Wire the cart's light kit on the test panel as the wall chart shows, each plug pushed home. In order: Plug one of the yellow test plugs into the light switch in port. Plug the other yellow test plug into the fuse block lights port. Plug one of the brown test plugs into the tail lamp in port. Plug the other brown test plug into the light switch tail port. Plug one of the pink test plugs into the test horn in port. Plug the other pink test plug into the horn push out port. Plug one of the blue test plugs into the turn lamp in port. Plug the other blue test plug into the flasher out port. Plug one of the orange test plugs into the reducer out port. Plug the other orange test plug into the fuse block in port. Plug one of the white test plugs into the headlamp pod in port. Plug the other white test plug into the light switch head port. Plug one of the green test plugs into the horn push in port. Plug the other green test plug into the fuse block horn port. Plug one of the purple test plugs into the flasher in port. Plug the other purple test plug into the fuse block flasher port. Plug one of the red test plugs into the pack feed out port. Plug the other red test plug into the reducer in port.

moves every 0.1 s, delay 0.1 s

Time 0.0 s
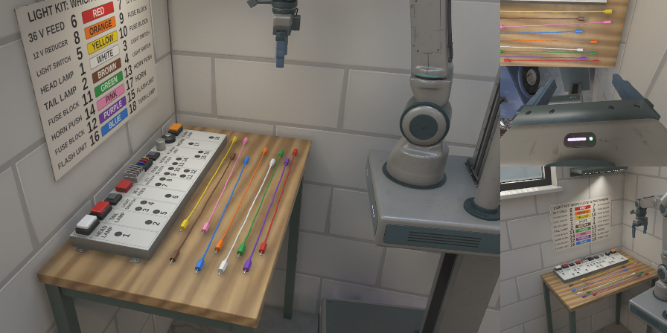C530 R524598568500600500515500599110e597524522

hold
B503500500
B512500502
B525500503
B537500505
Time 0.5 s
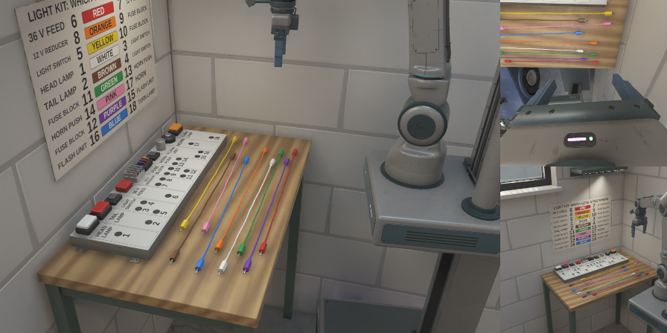C530 R519598568500600500514500599110e592524523

B547500507
B555501508
B561501509
B565501508
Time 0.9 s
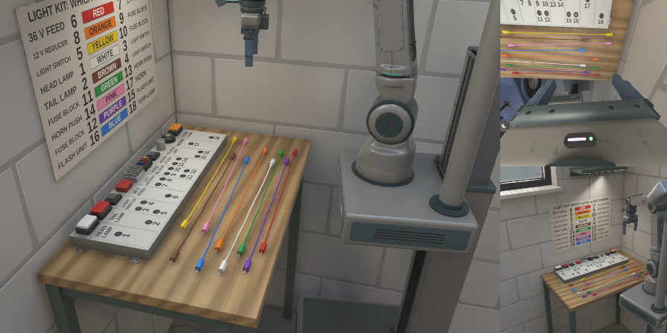C530 R495598569500600500512500599110e569524525

B566500507
B565500507
B561500508
B554501509
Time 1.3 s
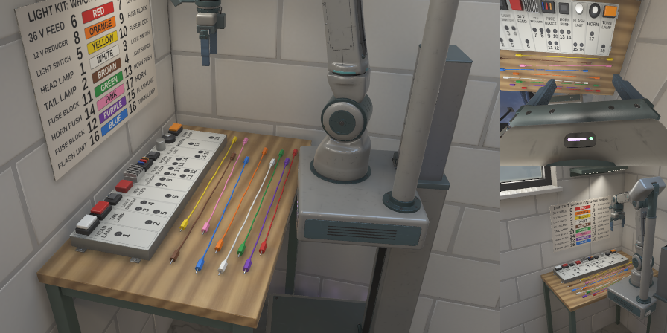C530 R466598570500600500510500600110e541524527

B546500507
B536500504
B525500502
B513500502
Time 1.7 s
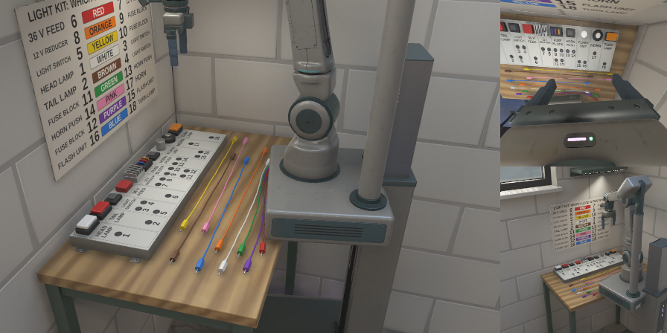C530 R449599569501600500508500600110e525524528

B501500496
B489500482
B478501463
R502499501 B469502446
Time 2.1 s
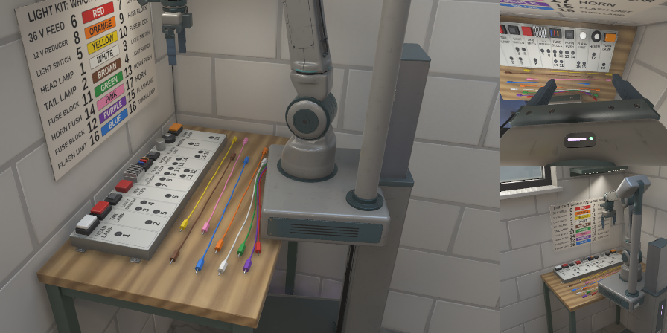C530 R455598574501600500513500599110e529524529

B464502436
R502500501 B461503434
B462503435
R500500500 B466502442
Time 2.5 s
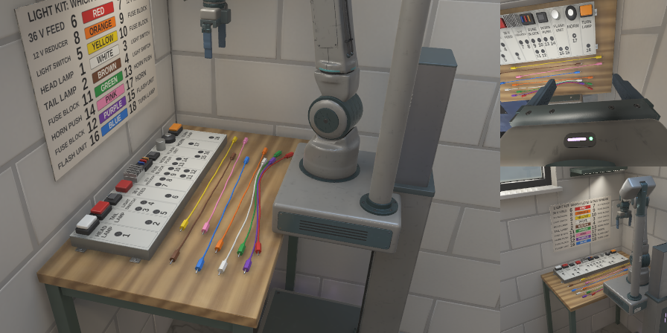C530 R484598590500600500532500595110e547524531

B472502455
B481501470
B491501488
R498500499 B491500505
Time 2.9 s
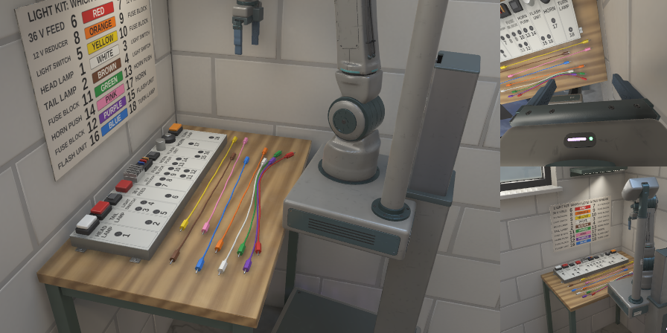C530 R500598595500600500541500591110e557524531

B479500518
B463499529
R504498498 B451499537
B448498539
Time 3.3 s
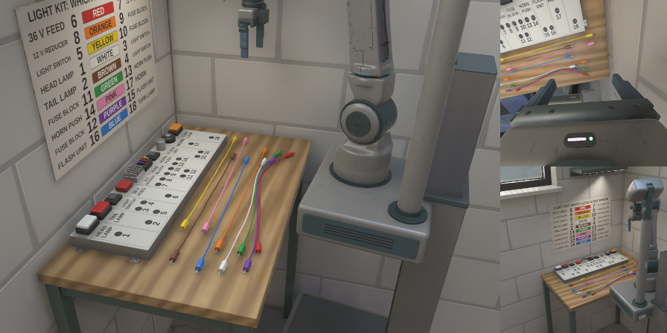C530 R507598584500600500535500594110e569524523

B453499536
B464499528
B480500515
R498501502
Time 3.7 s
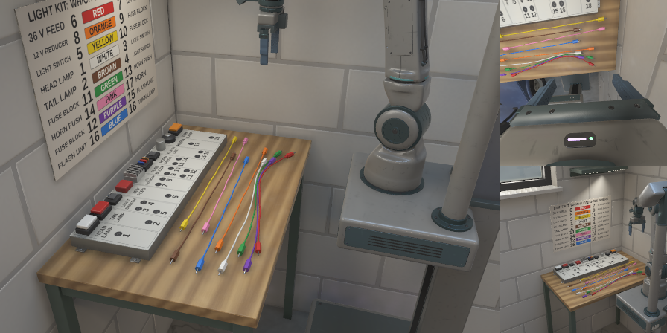C530 R516598571500600500527500596110e583524516

hold
hold
hold
hold
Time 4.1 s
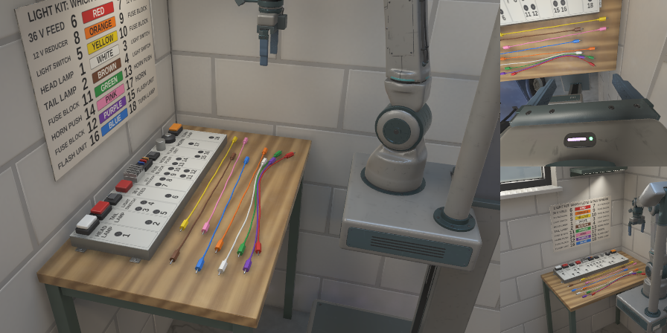C530 R515598571500600500527500596110e582524516

hold
hold
hold
hold
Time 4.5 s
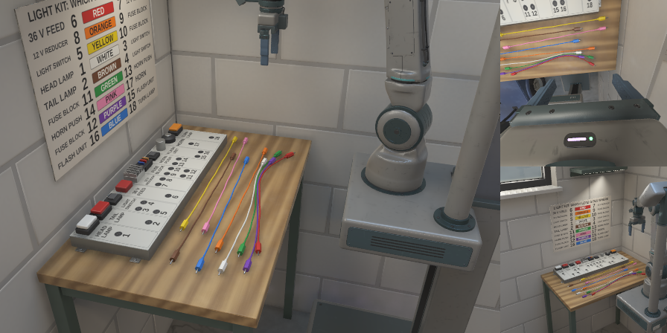C530 R515598572500600500527500596110e582524517

R499500499500501500460
R495499492499504498460
R489499482499508496460
R481499470498515494460
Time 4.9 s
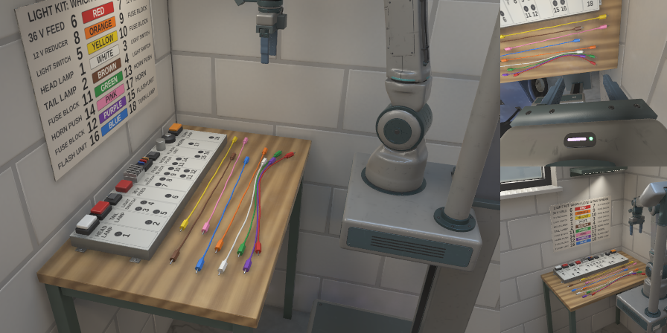C530 R513598568503600499533500594065e581524517

R475498461496521492460
R472497457494524491482
R472497456493525490500
R472497456493525491500
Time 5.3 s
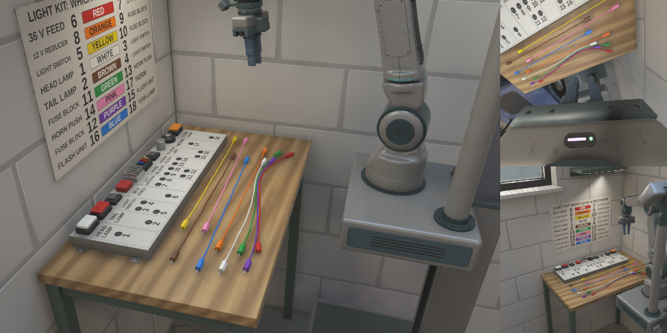C530 R502597551514598489562500578018e571526518

R472497456493525492500
R472498456491525493500
R473498456490525494500
R473497456490525495500
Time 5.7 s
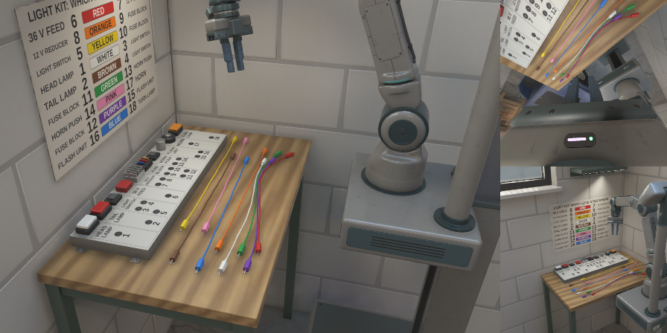C530 R489596532517594471586500550018e561529518

R472497456490525496500
R472497456490525497500
R472497456489525498500
R472497456489525499500
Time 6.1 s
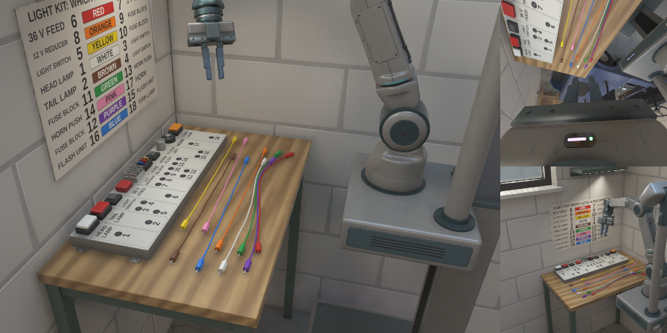C530 R477595513508588453599500516018e557531517

R473497457489525500500
R475497460490523501500
R478497465491519501500
R483498475495512501500
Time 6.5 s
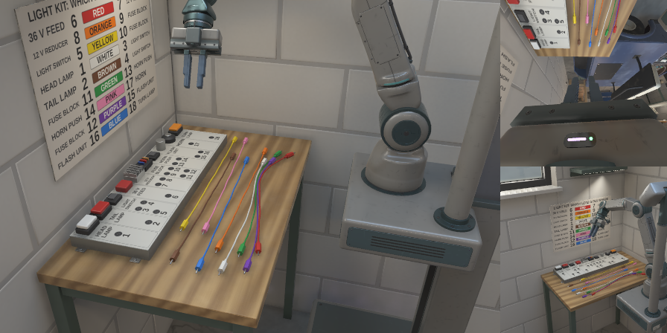C530 R466593496490580441599499483018e557531514

R489499485498506501500
R495500493
R499500498
hold
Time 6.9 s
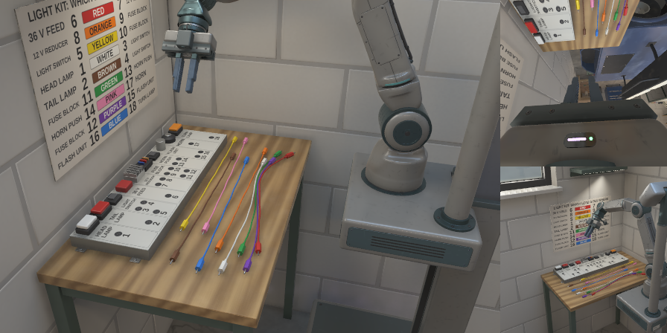C530 R463593491487579440598500478018e556531513

hold
hold
hold
R500500501
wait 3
R500501500
R500504500e500504500
R500508500e500509500
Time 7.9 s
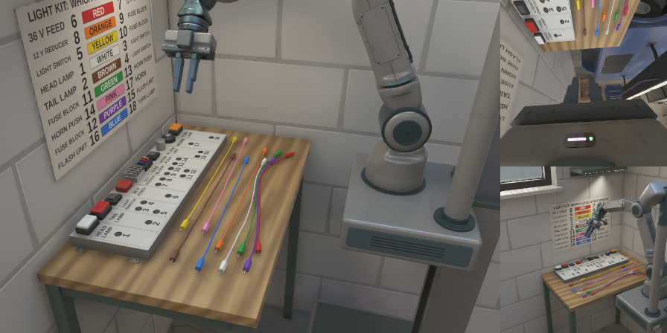C530 R463594492486579440598500478018e556531513

R500512500e500513500
R500516500e500517500
R501520500e500520500
R500523500e500522500
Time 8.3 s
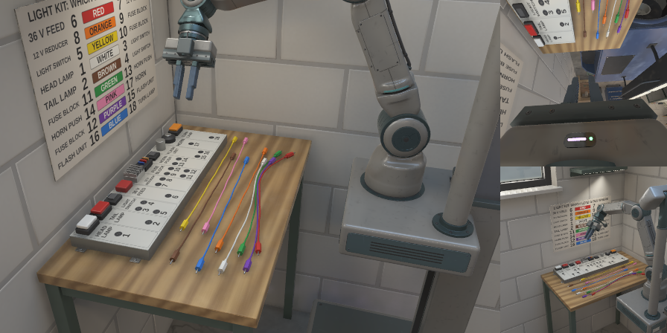C530 R463600492487579440598500478018e556538513

R500526500e499522500
R500526500e499522500
R500522500e500521500
R500520500e500521500
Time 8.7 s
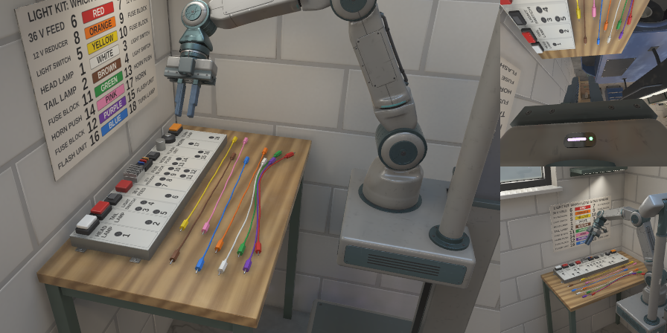C530 R463611492487579440598500478018e556548513

R500520500e500521500
R500522500e500521500
R501521500e500521500
R501521501e500521500
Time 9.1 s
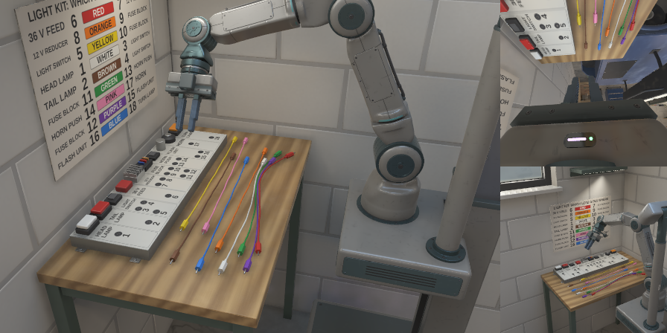C530 R463620492487579440598500478018e556557513

R500520501e500521500
R500521500e499521500
R500520500e500521500
R500521500e500521500
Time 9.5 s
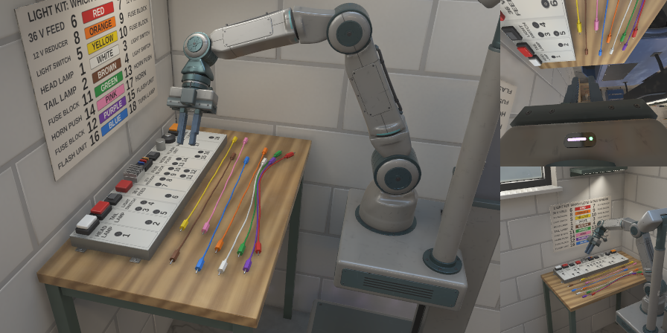C530 R463629492487579440598500478018e556566513

R500521500e500521500
R500520500e500521500
R500520500e500521500
R500521500e500521500
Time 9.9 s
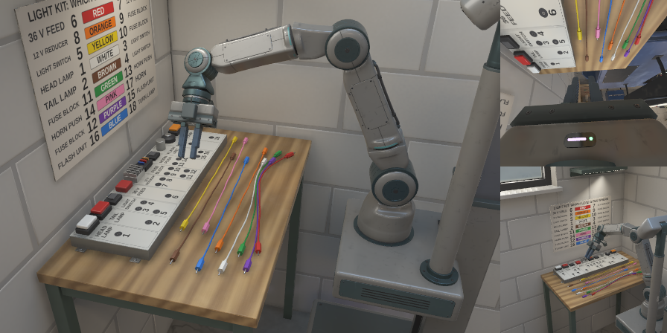C530 R463638492487579440598500478018e556575513

R500521500e500521500
R500520500e500521500
R500520500e500521500
R500521500e500521500
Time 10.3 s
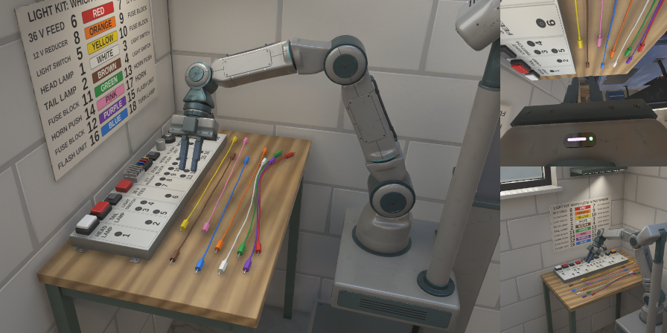C530 R463647492487579440598500478018e556584513

R500522500e500521500
R500521500e500521500
R500520500e500521500
R500520500e500521500
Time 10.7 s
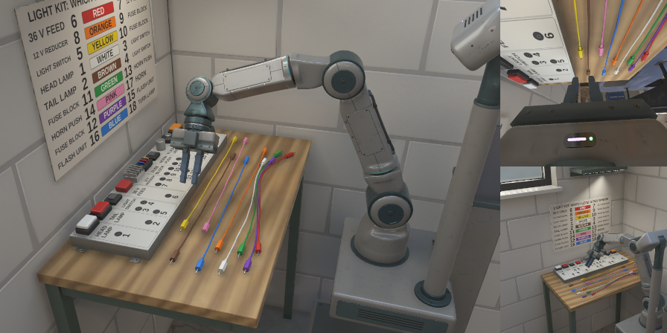C530 R463656492487579440598500478018e556593513

R500520500e500521500
R500518500e501521500
R501514500e501520500
R501510500e501514500
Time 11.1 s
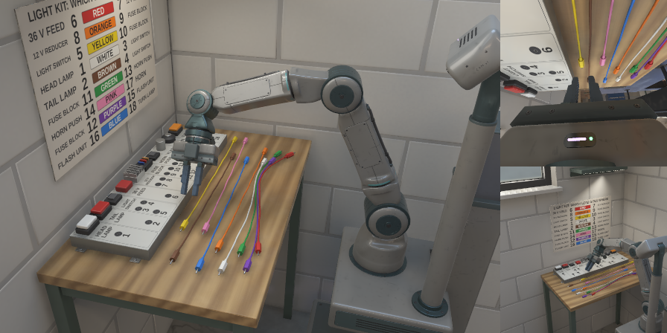C530 R463664492487579440598500478018e557602513

R500506500e500507500
hold
hold
hold
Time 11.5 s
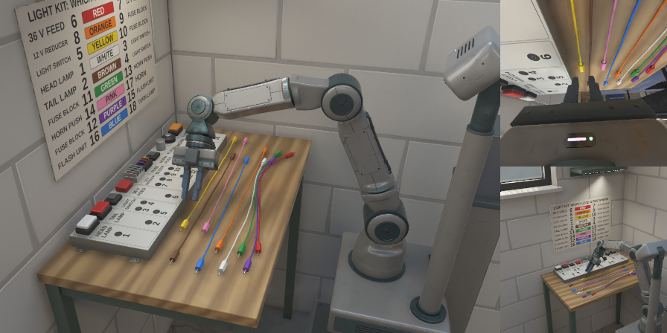C530 R463666492487579440598500478018e557604513

hold
R497505494
R495510487
R493518482500501500500
R494523482
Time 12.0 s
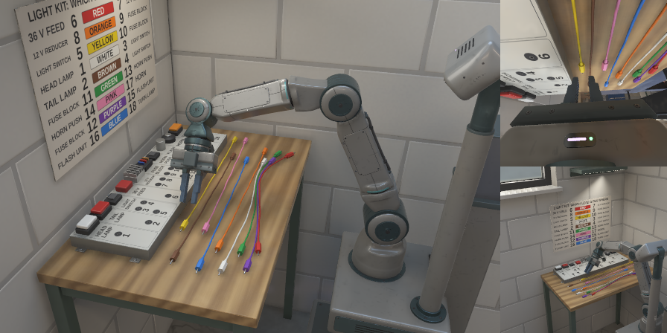C530 R462669488487579440597500478018e555605512

R496525487500501500500
R498523493
R499517498
R499510500
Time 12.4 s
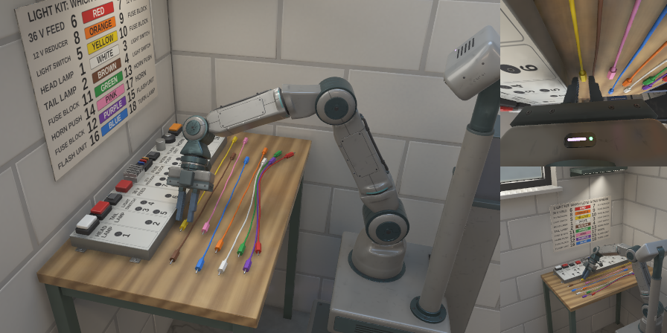C530 R460679483486579440597500477018e552606511

hold
hold
R500504500500500500482
hold
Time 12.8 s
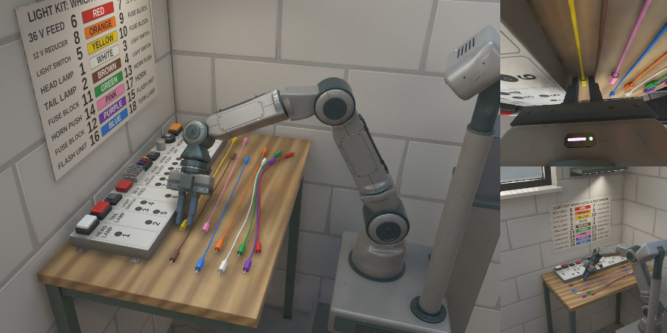C530 R460680483486579440597500477018e552606511

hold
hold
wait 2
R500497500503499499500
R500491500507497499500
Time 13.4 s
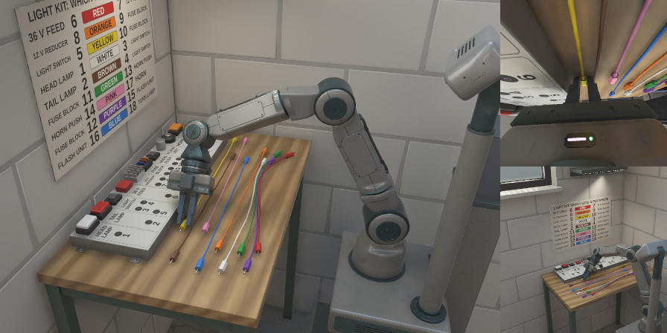C530 R460679483486579440597500477013e552606511

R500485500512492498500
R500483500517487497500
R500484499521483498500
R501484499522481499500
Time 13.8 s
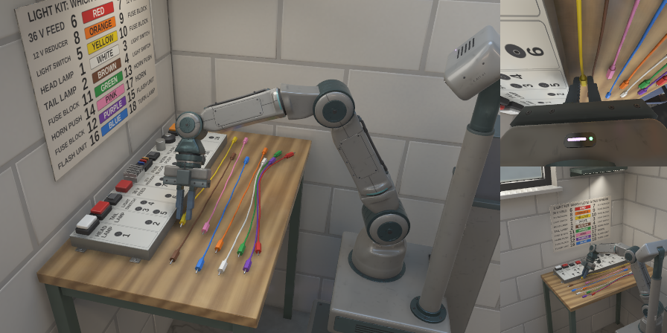C530 R460674483496590456600500491014e549607506

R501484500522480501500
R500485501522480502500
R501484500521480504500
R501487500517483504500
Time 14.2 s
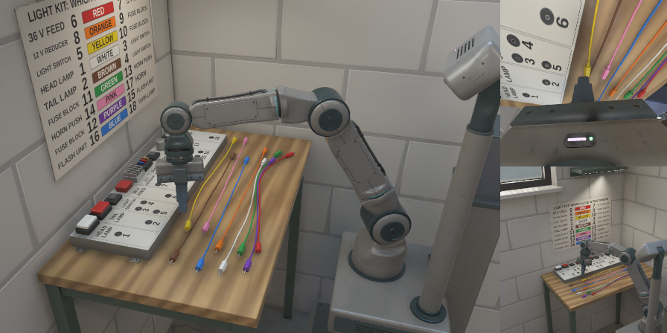C530 R460667483503599487598500521000e546609499

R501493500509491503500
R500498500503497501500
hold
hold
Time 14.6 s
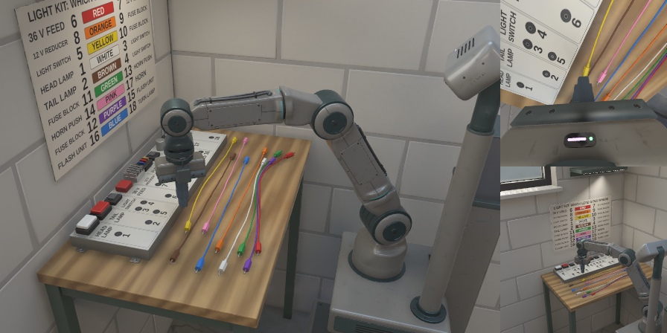C530 R460664483501600500595500533000e547609498

R501501503496502499518
R502503505490505497500
R502505508483510495500
R503506509478513494500
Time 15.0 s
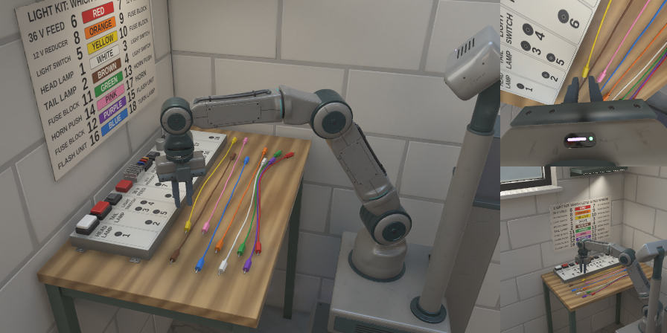C530 R461665484503599490596500528018e546609501

R503506511475514495500
R503505510474514497500
R503506508477512498500
R503506507480510499500
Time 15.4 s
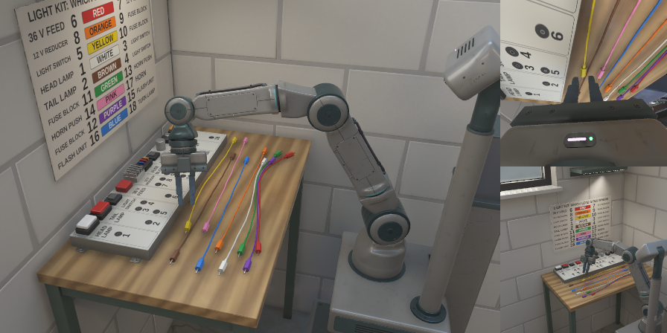C530 R462667489503589454600500507018e548608511

R501507505486508499500
R501506504491505500500
R500504501496502500500
hold
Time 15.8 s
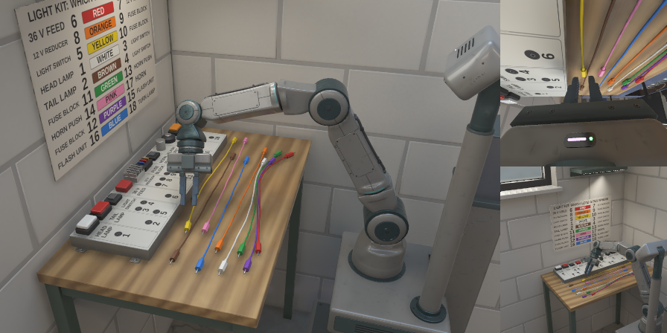C530 R463670491498579439600500497018e550607514

hold
R501500500500500500500
hold
R500500499
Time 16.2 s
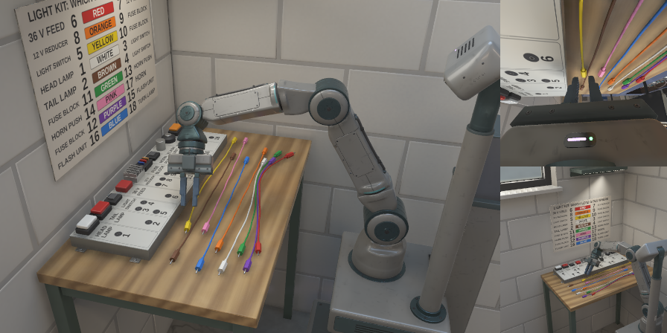C530 R463670491498579438600500497018e550607514

R499503493
R499507487500499500500
R499512482
R499516481500499500500
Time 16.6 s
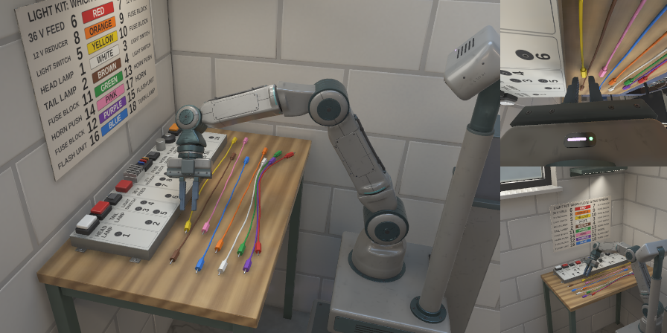C530 R462673486499579438600500498018e549608513

R499517486
R500516493
R500511497
R500507499
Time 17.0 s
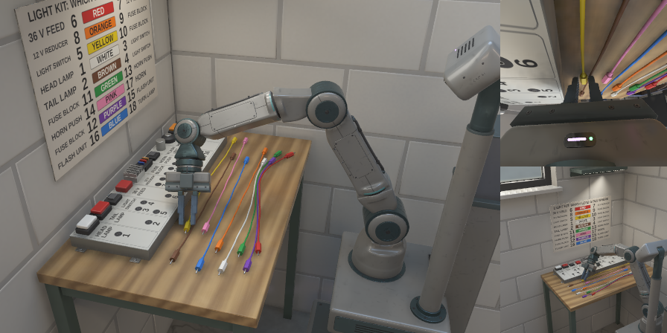C530 R462679482499579438600500498018e547608512

R500506499
R500506499500499500482
hold
hold
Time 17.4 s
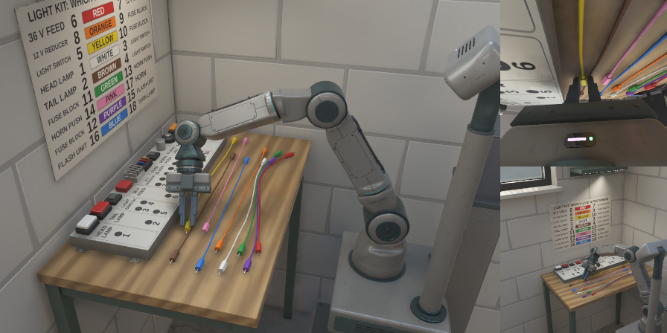C530 R463679482500578438600500499013e547609512

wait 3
R499501500
R500498500500501500500
R497498501500506500500
R494498501500512501500
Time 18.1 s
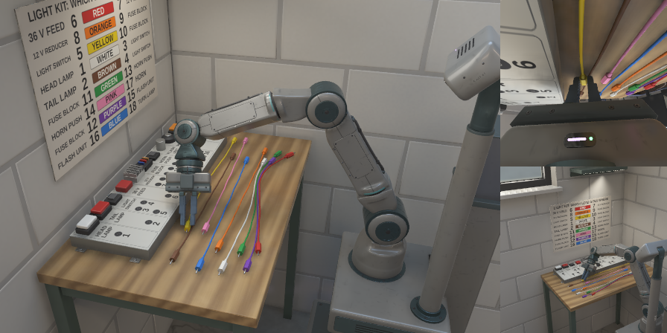C530 R462679482499578438600500498013e548608512

R493499501501514501500
R494501501501514500500
R496501501500509500500
R498501501500503500510
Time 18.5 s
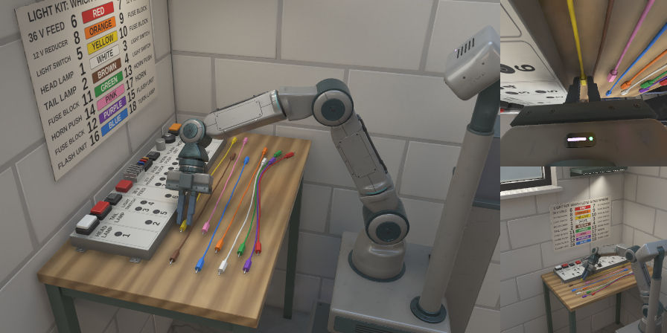C530 R460679482487579440598500479013e552606511

R499501501500500500504
hold
R501502500
R500504500
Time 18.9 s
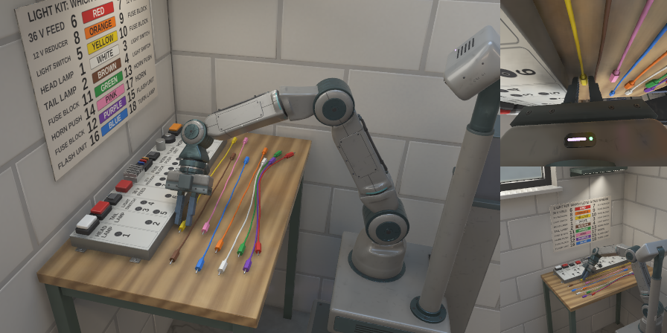C530 R459679482486579440597500478017e551606511

R500504500
hold
hold
R500503500501500500483
hold
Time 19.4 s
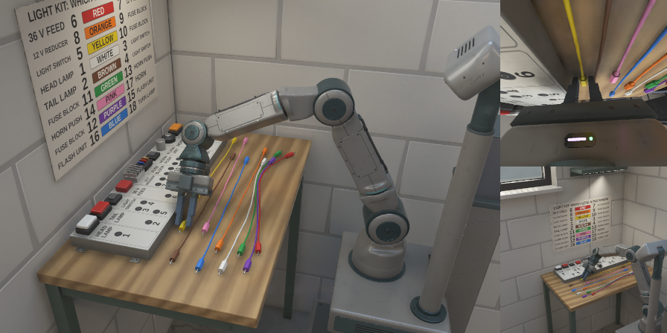C530 R460679482486578440598500478017e551606511

hold
hold
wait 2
R499496501502499500500
R499489500506497499500
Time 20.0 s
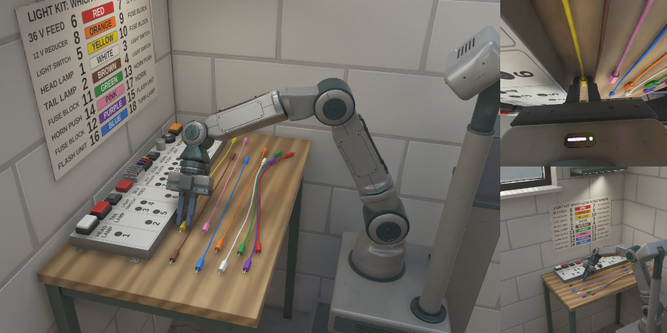C530 R460679482486579440598500478013e551606511

R500484499512492498500
R500483499518487498500
R500484500521483498500
R500484500522481499500
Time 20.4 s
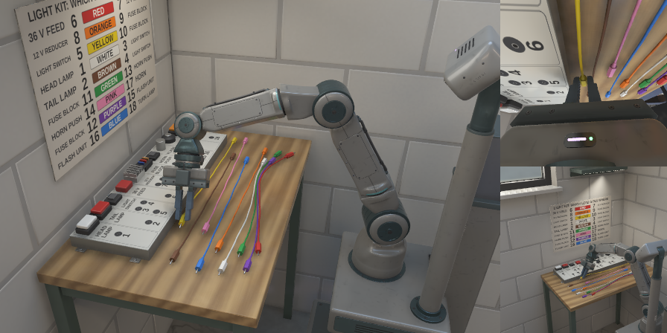C530 R459673482496590456600501492013e548608506

R500485500522481501500
R501485500522481503500
R502483500521480505500
R501483500520479505500
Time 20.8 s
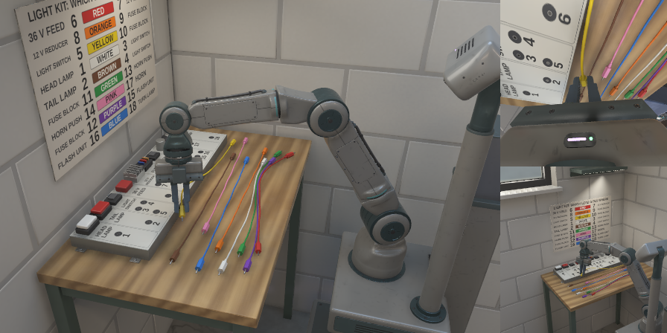C530 R460666482502599487598501521013e546609499

R501483501520479507500
R501483501519479509500
R500483502518479510500
R497485503517479511500
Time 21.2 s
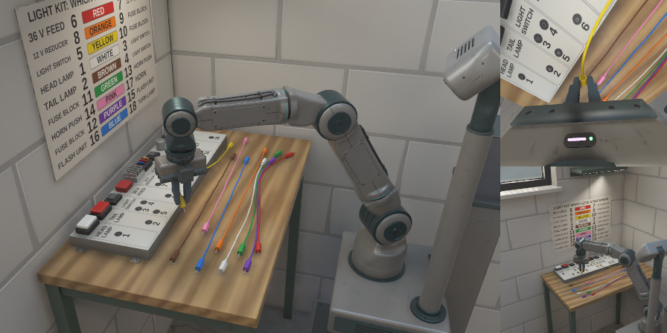C530 R460659483491598515586500551013e552607494

R492493504516479512500
R488499505515479514500
R485505506513479515500
R485506505512479516500
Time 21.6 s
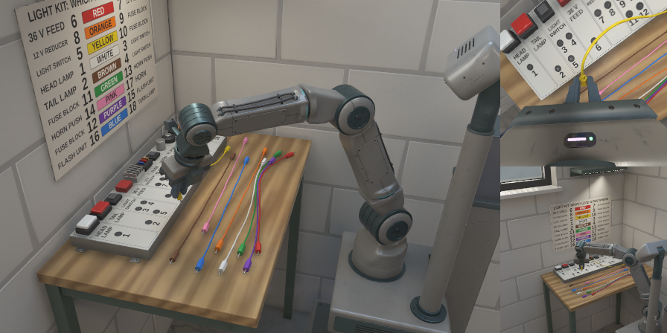C530 R456656484466589531566499575013e561603494

R485507505511479517500
R485508505510479518500
R484510505508480519500
R483511504506481517500
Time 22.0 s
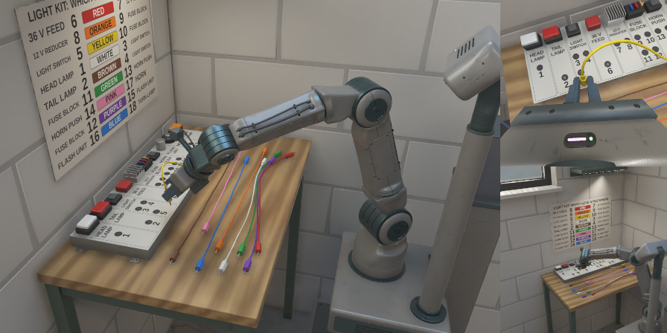C530 R449660487436571529540499592013e570599497

R484510504503487511500
R485507504
R488503503500499501500
R493501502
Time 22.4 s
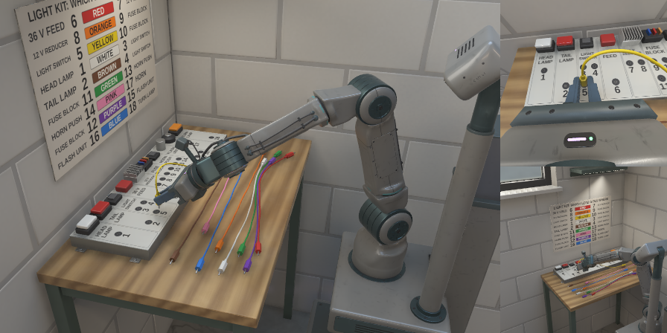C530 R443664488423561520525499597013e568600497

R498500501
hold
hold
hold
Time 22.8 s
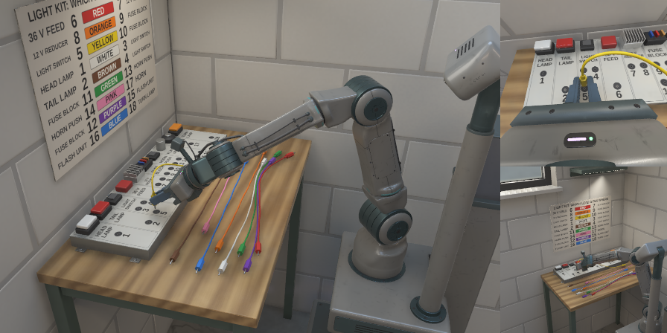C530 R442664489423561520525499597013e568600497

hold
hold
R500499499
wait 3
R501501500
R502502499
R502504499
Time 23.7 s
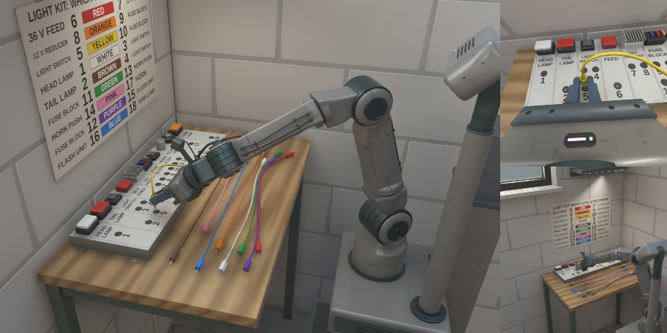C530 R442664488423561520525499597013e568600497

R501506500
R500506501
R500505500
R500505500
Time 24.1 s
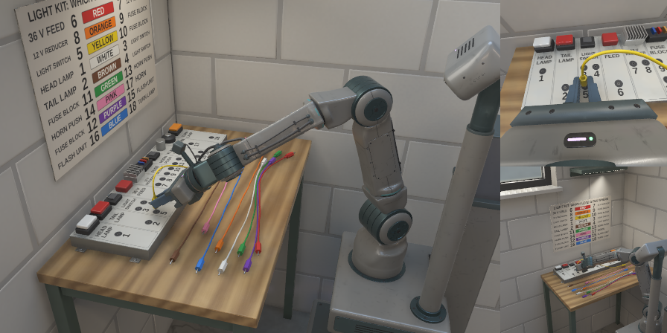C530 R442666488423561520525499597013e567600497

R500506500
hold
hold
R500506500
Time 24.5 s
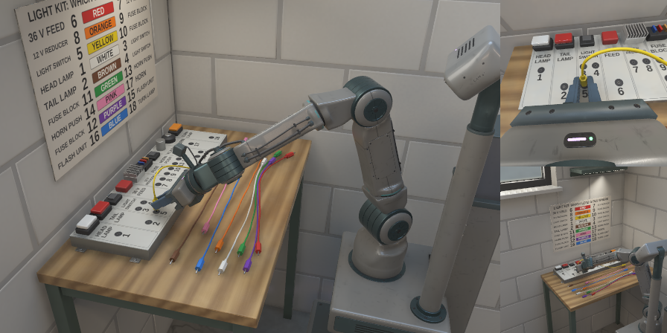C530 R442667488423560521525499597013e567600497

R500510500
R499513500
R499513500
R499517499
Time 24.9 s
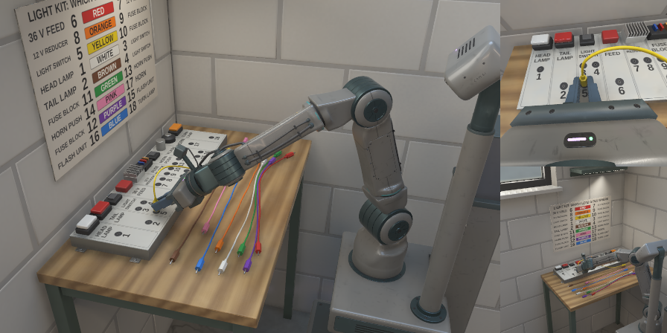C530 R442668488422559520525500597013e567600496

R499519499
hold
hold
R500511500
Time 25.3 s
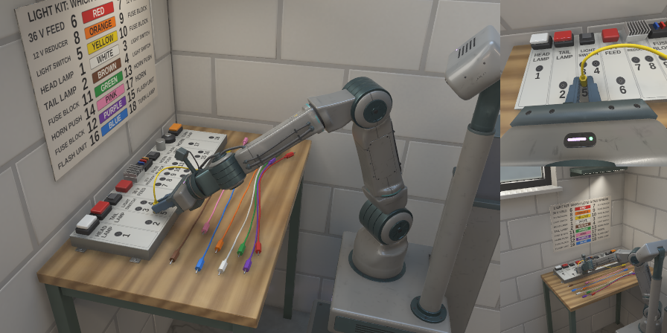C530 R442669488421558521525500597013e566600496

R500508500
R500504500
R500501500
R500500500
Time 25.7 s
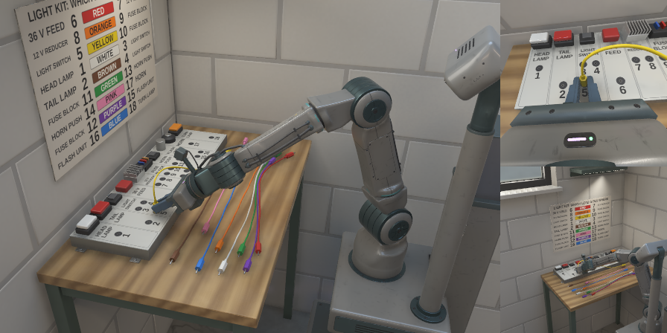C530 R442669488422560520525499597013e567600496

hold
hold
R500500499500500500510
R500500499500500500505
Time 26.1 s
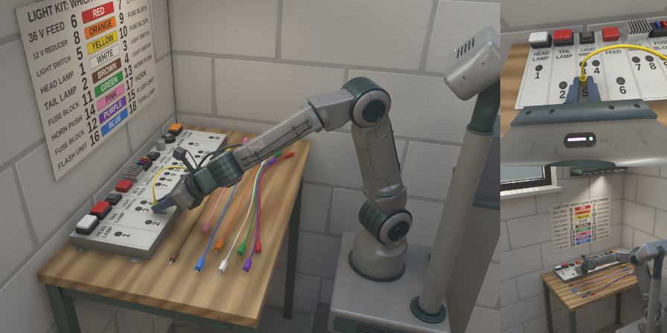C530 R442669488423560520525499597013e566600496

hold
hold
R503498500
R508494499
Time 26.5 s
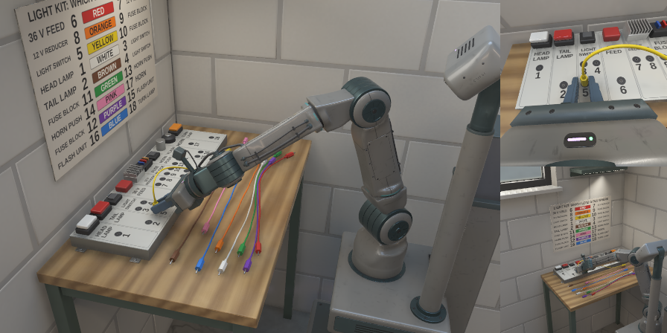C530 R442669488423560520525499597018e567600496

R515488498500499500500
R523483497
R528482501499497496500
R529483507498492490500
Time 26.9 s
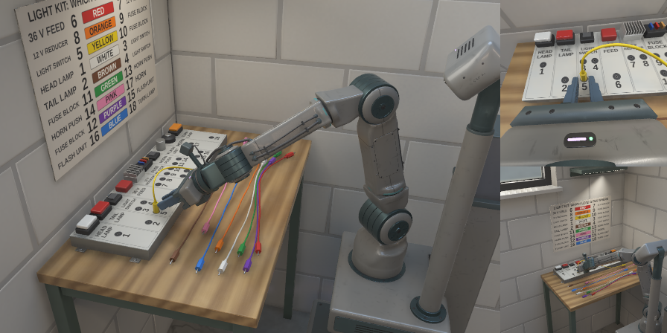C530 R450664487423561519524499597018e576597500

R528485514498487486500
R523489520498486485500
R519493523499486485500
R516496528500484484500
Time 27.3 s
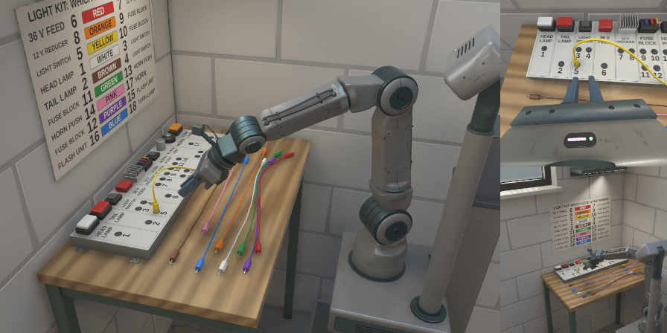C530 R461658494434575505507499600018e585596505

R516497534501482482500
R514498538502481481500
R513498539503480480500
R512498540505480480500
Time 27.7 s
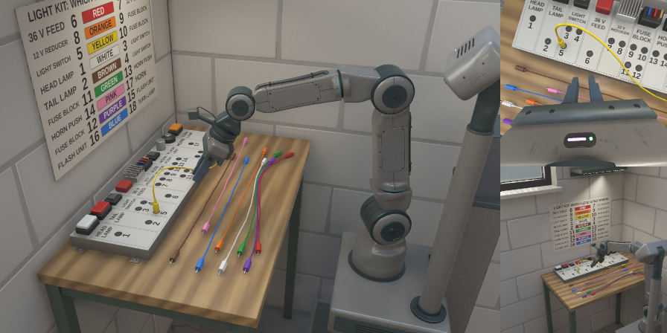C530 R468657508457590492480499598018e579597507

R511499541506480481500
R510500541508481481500
R510500542509481482500
R509501542511481483500
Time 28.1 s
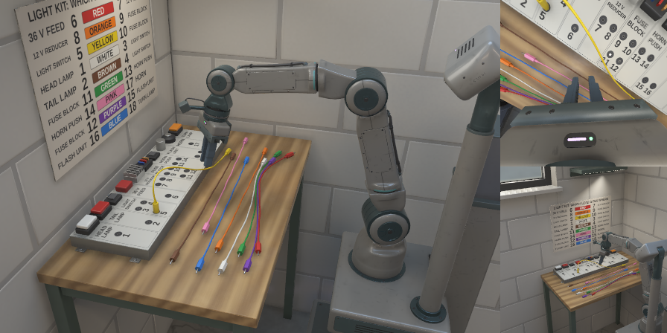C530 R473656526486599492453500588018e565600510

R509501542512481484500
R509502540513481484500
R509503541514481485500
R508504541515481487500
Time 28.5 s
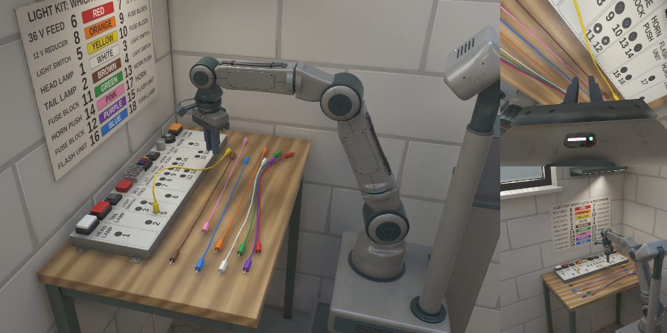C530 R477657543510599509430501571018e554605513

R508505541516481488500
R508507540517481489500
R508510539518481490500
R507513536518482492500
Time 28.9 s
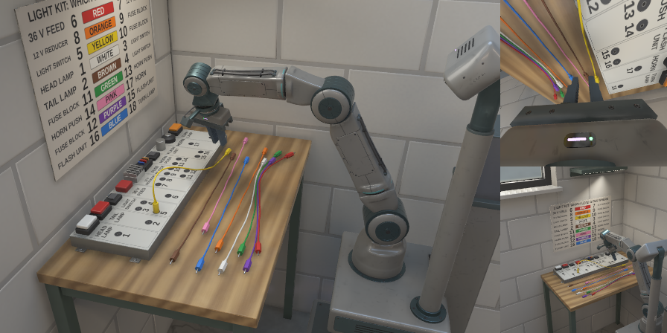C530 R480659561521591536413501549018e552606513

R506516531516483494500
R505517523512488496500
R503516514507494498500
R501511507
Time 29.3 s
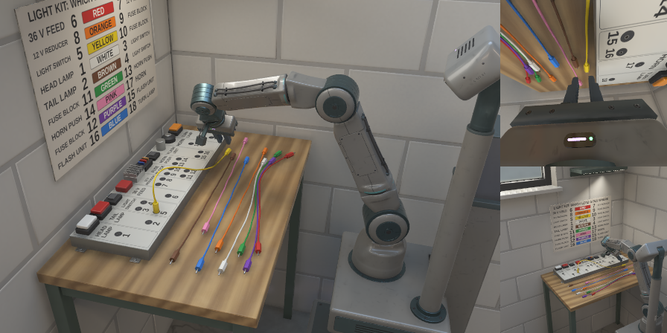C530 R483666573519579558405501530018e554605512

R501505502500499500500
hold
hold
hold
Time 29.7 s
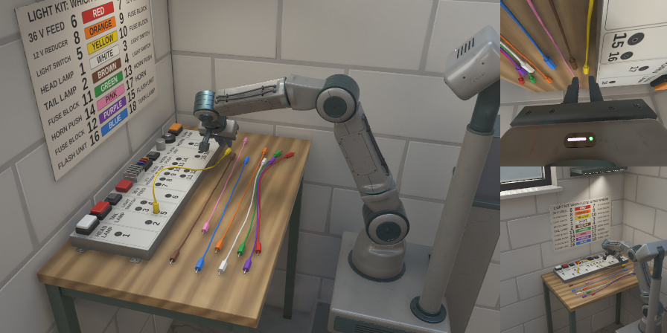C530 R483668574518579559404501528018e555605513

R501503508500499500500
R503507516500498500500
R504513522500496500500
R504517522501495501500
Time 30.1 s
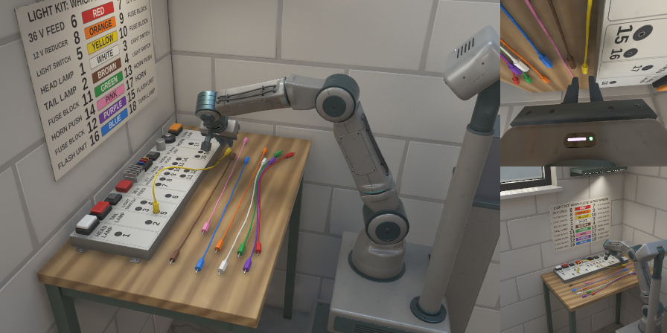C530 R484671580516579559403501525018e555605514

R503519517
R502518510500499500500
R501514504
R501509501
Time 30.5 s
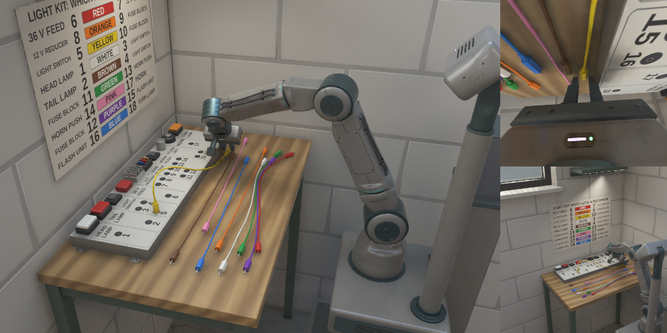C530 R485678585515579560403501523018e554605516

R500503499
R499501498
R499500496e499500495
R499500494
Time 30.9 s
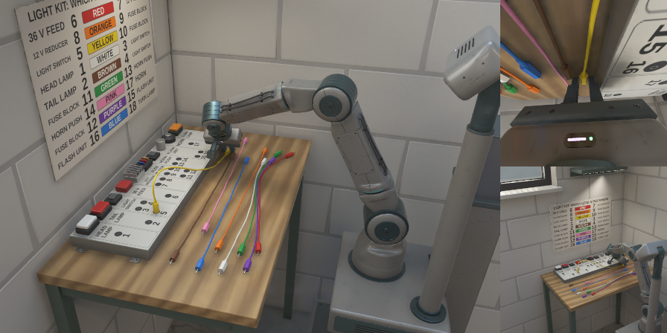C530 R485679584515579560403501523018e553605515

R499501494
R499501496
hold
hold
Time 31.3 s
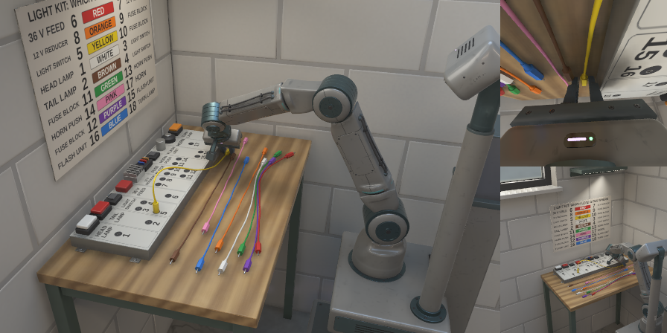C530 R485679582515578560403501523018e553605514

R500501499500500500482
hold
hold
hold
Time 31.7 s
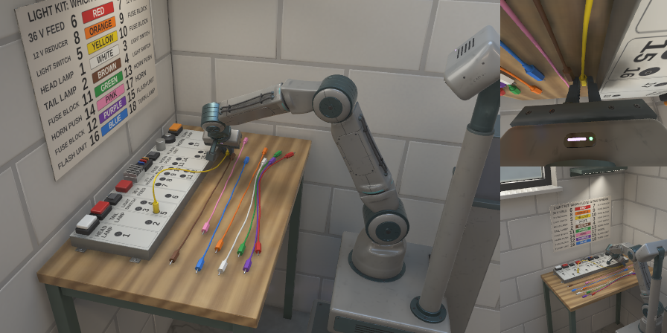C530 R485679582515578560403501523013e553605514

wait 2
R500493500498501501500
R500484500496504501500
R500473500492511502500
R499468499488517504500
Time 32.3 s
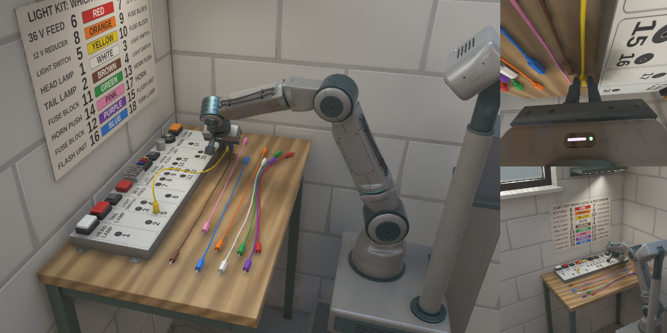C530 R485673582517582554405500530014e553606515

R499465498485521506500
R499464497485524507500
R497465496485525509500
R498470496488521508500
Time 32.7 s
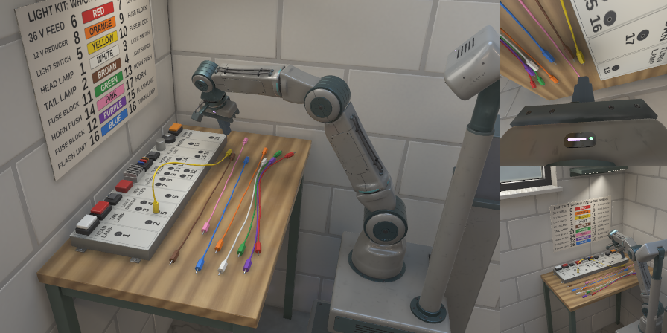C530 R484658580521594528420500560000e548609522

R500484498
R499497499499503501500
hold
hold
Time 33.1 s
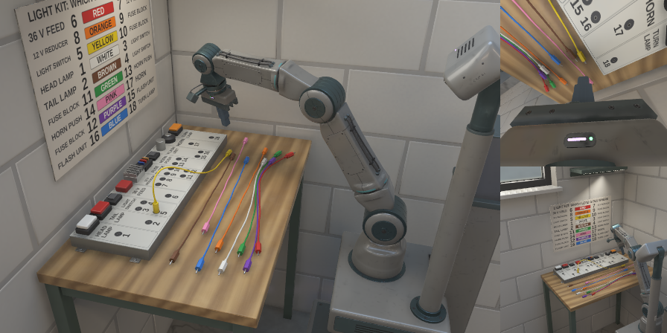C530 R483654580520596521426500568000e547610524

R500504497502497498518
R499508494504493496500
R499511491507488494500
R499514489511484493500
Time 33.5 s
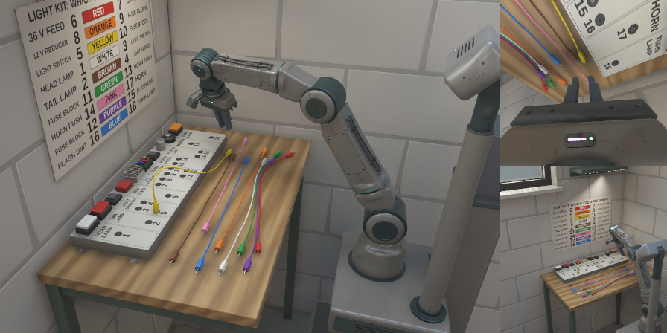C530 R483657578523593529420501560018e548609521

R499515488512482493500
R499515488513482493500
R499516491512484494500
R499515492510486496500
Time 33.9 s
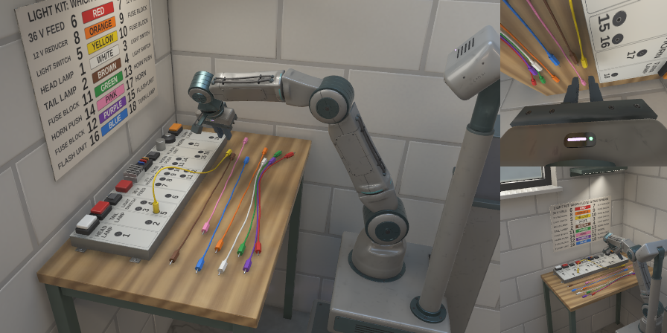C530 R483663573522583551407501538018e552606513

R500513495507491498500
R500510497504495499500
R499506499502497499500
R500502500
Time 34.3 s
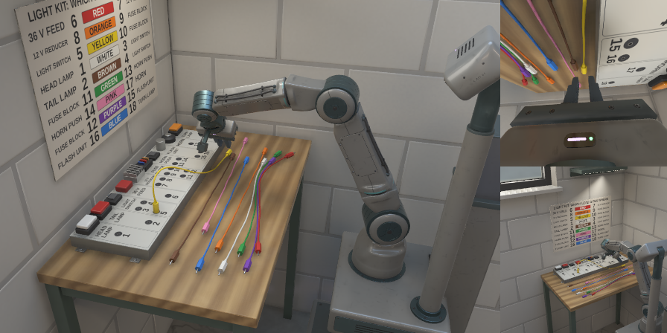C530 R482668572518579559404501529018e554605511

hold
hold
R498509499500497500492
R497517497500493500500
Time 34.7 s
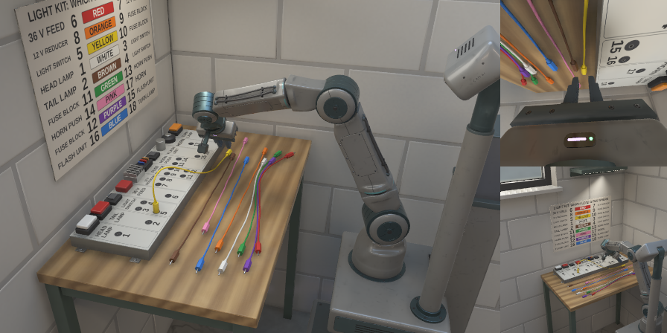C530 R482669571517579559404501527013e554605511

R497520496
R498517497
R498515499
R500512501
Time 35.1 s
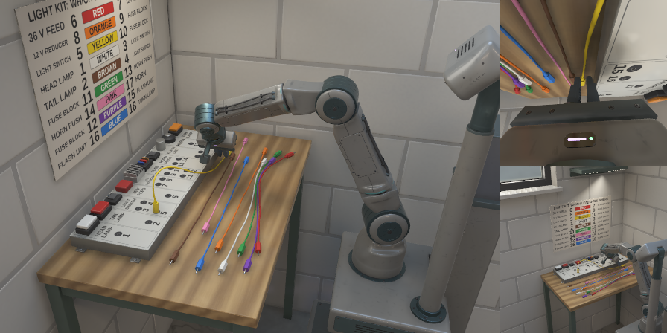C530 R481677570515579560403501522010e553605511

R502508504
R502504507
R502501508
R502500508500500501509
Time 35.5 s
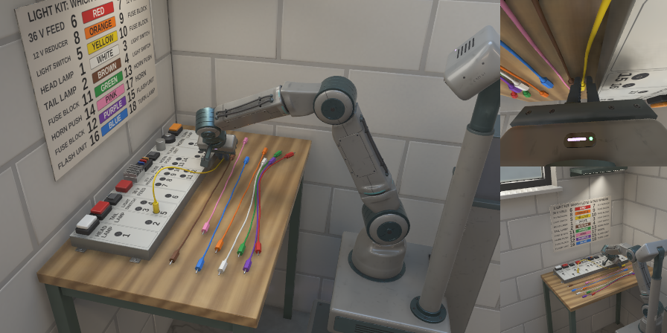C530 R482679573515579560403501522010e553605512

R503500506
R504500504
R504500502
R504500502
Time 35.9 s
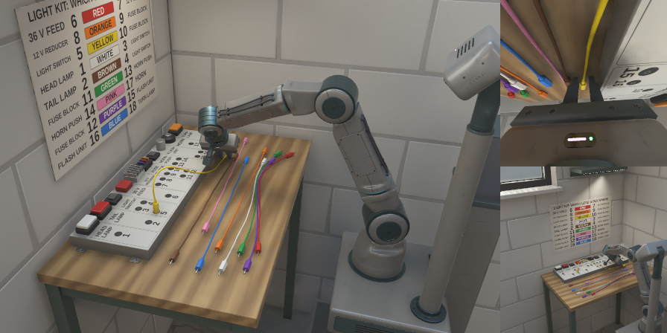C530 R483679574514579560403500522019e554605512

R504500505500503500500
R503500508500505499500
R502500510500504499500
R502501510
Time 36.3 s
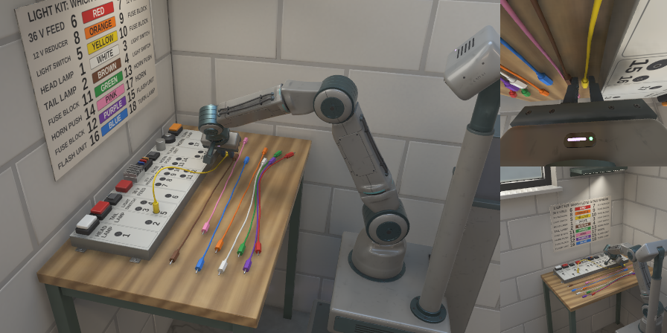C530 R485679577517579559404501527019e553606513

R502500508
R502500506
R501500504
hold
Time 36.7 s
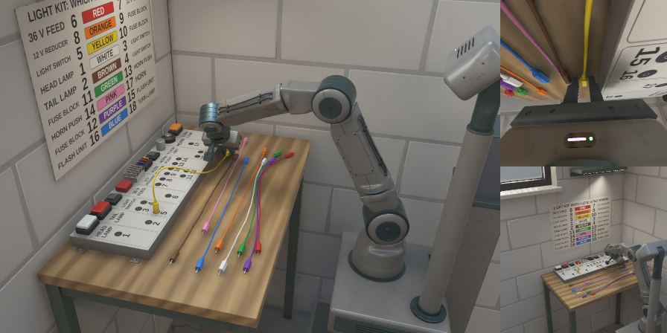C530 R485679580518579559404501527019e553606514

hold
R500500500500500501481
hold
hold
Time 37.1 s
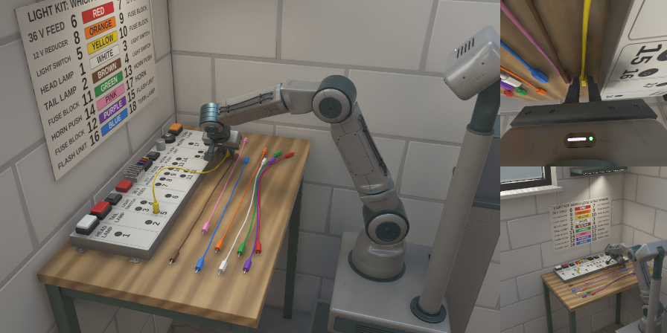C530 R485679580517579559404500527013e553606514

hold
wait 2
R500492500498501500500
R499483500496504501500
R499474499492511503500
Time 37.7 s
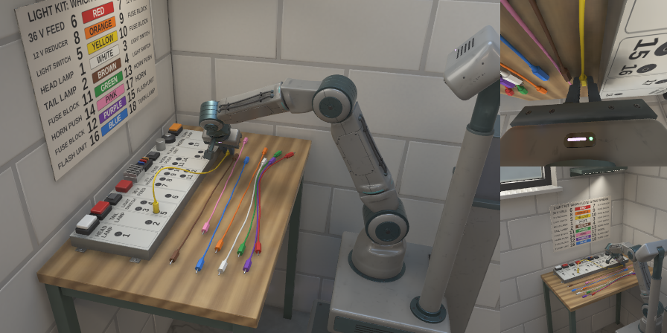C530 R485676580518581556405500530013e553605514

R499468499488517504500
R499465499486521506500
R499464497485523508500
R498464495486524510500
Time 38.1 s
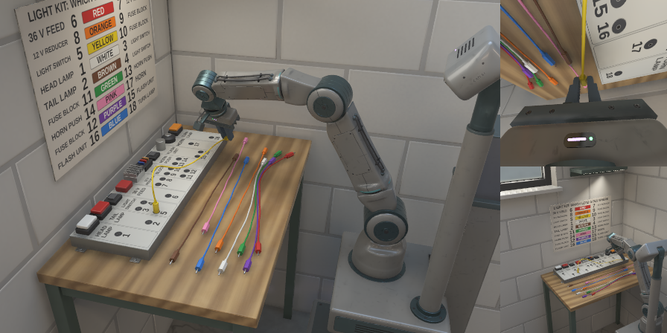C530 R485661579523591534417500556013e550608520

R497464494487524511500
R496465492488524512500
R495466491489524512500
R493465488491525512500
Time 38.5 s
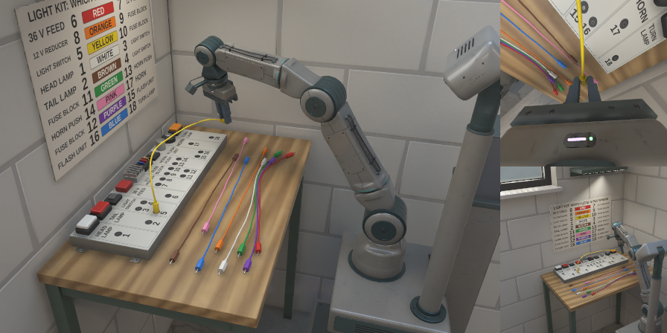C530 R483646576514599510442500582013e548610526

R491465484493526512500
R489467480495526511500
R487470477496526511500
R485474473497527512500
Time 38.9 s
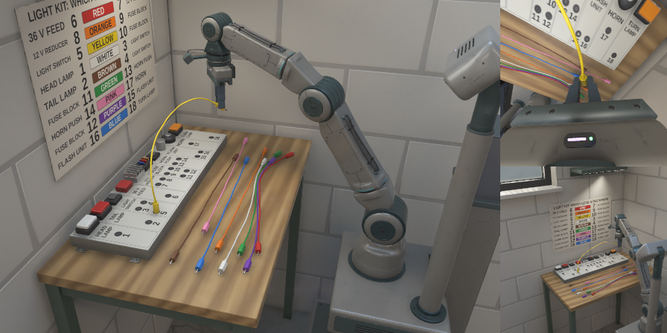C530 R478632568498600500478500597013e547611527

R484478469498527512500
R483484466500527512500
R482491464501525513500
R483500463503517519500
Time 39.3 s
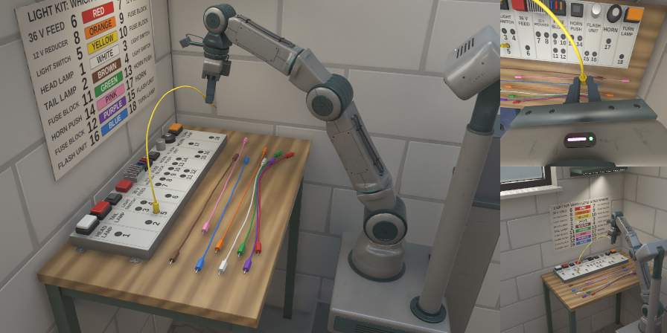C530 R470625554480598504517500599013e554605518

R485509465504509524500
R489522471505504526500
R491533478506501525500
R494542484506499523500
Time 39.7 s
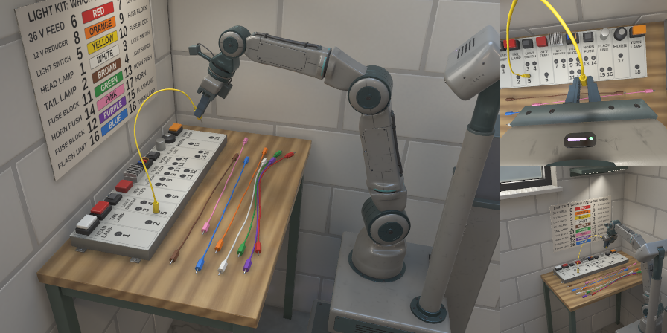C530 R465634541448584513525500597013e579597509

R496547489505499520500
R497548495505500517500
R496544498504500515500
R493538500503500511500
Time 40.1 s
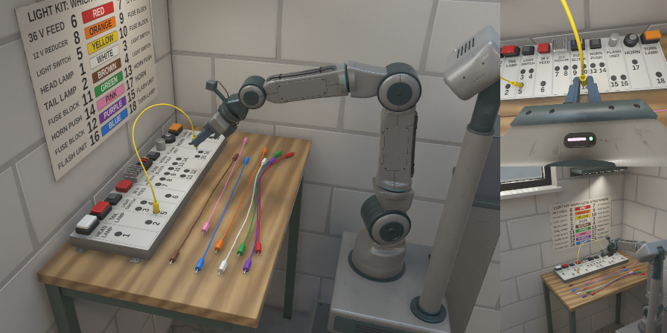C530 R463653538428567518525500597013e589595509

R489533503502500507500
R481524505501500504500
R475513507
R473505507
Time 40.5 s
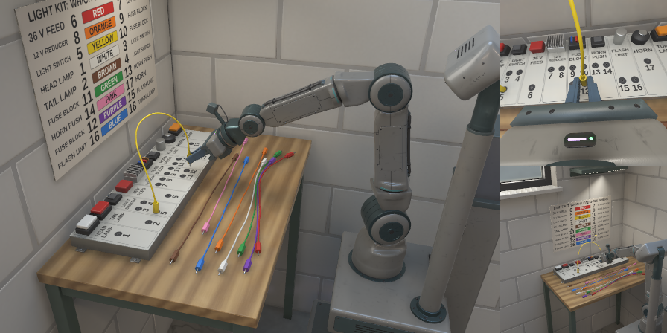C530 R455663540423561520525500597013e581596509

R474502507
R478500506
R482500505
R488499502
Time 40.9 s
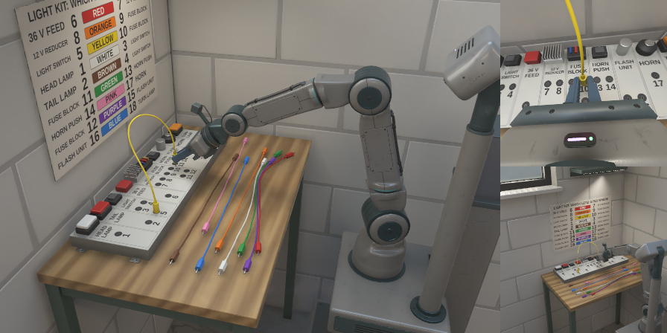C530 R446664542423561520525500597013e571598510

R492499502
hold
R499500501
R500500500
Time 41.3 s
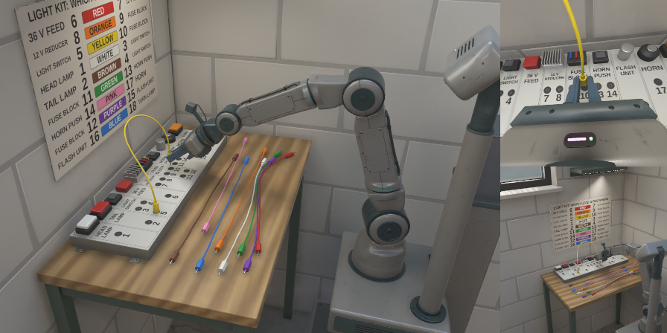C530 R444664543423561520525500597013e569599510

hold
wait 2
R501501500
R501502499501499500500
R501504499
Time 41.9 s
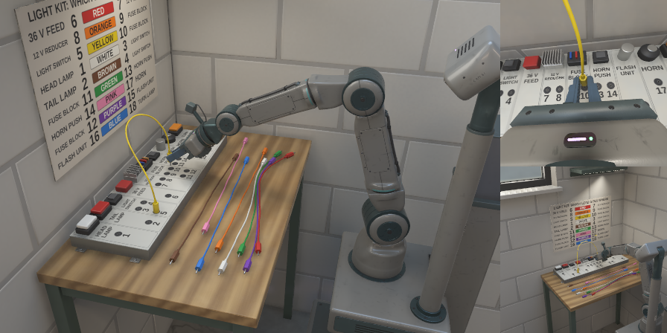C530 R444664543423561520525500597013e569599510

R500505500500500500500
R500505500
R500505500
R500505500
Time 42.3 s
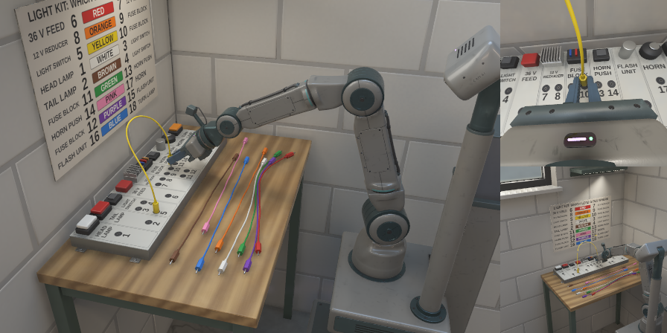C530 R444666543423561520524499597013e568599510

R500506501
hold
hold
R501502500
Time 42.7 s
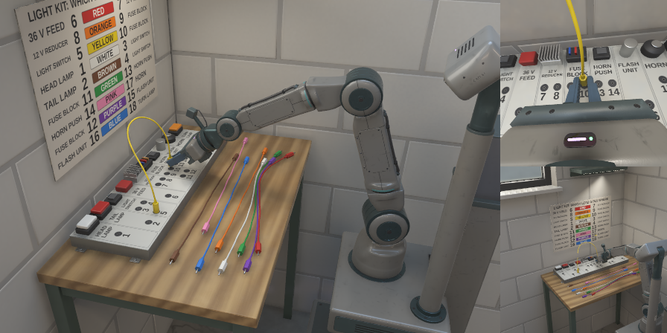C530 R444667543423560520524500597013e568599510

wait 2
R501505500
R501509500
R501512500
R501512500
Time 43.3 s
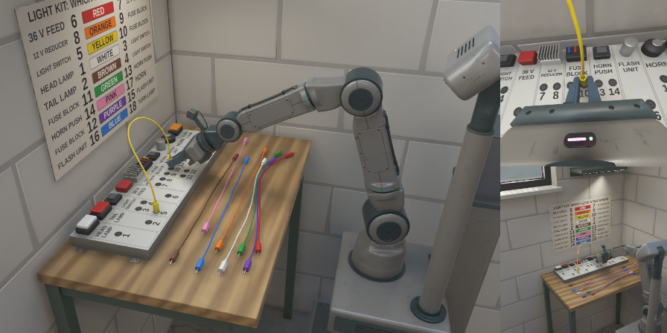C530 R444669543422560520524500597013e568599511

R501515500
R501515500
R501515500
R501514500
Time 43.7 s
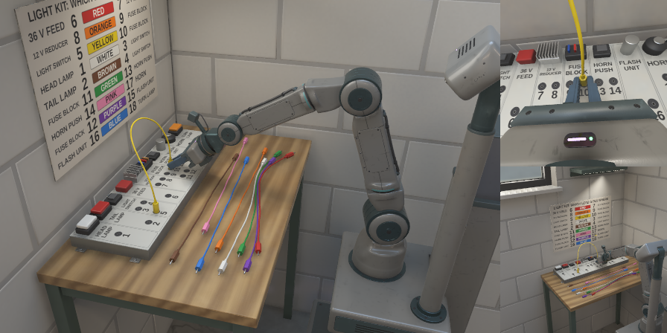C530 R444670543421558520524500597013e567599511

R501511500
R501508500
R501504500
R501501500
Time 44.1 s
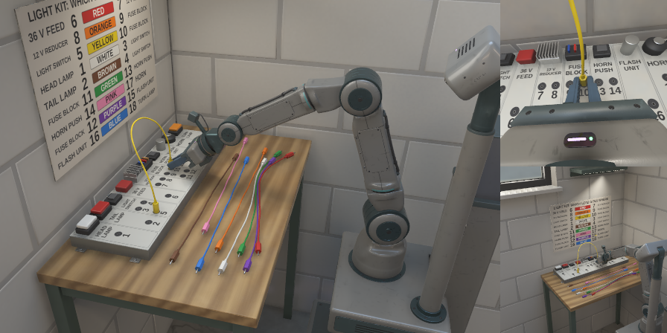C530 R444670543422559520524500597013e567600511

R501500500
hold
hold
hold
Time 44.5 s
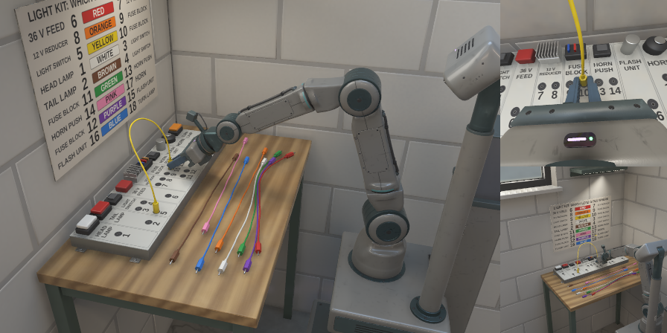C530 R444670543423560520524500597013e567600511

hold
R501500500500500499510
R501500500500500499505
hold
hold
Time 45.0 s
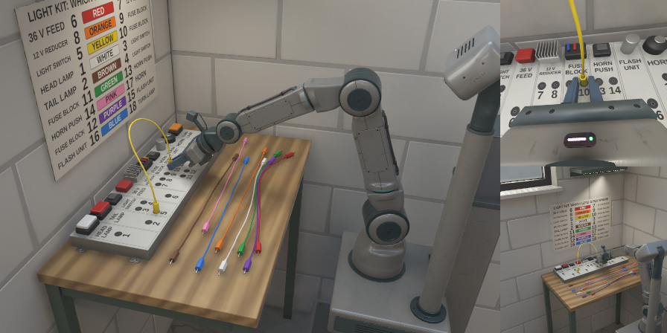C530 R444670543423561520524499597018e567600511

R503498499
R508494498
R515488496
R523482495
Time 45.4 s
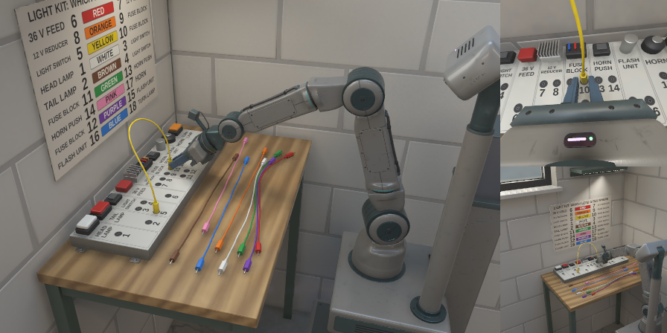C530 R447667542423561520524499597018e571598510

R528478493
R531478492
R530481489499503497500
R530483486497508491500
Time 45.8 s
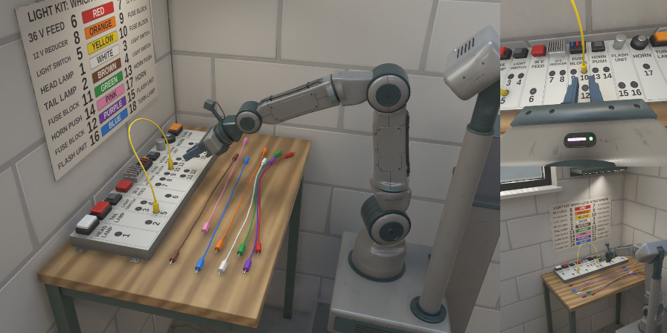C530 R460658538424562520526500597018e586596509

R525486480496513486500
R519489474494518483500
R511494468492520482500
R505497464491520482500
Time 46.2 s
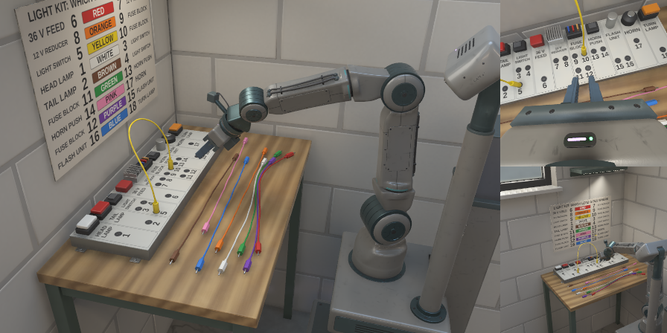C530 R468653528446579530548500588018e587595507

R501500462489520482500
R499501462488520483500
R497502463486520485500
R496502463485520486500
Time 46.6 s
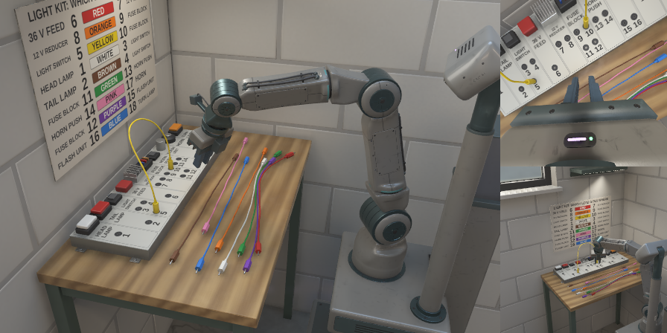C530 R468653512476593526572499570018e570599503

R496503463484520487500
R496503464483519488500e464515489
R496503465483519489500e468514491
R495504464482520490500
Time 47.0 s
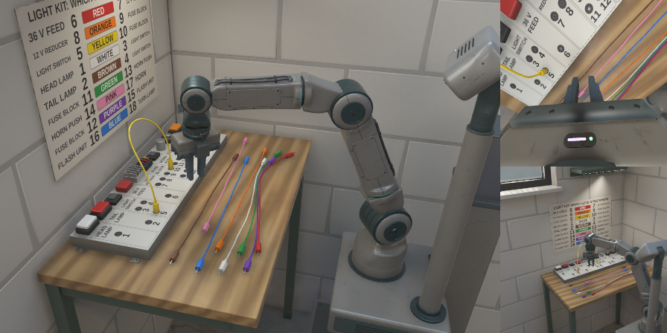C530 R466654496498600506589499546018e555605499

R495505465481520492500
R495506466480520494500
R495507466480520495500
R495509466480520497500
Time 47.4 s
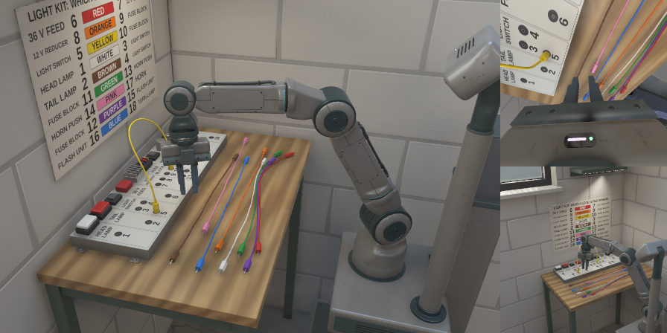C530 R464657481505597477598499517018e548608499

R495511466480520498500
R496512468480520500500
R495516471481519501500
R497518475483517502500
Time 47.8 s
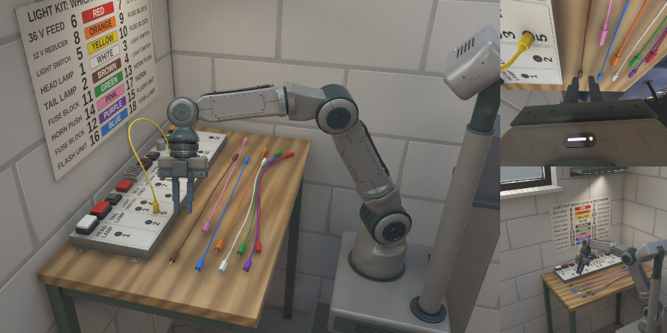C530 R462662467495586450599499488018e552606500

R497519482487513502500
R499516489493507502500
R499511495497503501500
R500505498
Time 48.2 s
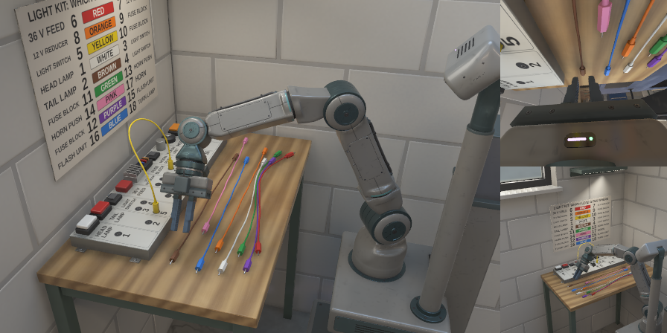C530 R461669462486579440597499476018e555604501

hold
hold
hold
R498502494
R496506488500500501500
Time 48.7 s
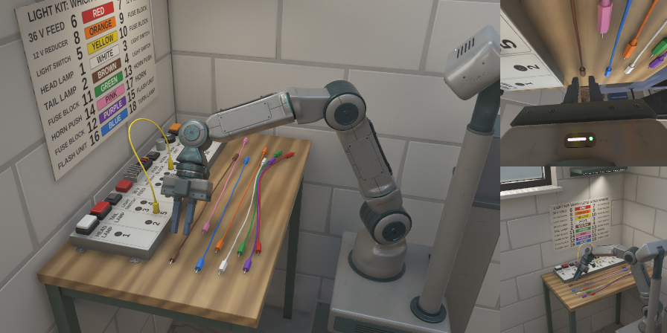C530 R461670461486579440597499476018e554605501

R495512483
R495516483500500501500
R496517487
R498515493
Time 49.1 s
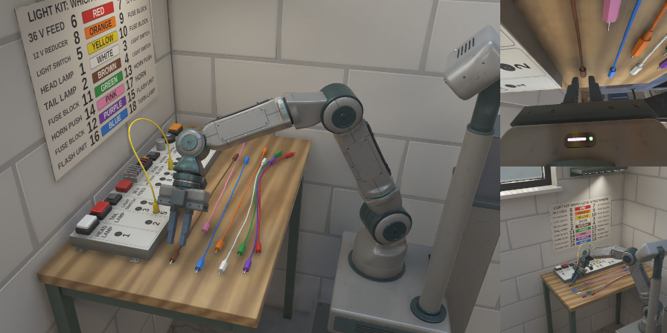C530 R458675455485579440597500476018e552606499

R499511497
R499507499
R500503500
hold
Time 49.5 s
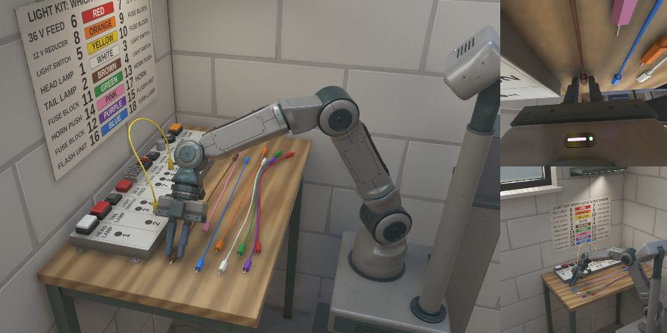C530 R458679453485579440597500476018e550607498

hold
R500500501501500500482
hold
hold
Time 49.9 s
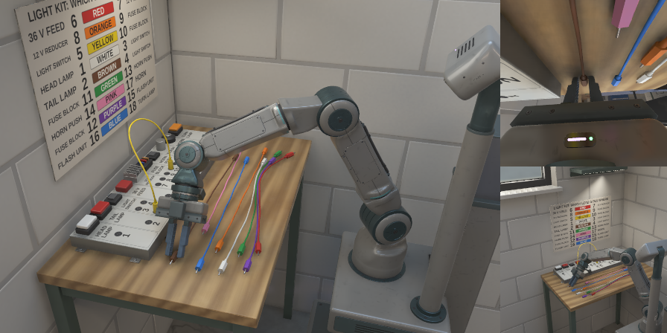C530 R458679454485579441597501476013e550607498

hold
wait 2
R500492500502499500500
R500485500505496499500
R500481500511491498500
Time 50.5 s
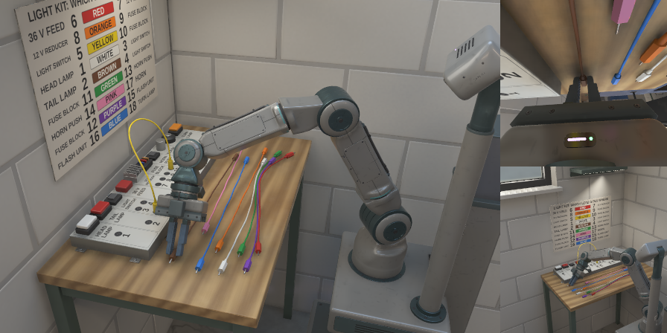C530 R458676454487581443598501478013e550607497

R500482501517486498500
R500481502521482498500
R499481504522481499500
R499482505522480501500
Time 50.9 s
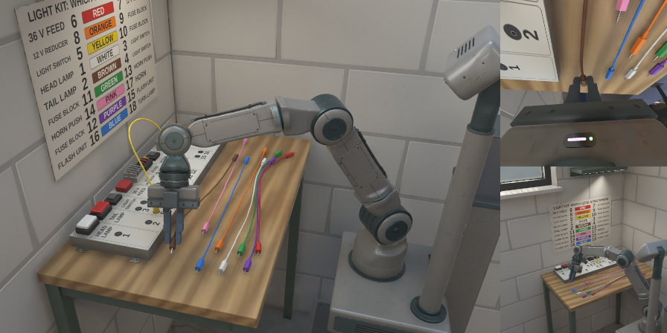C530 R458668455500594467600501503013e544612491

R500482506522480503500
R500483508521480505500
R499484510520479506500
R499485514520479507500
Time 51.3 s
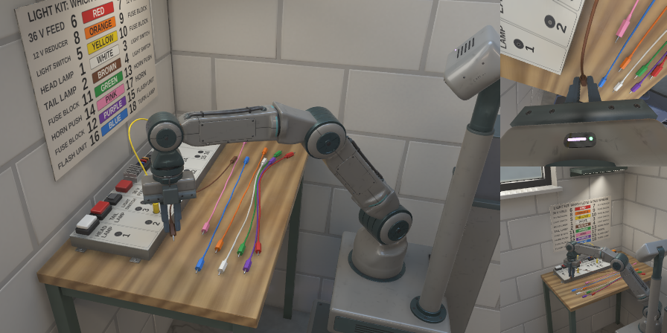C530 R457661458499600498594501533013e541615484

R499486516519479508500
R499488517518479510500
R497491517517479512500
R495495518516478513500
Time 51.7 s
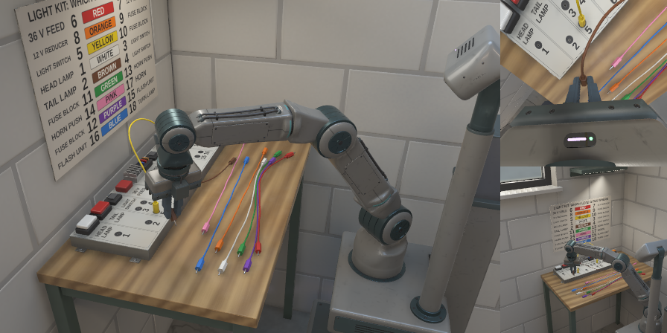C530 R457656465482596522579501561013e549611483

R492499518515478514500
R489504516514479516500
R487507513513479517500
R485508511511479517500
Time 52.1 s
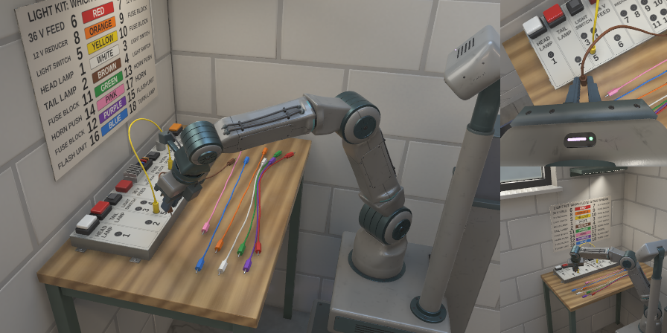C530 R452657472453582532556500583013e561604486

R484509509509479518500
R482511509508480519500
R481513507506482517500
R482511505503488511500
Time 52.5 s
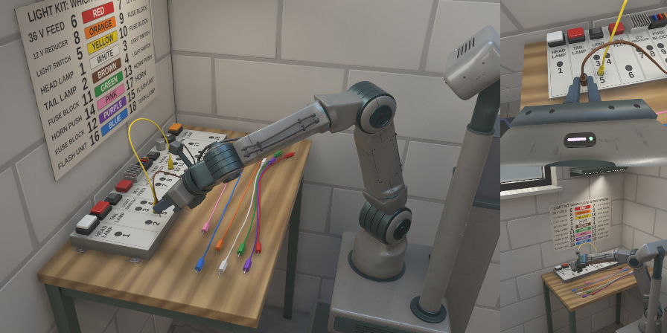C530 R445662476426563523529499596013e568601490

R484507504
R489503503500499501500
R493501502
R497500501
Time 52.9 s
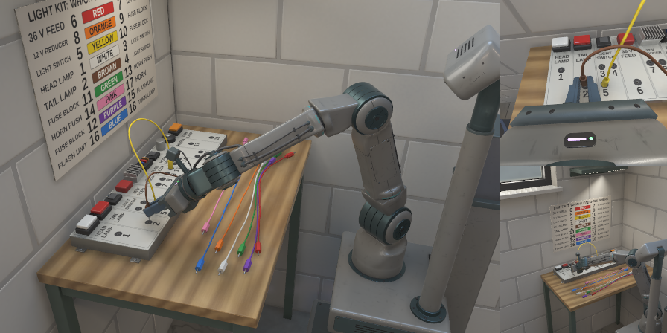C530 R440664477422560520524500597013e566601490

hold
hold
hold
hold
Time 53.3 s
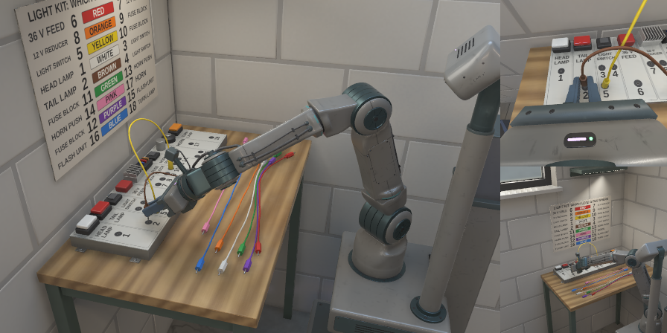C530 R439664477422560520524500597013e565602489

R500500501
R500501501
R500503501
R500505500
R500505500
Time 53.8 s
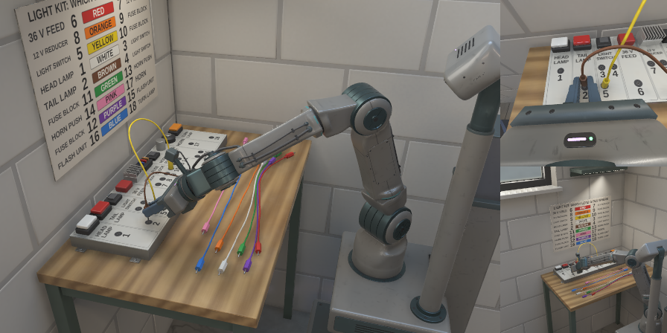C530 R439665477422560520524500597013e565602489

R501505500
R501505501
R500505500
R500504500
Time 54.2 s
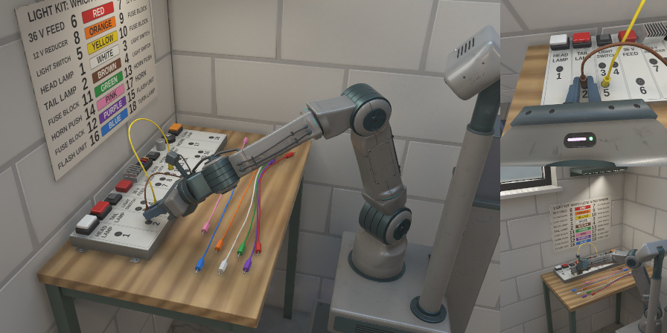C530 R439667477422560520524500597013e565602489

hold
hold
R500506500
R500510500
R500512500
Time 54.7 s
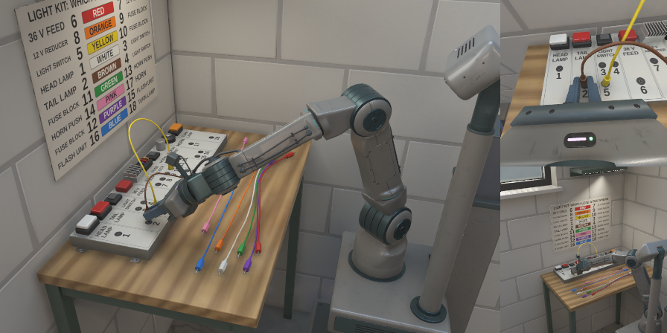C530 R439668477422559520524500597013e565602488

R500513500
R500516500
R500518500
R500519500
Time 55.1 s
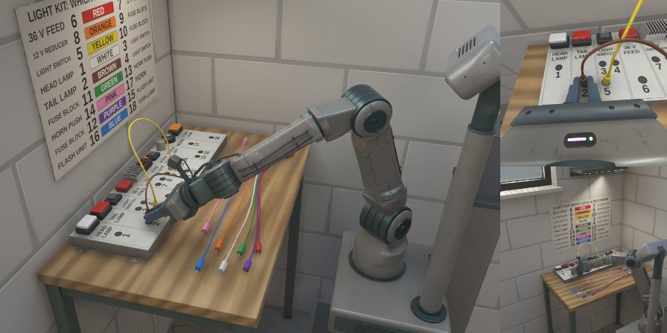C530 R440669477421558520524500597013e564602487

R500514500
R500511500
R500508500
R500504500
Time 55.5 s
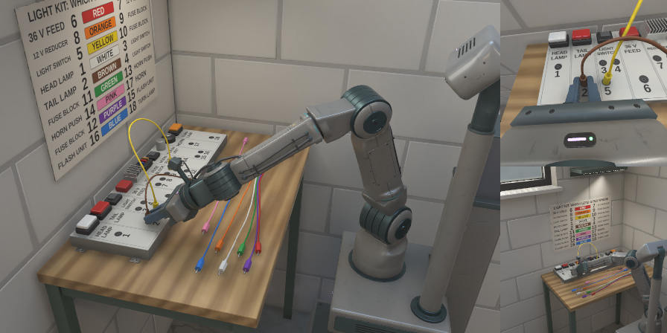C530 R439669477421558520524500597013e564602487

R500501500
R500500500
hold
hold
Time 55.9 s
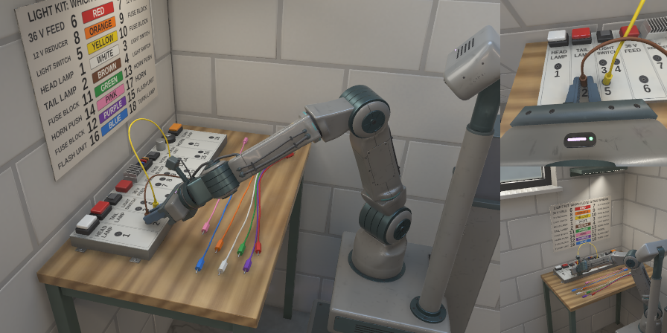C530 R439669477422560520524500597013e564602488

R501500500500500500510
R501500500500500500505
hold
hold
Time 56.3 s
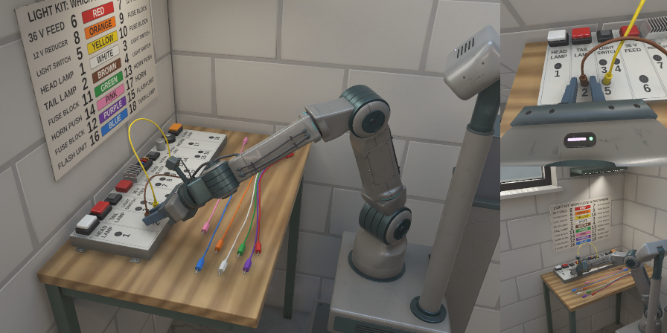C530 R440669477422560520524500597018e564602488

R502498500
R507494499
R516488497500500499500
R525482497500499499500
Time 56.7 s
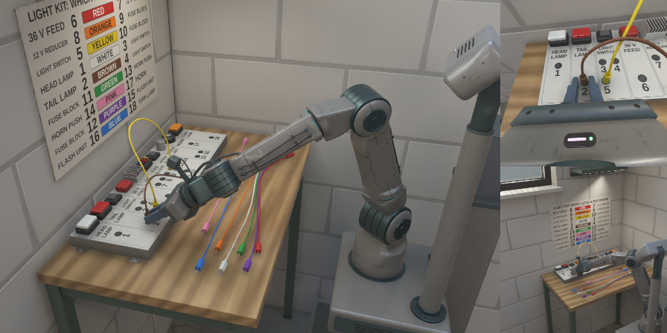C530 R442668477423560520525499597018e567601489

R530480502499496495500
R532481510498490488500
R530485518497486483500
R526489524498485481500
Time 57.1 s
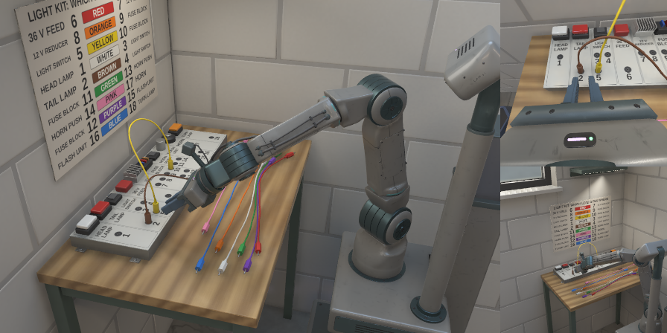C530 R454660479429569511515499599018e579597500

R522494529499484481500
R519496534500483480500
R518497539501482479500
R516498541502481478500
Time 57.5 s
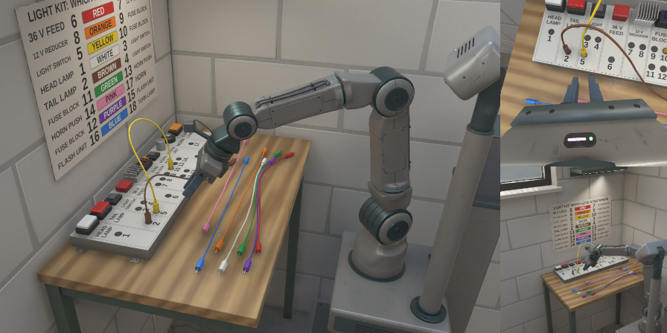C530 R464657492450587496491499600018e579596504

R514499542504481478500
R513500543506481478500
R513501543508481479500
R513501544510481480500
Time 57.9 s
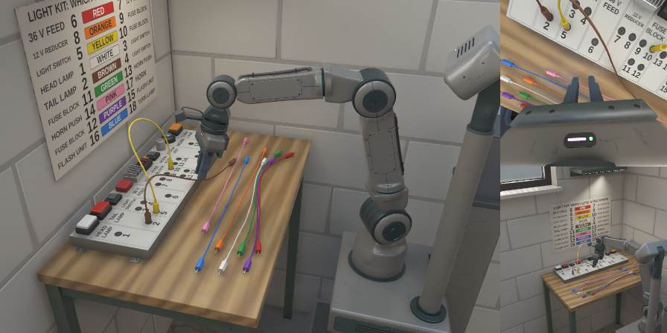C530 R471656510482598492464501593018e567599506

R513502544511481480500
R512503543512482481500
R512504543514482482500
R513505543515481483500
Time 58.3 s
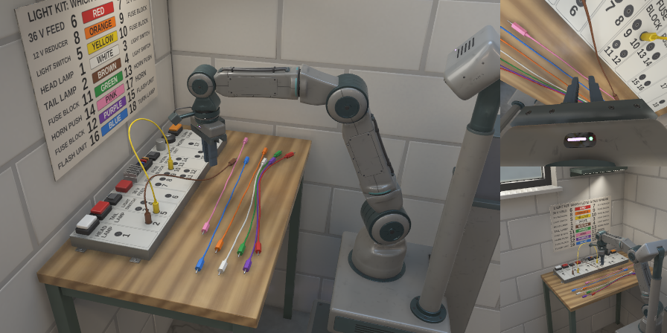C530 R476657528511599507440501580018e555604507

R512507542516481484500
R512510542517481485500
R511512540518482487500
R510516535517483489500
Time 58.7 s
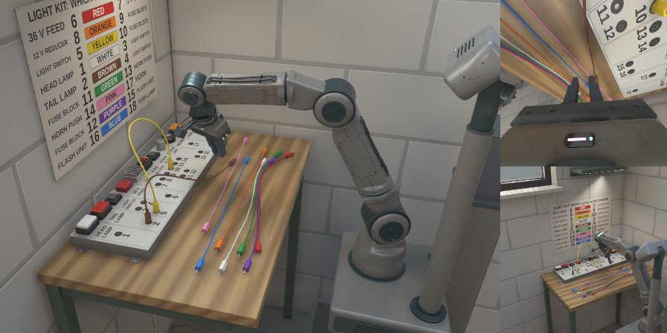C530 R482661546528590534420502560018e552606507

R509519528515485492500
R506518518510491495500
R503514510504496498500
R501509504
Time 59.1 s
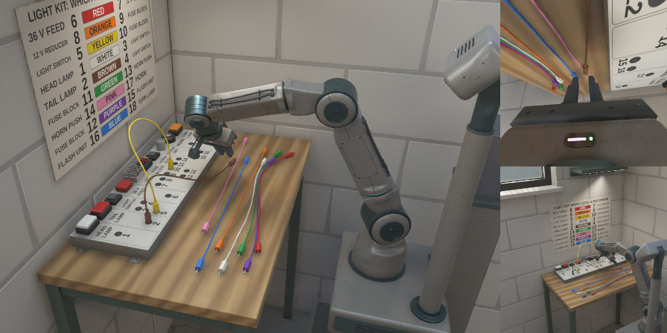C530 R485668556529579554411502546018e553605507

hold
hold
hold
R498507501501503501491
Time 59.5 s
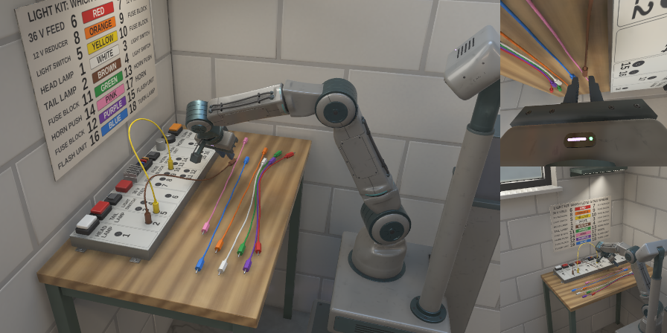C530 R485669557529579554411502545018e553605507

R497515502501506501500
R497518502
R499516502
R500512501
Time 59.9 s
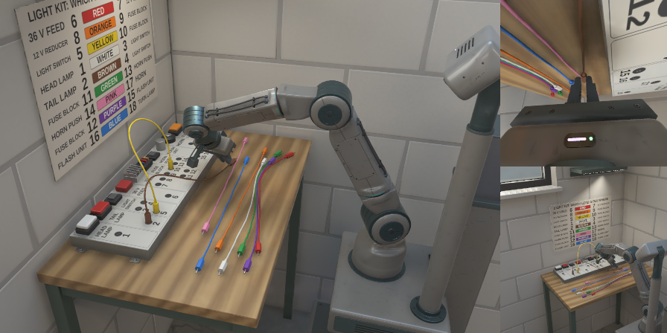C530 R484675558531579553413501550009e549607507

R499510500500500500517
R501507499
R503504499
R505502499
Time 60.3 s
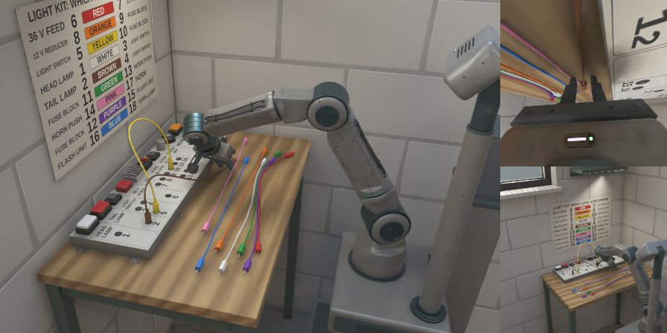C530 R485679557531579553413501550025e549607507

R505502499500500500495
R504502503
R502501507
R502501512
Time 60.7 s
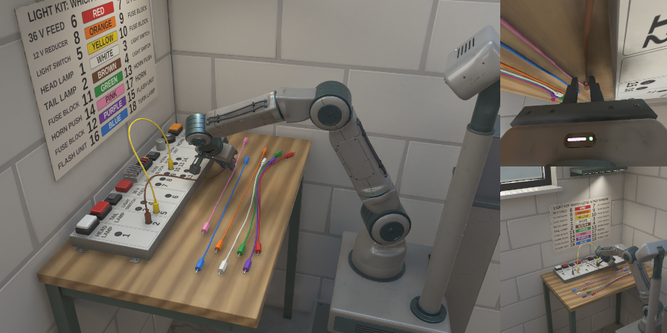C530 R486679558531578554413501550020e549607507

R503500512
R505500511
R506499510500500500497
R504499508
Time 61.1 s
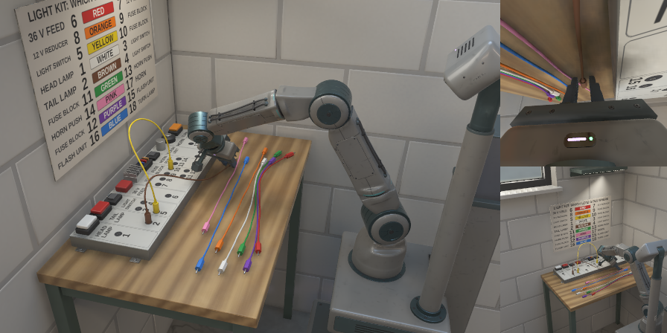C530 R488679563531578553413501550018e550606509

R502500504
hold
hold
R500500501500500500483
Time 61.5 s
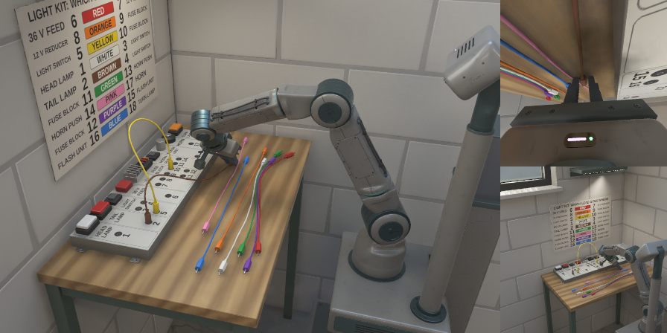C530 R489679564531579553413501550017e551606509

hold
hold
hold
R500492499499501501500
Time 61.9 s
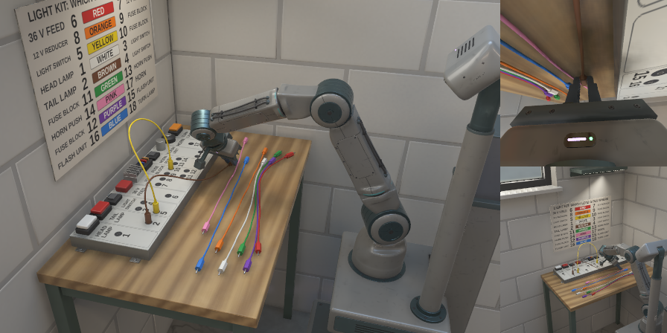C530 R489679565531579553413501550013e551606509

R500483499498503502500
R499470498494509505500
R498461497489515507500
R497454494486519510500
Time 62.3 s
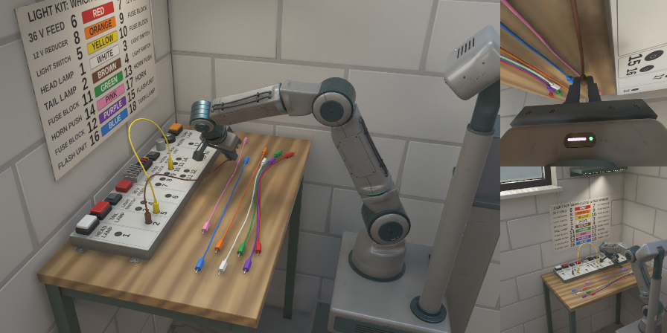C530 R488670564532583545418500558013e552606511

R495454491486521512500
R493455486488521513500
R490457483489521513500
R488459478490521514500
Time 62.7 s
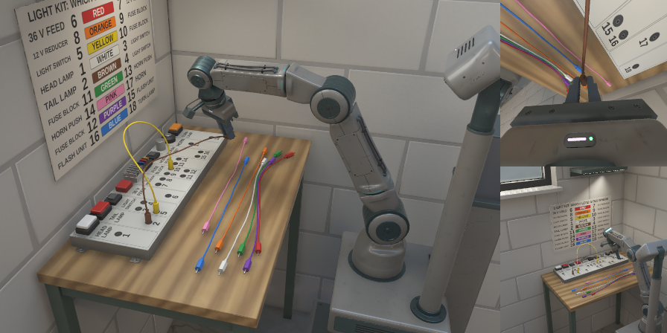C530 R486650559525595520439499580013e552606515

R485462474491521515500
R482465467493523515500
R479468462494524514500
R476474458496524513500
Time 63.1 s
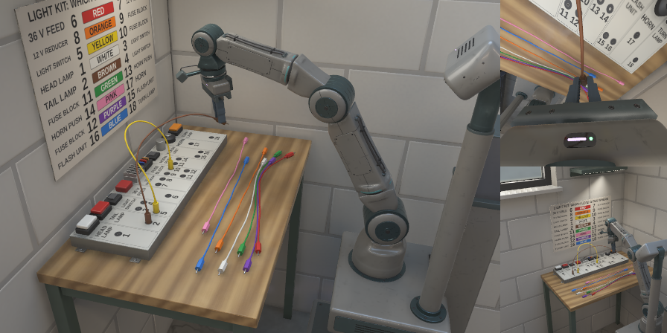C530 R478634547507600503469499595013e551606515

R475479455497524513500
R475484452499524513500
R475488451500524514500
R474494449501521516500
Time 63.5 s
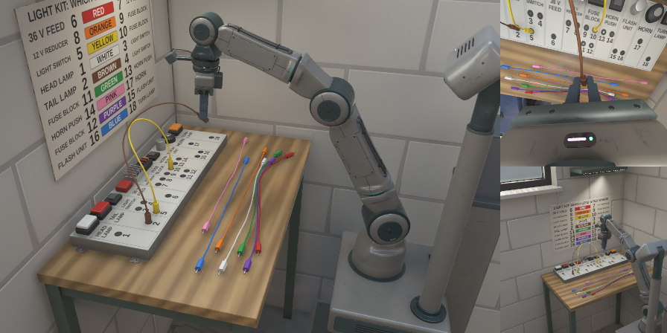C530 R468625527488599502504499600013e552605507

R475500448502517518500
R477510448504510522500
R480522452506504525500
R486534462506500525500
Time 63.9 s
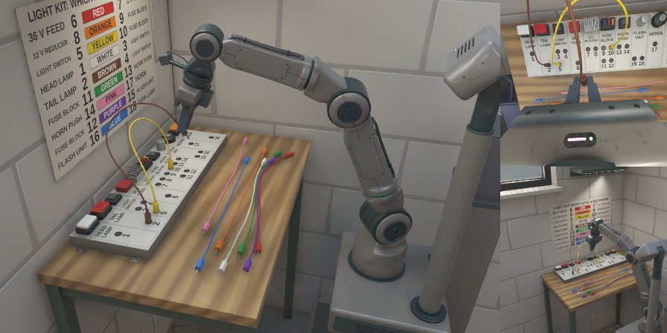C530 R457628505461592511525499597013e566600499

R490544472506499523500
R494547483505499520500
R496546490504499517500
R496542497504500515500
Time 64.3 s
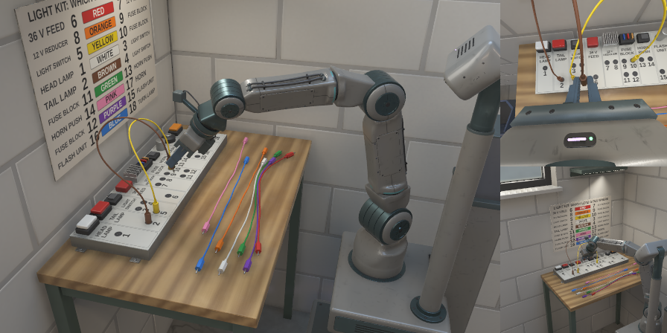C530 R452646494435574518525499597013e578597500

R495539500504500513500
R491533501502499508500
R485527503500499504500
R478517506500500502500
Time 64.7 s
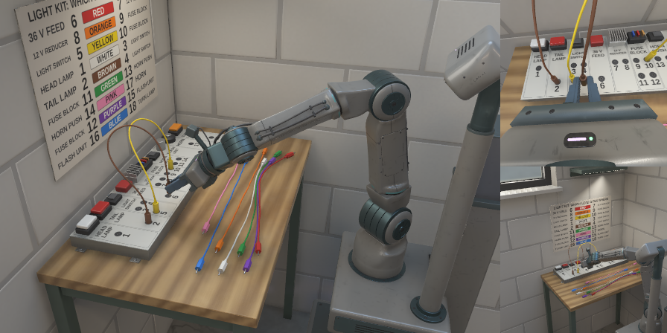C530 R449661494424562520524499597013e575598497

R474508508
R475502508
R477500506
R480499505
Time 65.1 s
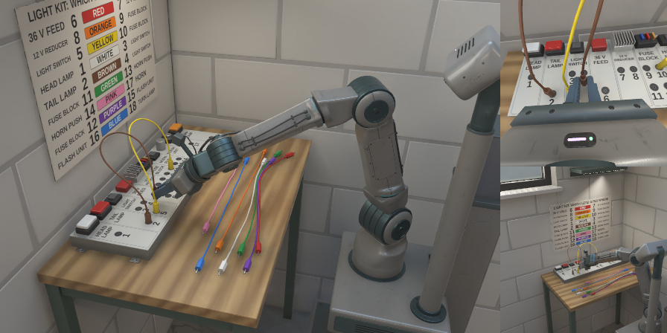C530 R439665497423561520524499597013e566601495

R484499505
R489499503
R494499502
hold
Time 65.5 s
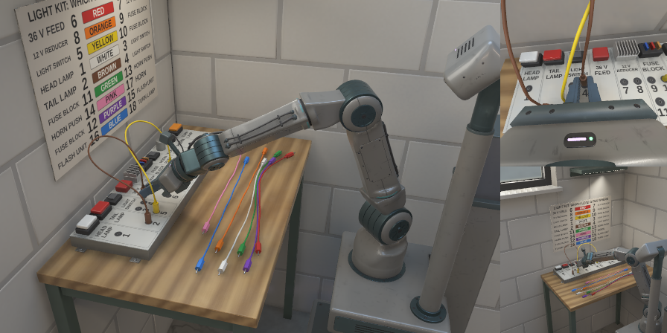C530 R433664499423561520524499597013e561602494

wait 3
R500500500
R500501500
R500503499
R500505499
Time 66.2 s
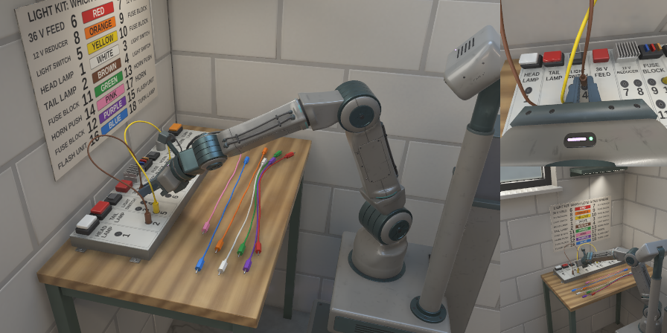C530 R432665499423561520524499597013e561602494

R500505500500501499500
R500505501e499502495
R500505501500500500500
R500505500
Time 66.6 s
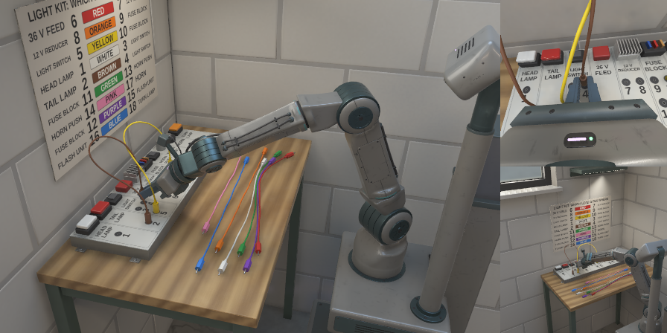C530 R432667499424561520525499597013e561603493

hold
hold
hold
R500504500
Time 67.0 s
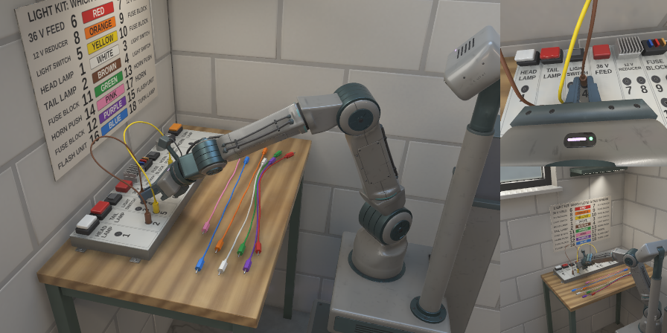C530 R432667499423561520525499597013e560603492

R500508500
R500510500
R500512500
R500515500
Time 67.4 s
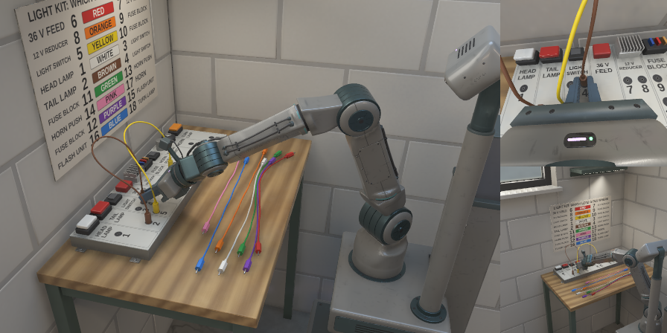C530 R432669499423560520525500597013e560603491

R500515500
hold
hold
R500512500
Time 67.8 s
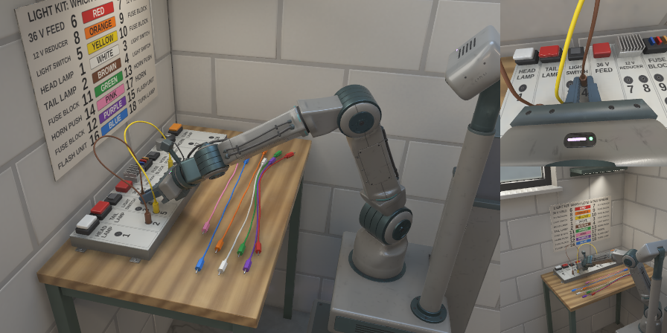C530 R432669499421559520525500597013e560603490

R500508500
R500504500
R500501500
hold
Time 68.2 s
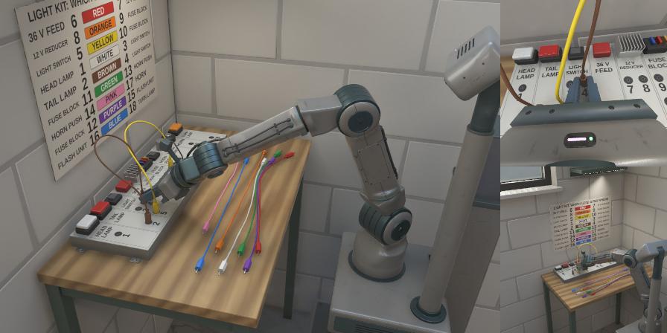C530 R432669499423560520525500597013e560603492

R501500500
hold
hold
R501500500500500499510
R501500500500500499505
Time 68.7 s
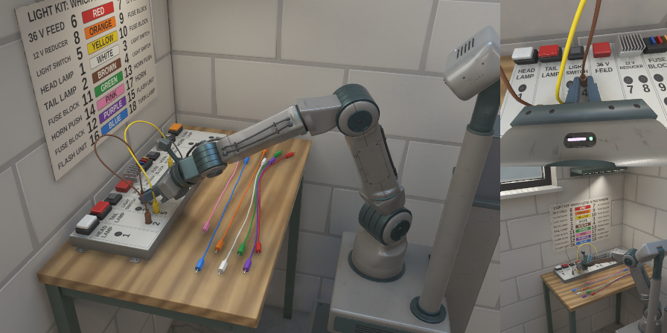C530 R432669499423561520525499597023e560603492

R500500500
hold
R502498499
R508493498
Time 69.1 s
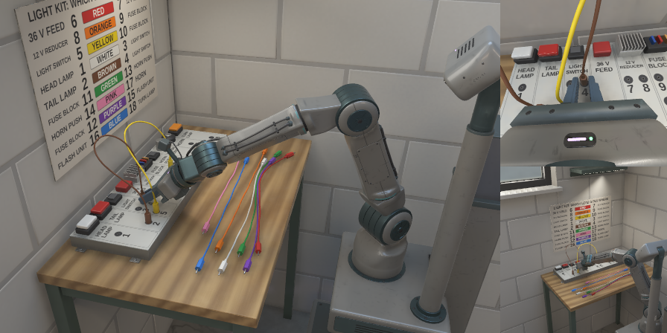C530 R433669499424561520525499597018e560603492

R516487497
R523481495
R528478493
R531478492
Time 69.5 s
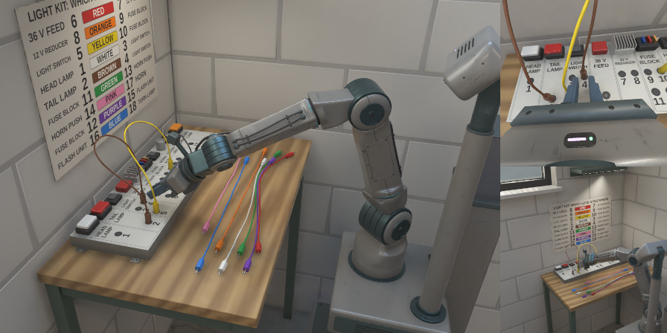C530 R442662496424561520525499597018e570599495

R532480496500497497500
R534483503498493492500
R533487513498489487500
R528492521498486485500
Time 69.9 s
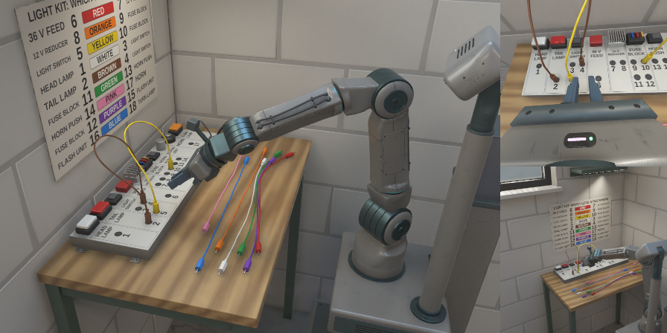C530 R456654497429569512516499599018e583596503

R523495526498485483500
R521497534499483481500
R520498538500481480500
R519499541502480480500
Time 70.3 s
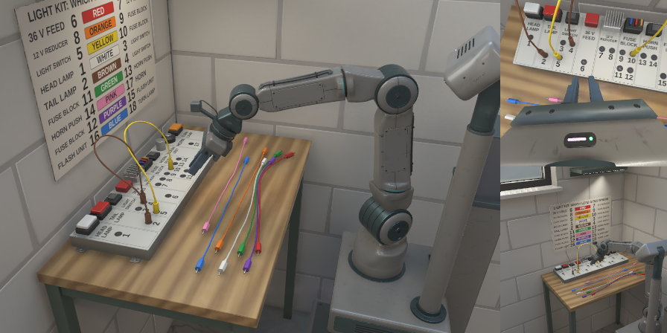C530 R466653511449586496491500600018e583596506

R519500543503480479500
R518501544505480479500
R516502544507480480500
R516502544509481480500
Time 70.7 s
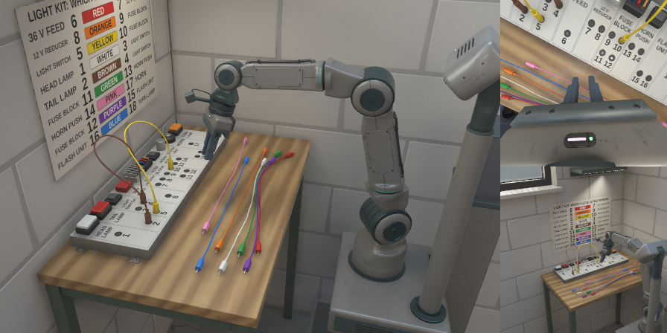C530 R474653529479597491462501593018e570599507

R516503545510481481500
R516503545511481482500e468512503
R516503544513481482500
R515504543514480483500
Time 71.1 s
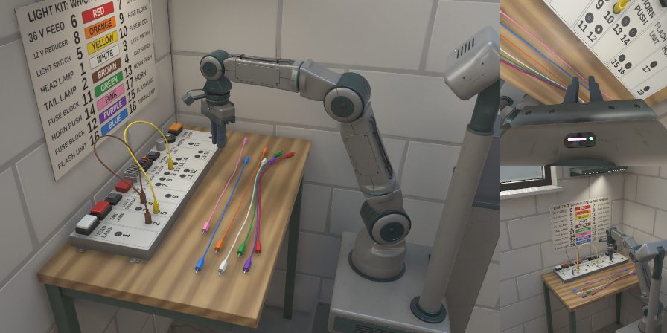C530 R481654548507600504438501579018e557604509

R515505544515480485500
R516505544516481486500
R515506543517481487500
R515508543518480488500
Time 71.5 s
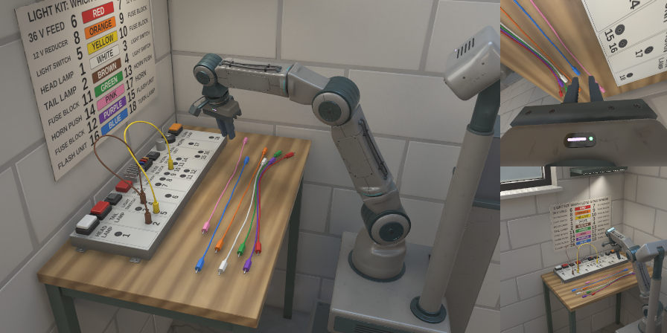C530 R488656567523593530419502558018e553605510

R515509543519480490500
R514511542520480491500
R513514542520480493500
R512517537519482495500
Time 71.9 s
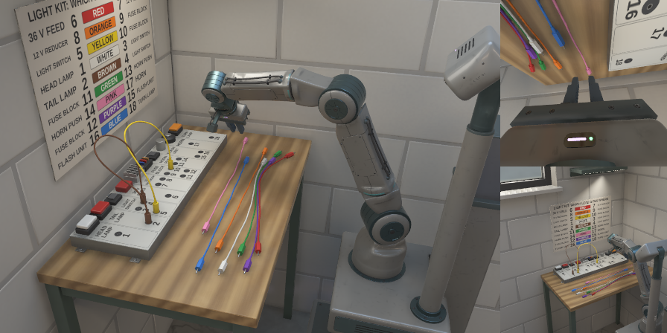C530 R494661585522577560405502533018e558603509

R510519530517484496500
R505519519511489498500
R502516510505494500500
R501509504
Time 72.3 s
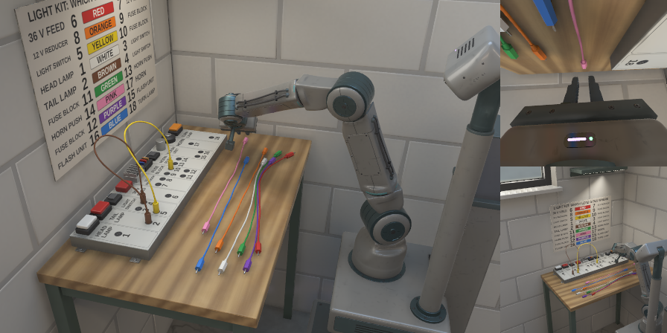C530 R497668594514564575401502517018e561602508

hold
hold
R500503506497500501500
R501507513494501501500
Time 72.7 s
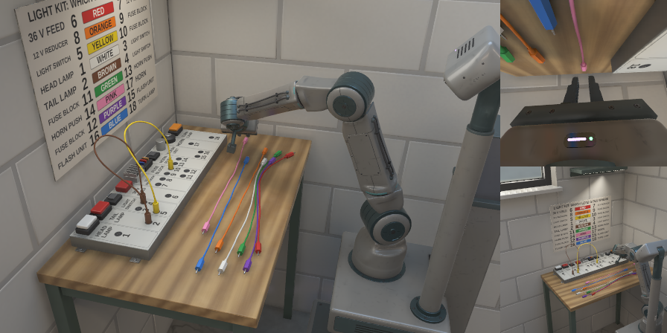C530 R497669595513566574401501516018e561602509

R503513518492502502500
R503518517490502502500
R502518512493501502500
R501516507
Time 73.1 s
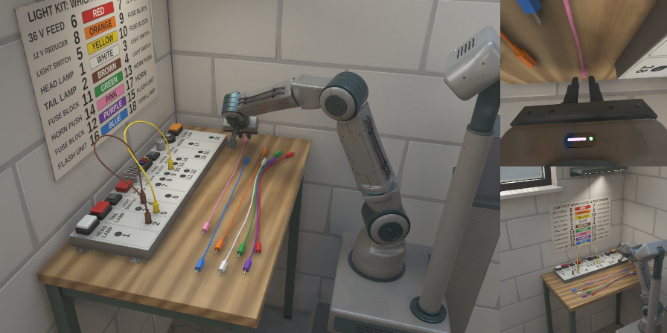C530 R499676602513574566402501519018e557603513

R501512502
R501507501e495502497
R500503500
hold
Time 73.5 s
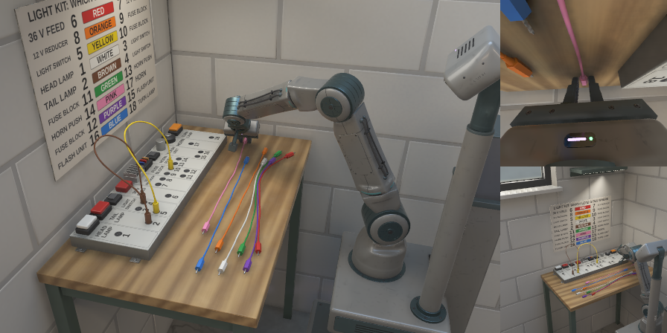C530 R499679603513574566402500519018e555604513

hold
R500502500499500500482
hold
hold
hold
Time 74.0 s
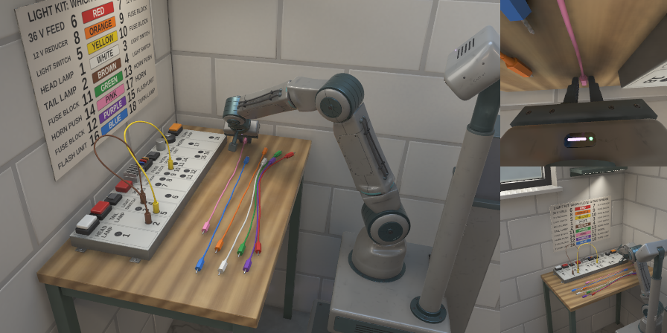C530 R499679603513574566402500519018e556604513

hold
hold
hold
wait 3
R499495500498501500500
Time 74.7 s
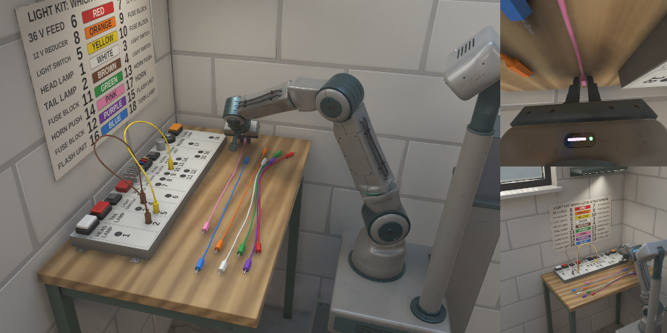C530 R499679603513574565402500519013e555604513

R499487499495503501500
R500481499490509502500
R499479498485514504500
R496480496481518506500
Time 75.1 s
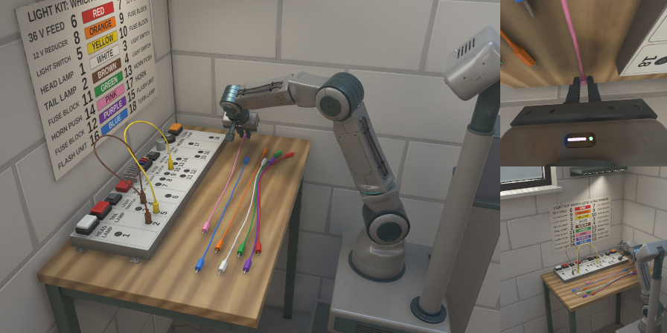C530 R498672602517583553405501531013e555605516

R496481494481519508500
R495482493481520509500
R495483491482520510500
R494484489483520511500
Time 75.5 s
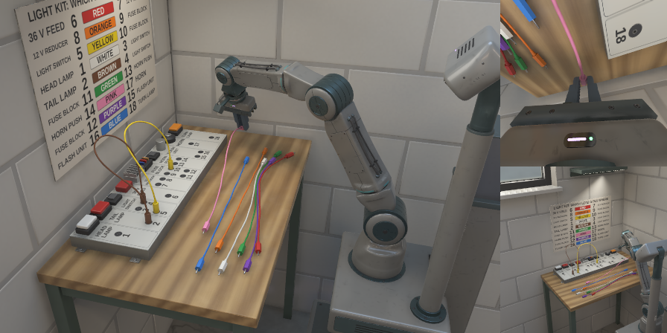C530 R496664599516596522418501557013e550609525

R493485487485520513500
R492488485486521514500
R491489484487521514500
R490491483488521515500
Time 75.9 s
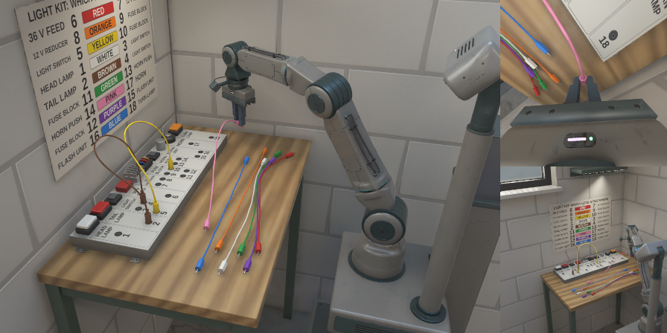C530 R493659593500600499439500579013e552608529

R490492482489521516500
R490494482491521517500
R488497482492521518500
R486500483493520519500
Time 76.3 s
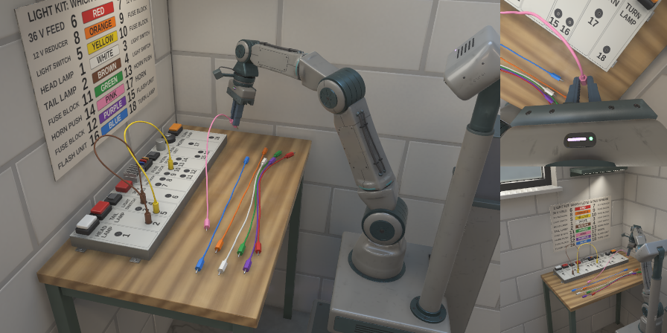C530 R488657585473596490466500594013e562603525

R485502484495520519500
R483505487497521519500
R482507490498521519500
R481509494500521519500
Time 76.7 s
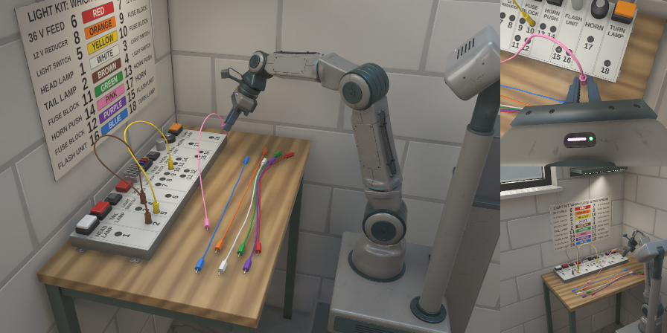C530 R481659580445583498497500600013e574598518

R480510497501520519500
R478512500502517516500
R474513503503514512500
R472511506502508507500
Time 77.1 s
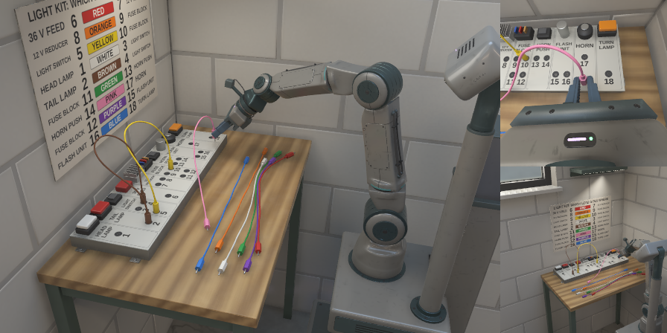C530 R471664579429568516522500597013e577597515

R472506507
R474502507
R476501506
R480500505
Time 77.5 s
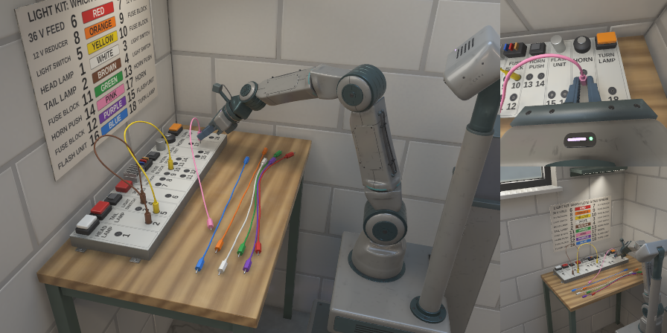C530 R460665582428566518524500597013e567600518

R484500504
R489499502
R493499501
R497499501
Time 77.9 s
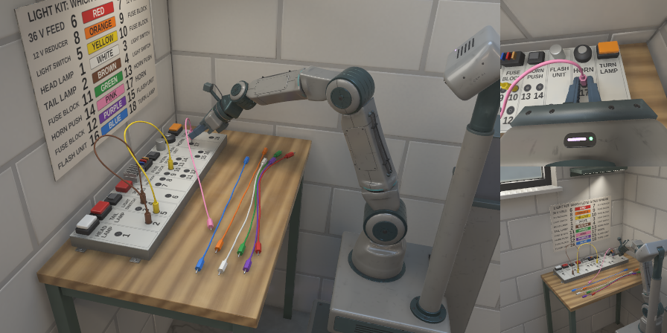C530 R454665583428566518524500597013e562602519

hold
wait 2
R501501500
hold
R500502501
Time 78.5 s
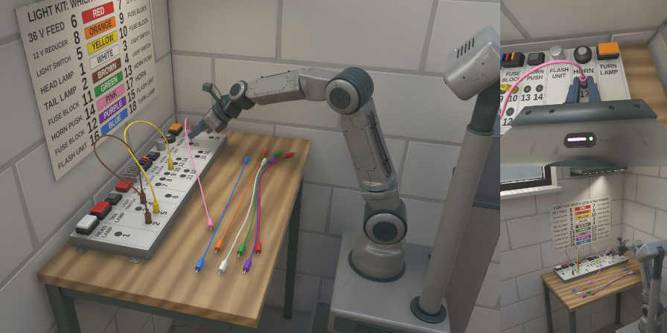C530 R454666584427566518524500597013e562602519

R500504500
R500506500
R501505500
R500503500
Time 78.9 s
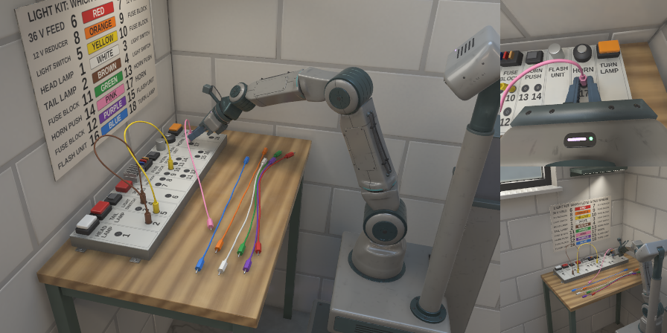C530 R454667584427566518524500597013e562602520

hold
hold
R500506500
R500510501
R500512501
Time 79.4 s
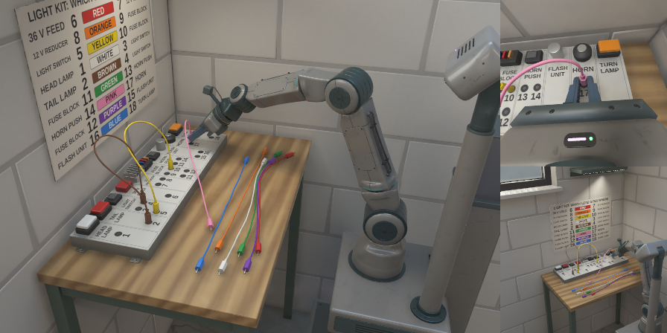C530 R454669584427566518524500597013e562602520

R500512501e495502498
R500516501
R500518500
R500516500
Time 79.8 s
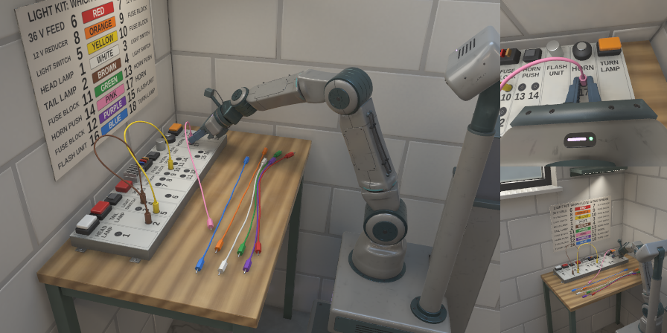C530 R454670584426564519524500597013e562602520

hold
R500511500
R500507500
R500503500
R500500500
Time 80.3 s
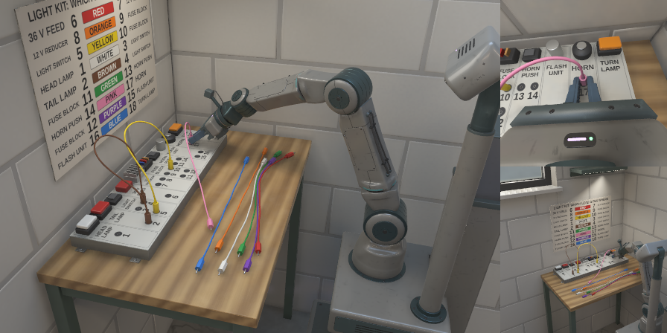C530 R454670584426565519524500597013e561603520

hold
R501499500
hold
hold
R501499500500501500510
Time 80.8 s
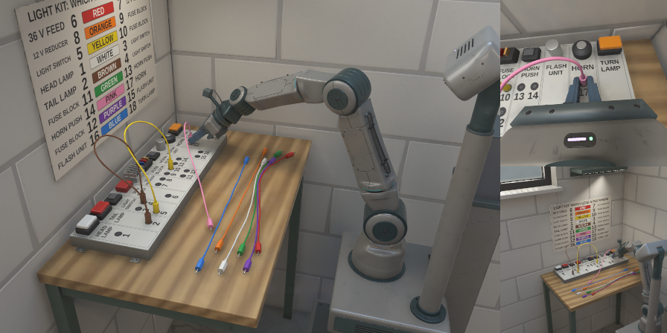C530 R454670584427566518524500597013e561603519

R501499501500501500505
hold
hold
R502498499
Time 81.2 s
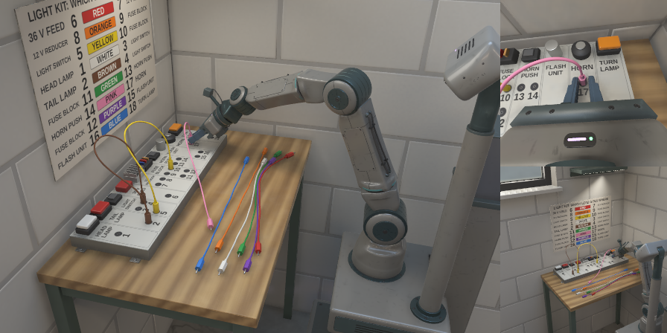C530 R455670584427566519525500597018e561603519

R507494498
R514488496
R521481494
R526476493
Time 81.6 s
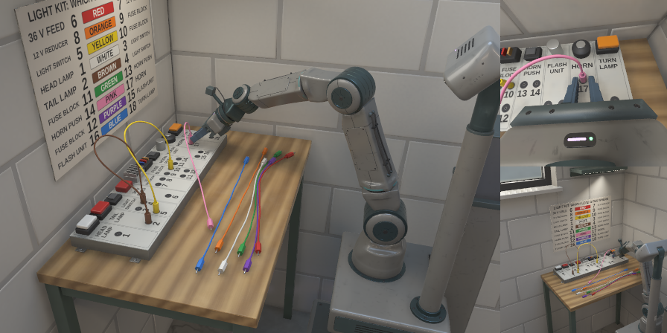C530 R459666583427566519525500597018e567600517

R528476493
R529478491499501498500
R530481488499503495500
R527484481497506490500
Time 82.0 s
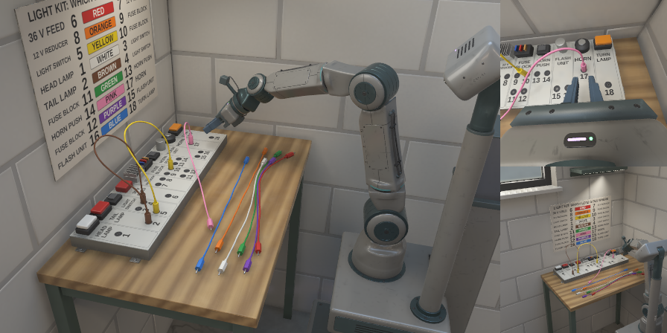C530 R471656579429567519526500596018e582596513

R520489474495510486500
R515492469494513483500
R510495463493515482500
R505498458491517481500
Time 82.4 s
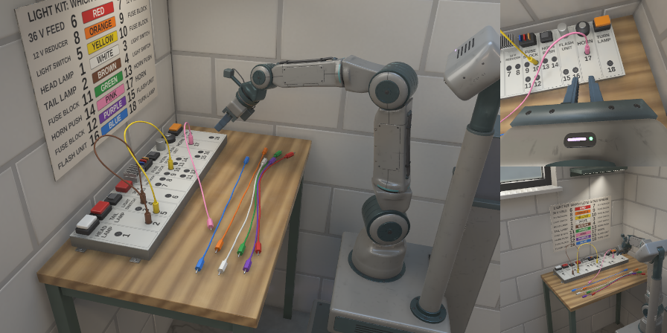C530 R479651567447582523541500591018e587596511

R501501454489517480500
R499503453488517480500
R498504452486517481500
R496504453485517482500
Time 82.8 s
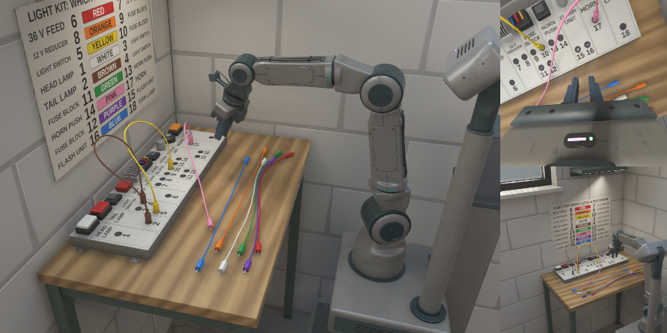C530 R480651548478596519563499578018e574598509

R495505453484516484500
R495506453483516485500
R496507453481517486500
R495509454481517487500
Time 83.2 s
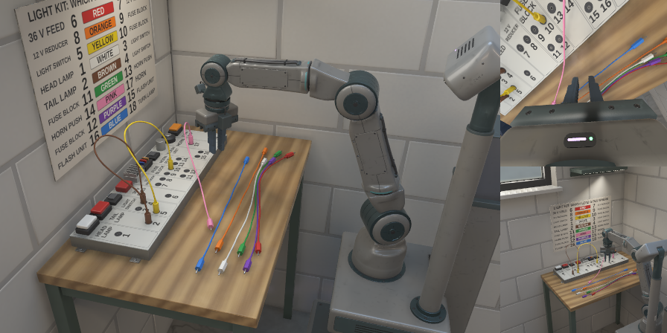C530 R478653529502600498580499560018e560602507

R495510455480516488500
R495511455479516490500
R496514456479517491500
R496517458479517492500
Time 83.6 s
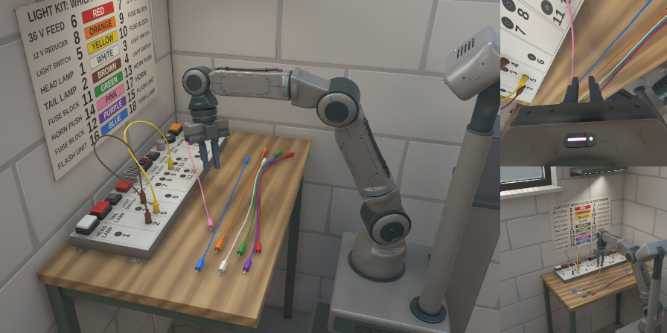C530 R476658509514593467592500538018e553605507

R496521464480515494500
R498522471483512496500
R499519481489508498500
R500514490495504500500
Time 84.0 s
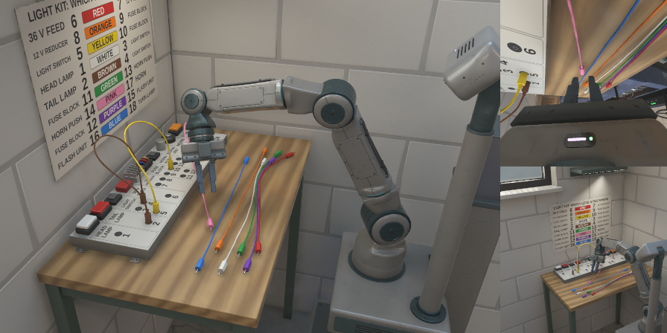C530 R475667495512580442598499519018e552606507

R500508497
hold
hold
hold
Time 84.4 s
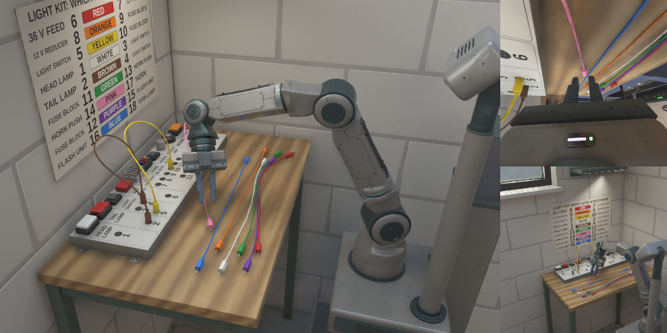C530 R475669493510579439599500517018e552606507

R502503494
R503506487
R504511482
R504515481e501499491
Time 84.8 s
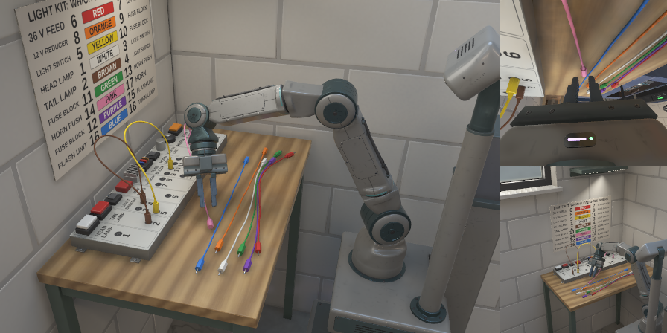C530 R476672489510579439599500517018e553605506

R503517486
R502516492
R501511497
R500507498
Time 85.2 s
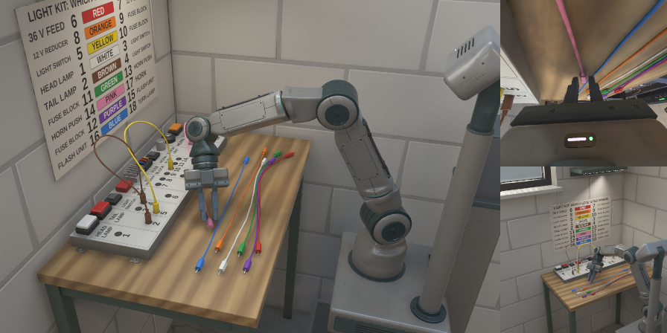C530 R477678485510579439599500517018e553605504

R500503500
hold
hold
R500500500500500500482
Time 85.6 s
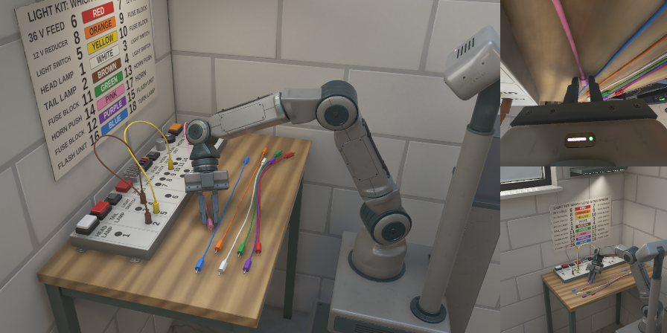C530 R477679485510579439599500517018e552605504

hold
hold
hold
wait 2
R500492500501499500500
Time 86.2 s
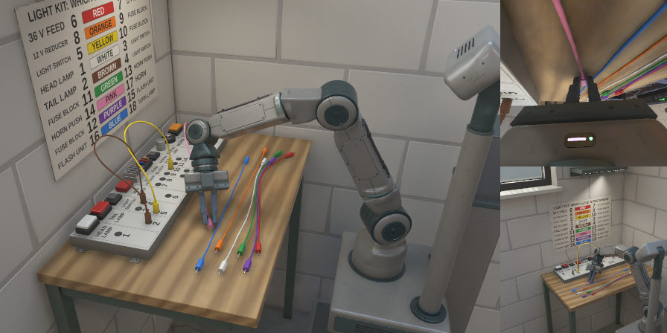C530 R477679485510579439599500517013e552605504

R500482501503497500500
R500469502508492502500
R499459504514486504500
R498453507517481506500
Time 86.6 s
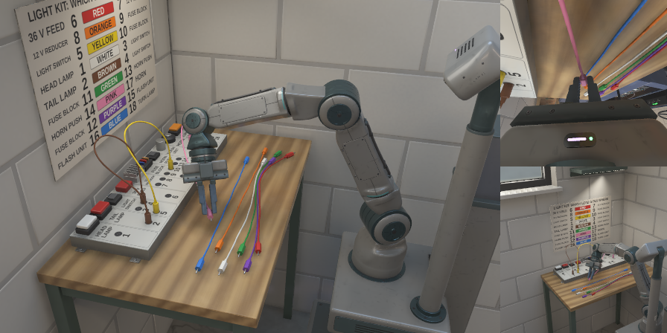C530 R476667486514586451596500529013e554605502

R497452510518480507500
R496453515518480509500
R496454519517479510500
R494456526515479511500
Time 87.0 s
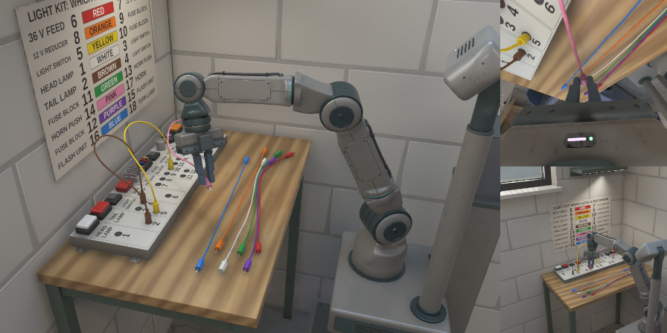C530 R475647492513597480583500556013e554605500

R492459533514478511500
R491463541512477512500
R489467547510476512500
R489473552509476512500
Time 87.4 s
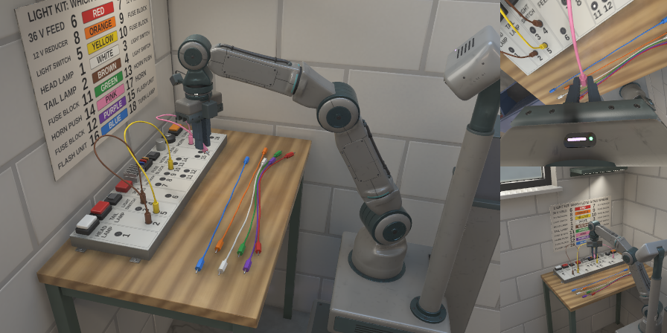C530 R471630508499600500559501581013e552606503

R489481555508476513500
R490489558507477515500
R492496559506479517500
R495506555507487521500
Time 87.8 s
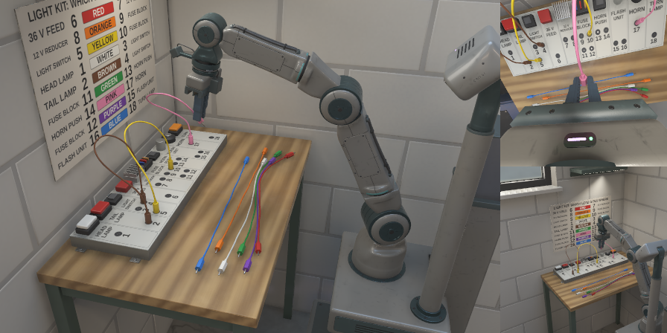C530 R467625533477597506529500596013e559603510

R499517548507495526500
R502532538507500527500
R503543528506501525500
R503549517505500521500
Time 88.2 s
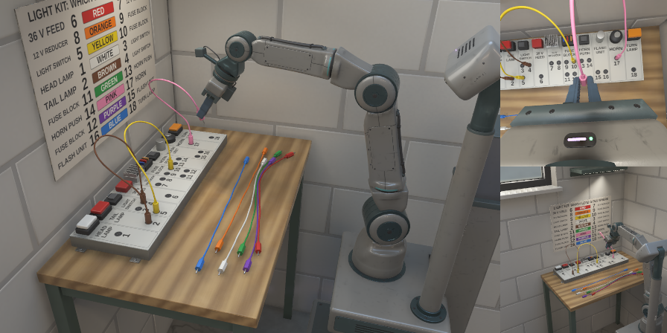C530 R467637550444581515524500597013e582596510

R502548509504500518500
R498546504503500516500
R496541502503500514500
R492536502502501509500
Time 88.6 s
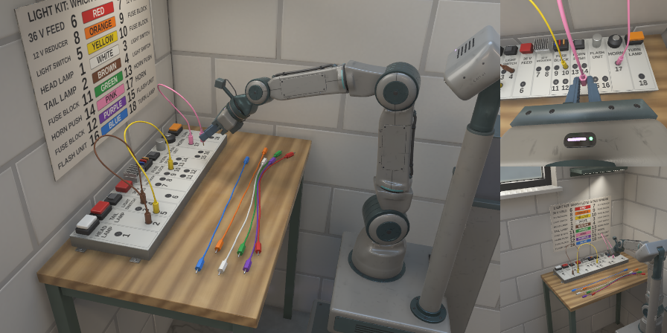C530 R467656553426565518524500597013e589595510

R486530503501501505500
R479520505
R475509507
R474502507
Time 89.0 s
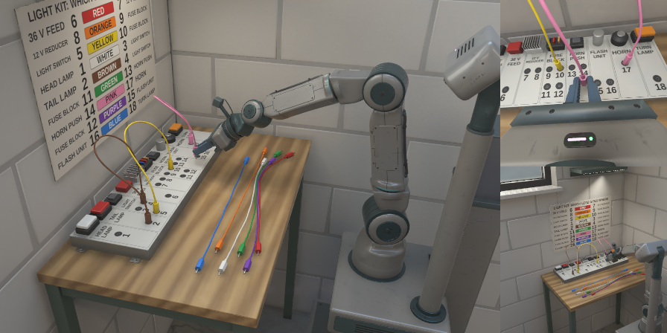C530 R459665555423561520525500597013e579597511

R476501506
R480500505
R484499504
R489499503
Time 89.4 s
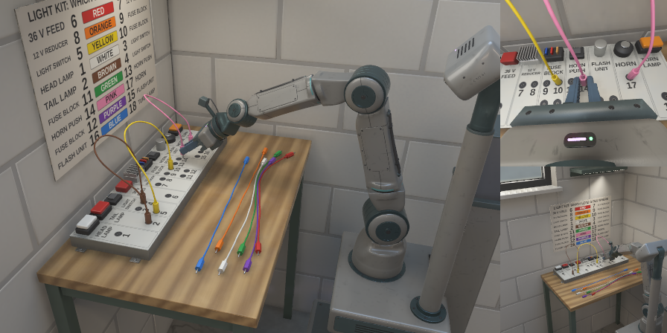C530 R450665557423561520525500597013e570599512

R494500501
R497499500
hold
R500500500
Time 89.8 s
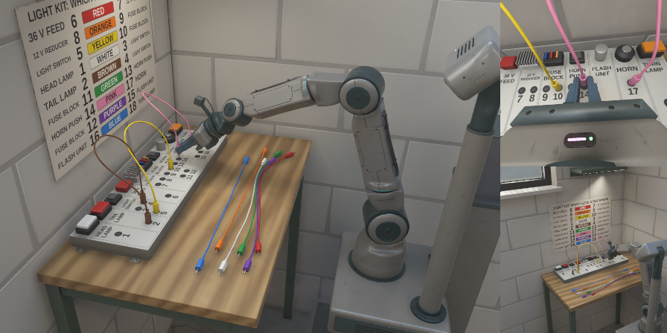C530 R448665558423561520525500597013e569599512

hold
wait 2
R500501500
R500503500
R500504500
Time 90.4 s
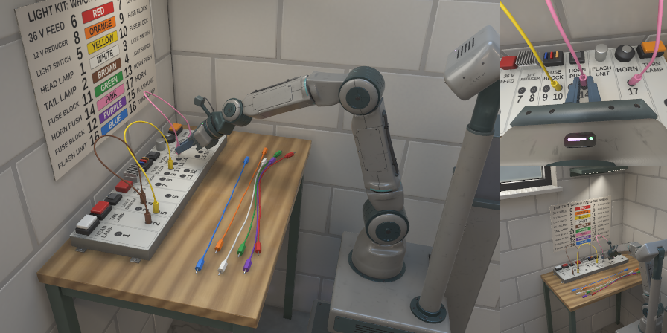C530 R448665558423561520525500597013e568599513

R500504500
R500505500
R500505500
R501504500500500500500
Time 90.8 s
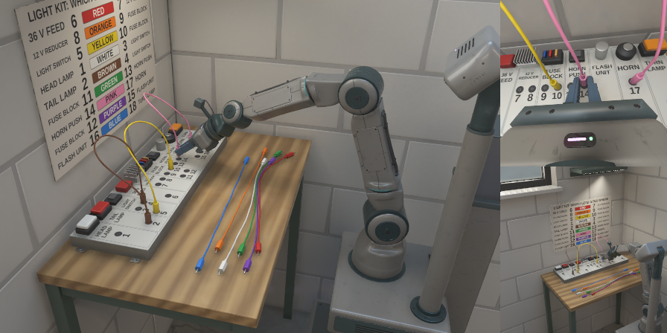C530 R448667558423561520525500597013e568599513

hold
hold
hold
hold
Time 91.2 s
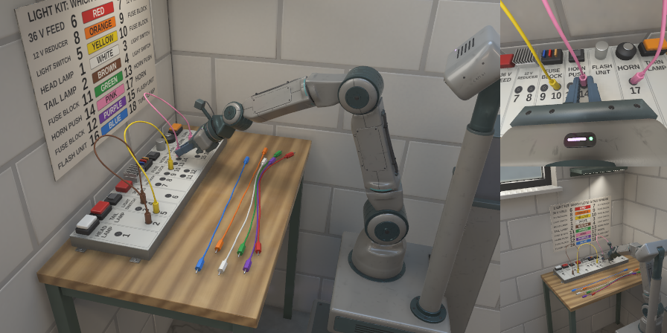C530 R448667558423560520525500597013e568599513

hold
R501506500
R501510500
R501512500
R501512500500500499500
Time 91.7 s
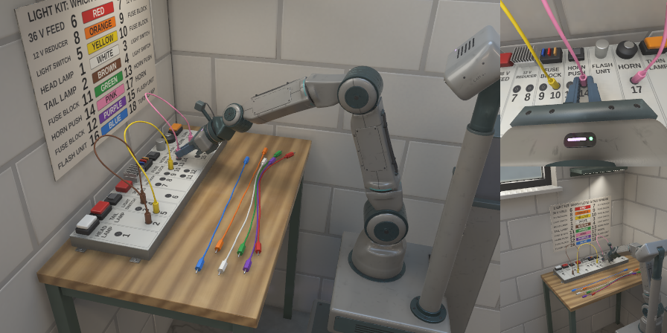C530 R448668558422559520525500597013e568599514

R501516500
R500518500e493502501
Re494502499
hold
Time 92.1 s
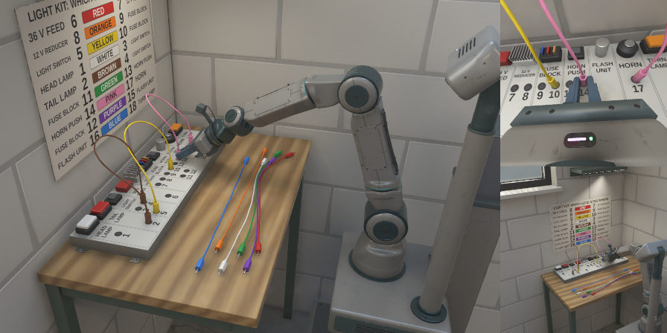C530 R448670558421558521525499597013e568600515

R501511500
R501508500
R501504500
R501501500
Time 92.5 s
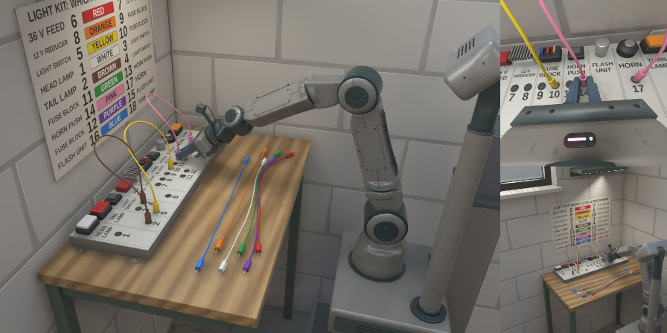C530 R448670558422559520525499597013e568600514

R501500500
hold
hold
hold
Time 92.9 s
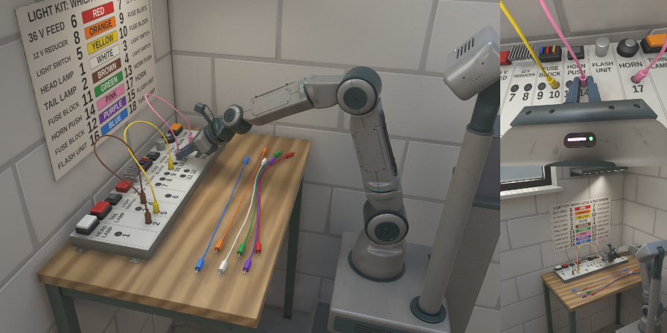C530 R448670558423560520525499597013e567600513

hold
hold
R501500500500500500510
R501500500500500500505
R501499500
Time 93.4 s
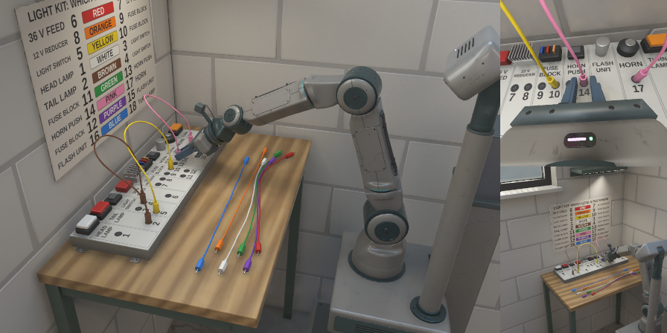C530 R448670558423560520525499597023e567600513

R505496499
R512491498
R521483495
R527478493
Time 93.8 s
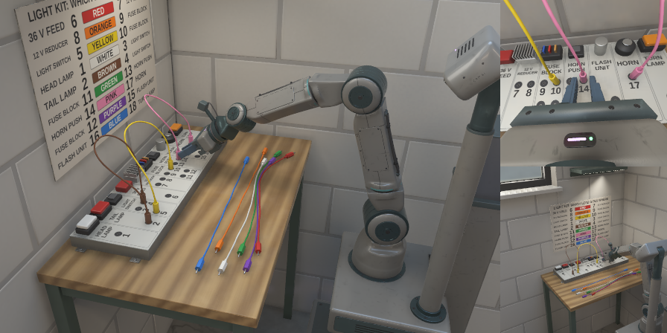C530 R453666557423560520525499597018e573598512

R531477492
R532480493499498498500
R529484494498492490500
R524488495497486483500
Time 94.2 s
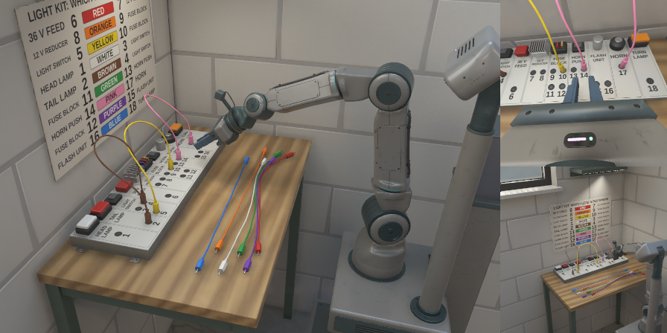C530 R466657553425565515520500598018e587596510

R520492498498482479500
R518494498499480478500
R516495499500480477500
R515496500501480477500
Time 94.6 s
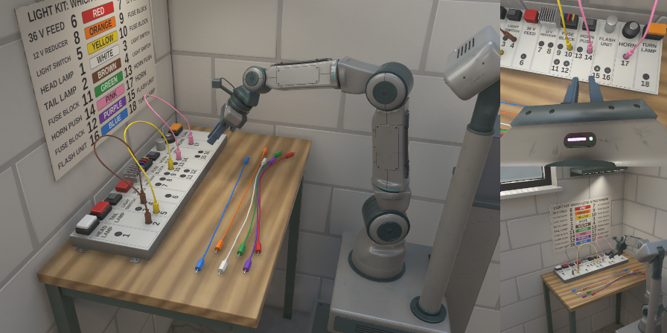C530 R474654552448585496493500600018e581596512

R516497501503479478500
R516498501505479478500
R516500502507480479500
R516501503508480479500
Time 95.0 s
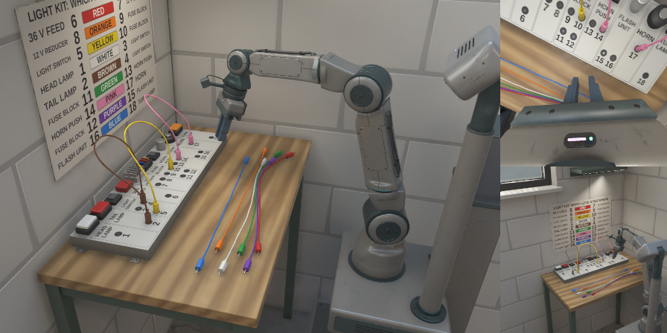C530 R481653553479598492463500593018e569599513

R516502504510480480500
R515503504511480481500
R515504504513480482500e486505492
R515505505514480482500
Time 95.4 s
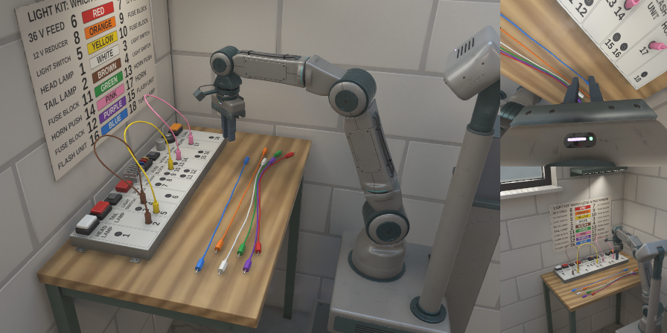C530 R488654555508599506438500578018e562601512

R514508504516481483500
R514509506517481485500
R512510505517480487500
R510512505518480488500
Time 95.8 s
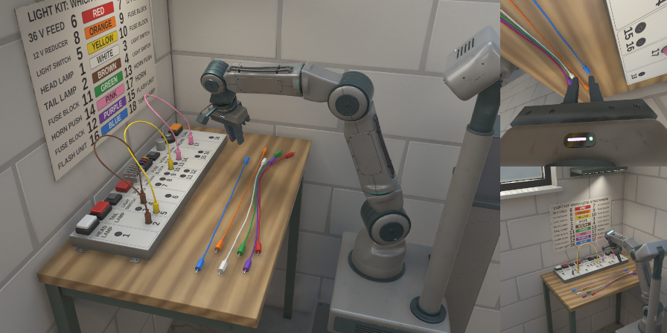C530 R494658557525591534418501557018e563601508

R509514505520481489500
R507514505520481490500
R505515504518482493500
R504515504516485495500
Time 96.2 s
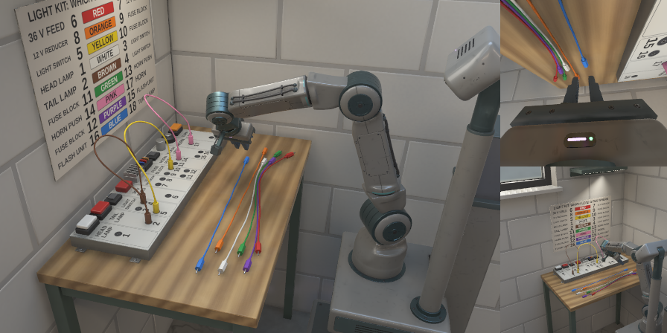C530 R497664559523573565405501532018e567600504

R503514504511490497500
R501513503506494498500
R501508502
hold
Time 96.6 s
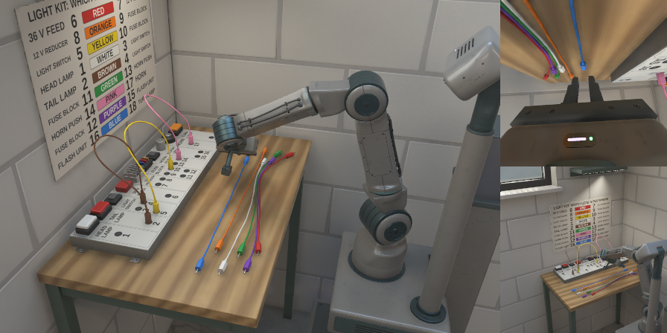C530 R498669560518564574402502522018e569599504

hold
hold
R501503506
R503507512
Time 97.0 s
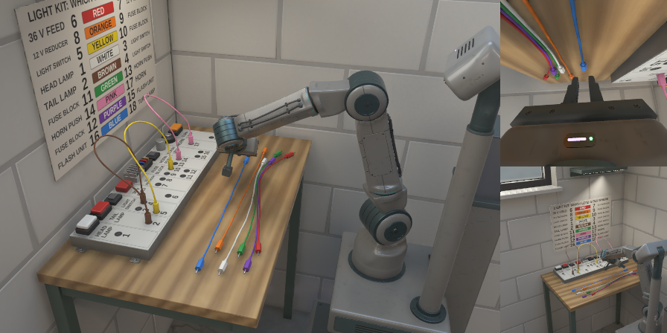C530 R498669561518565574402501522018e568599504

R504512517501499500500
R503515517501499501500
R503517512
R502515507
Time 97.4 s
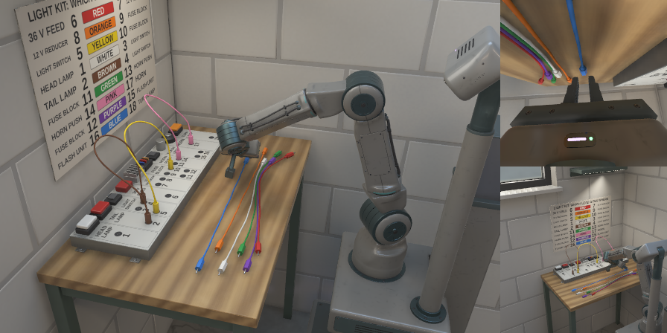C530 R500675567517564575402501521018e567600505

R501511503
R500506501
R500503500
hold
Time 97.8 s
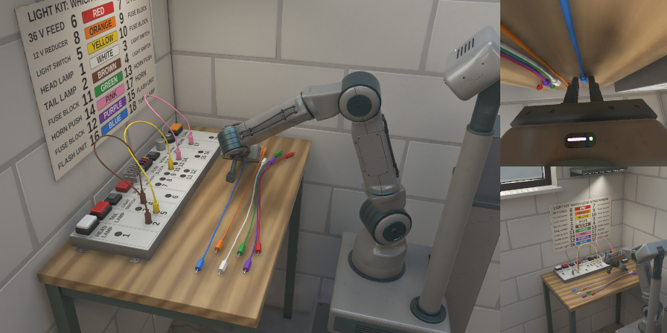C530 R500679568517564575402501521018e565600505

hold
R500500500500500500482
hold
hold
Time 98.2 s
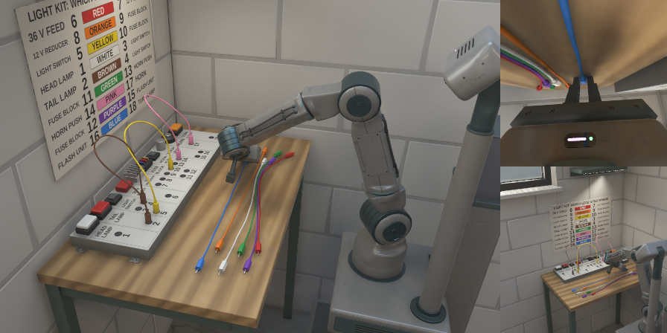C530 R500679568517564575402501521013e565600505

R500500500
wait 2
R500493500498501500500
R500486501495503501500
R499481502490508503500
R498480503485513505500
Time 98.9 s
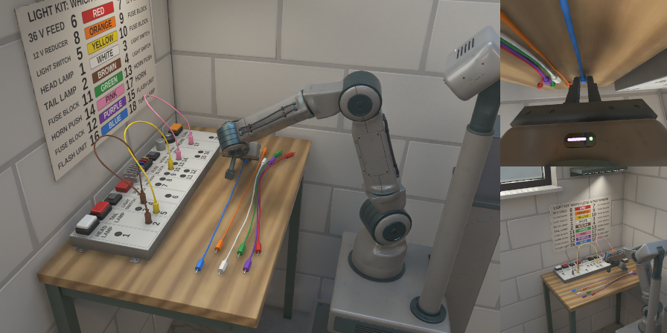C530 R500675568519568571403501525013e567600506

R498480504482517506500
R497481506482518507500
R496482507482519509500
R495483509483519510500
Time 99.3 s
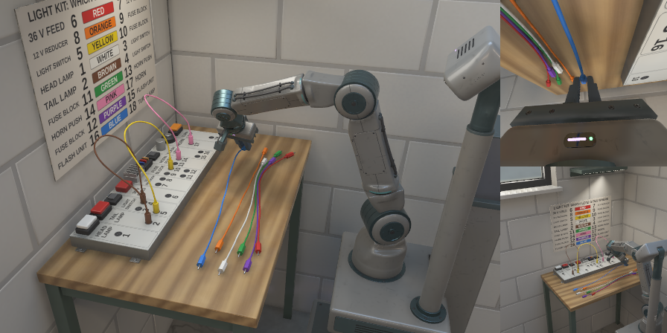C530 R498667570525585546412501548013e563601510

R494484511484519511500
R493486512485520512500
R492487514486520513500
R492489515487520514500
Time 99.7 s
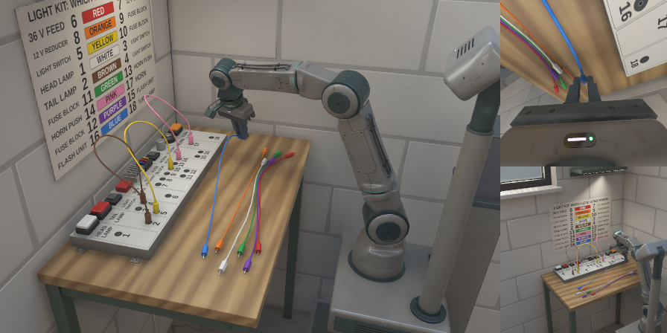C530 R496660575519597517430501571013e558604517

R491492516488520515500
R490493517490520516500
R489495517491520517500
R488498516492520517500
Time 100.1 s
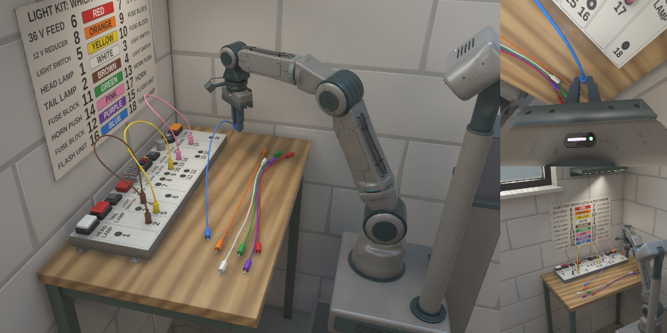C530 R492656582498600498454500589013e558605524

R487501515493520518500
R486503514495520518500
R486505513497521519500
R485507511498521519500
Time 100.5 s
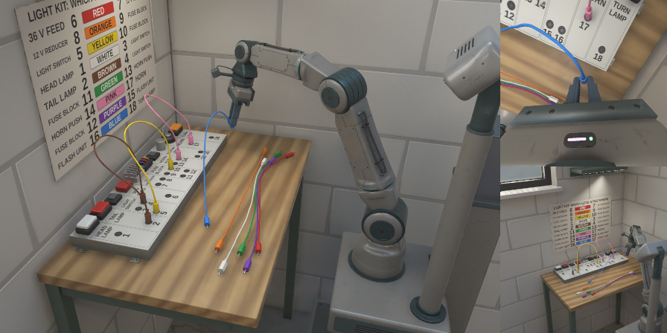C530 R486657588471595494482500598013e562603525

R484509509499520519500
R483510508501519519500
R481512507502518518500
R481513506502516515500
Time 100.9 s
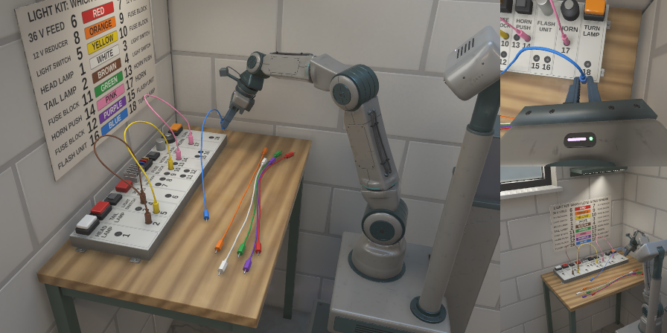C530 R479661593445583507512500599013e568601522

R482510505502510509500
R485506504501504504500e489503499
R489503503
R493501501
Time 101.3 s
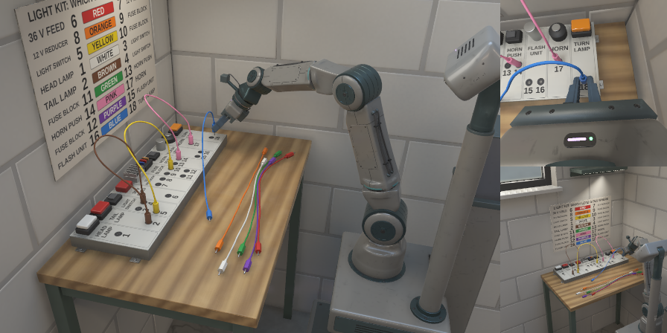C530 R472665595437576515524500597013e565601521

hold
R499500500
hold
hold
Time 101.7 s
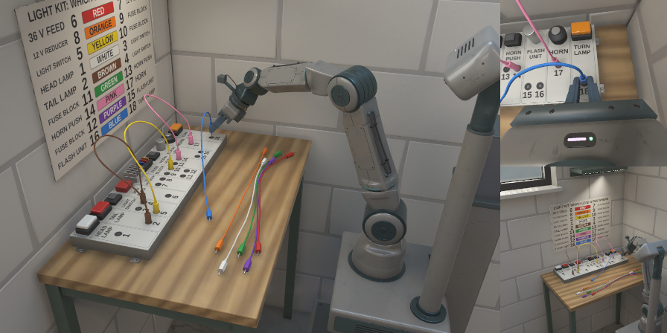C530 R471665595437576515524500597013e565602522

R501501500501501500500
R501503500
R500504500
R500505500
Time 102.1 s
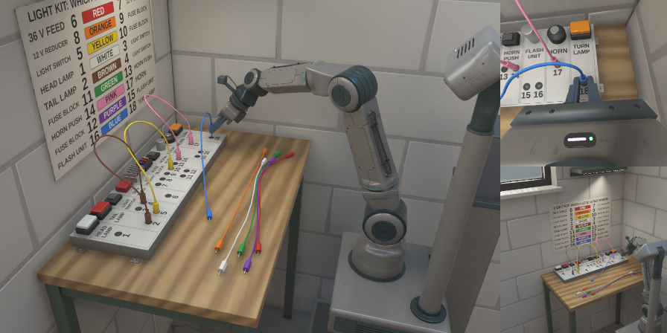C530 R471666595437576517525499597013e565602521

R500505500
R500505500
hold
hold
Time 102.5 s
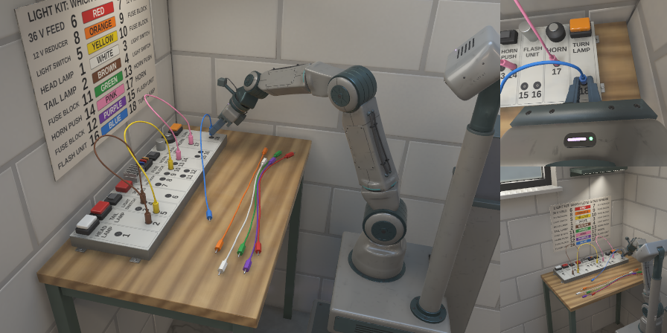C530 R471668595437576517525499597013e564602522

hold
R500505500
R500509500
R500511500
R500512500
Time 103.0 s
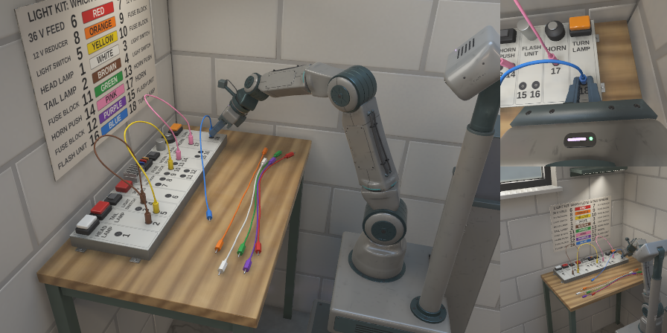C530 R471669595436575517525499597013e564602522

R500515500
R500514500
R500514500
hold
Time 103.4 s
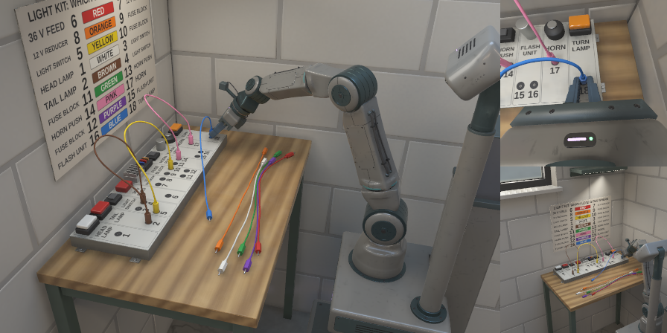C530 R471670595435574518525499597013e565602522

R500511500
R500507500
R500503500
R500500500
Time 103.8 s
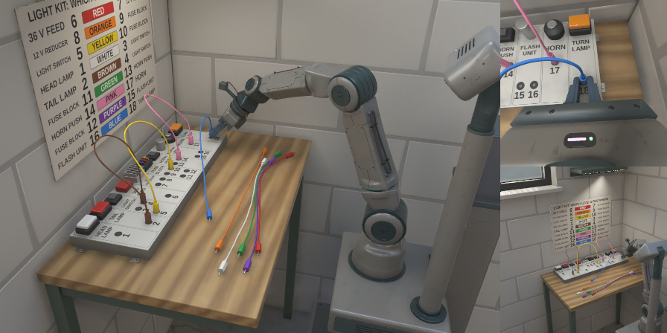C530 R471670595436575517525499597013e564602522

hold
R500499500
hold
hold
R501499500500500500510
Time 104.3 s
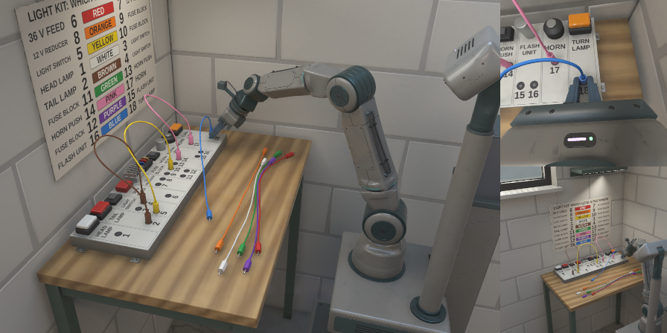C530 R471670595437576517525499597013e564602522

R500499500500500500505
hold
R500501500
hold
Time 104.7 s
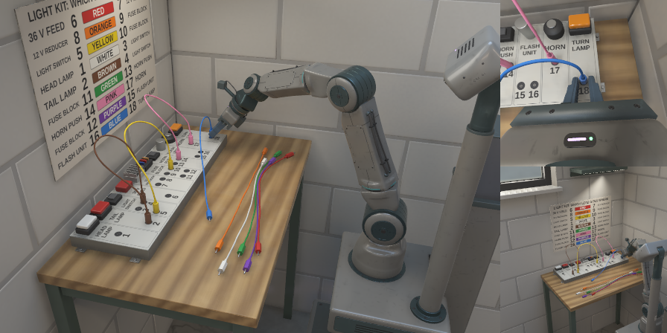C530 R471670595437576517525499597018e564602522

hold
R502497499
R506492498
R513485496
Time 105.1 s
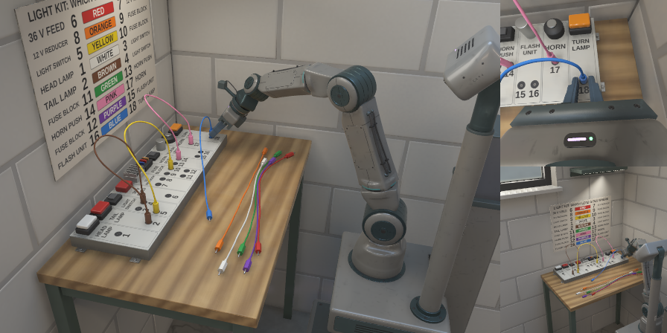C530 R472669595437576517525499597018e565601521

R519479493499501499500
R522475485498504495500
R521475475497509489500
R516480465495514484500
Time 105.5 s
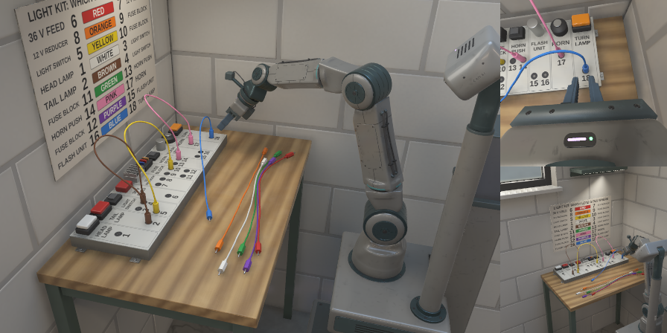C530 R480659588444581518531500595018e575598516

R510488457492517481500
R504494453491519481500
R500497451490519481500
R497499449488519481500
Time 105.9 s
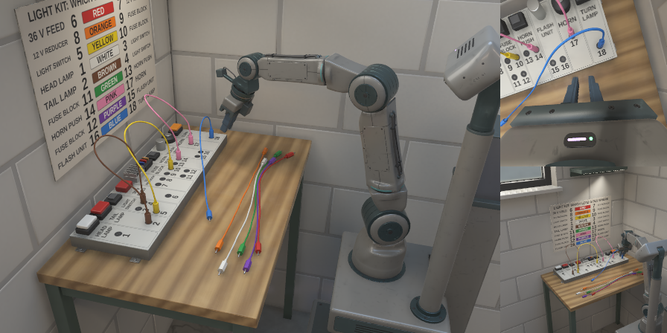C530 R483655569473594518555500584018e573598511

R495501449486518482500
R494502449485518483500
R493502449484519484500
R492503448483519485500
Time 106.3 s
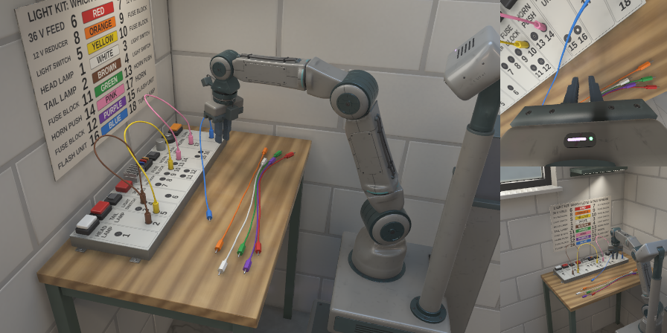C530 R480655548499600501576500565018e560602509

R492504449482518487500
R493506450481518489500
R493508450481519490500
R492510450480519491500e486507495
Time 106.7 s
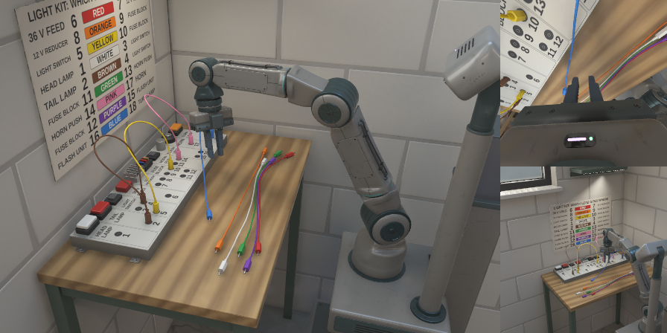C530 R477657527512596474591500542018e551606508

R492513451479518492500
R494516456480517494500
R496520463482516496500
R497520473486512497500
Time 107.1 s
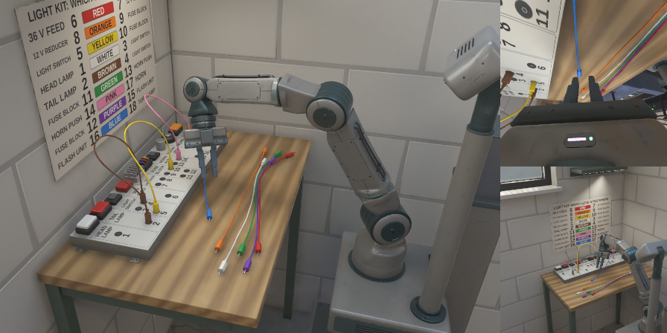C530 R474664508510583445598500518018e549607506

R498518484492506499500
R499512493497502500500
hold
hold
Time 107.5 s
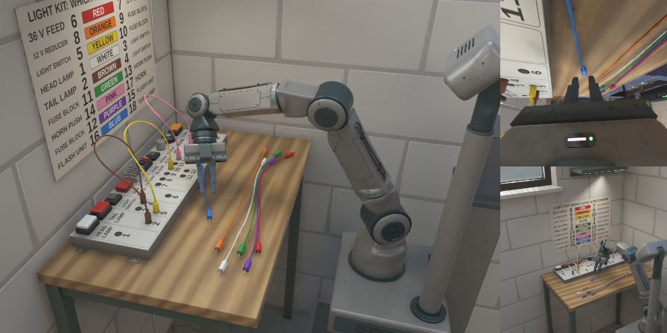C530 R474669503508579439599500512018e549607506

hold
hold
R502503494
R503507486
R503511481500499501500
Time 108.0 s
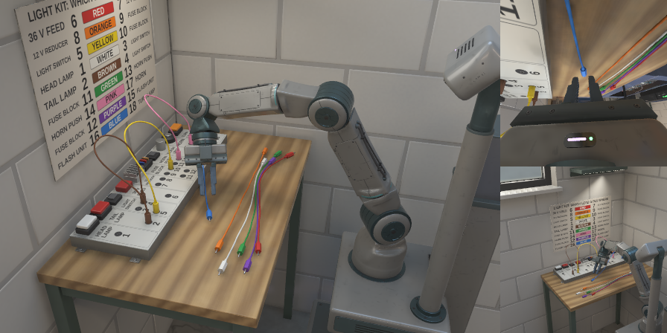C530 R474671501508579439599500512018e550607505

R503515480500498501500
R502517485
R501516492
R500512497
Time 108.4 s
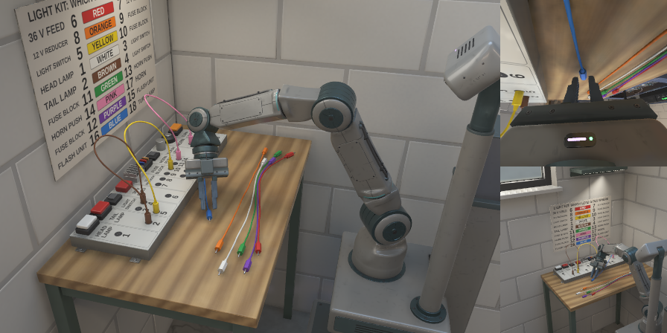C530 R475677494508579439599501514018e551607503

R500507499
hold
R500501500
R500500500500500500482
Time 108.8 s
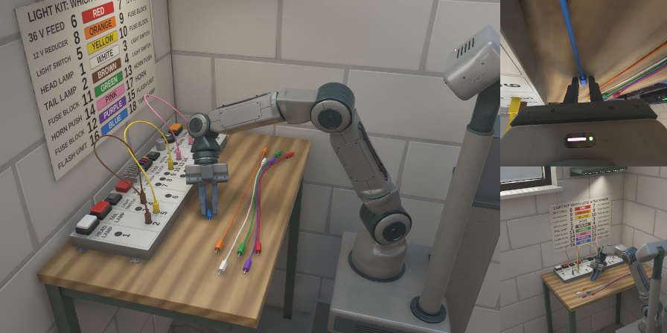C530 R475679494508579439599501514018e550607503

hold
hold
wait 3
R500492501501499500500
R500482501503497500500
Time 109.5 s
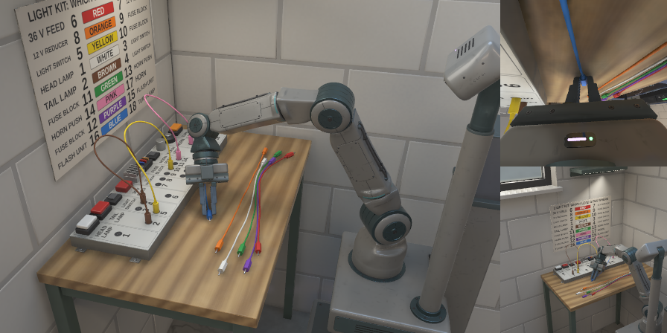C530 R475679494508579439599500514013e550607503

R500469502508492502500
R499460503514486504500
R499454507517482505500
R499452510518480506500
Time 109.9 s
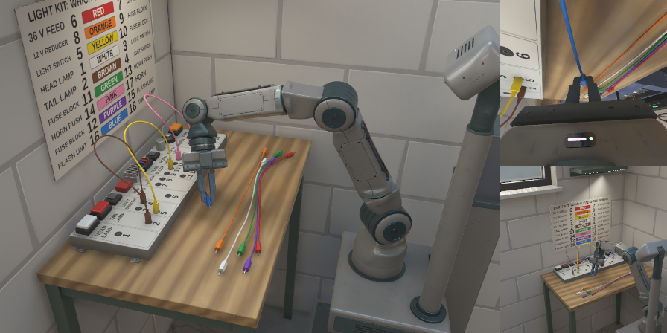C530 R475665495513587453596501529013e552606501

R498453516517479507500
R497455520517479509500
R496458526516479510500
R496460531514479511500
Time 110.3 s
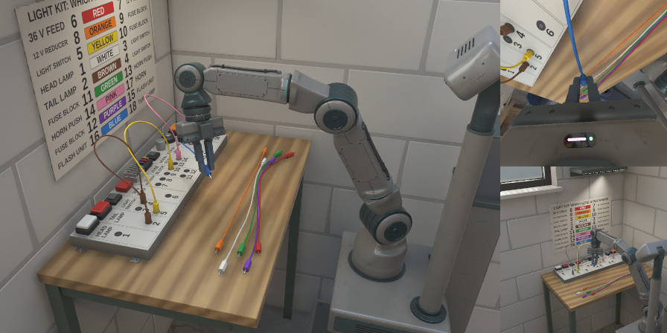C530 R474645503512597481582500557013e552606500

R495464540512478511500
R494468547510477511500
R493473552509476511500
R493479554508476512500
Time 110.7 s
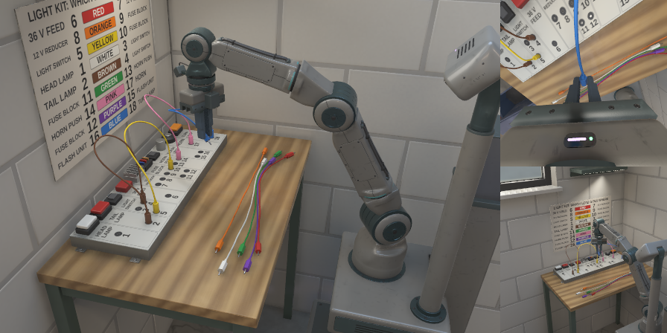C530 R472630521499600500559501581013e552606505

R494486557507476513500
R496492558506477514500
R498501558506484518500
R500510555507492523500
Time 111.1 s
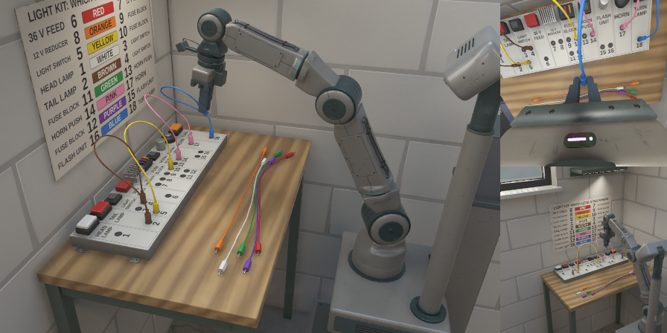C530 R470625545478597506528500596013e560602512

R503523548507497526500
R503536539507500527500
R502547526506501524500
R500552516505500520500
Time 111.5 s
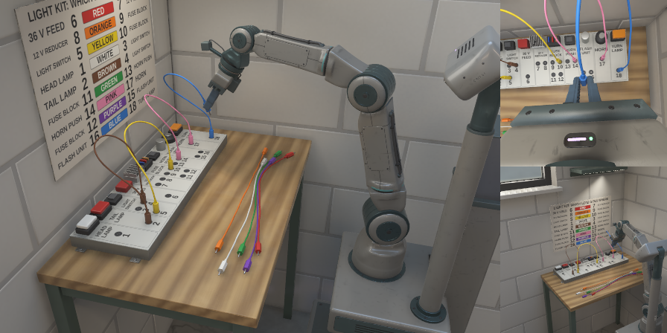C530 R471636564444582514524499597013e581596512

R497551508504500517500
R496546504503500515500
R494539502502501511500
R491533503502501508500
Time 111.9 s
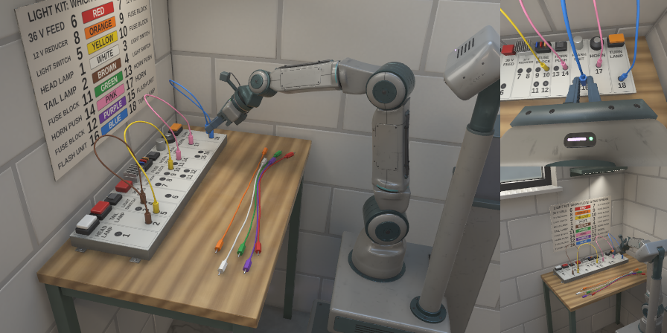C530 R469656568426565518524500597013e584596512

R488522503
R488512504
R490504502
R494502500
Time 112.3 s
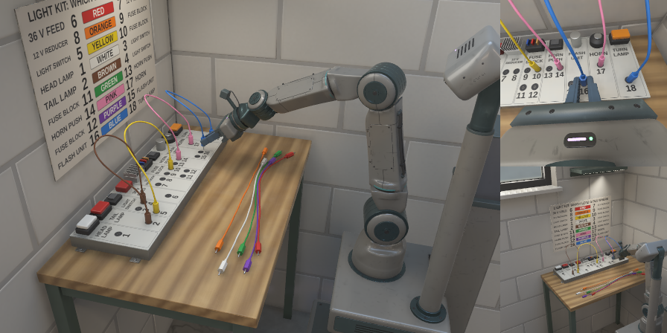C530 R465665569424561520525499597013e578597513

R497500500
hold
hold
hold
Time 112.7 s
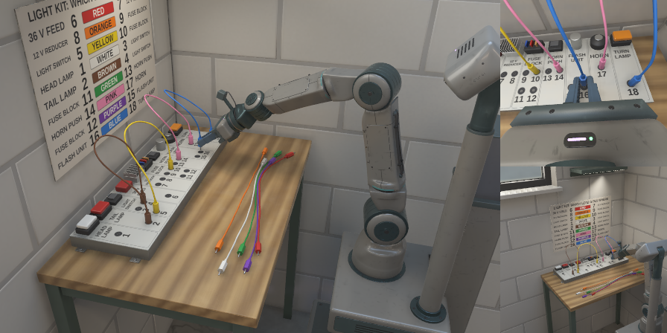C530 R463665570423561520524499597013e578597514

hold
hold
hold
R501501500500500501500
R502503499
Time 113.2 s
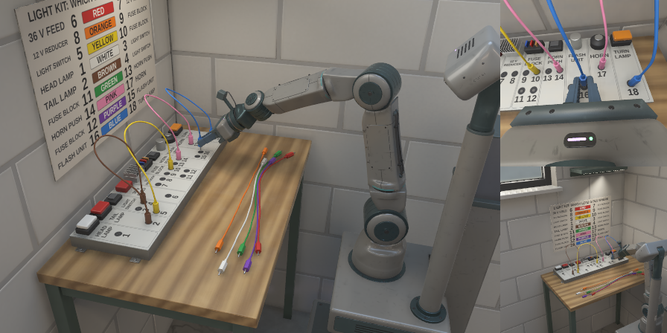C530 R463665569423561520524499597013e578597514

R501504500
R500505500
R500506500
R501505500
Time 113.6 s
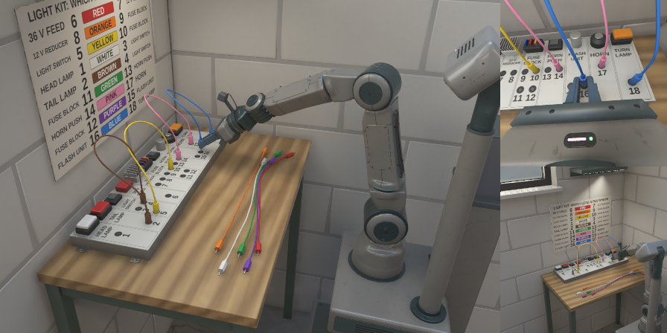C530 R464667569423561520524500597013e577597514

R501504500
hold
hold
R501505500
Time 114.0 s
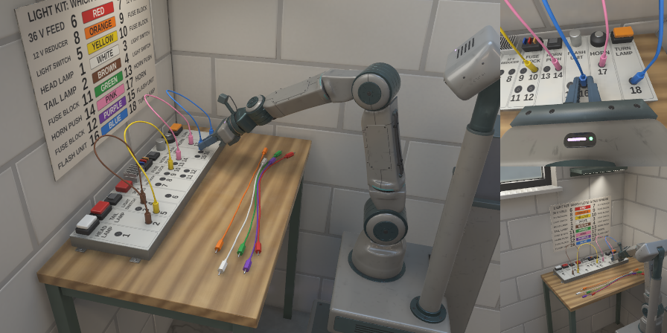C530 R464667569423560520525499597013e577597514

R501509500
R501511500
R501512500
R501514500
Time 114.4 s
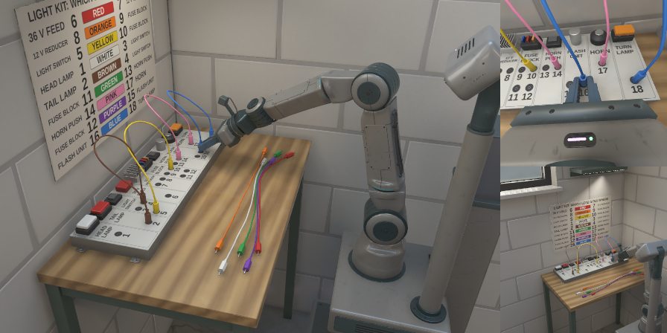C530 R464669569422559520524499597013e576597515

R501514500
R501515500
R501514500
R501511500
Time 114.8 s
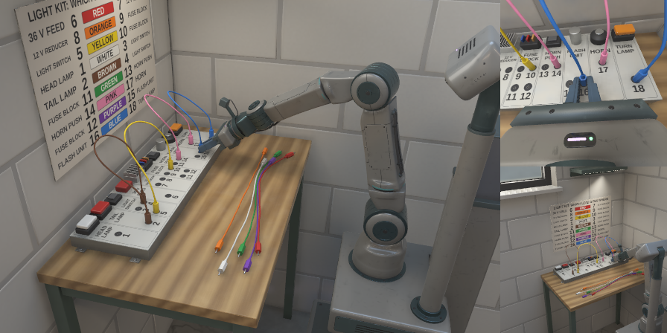C530 R464670569421558520524499597013e576597515

R501508500
R501504500
R501501500
R501500500
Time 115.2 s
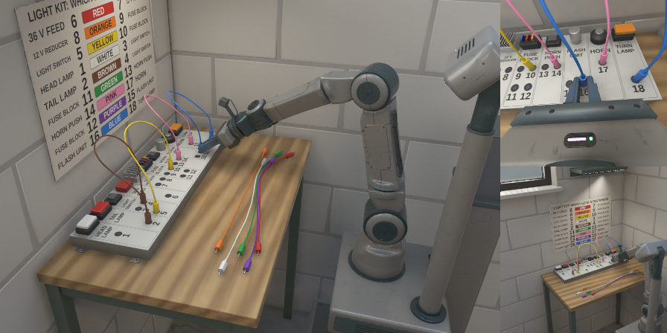C530 R464670569422560520524499597013e576598514

hold
hold
hold
hold
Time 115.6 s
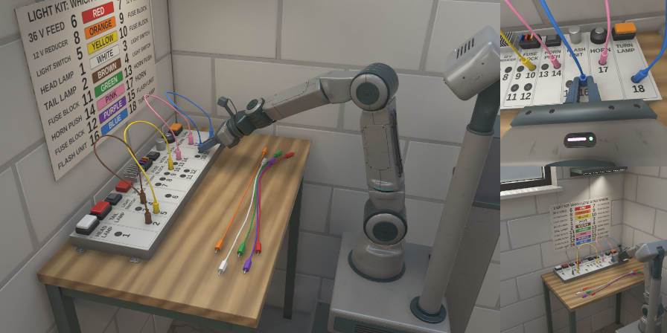C530 R464670569423560520524500597013e576597514

R501500500500500500510
R501500500500500500505
hold
hold
R501499500
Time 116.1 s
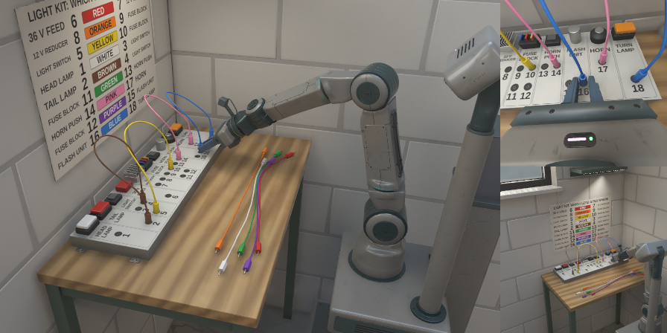C530 R464670569423560520524500597018e576597514

R505495499
R511491497
R520485493500501499500
R526482489499502498500
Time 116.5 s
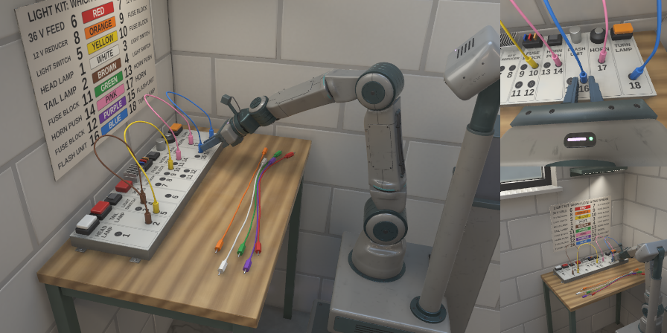C530 R468666568423561520525499597018e582596513

R523485487498504495500
R515491488497506493500
R511494489497507492500
R512493490497507491500
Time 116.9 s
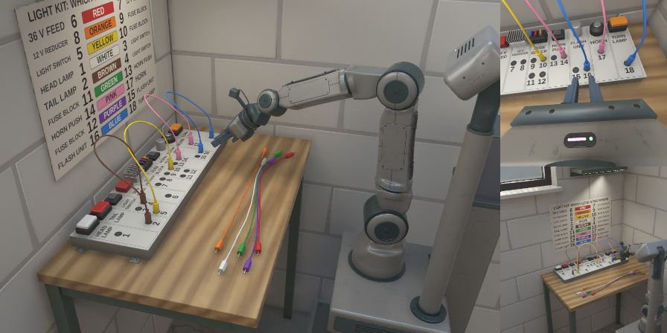C530 R476661562430568523532501595018e592595510

R513493486497509490500
R514493476494514485500
R516492466491518482500
R513495461489520481500
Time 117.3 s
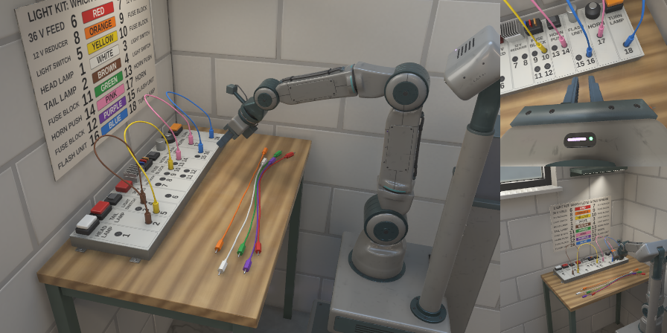C530 R482658552450582528549500587018e594595508

R510497459488520481500
R507498458486519481500
R505499456484519483500
R503500456483519484500
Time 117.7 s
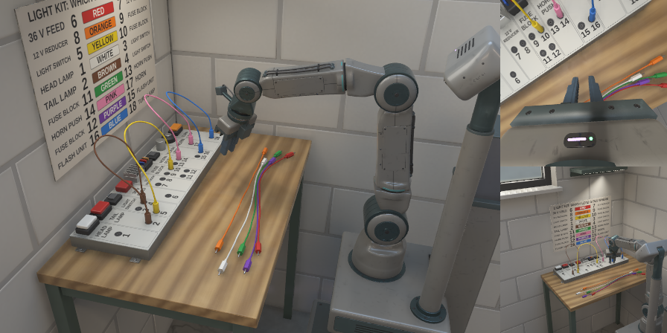C530 R486656535481596520572500569018e584596509

R502501456482519485500
R501501456481519487500
R501501455480519488500
R501501456479519489500
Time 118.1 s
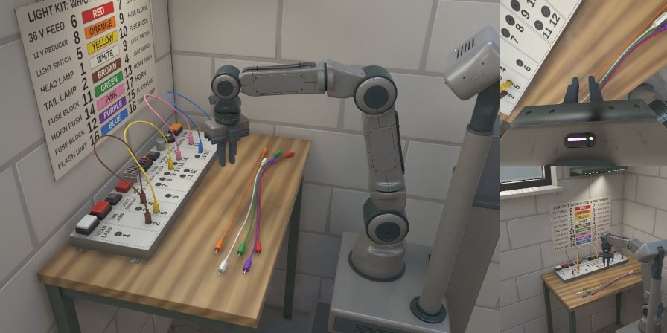C530 R486656516502600496589500546018e572598509

R500502457478519491500
R500502457478519493500
R500503457477519495500
R500505457477520496500
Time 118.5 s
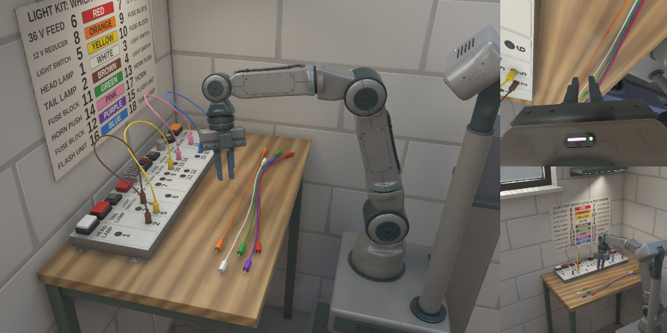C530 R486657498507593464598500519018e569599510

R500507458477520498500
R499510459477519500500
R499512461478519501500
R499516466480517502500
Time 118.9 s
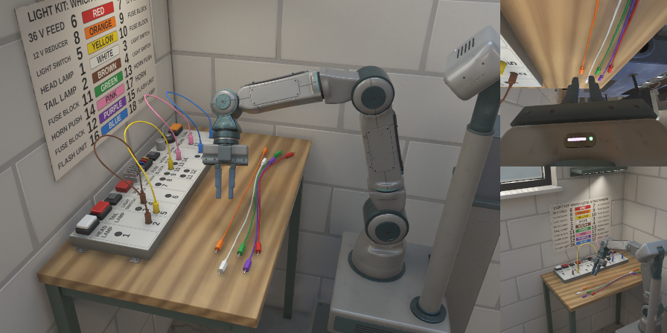C530 R486661480494576435600500490018e575597509

R499518473484514503500
R499517484490509502500
R499513492496504501500
R499508497
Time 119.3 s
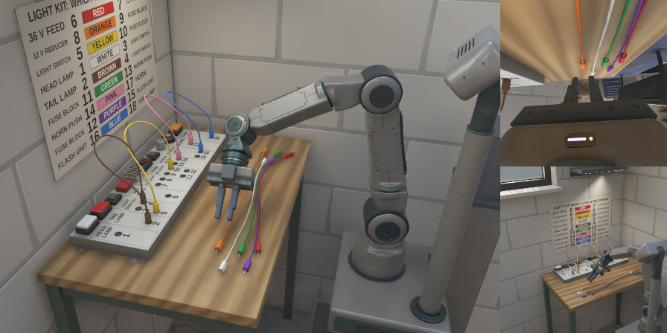C530 R485668472482564426597500477018e577597509

hold
hold
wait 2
R498502494
R497506487500501500500
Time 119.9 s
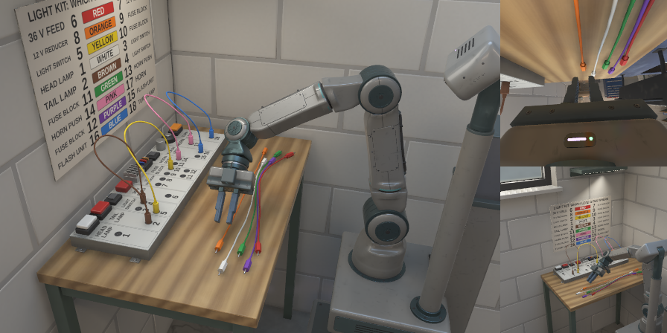C530 R485669472482564426597500477018e576597509

R496512483
R496516482
R497518487
R498516493500501501500
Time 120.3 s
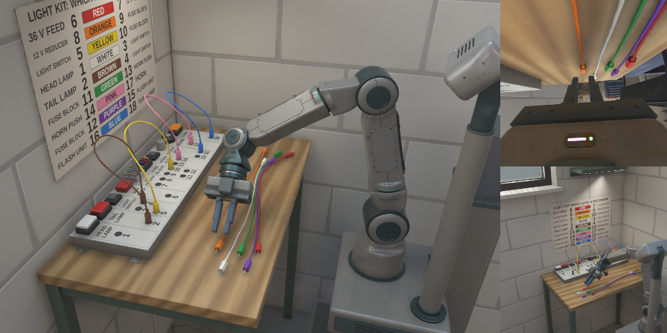C530 R483674464482564426597500476018e573598508

R499511497
R500507498
hold
hold
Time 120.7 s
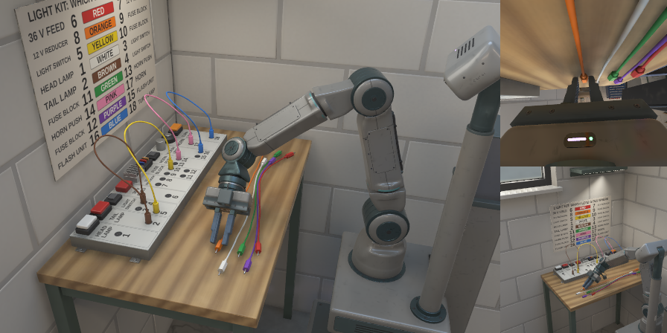C530 R483679463480564426597501475018e571598508

R500500500500500500482
hold
hold
hold
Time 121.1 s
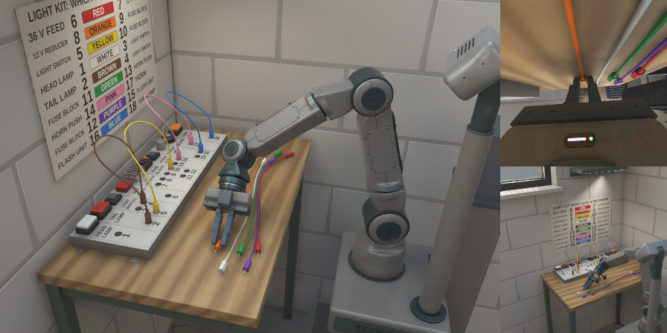C530 R483679463480564426597501475013e571598508

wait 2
R500492501501499499500
R500484502504497499500
R498477505509491499500
R496474510515485498500
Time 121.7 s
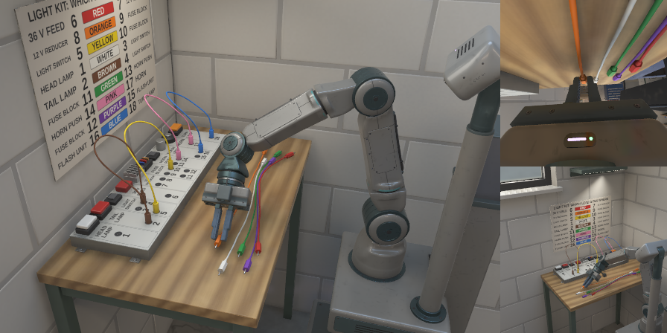C530 R483673464486569429598501481013e572598507

R494475517519482498500
R494477521520481499500
R493481524521481500500
R491485526521481502500
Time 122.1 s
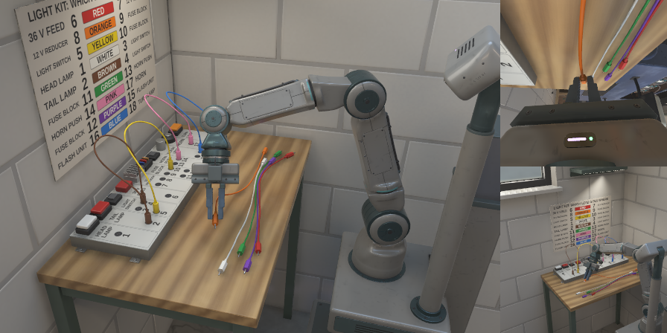C530 R480663473504587451600500509013e565600507

R491488527520480504500
R491490529519480505500
R491491530519480506500
R491493530519480508500
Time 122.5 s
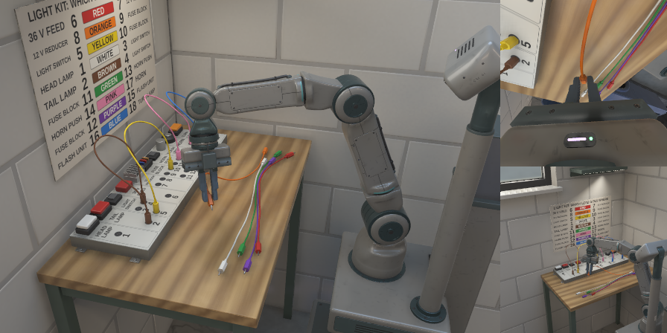C530 R476658485508598480593500538013e559602505

R491494530518480510500
R491495531517480511500
R491497531516480512500
R490498531515480513500
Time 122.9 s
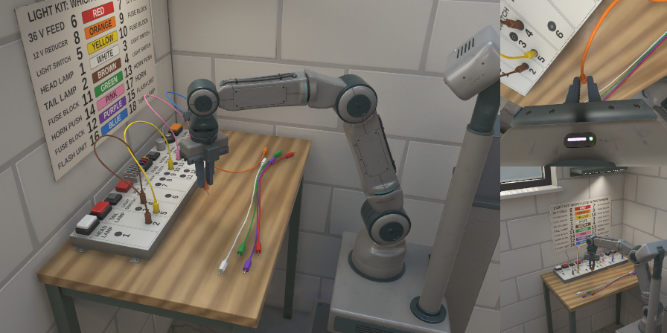C530 R472656498494600506577500564013e563601505

R490499531514480514500
R489501531513480515500
R487504531512480516500
R486506529511480517500
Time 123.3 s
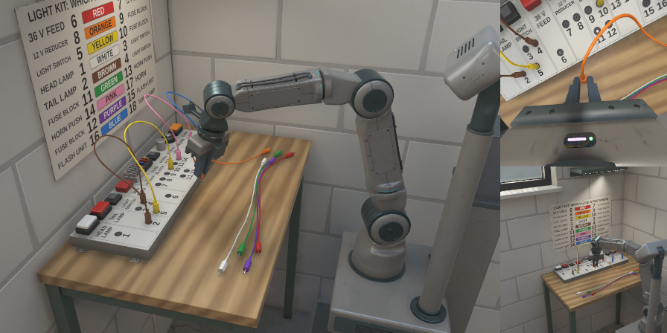C530 R468657512469593520554500584013e573598506

R484509527509480518500
R482512524507481518500
R478515520505485515500
R474515515503489511500
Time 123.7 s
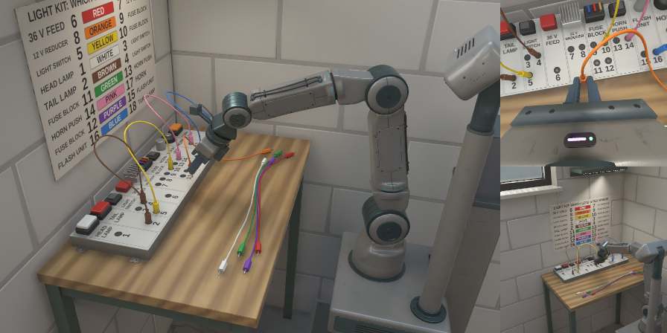C530 R460662522443580518529500596013e580597508

R471511511502494506500
R472506509
R474502507500500501500
R476501506
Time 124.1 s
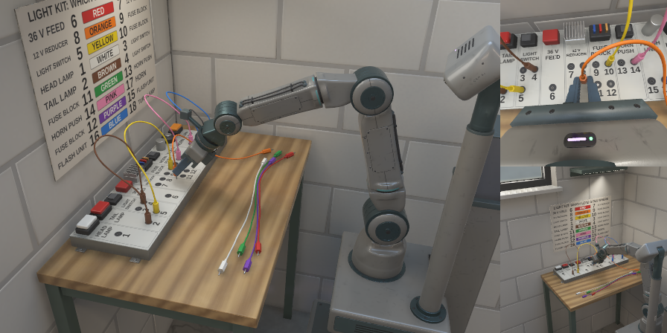C530 R448665526438576516524499597013e570599509

R480500504
R484500503
R489500503
R494500502
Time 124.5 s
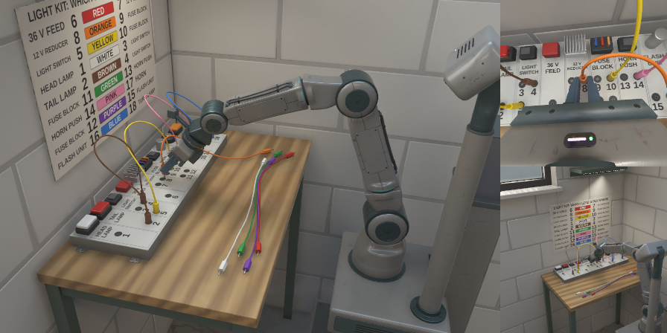C530 R441665528437576516524500597013e563601510

R497499501
hold
hold
hold
R502501500
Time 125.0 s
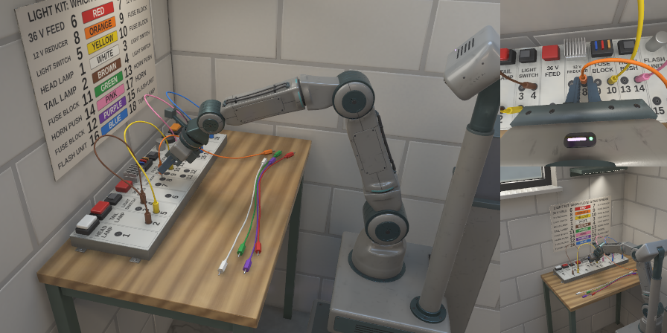C530 R440665528437576516524500597013e562601511

R502502500
hold
R500501500
R500502500
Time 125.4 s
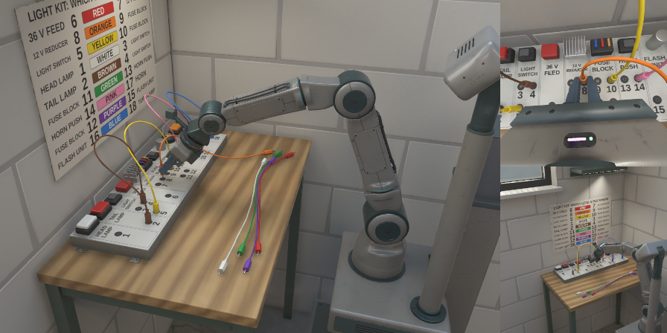C530 R441666528437576516524500597013e563601511

R500504500
R500505500
R501506500
hold
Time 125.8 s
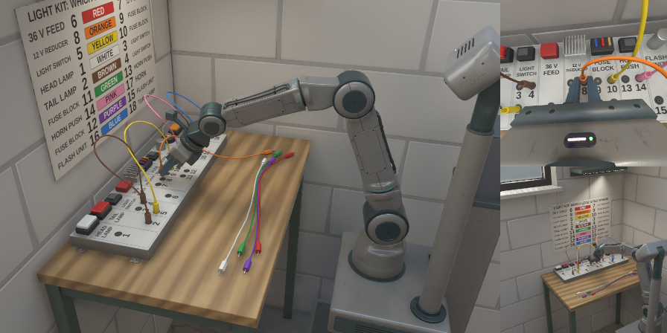C530 R440667528437576516524500597013e563601511

R501503500
hold
hold
R501506500
R501510500
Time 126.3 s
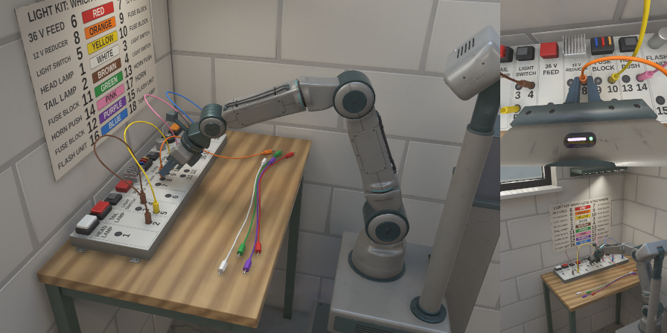C530 R440667528436575516524500597013e563601510

R501513500
R501514500
R501517500
R501519500
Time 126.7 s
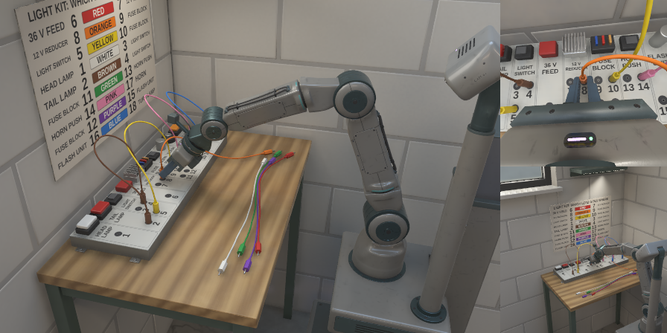C530 R441669528435574516524500597012e562601510

R500515500
hold
R500511500
R500507500
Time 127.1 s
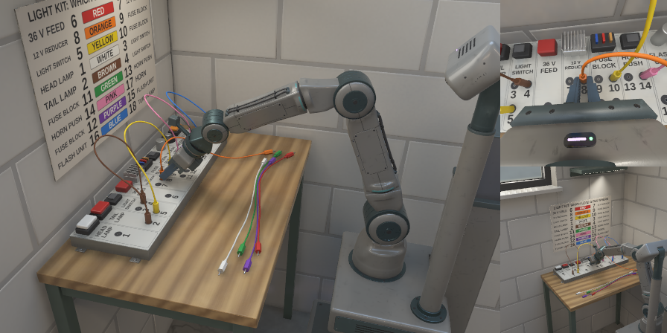C530 R441670528435574517524500597012e562601510

R500503500
R500500500
hold
hold
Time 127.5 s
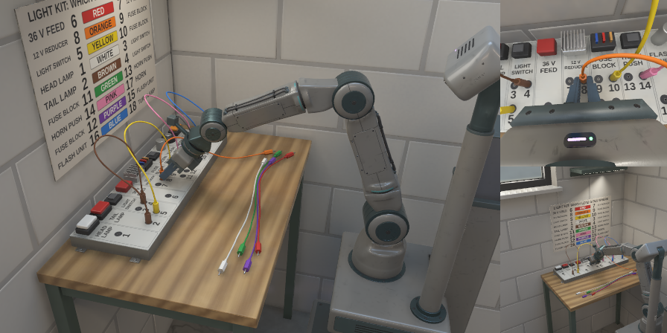C530 R441670528437576516525499597012e562601510

R500500500500500500510
R500500500500500500506
R501498500
R504494499
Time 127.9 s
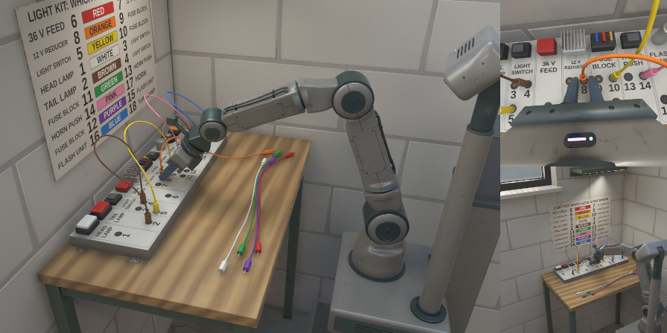C530 R441670528437576516525500597018e562601510

R509488498
R516480496
R521473495
R525470494
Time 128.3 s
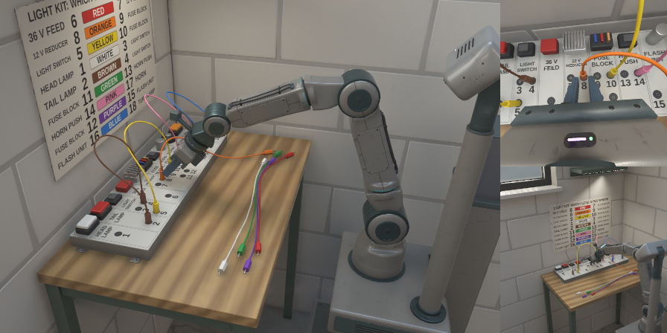C530 R446664527437576516524499597018e570599509

R526470494499500499500
R529472494499498497500
R532476497499496493500
R537481504498493485500
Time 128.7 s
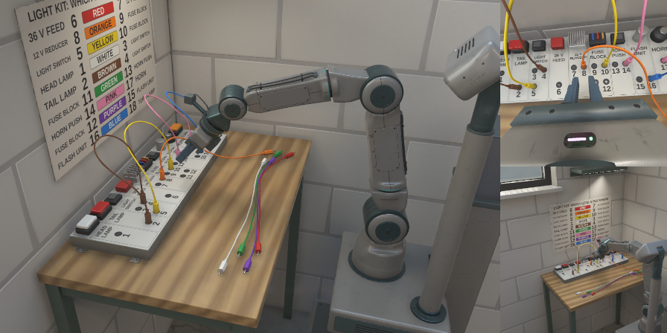C530 R458651524439578514523500597018e582596508

R540486512496489478500
R539492520496487474500
R537497527497486473500
R534503532499487473500
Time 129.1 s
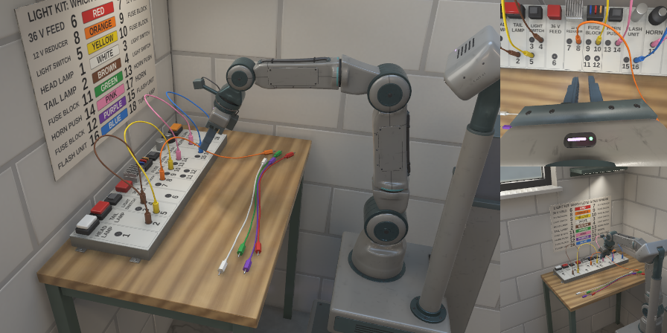C530 R474646530465594503507500600018e580597510

R531506536500487473500
R529508538502487473500
R527510540503486473500
R526511539505486473500
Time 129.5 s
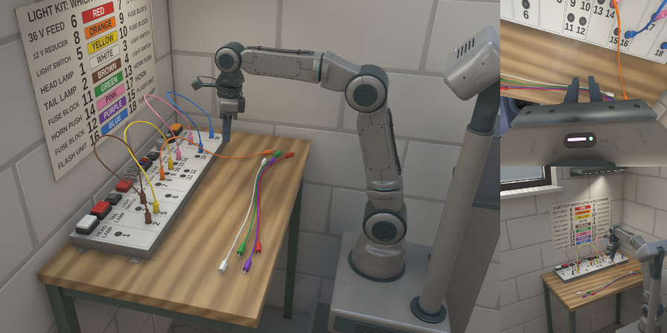C530 R488648545502600500487500599018e567600516

R525513540506487473500
R524514540508487473500
R524516539509487474500
R523519537510486475500
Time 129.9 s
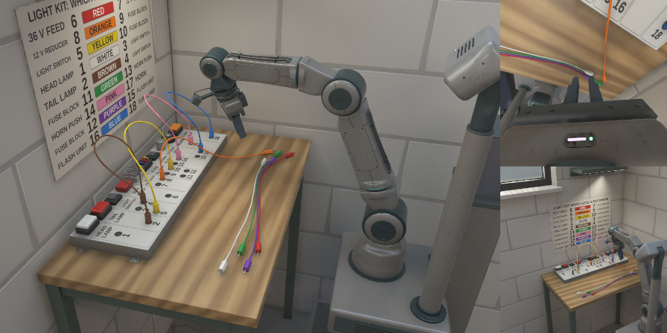C530 R499653561539591512468501595018e556605521

R522522535511486475500
R519525530511488478500
R515526523510490482500
R510522515507493489500
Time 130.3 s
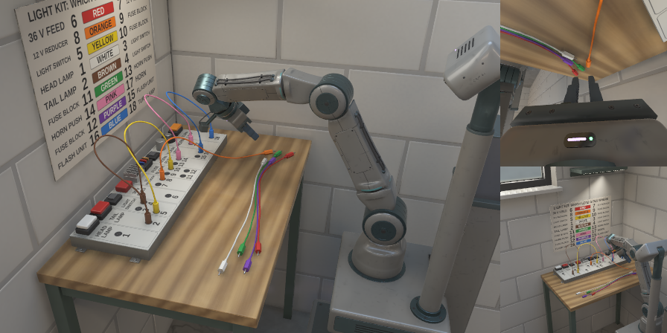C530 R508663574563571533451502587018e551608522

R505517507504496495500
R503509503
R501503501
hold
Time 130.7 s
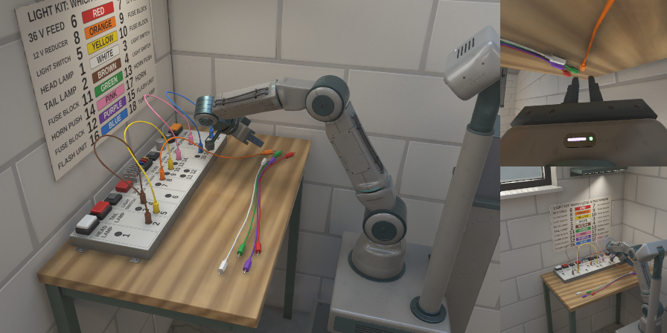C530 R510669577566564540447501585018e550608521

hold
R505503503498503502500
R511507506497506504500
R516512509496509507500
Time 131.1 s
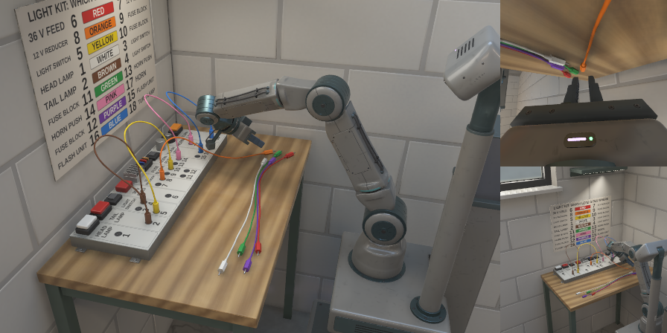C530 R512670579565567536451501587018e551608522

R515515509496511509500
R512517507497508507500
R508517504498504503500
R503514501
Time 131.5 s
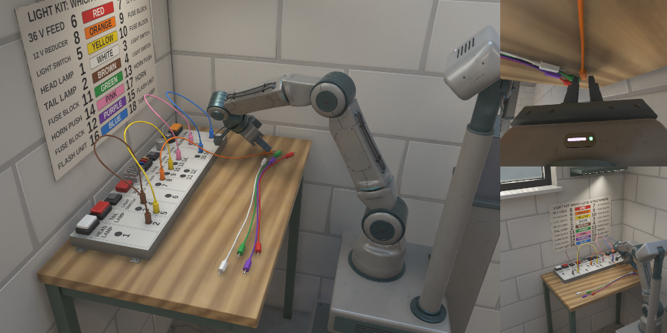C530 R517677581562574526461501592018e554607525

R501509501
hold
hold
R500501500500500500482
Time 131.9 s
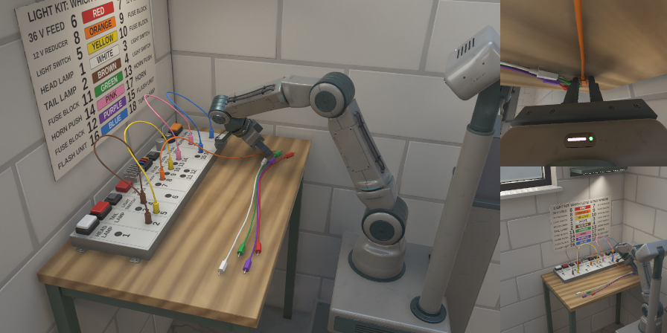C530 R518679582562574525461501592018e553607525

hold
hold
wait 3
R500494499499500501500
R500484499498501503500
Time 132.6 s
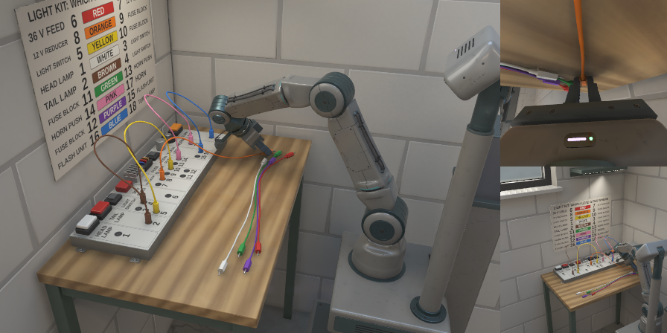C530 R518679582562574525461501592013e554607525

R498467499497505508500
R495454498495509514500
R491446494494511518500
R487444491494512520500
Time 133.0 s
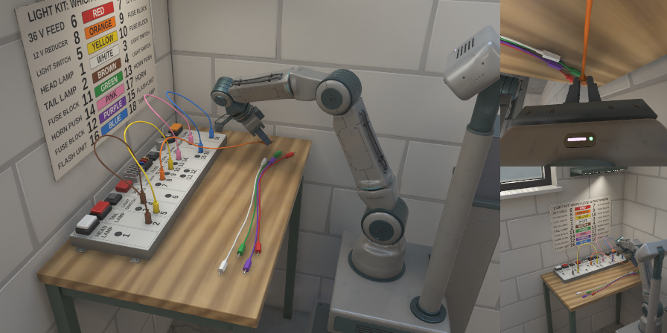C530 R516664581552584516470501595013e560604525

R480446486495513521500
R475449482495513521500
R468454476497513520500
R462460473498514518500
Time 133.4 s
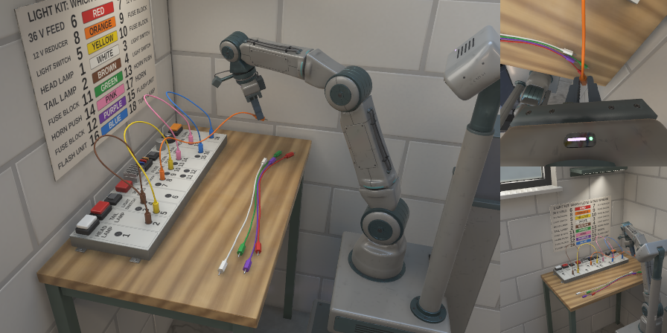C530 R507641574525597502488501599013e563603525

R457467468499514516500
R454474466500513515500
R453480462501513515500
R453487461501513515500
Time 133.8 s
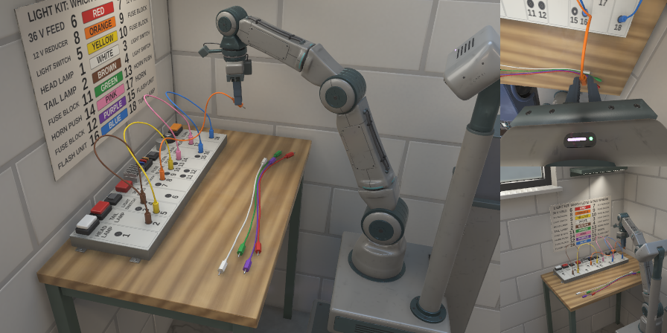C530 R488627561502600500508500600013e557605523

R455493459502512517500
R458501458503510519500
R466511460505506523500
R475522464506502526500
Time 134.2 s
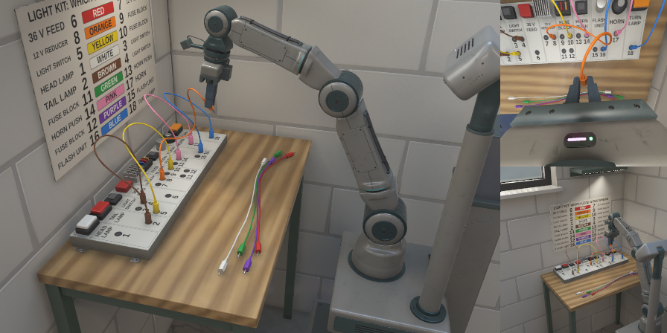C530 R469626543477597505524501597013e563601514

R486534471506500526500
R492544478506499524500
R495548486505499520500
R497547493505500516500
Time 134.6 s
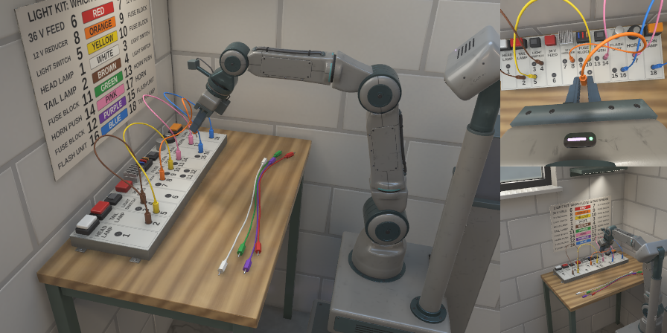C530 R463641532444582513524501597013e583596509

R497544498504500514500
R496539500503500512500
R491533502502500508500
R485527503502500504500
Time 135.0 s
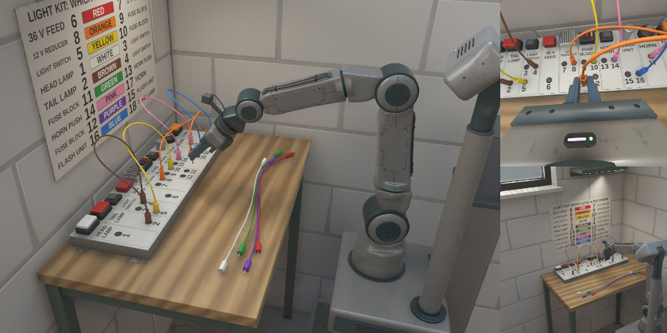C530 R461658531429569518525500597013e585596508

R478518505501500502500
R475508507
R475502508
R477500506
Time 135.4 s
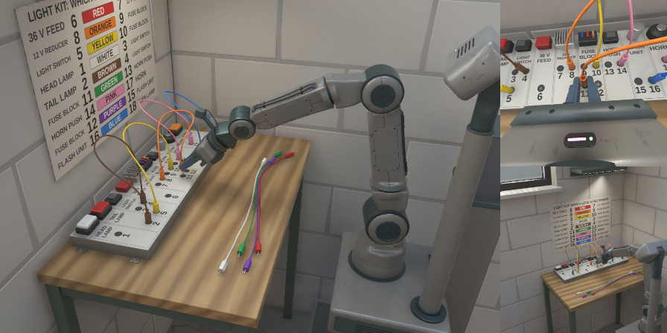C530 R451665533428567518525500597013e575598510

R481500504
R484500504
R489500503
R494500502
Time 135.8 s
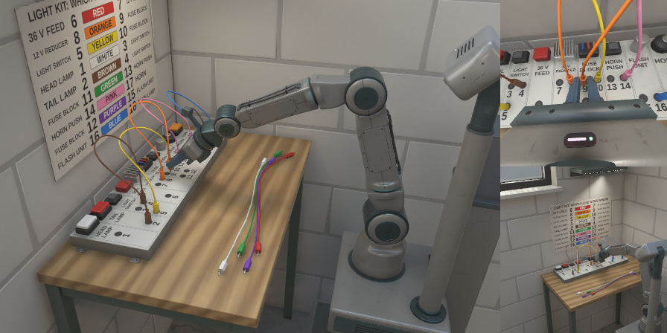C530 R443665535428567518525500597013e568599511

hold
R499499500
hold
hold
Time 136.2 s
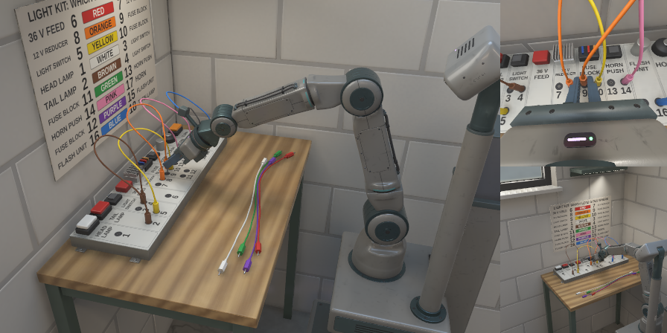C530 R442665535428566518524500597013e567599511

hold
hold
R500502501
R500503501
R500504501
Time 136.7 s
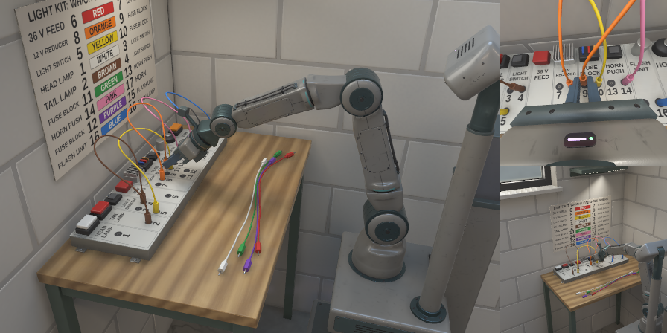C530 R442665536428567518524500597013e567600511

R500504500
R500505500
R500506500
hold
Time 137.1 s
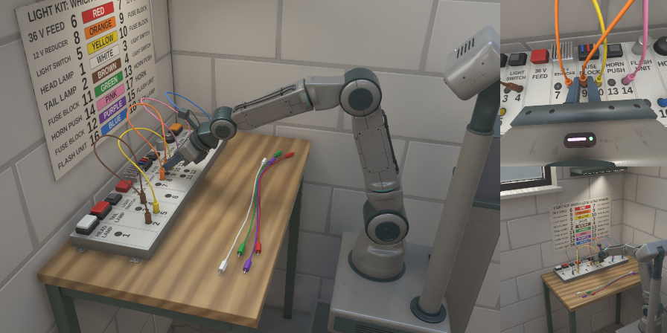C530 R442667536427566518525500597013e567600511

hold
hold
R501506500
R501509500
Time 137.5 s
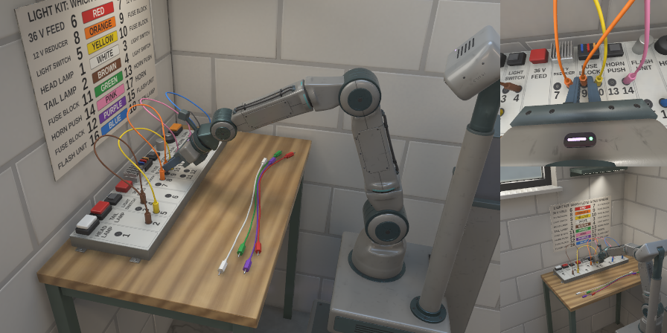C530 R442668536427566518524500597013e566600511

R501512500
R501513500
R501515500
R501515500500500497500
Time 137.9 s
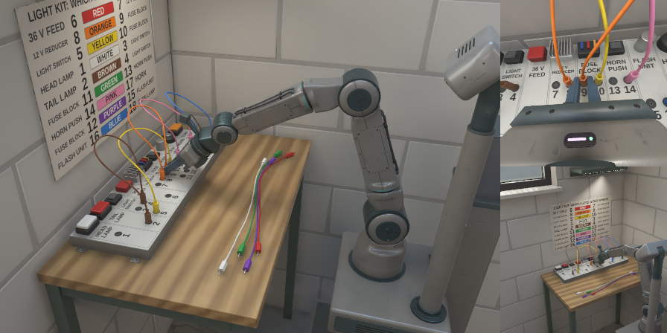C530 R442670536426565519524500597013e566600511

R501515500
R501514500
R501511500
R501508500
R501504500
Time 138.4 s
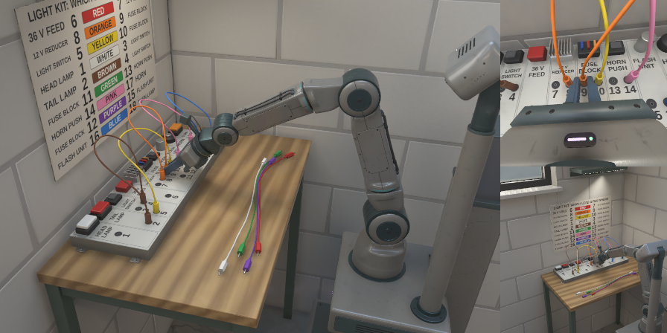C530 R442670536426564519524500597013e566600511

R501501500
R501500500
hold
hold
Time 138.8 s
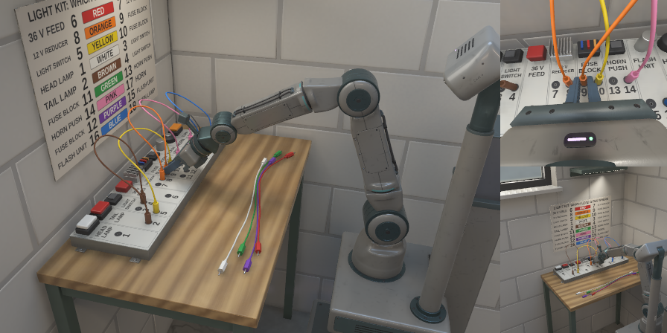C530 R442670536427566518524500597013e566600511

R501500500500500499510
R501500500500500499505
hold
R500500501500500500500
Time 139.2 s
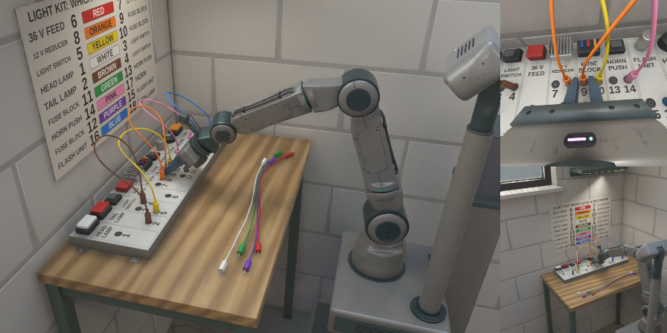C530 R442670536428567518524499597018e566600511

R502497500
R507493498
R514487496
R521481495
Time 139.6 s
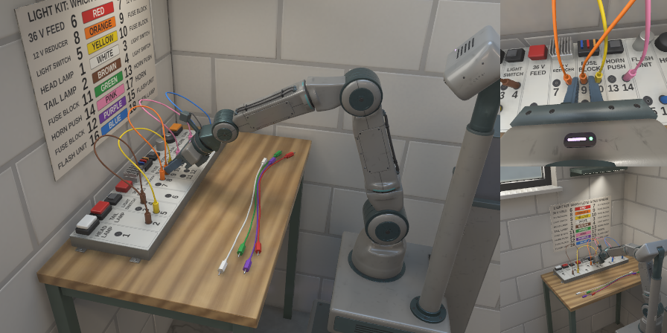C530 R445667535428567518524499597018e569599510

R526477494
R529476493
R529478491499502498500
R530481489498505494500
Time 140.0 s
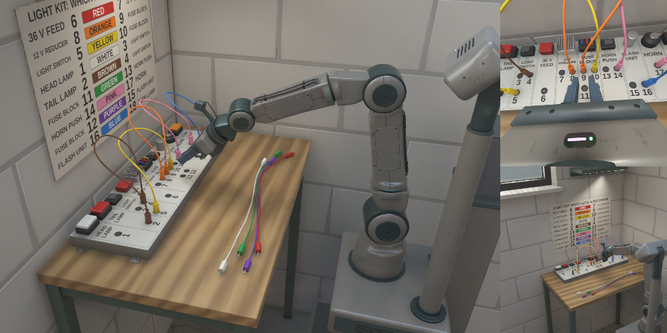C530 R457657532428567519525500597018e583596508

R530485486497510489500
R529489482495515484500
R526492477493518482500
R524495473491519481500
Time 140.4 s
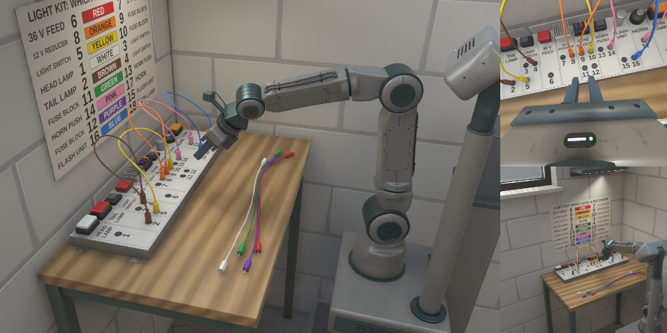C530 R469652524448581525543500590018e587595507

R521497471490519482500
R518498469488519483500
R515500466487519483500
R513502465486519484500
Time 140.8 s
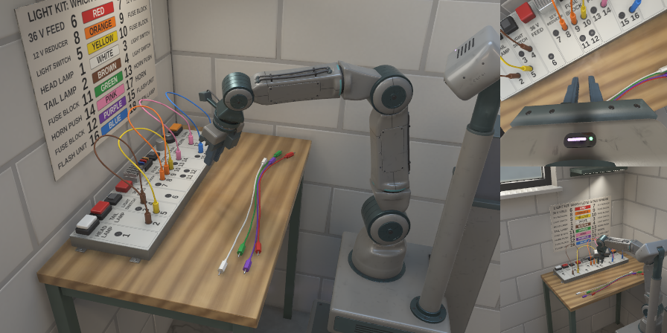C530 R477650511477595521567500575018e579597506

R512503465485519485500
R511503465483519486500
R509503465483519487500
R508504465482519489500
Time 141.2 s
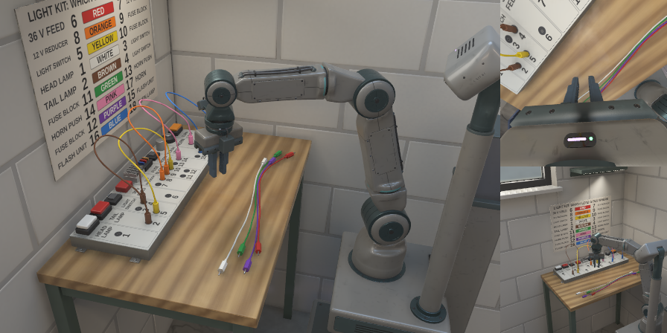C530 R482651496500600501585499553018e569599505

R508505464481518491500
R508505465481518492500
R507506465481519492500
R506507465480519494500
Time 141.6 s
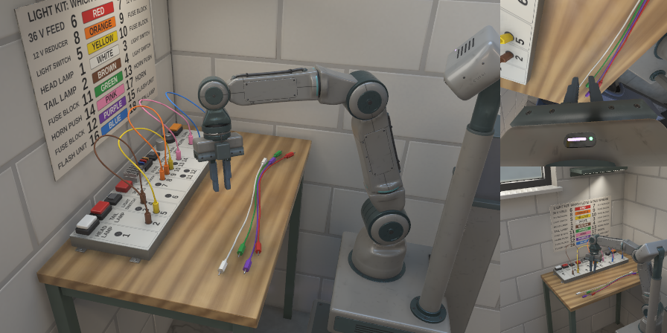C530 R485654480509596473596499527018e568599505

R506508466479519496500
R506509466479519498500
R506511467479519499500
R506514467479518500500
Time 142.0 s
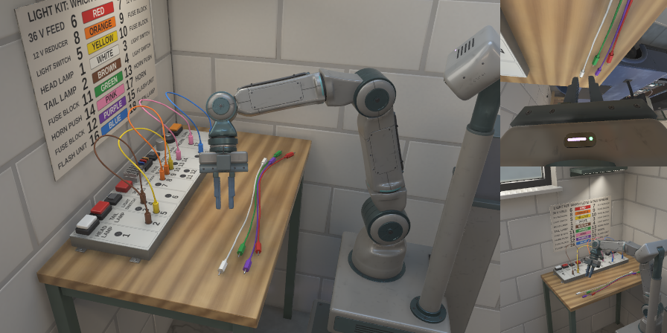C530 R487658466500582443600500500018e574598506

R504517471481517502500
R502519475483516503500
R502519482487512502500
R501517490493507501500
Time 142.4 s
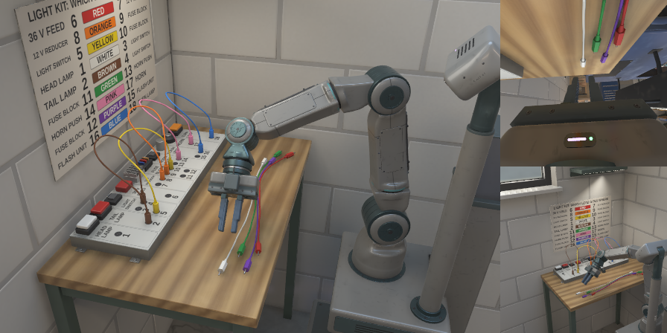C530 R489666455483566427597499477018e581596506

R500511495498503501500
hold
R500501500
hold
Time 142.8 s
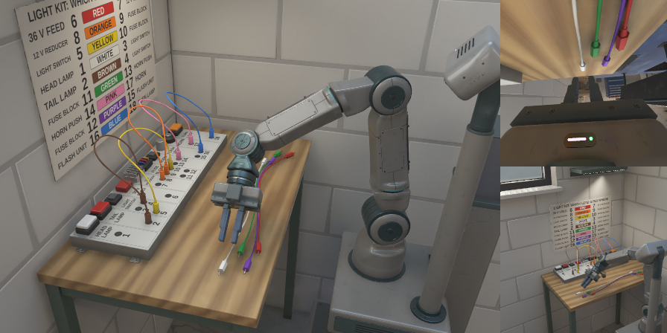C530 R489669454481564426597500475018e581596506

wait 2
R499503493
R497507486
R495512481
R494515482
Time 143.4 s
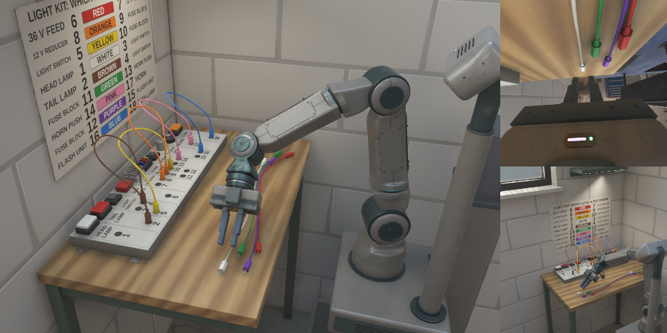C530 R488671450481565426597500475018e578597505

R496517486
R499516492500500501500
R499512497
R500507499
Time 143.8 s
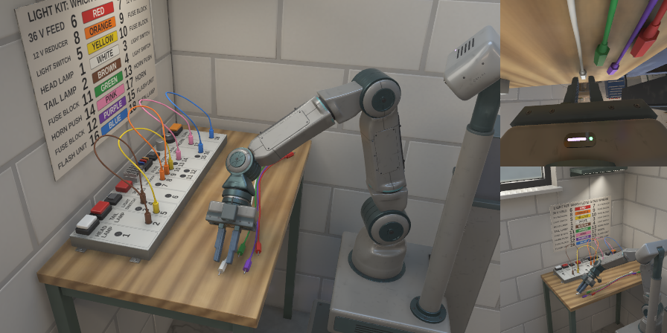C530 R486678444480564426597500475018e573598504

R500504500
R500501500
hold
R500500500500500500482
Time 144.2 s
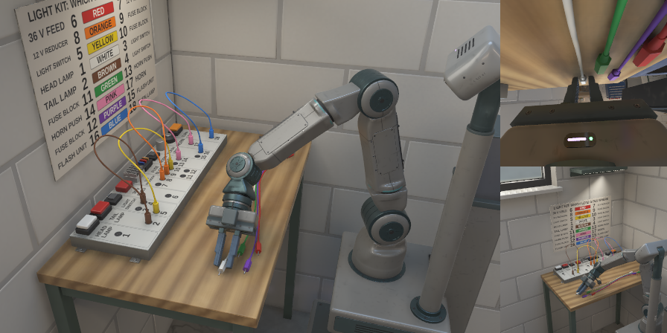C530 R486679444480564426597501475018e573598504

hold
hold
hold
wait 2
R500492500502499499500
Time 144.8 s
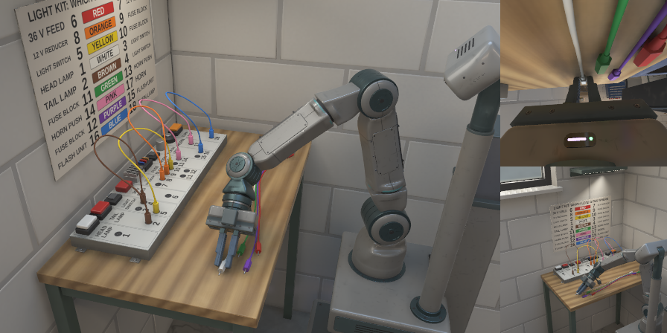C530 R486679444480564426597501475013e573598504

R499484500504497499500
R497479500510491498500
R495478501515486497500
R491478503519483498500
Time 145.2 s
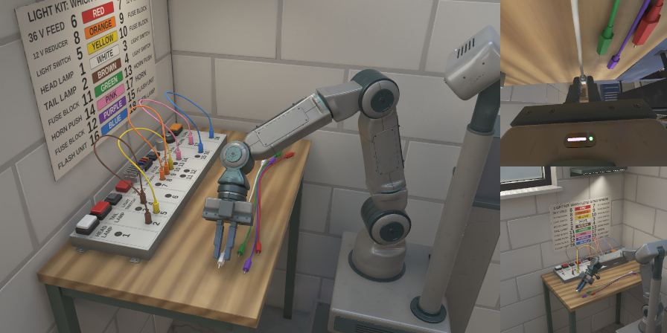C530 R485671444491574434599500487013e571598503

R489479504520481500500
R486481505521481501500
R484483506521481502500
R482485507520480503500
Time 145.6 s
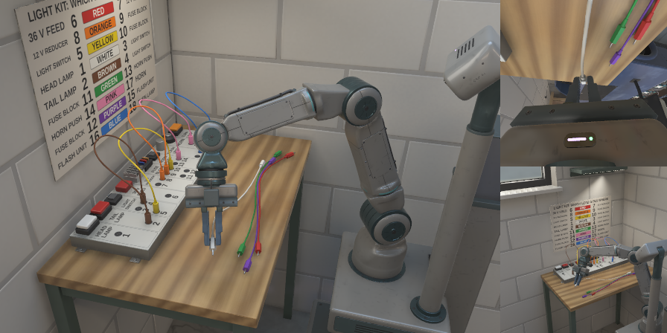C530 R479663447506591459599501515013e559603499

R480487507519480505500
R479490507518480506500
R479491508518480508500
R477493509518480509500
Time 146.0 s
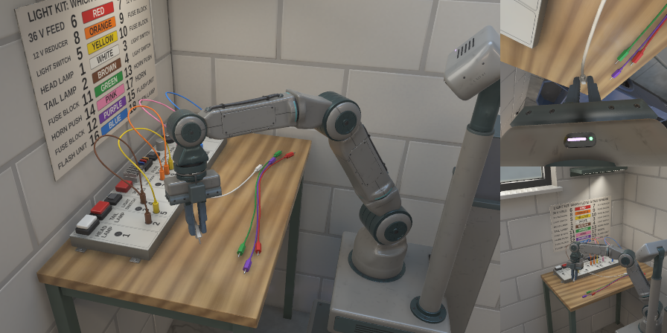C530 R470658450506599488590500544013e548610492

R477494509517480511500
R477496508516480512500
R478497509515480513500
R477500509514480514500
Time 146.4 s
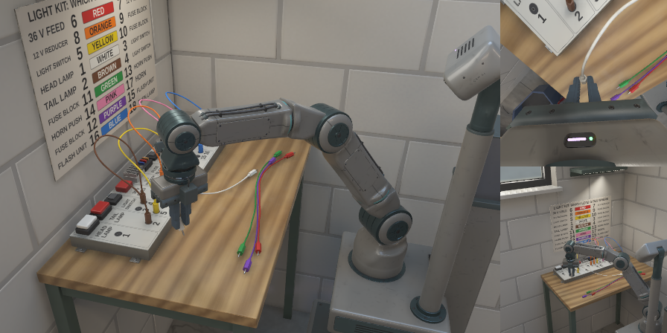C530 R461656454489599512573500569013e545613486

R477502509513480515500
R477504509512480516500
R477506509510479517500
R478510508509479518500
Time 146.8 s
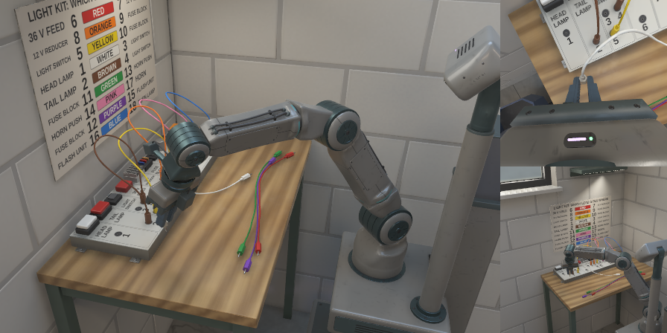C530 R450658458462590522549500587013e550609487

R479512508508481518500
R477513507505484515500
R473514508503488511500
R471511508501493506500
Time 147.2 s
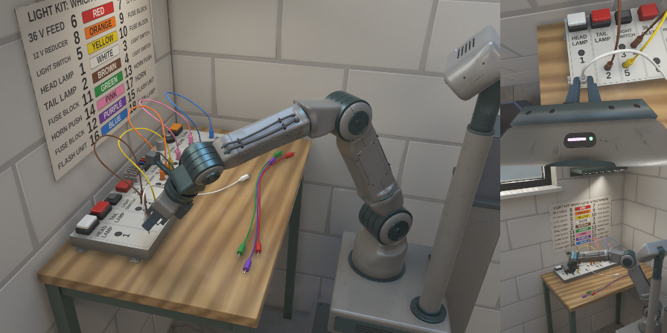C530 R440663461439577517526499596013e554606490

R472506507
R475502506
R477501506
R480500505
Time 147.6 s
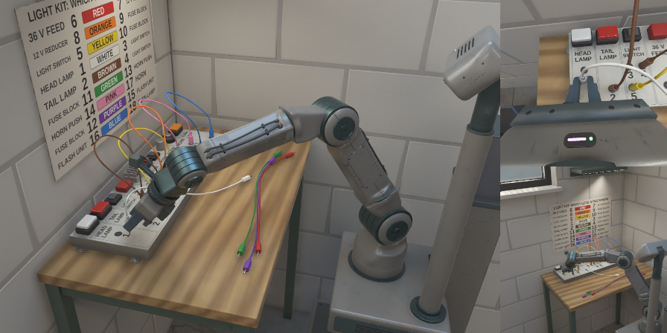C530 R429665464437576516524500597013e546611489

R484500504
R489500503
R494500502500500501500
R498500501
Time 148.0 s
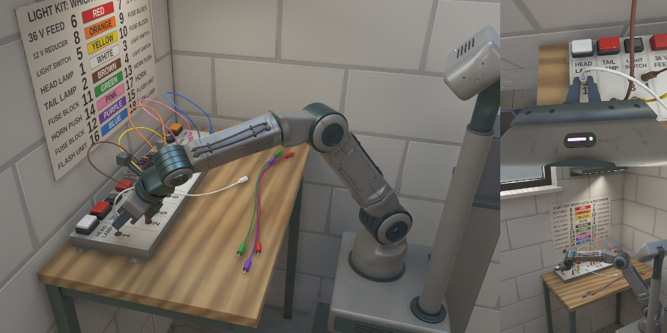C530 R424665465437576516524500597013e542614489

hold
R500499500
hold
hold
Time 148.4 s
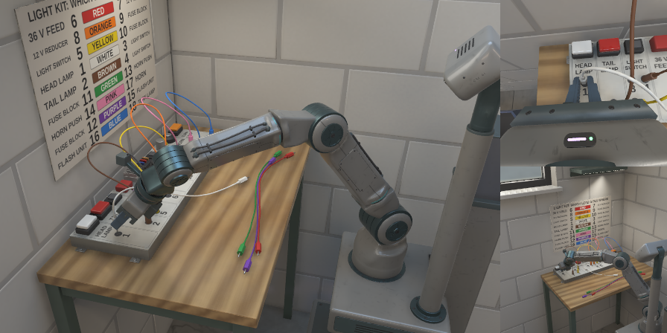C530 R424665466437576516524500597013e542614489

hold
R500502501
R500504501
R500504501501501500500
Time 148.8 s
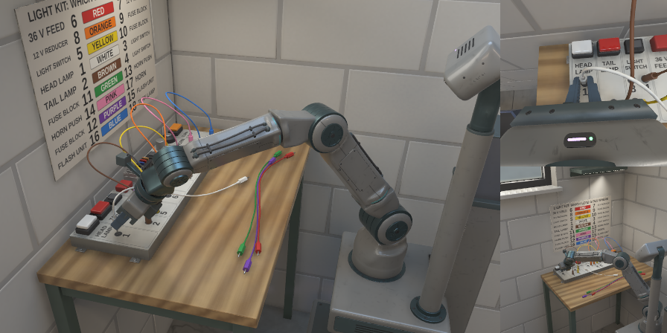C530 R424666466437576516524500597013e542614489

R500504500
R500505500
R500505501
R500504500
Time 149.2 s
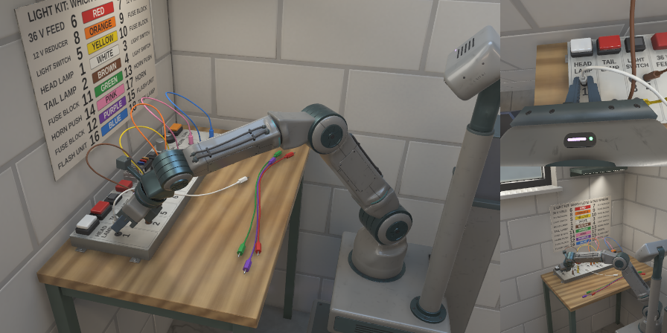C530 R424668466437576517525499597013e542614489

R500502500
hold
hold
R500504500
R500508500
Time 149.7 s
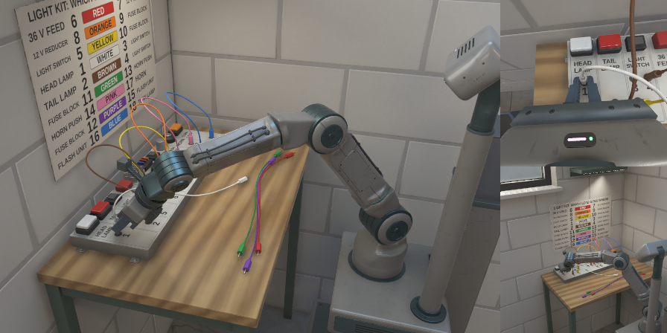C530 R424668466437575517525499597013e542614489

R500510500
R500511500
R500513500
R500513500
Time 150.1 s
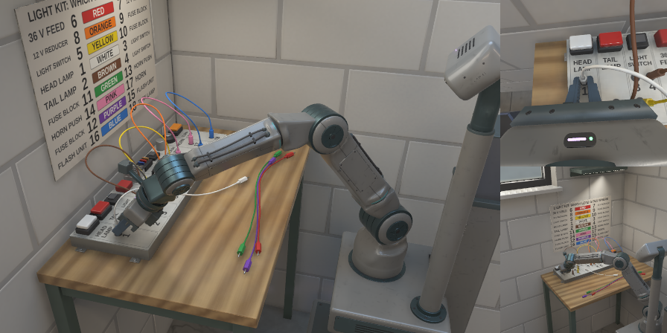C530 R424670466436575517525499597013e542614488

R500513501
R500513501500500497500
R500510501
R500506501
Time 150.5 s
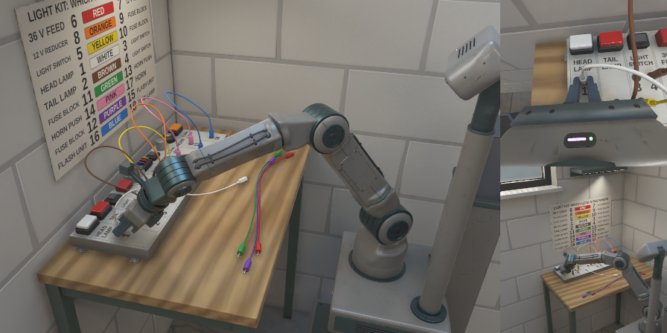C530 R424670466435574517524500597013e542614488

R500502501
R500499501
hold
R500498501
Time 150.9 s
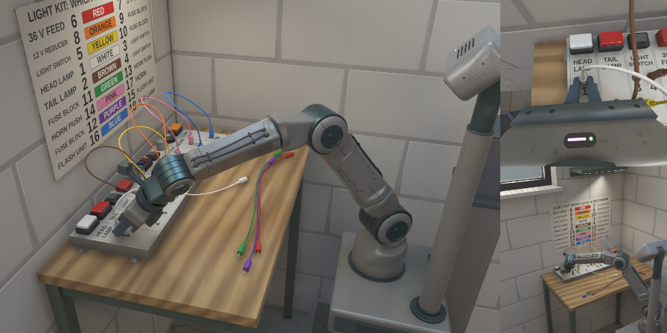C530 R424670466437576517525499597013e542614489

hold
hold
hold
hold
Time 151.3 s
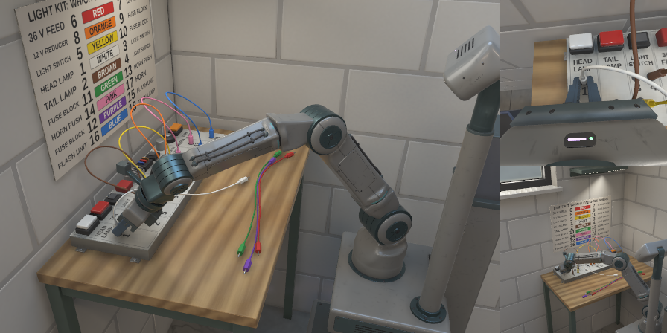C530 R424670466437576517525499597013e541614489

hold
hold
hold
hold
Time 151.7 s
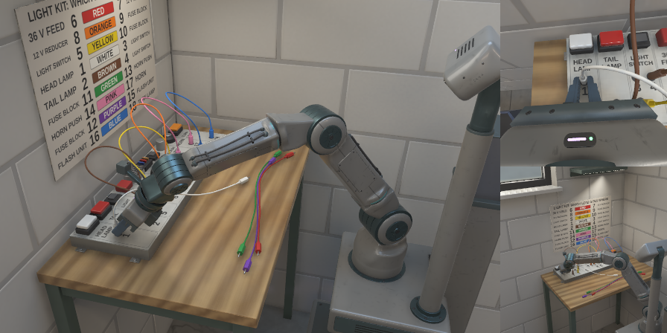C530 R424670466437576517525499597013e541614489

hold
hold
hold
R500499500500500500500
hold
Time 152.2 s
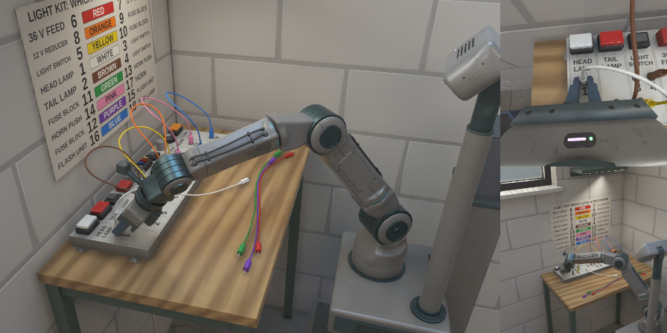C530 R424670466438576517525499597013e541614489

hold
hold
R500499501500500501510
R500499501500500501505
hold
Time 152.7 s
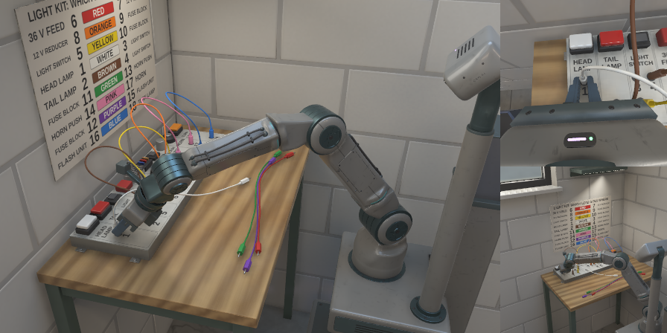C530 R424670466437576516525499597023e542614489

hold
R501500500
R504495499
R509490498
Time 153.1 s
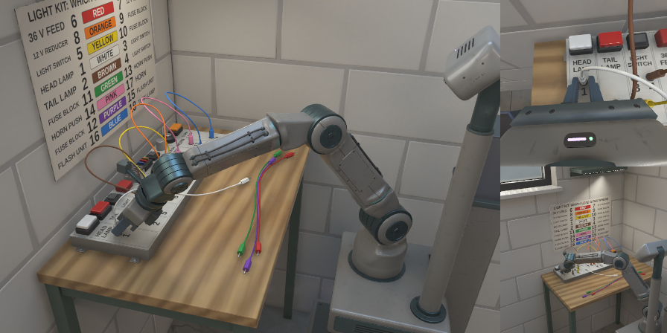C530 R424669466437576517525499597018e542614489

R515482496
R520475496
R524472495
R525472494
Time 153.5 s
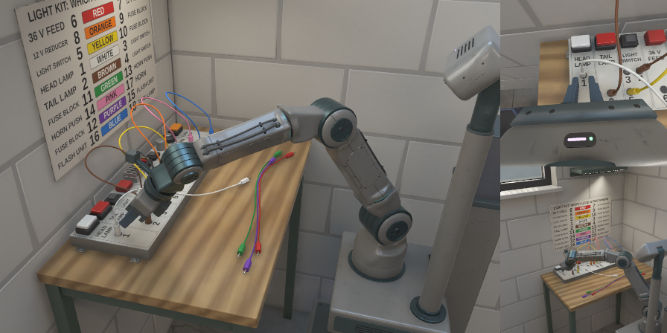C530 R432660464437576516525499597018e549609490

R526474494
R528476495500499498500
R533479501499494492500
R537482510497489485500
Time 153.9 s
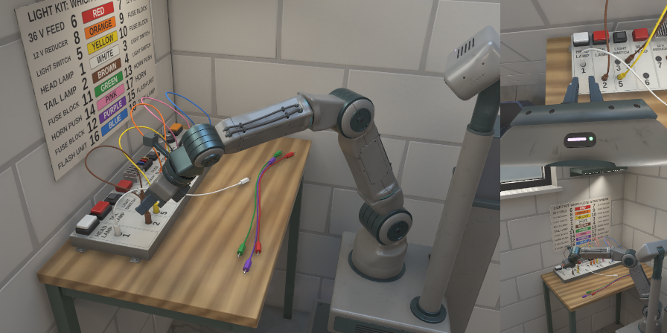C530 R444649462440579514521499598018e559604493

R537487522497486480500
R535494530498484478500
R532500536499483477500
R530503541500483477500
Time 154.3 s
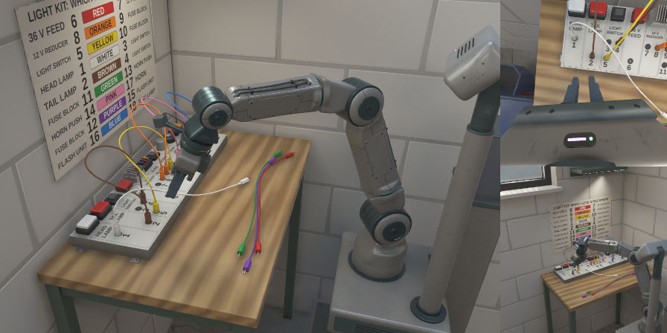C530 R460646474465594500499499600018e563601501

R527505542501483477500
R525507543503483477500
R523509544505483477500
R522510545506483478500
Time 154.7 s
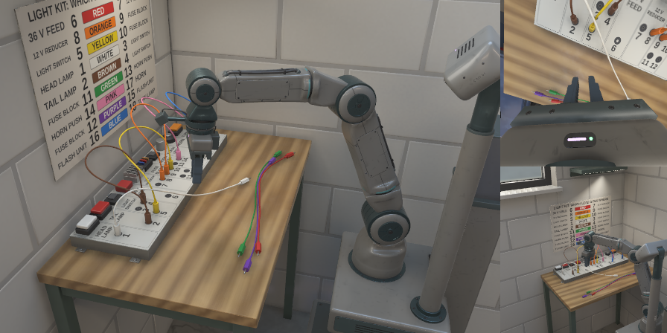C530 R471648491497600499473500596018e559603506

R522511545508483478500
R522512545510484479500
R521513544511484479500
R521515544512483480500
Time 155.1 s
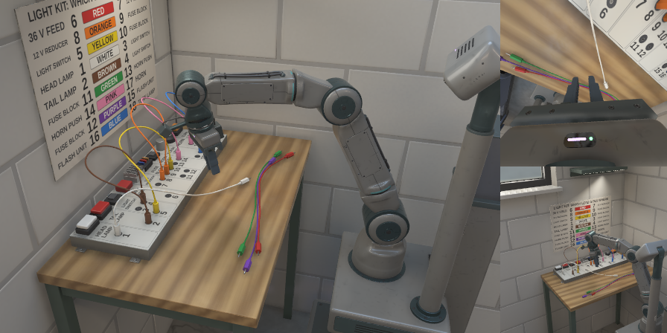C530 R481653510526595515451500587018e553605509

R520518542513483481500
R520521540514484482500
R517524535513485484500
R514525529512487487500
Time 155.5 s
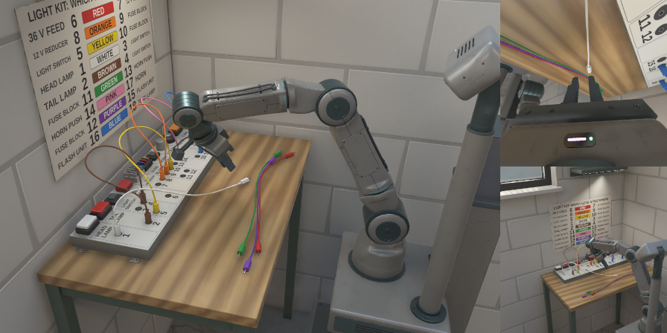C530 R489662526543581539432501573018e551606510

R510521519508491492500
R505516509504496497500
R502509503
hold
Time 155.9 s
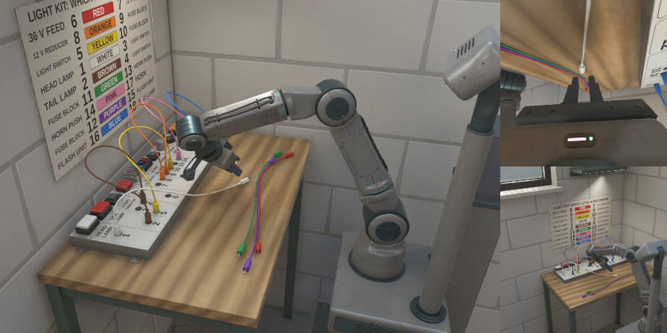C530 R492669531545574549426501567018e551606510

R500500500500500500500
hold
R500500501
R504503504502501498500
R509506507504503496500
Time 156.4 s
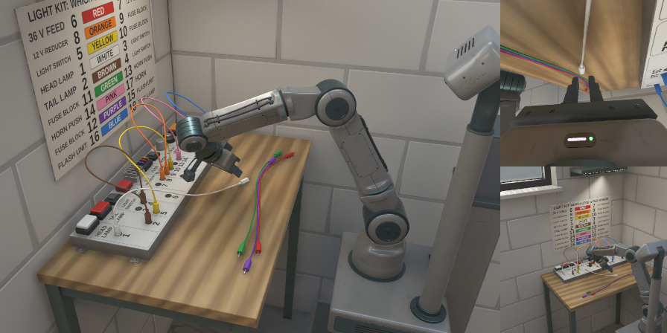C530 R493669532546573550426501568018e551606510

R512511510506504494500
R513514511508505493500
R509516508506504494500
R505515505
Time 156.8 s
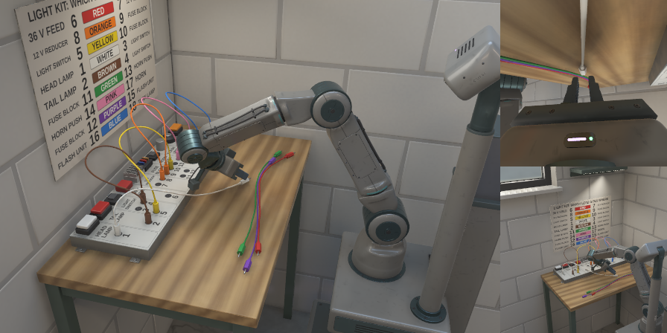C530 R498675536556564553431501572018e548608510

R503512502
R502507501
R500504500
hold
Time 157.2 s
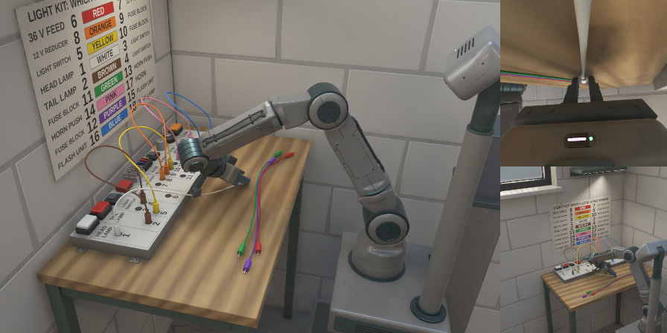C530 R498679537556564553431501573018e547609510

hold
R500499500500500500482
hold
hold
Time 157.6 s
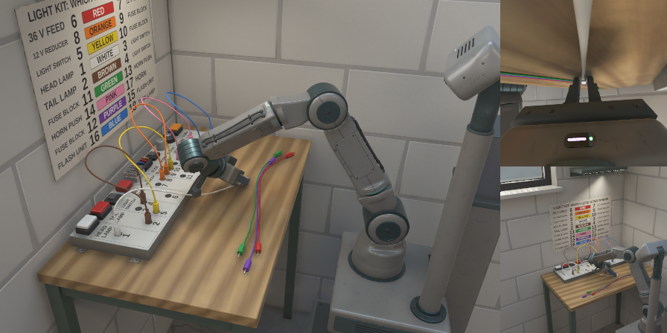C530 R498679537556564553431501573013e547609510

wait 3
R500492500499500502500
R500483500497501504500
R500470499492504509500
R498461499487507514500
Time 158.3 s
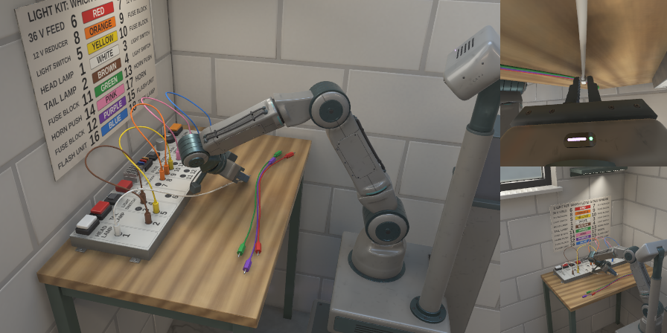C530 R498674536554568550432501573013e551606511

R496455498484509519500
R493454496484510520500
R489454493484510521500
R486455491485511522500
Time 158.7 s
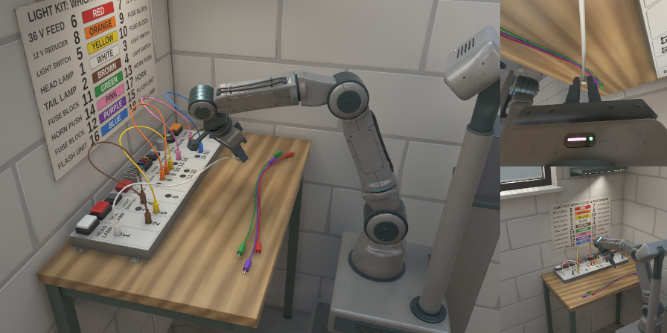C530 R496655535537589526442500582013e563601513

R481456488487511522500
R475456484488512521500
R466459478490513519500
R459463472492514517500
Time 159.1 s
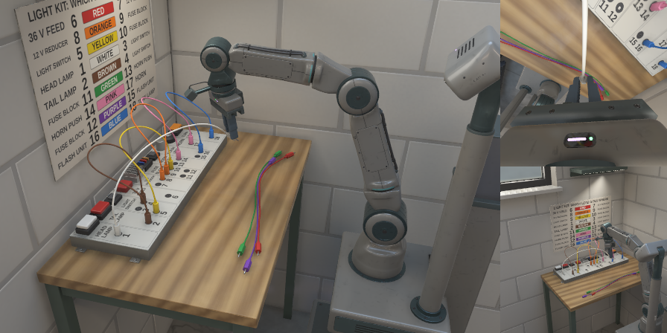C530 R486635529509600504457500590013e564601514

R453472466494514516500
R451481462495513516500
R452494457495511517500
R457508454496508518500
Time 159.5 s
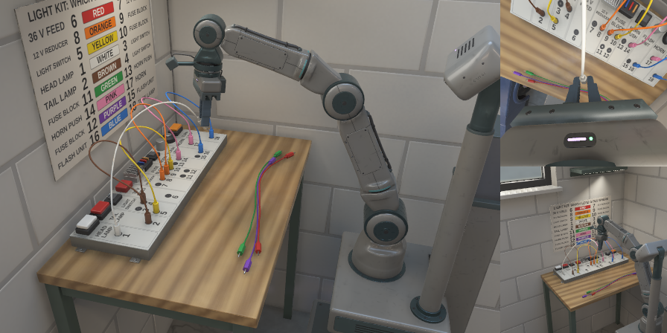C530 R466624515484599496476500597013e554605512

R470526458496504518500
R481541466496501518500
R490549477496500519500
R494552487497500519500
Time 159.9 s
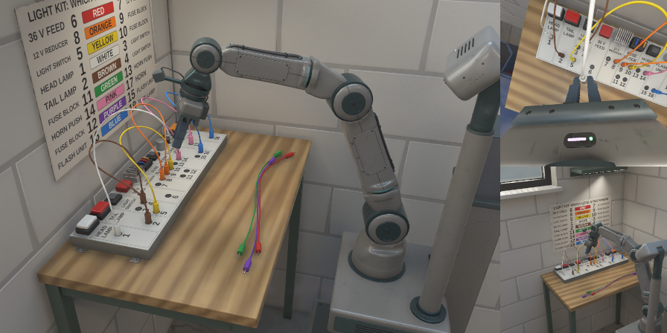C530 R454637498459591492481501598013e567600508

R497550494497500517500
R496546498497499515500
R488536498498499510500
R479525497500500505500
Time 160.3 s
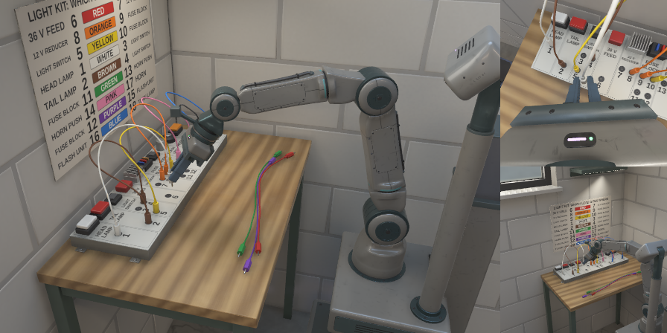C530 R452656496439578488481500598013e574598508

R473516494500500502500
R472508494
R474506495
R477507495
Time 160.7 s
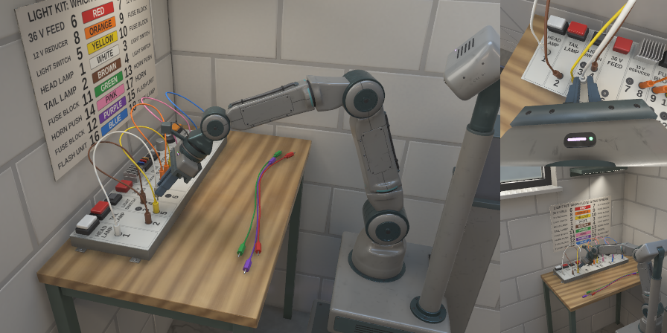C530 R440662494437576487481500598013e562601508

R480506495
R484504495
R489503496
R493501498
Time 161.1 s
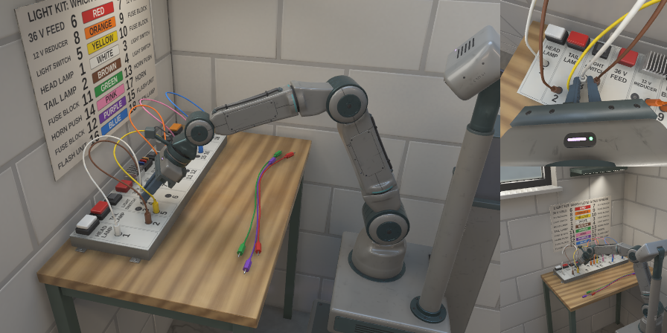C530 R432664492437576487480500598013e555604508

R496500499
hold
hold
hold
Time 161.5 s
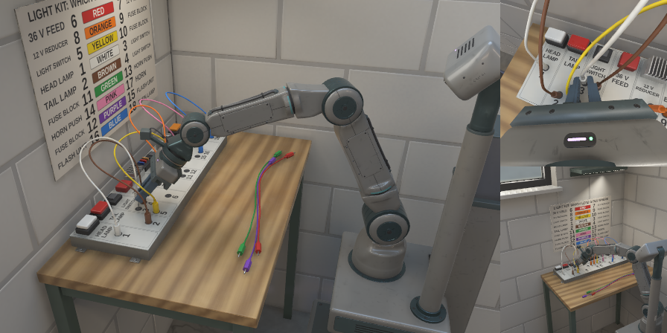C530 R431665491436576487481500598013e555604508

hold
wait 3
R499501501
R499502501501501500500
R499503501
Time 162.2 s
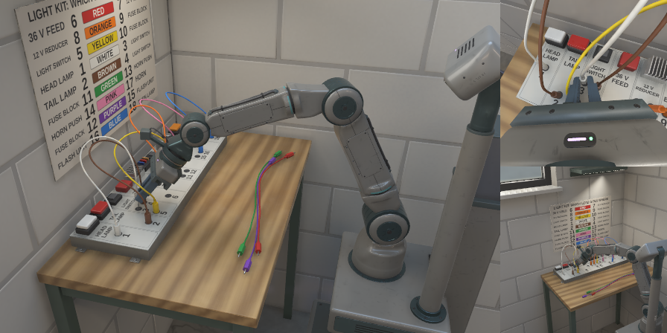C530 R431665492436576488481500598013e554605507

R500504500
R500504500
R500505500
R500505500
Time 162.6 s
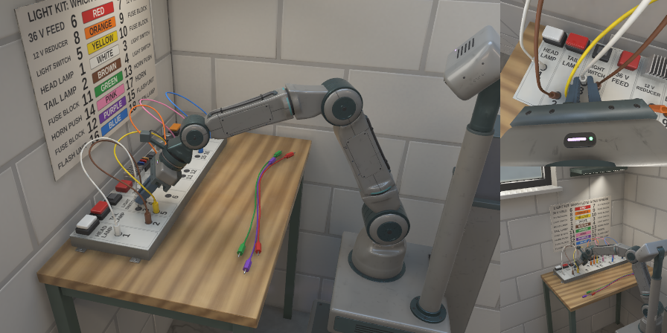C530 R431667492436576489481499598013e554605507

R500506500
R500504500500500499500
hold
hold
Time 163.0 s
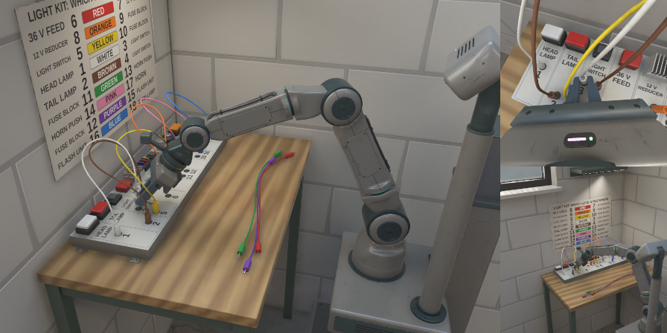C530 R431667492436576488481500598013e554605508

hold
R500506501
R500510501
R500513501
R500514500
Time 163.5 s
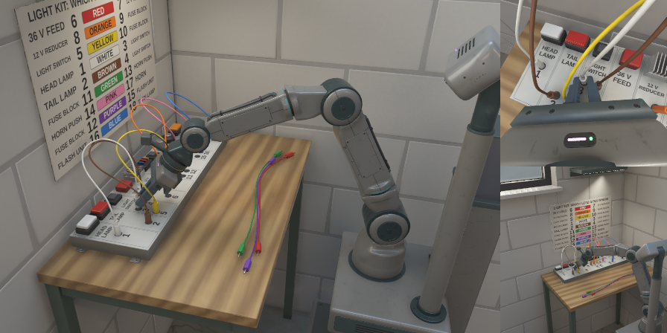C530 R431669492436576488481500598013e553605508

R500516500
R500519500
hold
hold
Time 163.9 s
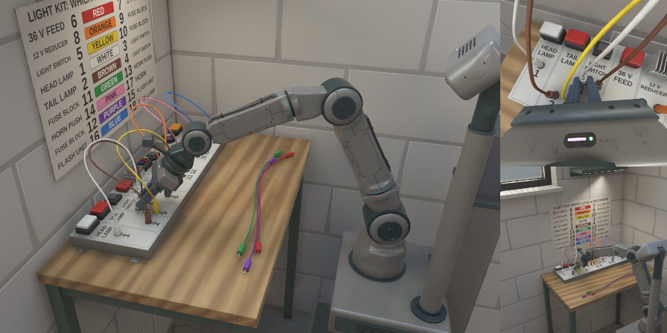C530 R431670492435575488481500598013e553605508

R500511501
R500507501
R500503501
R500500501
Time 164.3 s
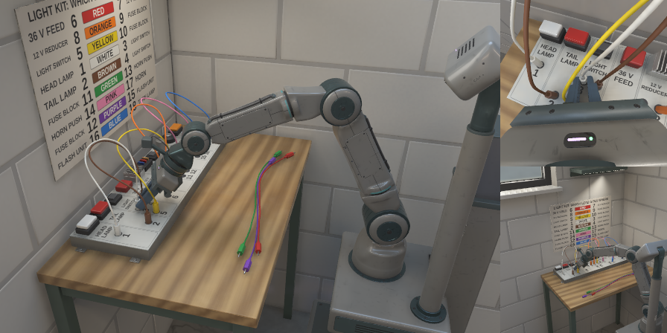C530 R431670492436576488481500598013e553605508

hold
R500499501
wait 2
R500499500500501500510
R500499500500501500505
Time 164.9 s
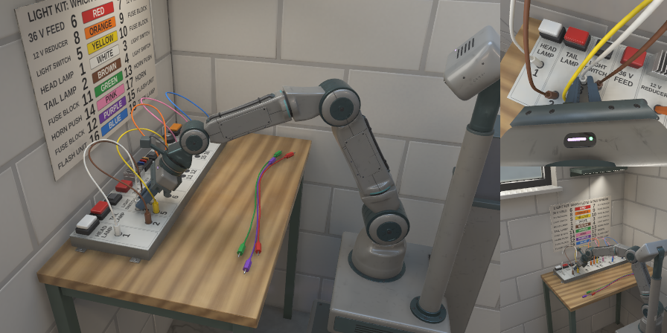C530 R431670492437577488481500598017e553605508

hold
R500500499
R502497500
R507492501
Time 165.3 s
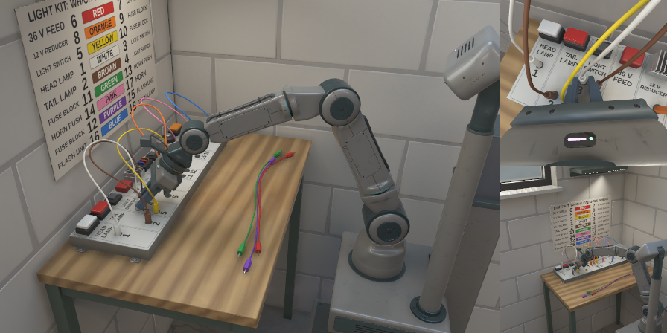C530 R431670492437577488481500598017e553605508

R513484502
R521474503
R526469504
R527469504
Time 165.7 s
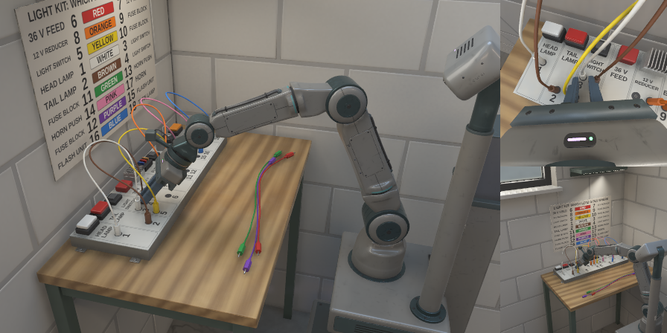C530 R437663493437576488482500598018e562601508

R526473505
R528475506
R532477508501498497500
R536480511502495491500
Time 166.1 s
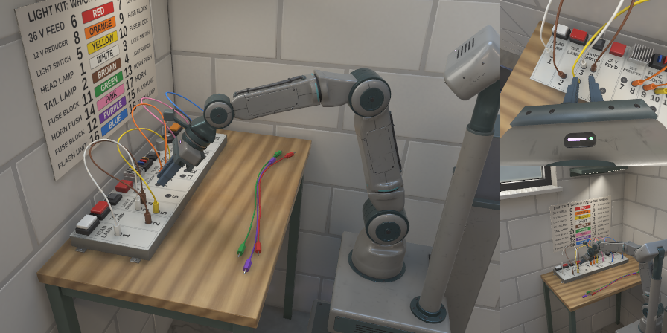C530 R449651495437577488481500598018e575597508

R541485516504492484500
R547489523506489479500
R550494531508488476500
R548499538509488475500
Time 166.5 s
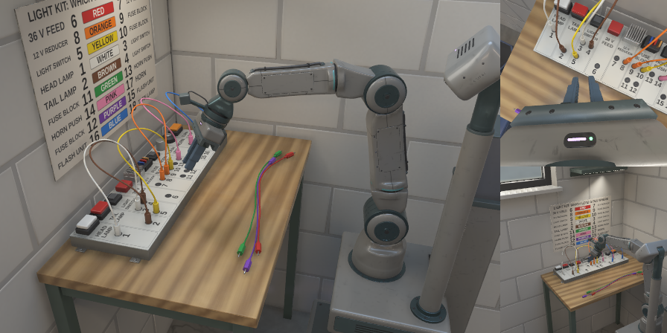C530 R467645503459590487469499595018e580597508

R544503542510487476500
R540506545511487476500
R538508548512488476500
R536510549513488477500
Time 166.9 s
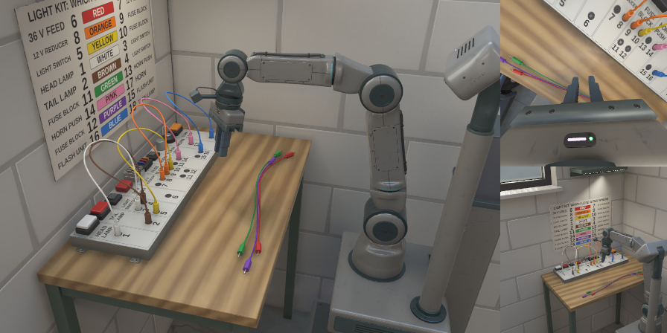C530 R486646521494600497452500588018e576597511

R536511550515487478500
R535512550516487479500
R533513550517487479500
R532515551518487480500
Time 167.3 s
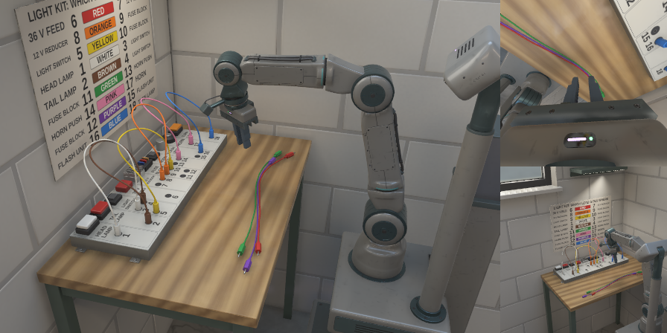C530 R501651541523596519436500577018e574598512

R531518550519487481500
R531521549520487482500
R527524545519488484500
R522527538517489487500
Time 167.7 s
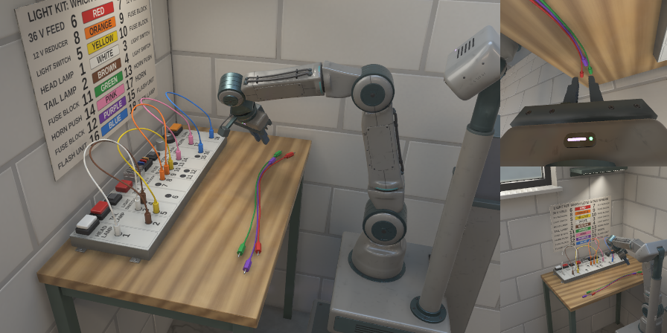C530 R515659562541578548423501564018e575598512

R516525527513492491500
R509520515507495495500
R503512507503498498500
R501505502
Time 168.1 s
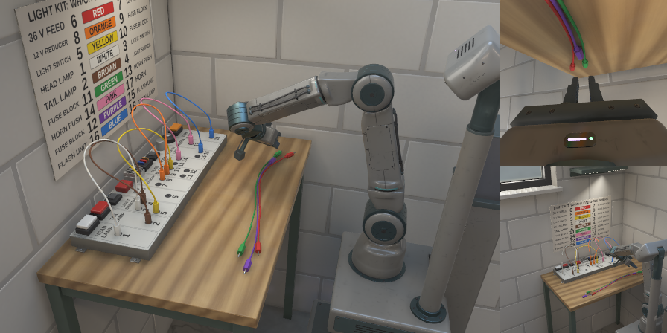C530 R521668571544564563417501556018e574598513

hold
hold
hold
R502504506
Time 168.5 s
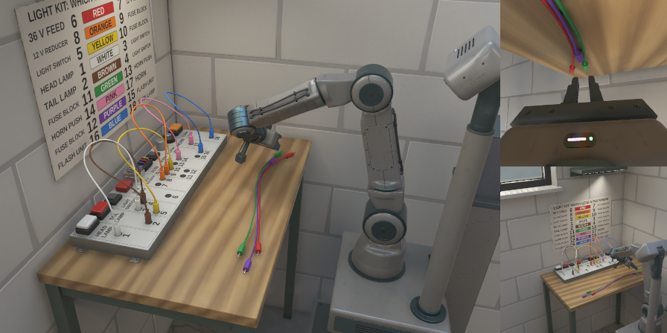C530 R521668571544564563417501556018e574598513

R506508512
R508513516
R508516516499501500500
R506517512
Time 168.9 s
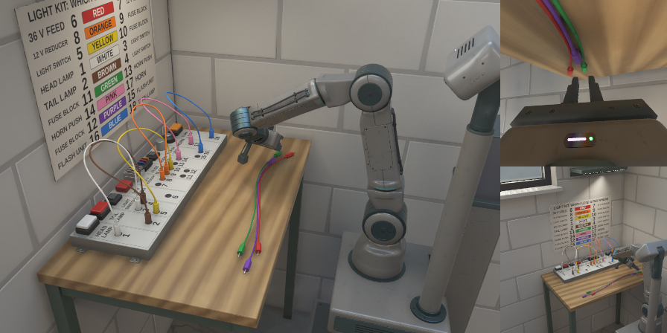C530 R524673576544564563417501556018e573598514

R504516506500500500500
R502512502
R500507501
R500503500
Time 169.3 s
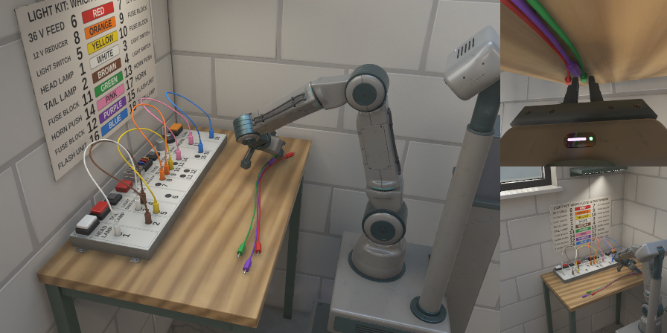C530 R525679579544564563418501557018e572599515

hold
hold
R500500500500500500481
hold
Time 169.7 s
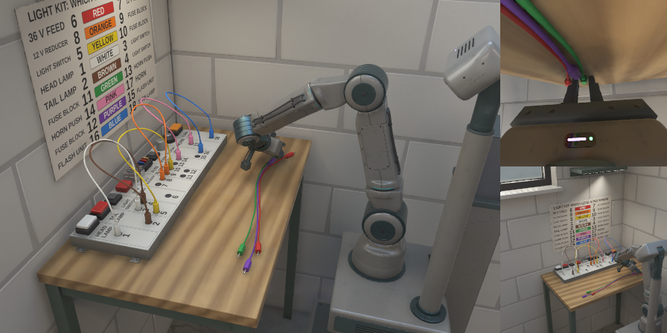C530 R525679579544564563418501557013e572599515

hold
hold
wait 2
R499493500499501501500
R497484499496502502500
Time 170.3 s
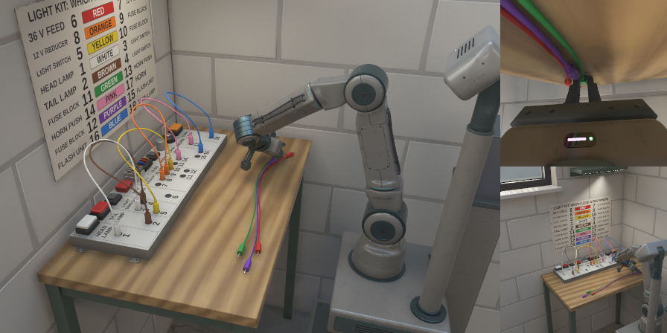C530 R525678579544565562418501557013e572598515

R494476496491507506500
R489472493487512510500
R483472489485516514500
R478475486484517515500
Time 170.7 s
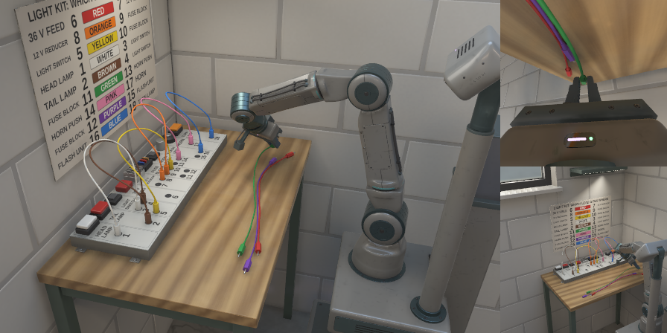C530 R520667576542580543428501569013e574598516

R474480484485517516500
R472485483486517518500
R471488481487517519500
R469489480488517519500
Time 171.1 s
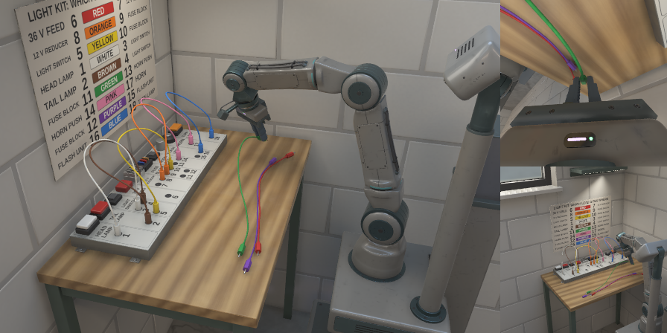C530 R509660569526595516447500585013e571599519

R468492480489518520500
R468494480491518521500
R469495480492517521500
R468497479494517521500
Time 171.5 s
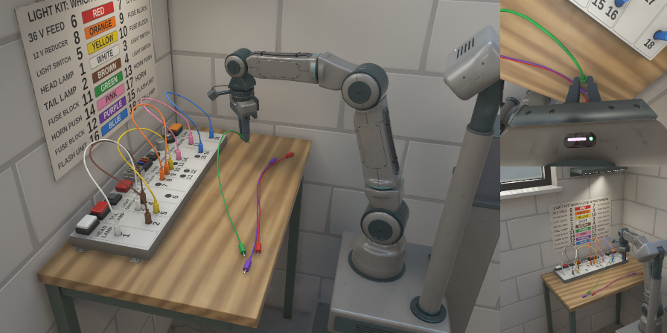C530 R495657560498600499471501596013e573599518

R468499479495518522500
R467500479497517522500
R467503481498517523500
R467506482499518523500
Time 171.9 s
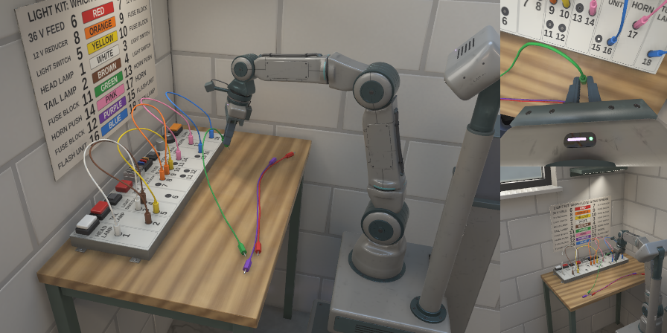C530 R480657552466594499497500600013e579597514

R467510484501518523500
R466513488503517521500
R467516493503513517500
R468516498503509512500
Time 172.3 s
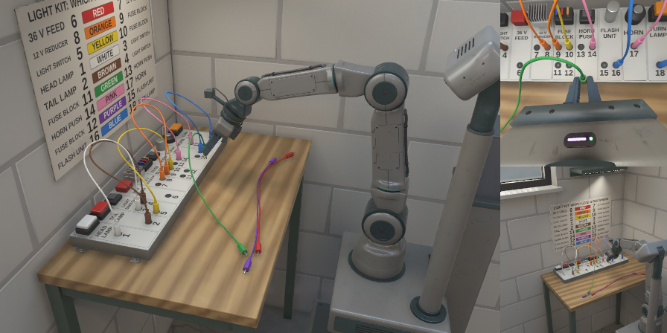C530 R466662547441580512521500598013e582596511

R470513503502504506500
R471507505
R474502507
R476501506
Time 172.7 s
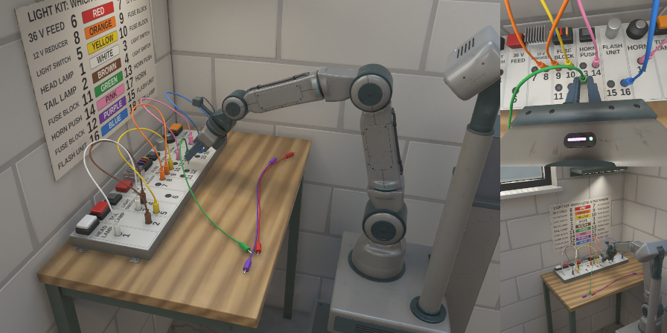C530 R454665549438577516524500597013e572598514

R480500505
R484500504
R490500503
R494500502
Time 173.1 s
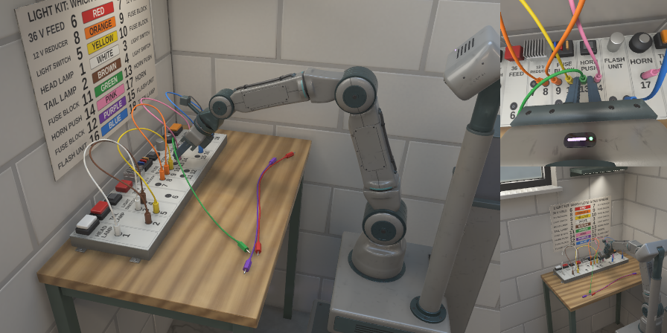C530 R446665550438577516524500597013e565601516

hold
hold
R500499500
hold
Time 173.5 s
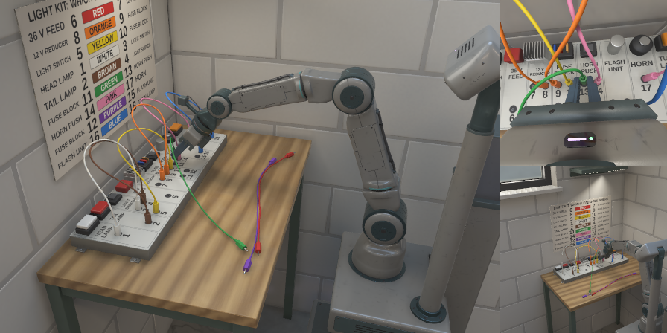C530 R446665551437576516524500597013e565601516

hold
hold
R501501500
R501503500
R500504500
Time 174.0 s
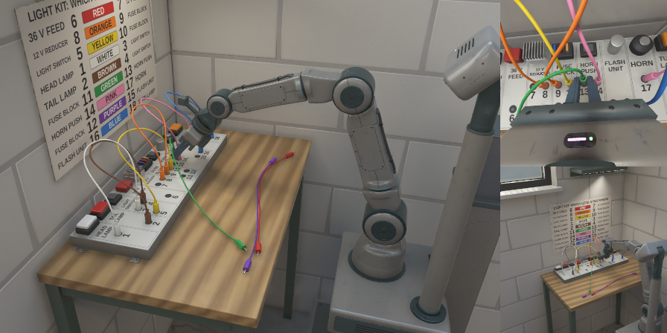C530 R446666551437576516524500597013e565601516

R500505500
R500505500
R500504500
R500503500500501500500
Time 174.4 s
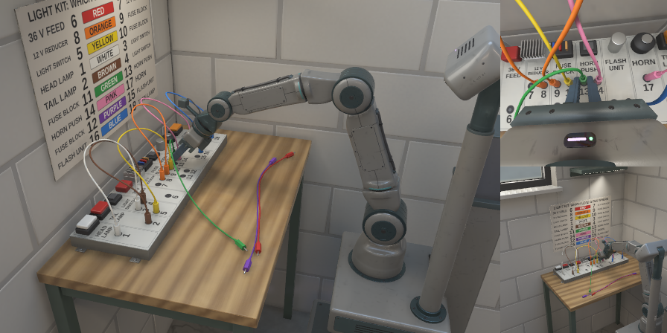C530 R446668551437576516524500597013e564601517

hold
R500501500500500500500
hold
hold
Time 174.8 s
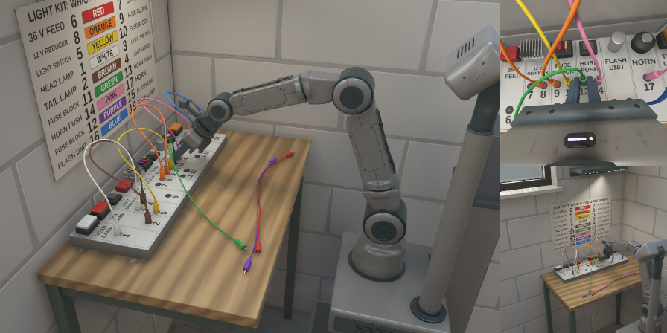C530 R446668551437576516525500597013e565601516

R500504500
R500508500
R500511500
R500512500
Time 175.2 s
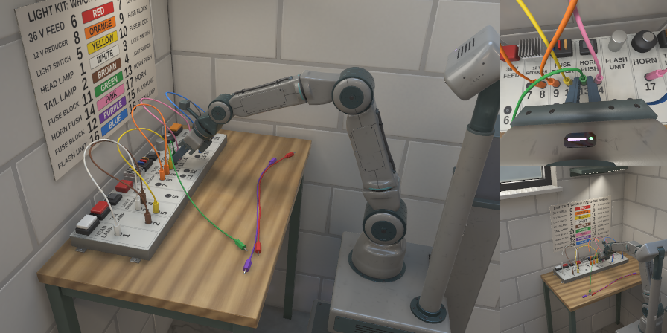C530 R446669550436575516525500597013e564601516

R500514500
R500514500
R500514500
R500513500
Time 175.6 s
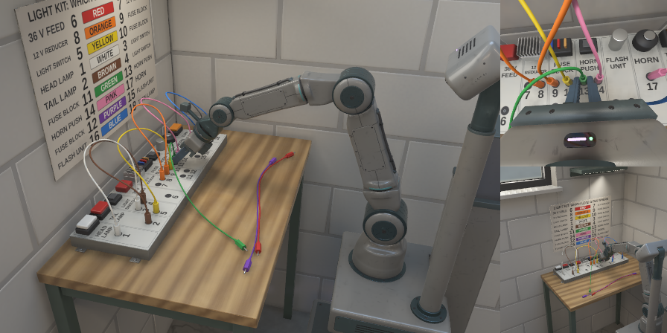C530 R446670550435574517525500597013e564601517

R500510500
R500507500
R500503500
R501500500
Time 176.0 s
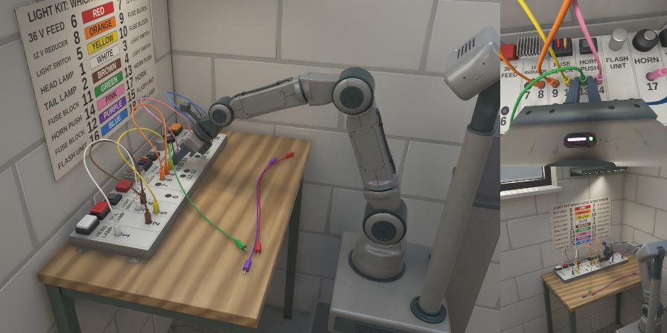C530 R446670550436575517525500597013e564601517

R501499500
hold
hold
R501499500500500500510
R500499500500500500505
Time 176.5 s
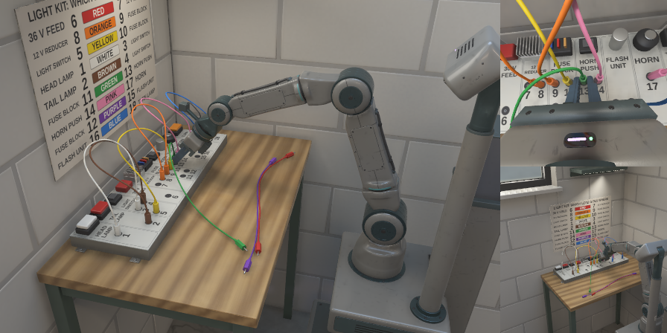C530 R446670550437576516525500597013e564601517

hold
R500500500
R503497500
R507492499
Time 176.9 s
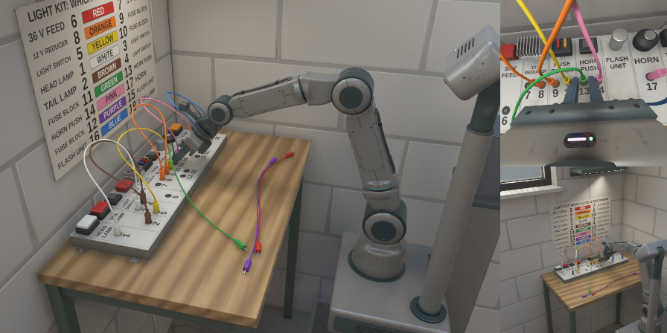C530 R446670550437576516525500597018e565601516

R513485497
R519477495
R523472494
R525471493
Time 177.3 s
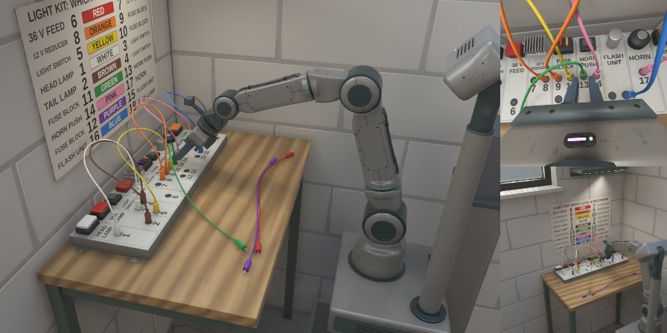C530 R452662549437576516525500597018e573598514

R527473493500500498500
R529474492499501497500
R531478486497504491500
R534482477495508483500
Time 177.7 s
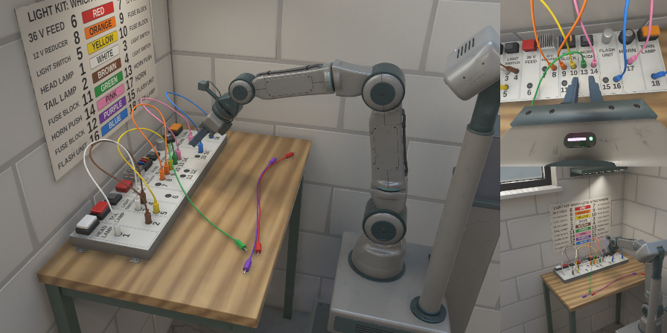C530 R464650545440578516526500597018e584596510

R533488469493510477500
R530494462491511475500
R525500457490511474500
R520503453489511474500
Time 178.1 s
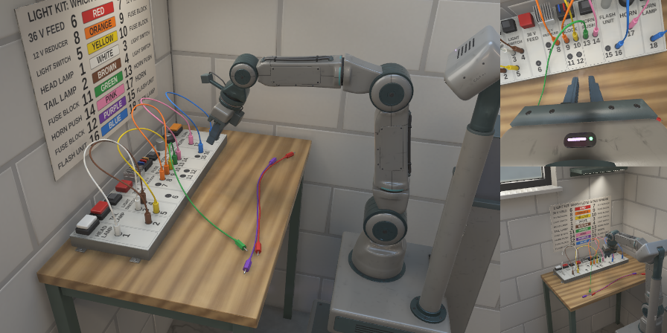C530 R478646531470594513540500592018e581596509

R516506452487511475500
R512508451486512476500
R510510450485512476500
R508512449484511477500
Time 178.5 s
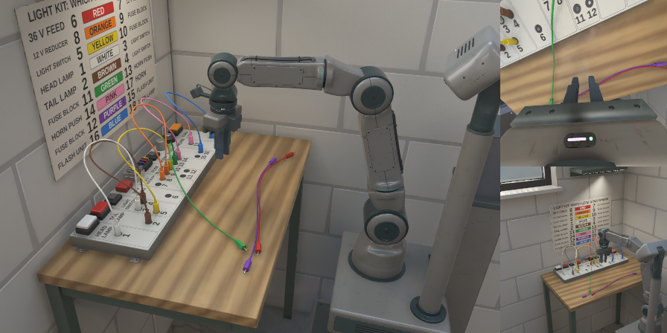C530 R484648511505600497555500583018e567600510

R508513450483511478500
R507515451482511478500
R506518452481511479500
R506521453481512480500
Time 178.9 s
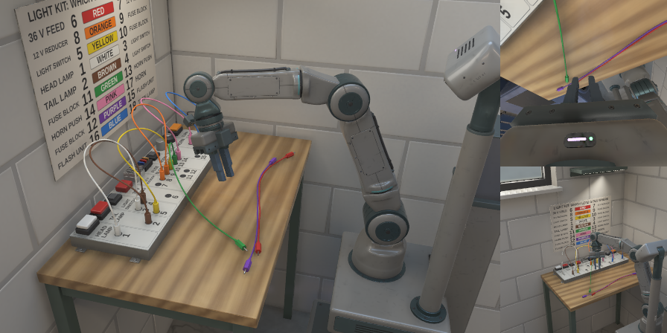C530 R487654490533589469568500573018e555604510

R507524458481511482500
R506528465482510485500
R504526475486508489500
R503520486492504494500
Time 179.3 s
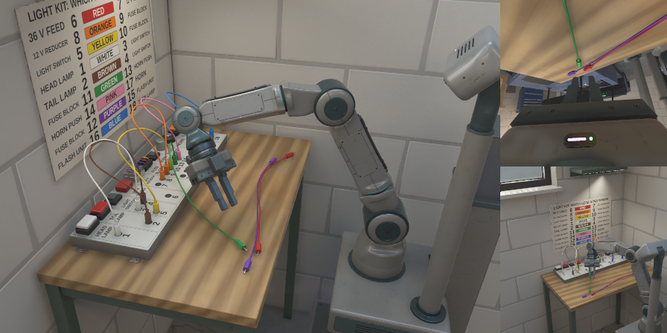C530 R490664474546568443578500562018e549607511

R502513494
hold
hold
hold
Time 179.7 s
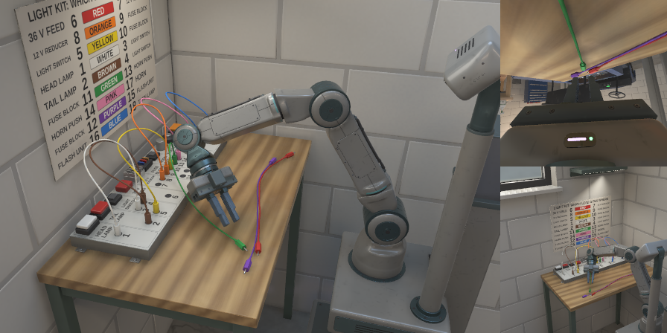C530 R491669471547564439580500561018e548608511

R504503495500501500500
R508507489
R511512485
R511516485
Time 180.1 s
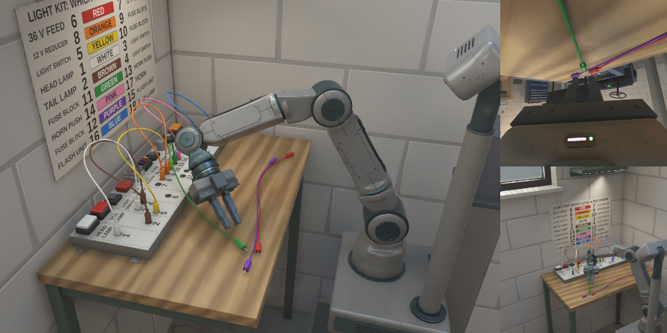C530 R493671468546564438580500560018e550607510

R508517488
R505516493
R502512498
R501507500
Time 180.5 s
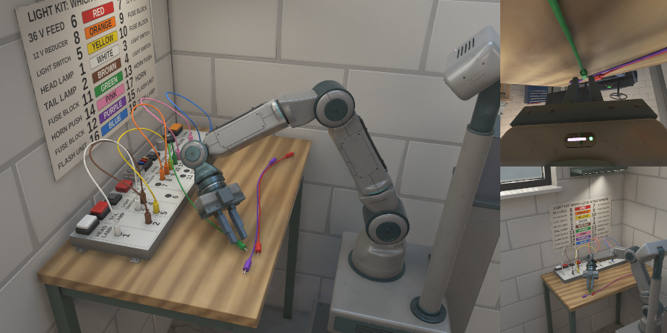C530 R496678464546564438580500560018e550607509

hold
R500501500
R499500500500500500482
hold
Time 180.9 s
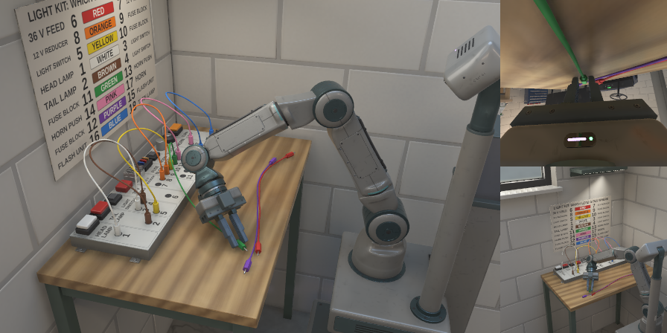C530 R496679464546564439580500560018e549607509

R500500501
hold
hold
hold
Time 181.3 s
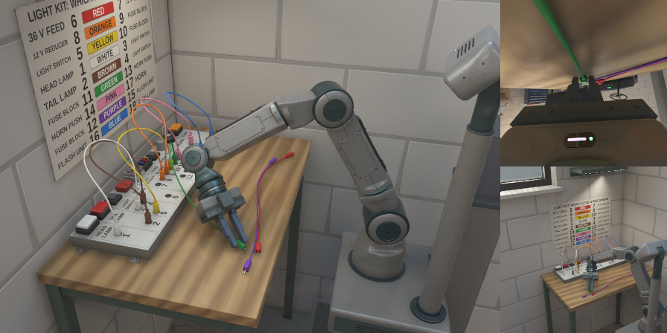C530 R496679464546564438580500560013e549607509

hold
hold
R500492500501500501500
R500482500503499503500
R499467502509495508500
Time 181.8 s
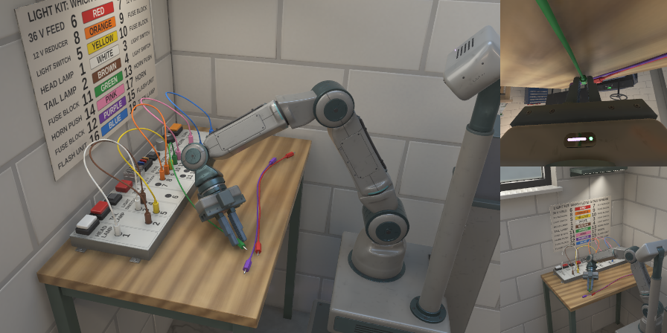C530 R496675464545566440580500560013e551606509

R497456504515491512500
R494449507518489516500
R491448512518488518500
R487450518518488519500
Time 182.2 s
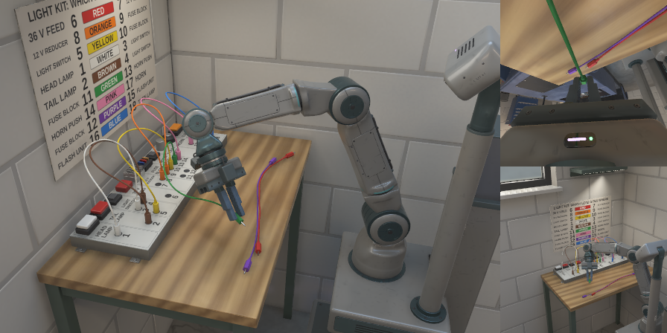C530 R493655467535587465570501572013e559603505

R484453523517488520500
R479456529516487520500
R475459535514487519500
R470465542511486517500
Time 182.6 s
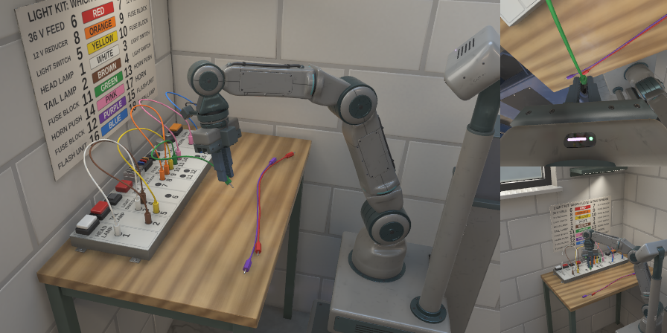C530 R485635479512599492555500584013e560602503

R467471548508485515500
R466478552507485514500
R466485555506486514500
R468492557505487515500
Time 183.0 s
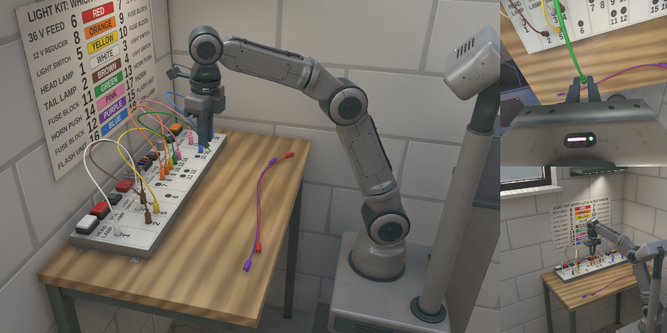C530 R471625501491600503535500594013e555604507

R471500558505488515500
R480515555505493517500
R488532549505498518500
R496546535505500519500
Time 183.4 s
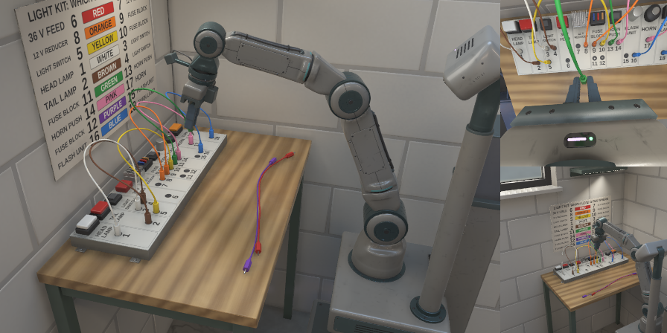C530 R462631525467594508524500597013e565600512

R499555520505500519500
R500555509504500518500
R498550504503501516500
R494544502502501513500
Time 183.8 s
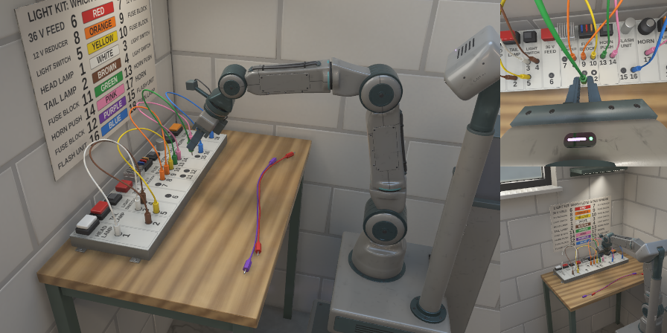C530 R461653531444582514524499597013e580596510

R492537501502500510500
R489524502
R488513502
R490506502
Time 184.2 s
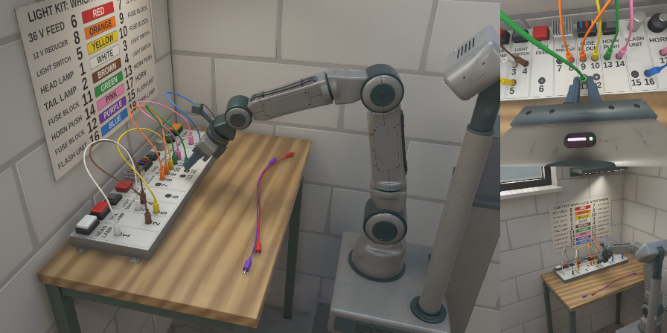C530 R456664532438576516524499597013e577597510

R494501502
R497500501
hold
R500500500500500501500
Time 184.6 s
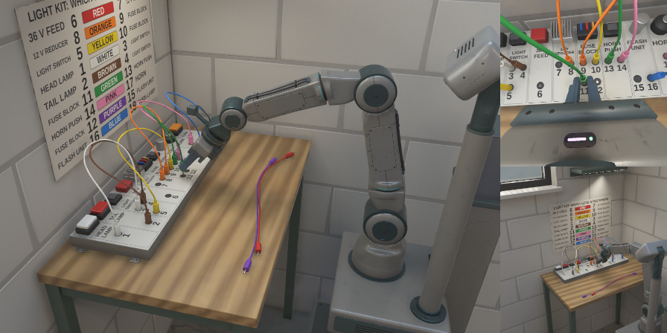C530 R454665532438576516524500597013e575597511

hold
hold
hold
R501501500
R501502500
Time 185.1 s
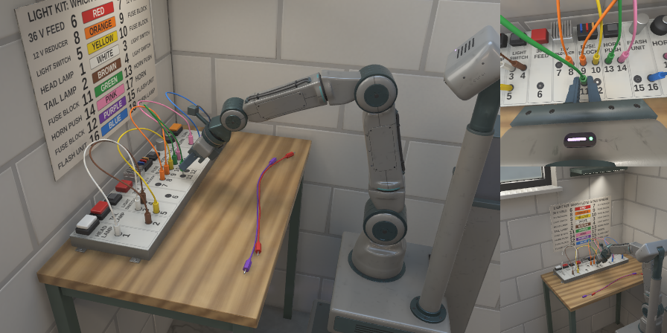C530 R454665532437576516524500597013e576597511

R501503500
R500504501500500499500
R500505501
R500505500
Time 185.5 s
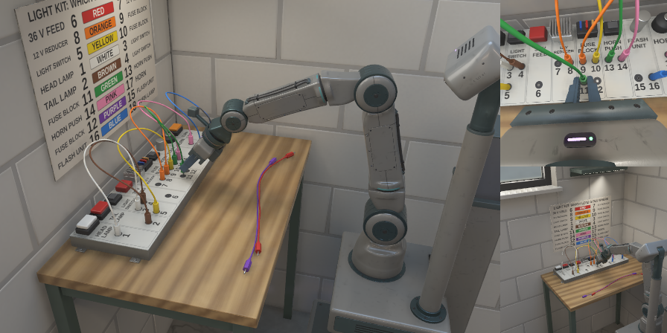C530 R454667533437576516524500597013e575597511

R501504500
R501503500
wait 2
R501506500
R501509500
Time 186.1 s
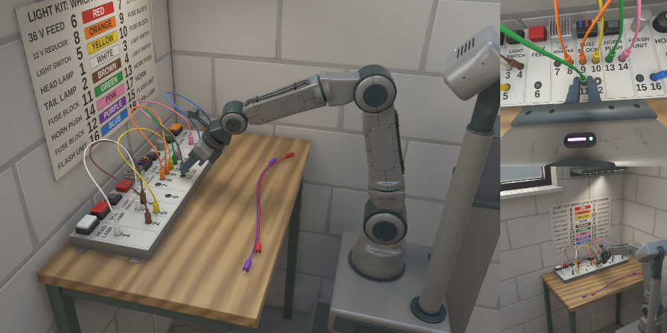C530 R454667533437576516524500597013e575598511

R501512500
R501512500
R501516500
R501518500
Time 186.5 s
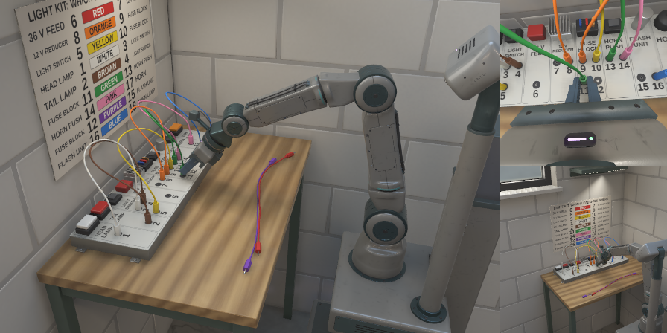C530 R454669533435575516524500597013e575597511

hold
hold
R501510500
R501507500
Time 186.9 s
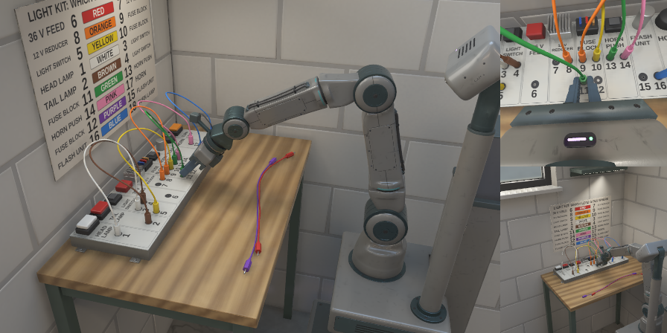C530 R454670533435574516524500597013e575598511

R501503500
R501500500
R501499500
hold
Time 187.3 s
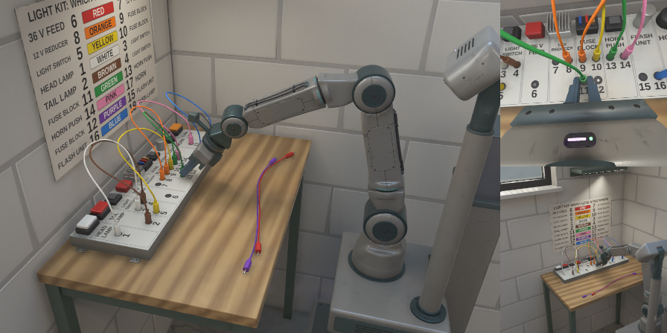C530 R454670533437576516524500597013e574598511

hold
R501499500500500500510
R501499500500500500505
hold
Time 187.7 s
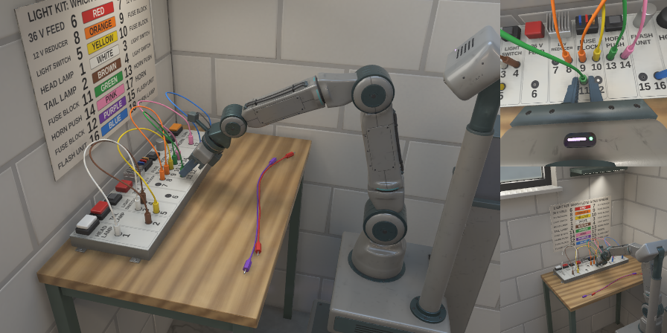C530 R454670533437576516524500597023e574598511

hold
hold
hold
hold
hold
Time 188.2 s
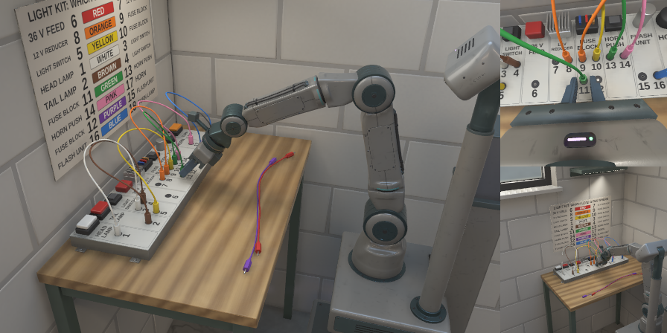C530 R455670533437576516524500597018e574598511

R502497500
R506493499
R513486497
R521479496500500499500
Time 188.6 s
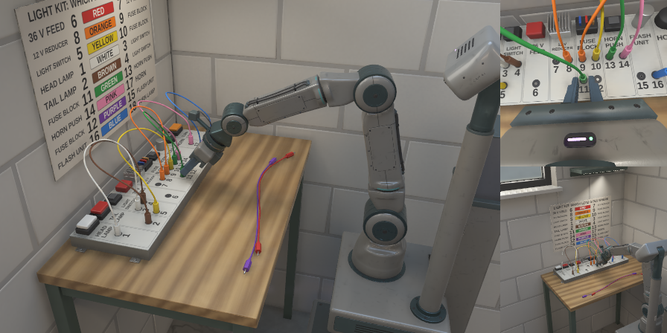C530 R456668532437576516524500597018e578597510

R526477497499496494500
R528479499498490487500
R528484500497485482500
R530487501497482479500
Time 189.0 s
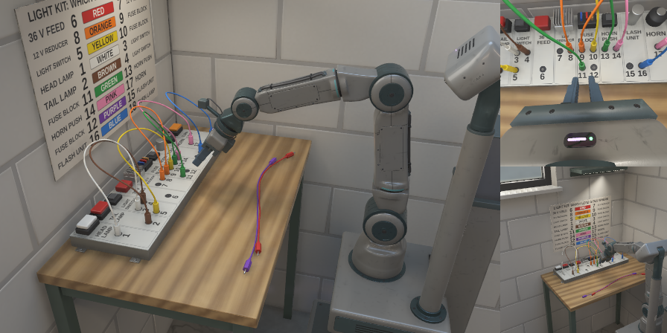C530 R467658531446584509515499599018e584596509

R530491504499481478500
R530494508501482478500
R529497510502482478500
R529498513503482477500
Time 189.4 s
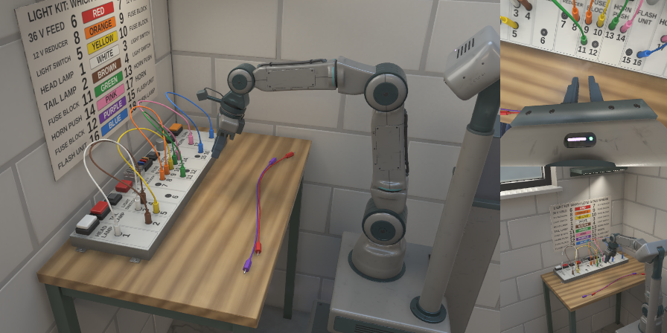C530 R480655533474596498488499599018e580597512

R528500515505482478500
R527501516507482479500
R527501517508482479500
R526502518509482479500
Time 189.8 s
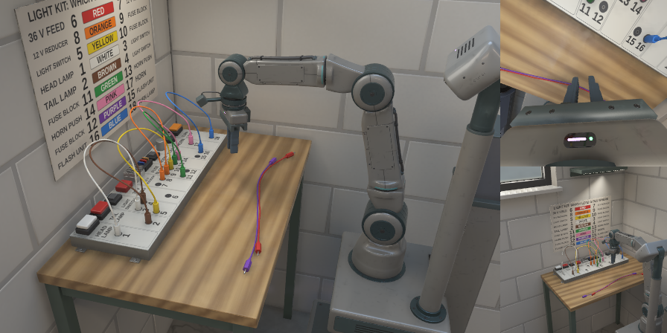C530 R492654539505600502462500593018e573598514

R525503519510482480500
R524504519512482481500
R524505519513483482500
R523507519514483483500
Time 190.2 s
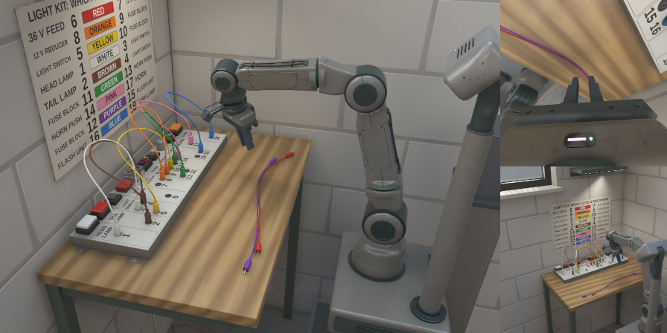C530 R503656547530593522439501579018e571599514

R522510520515482485500
R521513519516482486500
R518516516516483487500
R514519514515485489500
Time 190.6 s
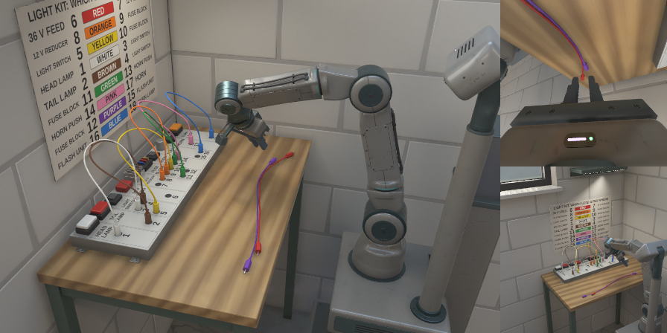C530 R513660555540576551421501561018e574598512

R510519511512489493500
R506516507507494496500
R503511503
R501505501500499500500
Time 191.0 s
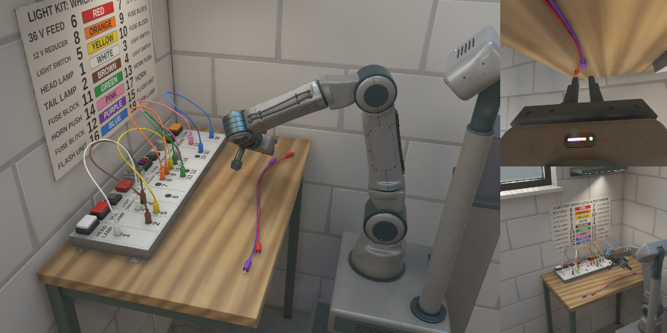C530 R516668559539564566413501550018e574598511

hold
R500500500
hold
hold
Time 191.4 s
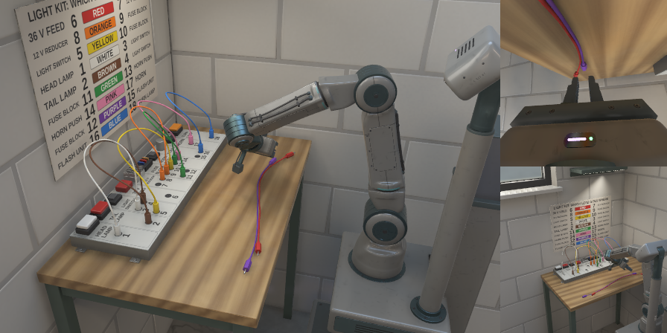C530 R516669559538564566413501549018e575598511

R506502512500502500491
R512505525500503500500
R516508531
R517510529
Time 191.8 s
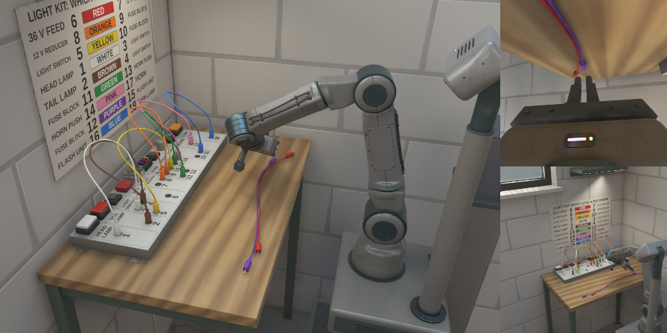C530 R520670566540564565414501551009e576597512

R514513525
R511515520
R506515511
R504512505501500500522
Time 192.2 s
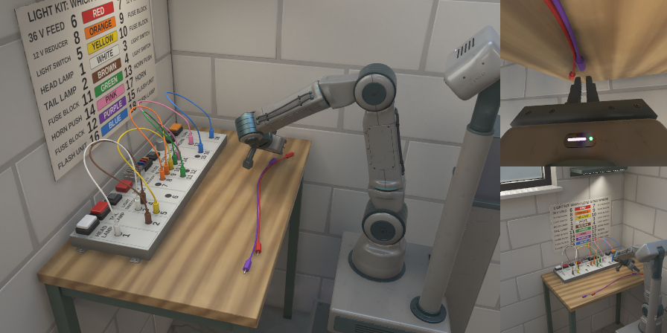C530 R526676576540564565414501551009e576597514

R502508501
R501503497500500500500
R498501493
R495501489
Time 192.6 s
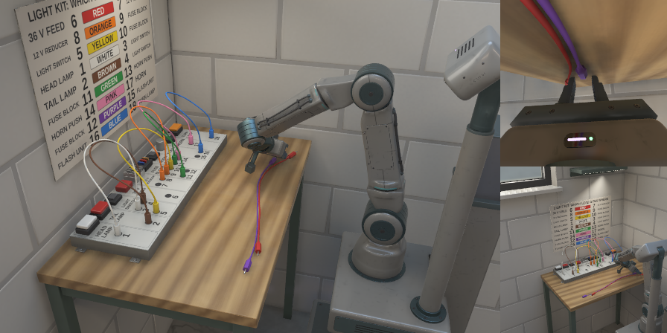C530 R526679576540564566414501551031e575598514

R492501487
R491501486500500500493
R490501486
R491500488499500500495
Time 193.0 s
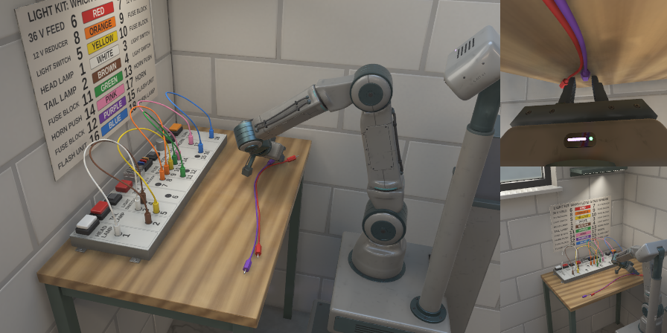C530 R523679570540563566414501551024e573598513

R494500492
R497500495
hold
hold
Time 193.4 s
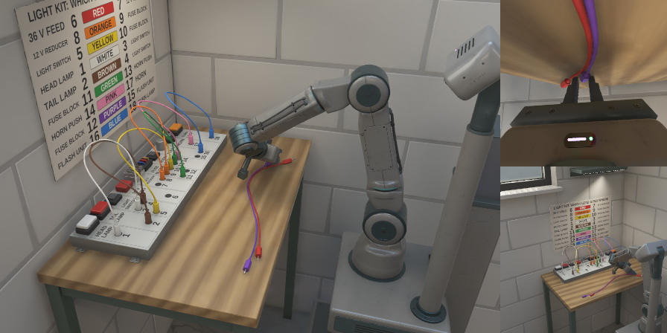C530 R521679567540564565414502551018e572598513

R499500500500500500481
hold
hold
hold
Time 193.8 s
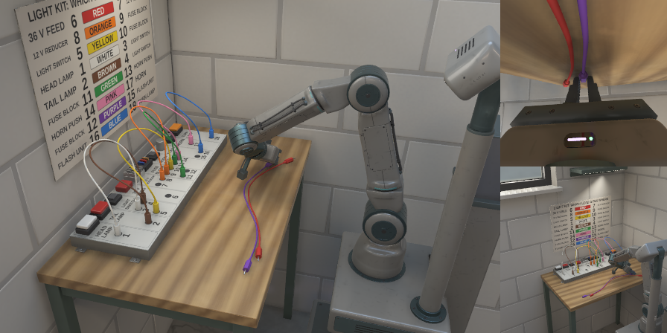C530 R521679567540564565414502551013e572598513

R500500500500500501506
hold
R501500500500500500500
hold
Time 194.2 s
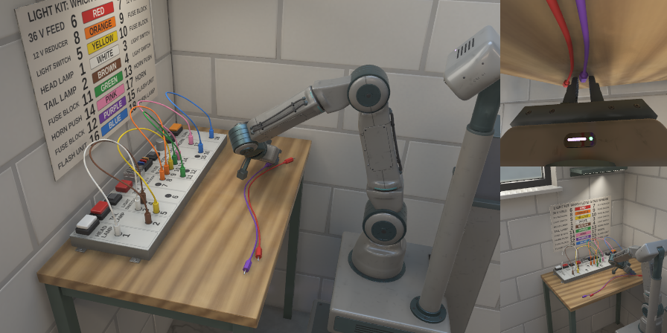C530 R521679567540564565414501551019e572598513

R499500498500501500500
R496499494500503500500
R494499491500503500500
R494501490
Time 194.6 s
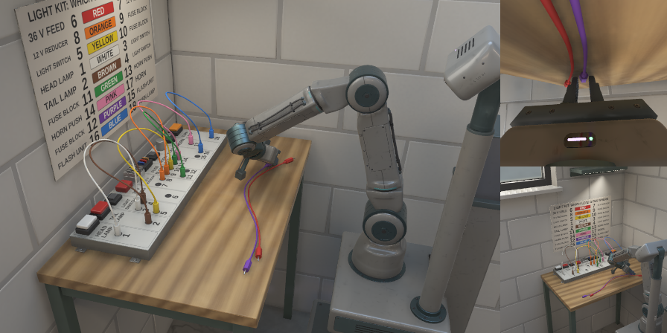C530 R519679565542564564416501554019e571599513

R496501492
hold
hold
R500501500500500500480
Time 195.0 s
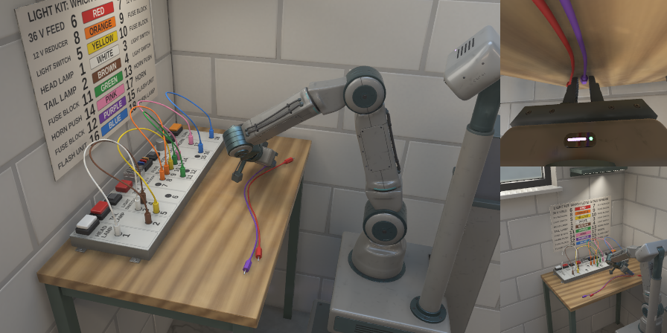C530 R518679563542564564416501554019e570599513

hold
R500500500
hold
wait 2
R499493500499501501500
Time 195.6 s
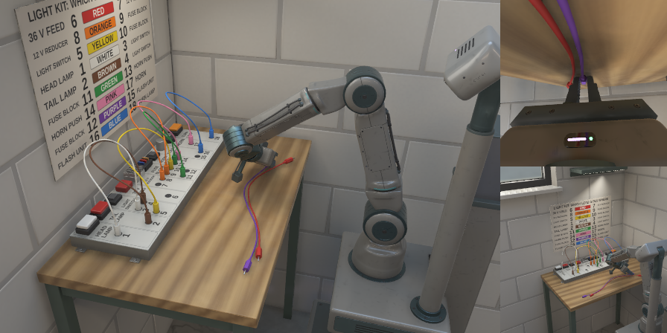C530 R518679563542564564416501554013e570599513

R498485500497503503500
R497478500491507507500
R494475500486512510500
R490475500484515513500
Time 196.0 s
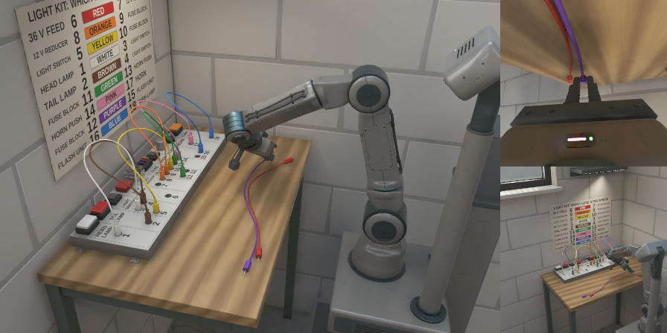C530 R517670563542575551422500562013e573598513

R485477499484516514500
R482480499485516516500
R479483499486516517500
R477485498487517517500
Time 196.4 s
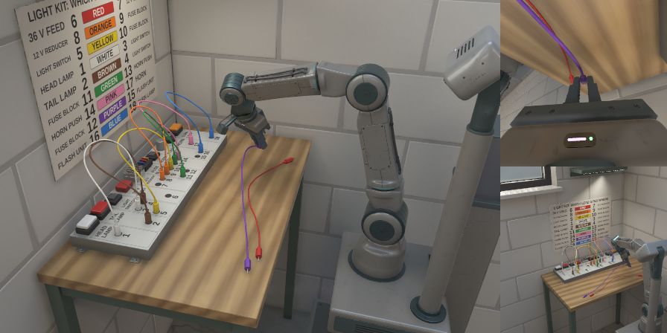C530 R509662562531592524439500579013e573598516

R474487498488517518500
R473490497489517519500
R473492497491517519500
R472494497492517520500
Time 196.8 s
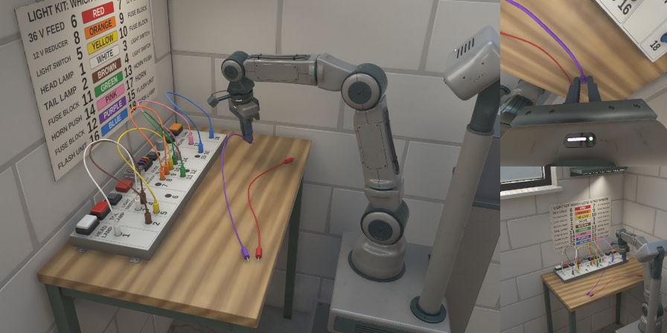C530 R498657561508600503461500592013e571599519

R471496497493517520500
R471497497494518521500
R471500497496517521500
R471503498497517522500
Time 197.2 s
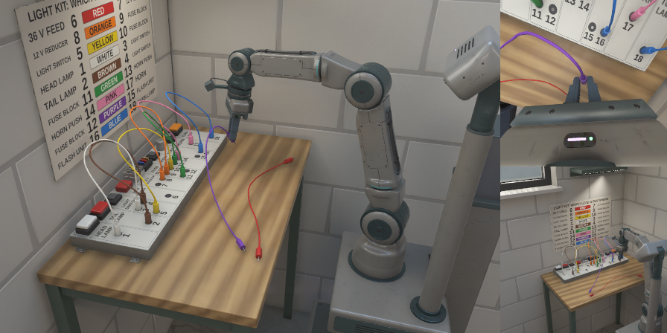C530 R485656560477597497486500599013e575598518

R471506499499517522500
R472509501500518522500
R473512501502517521500
R474514502503515519500
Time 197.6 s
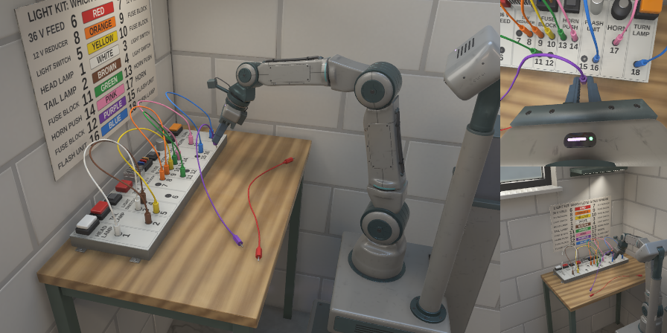C530 R473660561448585507512500599013e580597515

R475515502503513516500
R479512503502508510500
R483508502
R489504502
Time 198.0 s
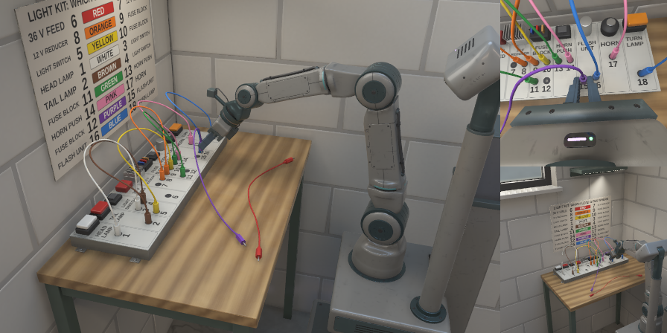C530 R464664562437576516525500597013e577597515

R494502501
hold
hold
R500500500
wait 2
R500502500
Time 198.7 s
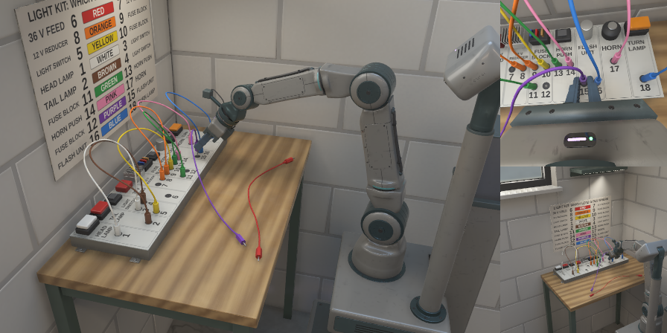C530 R462665562437576516524500597013e576598516

R500504500
R500505500
R500504500
R500505500
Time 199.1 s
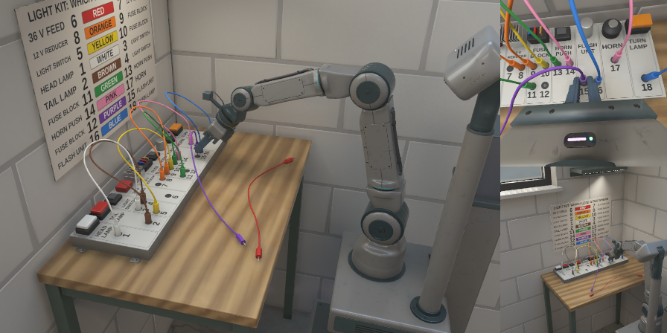C530 R462666562437576516524500597013e575598516

R500505500
hold
R500503500
hold
hold
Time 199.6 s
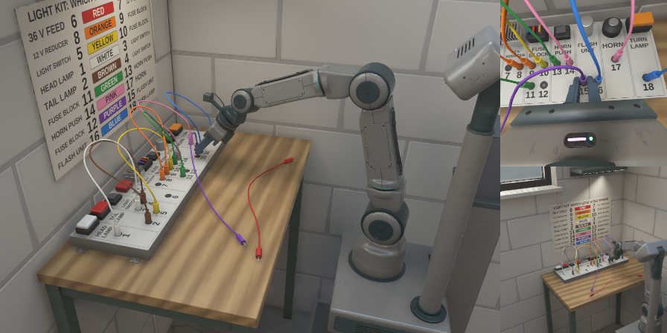C530 R462667562437576516524500597013e575598516

R500506500
R500510500
R500512500
R500513500
R500516501
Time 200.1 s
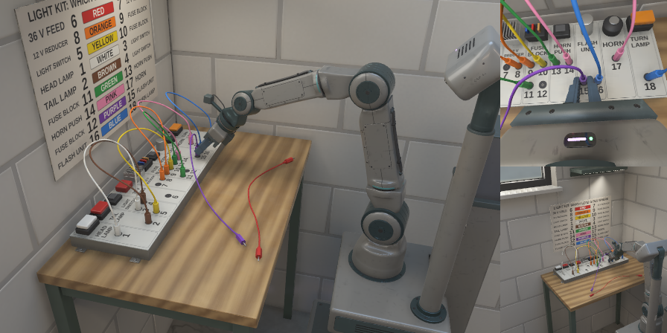C530 R462669562436575517525499597013e575598517

R500518501
R500515501
hold
R500511500
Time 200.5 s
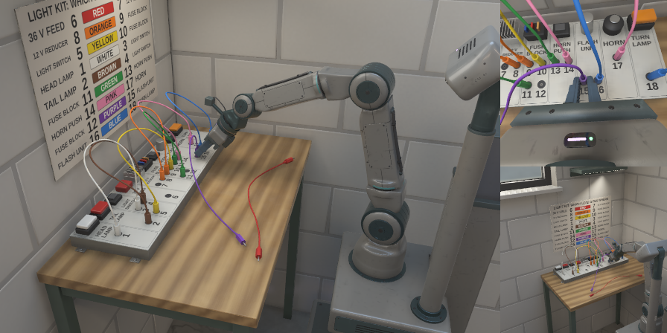C530 R462670562435574517524499597013e575598517

R500508500
R500504500
R501501500
R501500500
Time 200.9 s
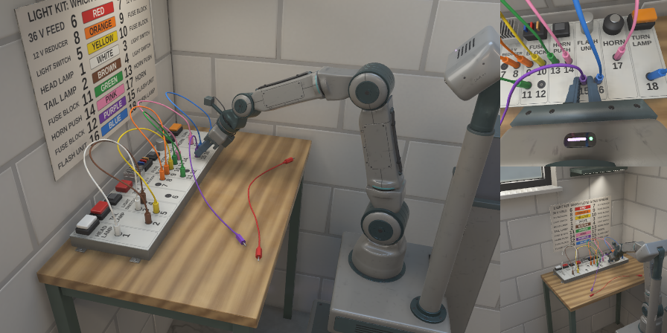C530 R462670562436575516524500597013e575598517

hold
hold
R500500501500500500510
R500500501500500500505
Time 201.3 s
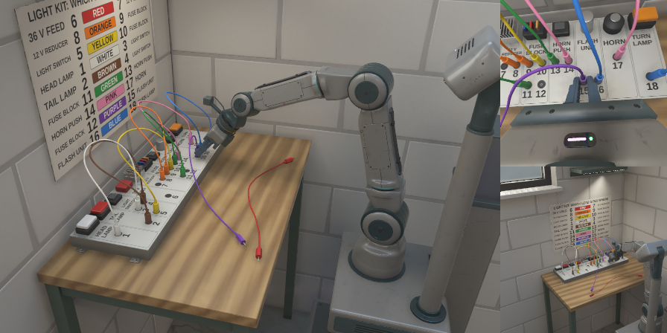C530 R462670562436575516524500597015e575598517

hold
hold
R503497499
R507492498
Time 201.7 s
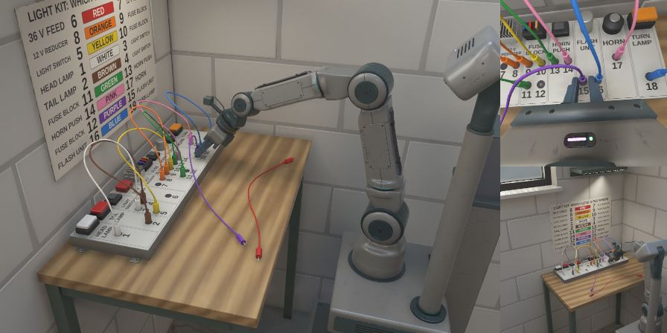C530 R462670562437576516524500597018e575598517

R513486496
R519480493500500499500
R524476487498503495500
R528477481496507487500
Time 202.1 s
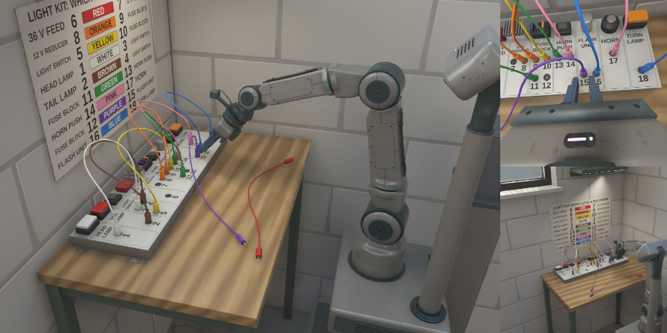C530 R470662559439577516526500597018e583596513

R529481474494510481500
R528486467493512478500
R524492460491513477500
R519496456490513477500
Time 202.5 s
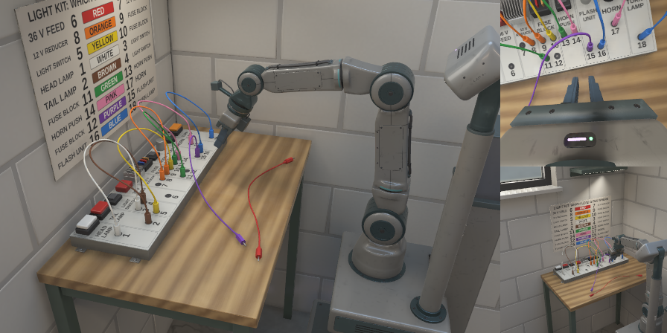C530 R481655545467593515542500591018e585596510

R515498454489512477500
R512500452487512477500
R509501451486513478500
R507502451485513479500
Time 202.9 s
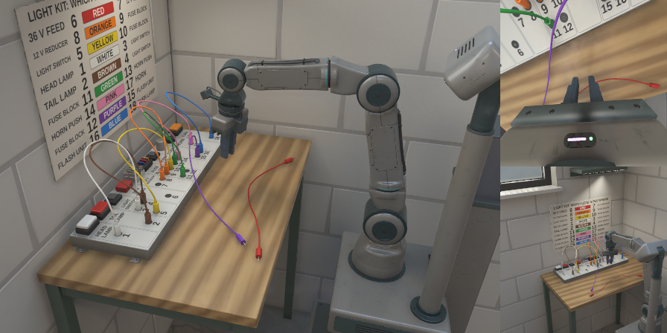C530 R487655525500600501558500582018e574598511

R507503450484513480500
R506504451483513481500e472509507
R505505451482513482500
R504507452481513482500
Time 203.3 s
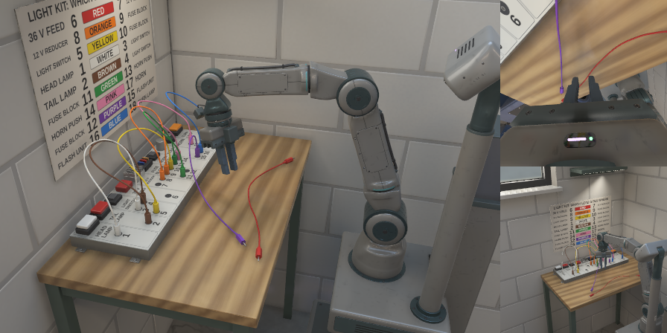C530 R489656505524594475572500569018e563601513

R504510451480513483500
R504513453480513484500
R505516458480512487500
R504521464482511489500
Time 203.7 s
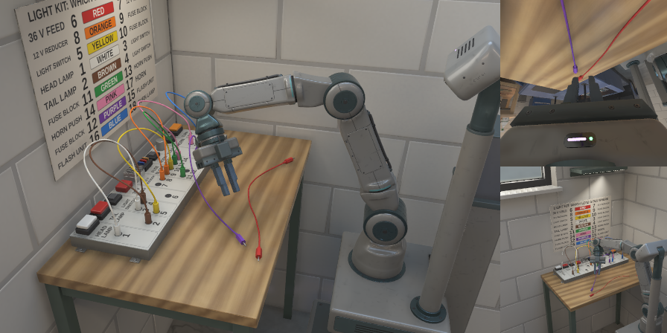C530 R491661485536575445584500554018e557604515

R503521474486508492500
R502518485492505496500
R502511494497502499500
R501505498
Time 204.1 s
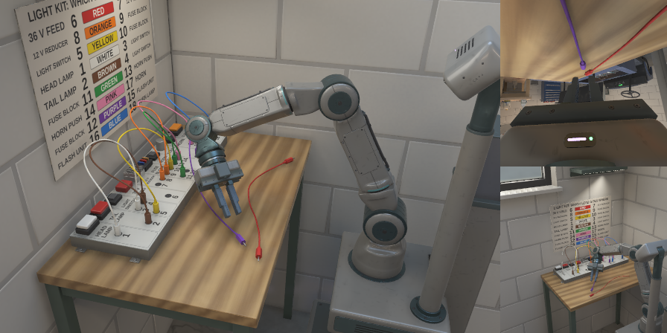C530 R492669477536564432588500547018e555605515

hold
hold
hold
R503503495
R506507489
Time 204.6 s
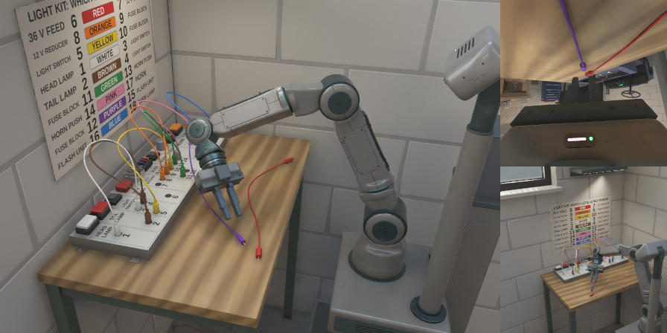C530 R492669476536564432588500548018e555605515

R508512484
R509515483500499500500
R507516487
R504515493
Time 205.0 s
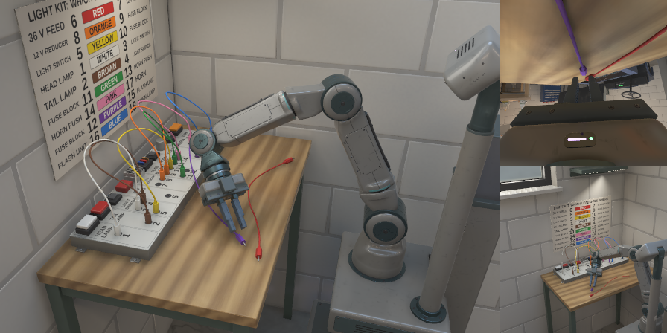C530 R496675470537564433588500548018e555604513

R502512498
R501508499
hold
hold
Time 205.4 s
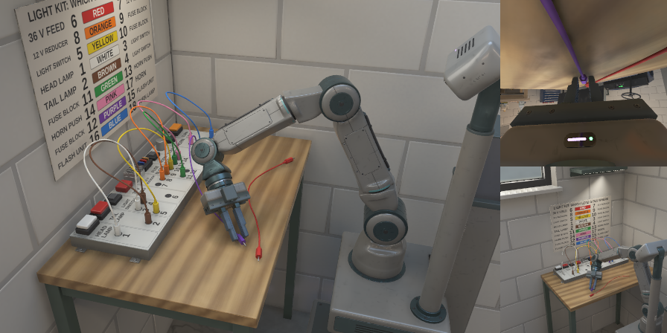C530 R496679469537564433588500548018e554605513

R500500500500500500482
hold
hold
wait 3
R500492500501500501500
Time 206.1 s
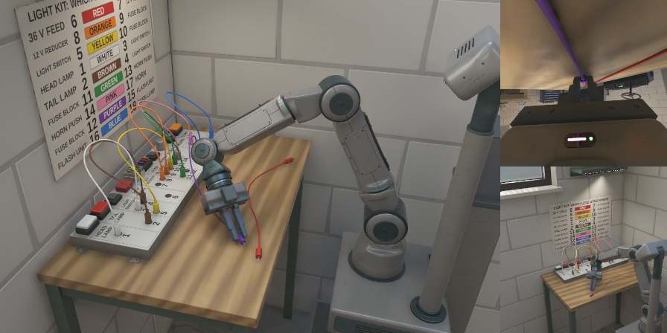C530 R496679469537564433588500548013e554605513

R499483501503499502500
R499470502509495505500
R498459503515491509500
R496453506518488513500
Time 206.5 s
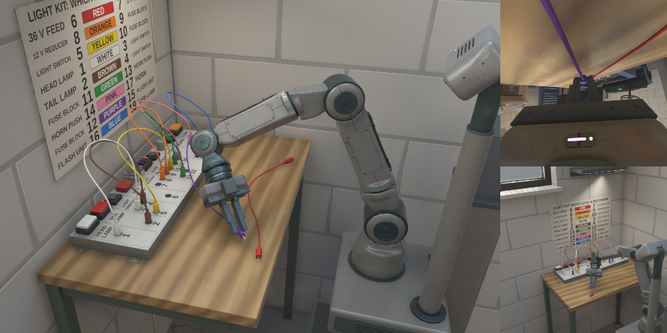C530 R496670470536572441585500553013e559602511

R493452510519487514500
R490454515519487515500
R487456518518487516500
R484459523517486517500
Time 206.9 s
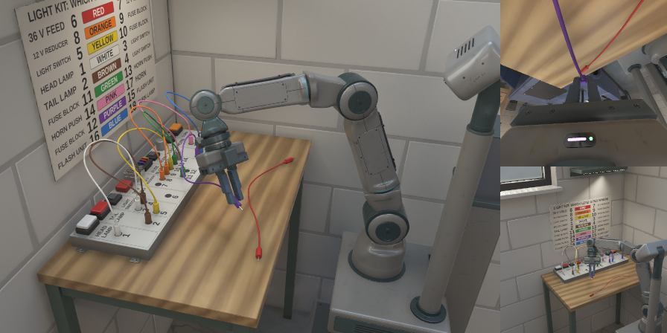C530 R492649475527592470573500568013e563601507

R481462528516486517500
R477465536513485516500
R473468542510484514500
R470474547508484512500
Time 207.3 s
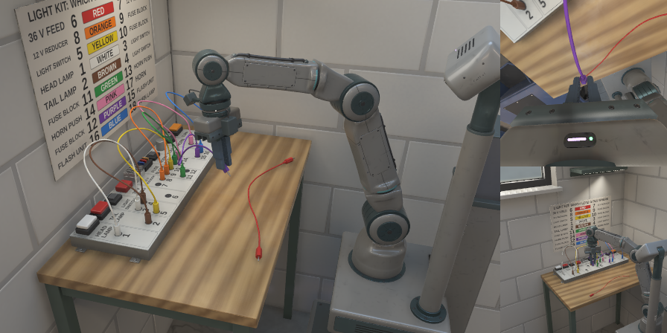C530 R483633488507600495557500582013e561602506

R469479550507484512500
R470485553506484513500
R471490555505484514500
R475499556505487514500
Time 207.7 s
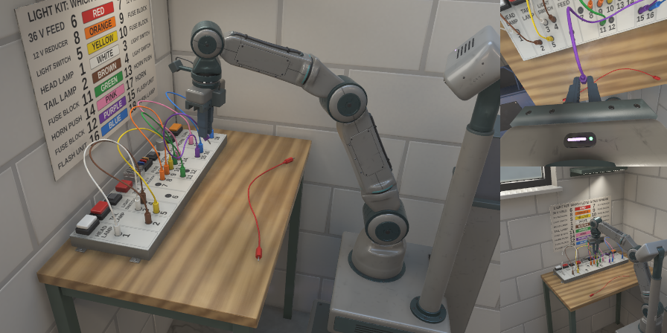C530 R471625510489599504536500593013e557604512

R479509555505491515500
R488524548505496517500
R496538538505499518500
R500548525504500518500
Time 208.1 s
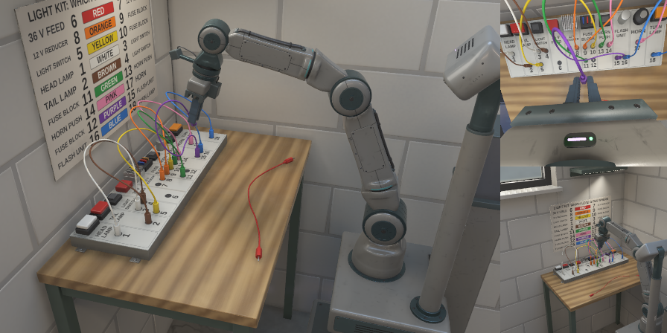C530 R463631532467594509525500597013e569599514

R499553514504500517500
R499551507504500516500
R497546503503500514500
R495539501502501511500
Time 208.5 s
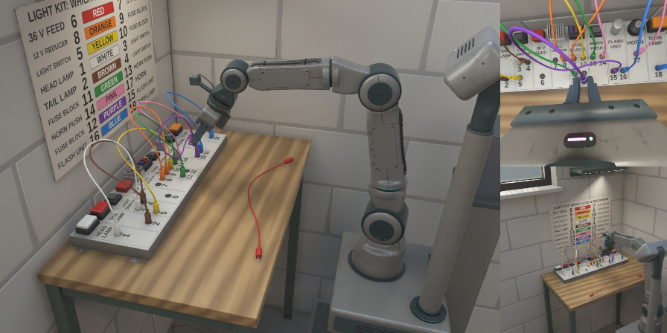C530 R463652538445582514524499597013e581596511

R491532501501501508500
R489521502501500504500
R488512503
R490505502
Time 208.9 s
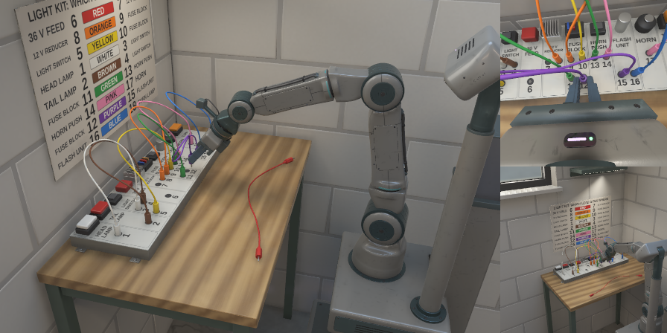C530 R459664540438576516525499597013e578597512

R494501501
hold
hold
hold
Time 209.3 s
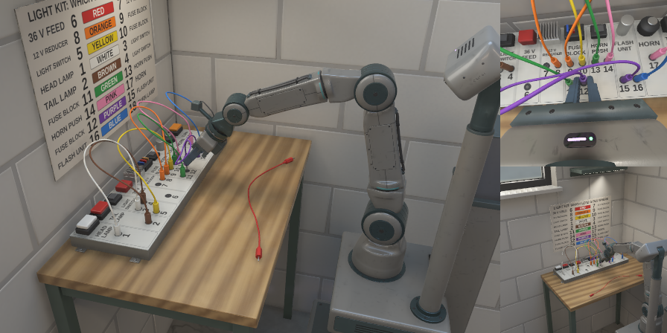C530 R456665540438576516525499597013e576597513

hold
hold
R499501499500500501500
R499503499
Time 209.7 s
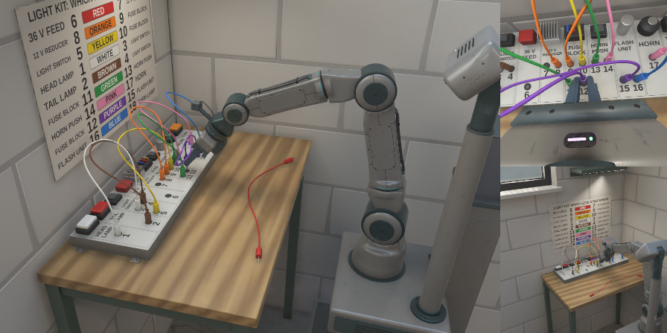C530 R456665540437576516525499597013e576597513

R500504499
R500504500
R500505500
R500505500
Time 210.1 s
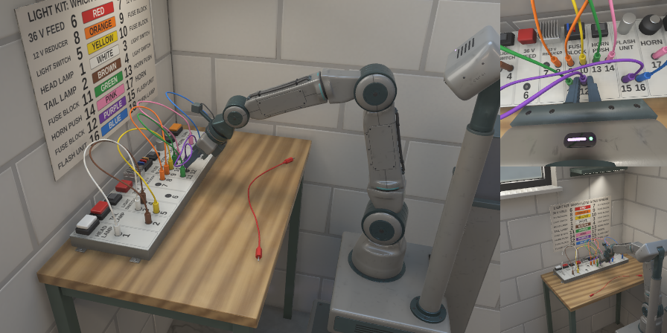C530 R456667540437576516525499597013e576597513

R500504500
hold
hold
hold
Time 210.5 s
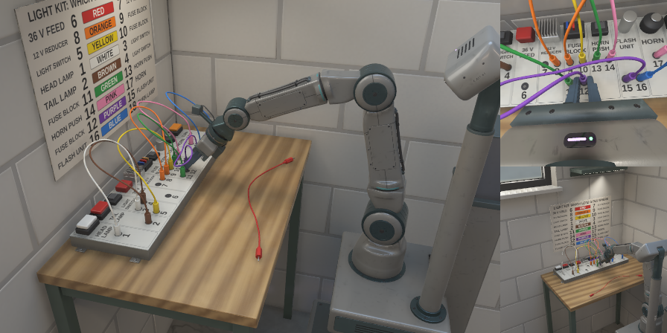C530 R456667540437576517525499597013e576597513

R500505500
R500509500
R500511500
R500512500499500499500
R499514500
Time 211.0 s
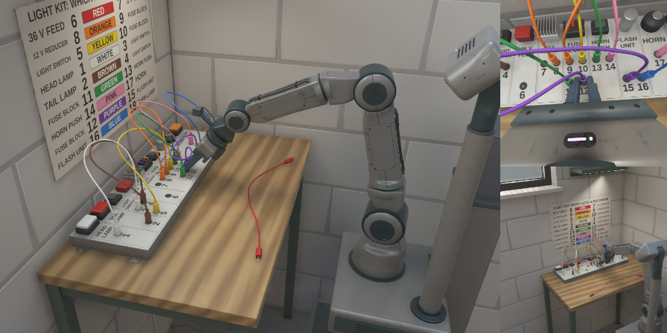C530 R456669540436575517525499597013e575598513

R499514500
R500514500
hold
R500510500
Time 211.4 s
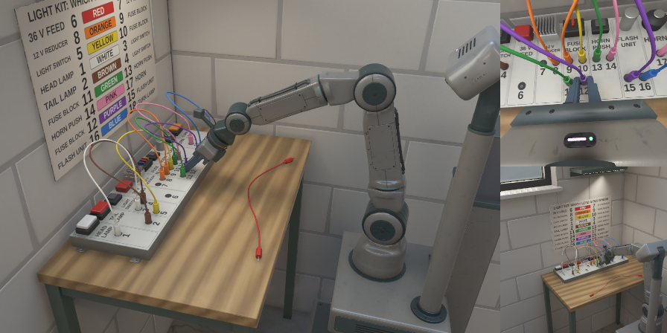C530 R456670540435574517525500597013e575597513

R500507500
R500503500
R500500500
R500499500
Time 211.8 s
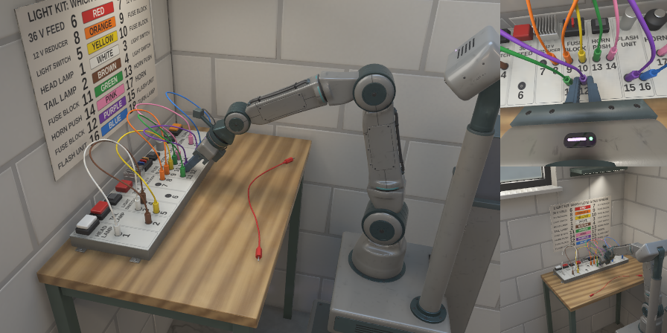C530 R456670540436575516525500597013e575598513

hold
hold
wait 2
R500499500500500500510
R500499500500500500505
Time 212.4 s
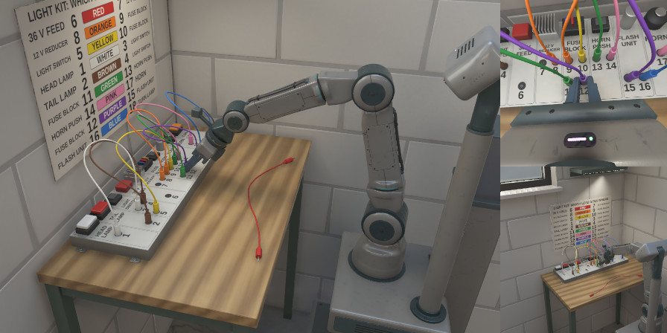C530 R456670540437576516525500597013e575598513

hold
hold
R502498499
R507493498
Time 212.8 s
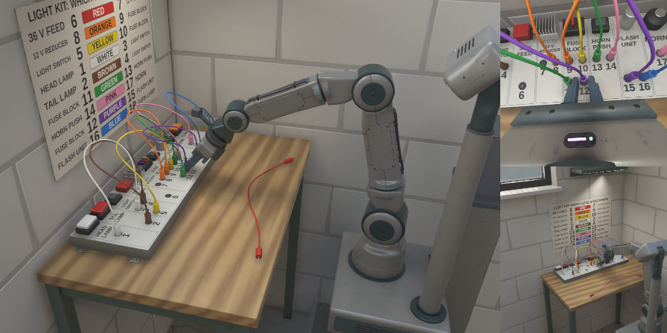C530 R456670540437576516525500597018e575598513

R514486496
R521479494
R526477489498504495500
R530479485496511487500
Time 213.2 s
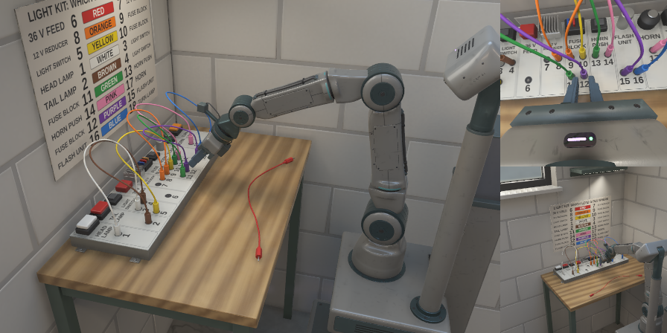C530 R463663538438576516525500597018e584596510

R532483481494516482500
R533487478492518480500
R532491474491519480500
R530495471489519480500
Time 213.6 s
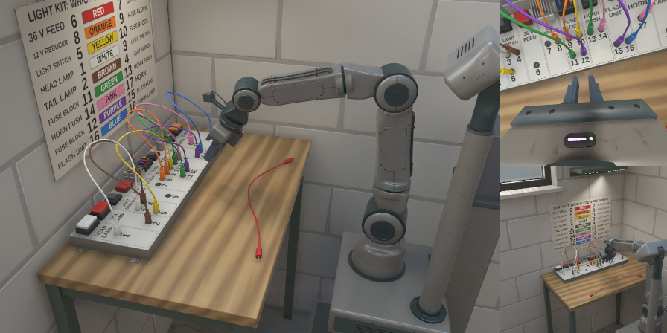C530 R477656529463591519547501588018e585596508

R528497468488519481500
R525499467486519482500
R523500464485519483500
R521501463484519484500
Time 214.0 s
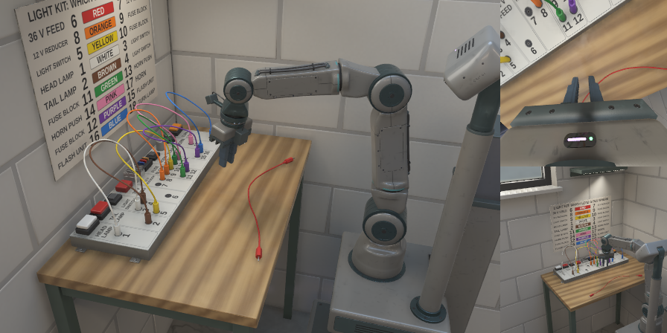C530 R488654515492599507569501572018e580596509

R520501462483519485500
R518502462482518486500
R517503462481518488500
R516504461480519490500
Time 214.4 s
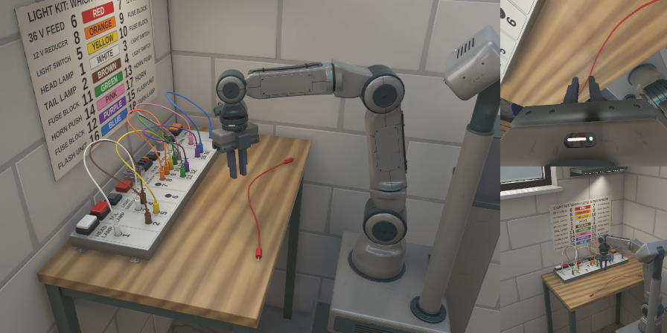C530 R496655499511598482586500551018e578597509

R516504461479519491500
R515506461479519492500
R514510462478519493500
R514513462478519495500
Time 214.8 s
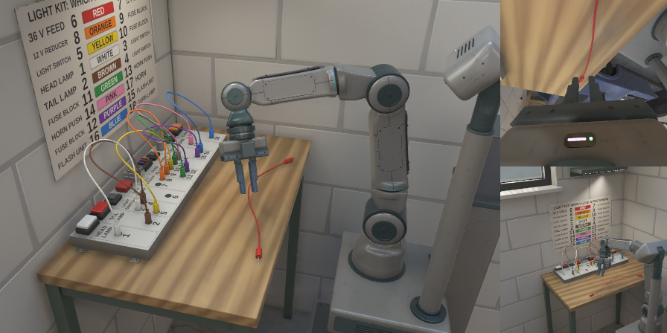C530 R503657482512586450597500525018e584596508

R511516466479518497500
R509519472482516499500
R505520480487512500500
R503517488492506500500
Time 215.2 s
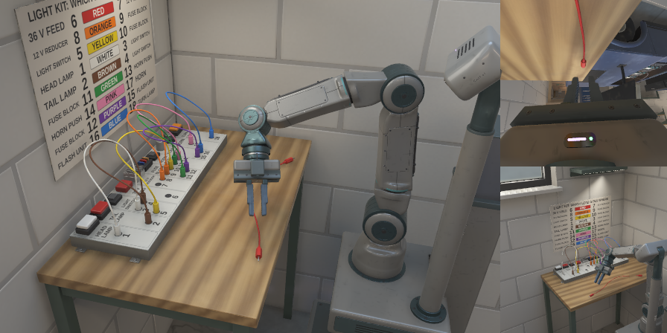C530 R507665468499568426600500500018e590595506

R501512494
hold
R500501500500500500500
R500500500
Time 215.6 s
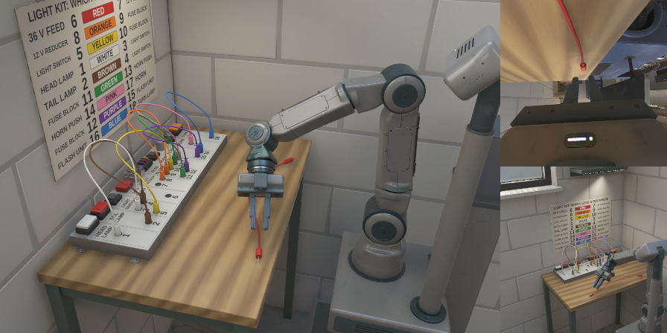C530 R507669466497564423600500496018e589595506

hold
R500501496
R500504490
R500509485500501500500
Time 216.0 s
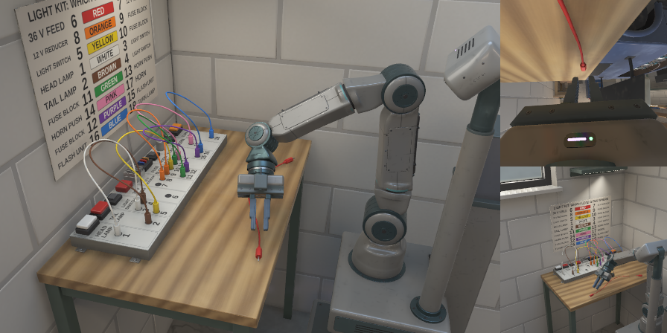C530 R507670464497564423600500496018e589595506

R499514482
R499516483500501500500
R499517489
R500514495
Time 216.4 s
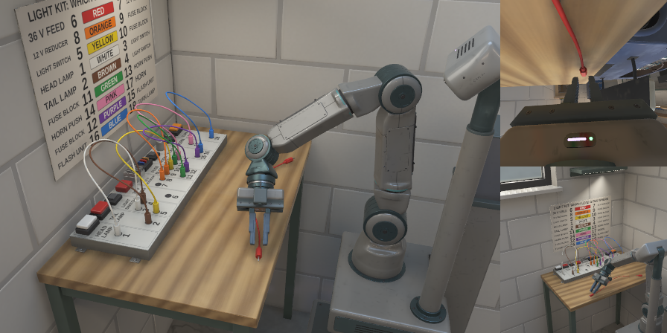C530 R507676457496564423600500495018e586596506

R500509498
R500505500
hold
hold
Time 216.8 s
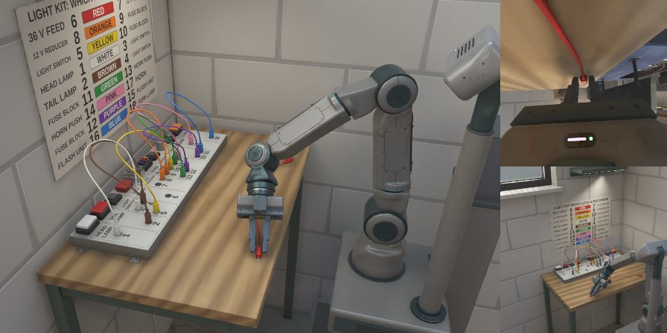C530 R507679457496564423600500495018e584596507

R500500500500500500482
hold
hold
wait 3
R500492500502499500500
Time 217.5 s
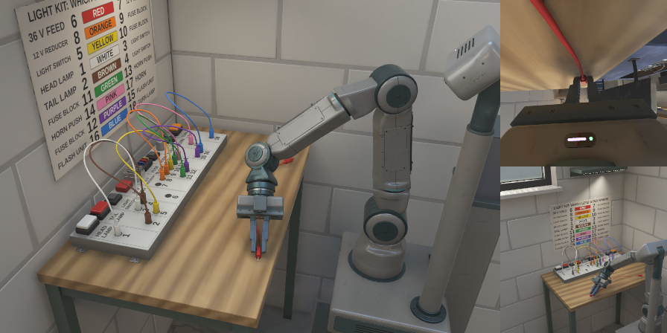C530 R507679457496564423600500495013e584596507

R498483501504497500500
R494475505510492500500
R489472510516487501500
R484473515520484502500
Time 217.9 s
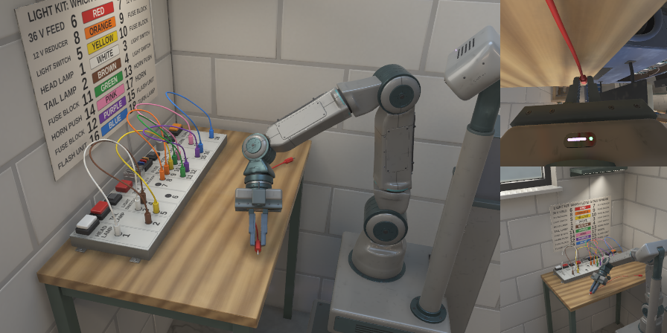C530 R505671458502572431600500503013e584596506

R480476519522482503500
R476480521522482504500
R474484523521482506500
R474488524520481508500
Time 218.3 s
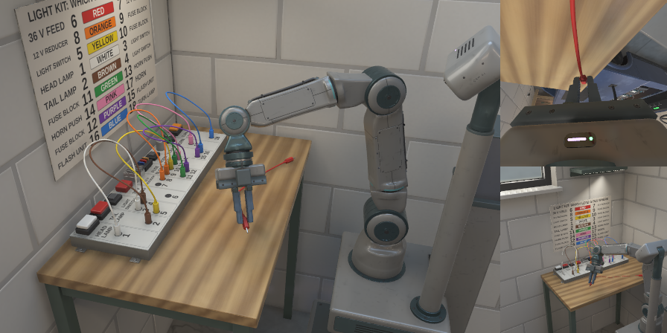C530 R496661467513590459596500529013e573598507

R474490525520481509500
R473492526519481510500
R472493526518481512500
R472495527517481513500
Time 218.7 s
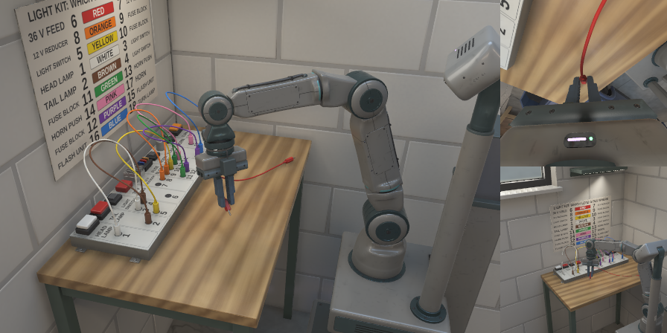C530 R485657478507599489583500555013e565600506

R473496526517481515500
R472498527516481516500
R473499527515481516500
R472502527513481517500
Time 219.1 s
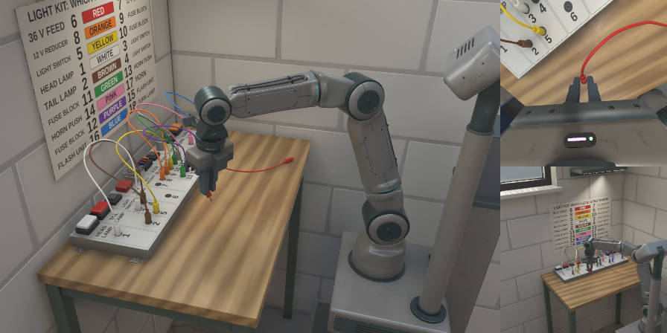C530 R473656489485598513564500577013e566600505

R472505526512481519500
R471508524510481520500
R471511522509482520500
R472515520507483518500
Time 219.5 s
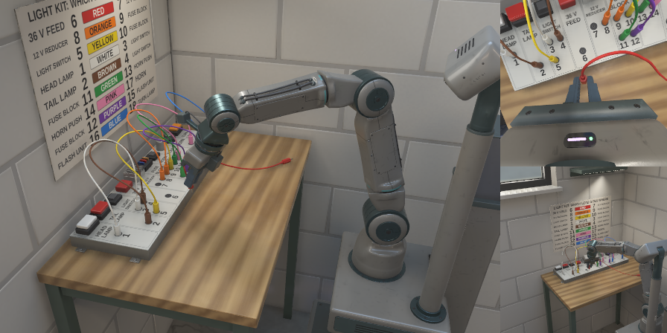C530 R460658500455587521541499591013e573598507

R474516516505486515500
R478513511502492509500
R483509506500497504500
R489504503
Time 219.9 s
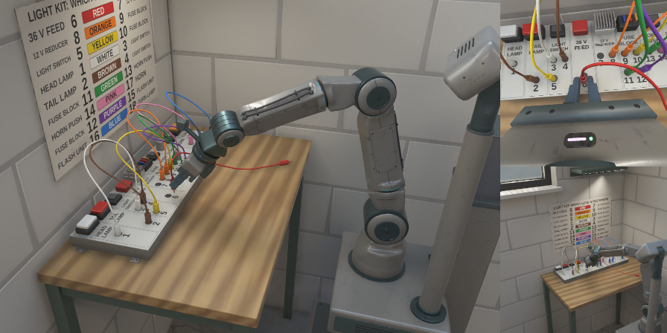C530 R450664506438576517525499597013e571599508

R494501502
hold
R499500501
hold
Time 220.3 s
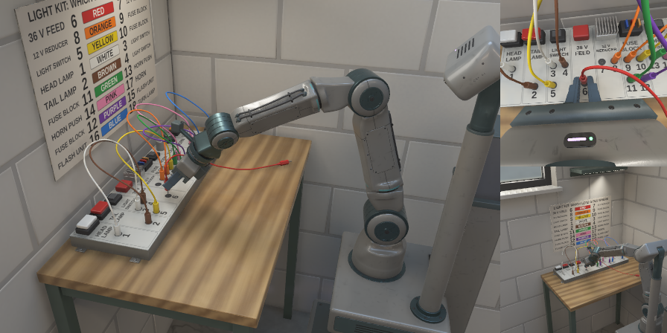C530 R447664507437576517525499597013e569599508

R500500500
hold
R501502500
R500504500
R500505500
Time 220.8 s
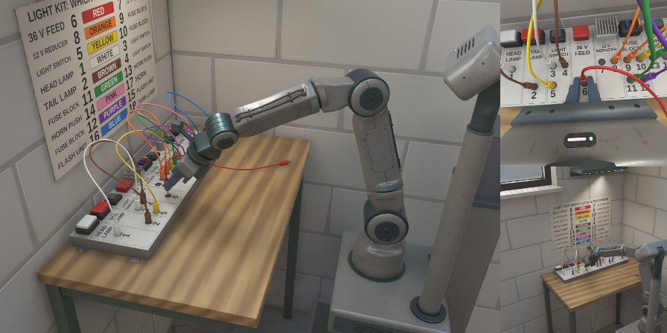C530 R448665507437576517525499597013e569599508

R500505500
R500505500
R500505500
hold
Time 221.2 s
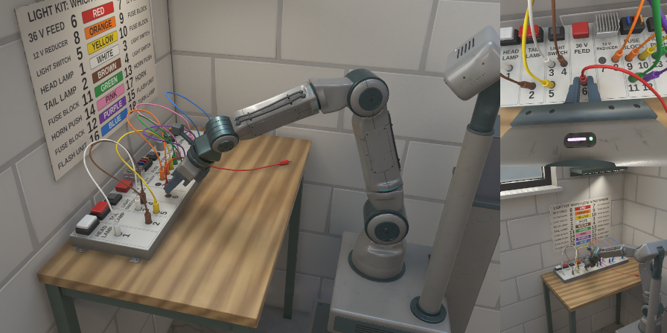C530 R447667507437576517525499597013e568599508

hold
R500507500
R500510500
R500513500
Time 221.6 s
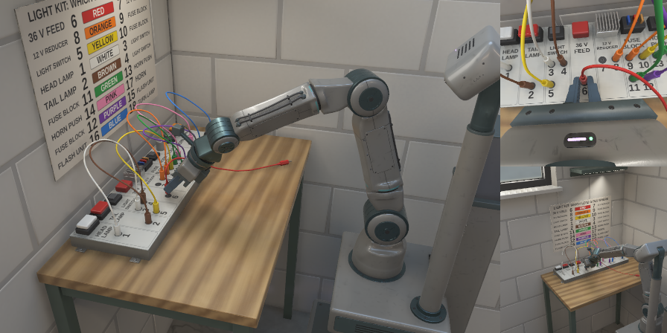C530 R448668507437576517525500597013e568599508

R500513500
R500516500
R500519500
hold
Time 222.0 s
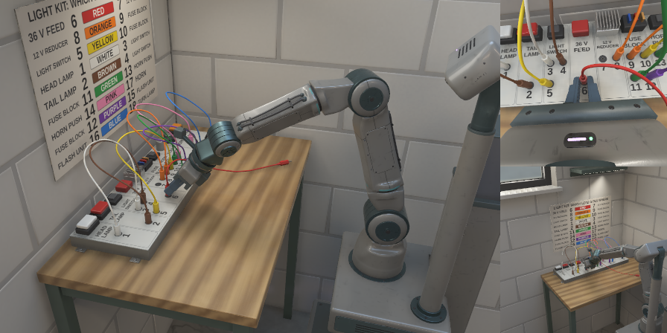C530 R448670507435574517525500597014e568599508

hold
R500511500
R500507500
R500503501
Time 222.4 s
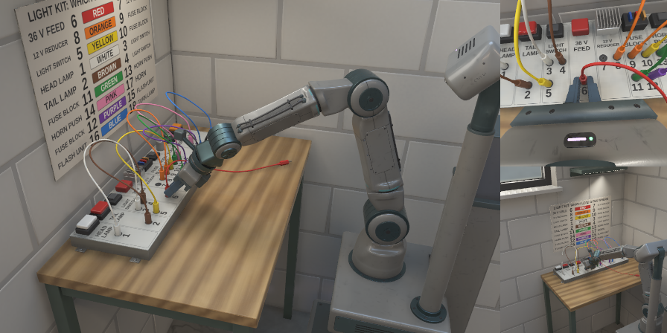C530 R448670507435575517525500597013e568599508

R500500501
hold
R500499500
hold
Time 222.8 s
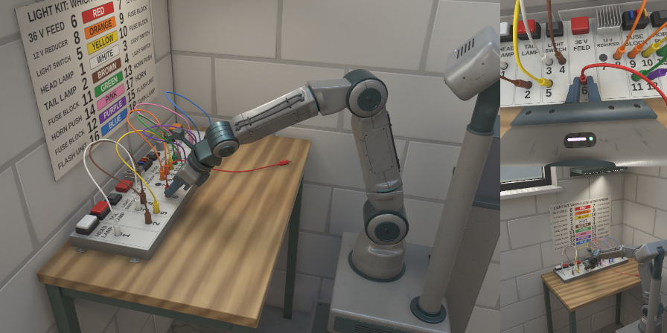C530 R448670507437576516525499597013e568599508

hold
R500499500500499500510
R500499500500499500505
R500500500500500500500
hold
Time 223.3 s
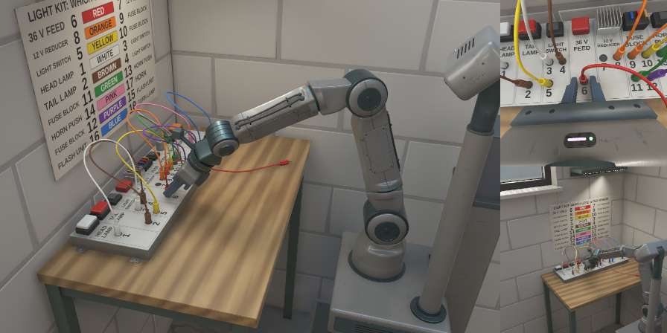C530 R447670507437576516524499597018e568599508

R503498500
R507493499
R513486498
R520480497
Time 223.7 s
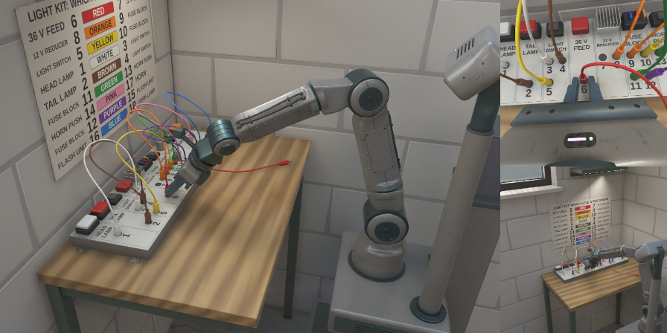C530 R449668506437576516524499597018e571598508

R528477499499498495500
R535477502498494487500
R540481508497490481500
R544487513496487477500
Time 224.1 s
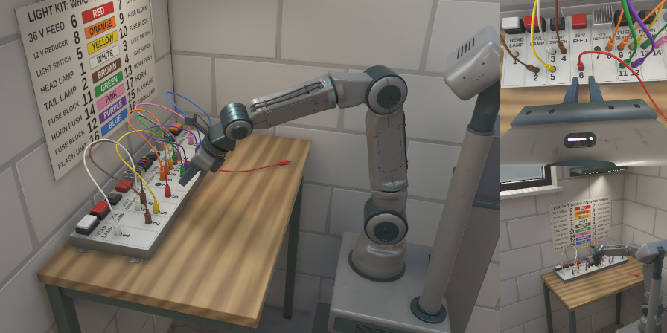C530 R462658506446583511519499598018e582596507

R544491519496487475500
R542495525498487474500
R540498530500487474500
R538500534501487475500
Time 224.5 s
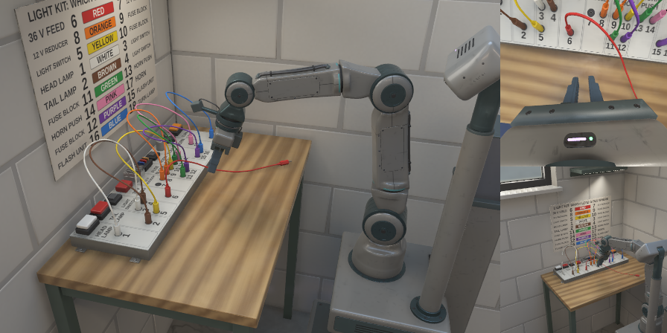C530 R481655515477597500499499600018e581596509

R535501537502487475500
R534502538503487474500
R533503539505487474500
R532504540506487475500
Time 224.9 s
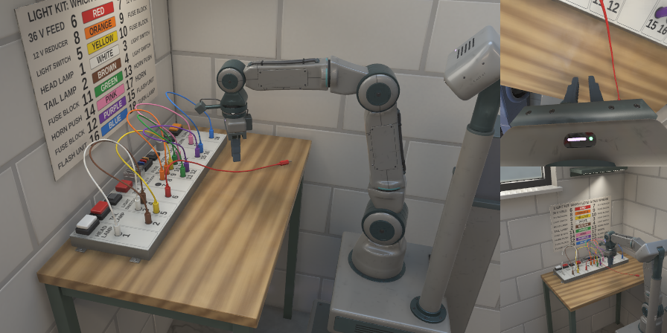C530 R496655530513599502480500598018e574598514

R531505540507487475500e483506514
R530507541509487475500
R530510541510487476500
R529513538511487477500
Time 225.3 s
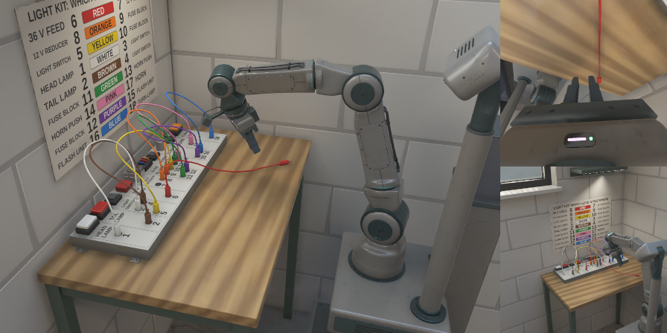C530 R509657547545588518462501592018e568600518

R527517535511488479500
R523521530510489482500
R517521521508491486500
R509518512505495492500
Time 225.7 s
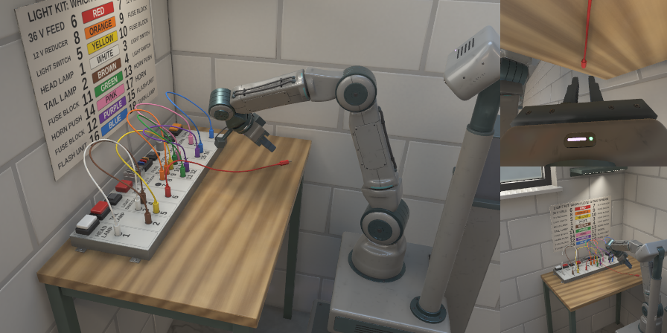C530 R520665560563568538447501585018e565601520

R504512505
hold
hold
hold
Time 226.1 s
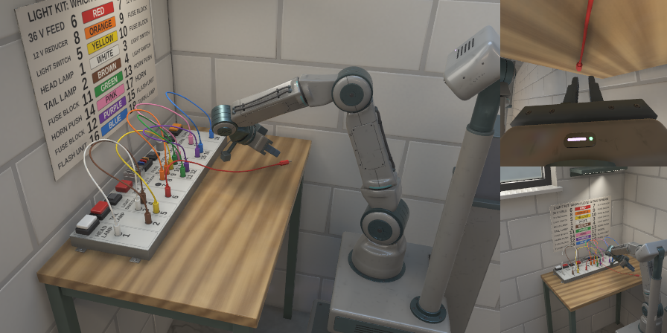C530 R522669562565564542445501583018e565601520

R506503501499503501500
R512507503499506503500
R516511505498509504500
R516515504498511505500
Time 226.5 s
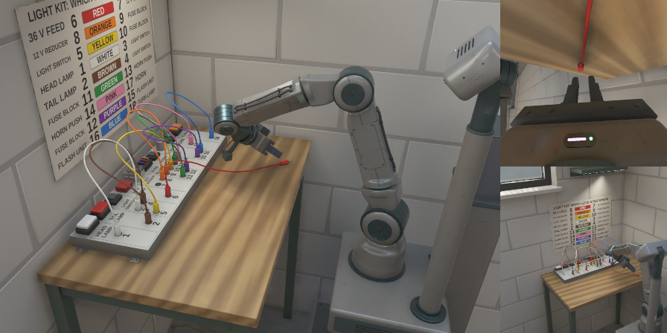C530 R525671563565566537450501586018e567601520

R512516504499508503500
R506515502
R502512500
R501508500
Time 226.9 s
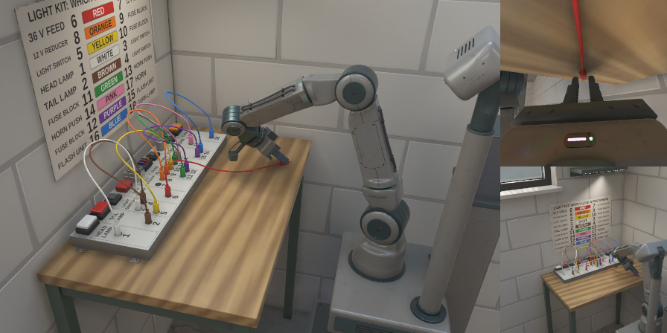C530 R529678564566569530458501591018e567601522

hold
hold
R500500500499500501482
hold
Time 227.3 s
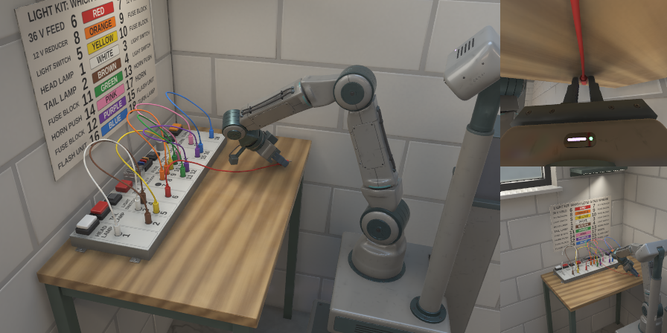C530 R530679564566569530458501591018e567601522

R500500500500500500500
hold
hold
hold
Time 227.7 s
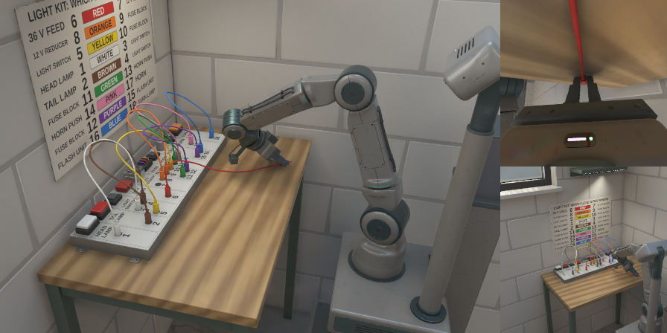C530 R530679564566569530458501591013e567601522

R500492500499500501500
R500481500498502504500
R498466499496505510500
R494454498493508517500
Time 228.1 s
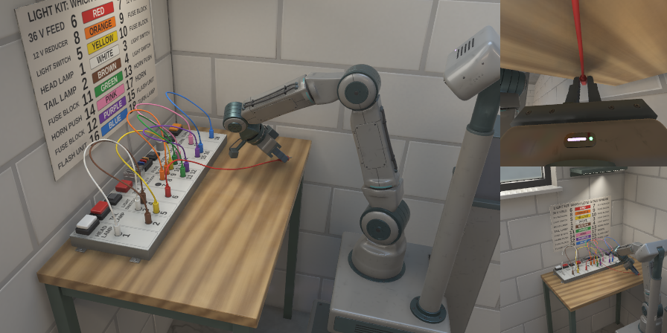C530 R529671564561575525461501592013e571599520

R488447494492511522500
R483446491492512524500
R476449488493512525500
R470452486494512525500
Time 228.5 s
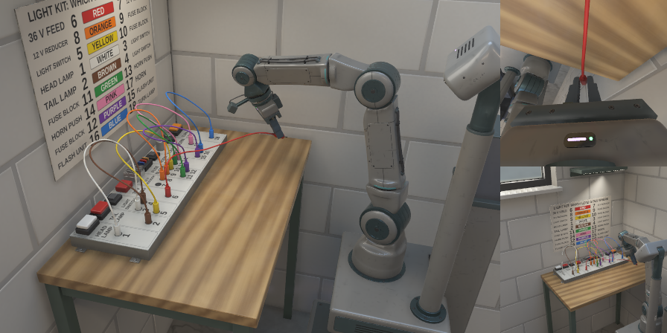C530 R522649561534594508477500597013e580597516

R462458482495512524500
R457463478496513523500
R452469475498513520500
R447474473499513516500
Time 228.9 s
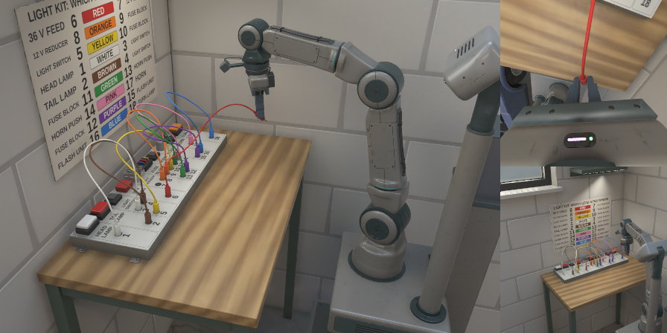C530 R504632552502600500495500600013e579597516

R444480470500513514500
R444485469501513514500
R445489466501513514500
R446495465502513514500
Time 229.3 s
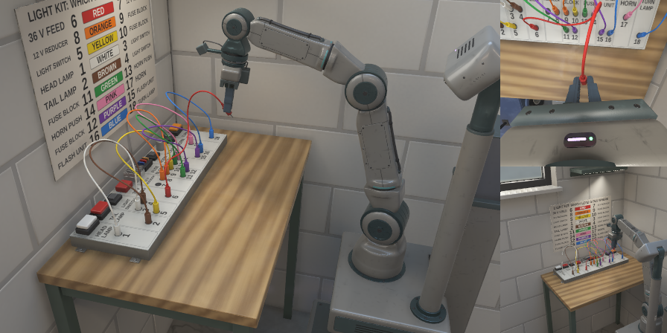C530 R480625539482598503515500599013e570599517

R449504461503510515500
R456514459504505516500
R468530462504502517500
R481544469504501518500
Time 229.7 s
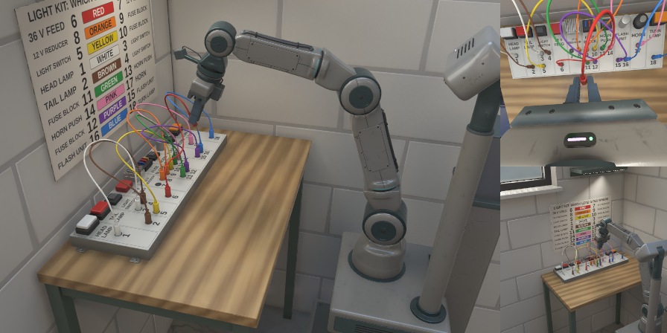C530 R461631522461592510525500597013e569599512

R491549479505500518500
R496549489505499517500
R497547496504499516500
R497543500504500514500
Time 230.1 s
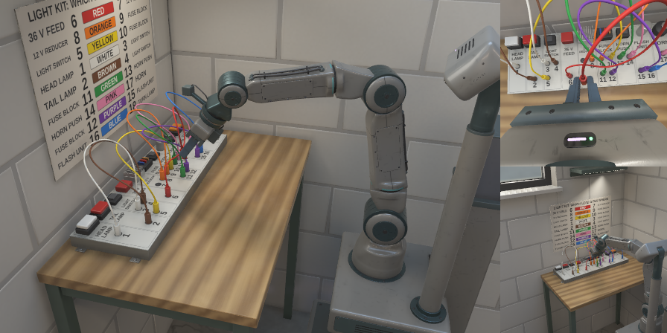C530 R458651516440578516525500597013e581596508

R493538502503500509500
R487532503501499505500
R480521506
R475510507501500501500
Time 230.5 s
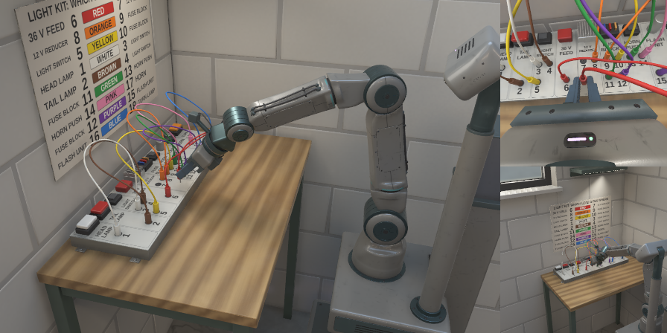C530 R452664517432572517524500597013e576597509

R474503507
R475501506
R480500505
R484500505
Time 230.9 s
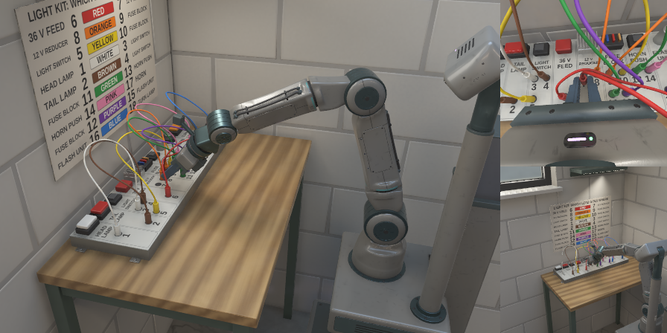C530 R442665520432571518525499597013e566600511

R489499503
R493499502
R497500501
hold
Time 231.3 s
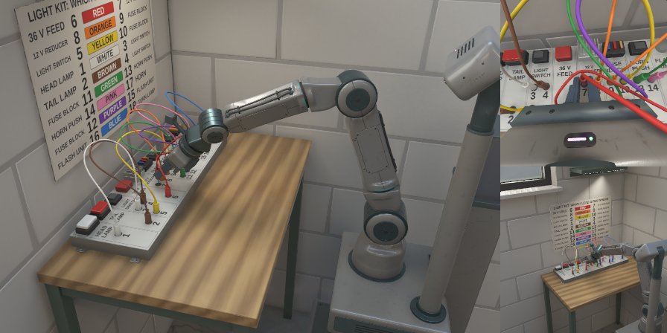C530 R438665521432571518525499597013e563601512

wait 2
R500501499
R500503499499500500500
R500504499
R500505500
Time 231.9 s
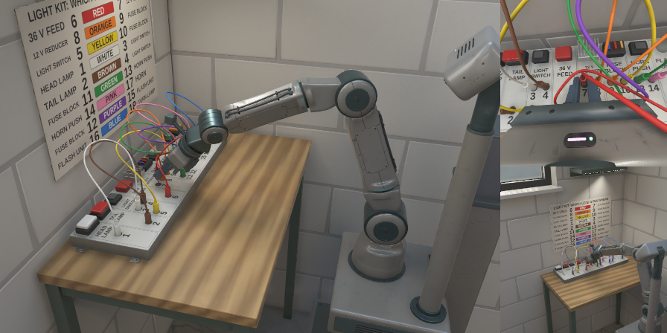C530 R438666521432571517525500597013e563601512

R500505500
R500506500
hold
hold
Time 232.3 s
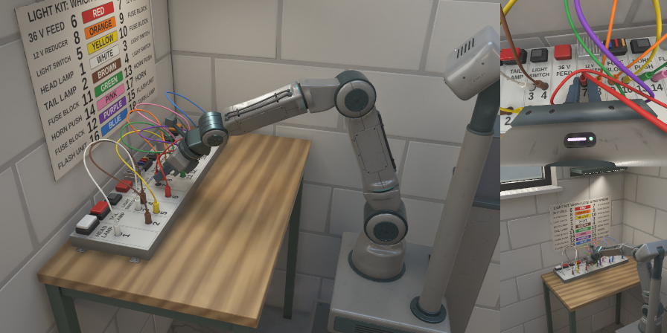C530 R438667521432571517525500597013e563601511

hold
hold
hold
hold
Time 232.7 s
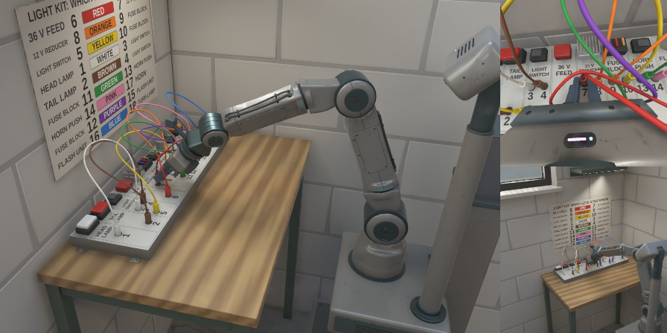C530 R438667521431571518525500597013e563601511

R501505500
R501509500
R501512500
R501512500
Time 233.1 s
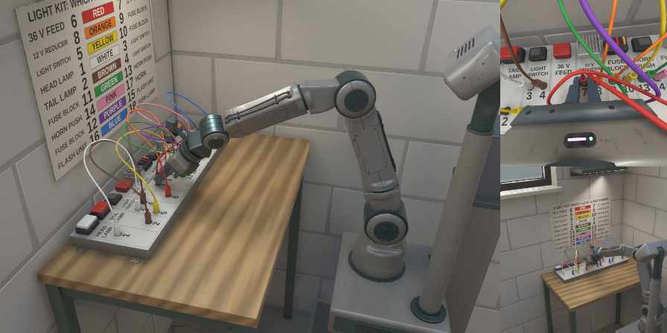C530 R438669521431570518525500597013e563601511

R500515500
R500516500
R501514500
hold
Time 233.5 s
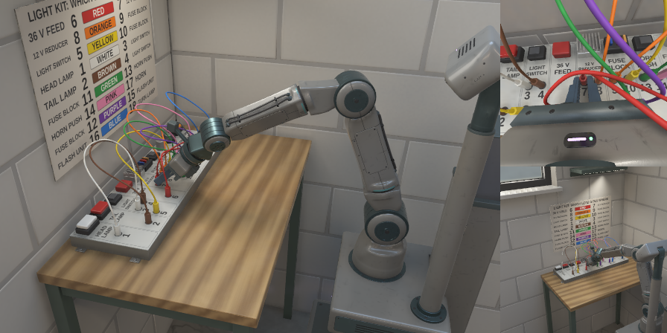C530 R438670521430569518525500597013e562601511

R501511500
R501507500
R501504500
R501500500
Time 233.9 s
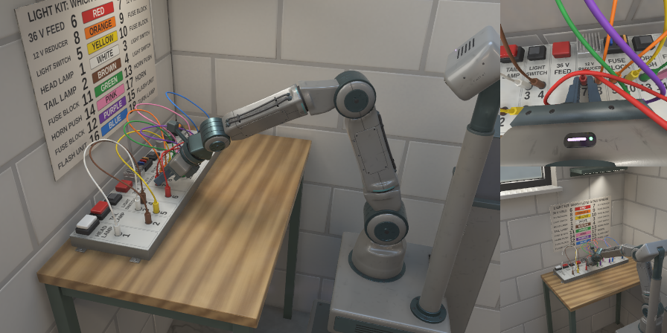C530 R438670521431570517525500597013e562601511

hold
hold
R501500500500500499510
R501500500500500499505
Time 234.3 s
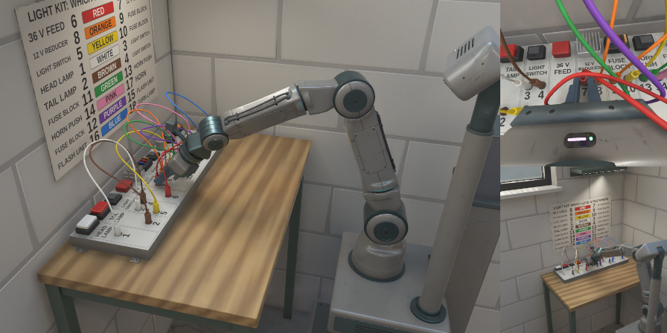C530 R438670521432571517525500597024e562601511

R501499500
R505495499
R510489498
R518480496
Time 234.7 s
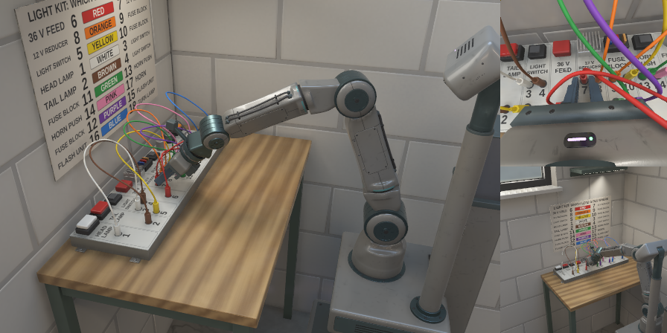C530 R440668520432571517525500597018e565601511

R525474494
R529472493
R530473493
R531476493500500498500
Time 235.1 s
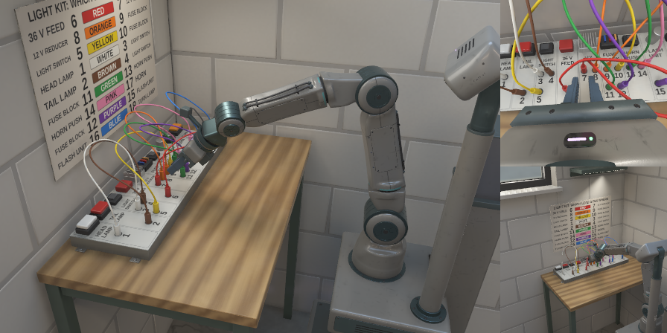C530 R452656518432571517525500597018e578597508

R534476492499500495500
R538475491497500488500
R542472489496500483540
R542472488496499481540
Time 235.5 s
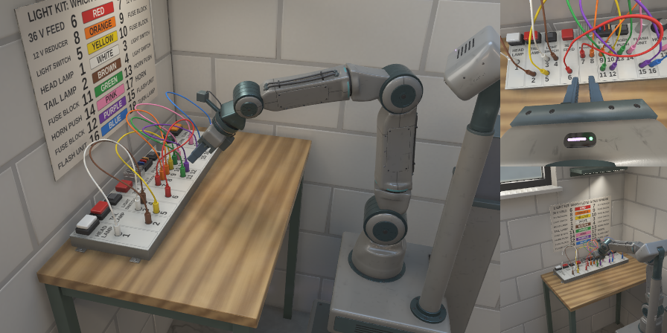C530 R468645514443581515525500597018e589595506

R539475490496499482540
R528483493497500487512
R517490496498500493500
R508495498499500496500
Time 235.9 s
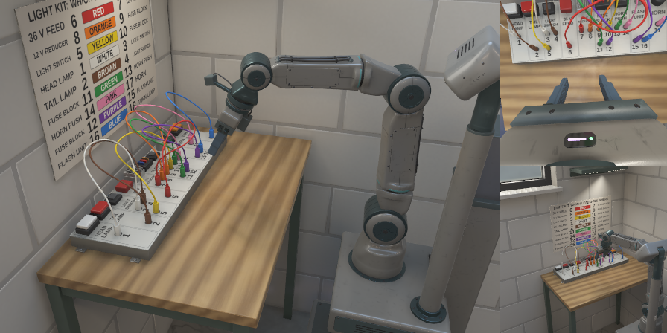C530 R481637510459591510524500597060e592595505

hold
hold
hold
hold
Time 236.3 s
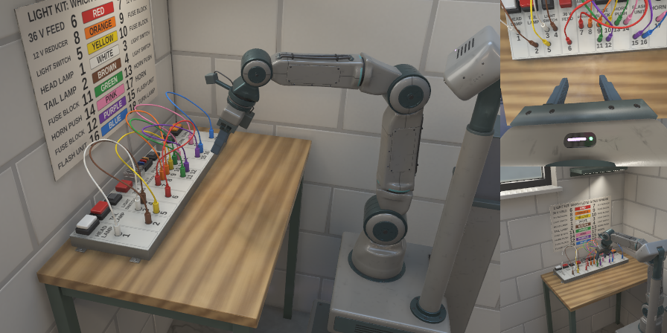C530 R481637510461591510524499597060e592595505

hold
hold
hold
hold
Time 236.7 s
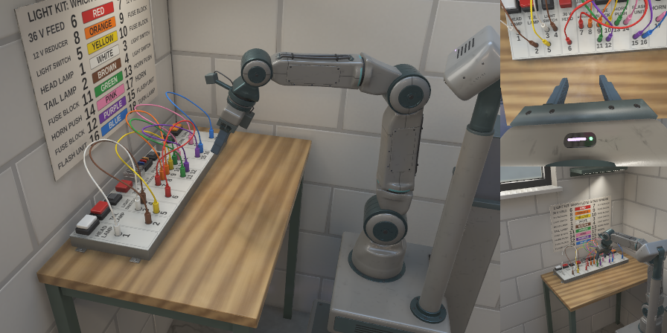C530 R481637510461591510524499597060e591595505

hold
hold
hold
hold
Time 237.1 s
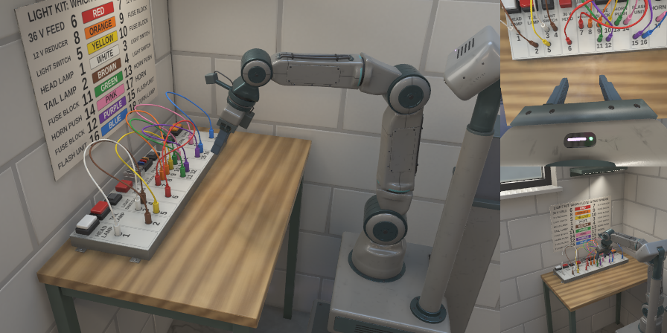C530 R481637510461591510524499597060e591595505

done
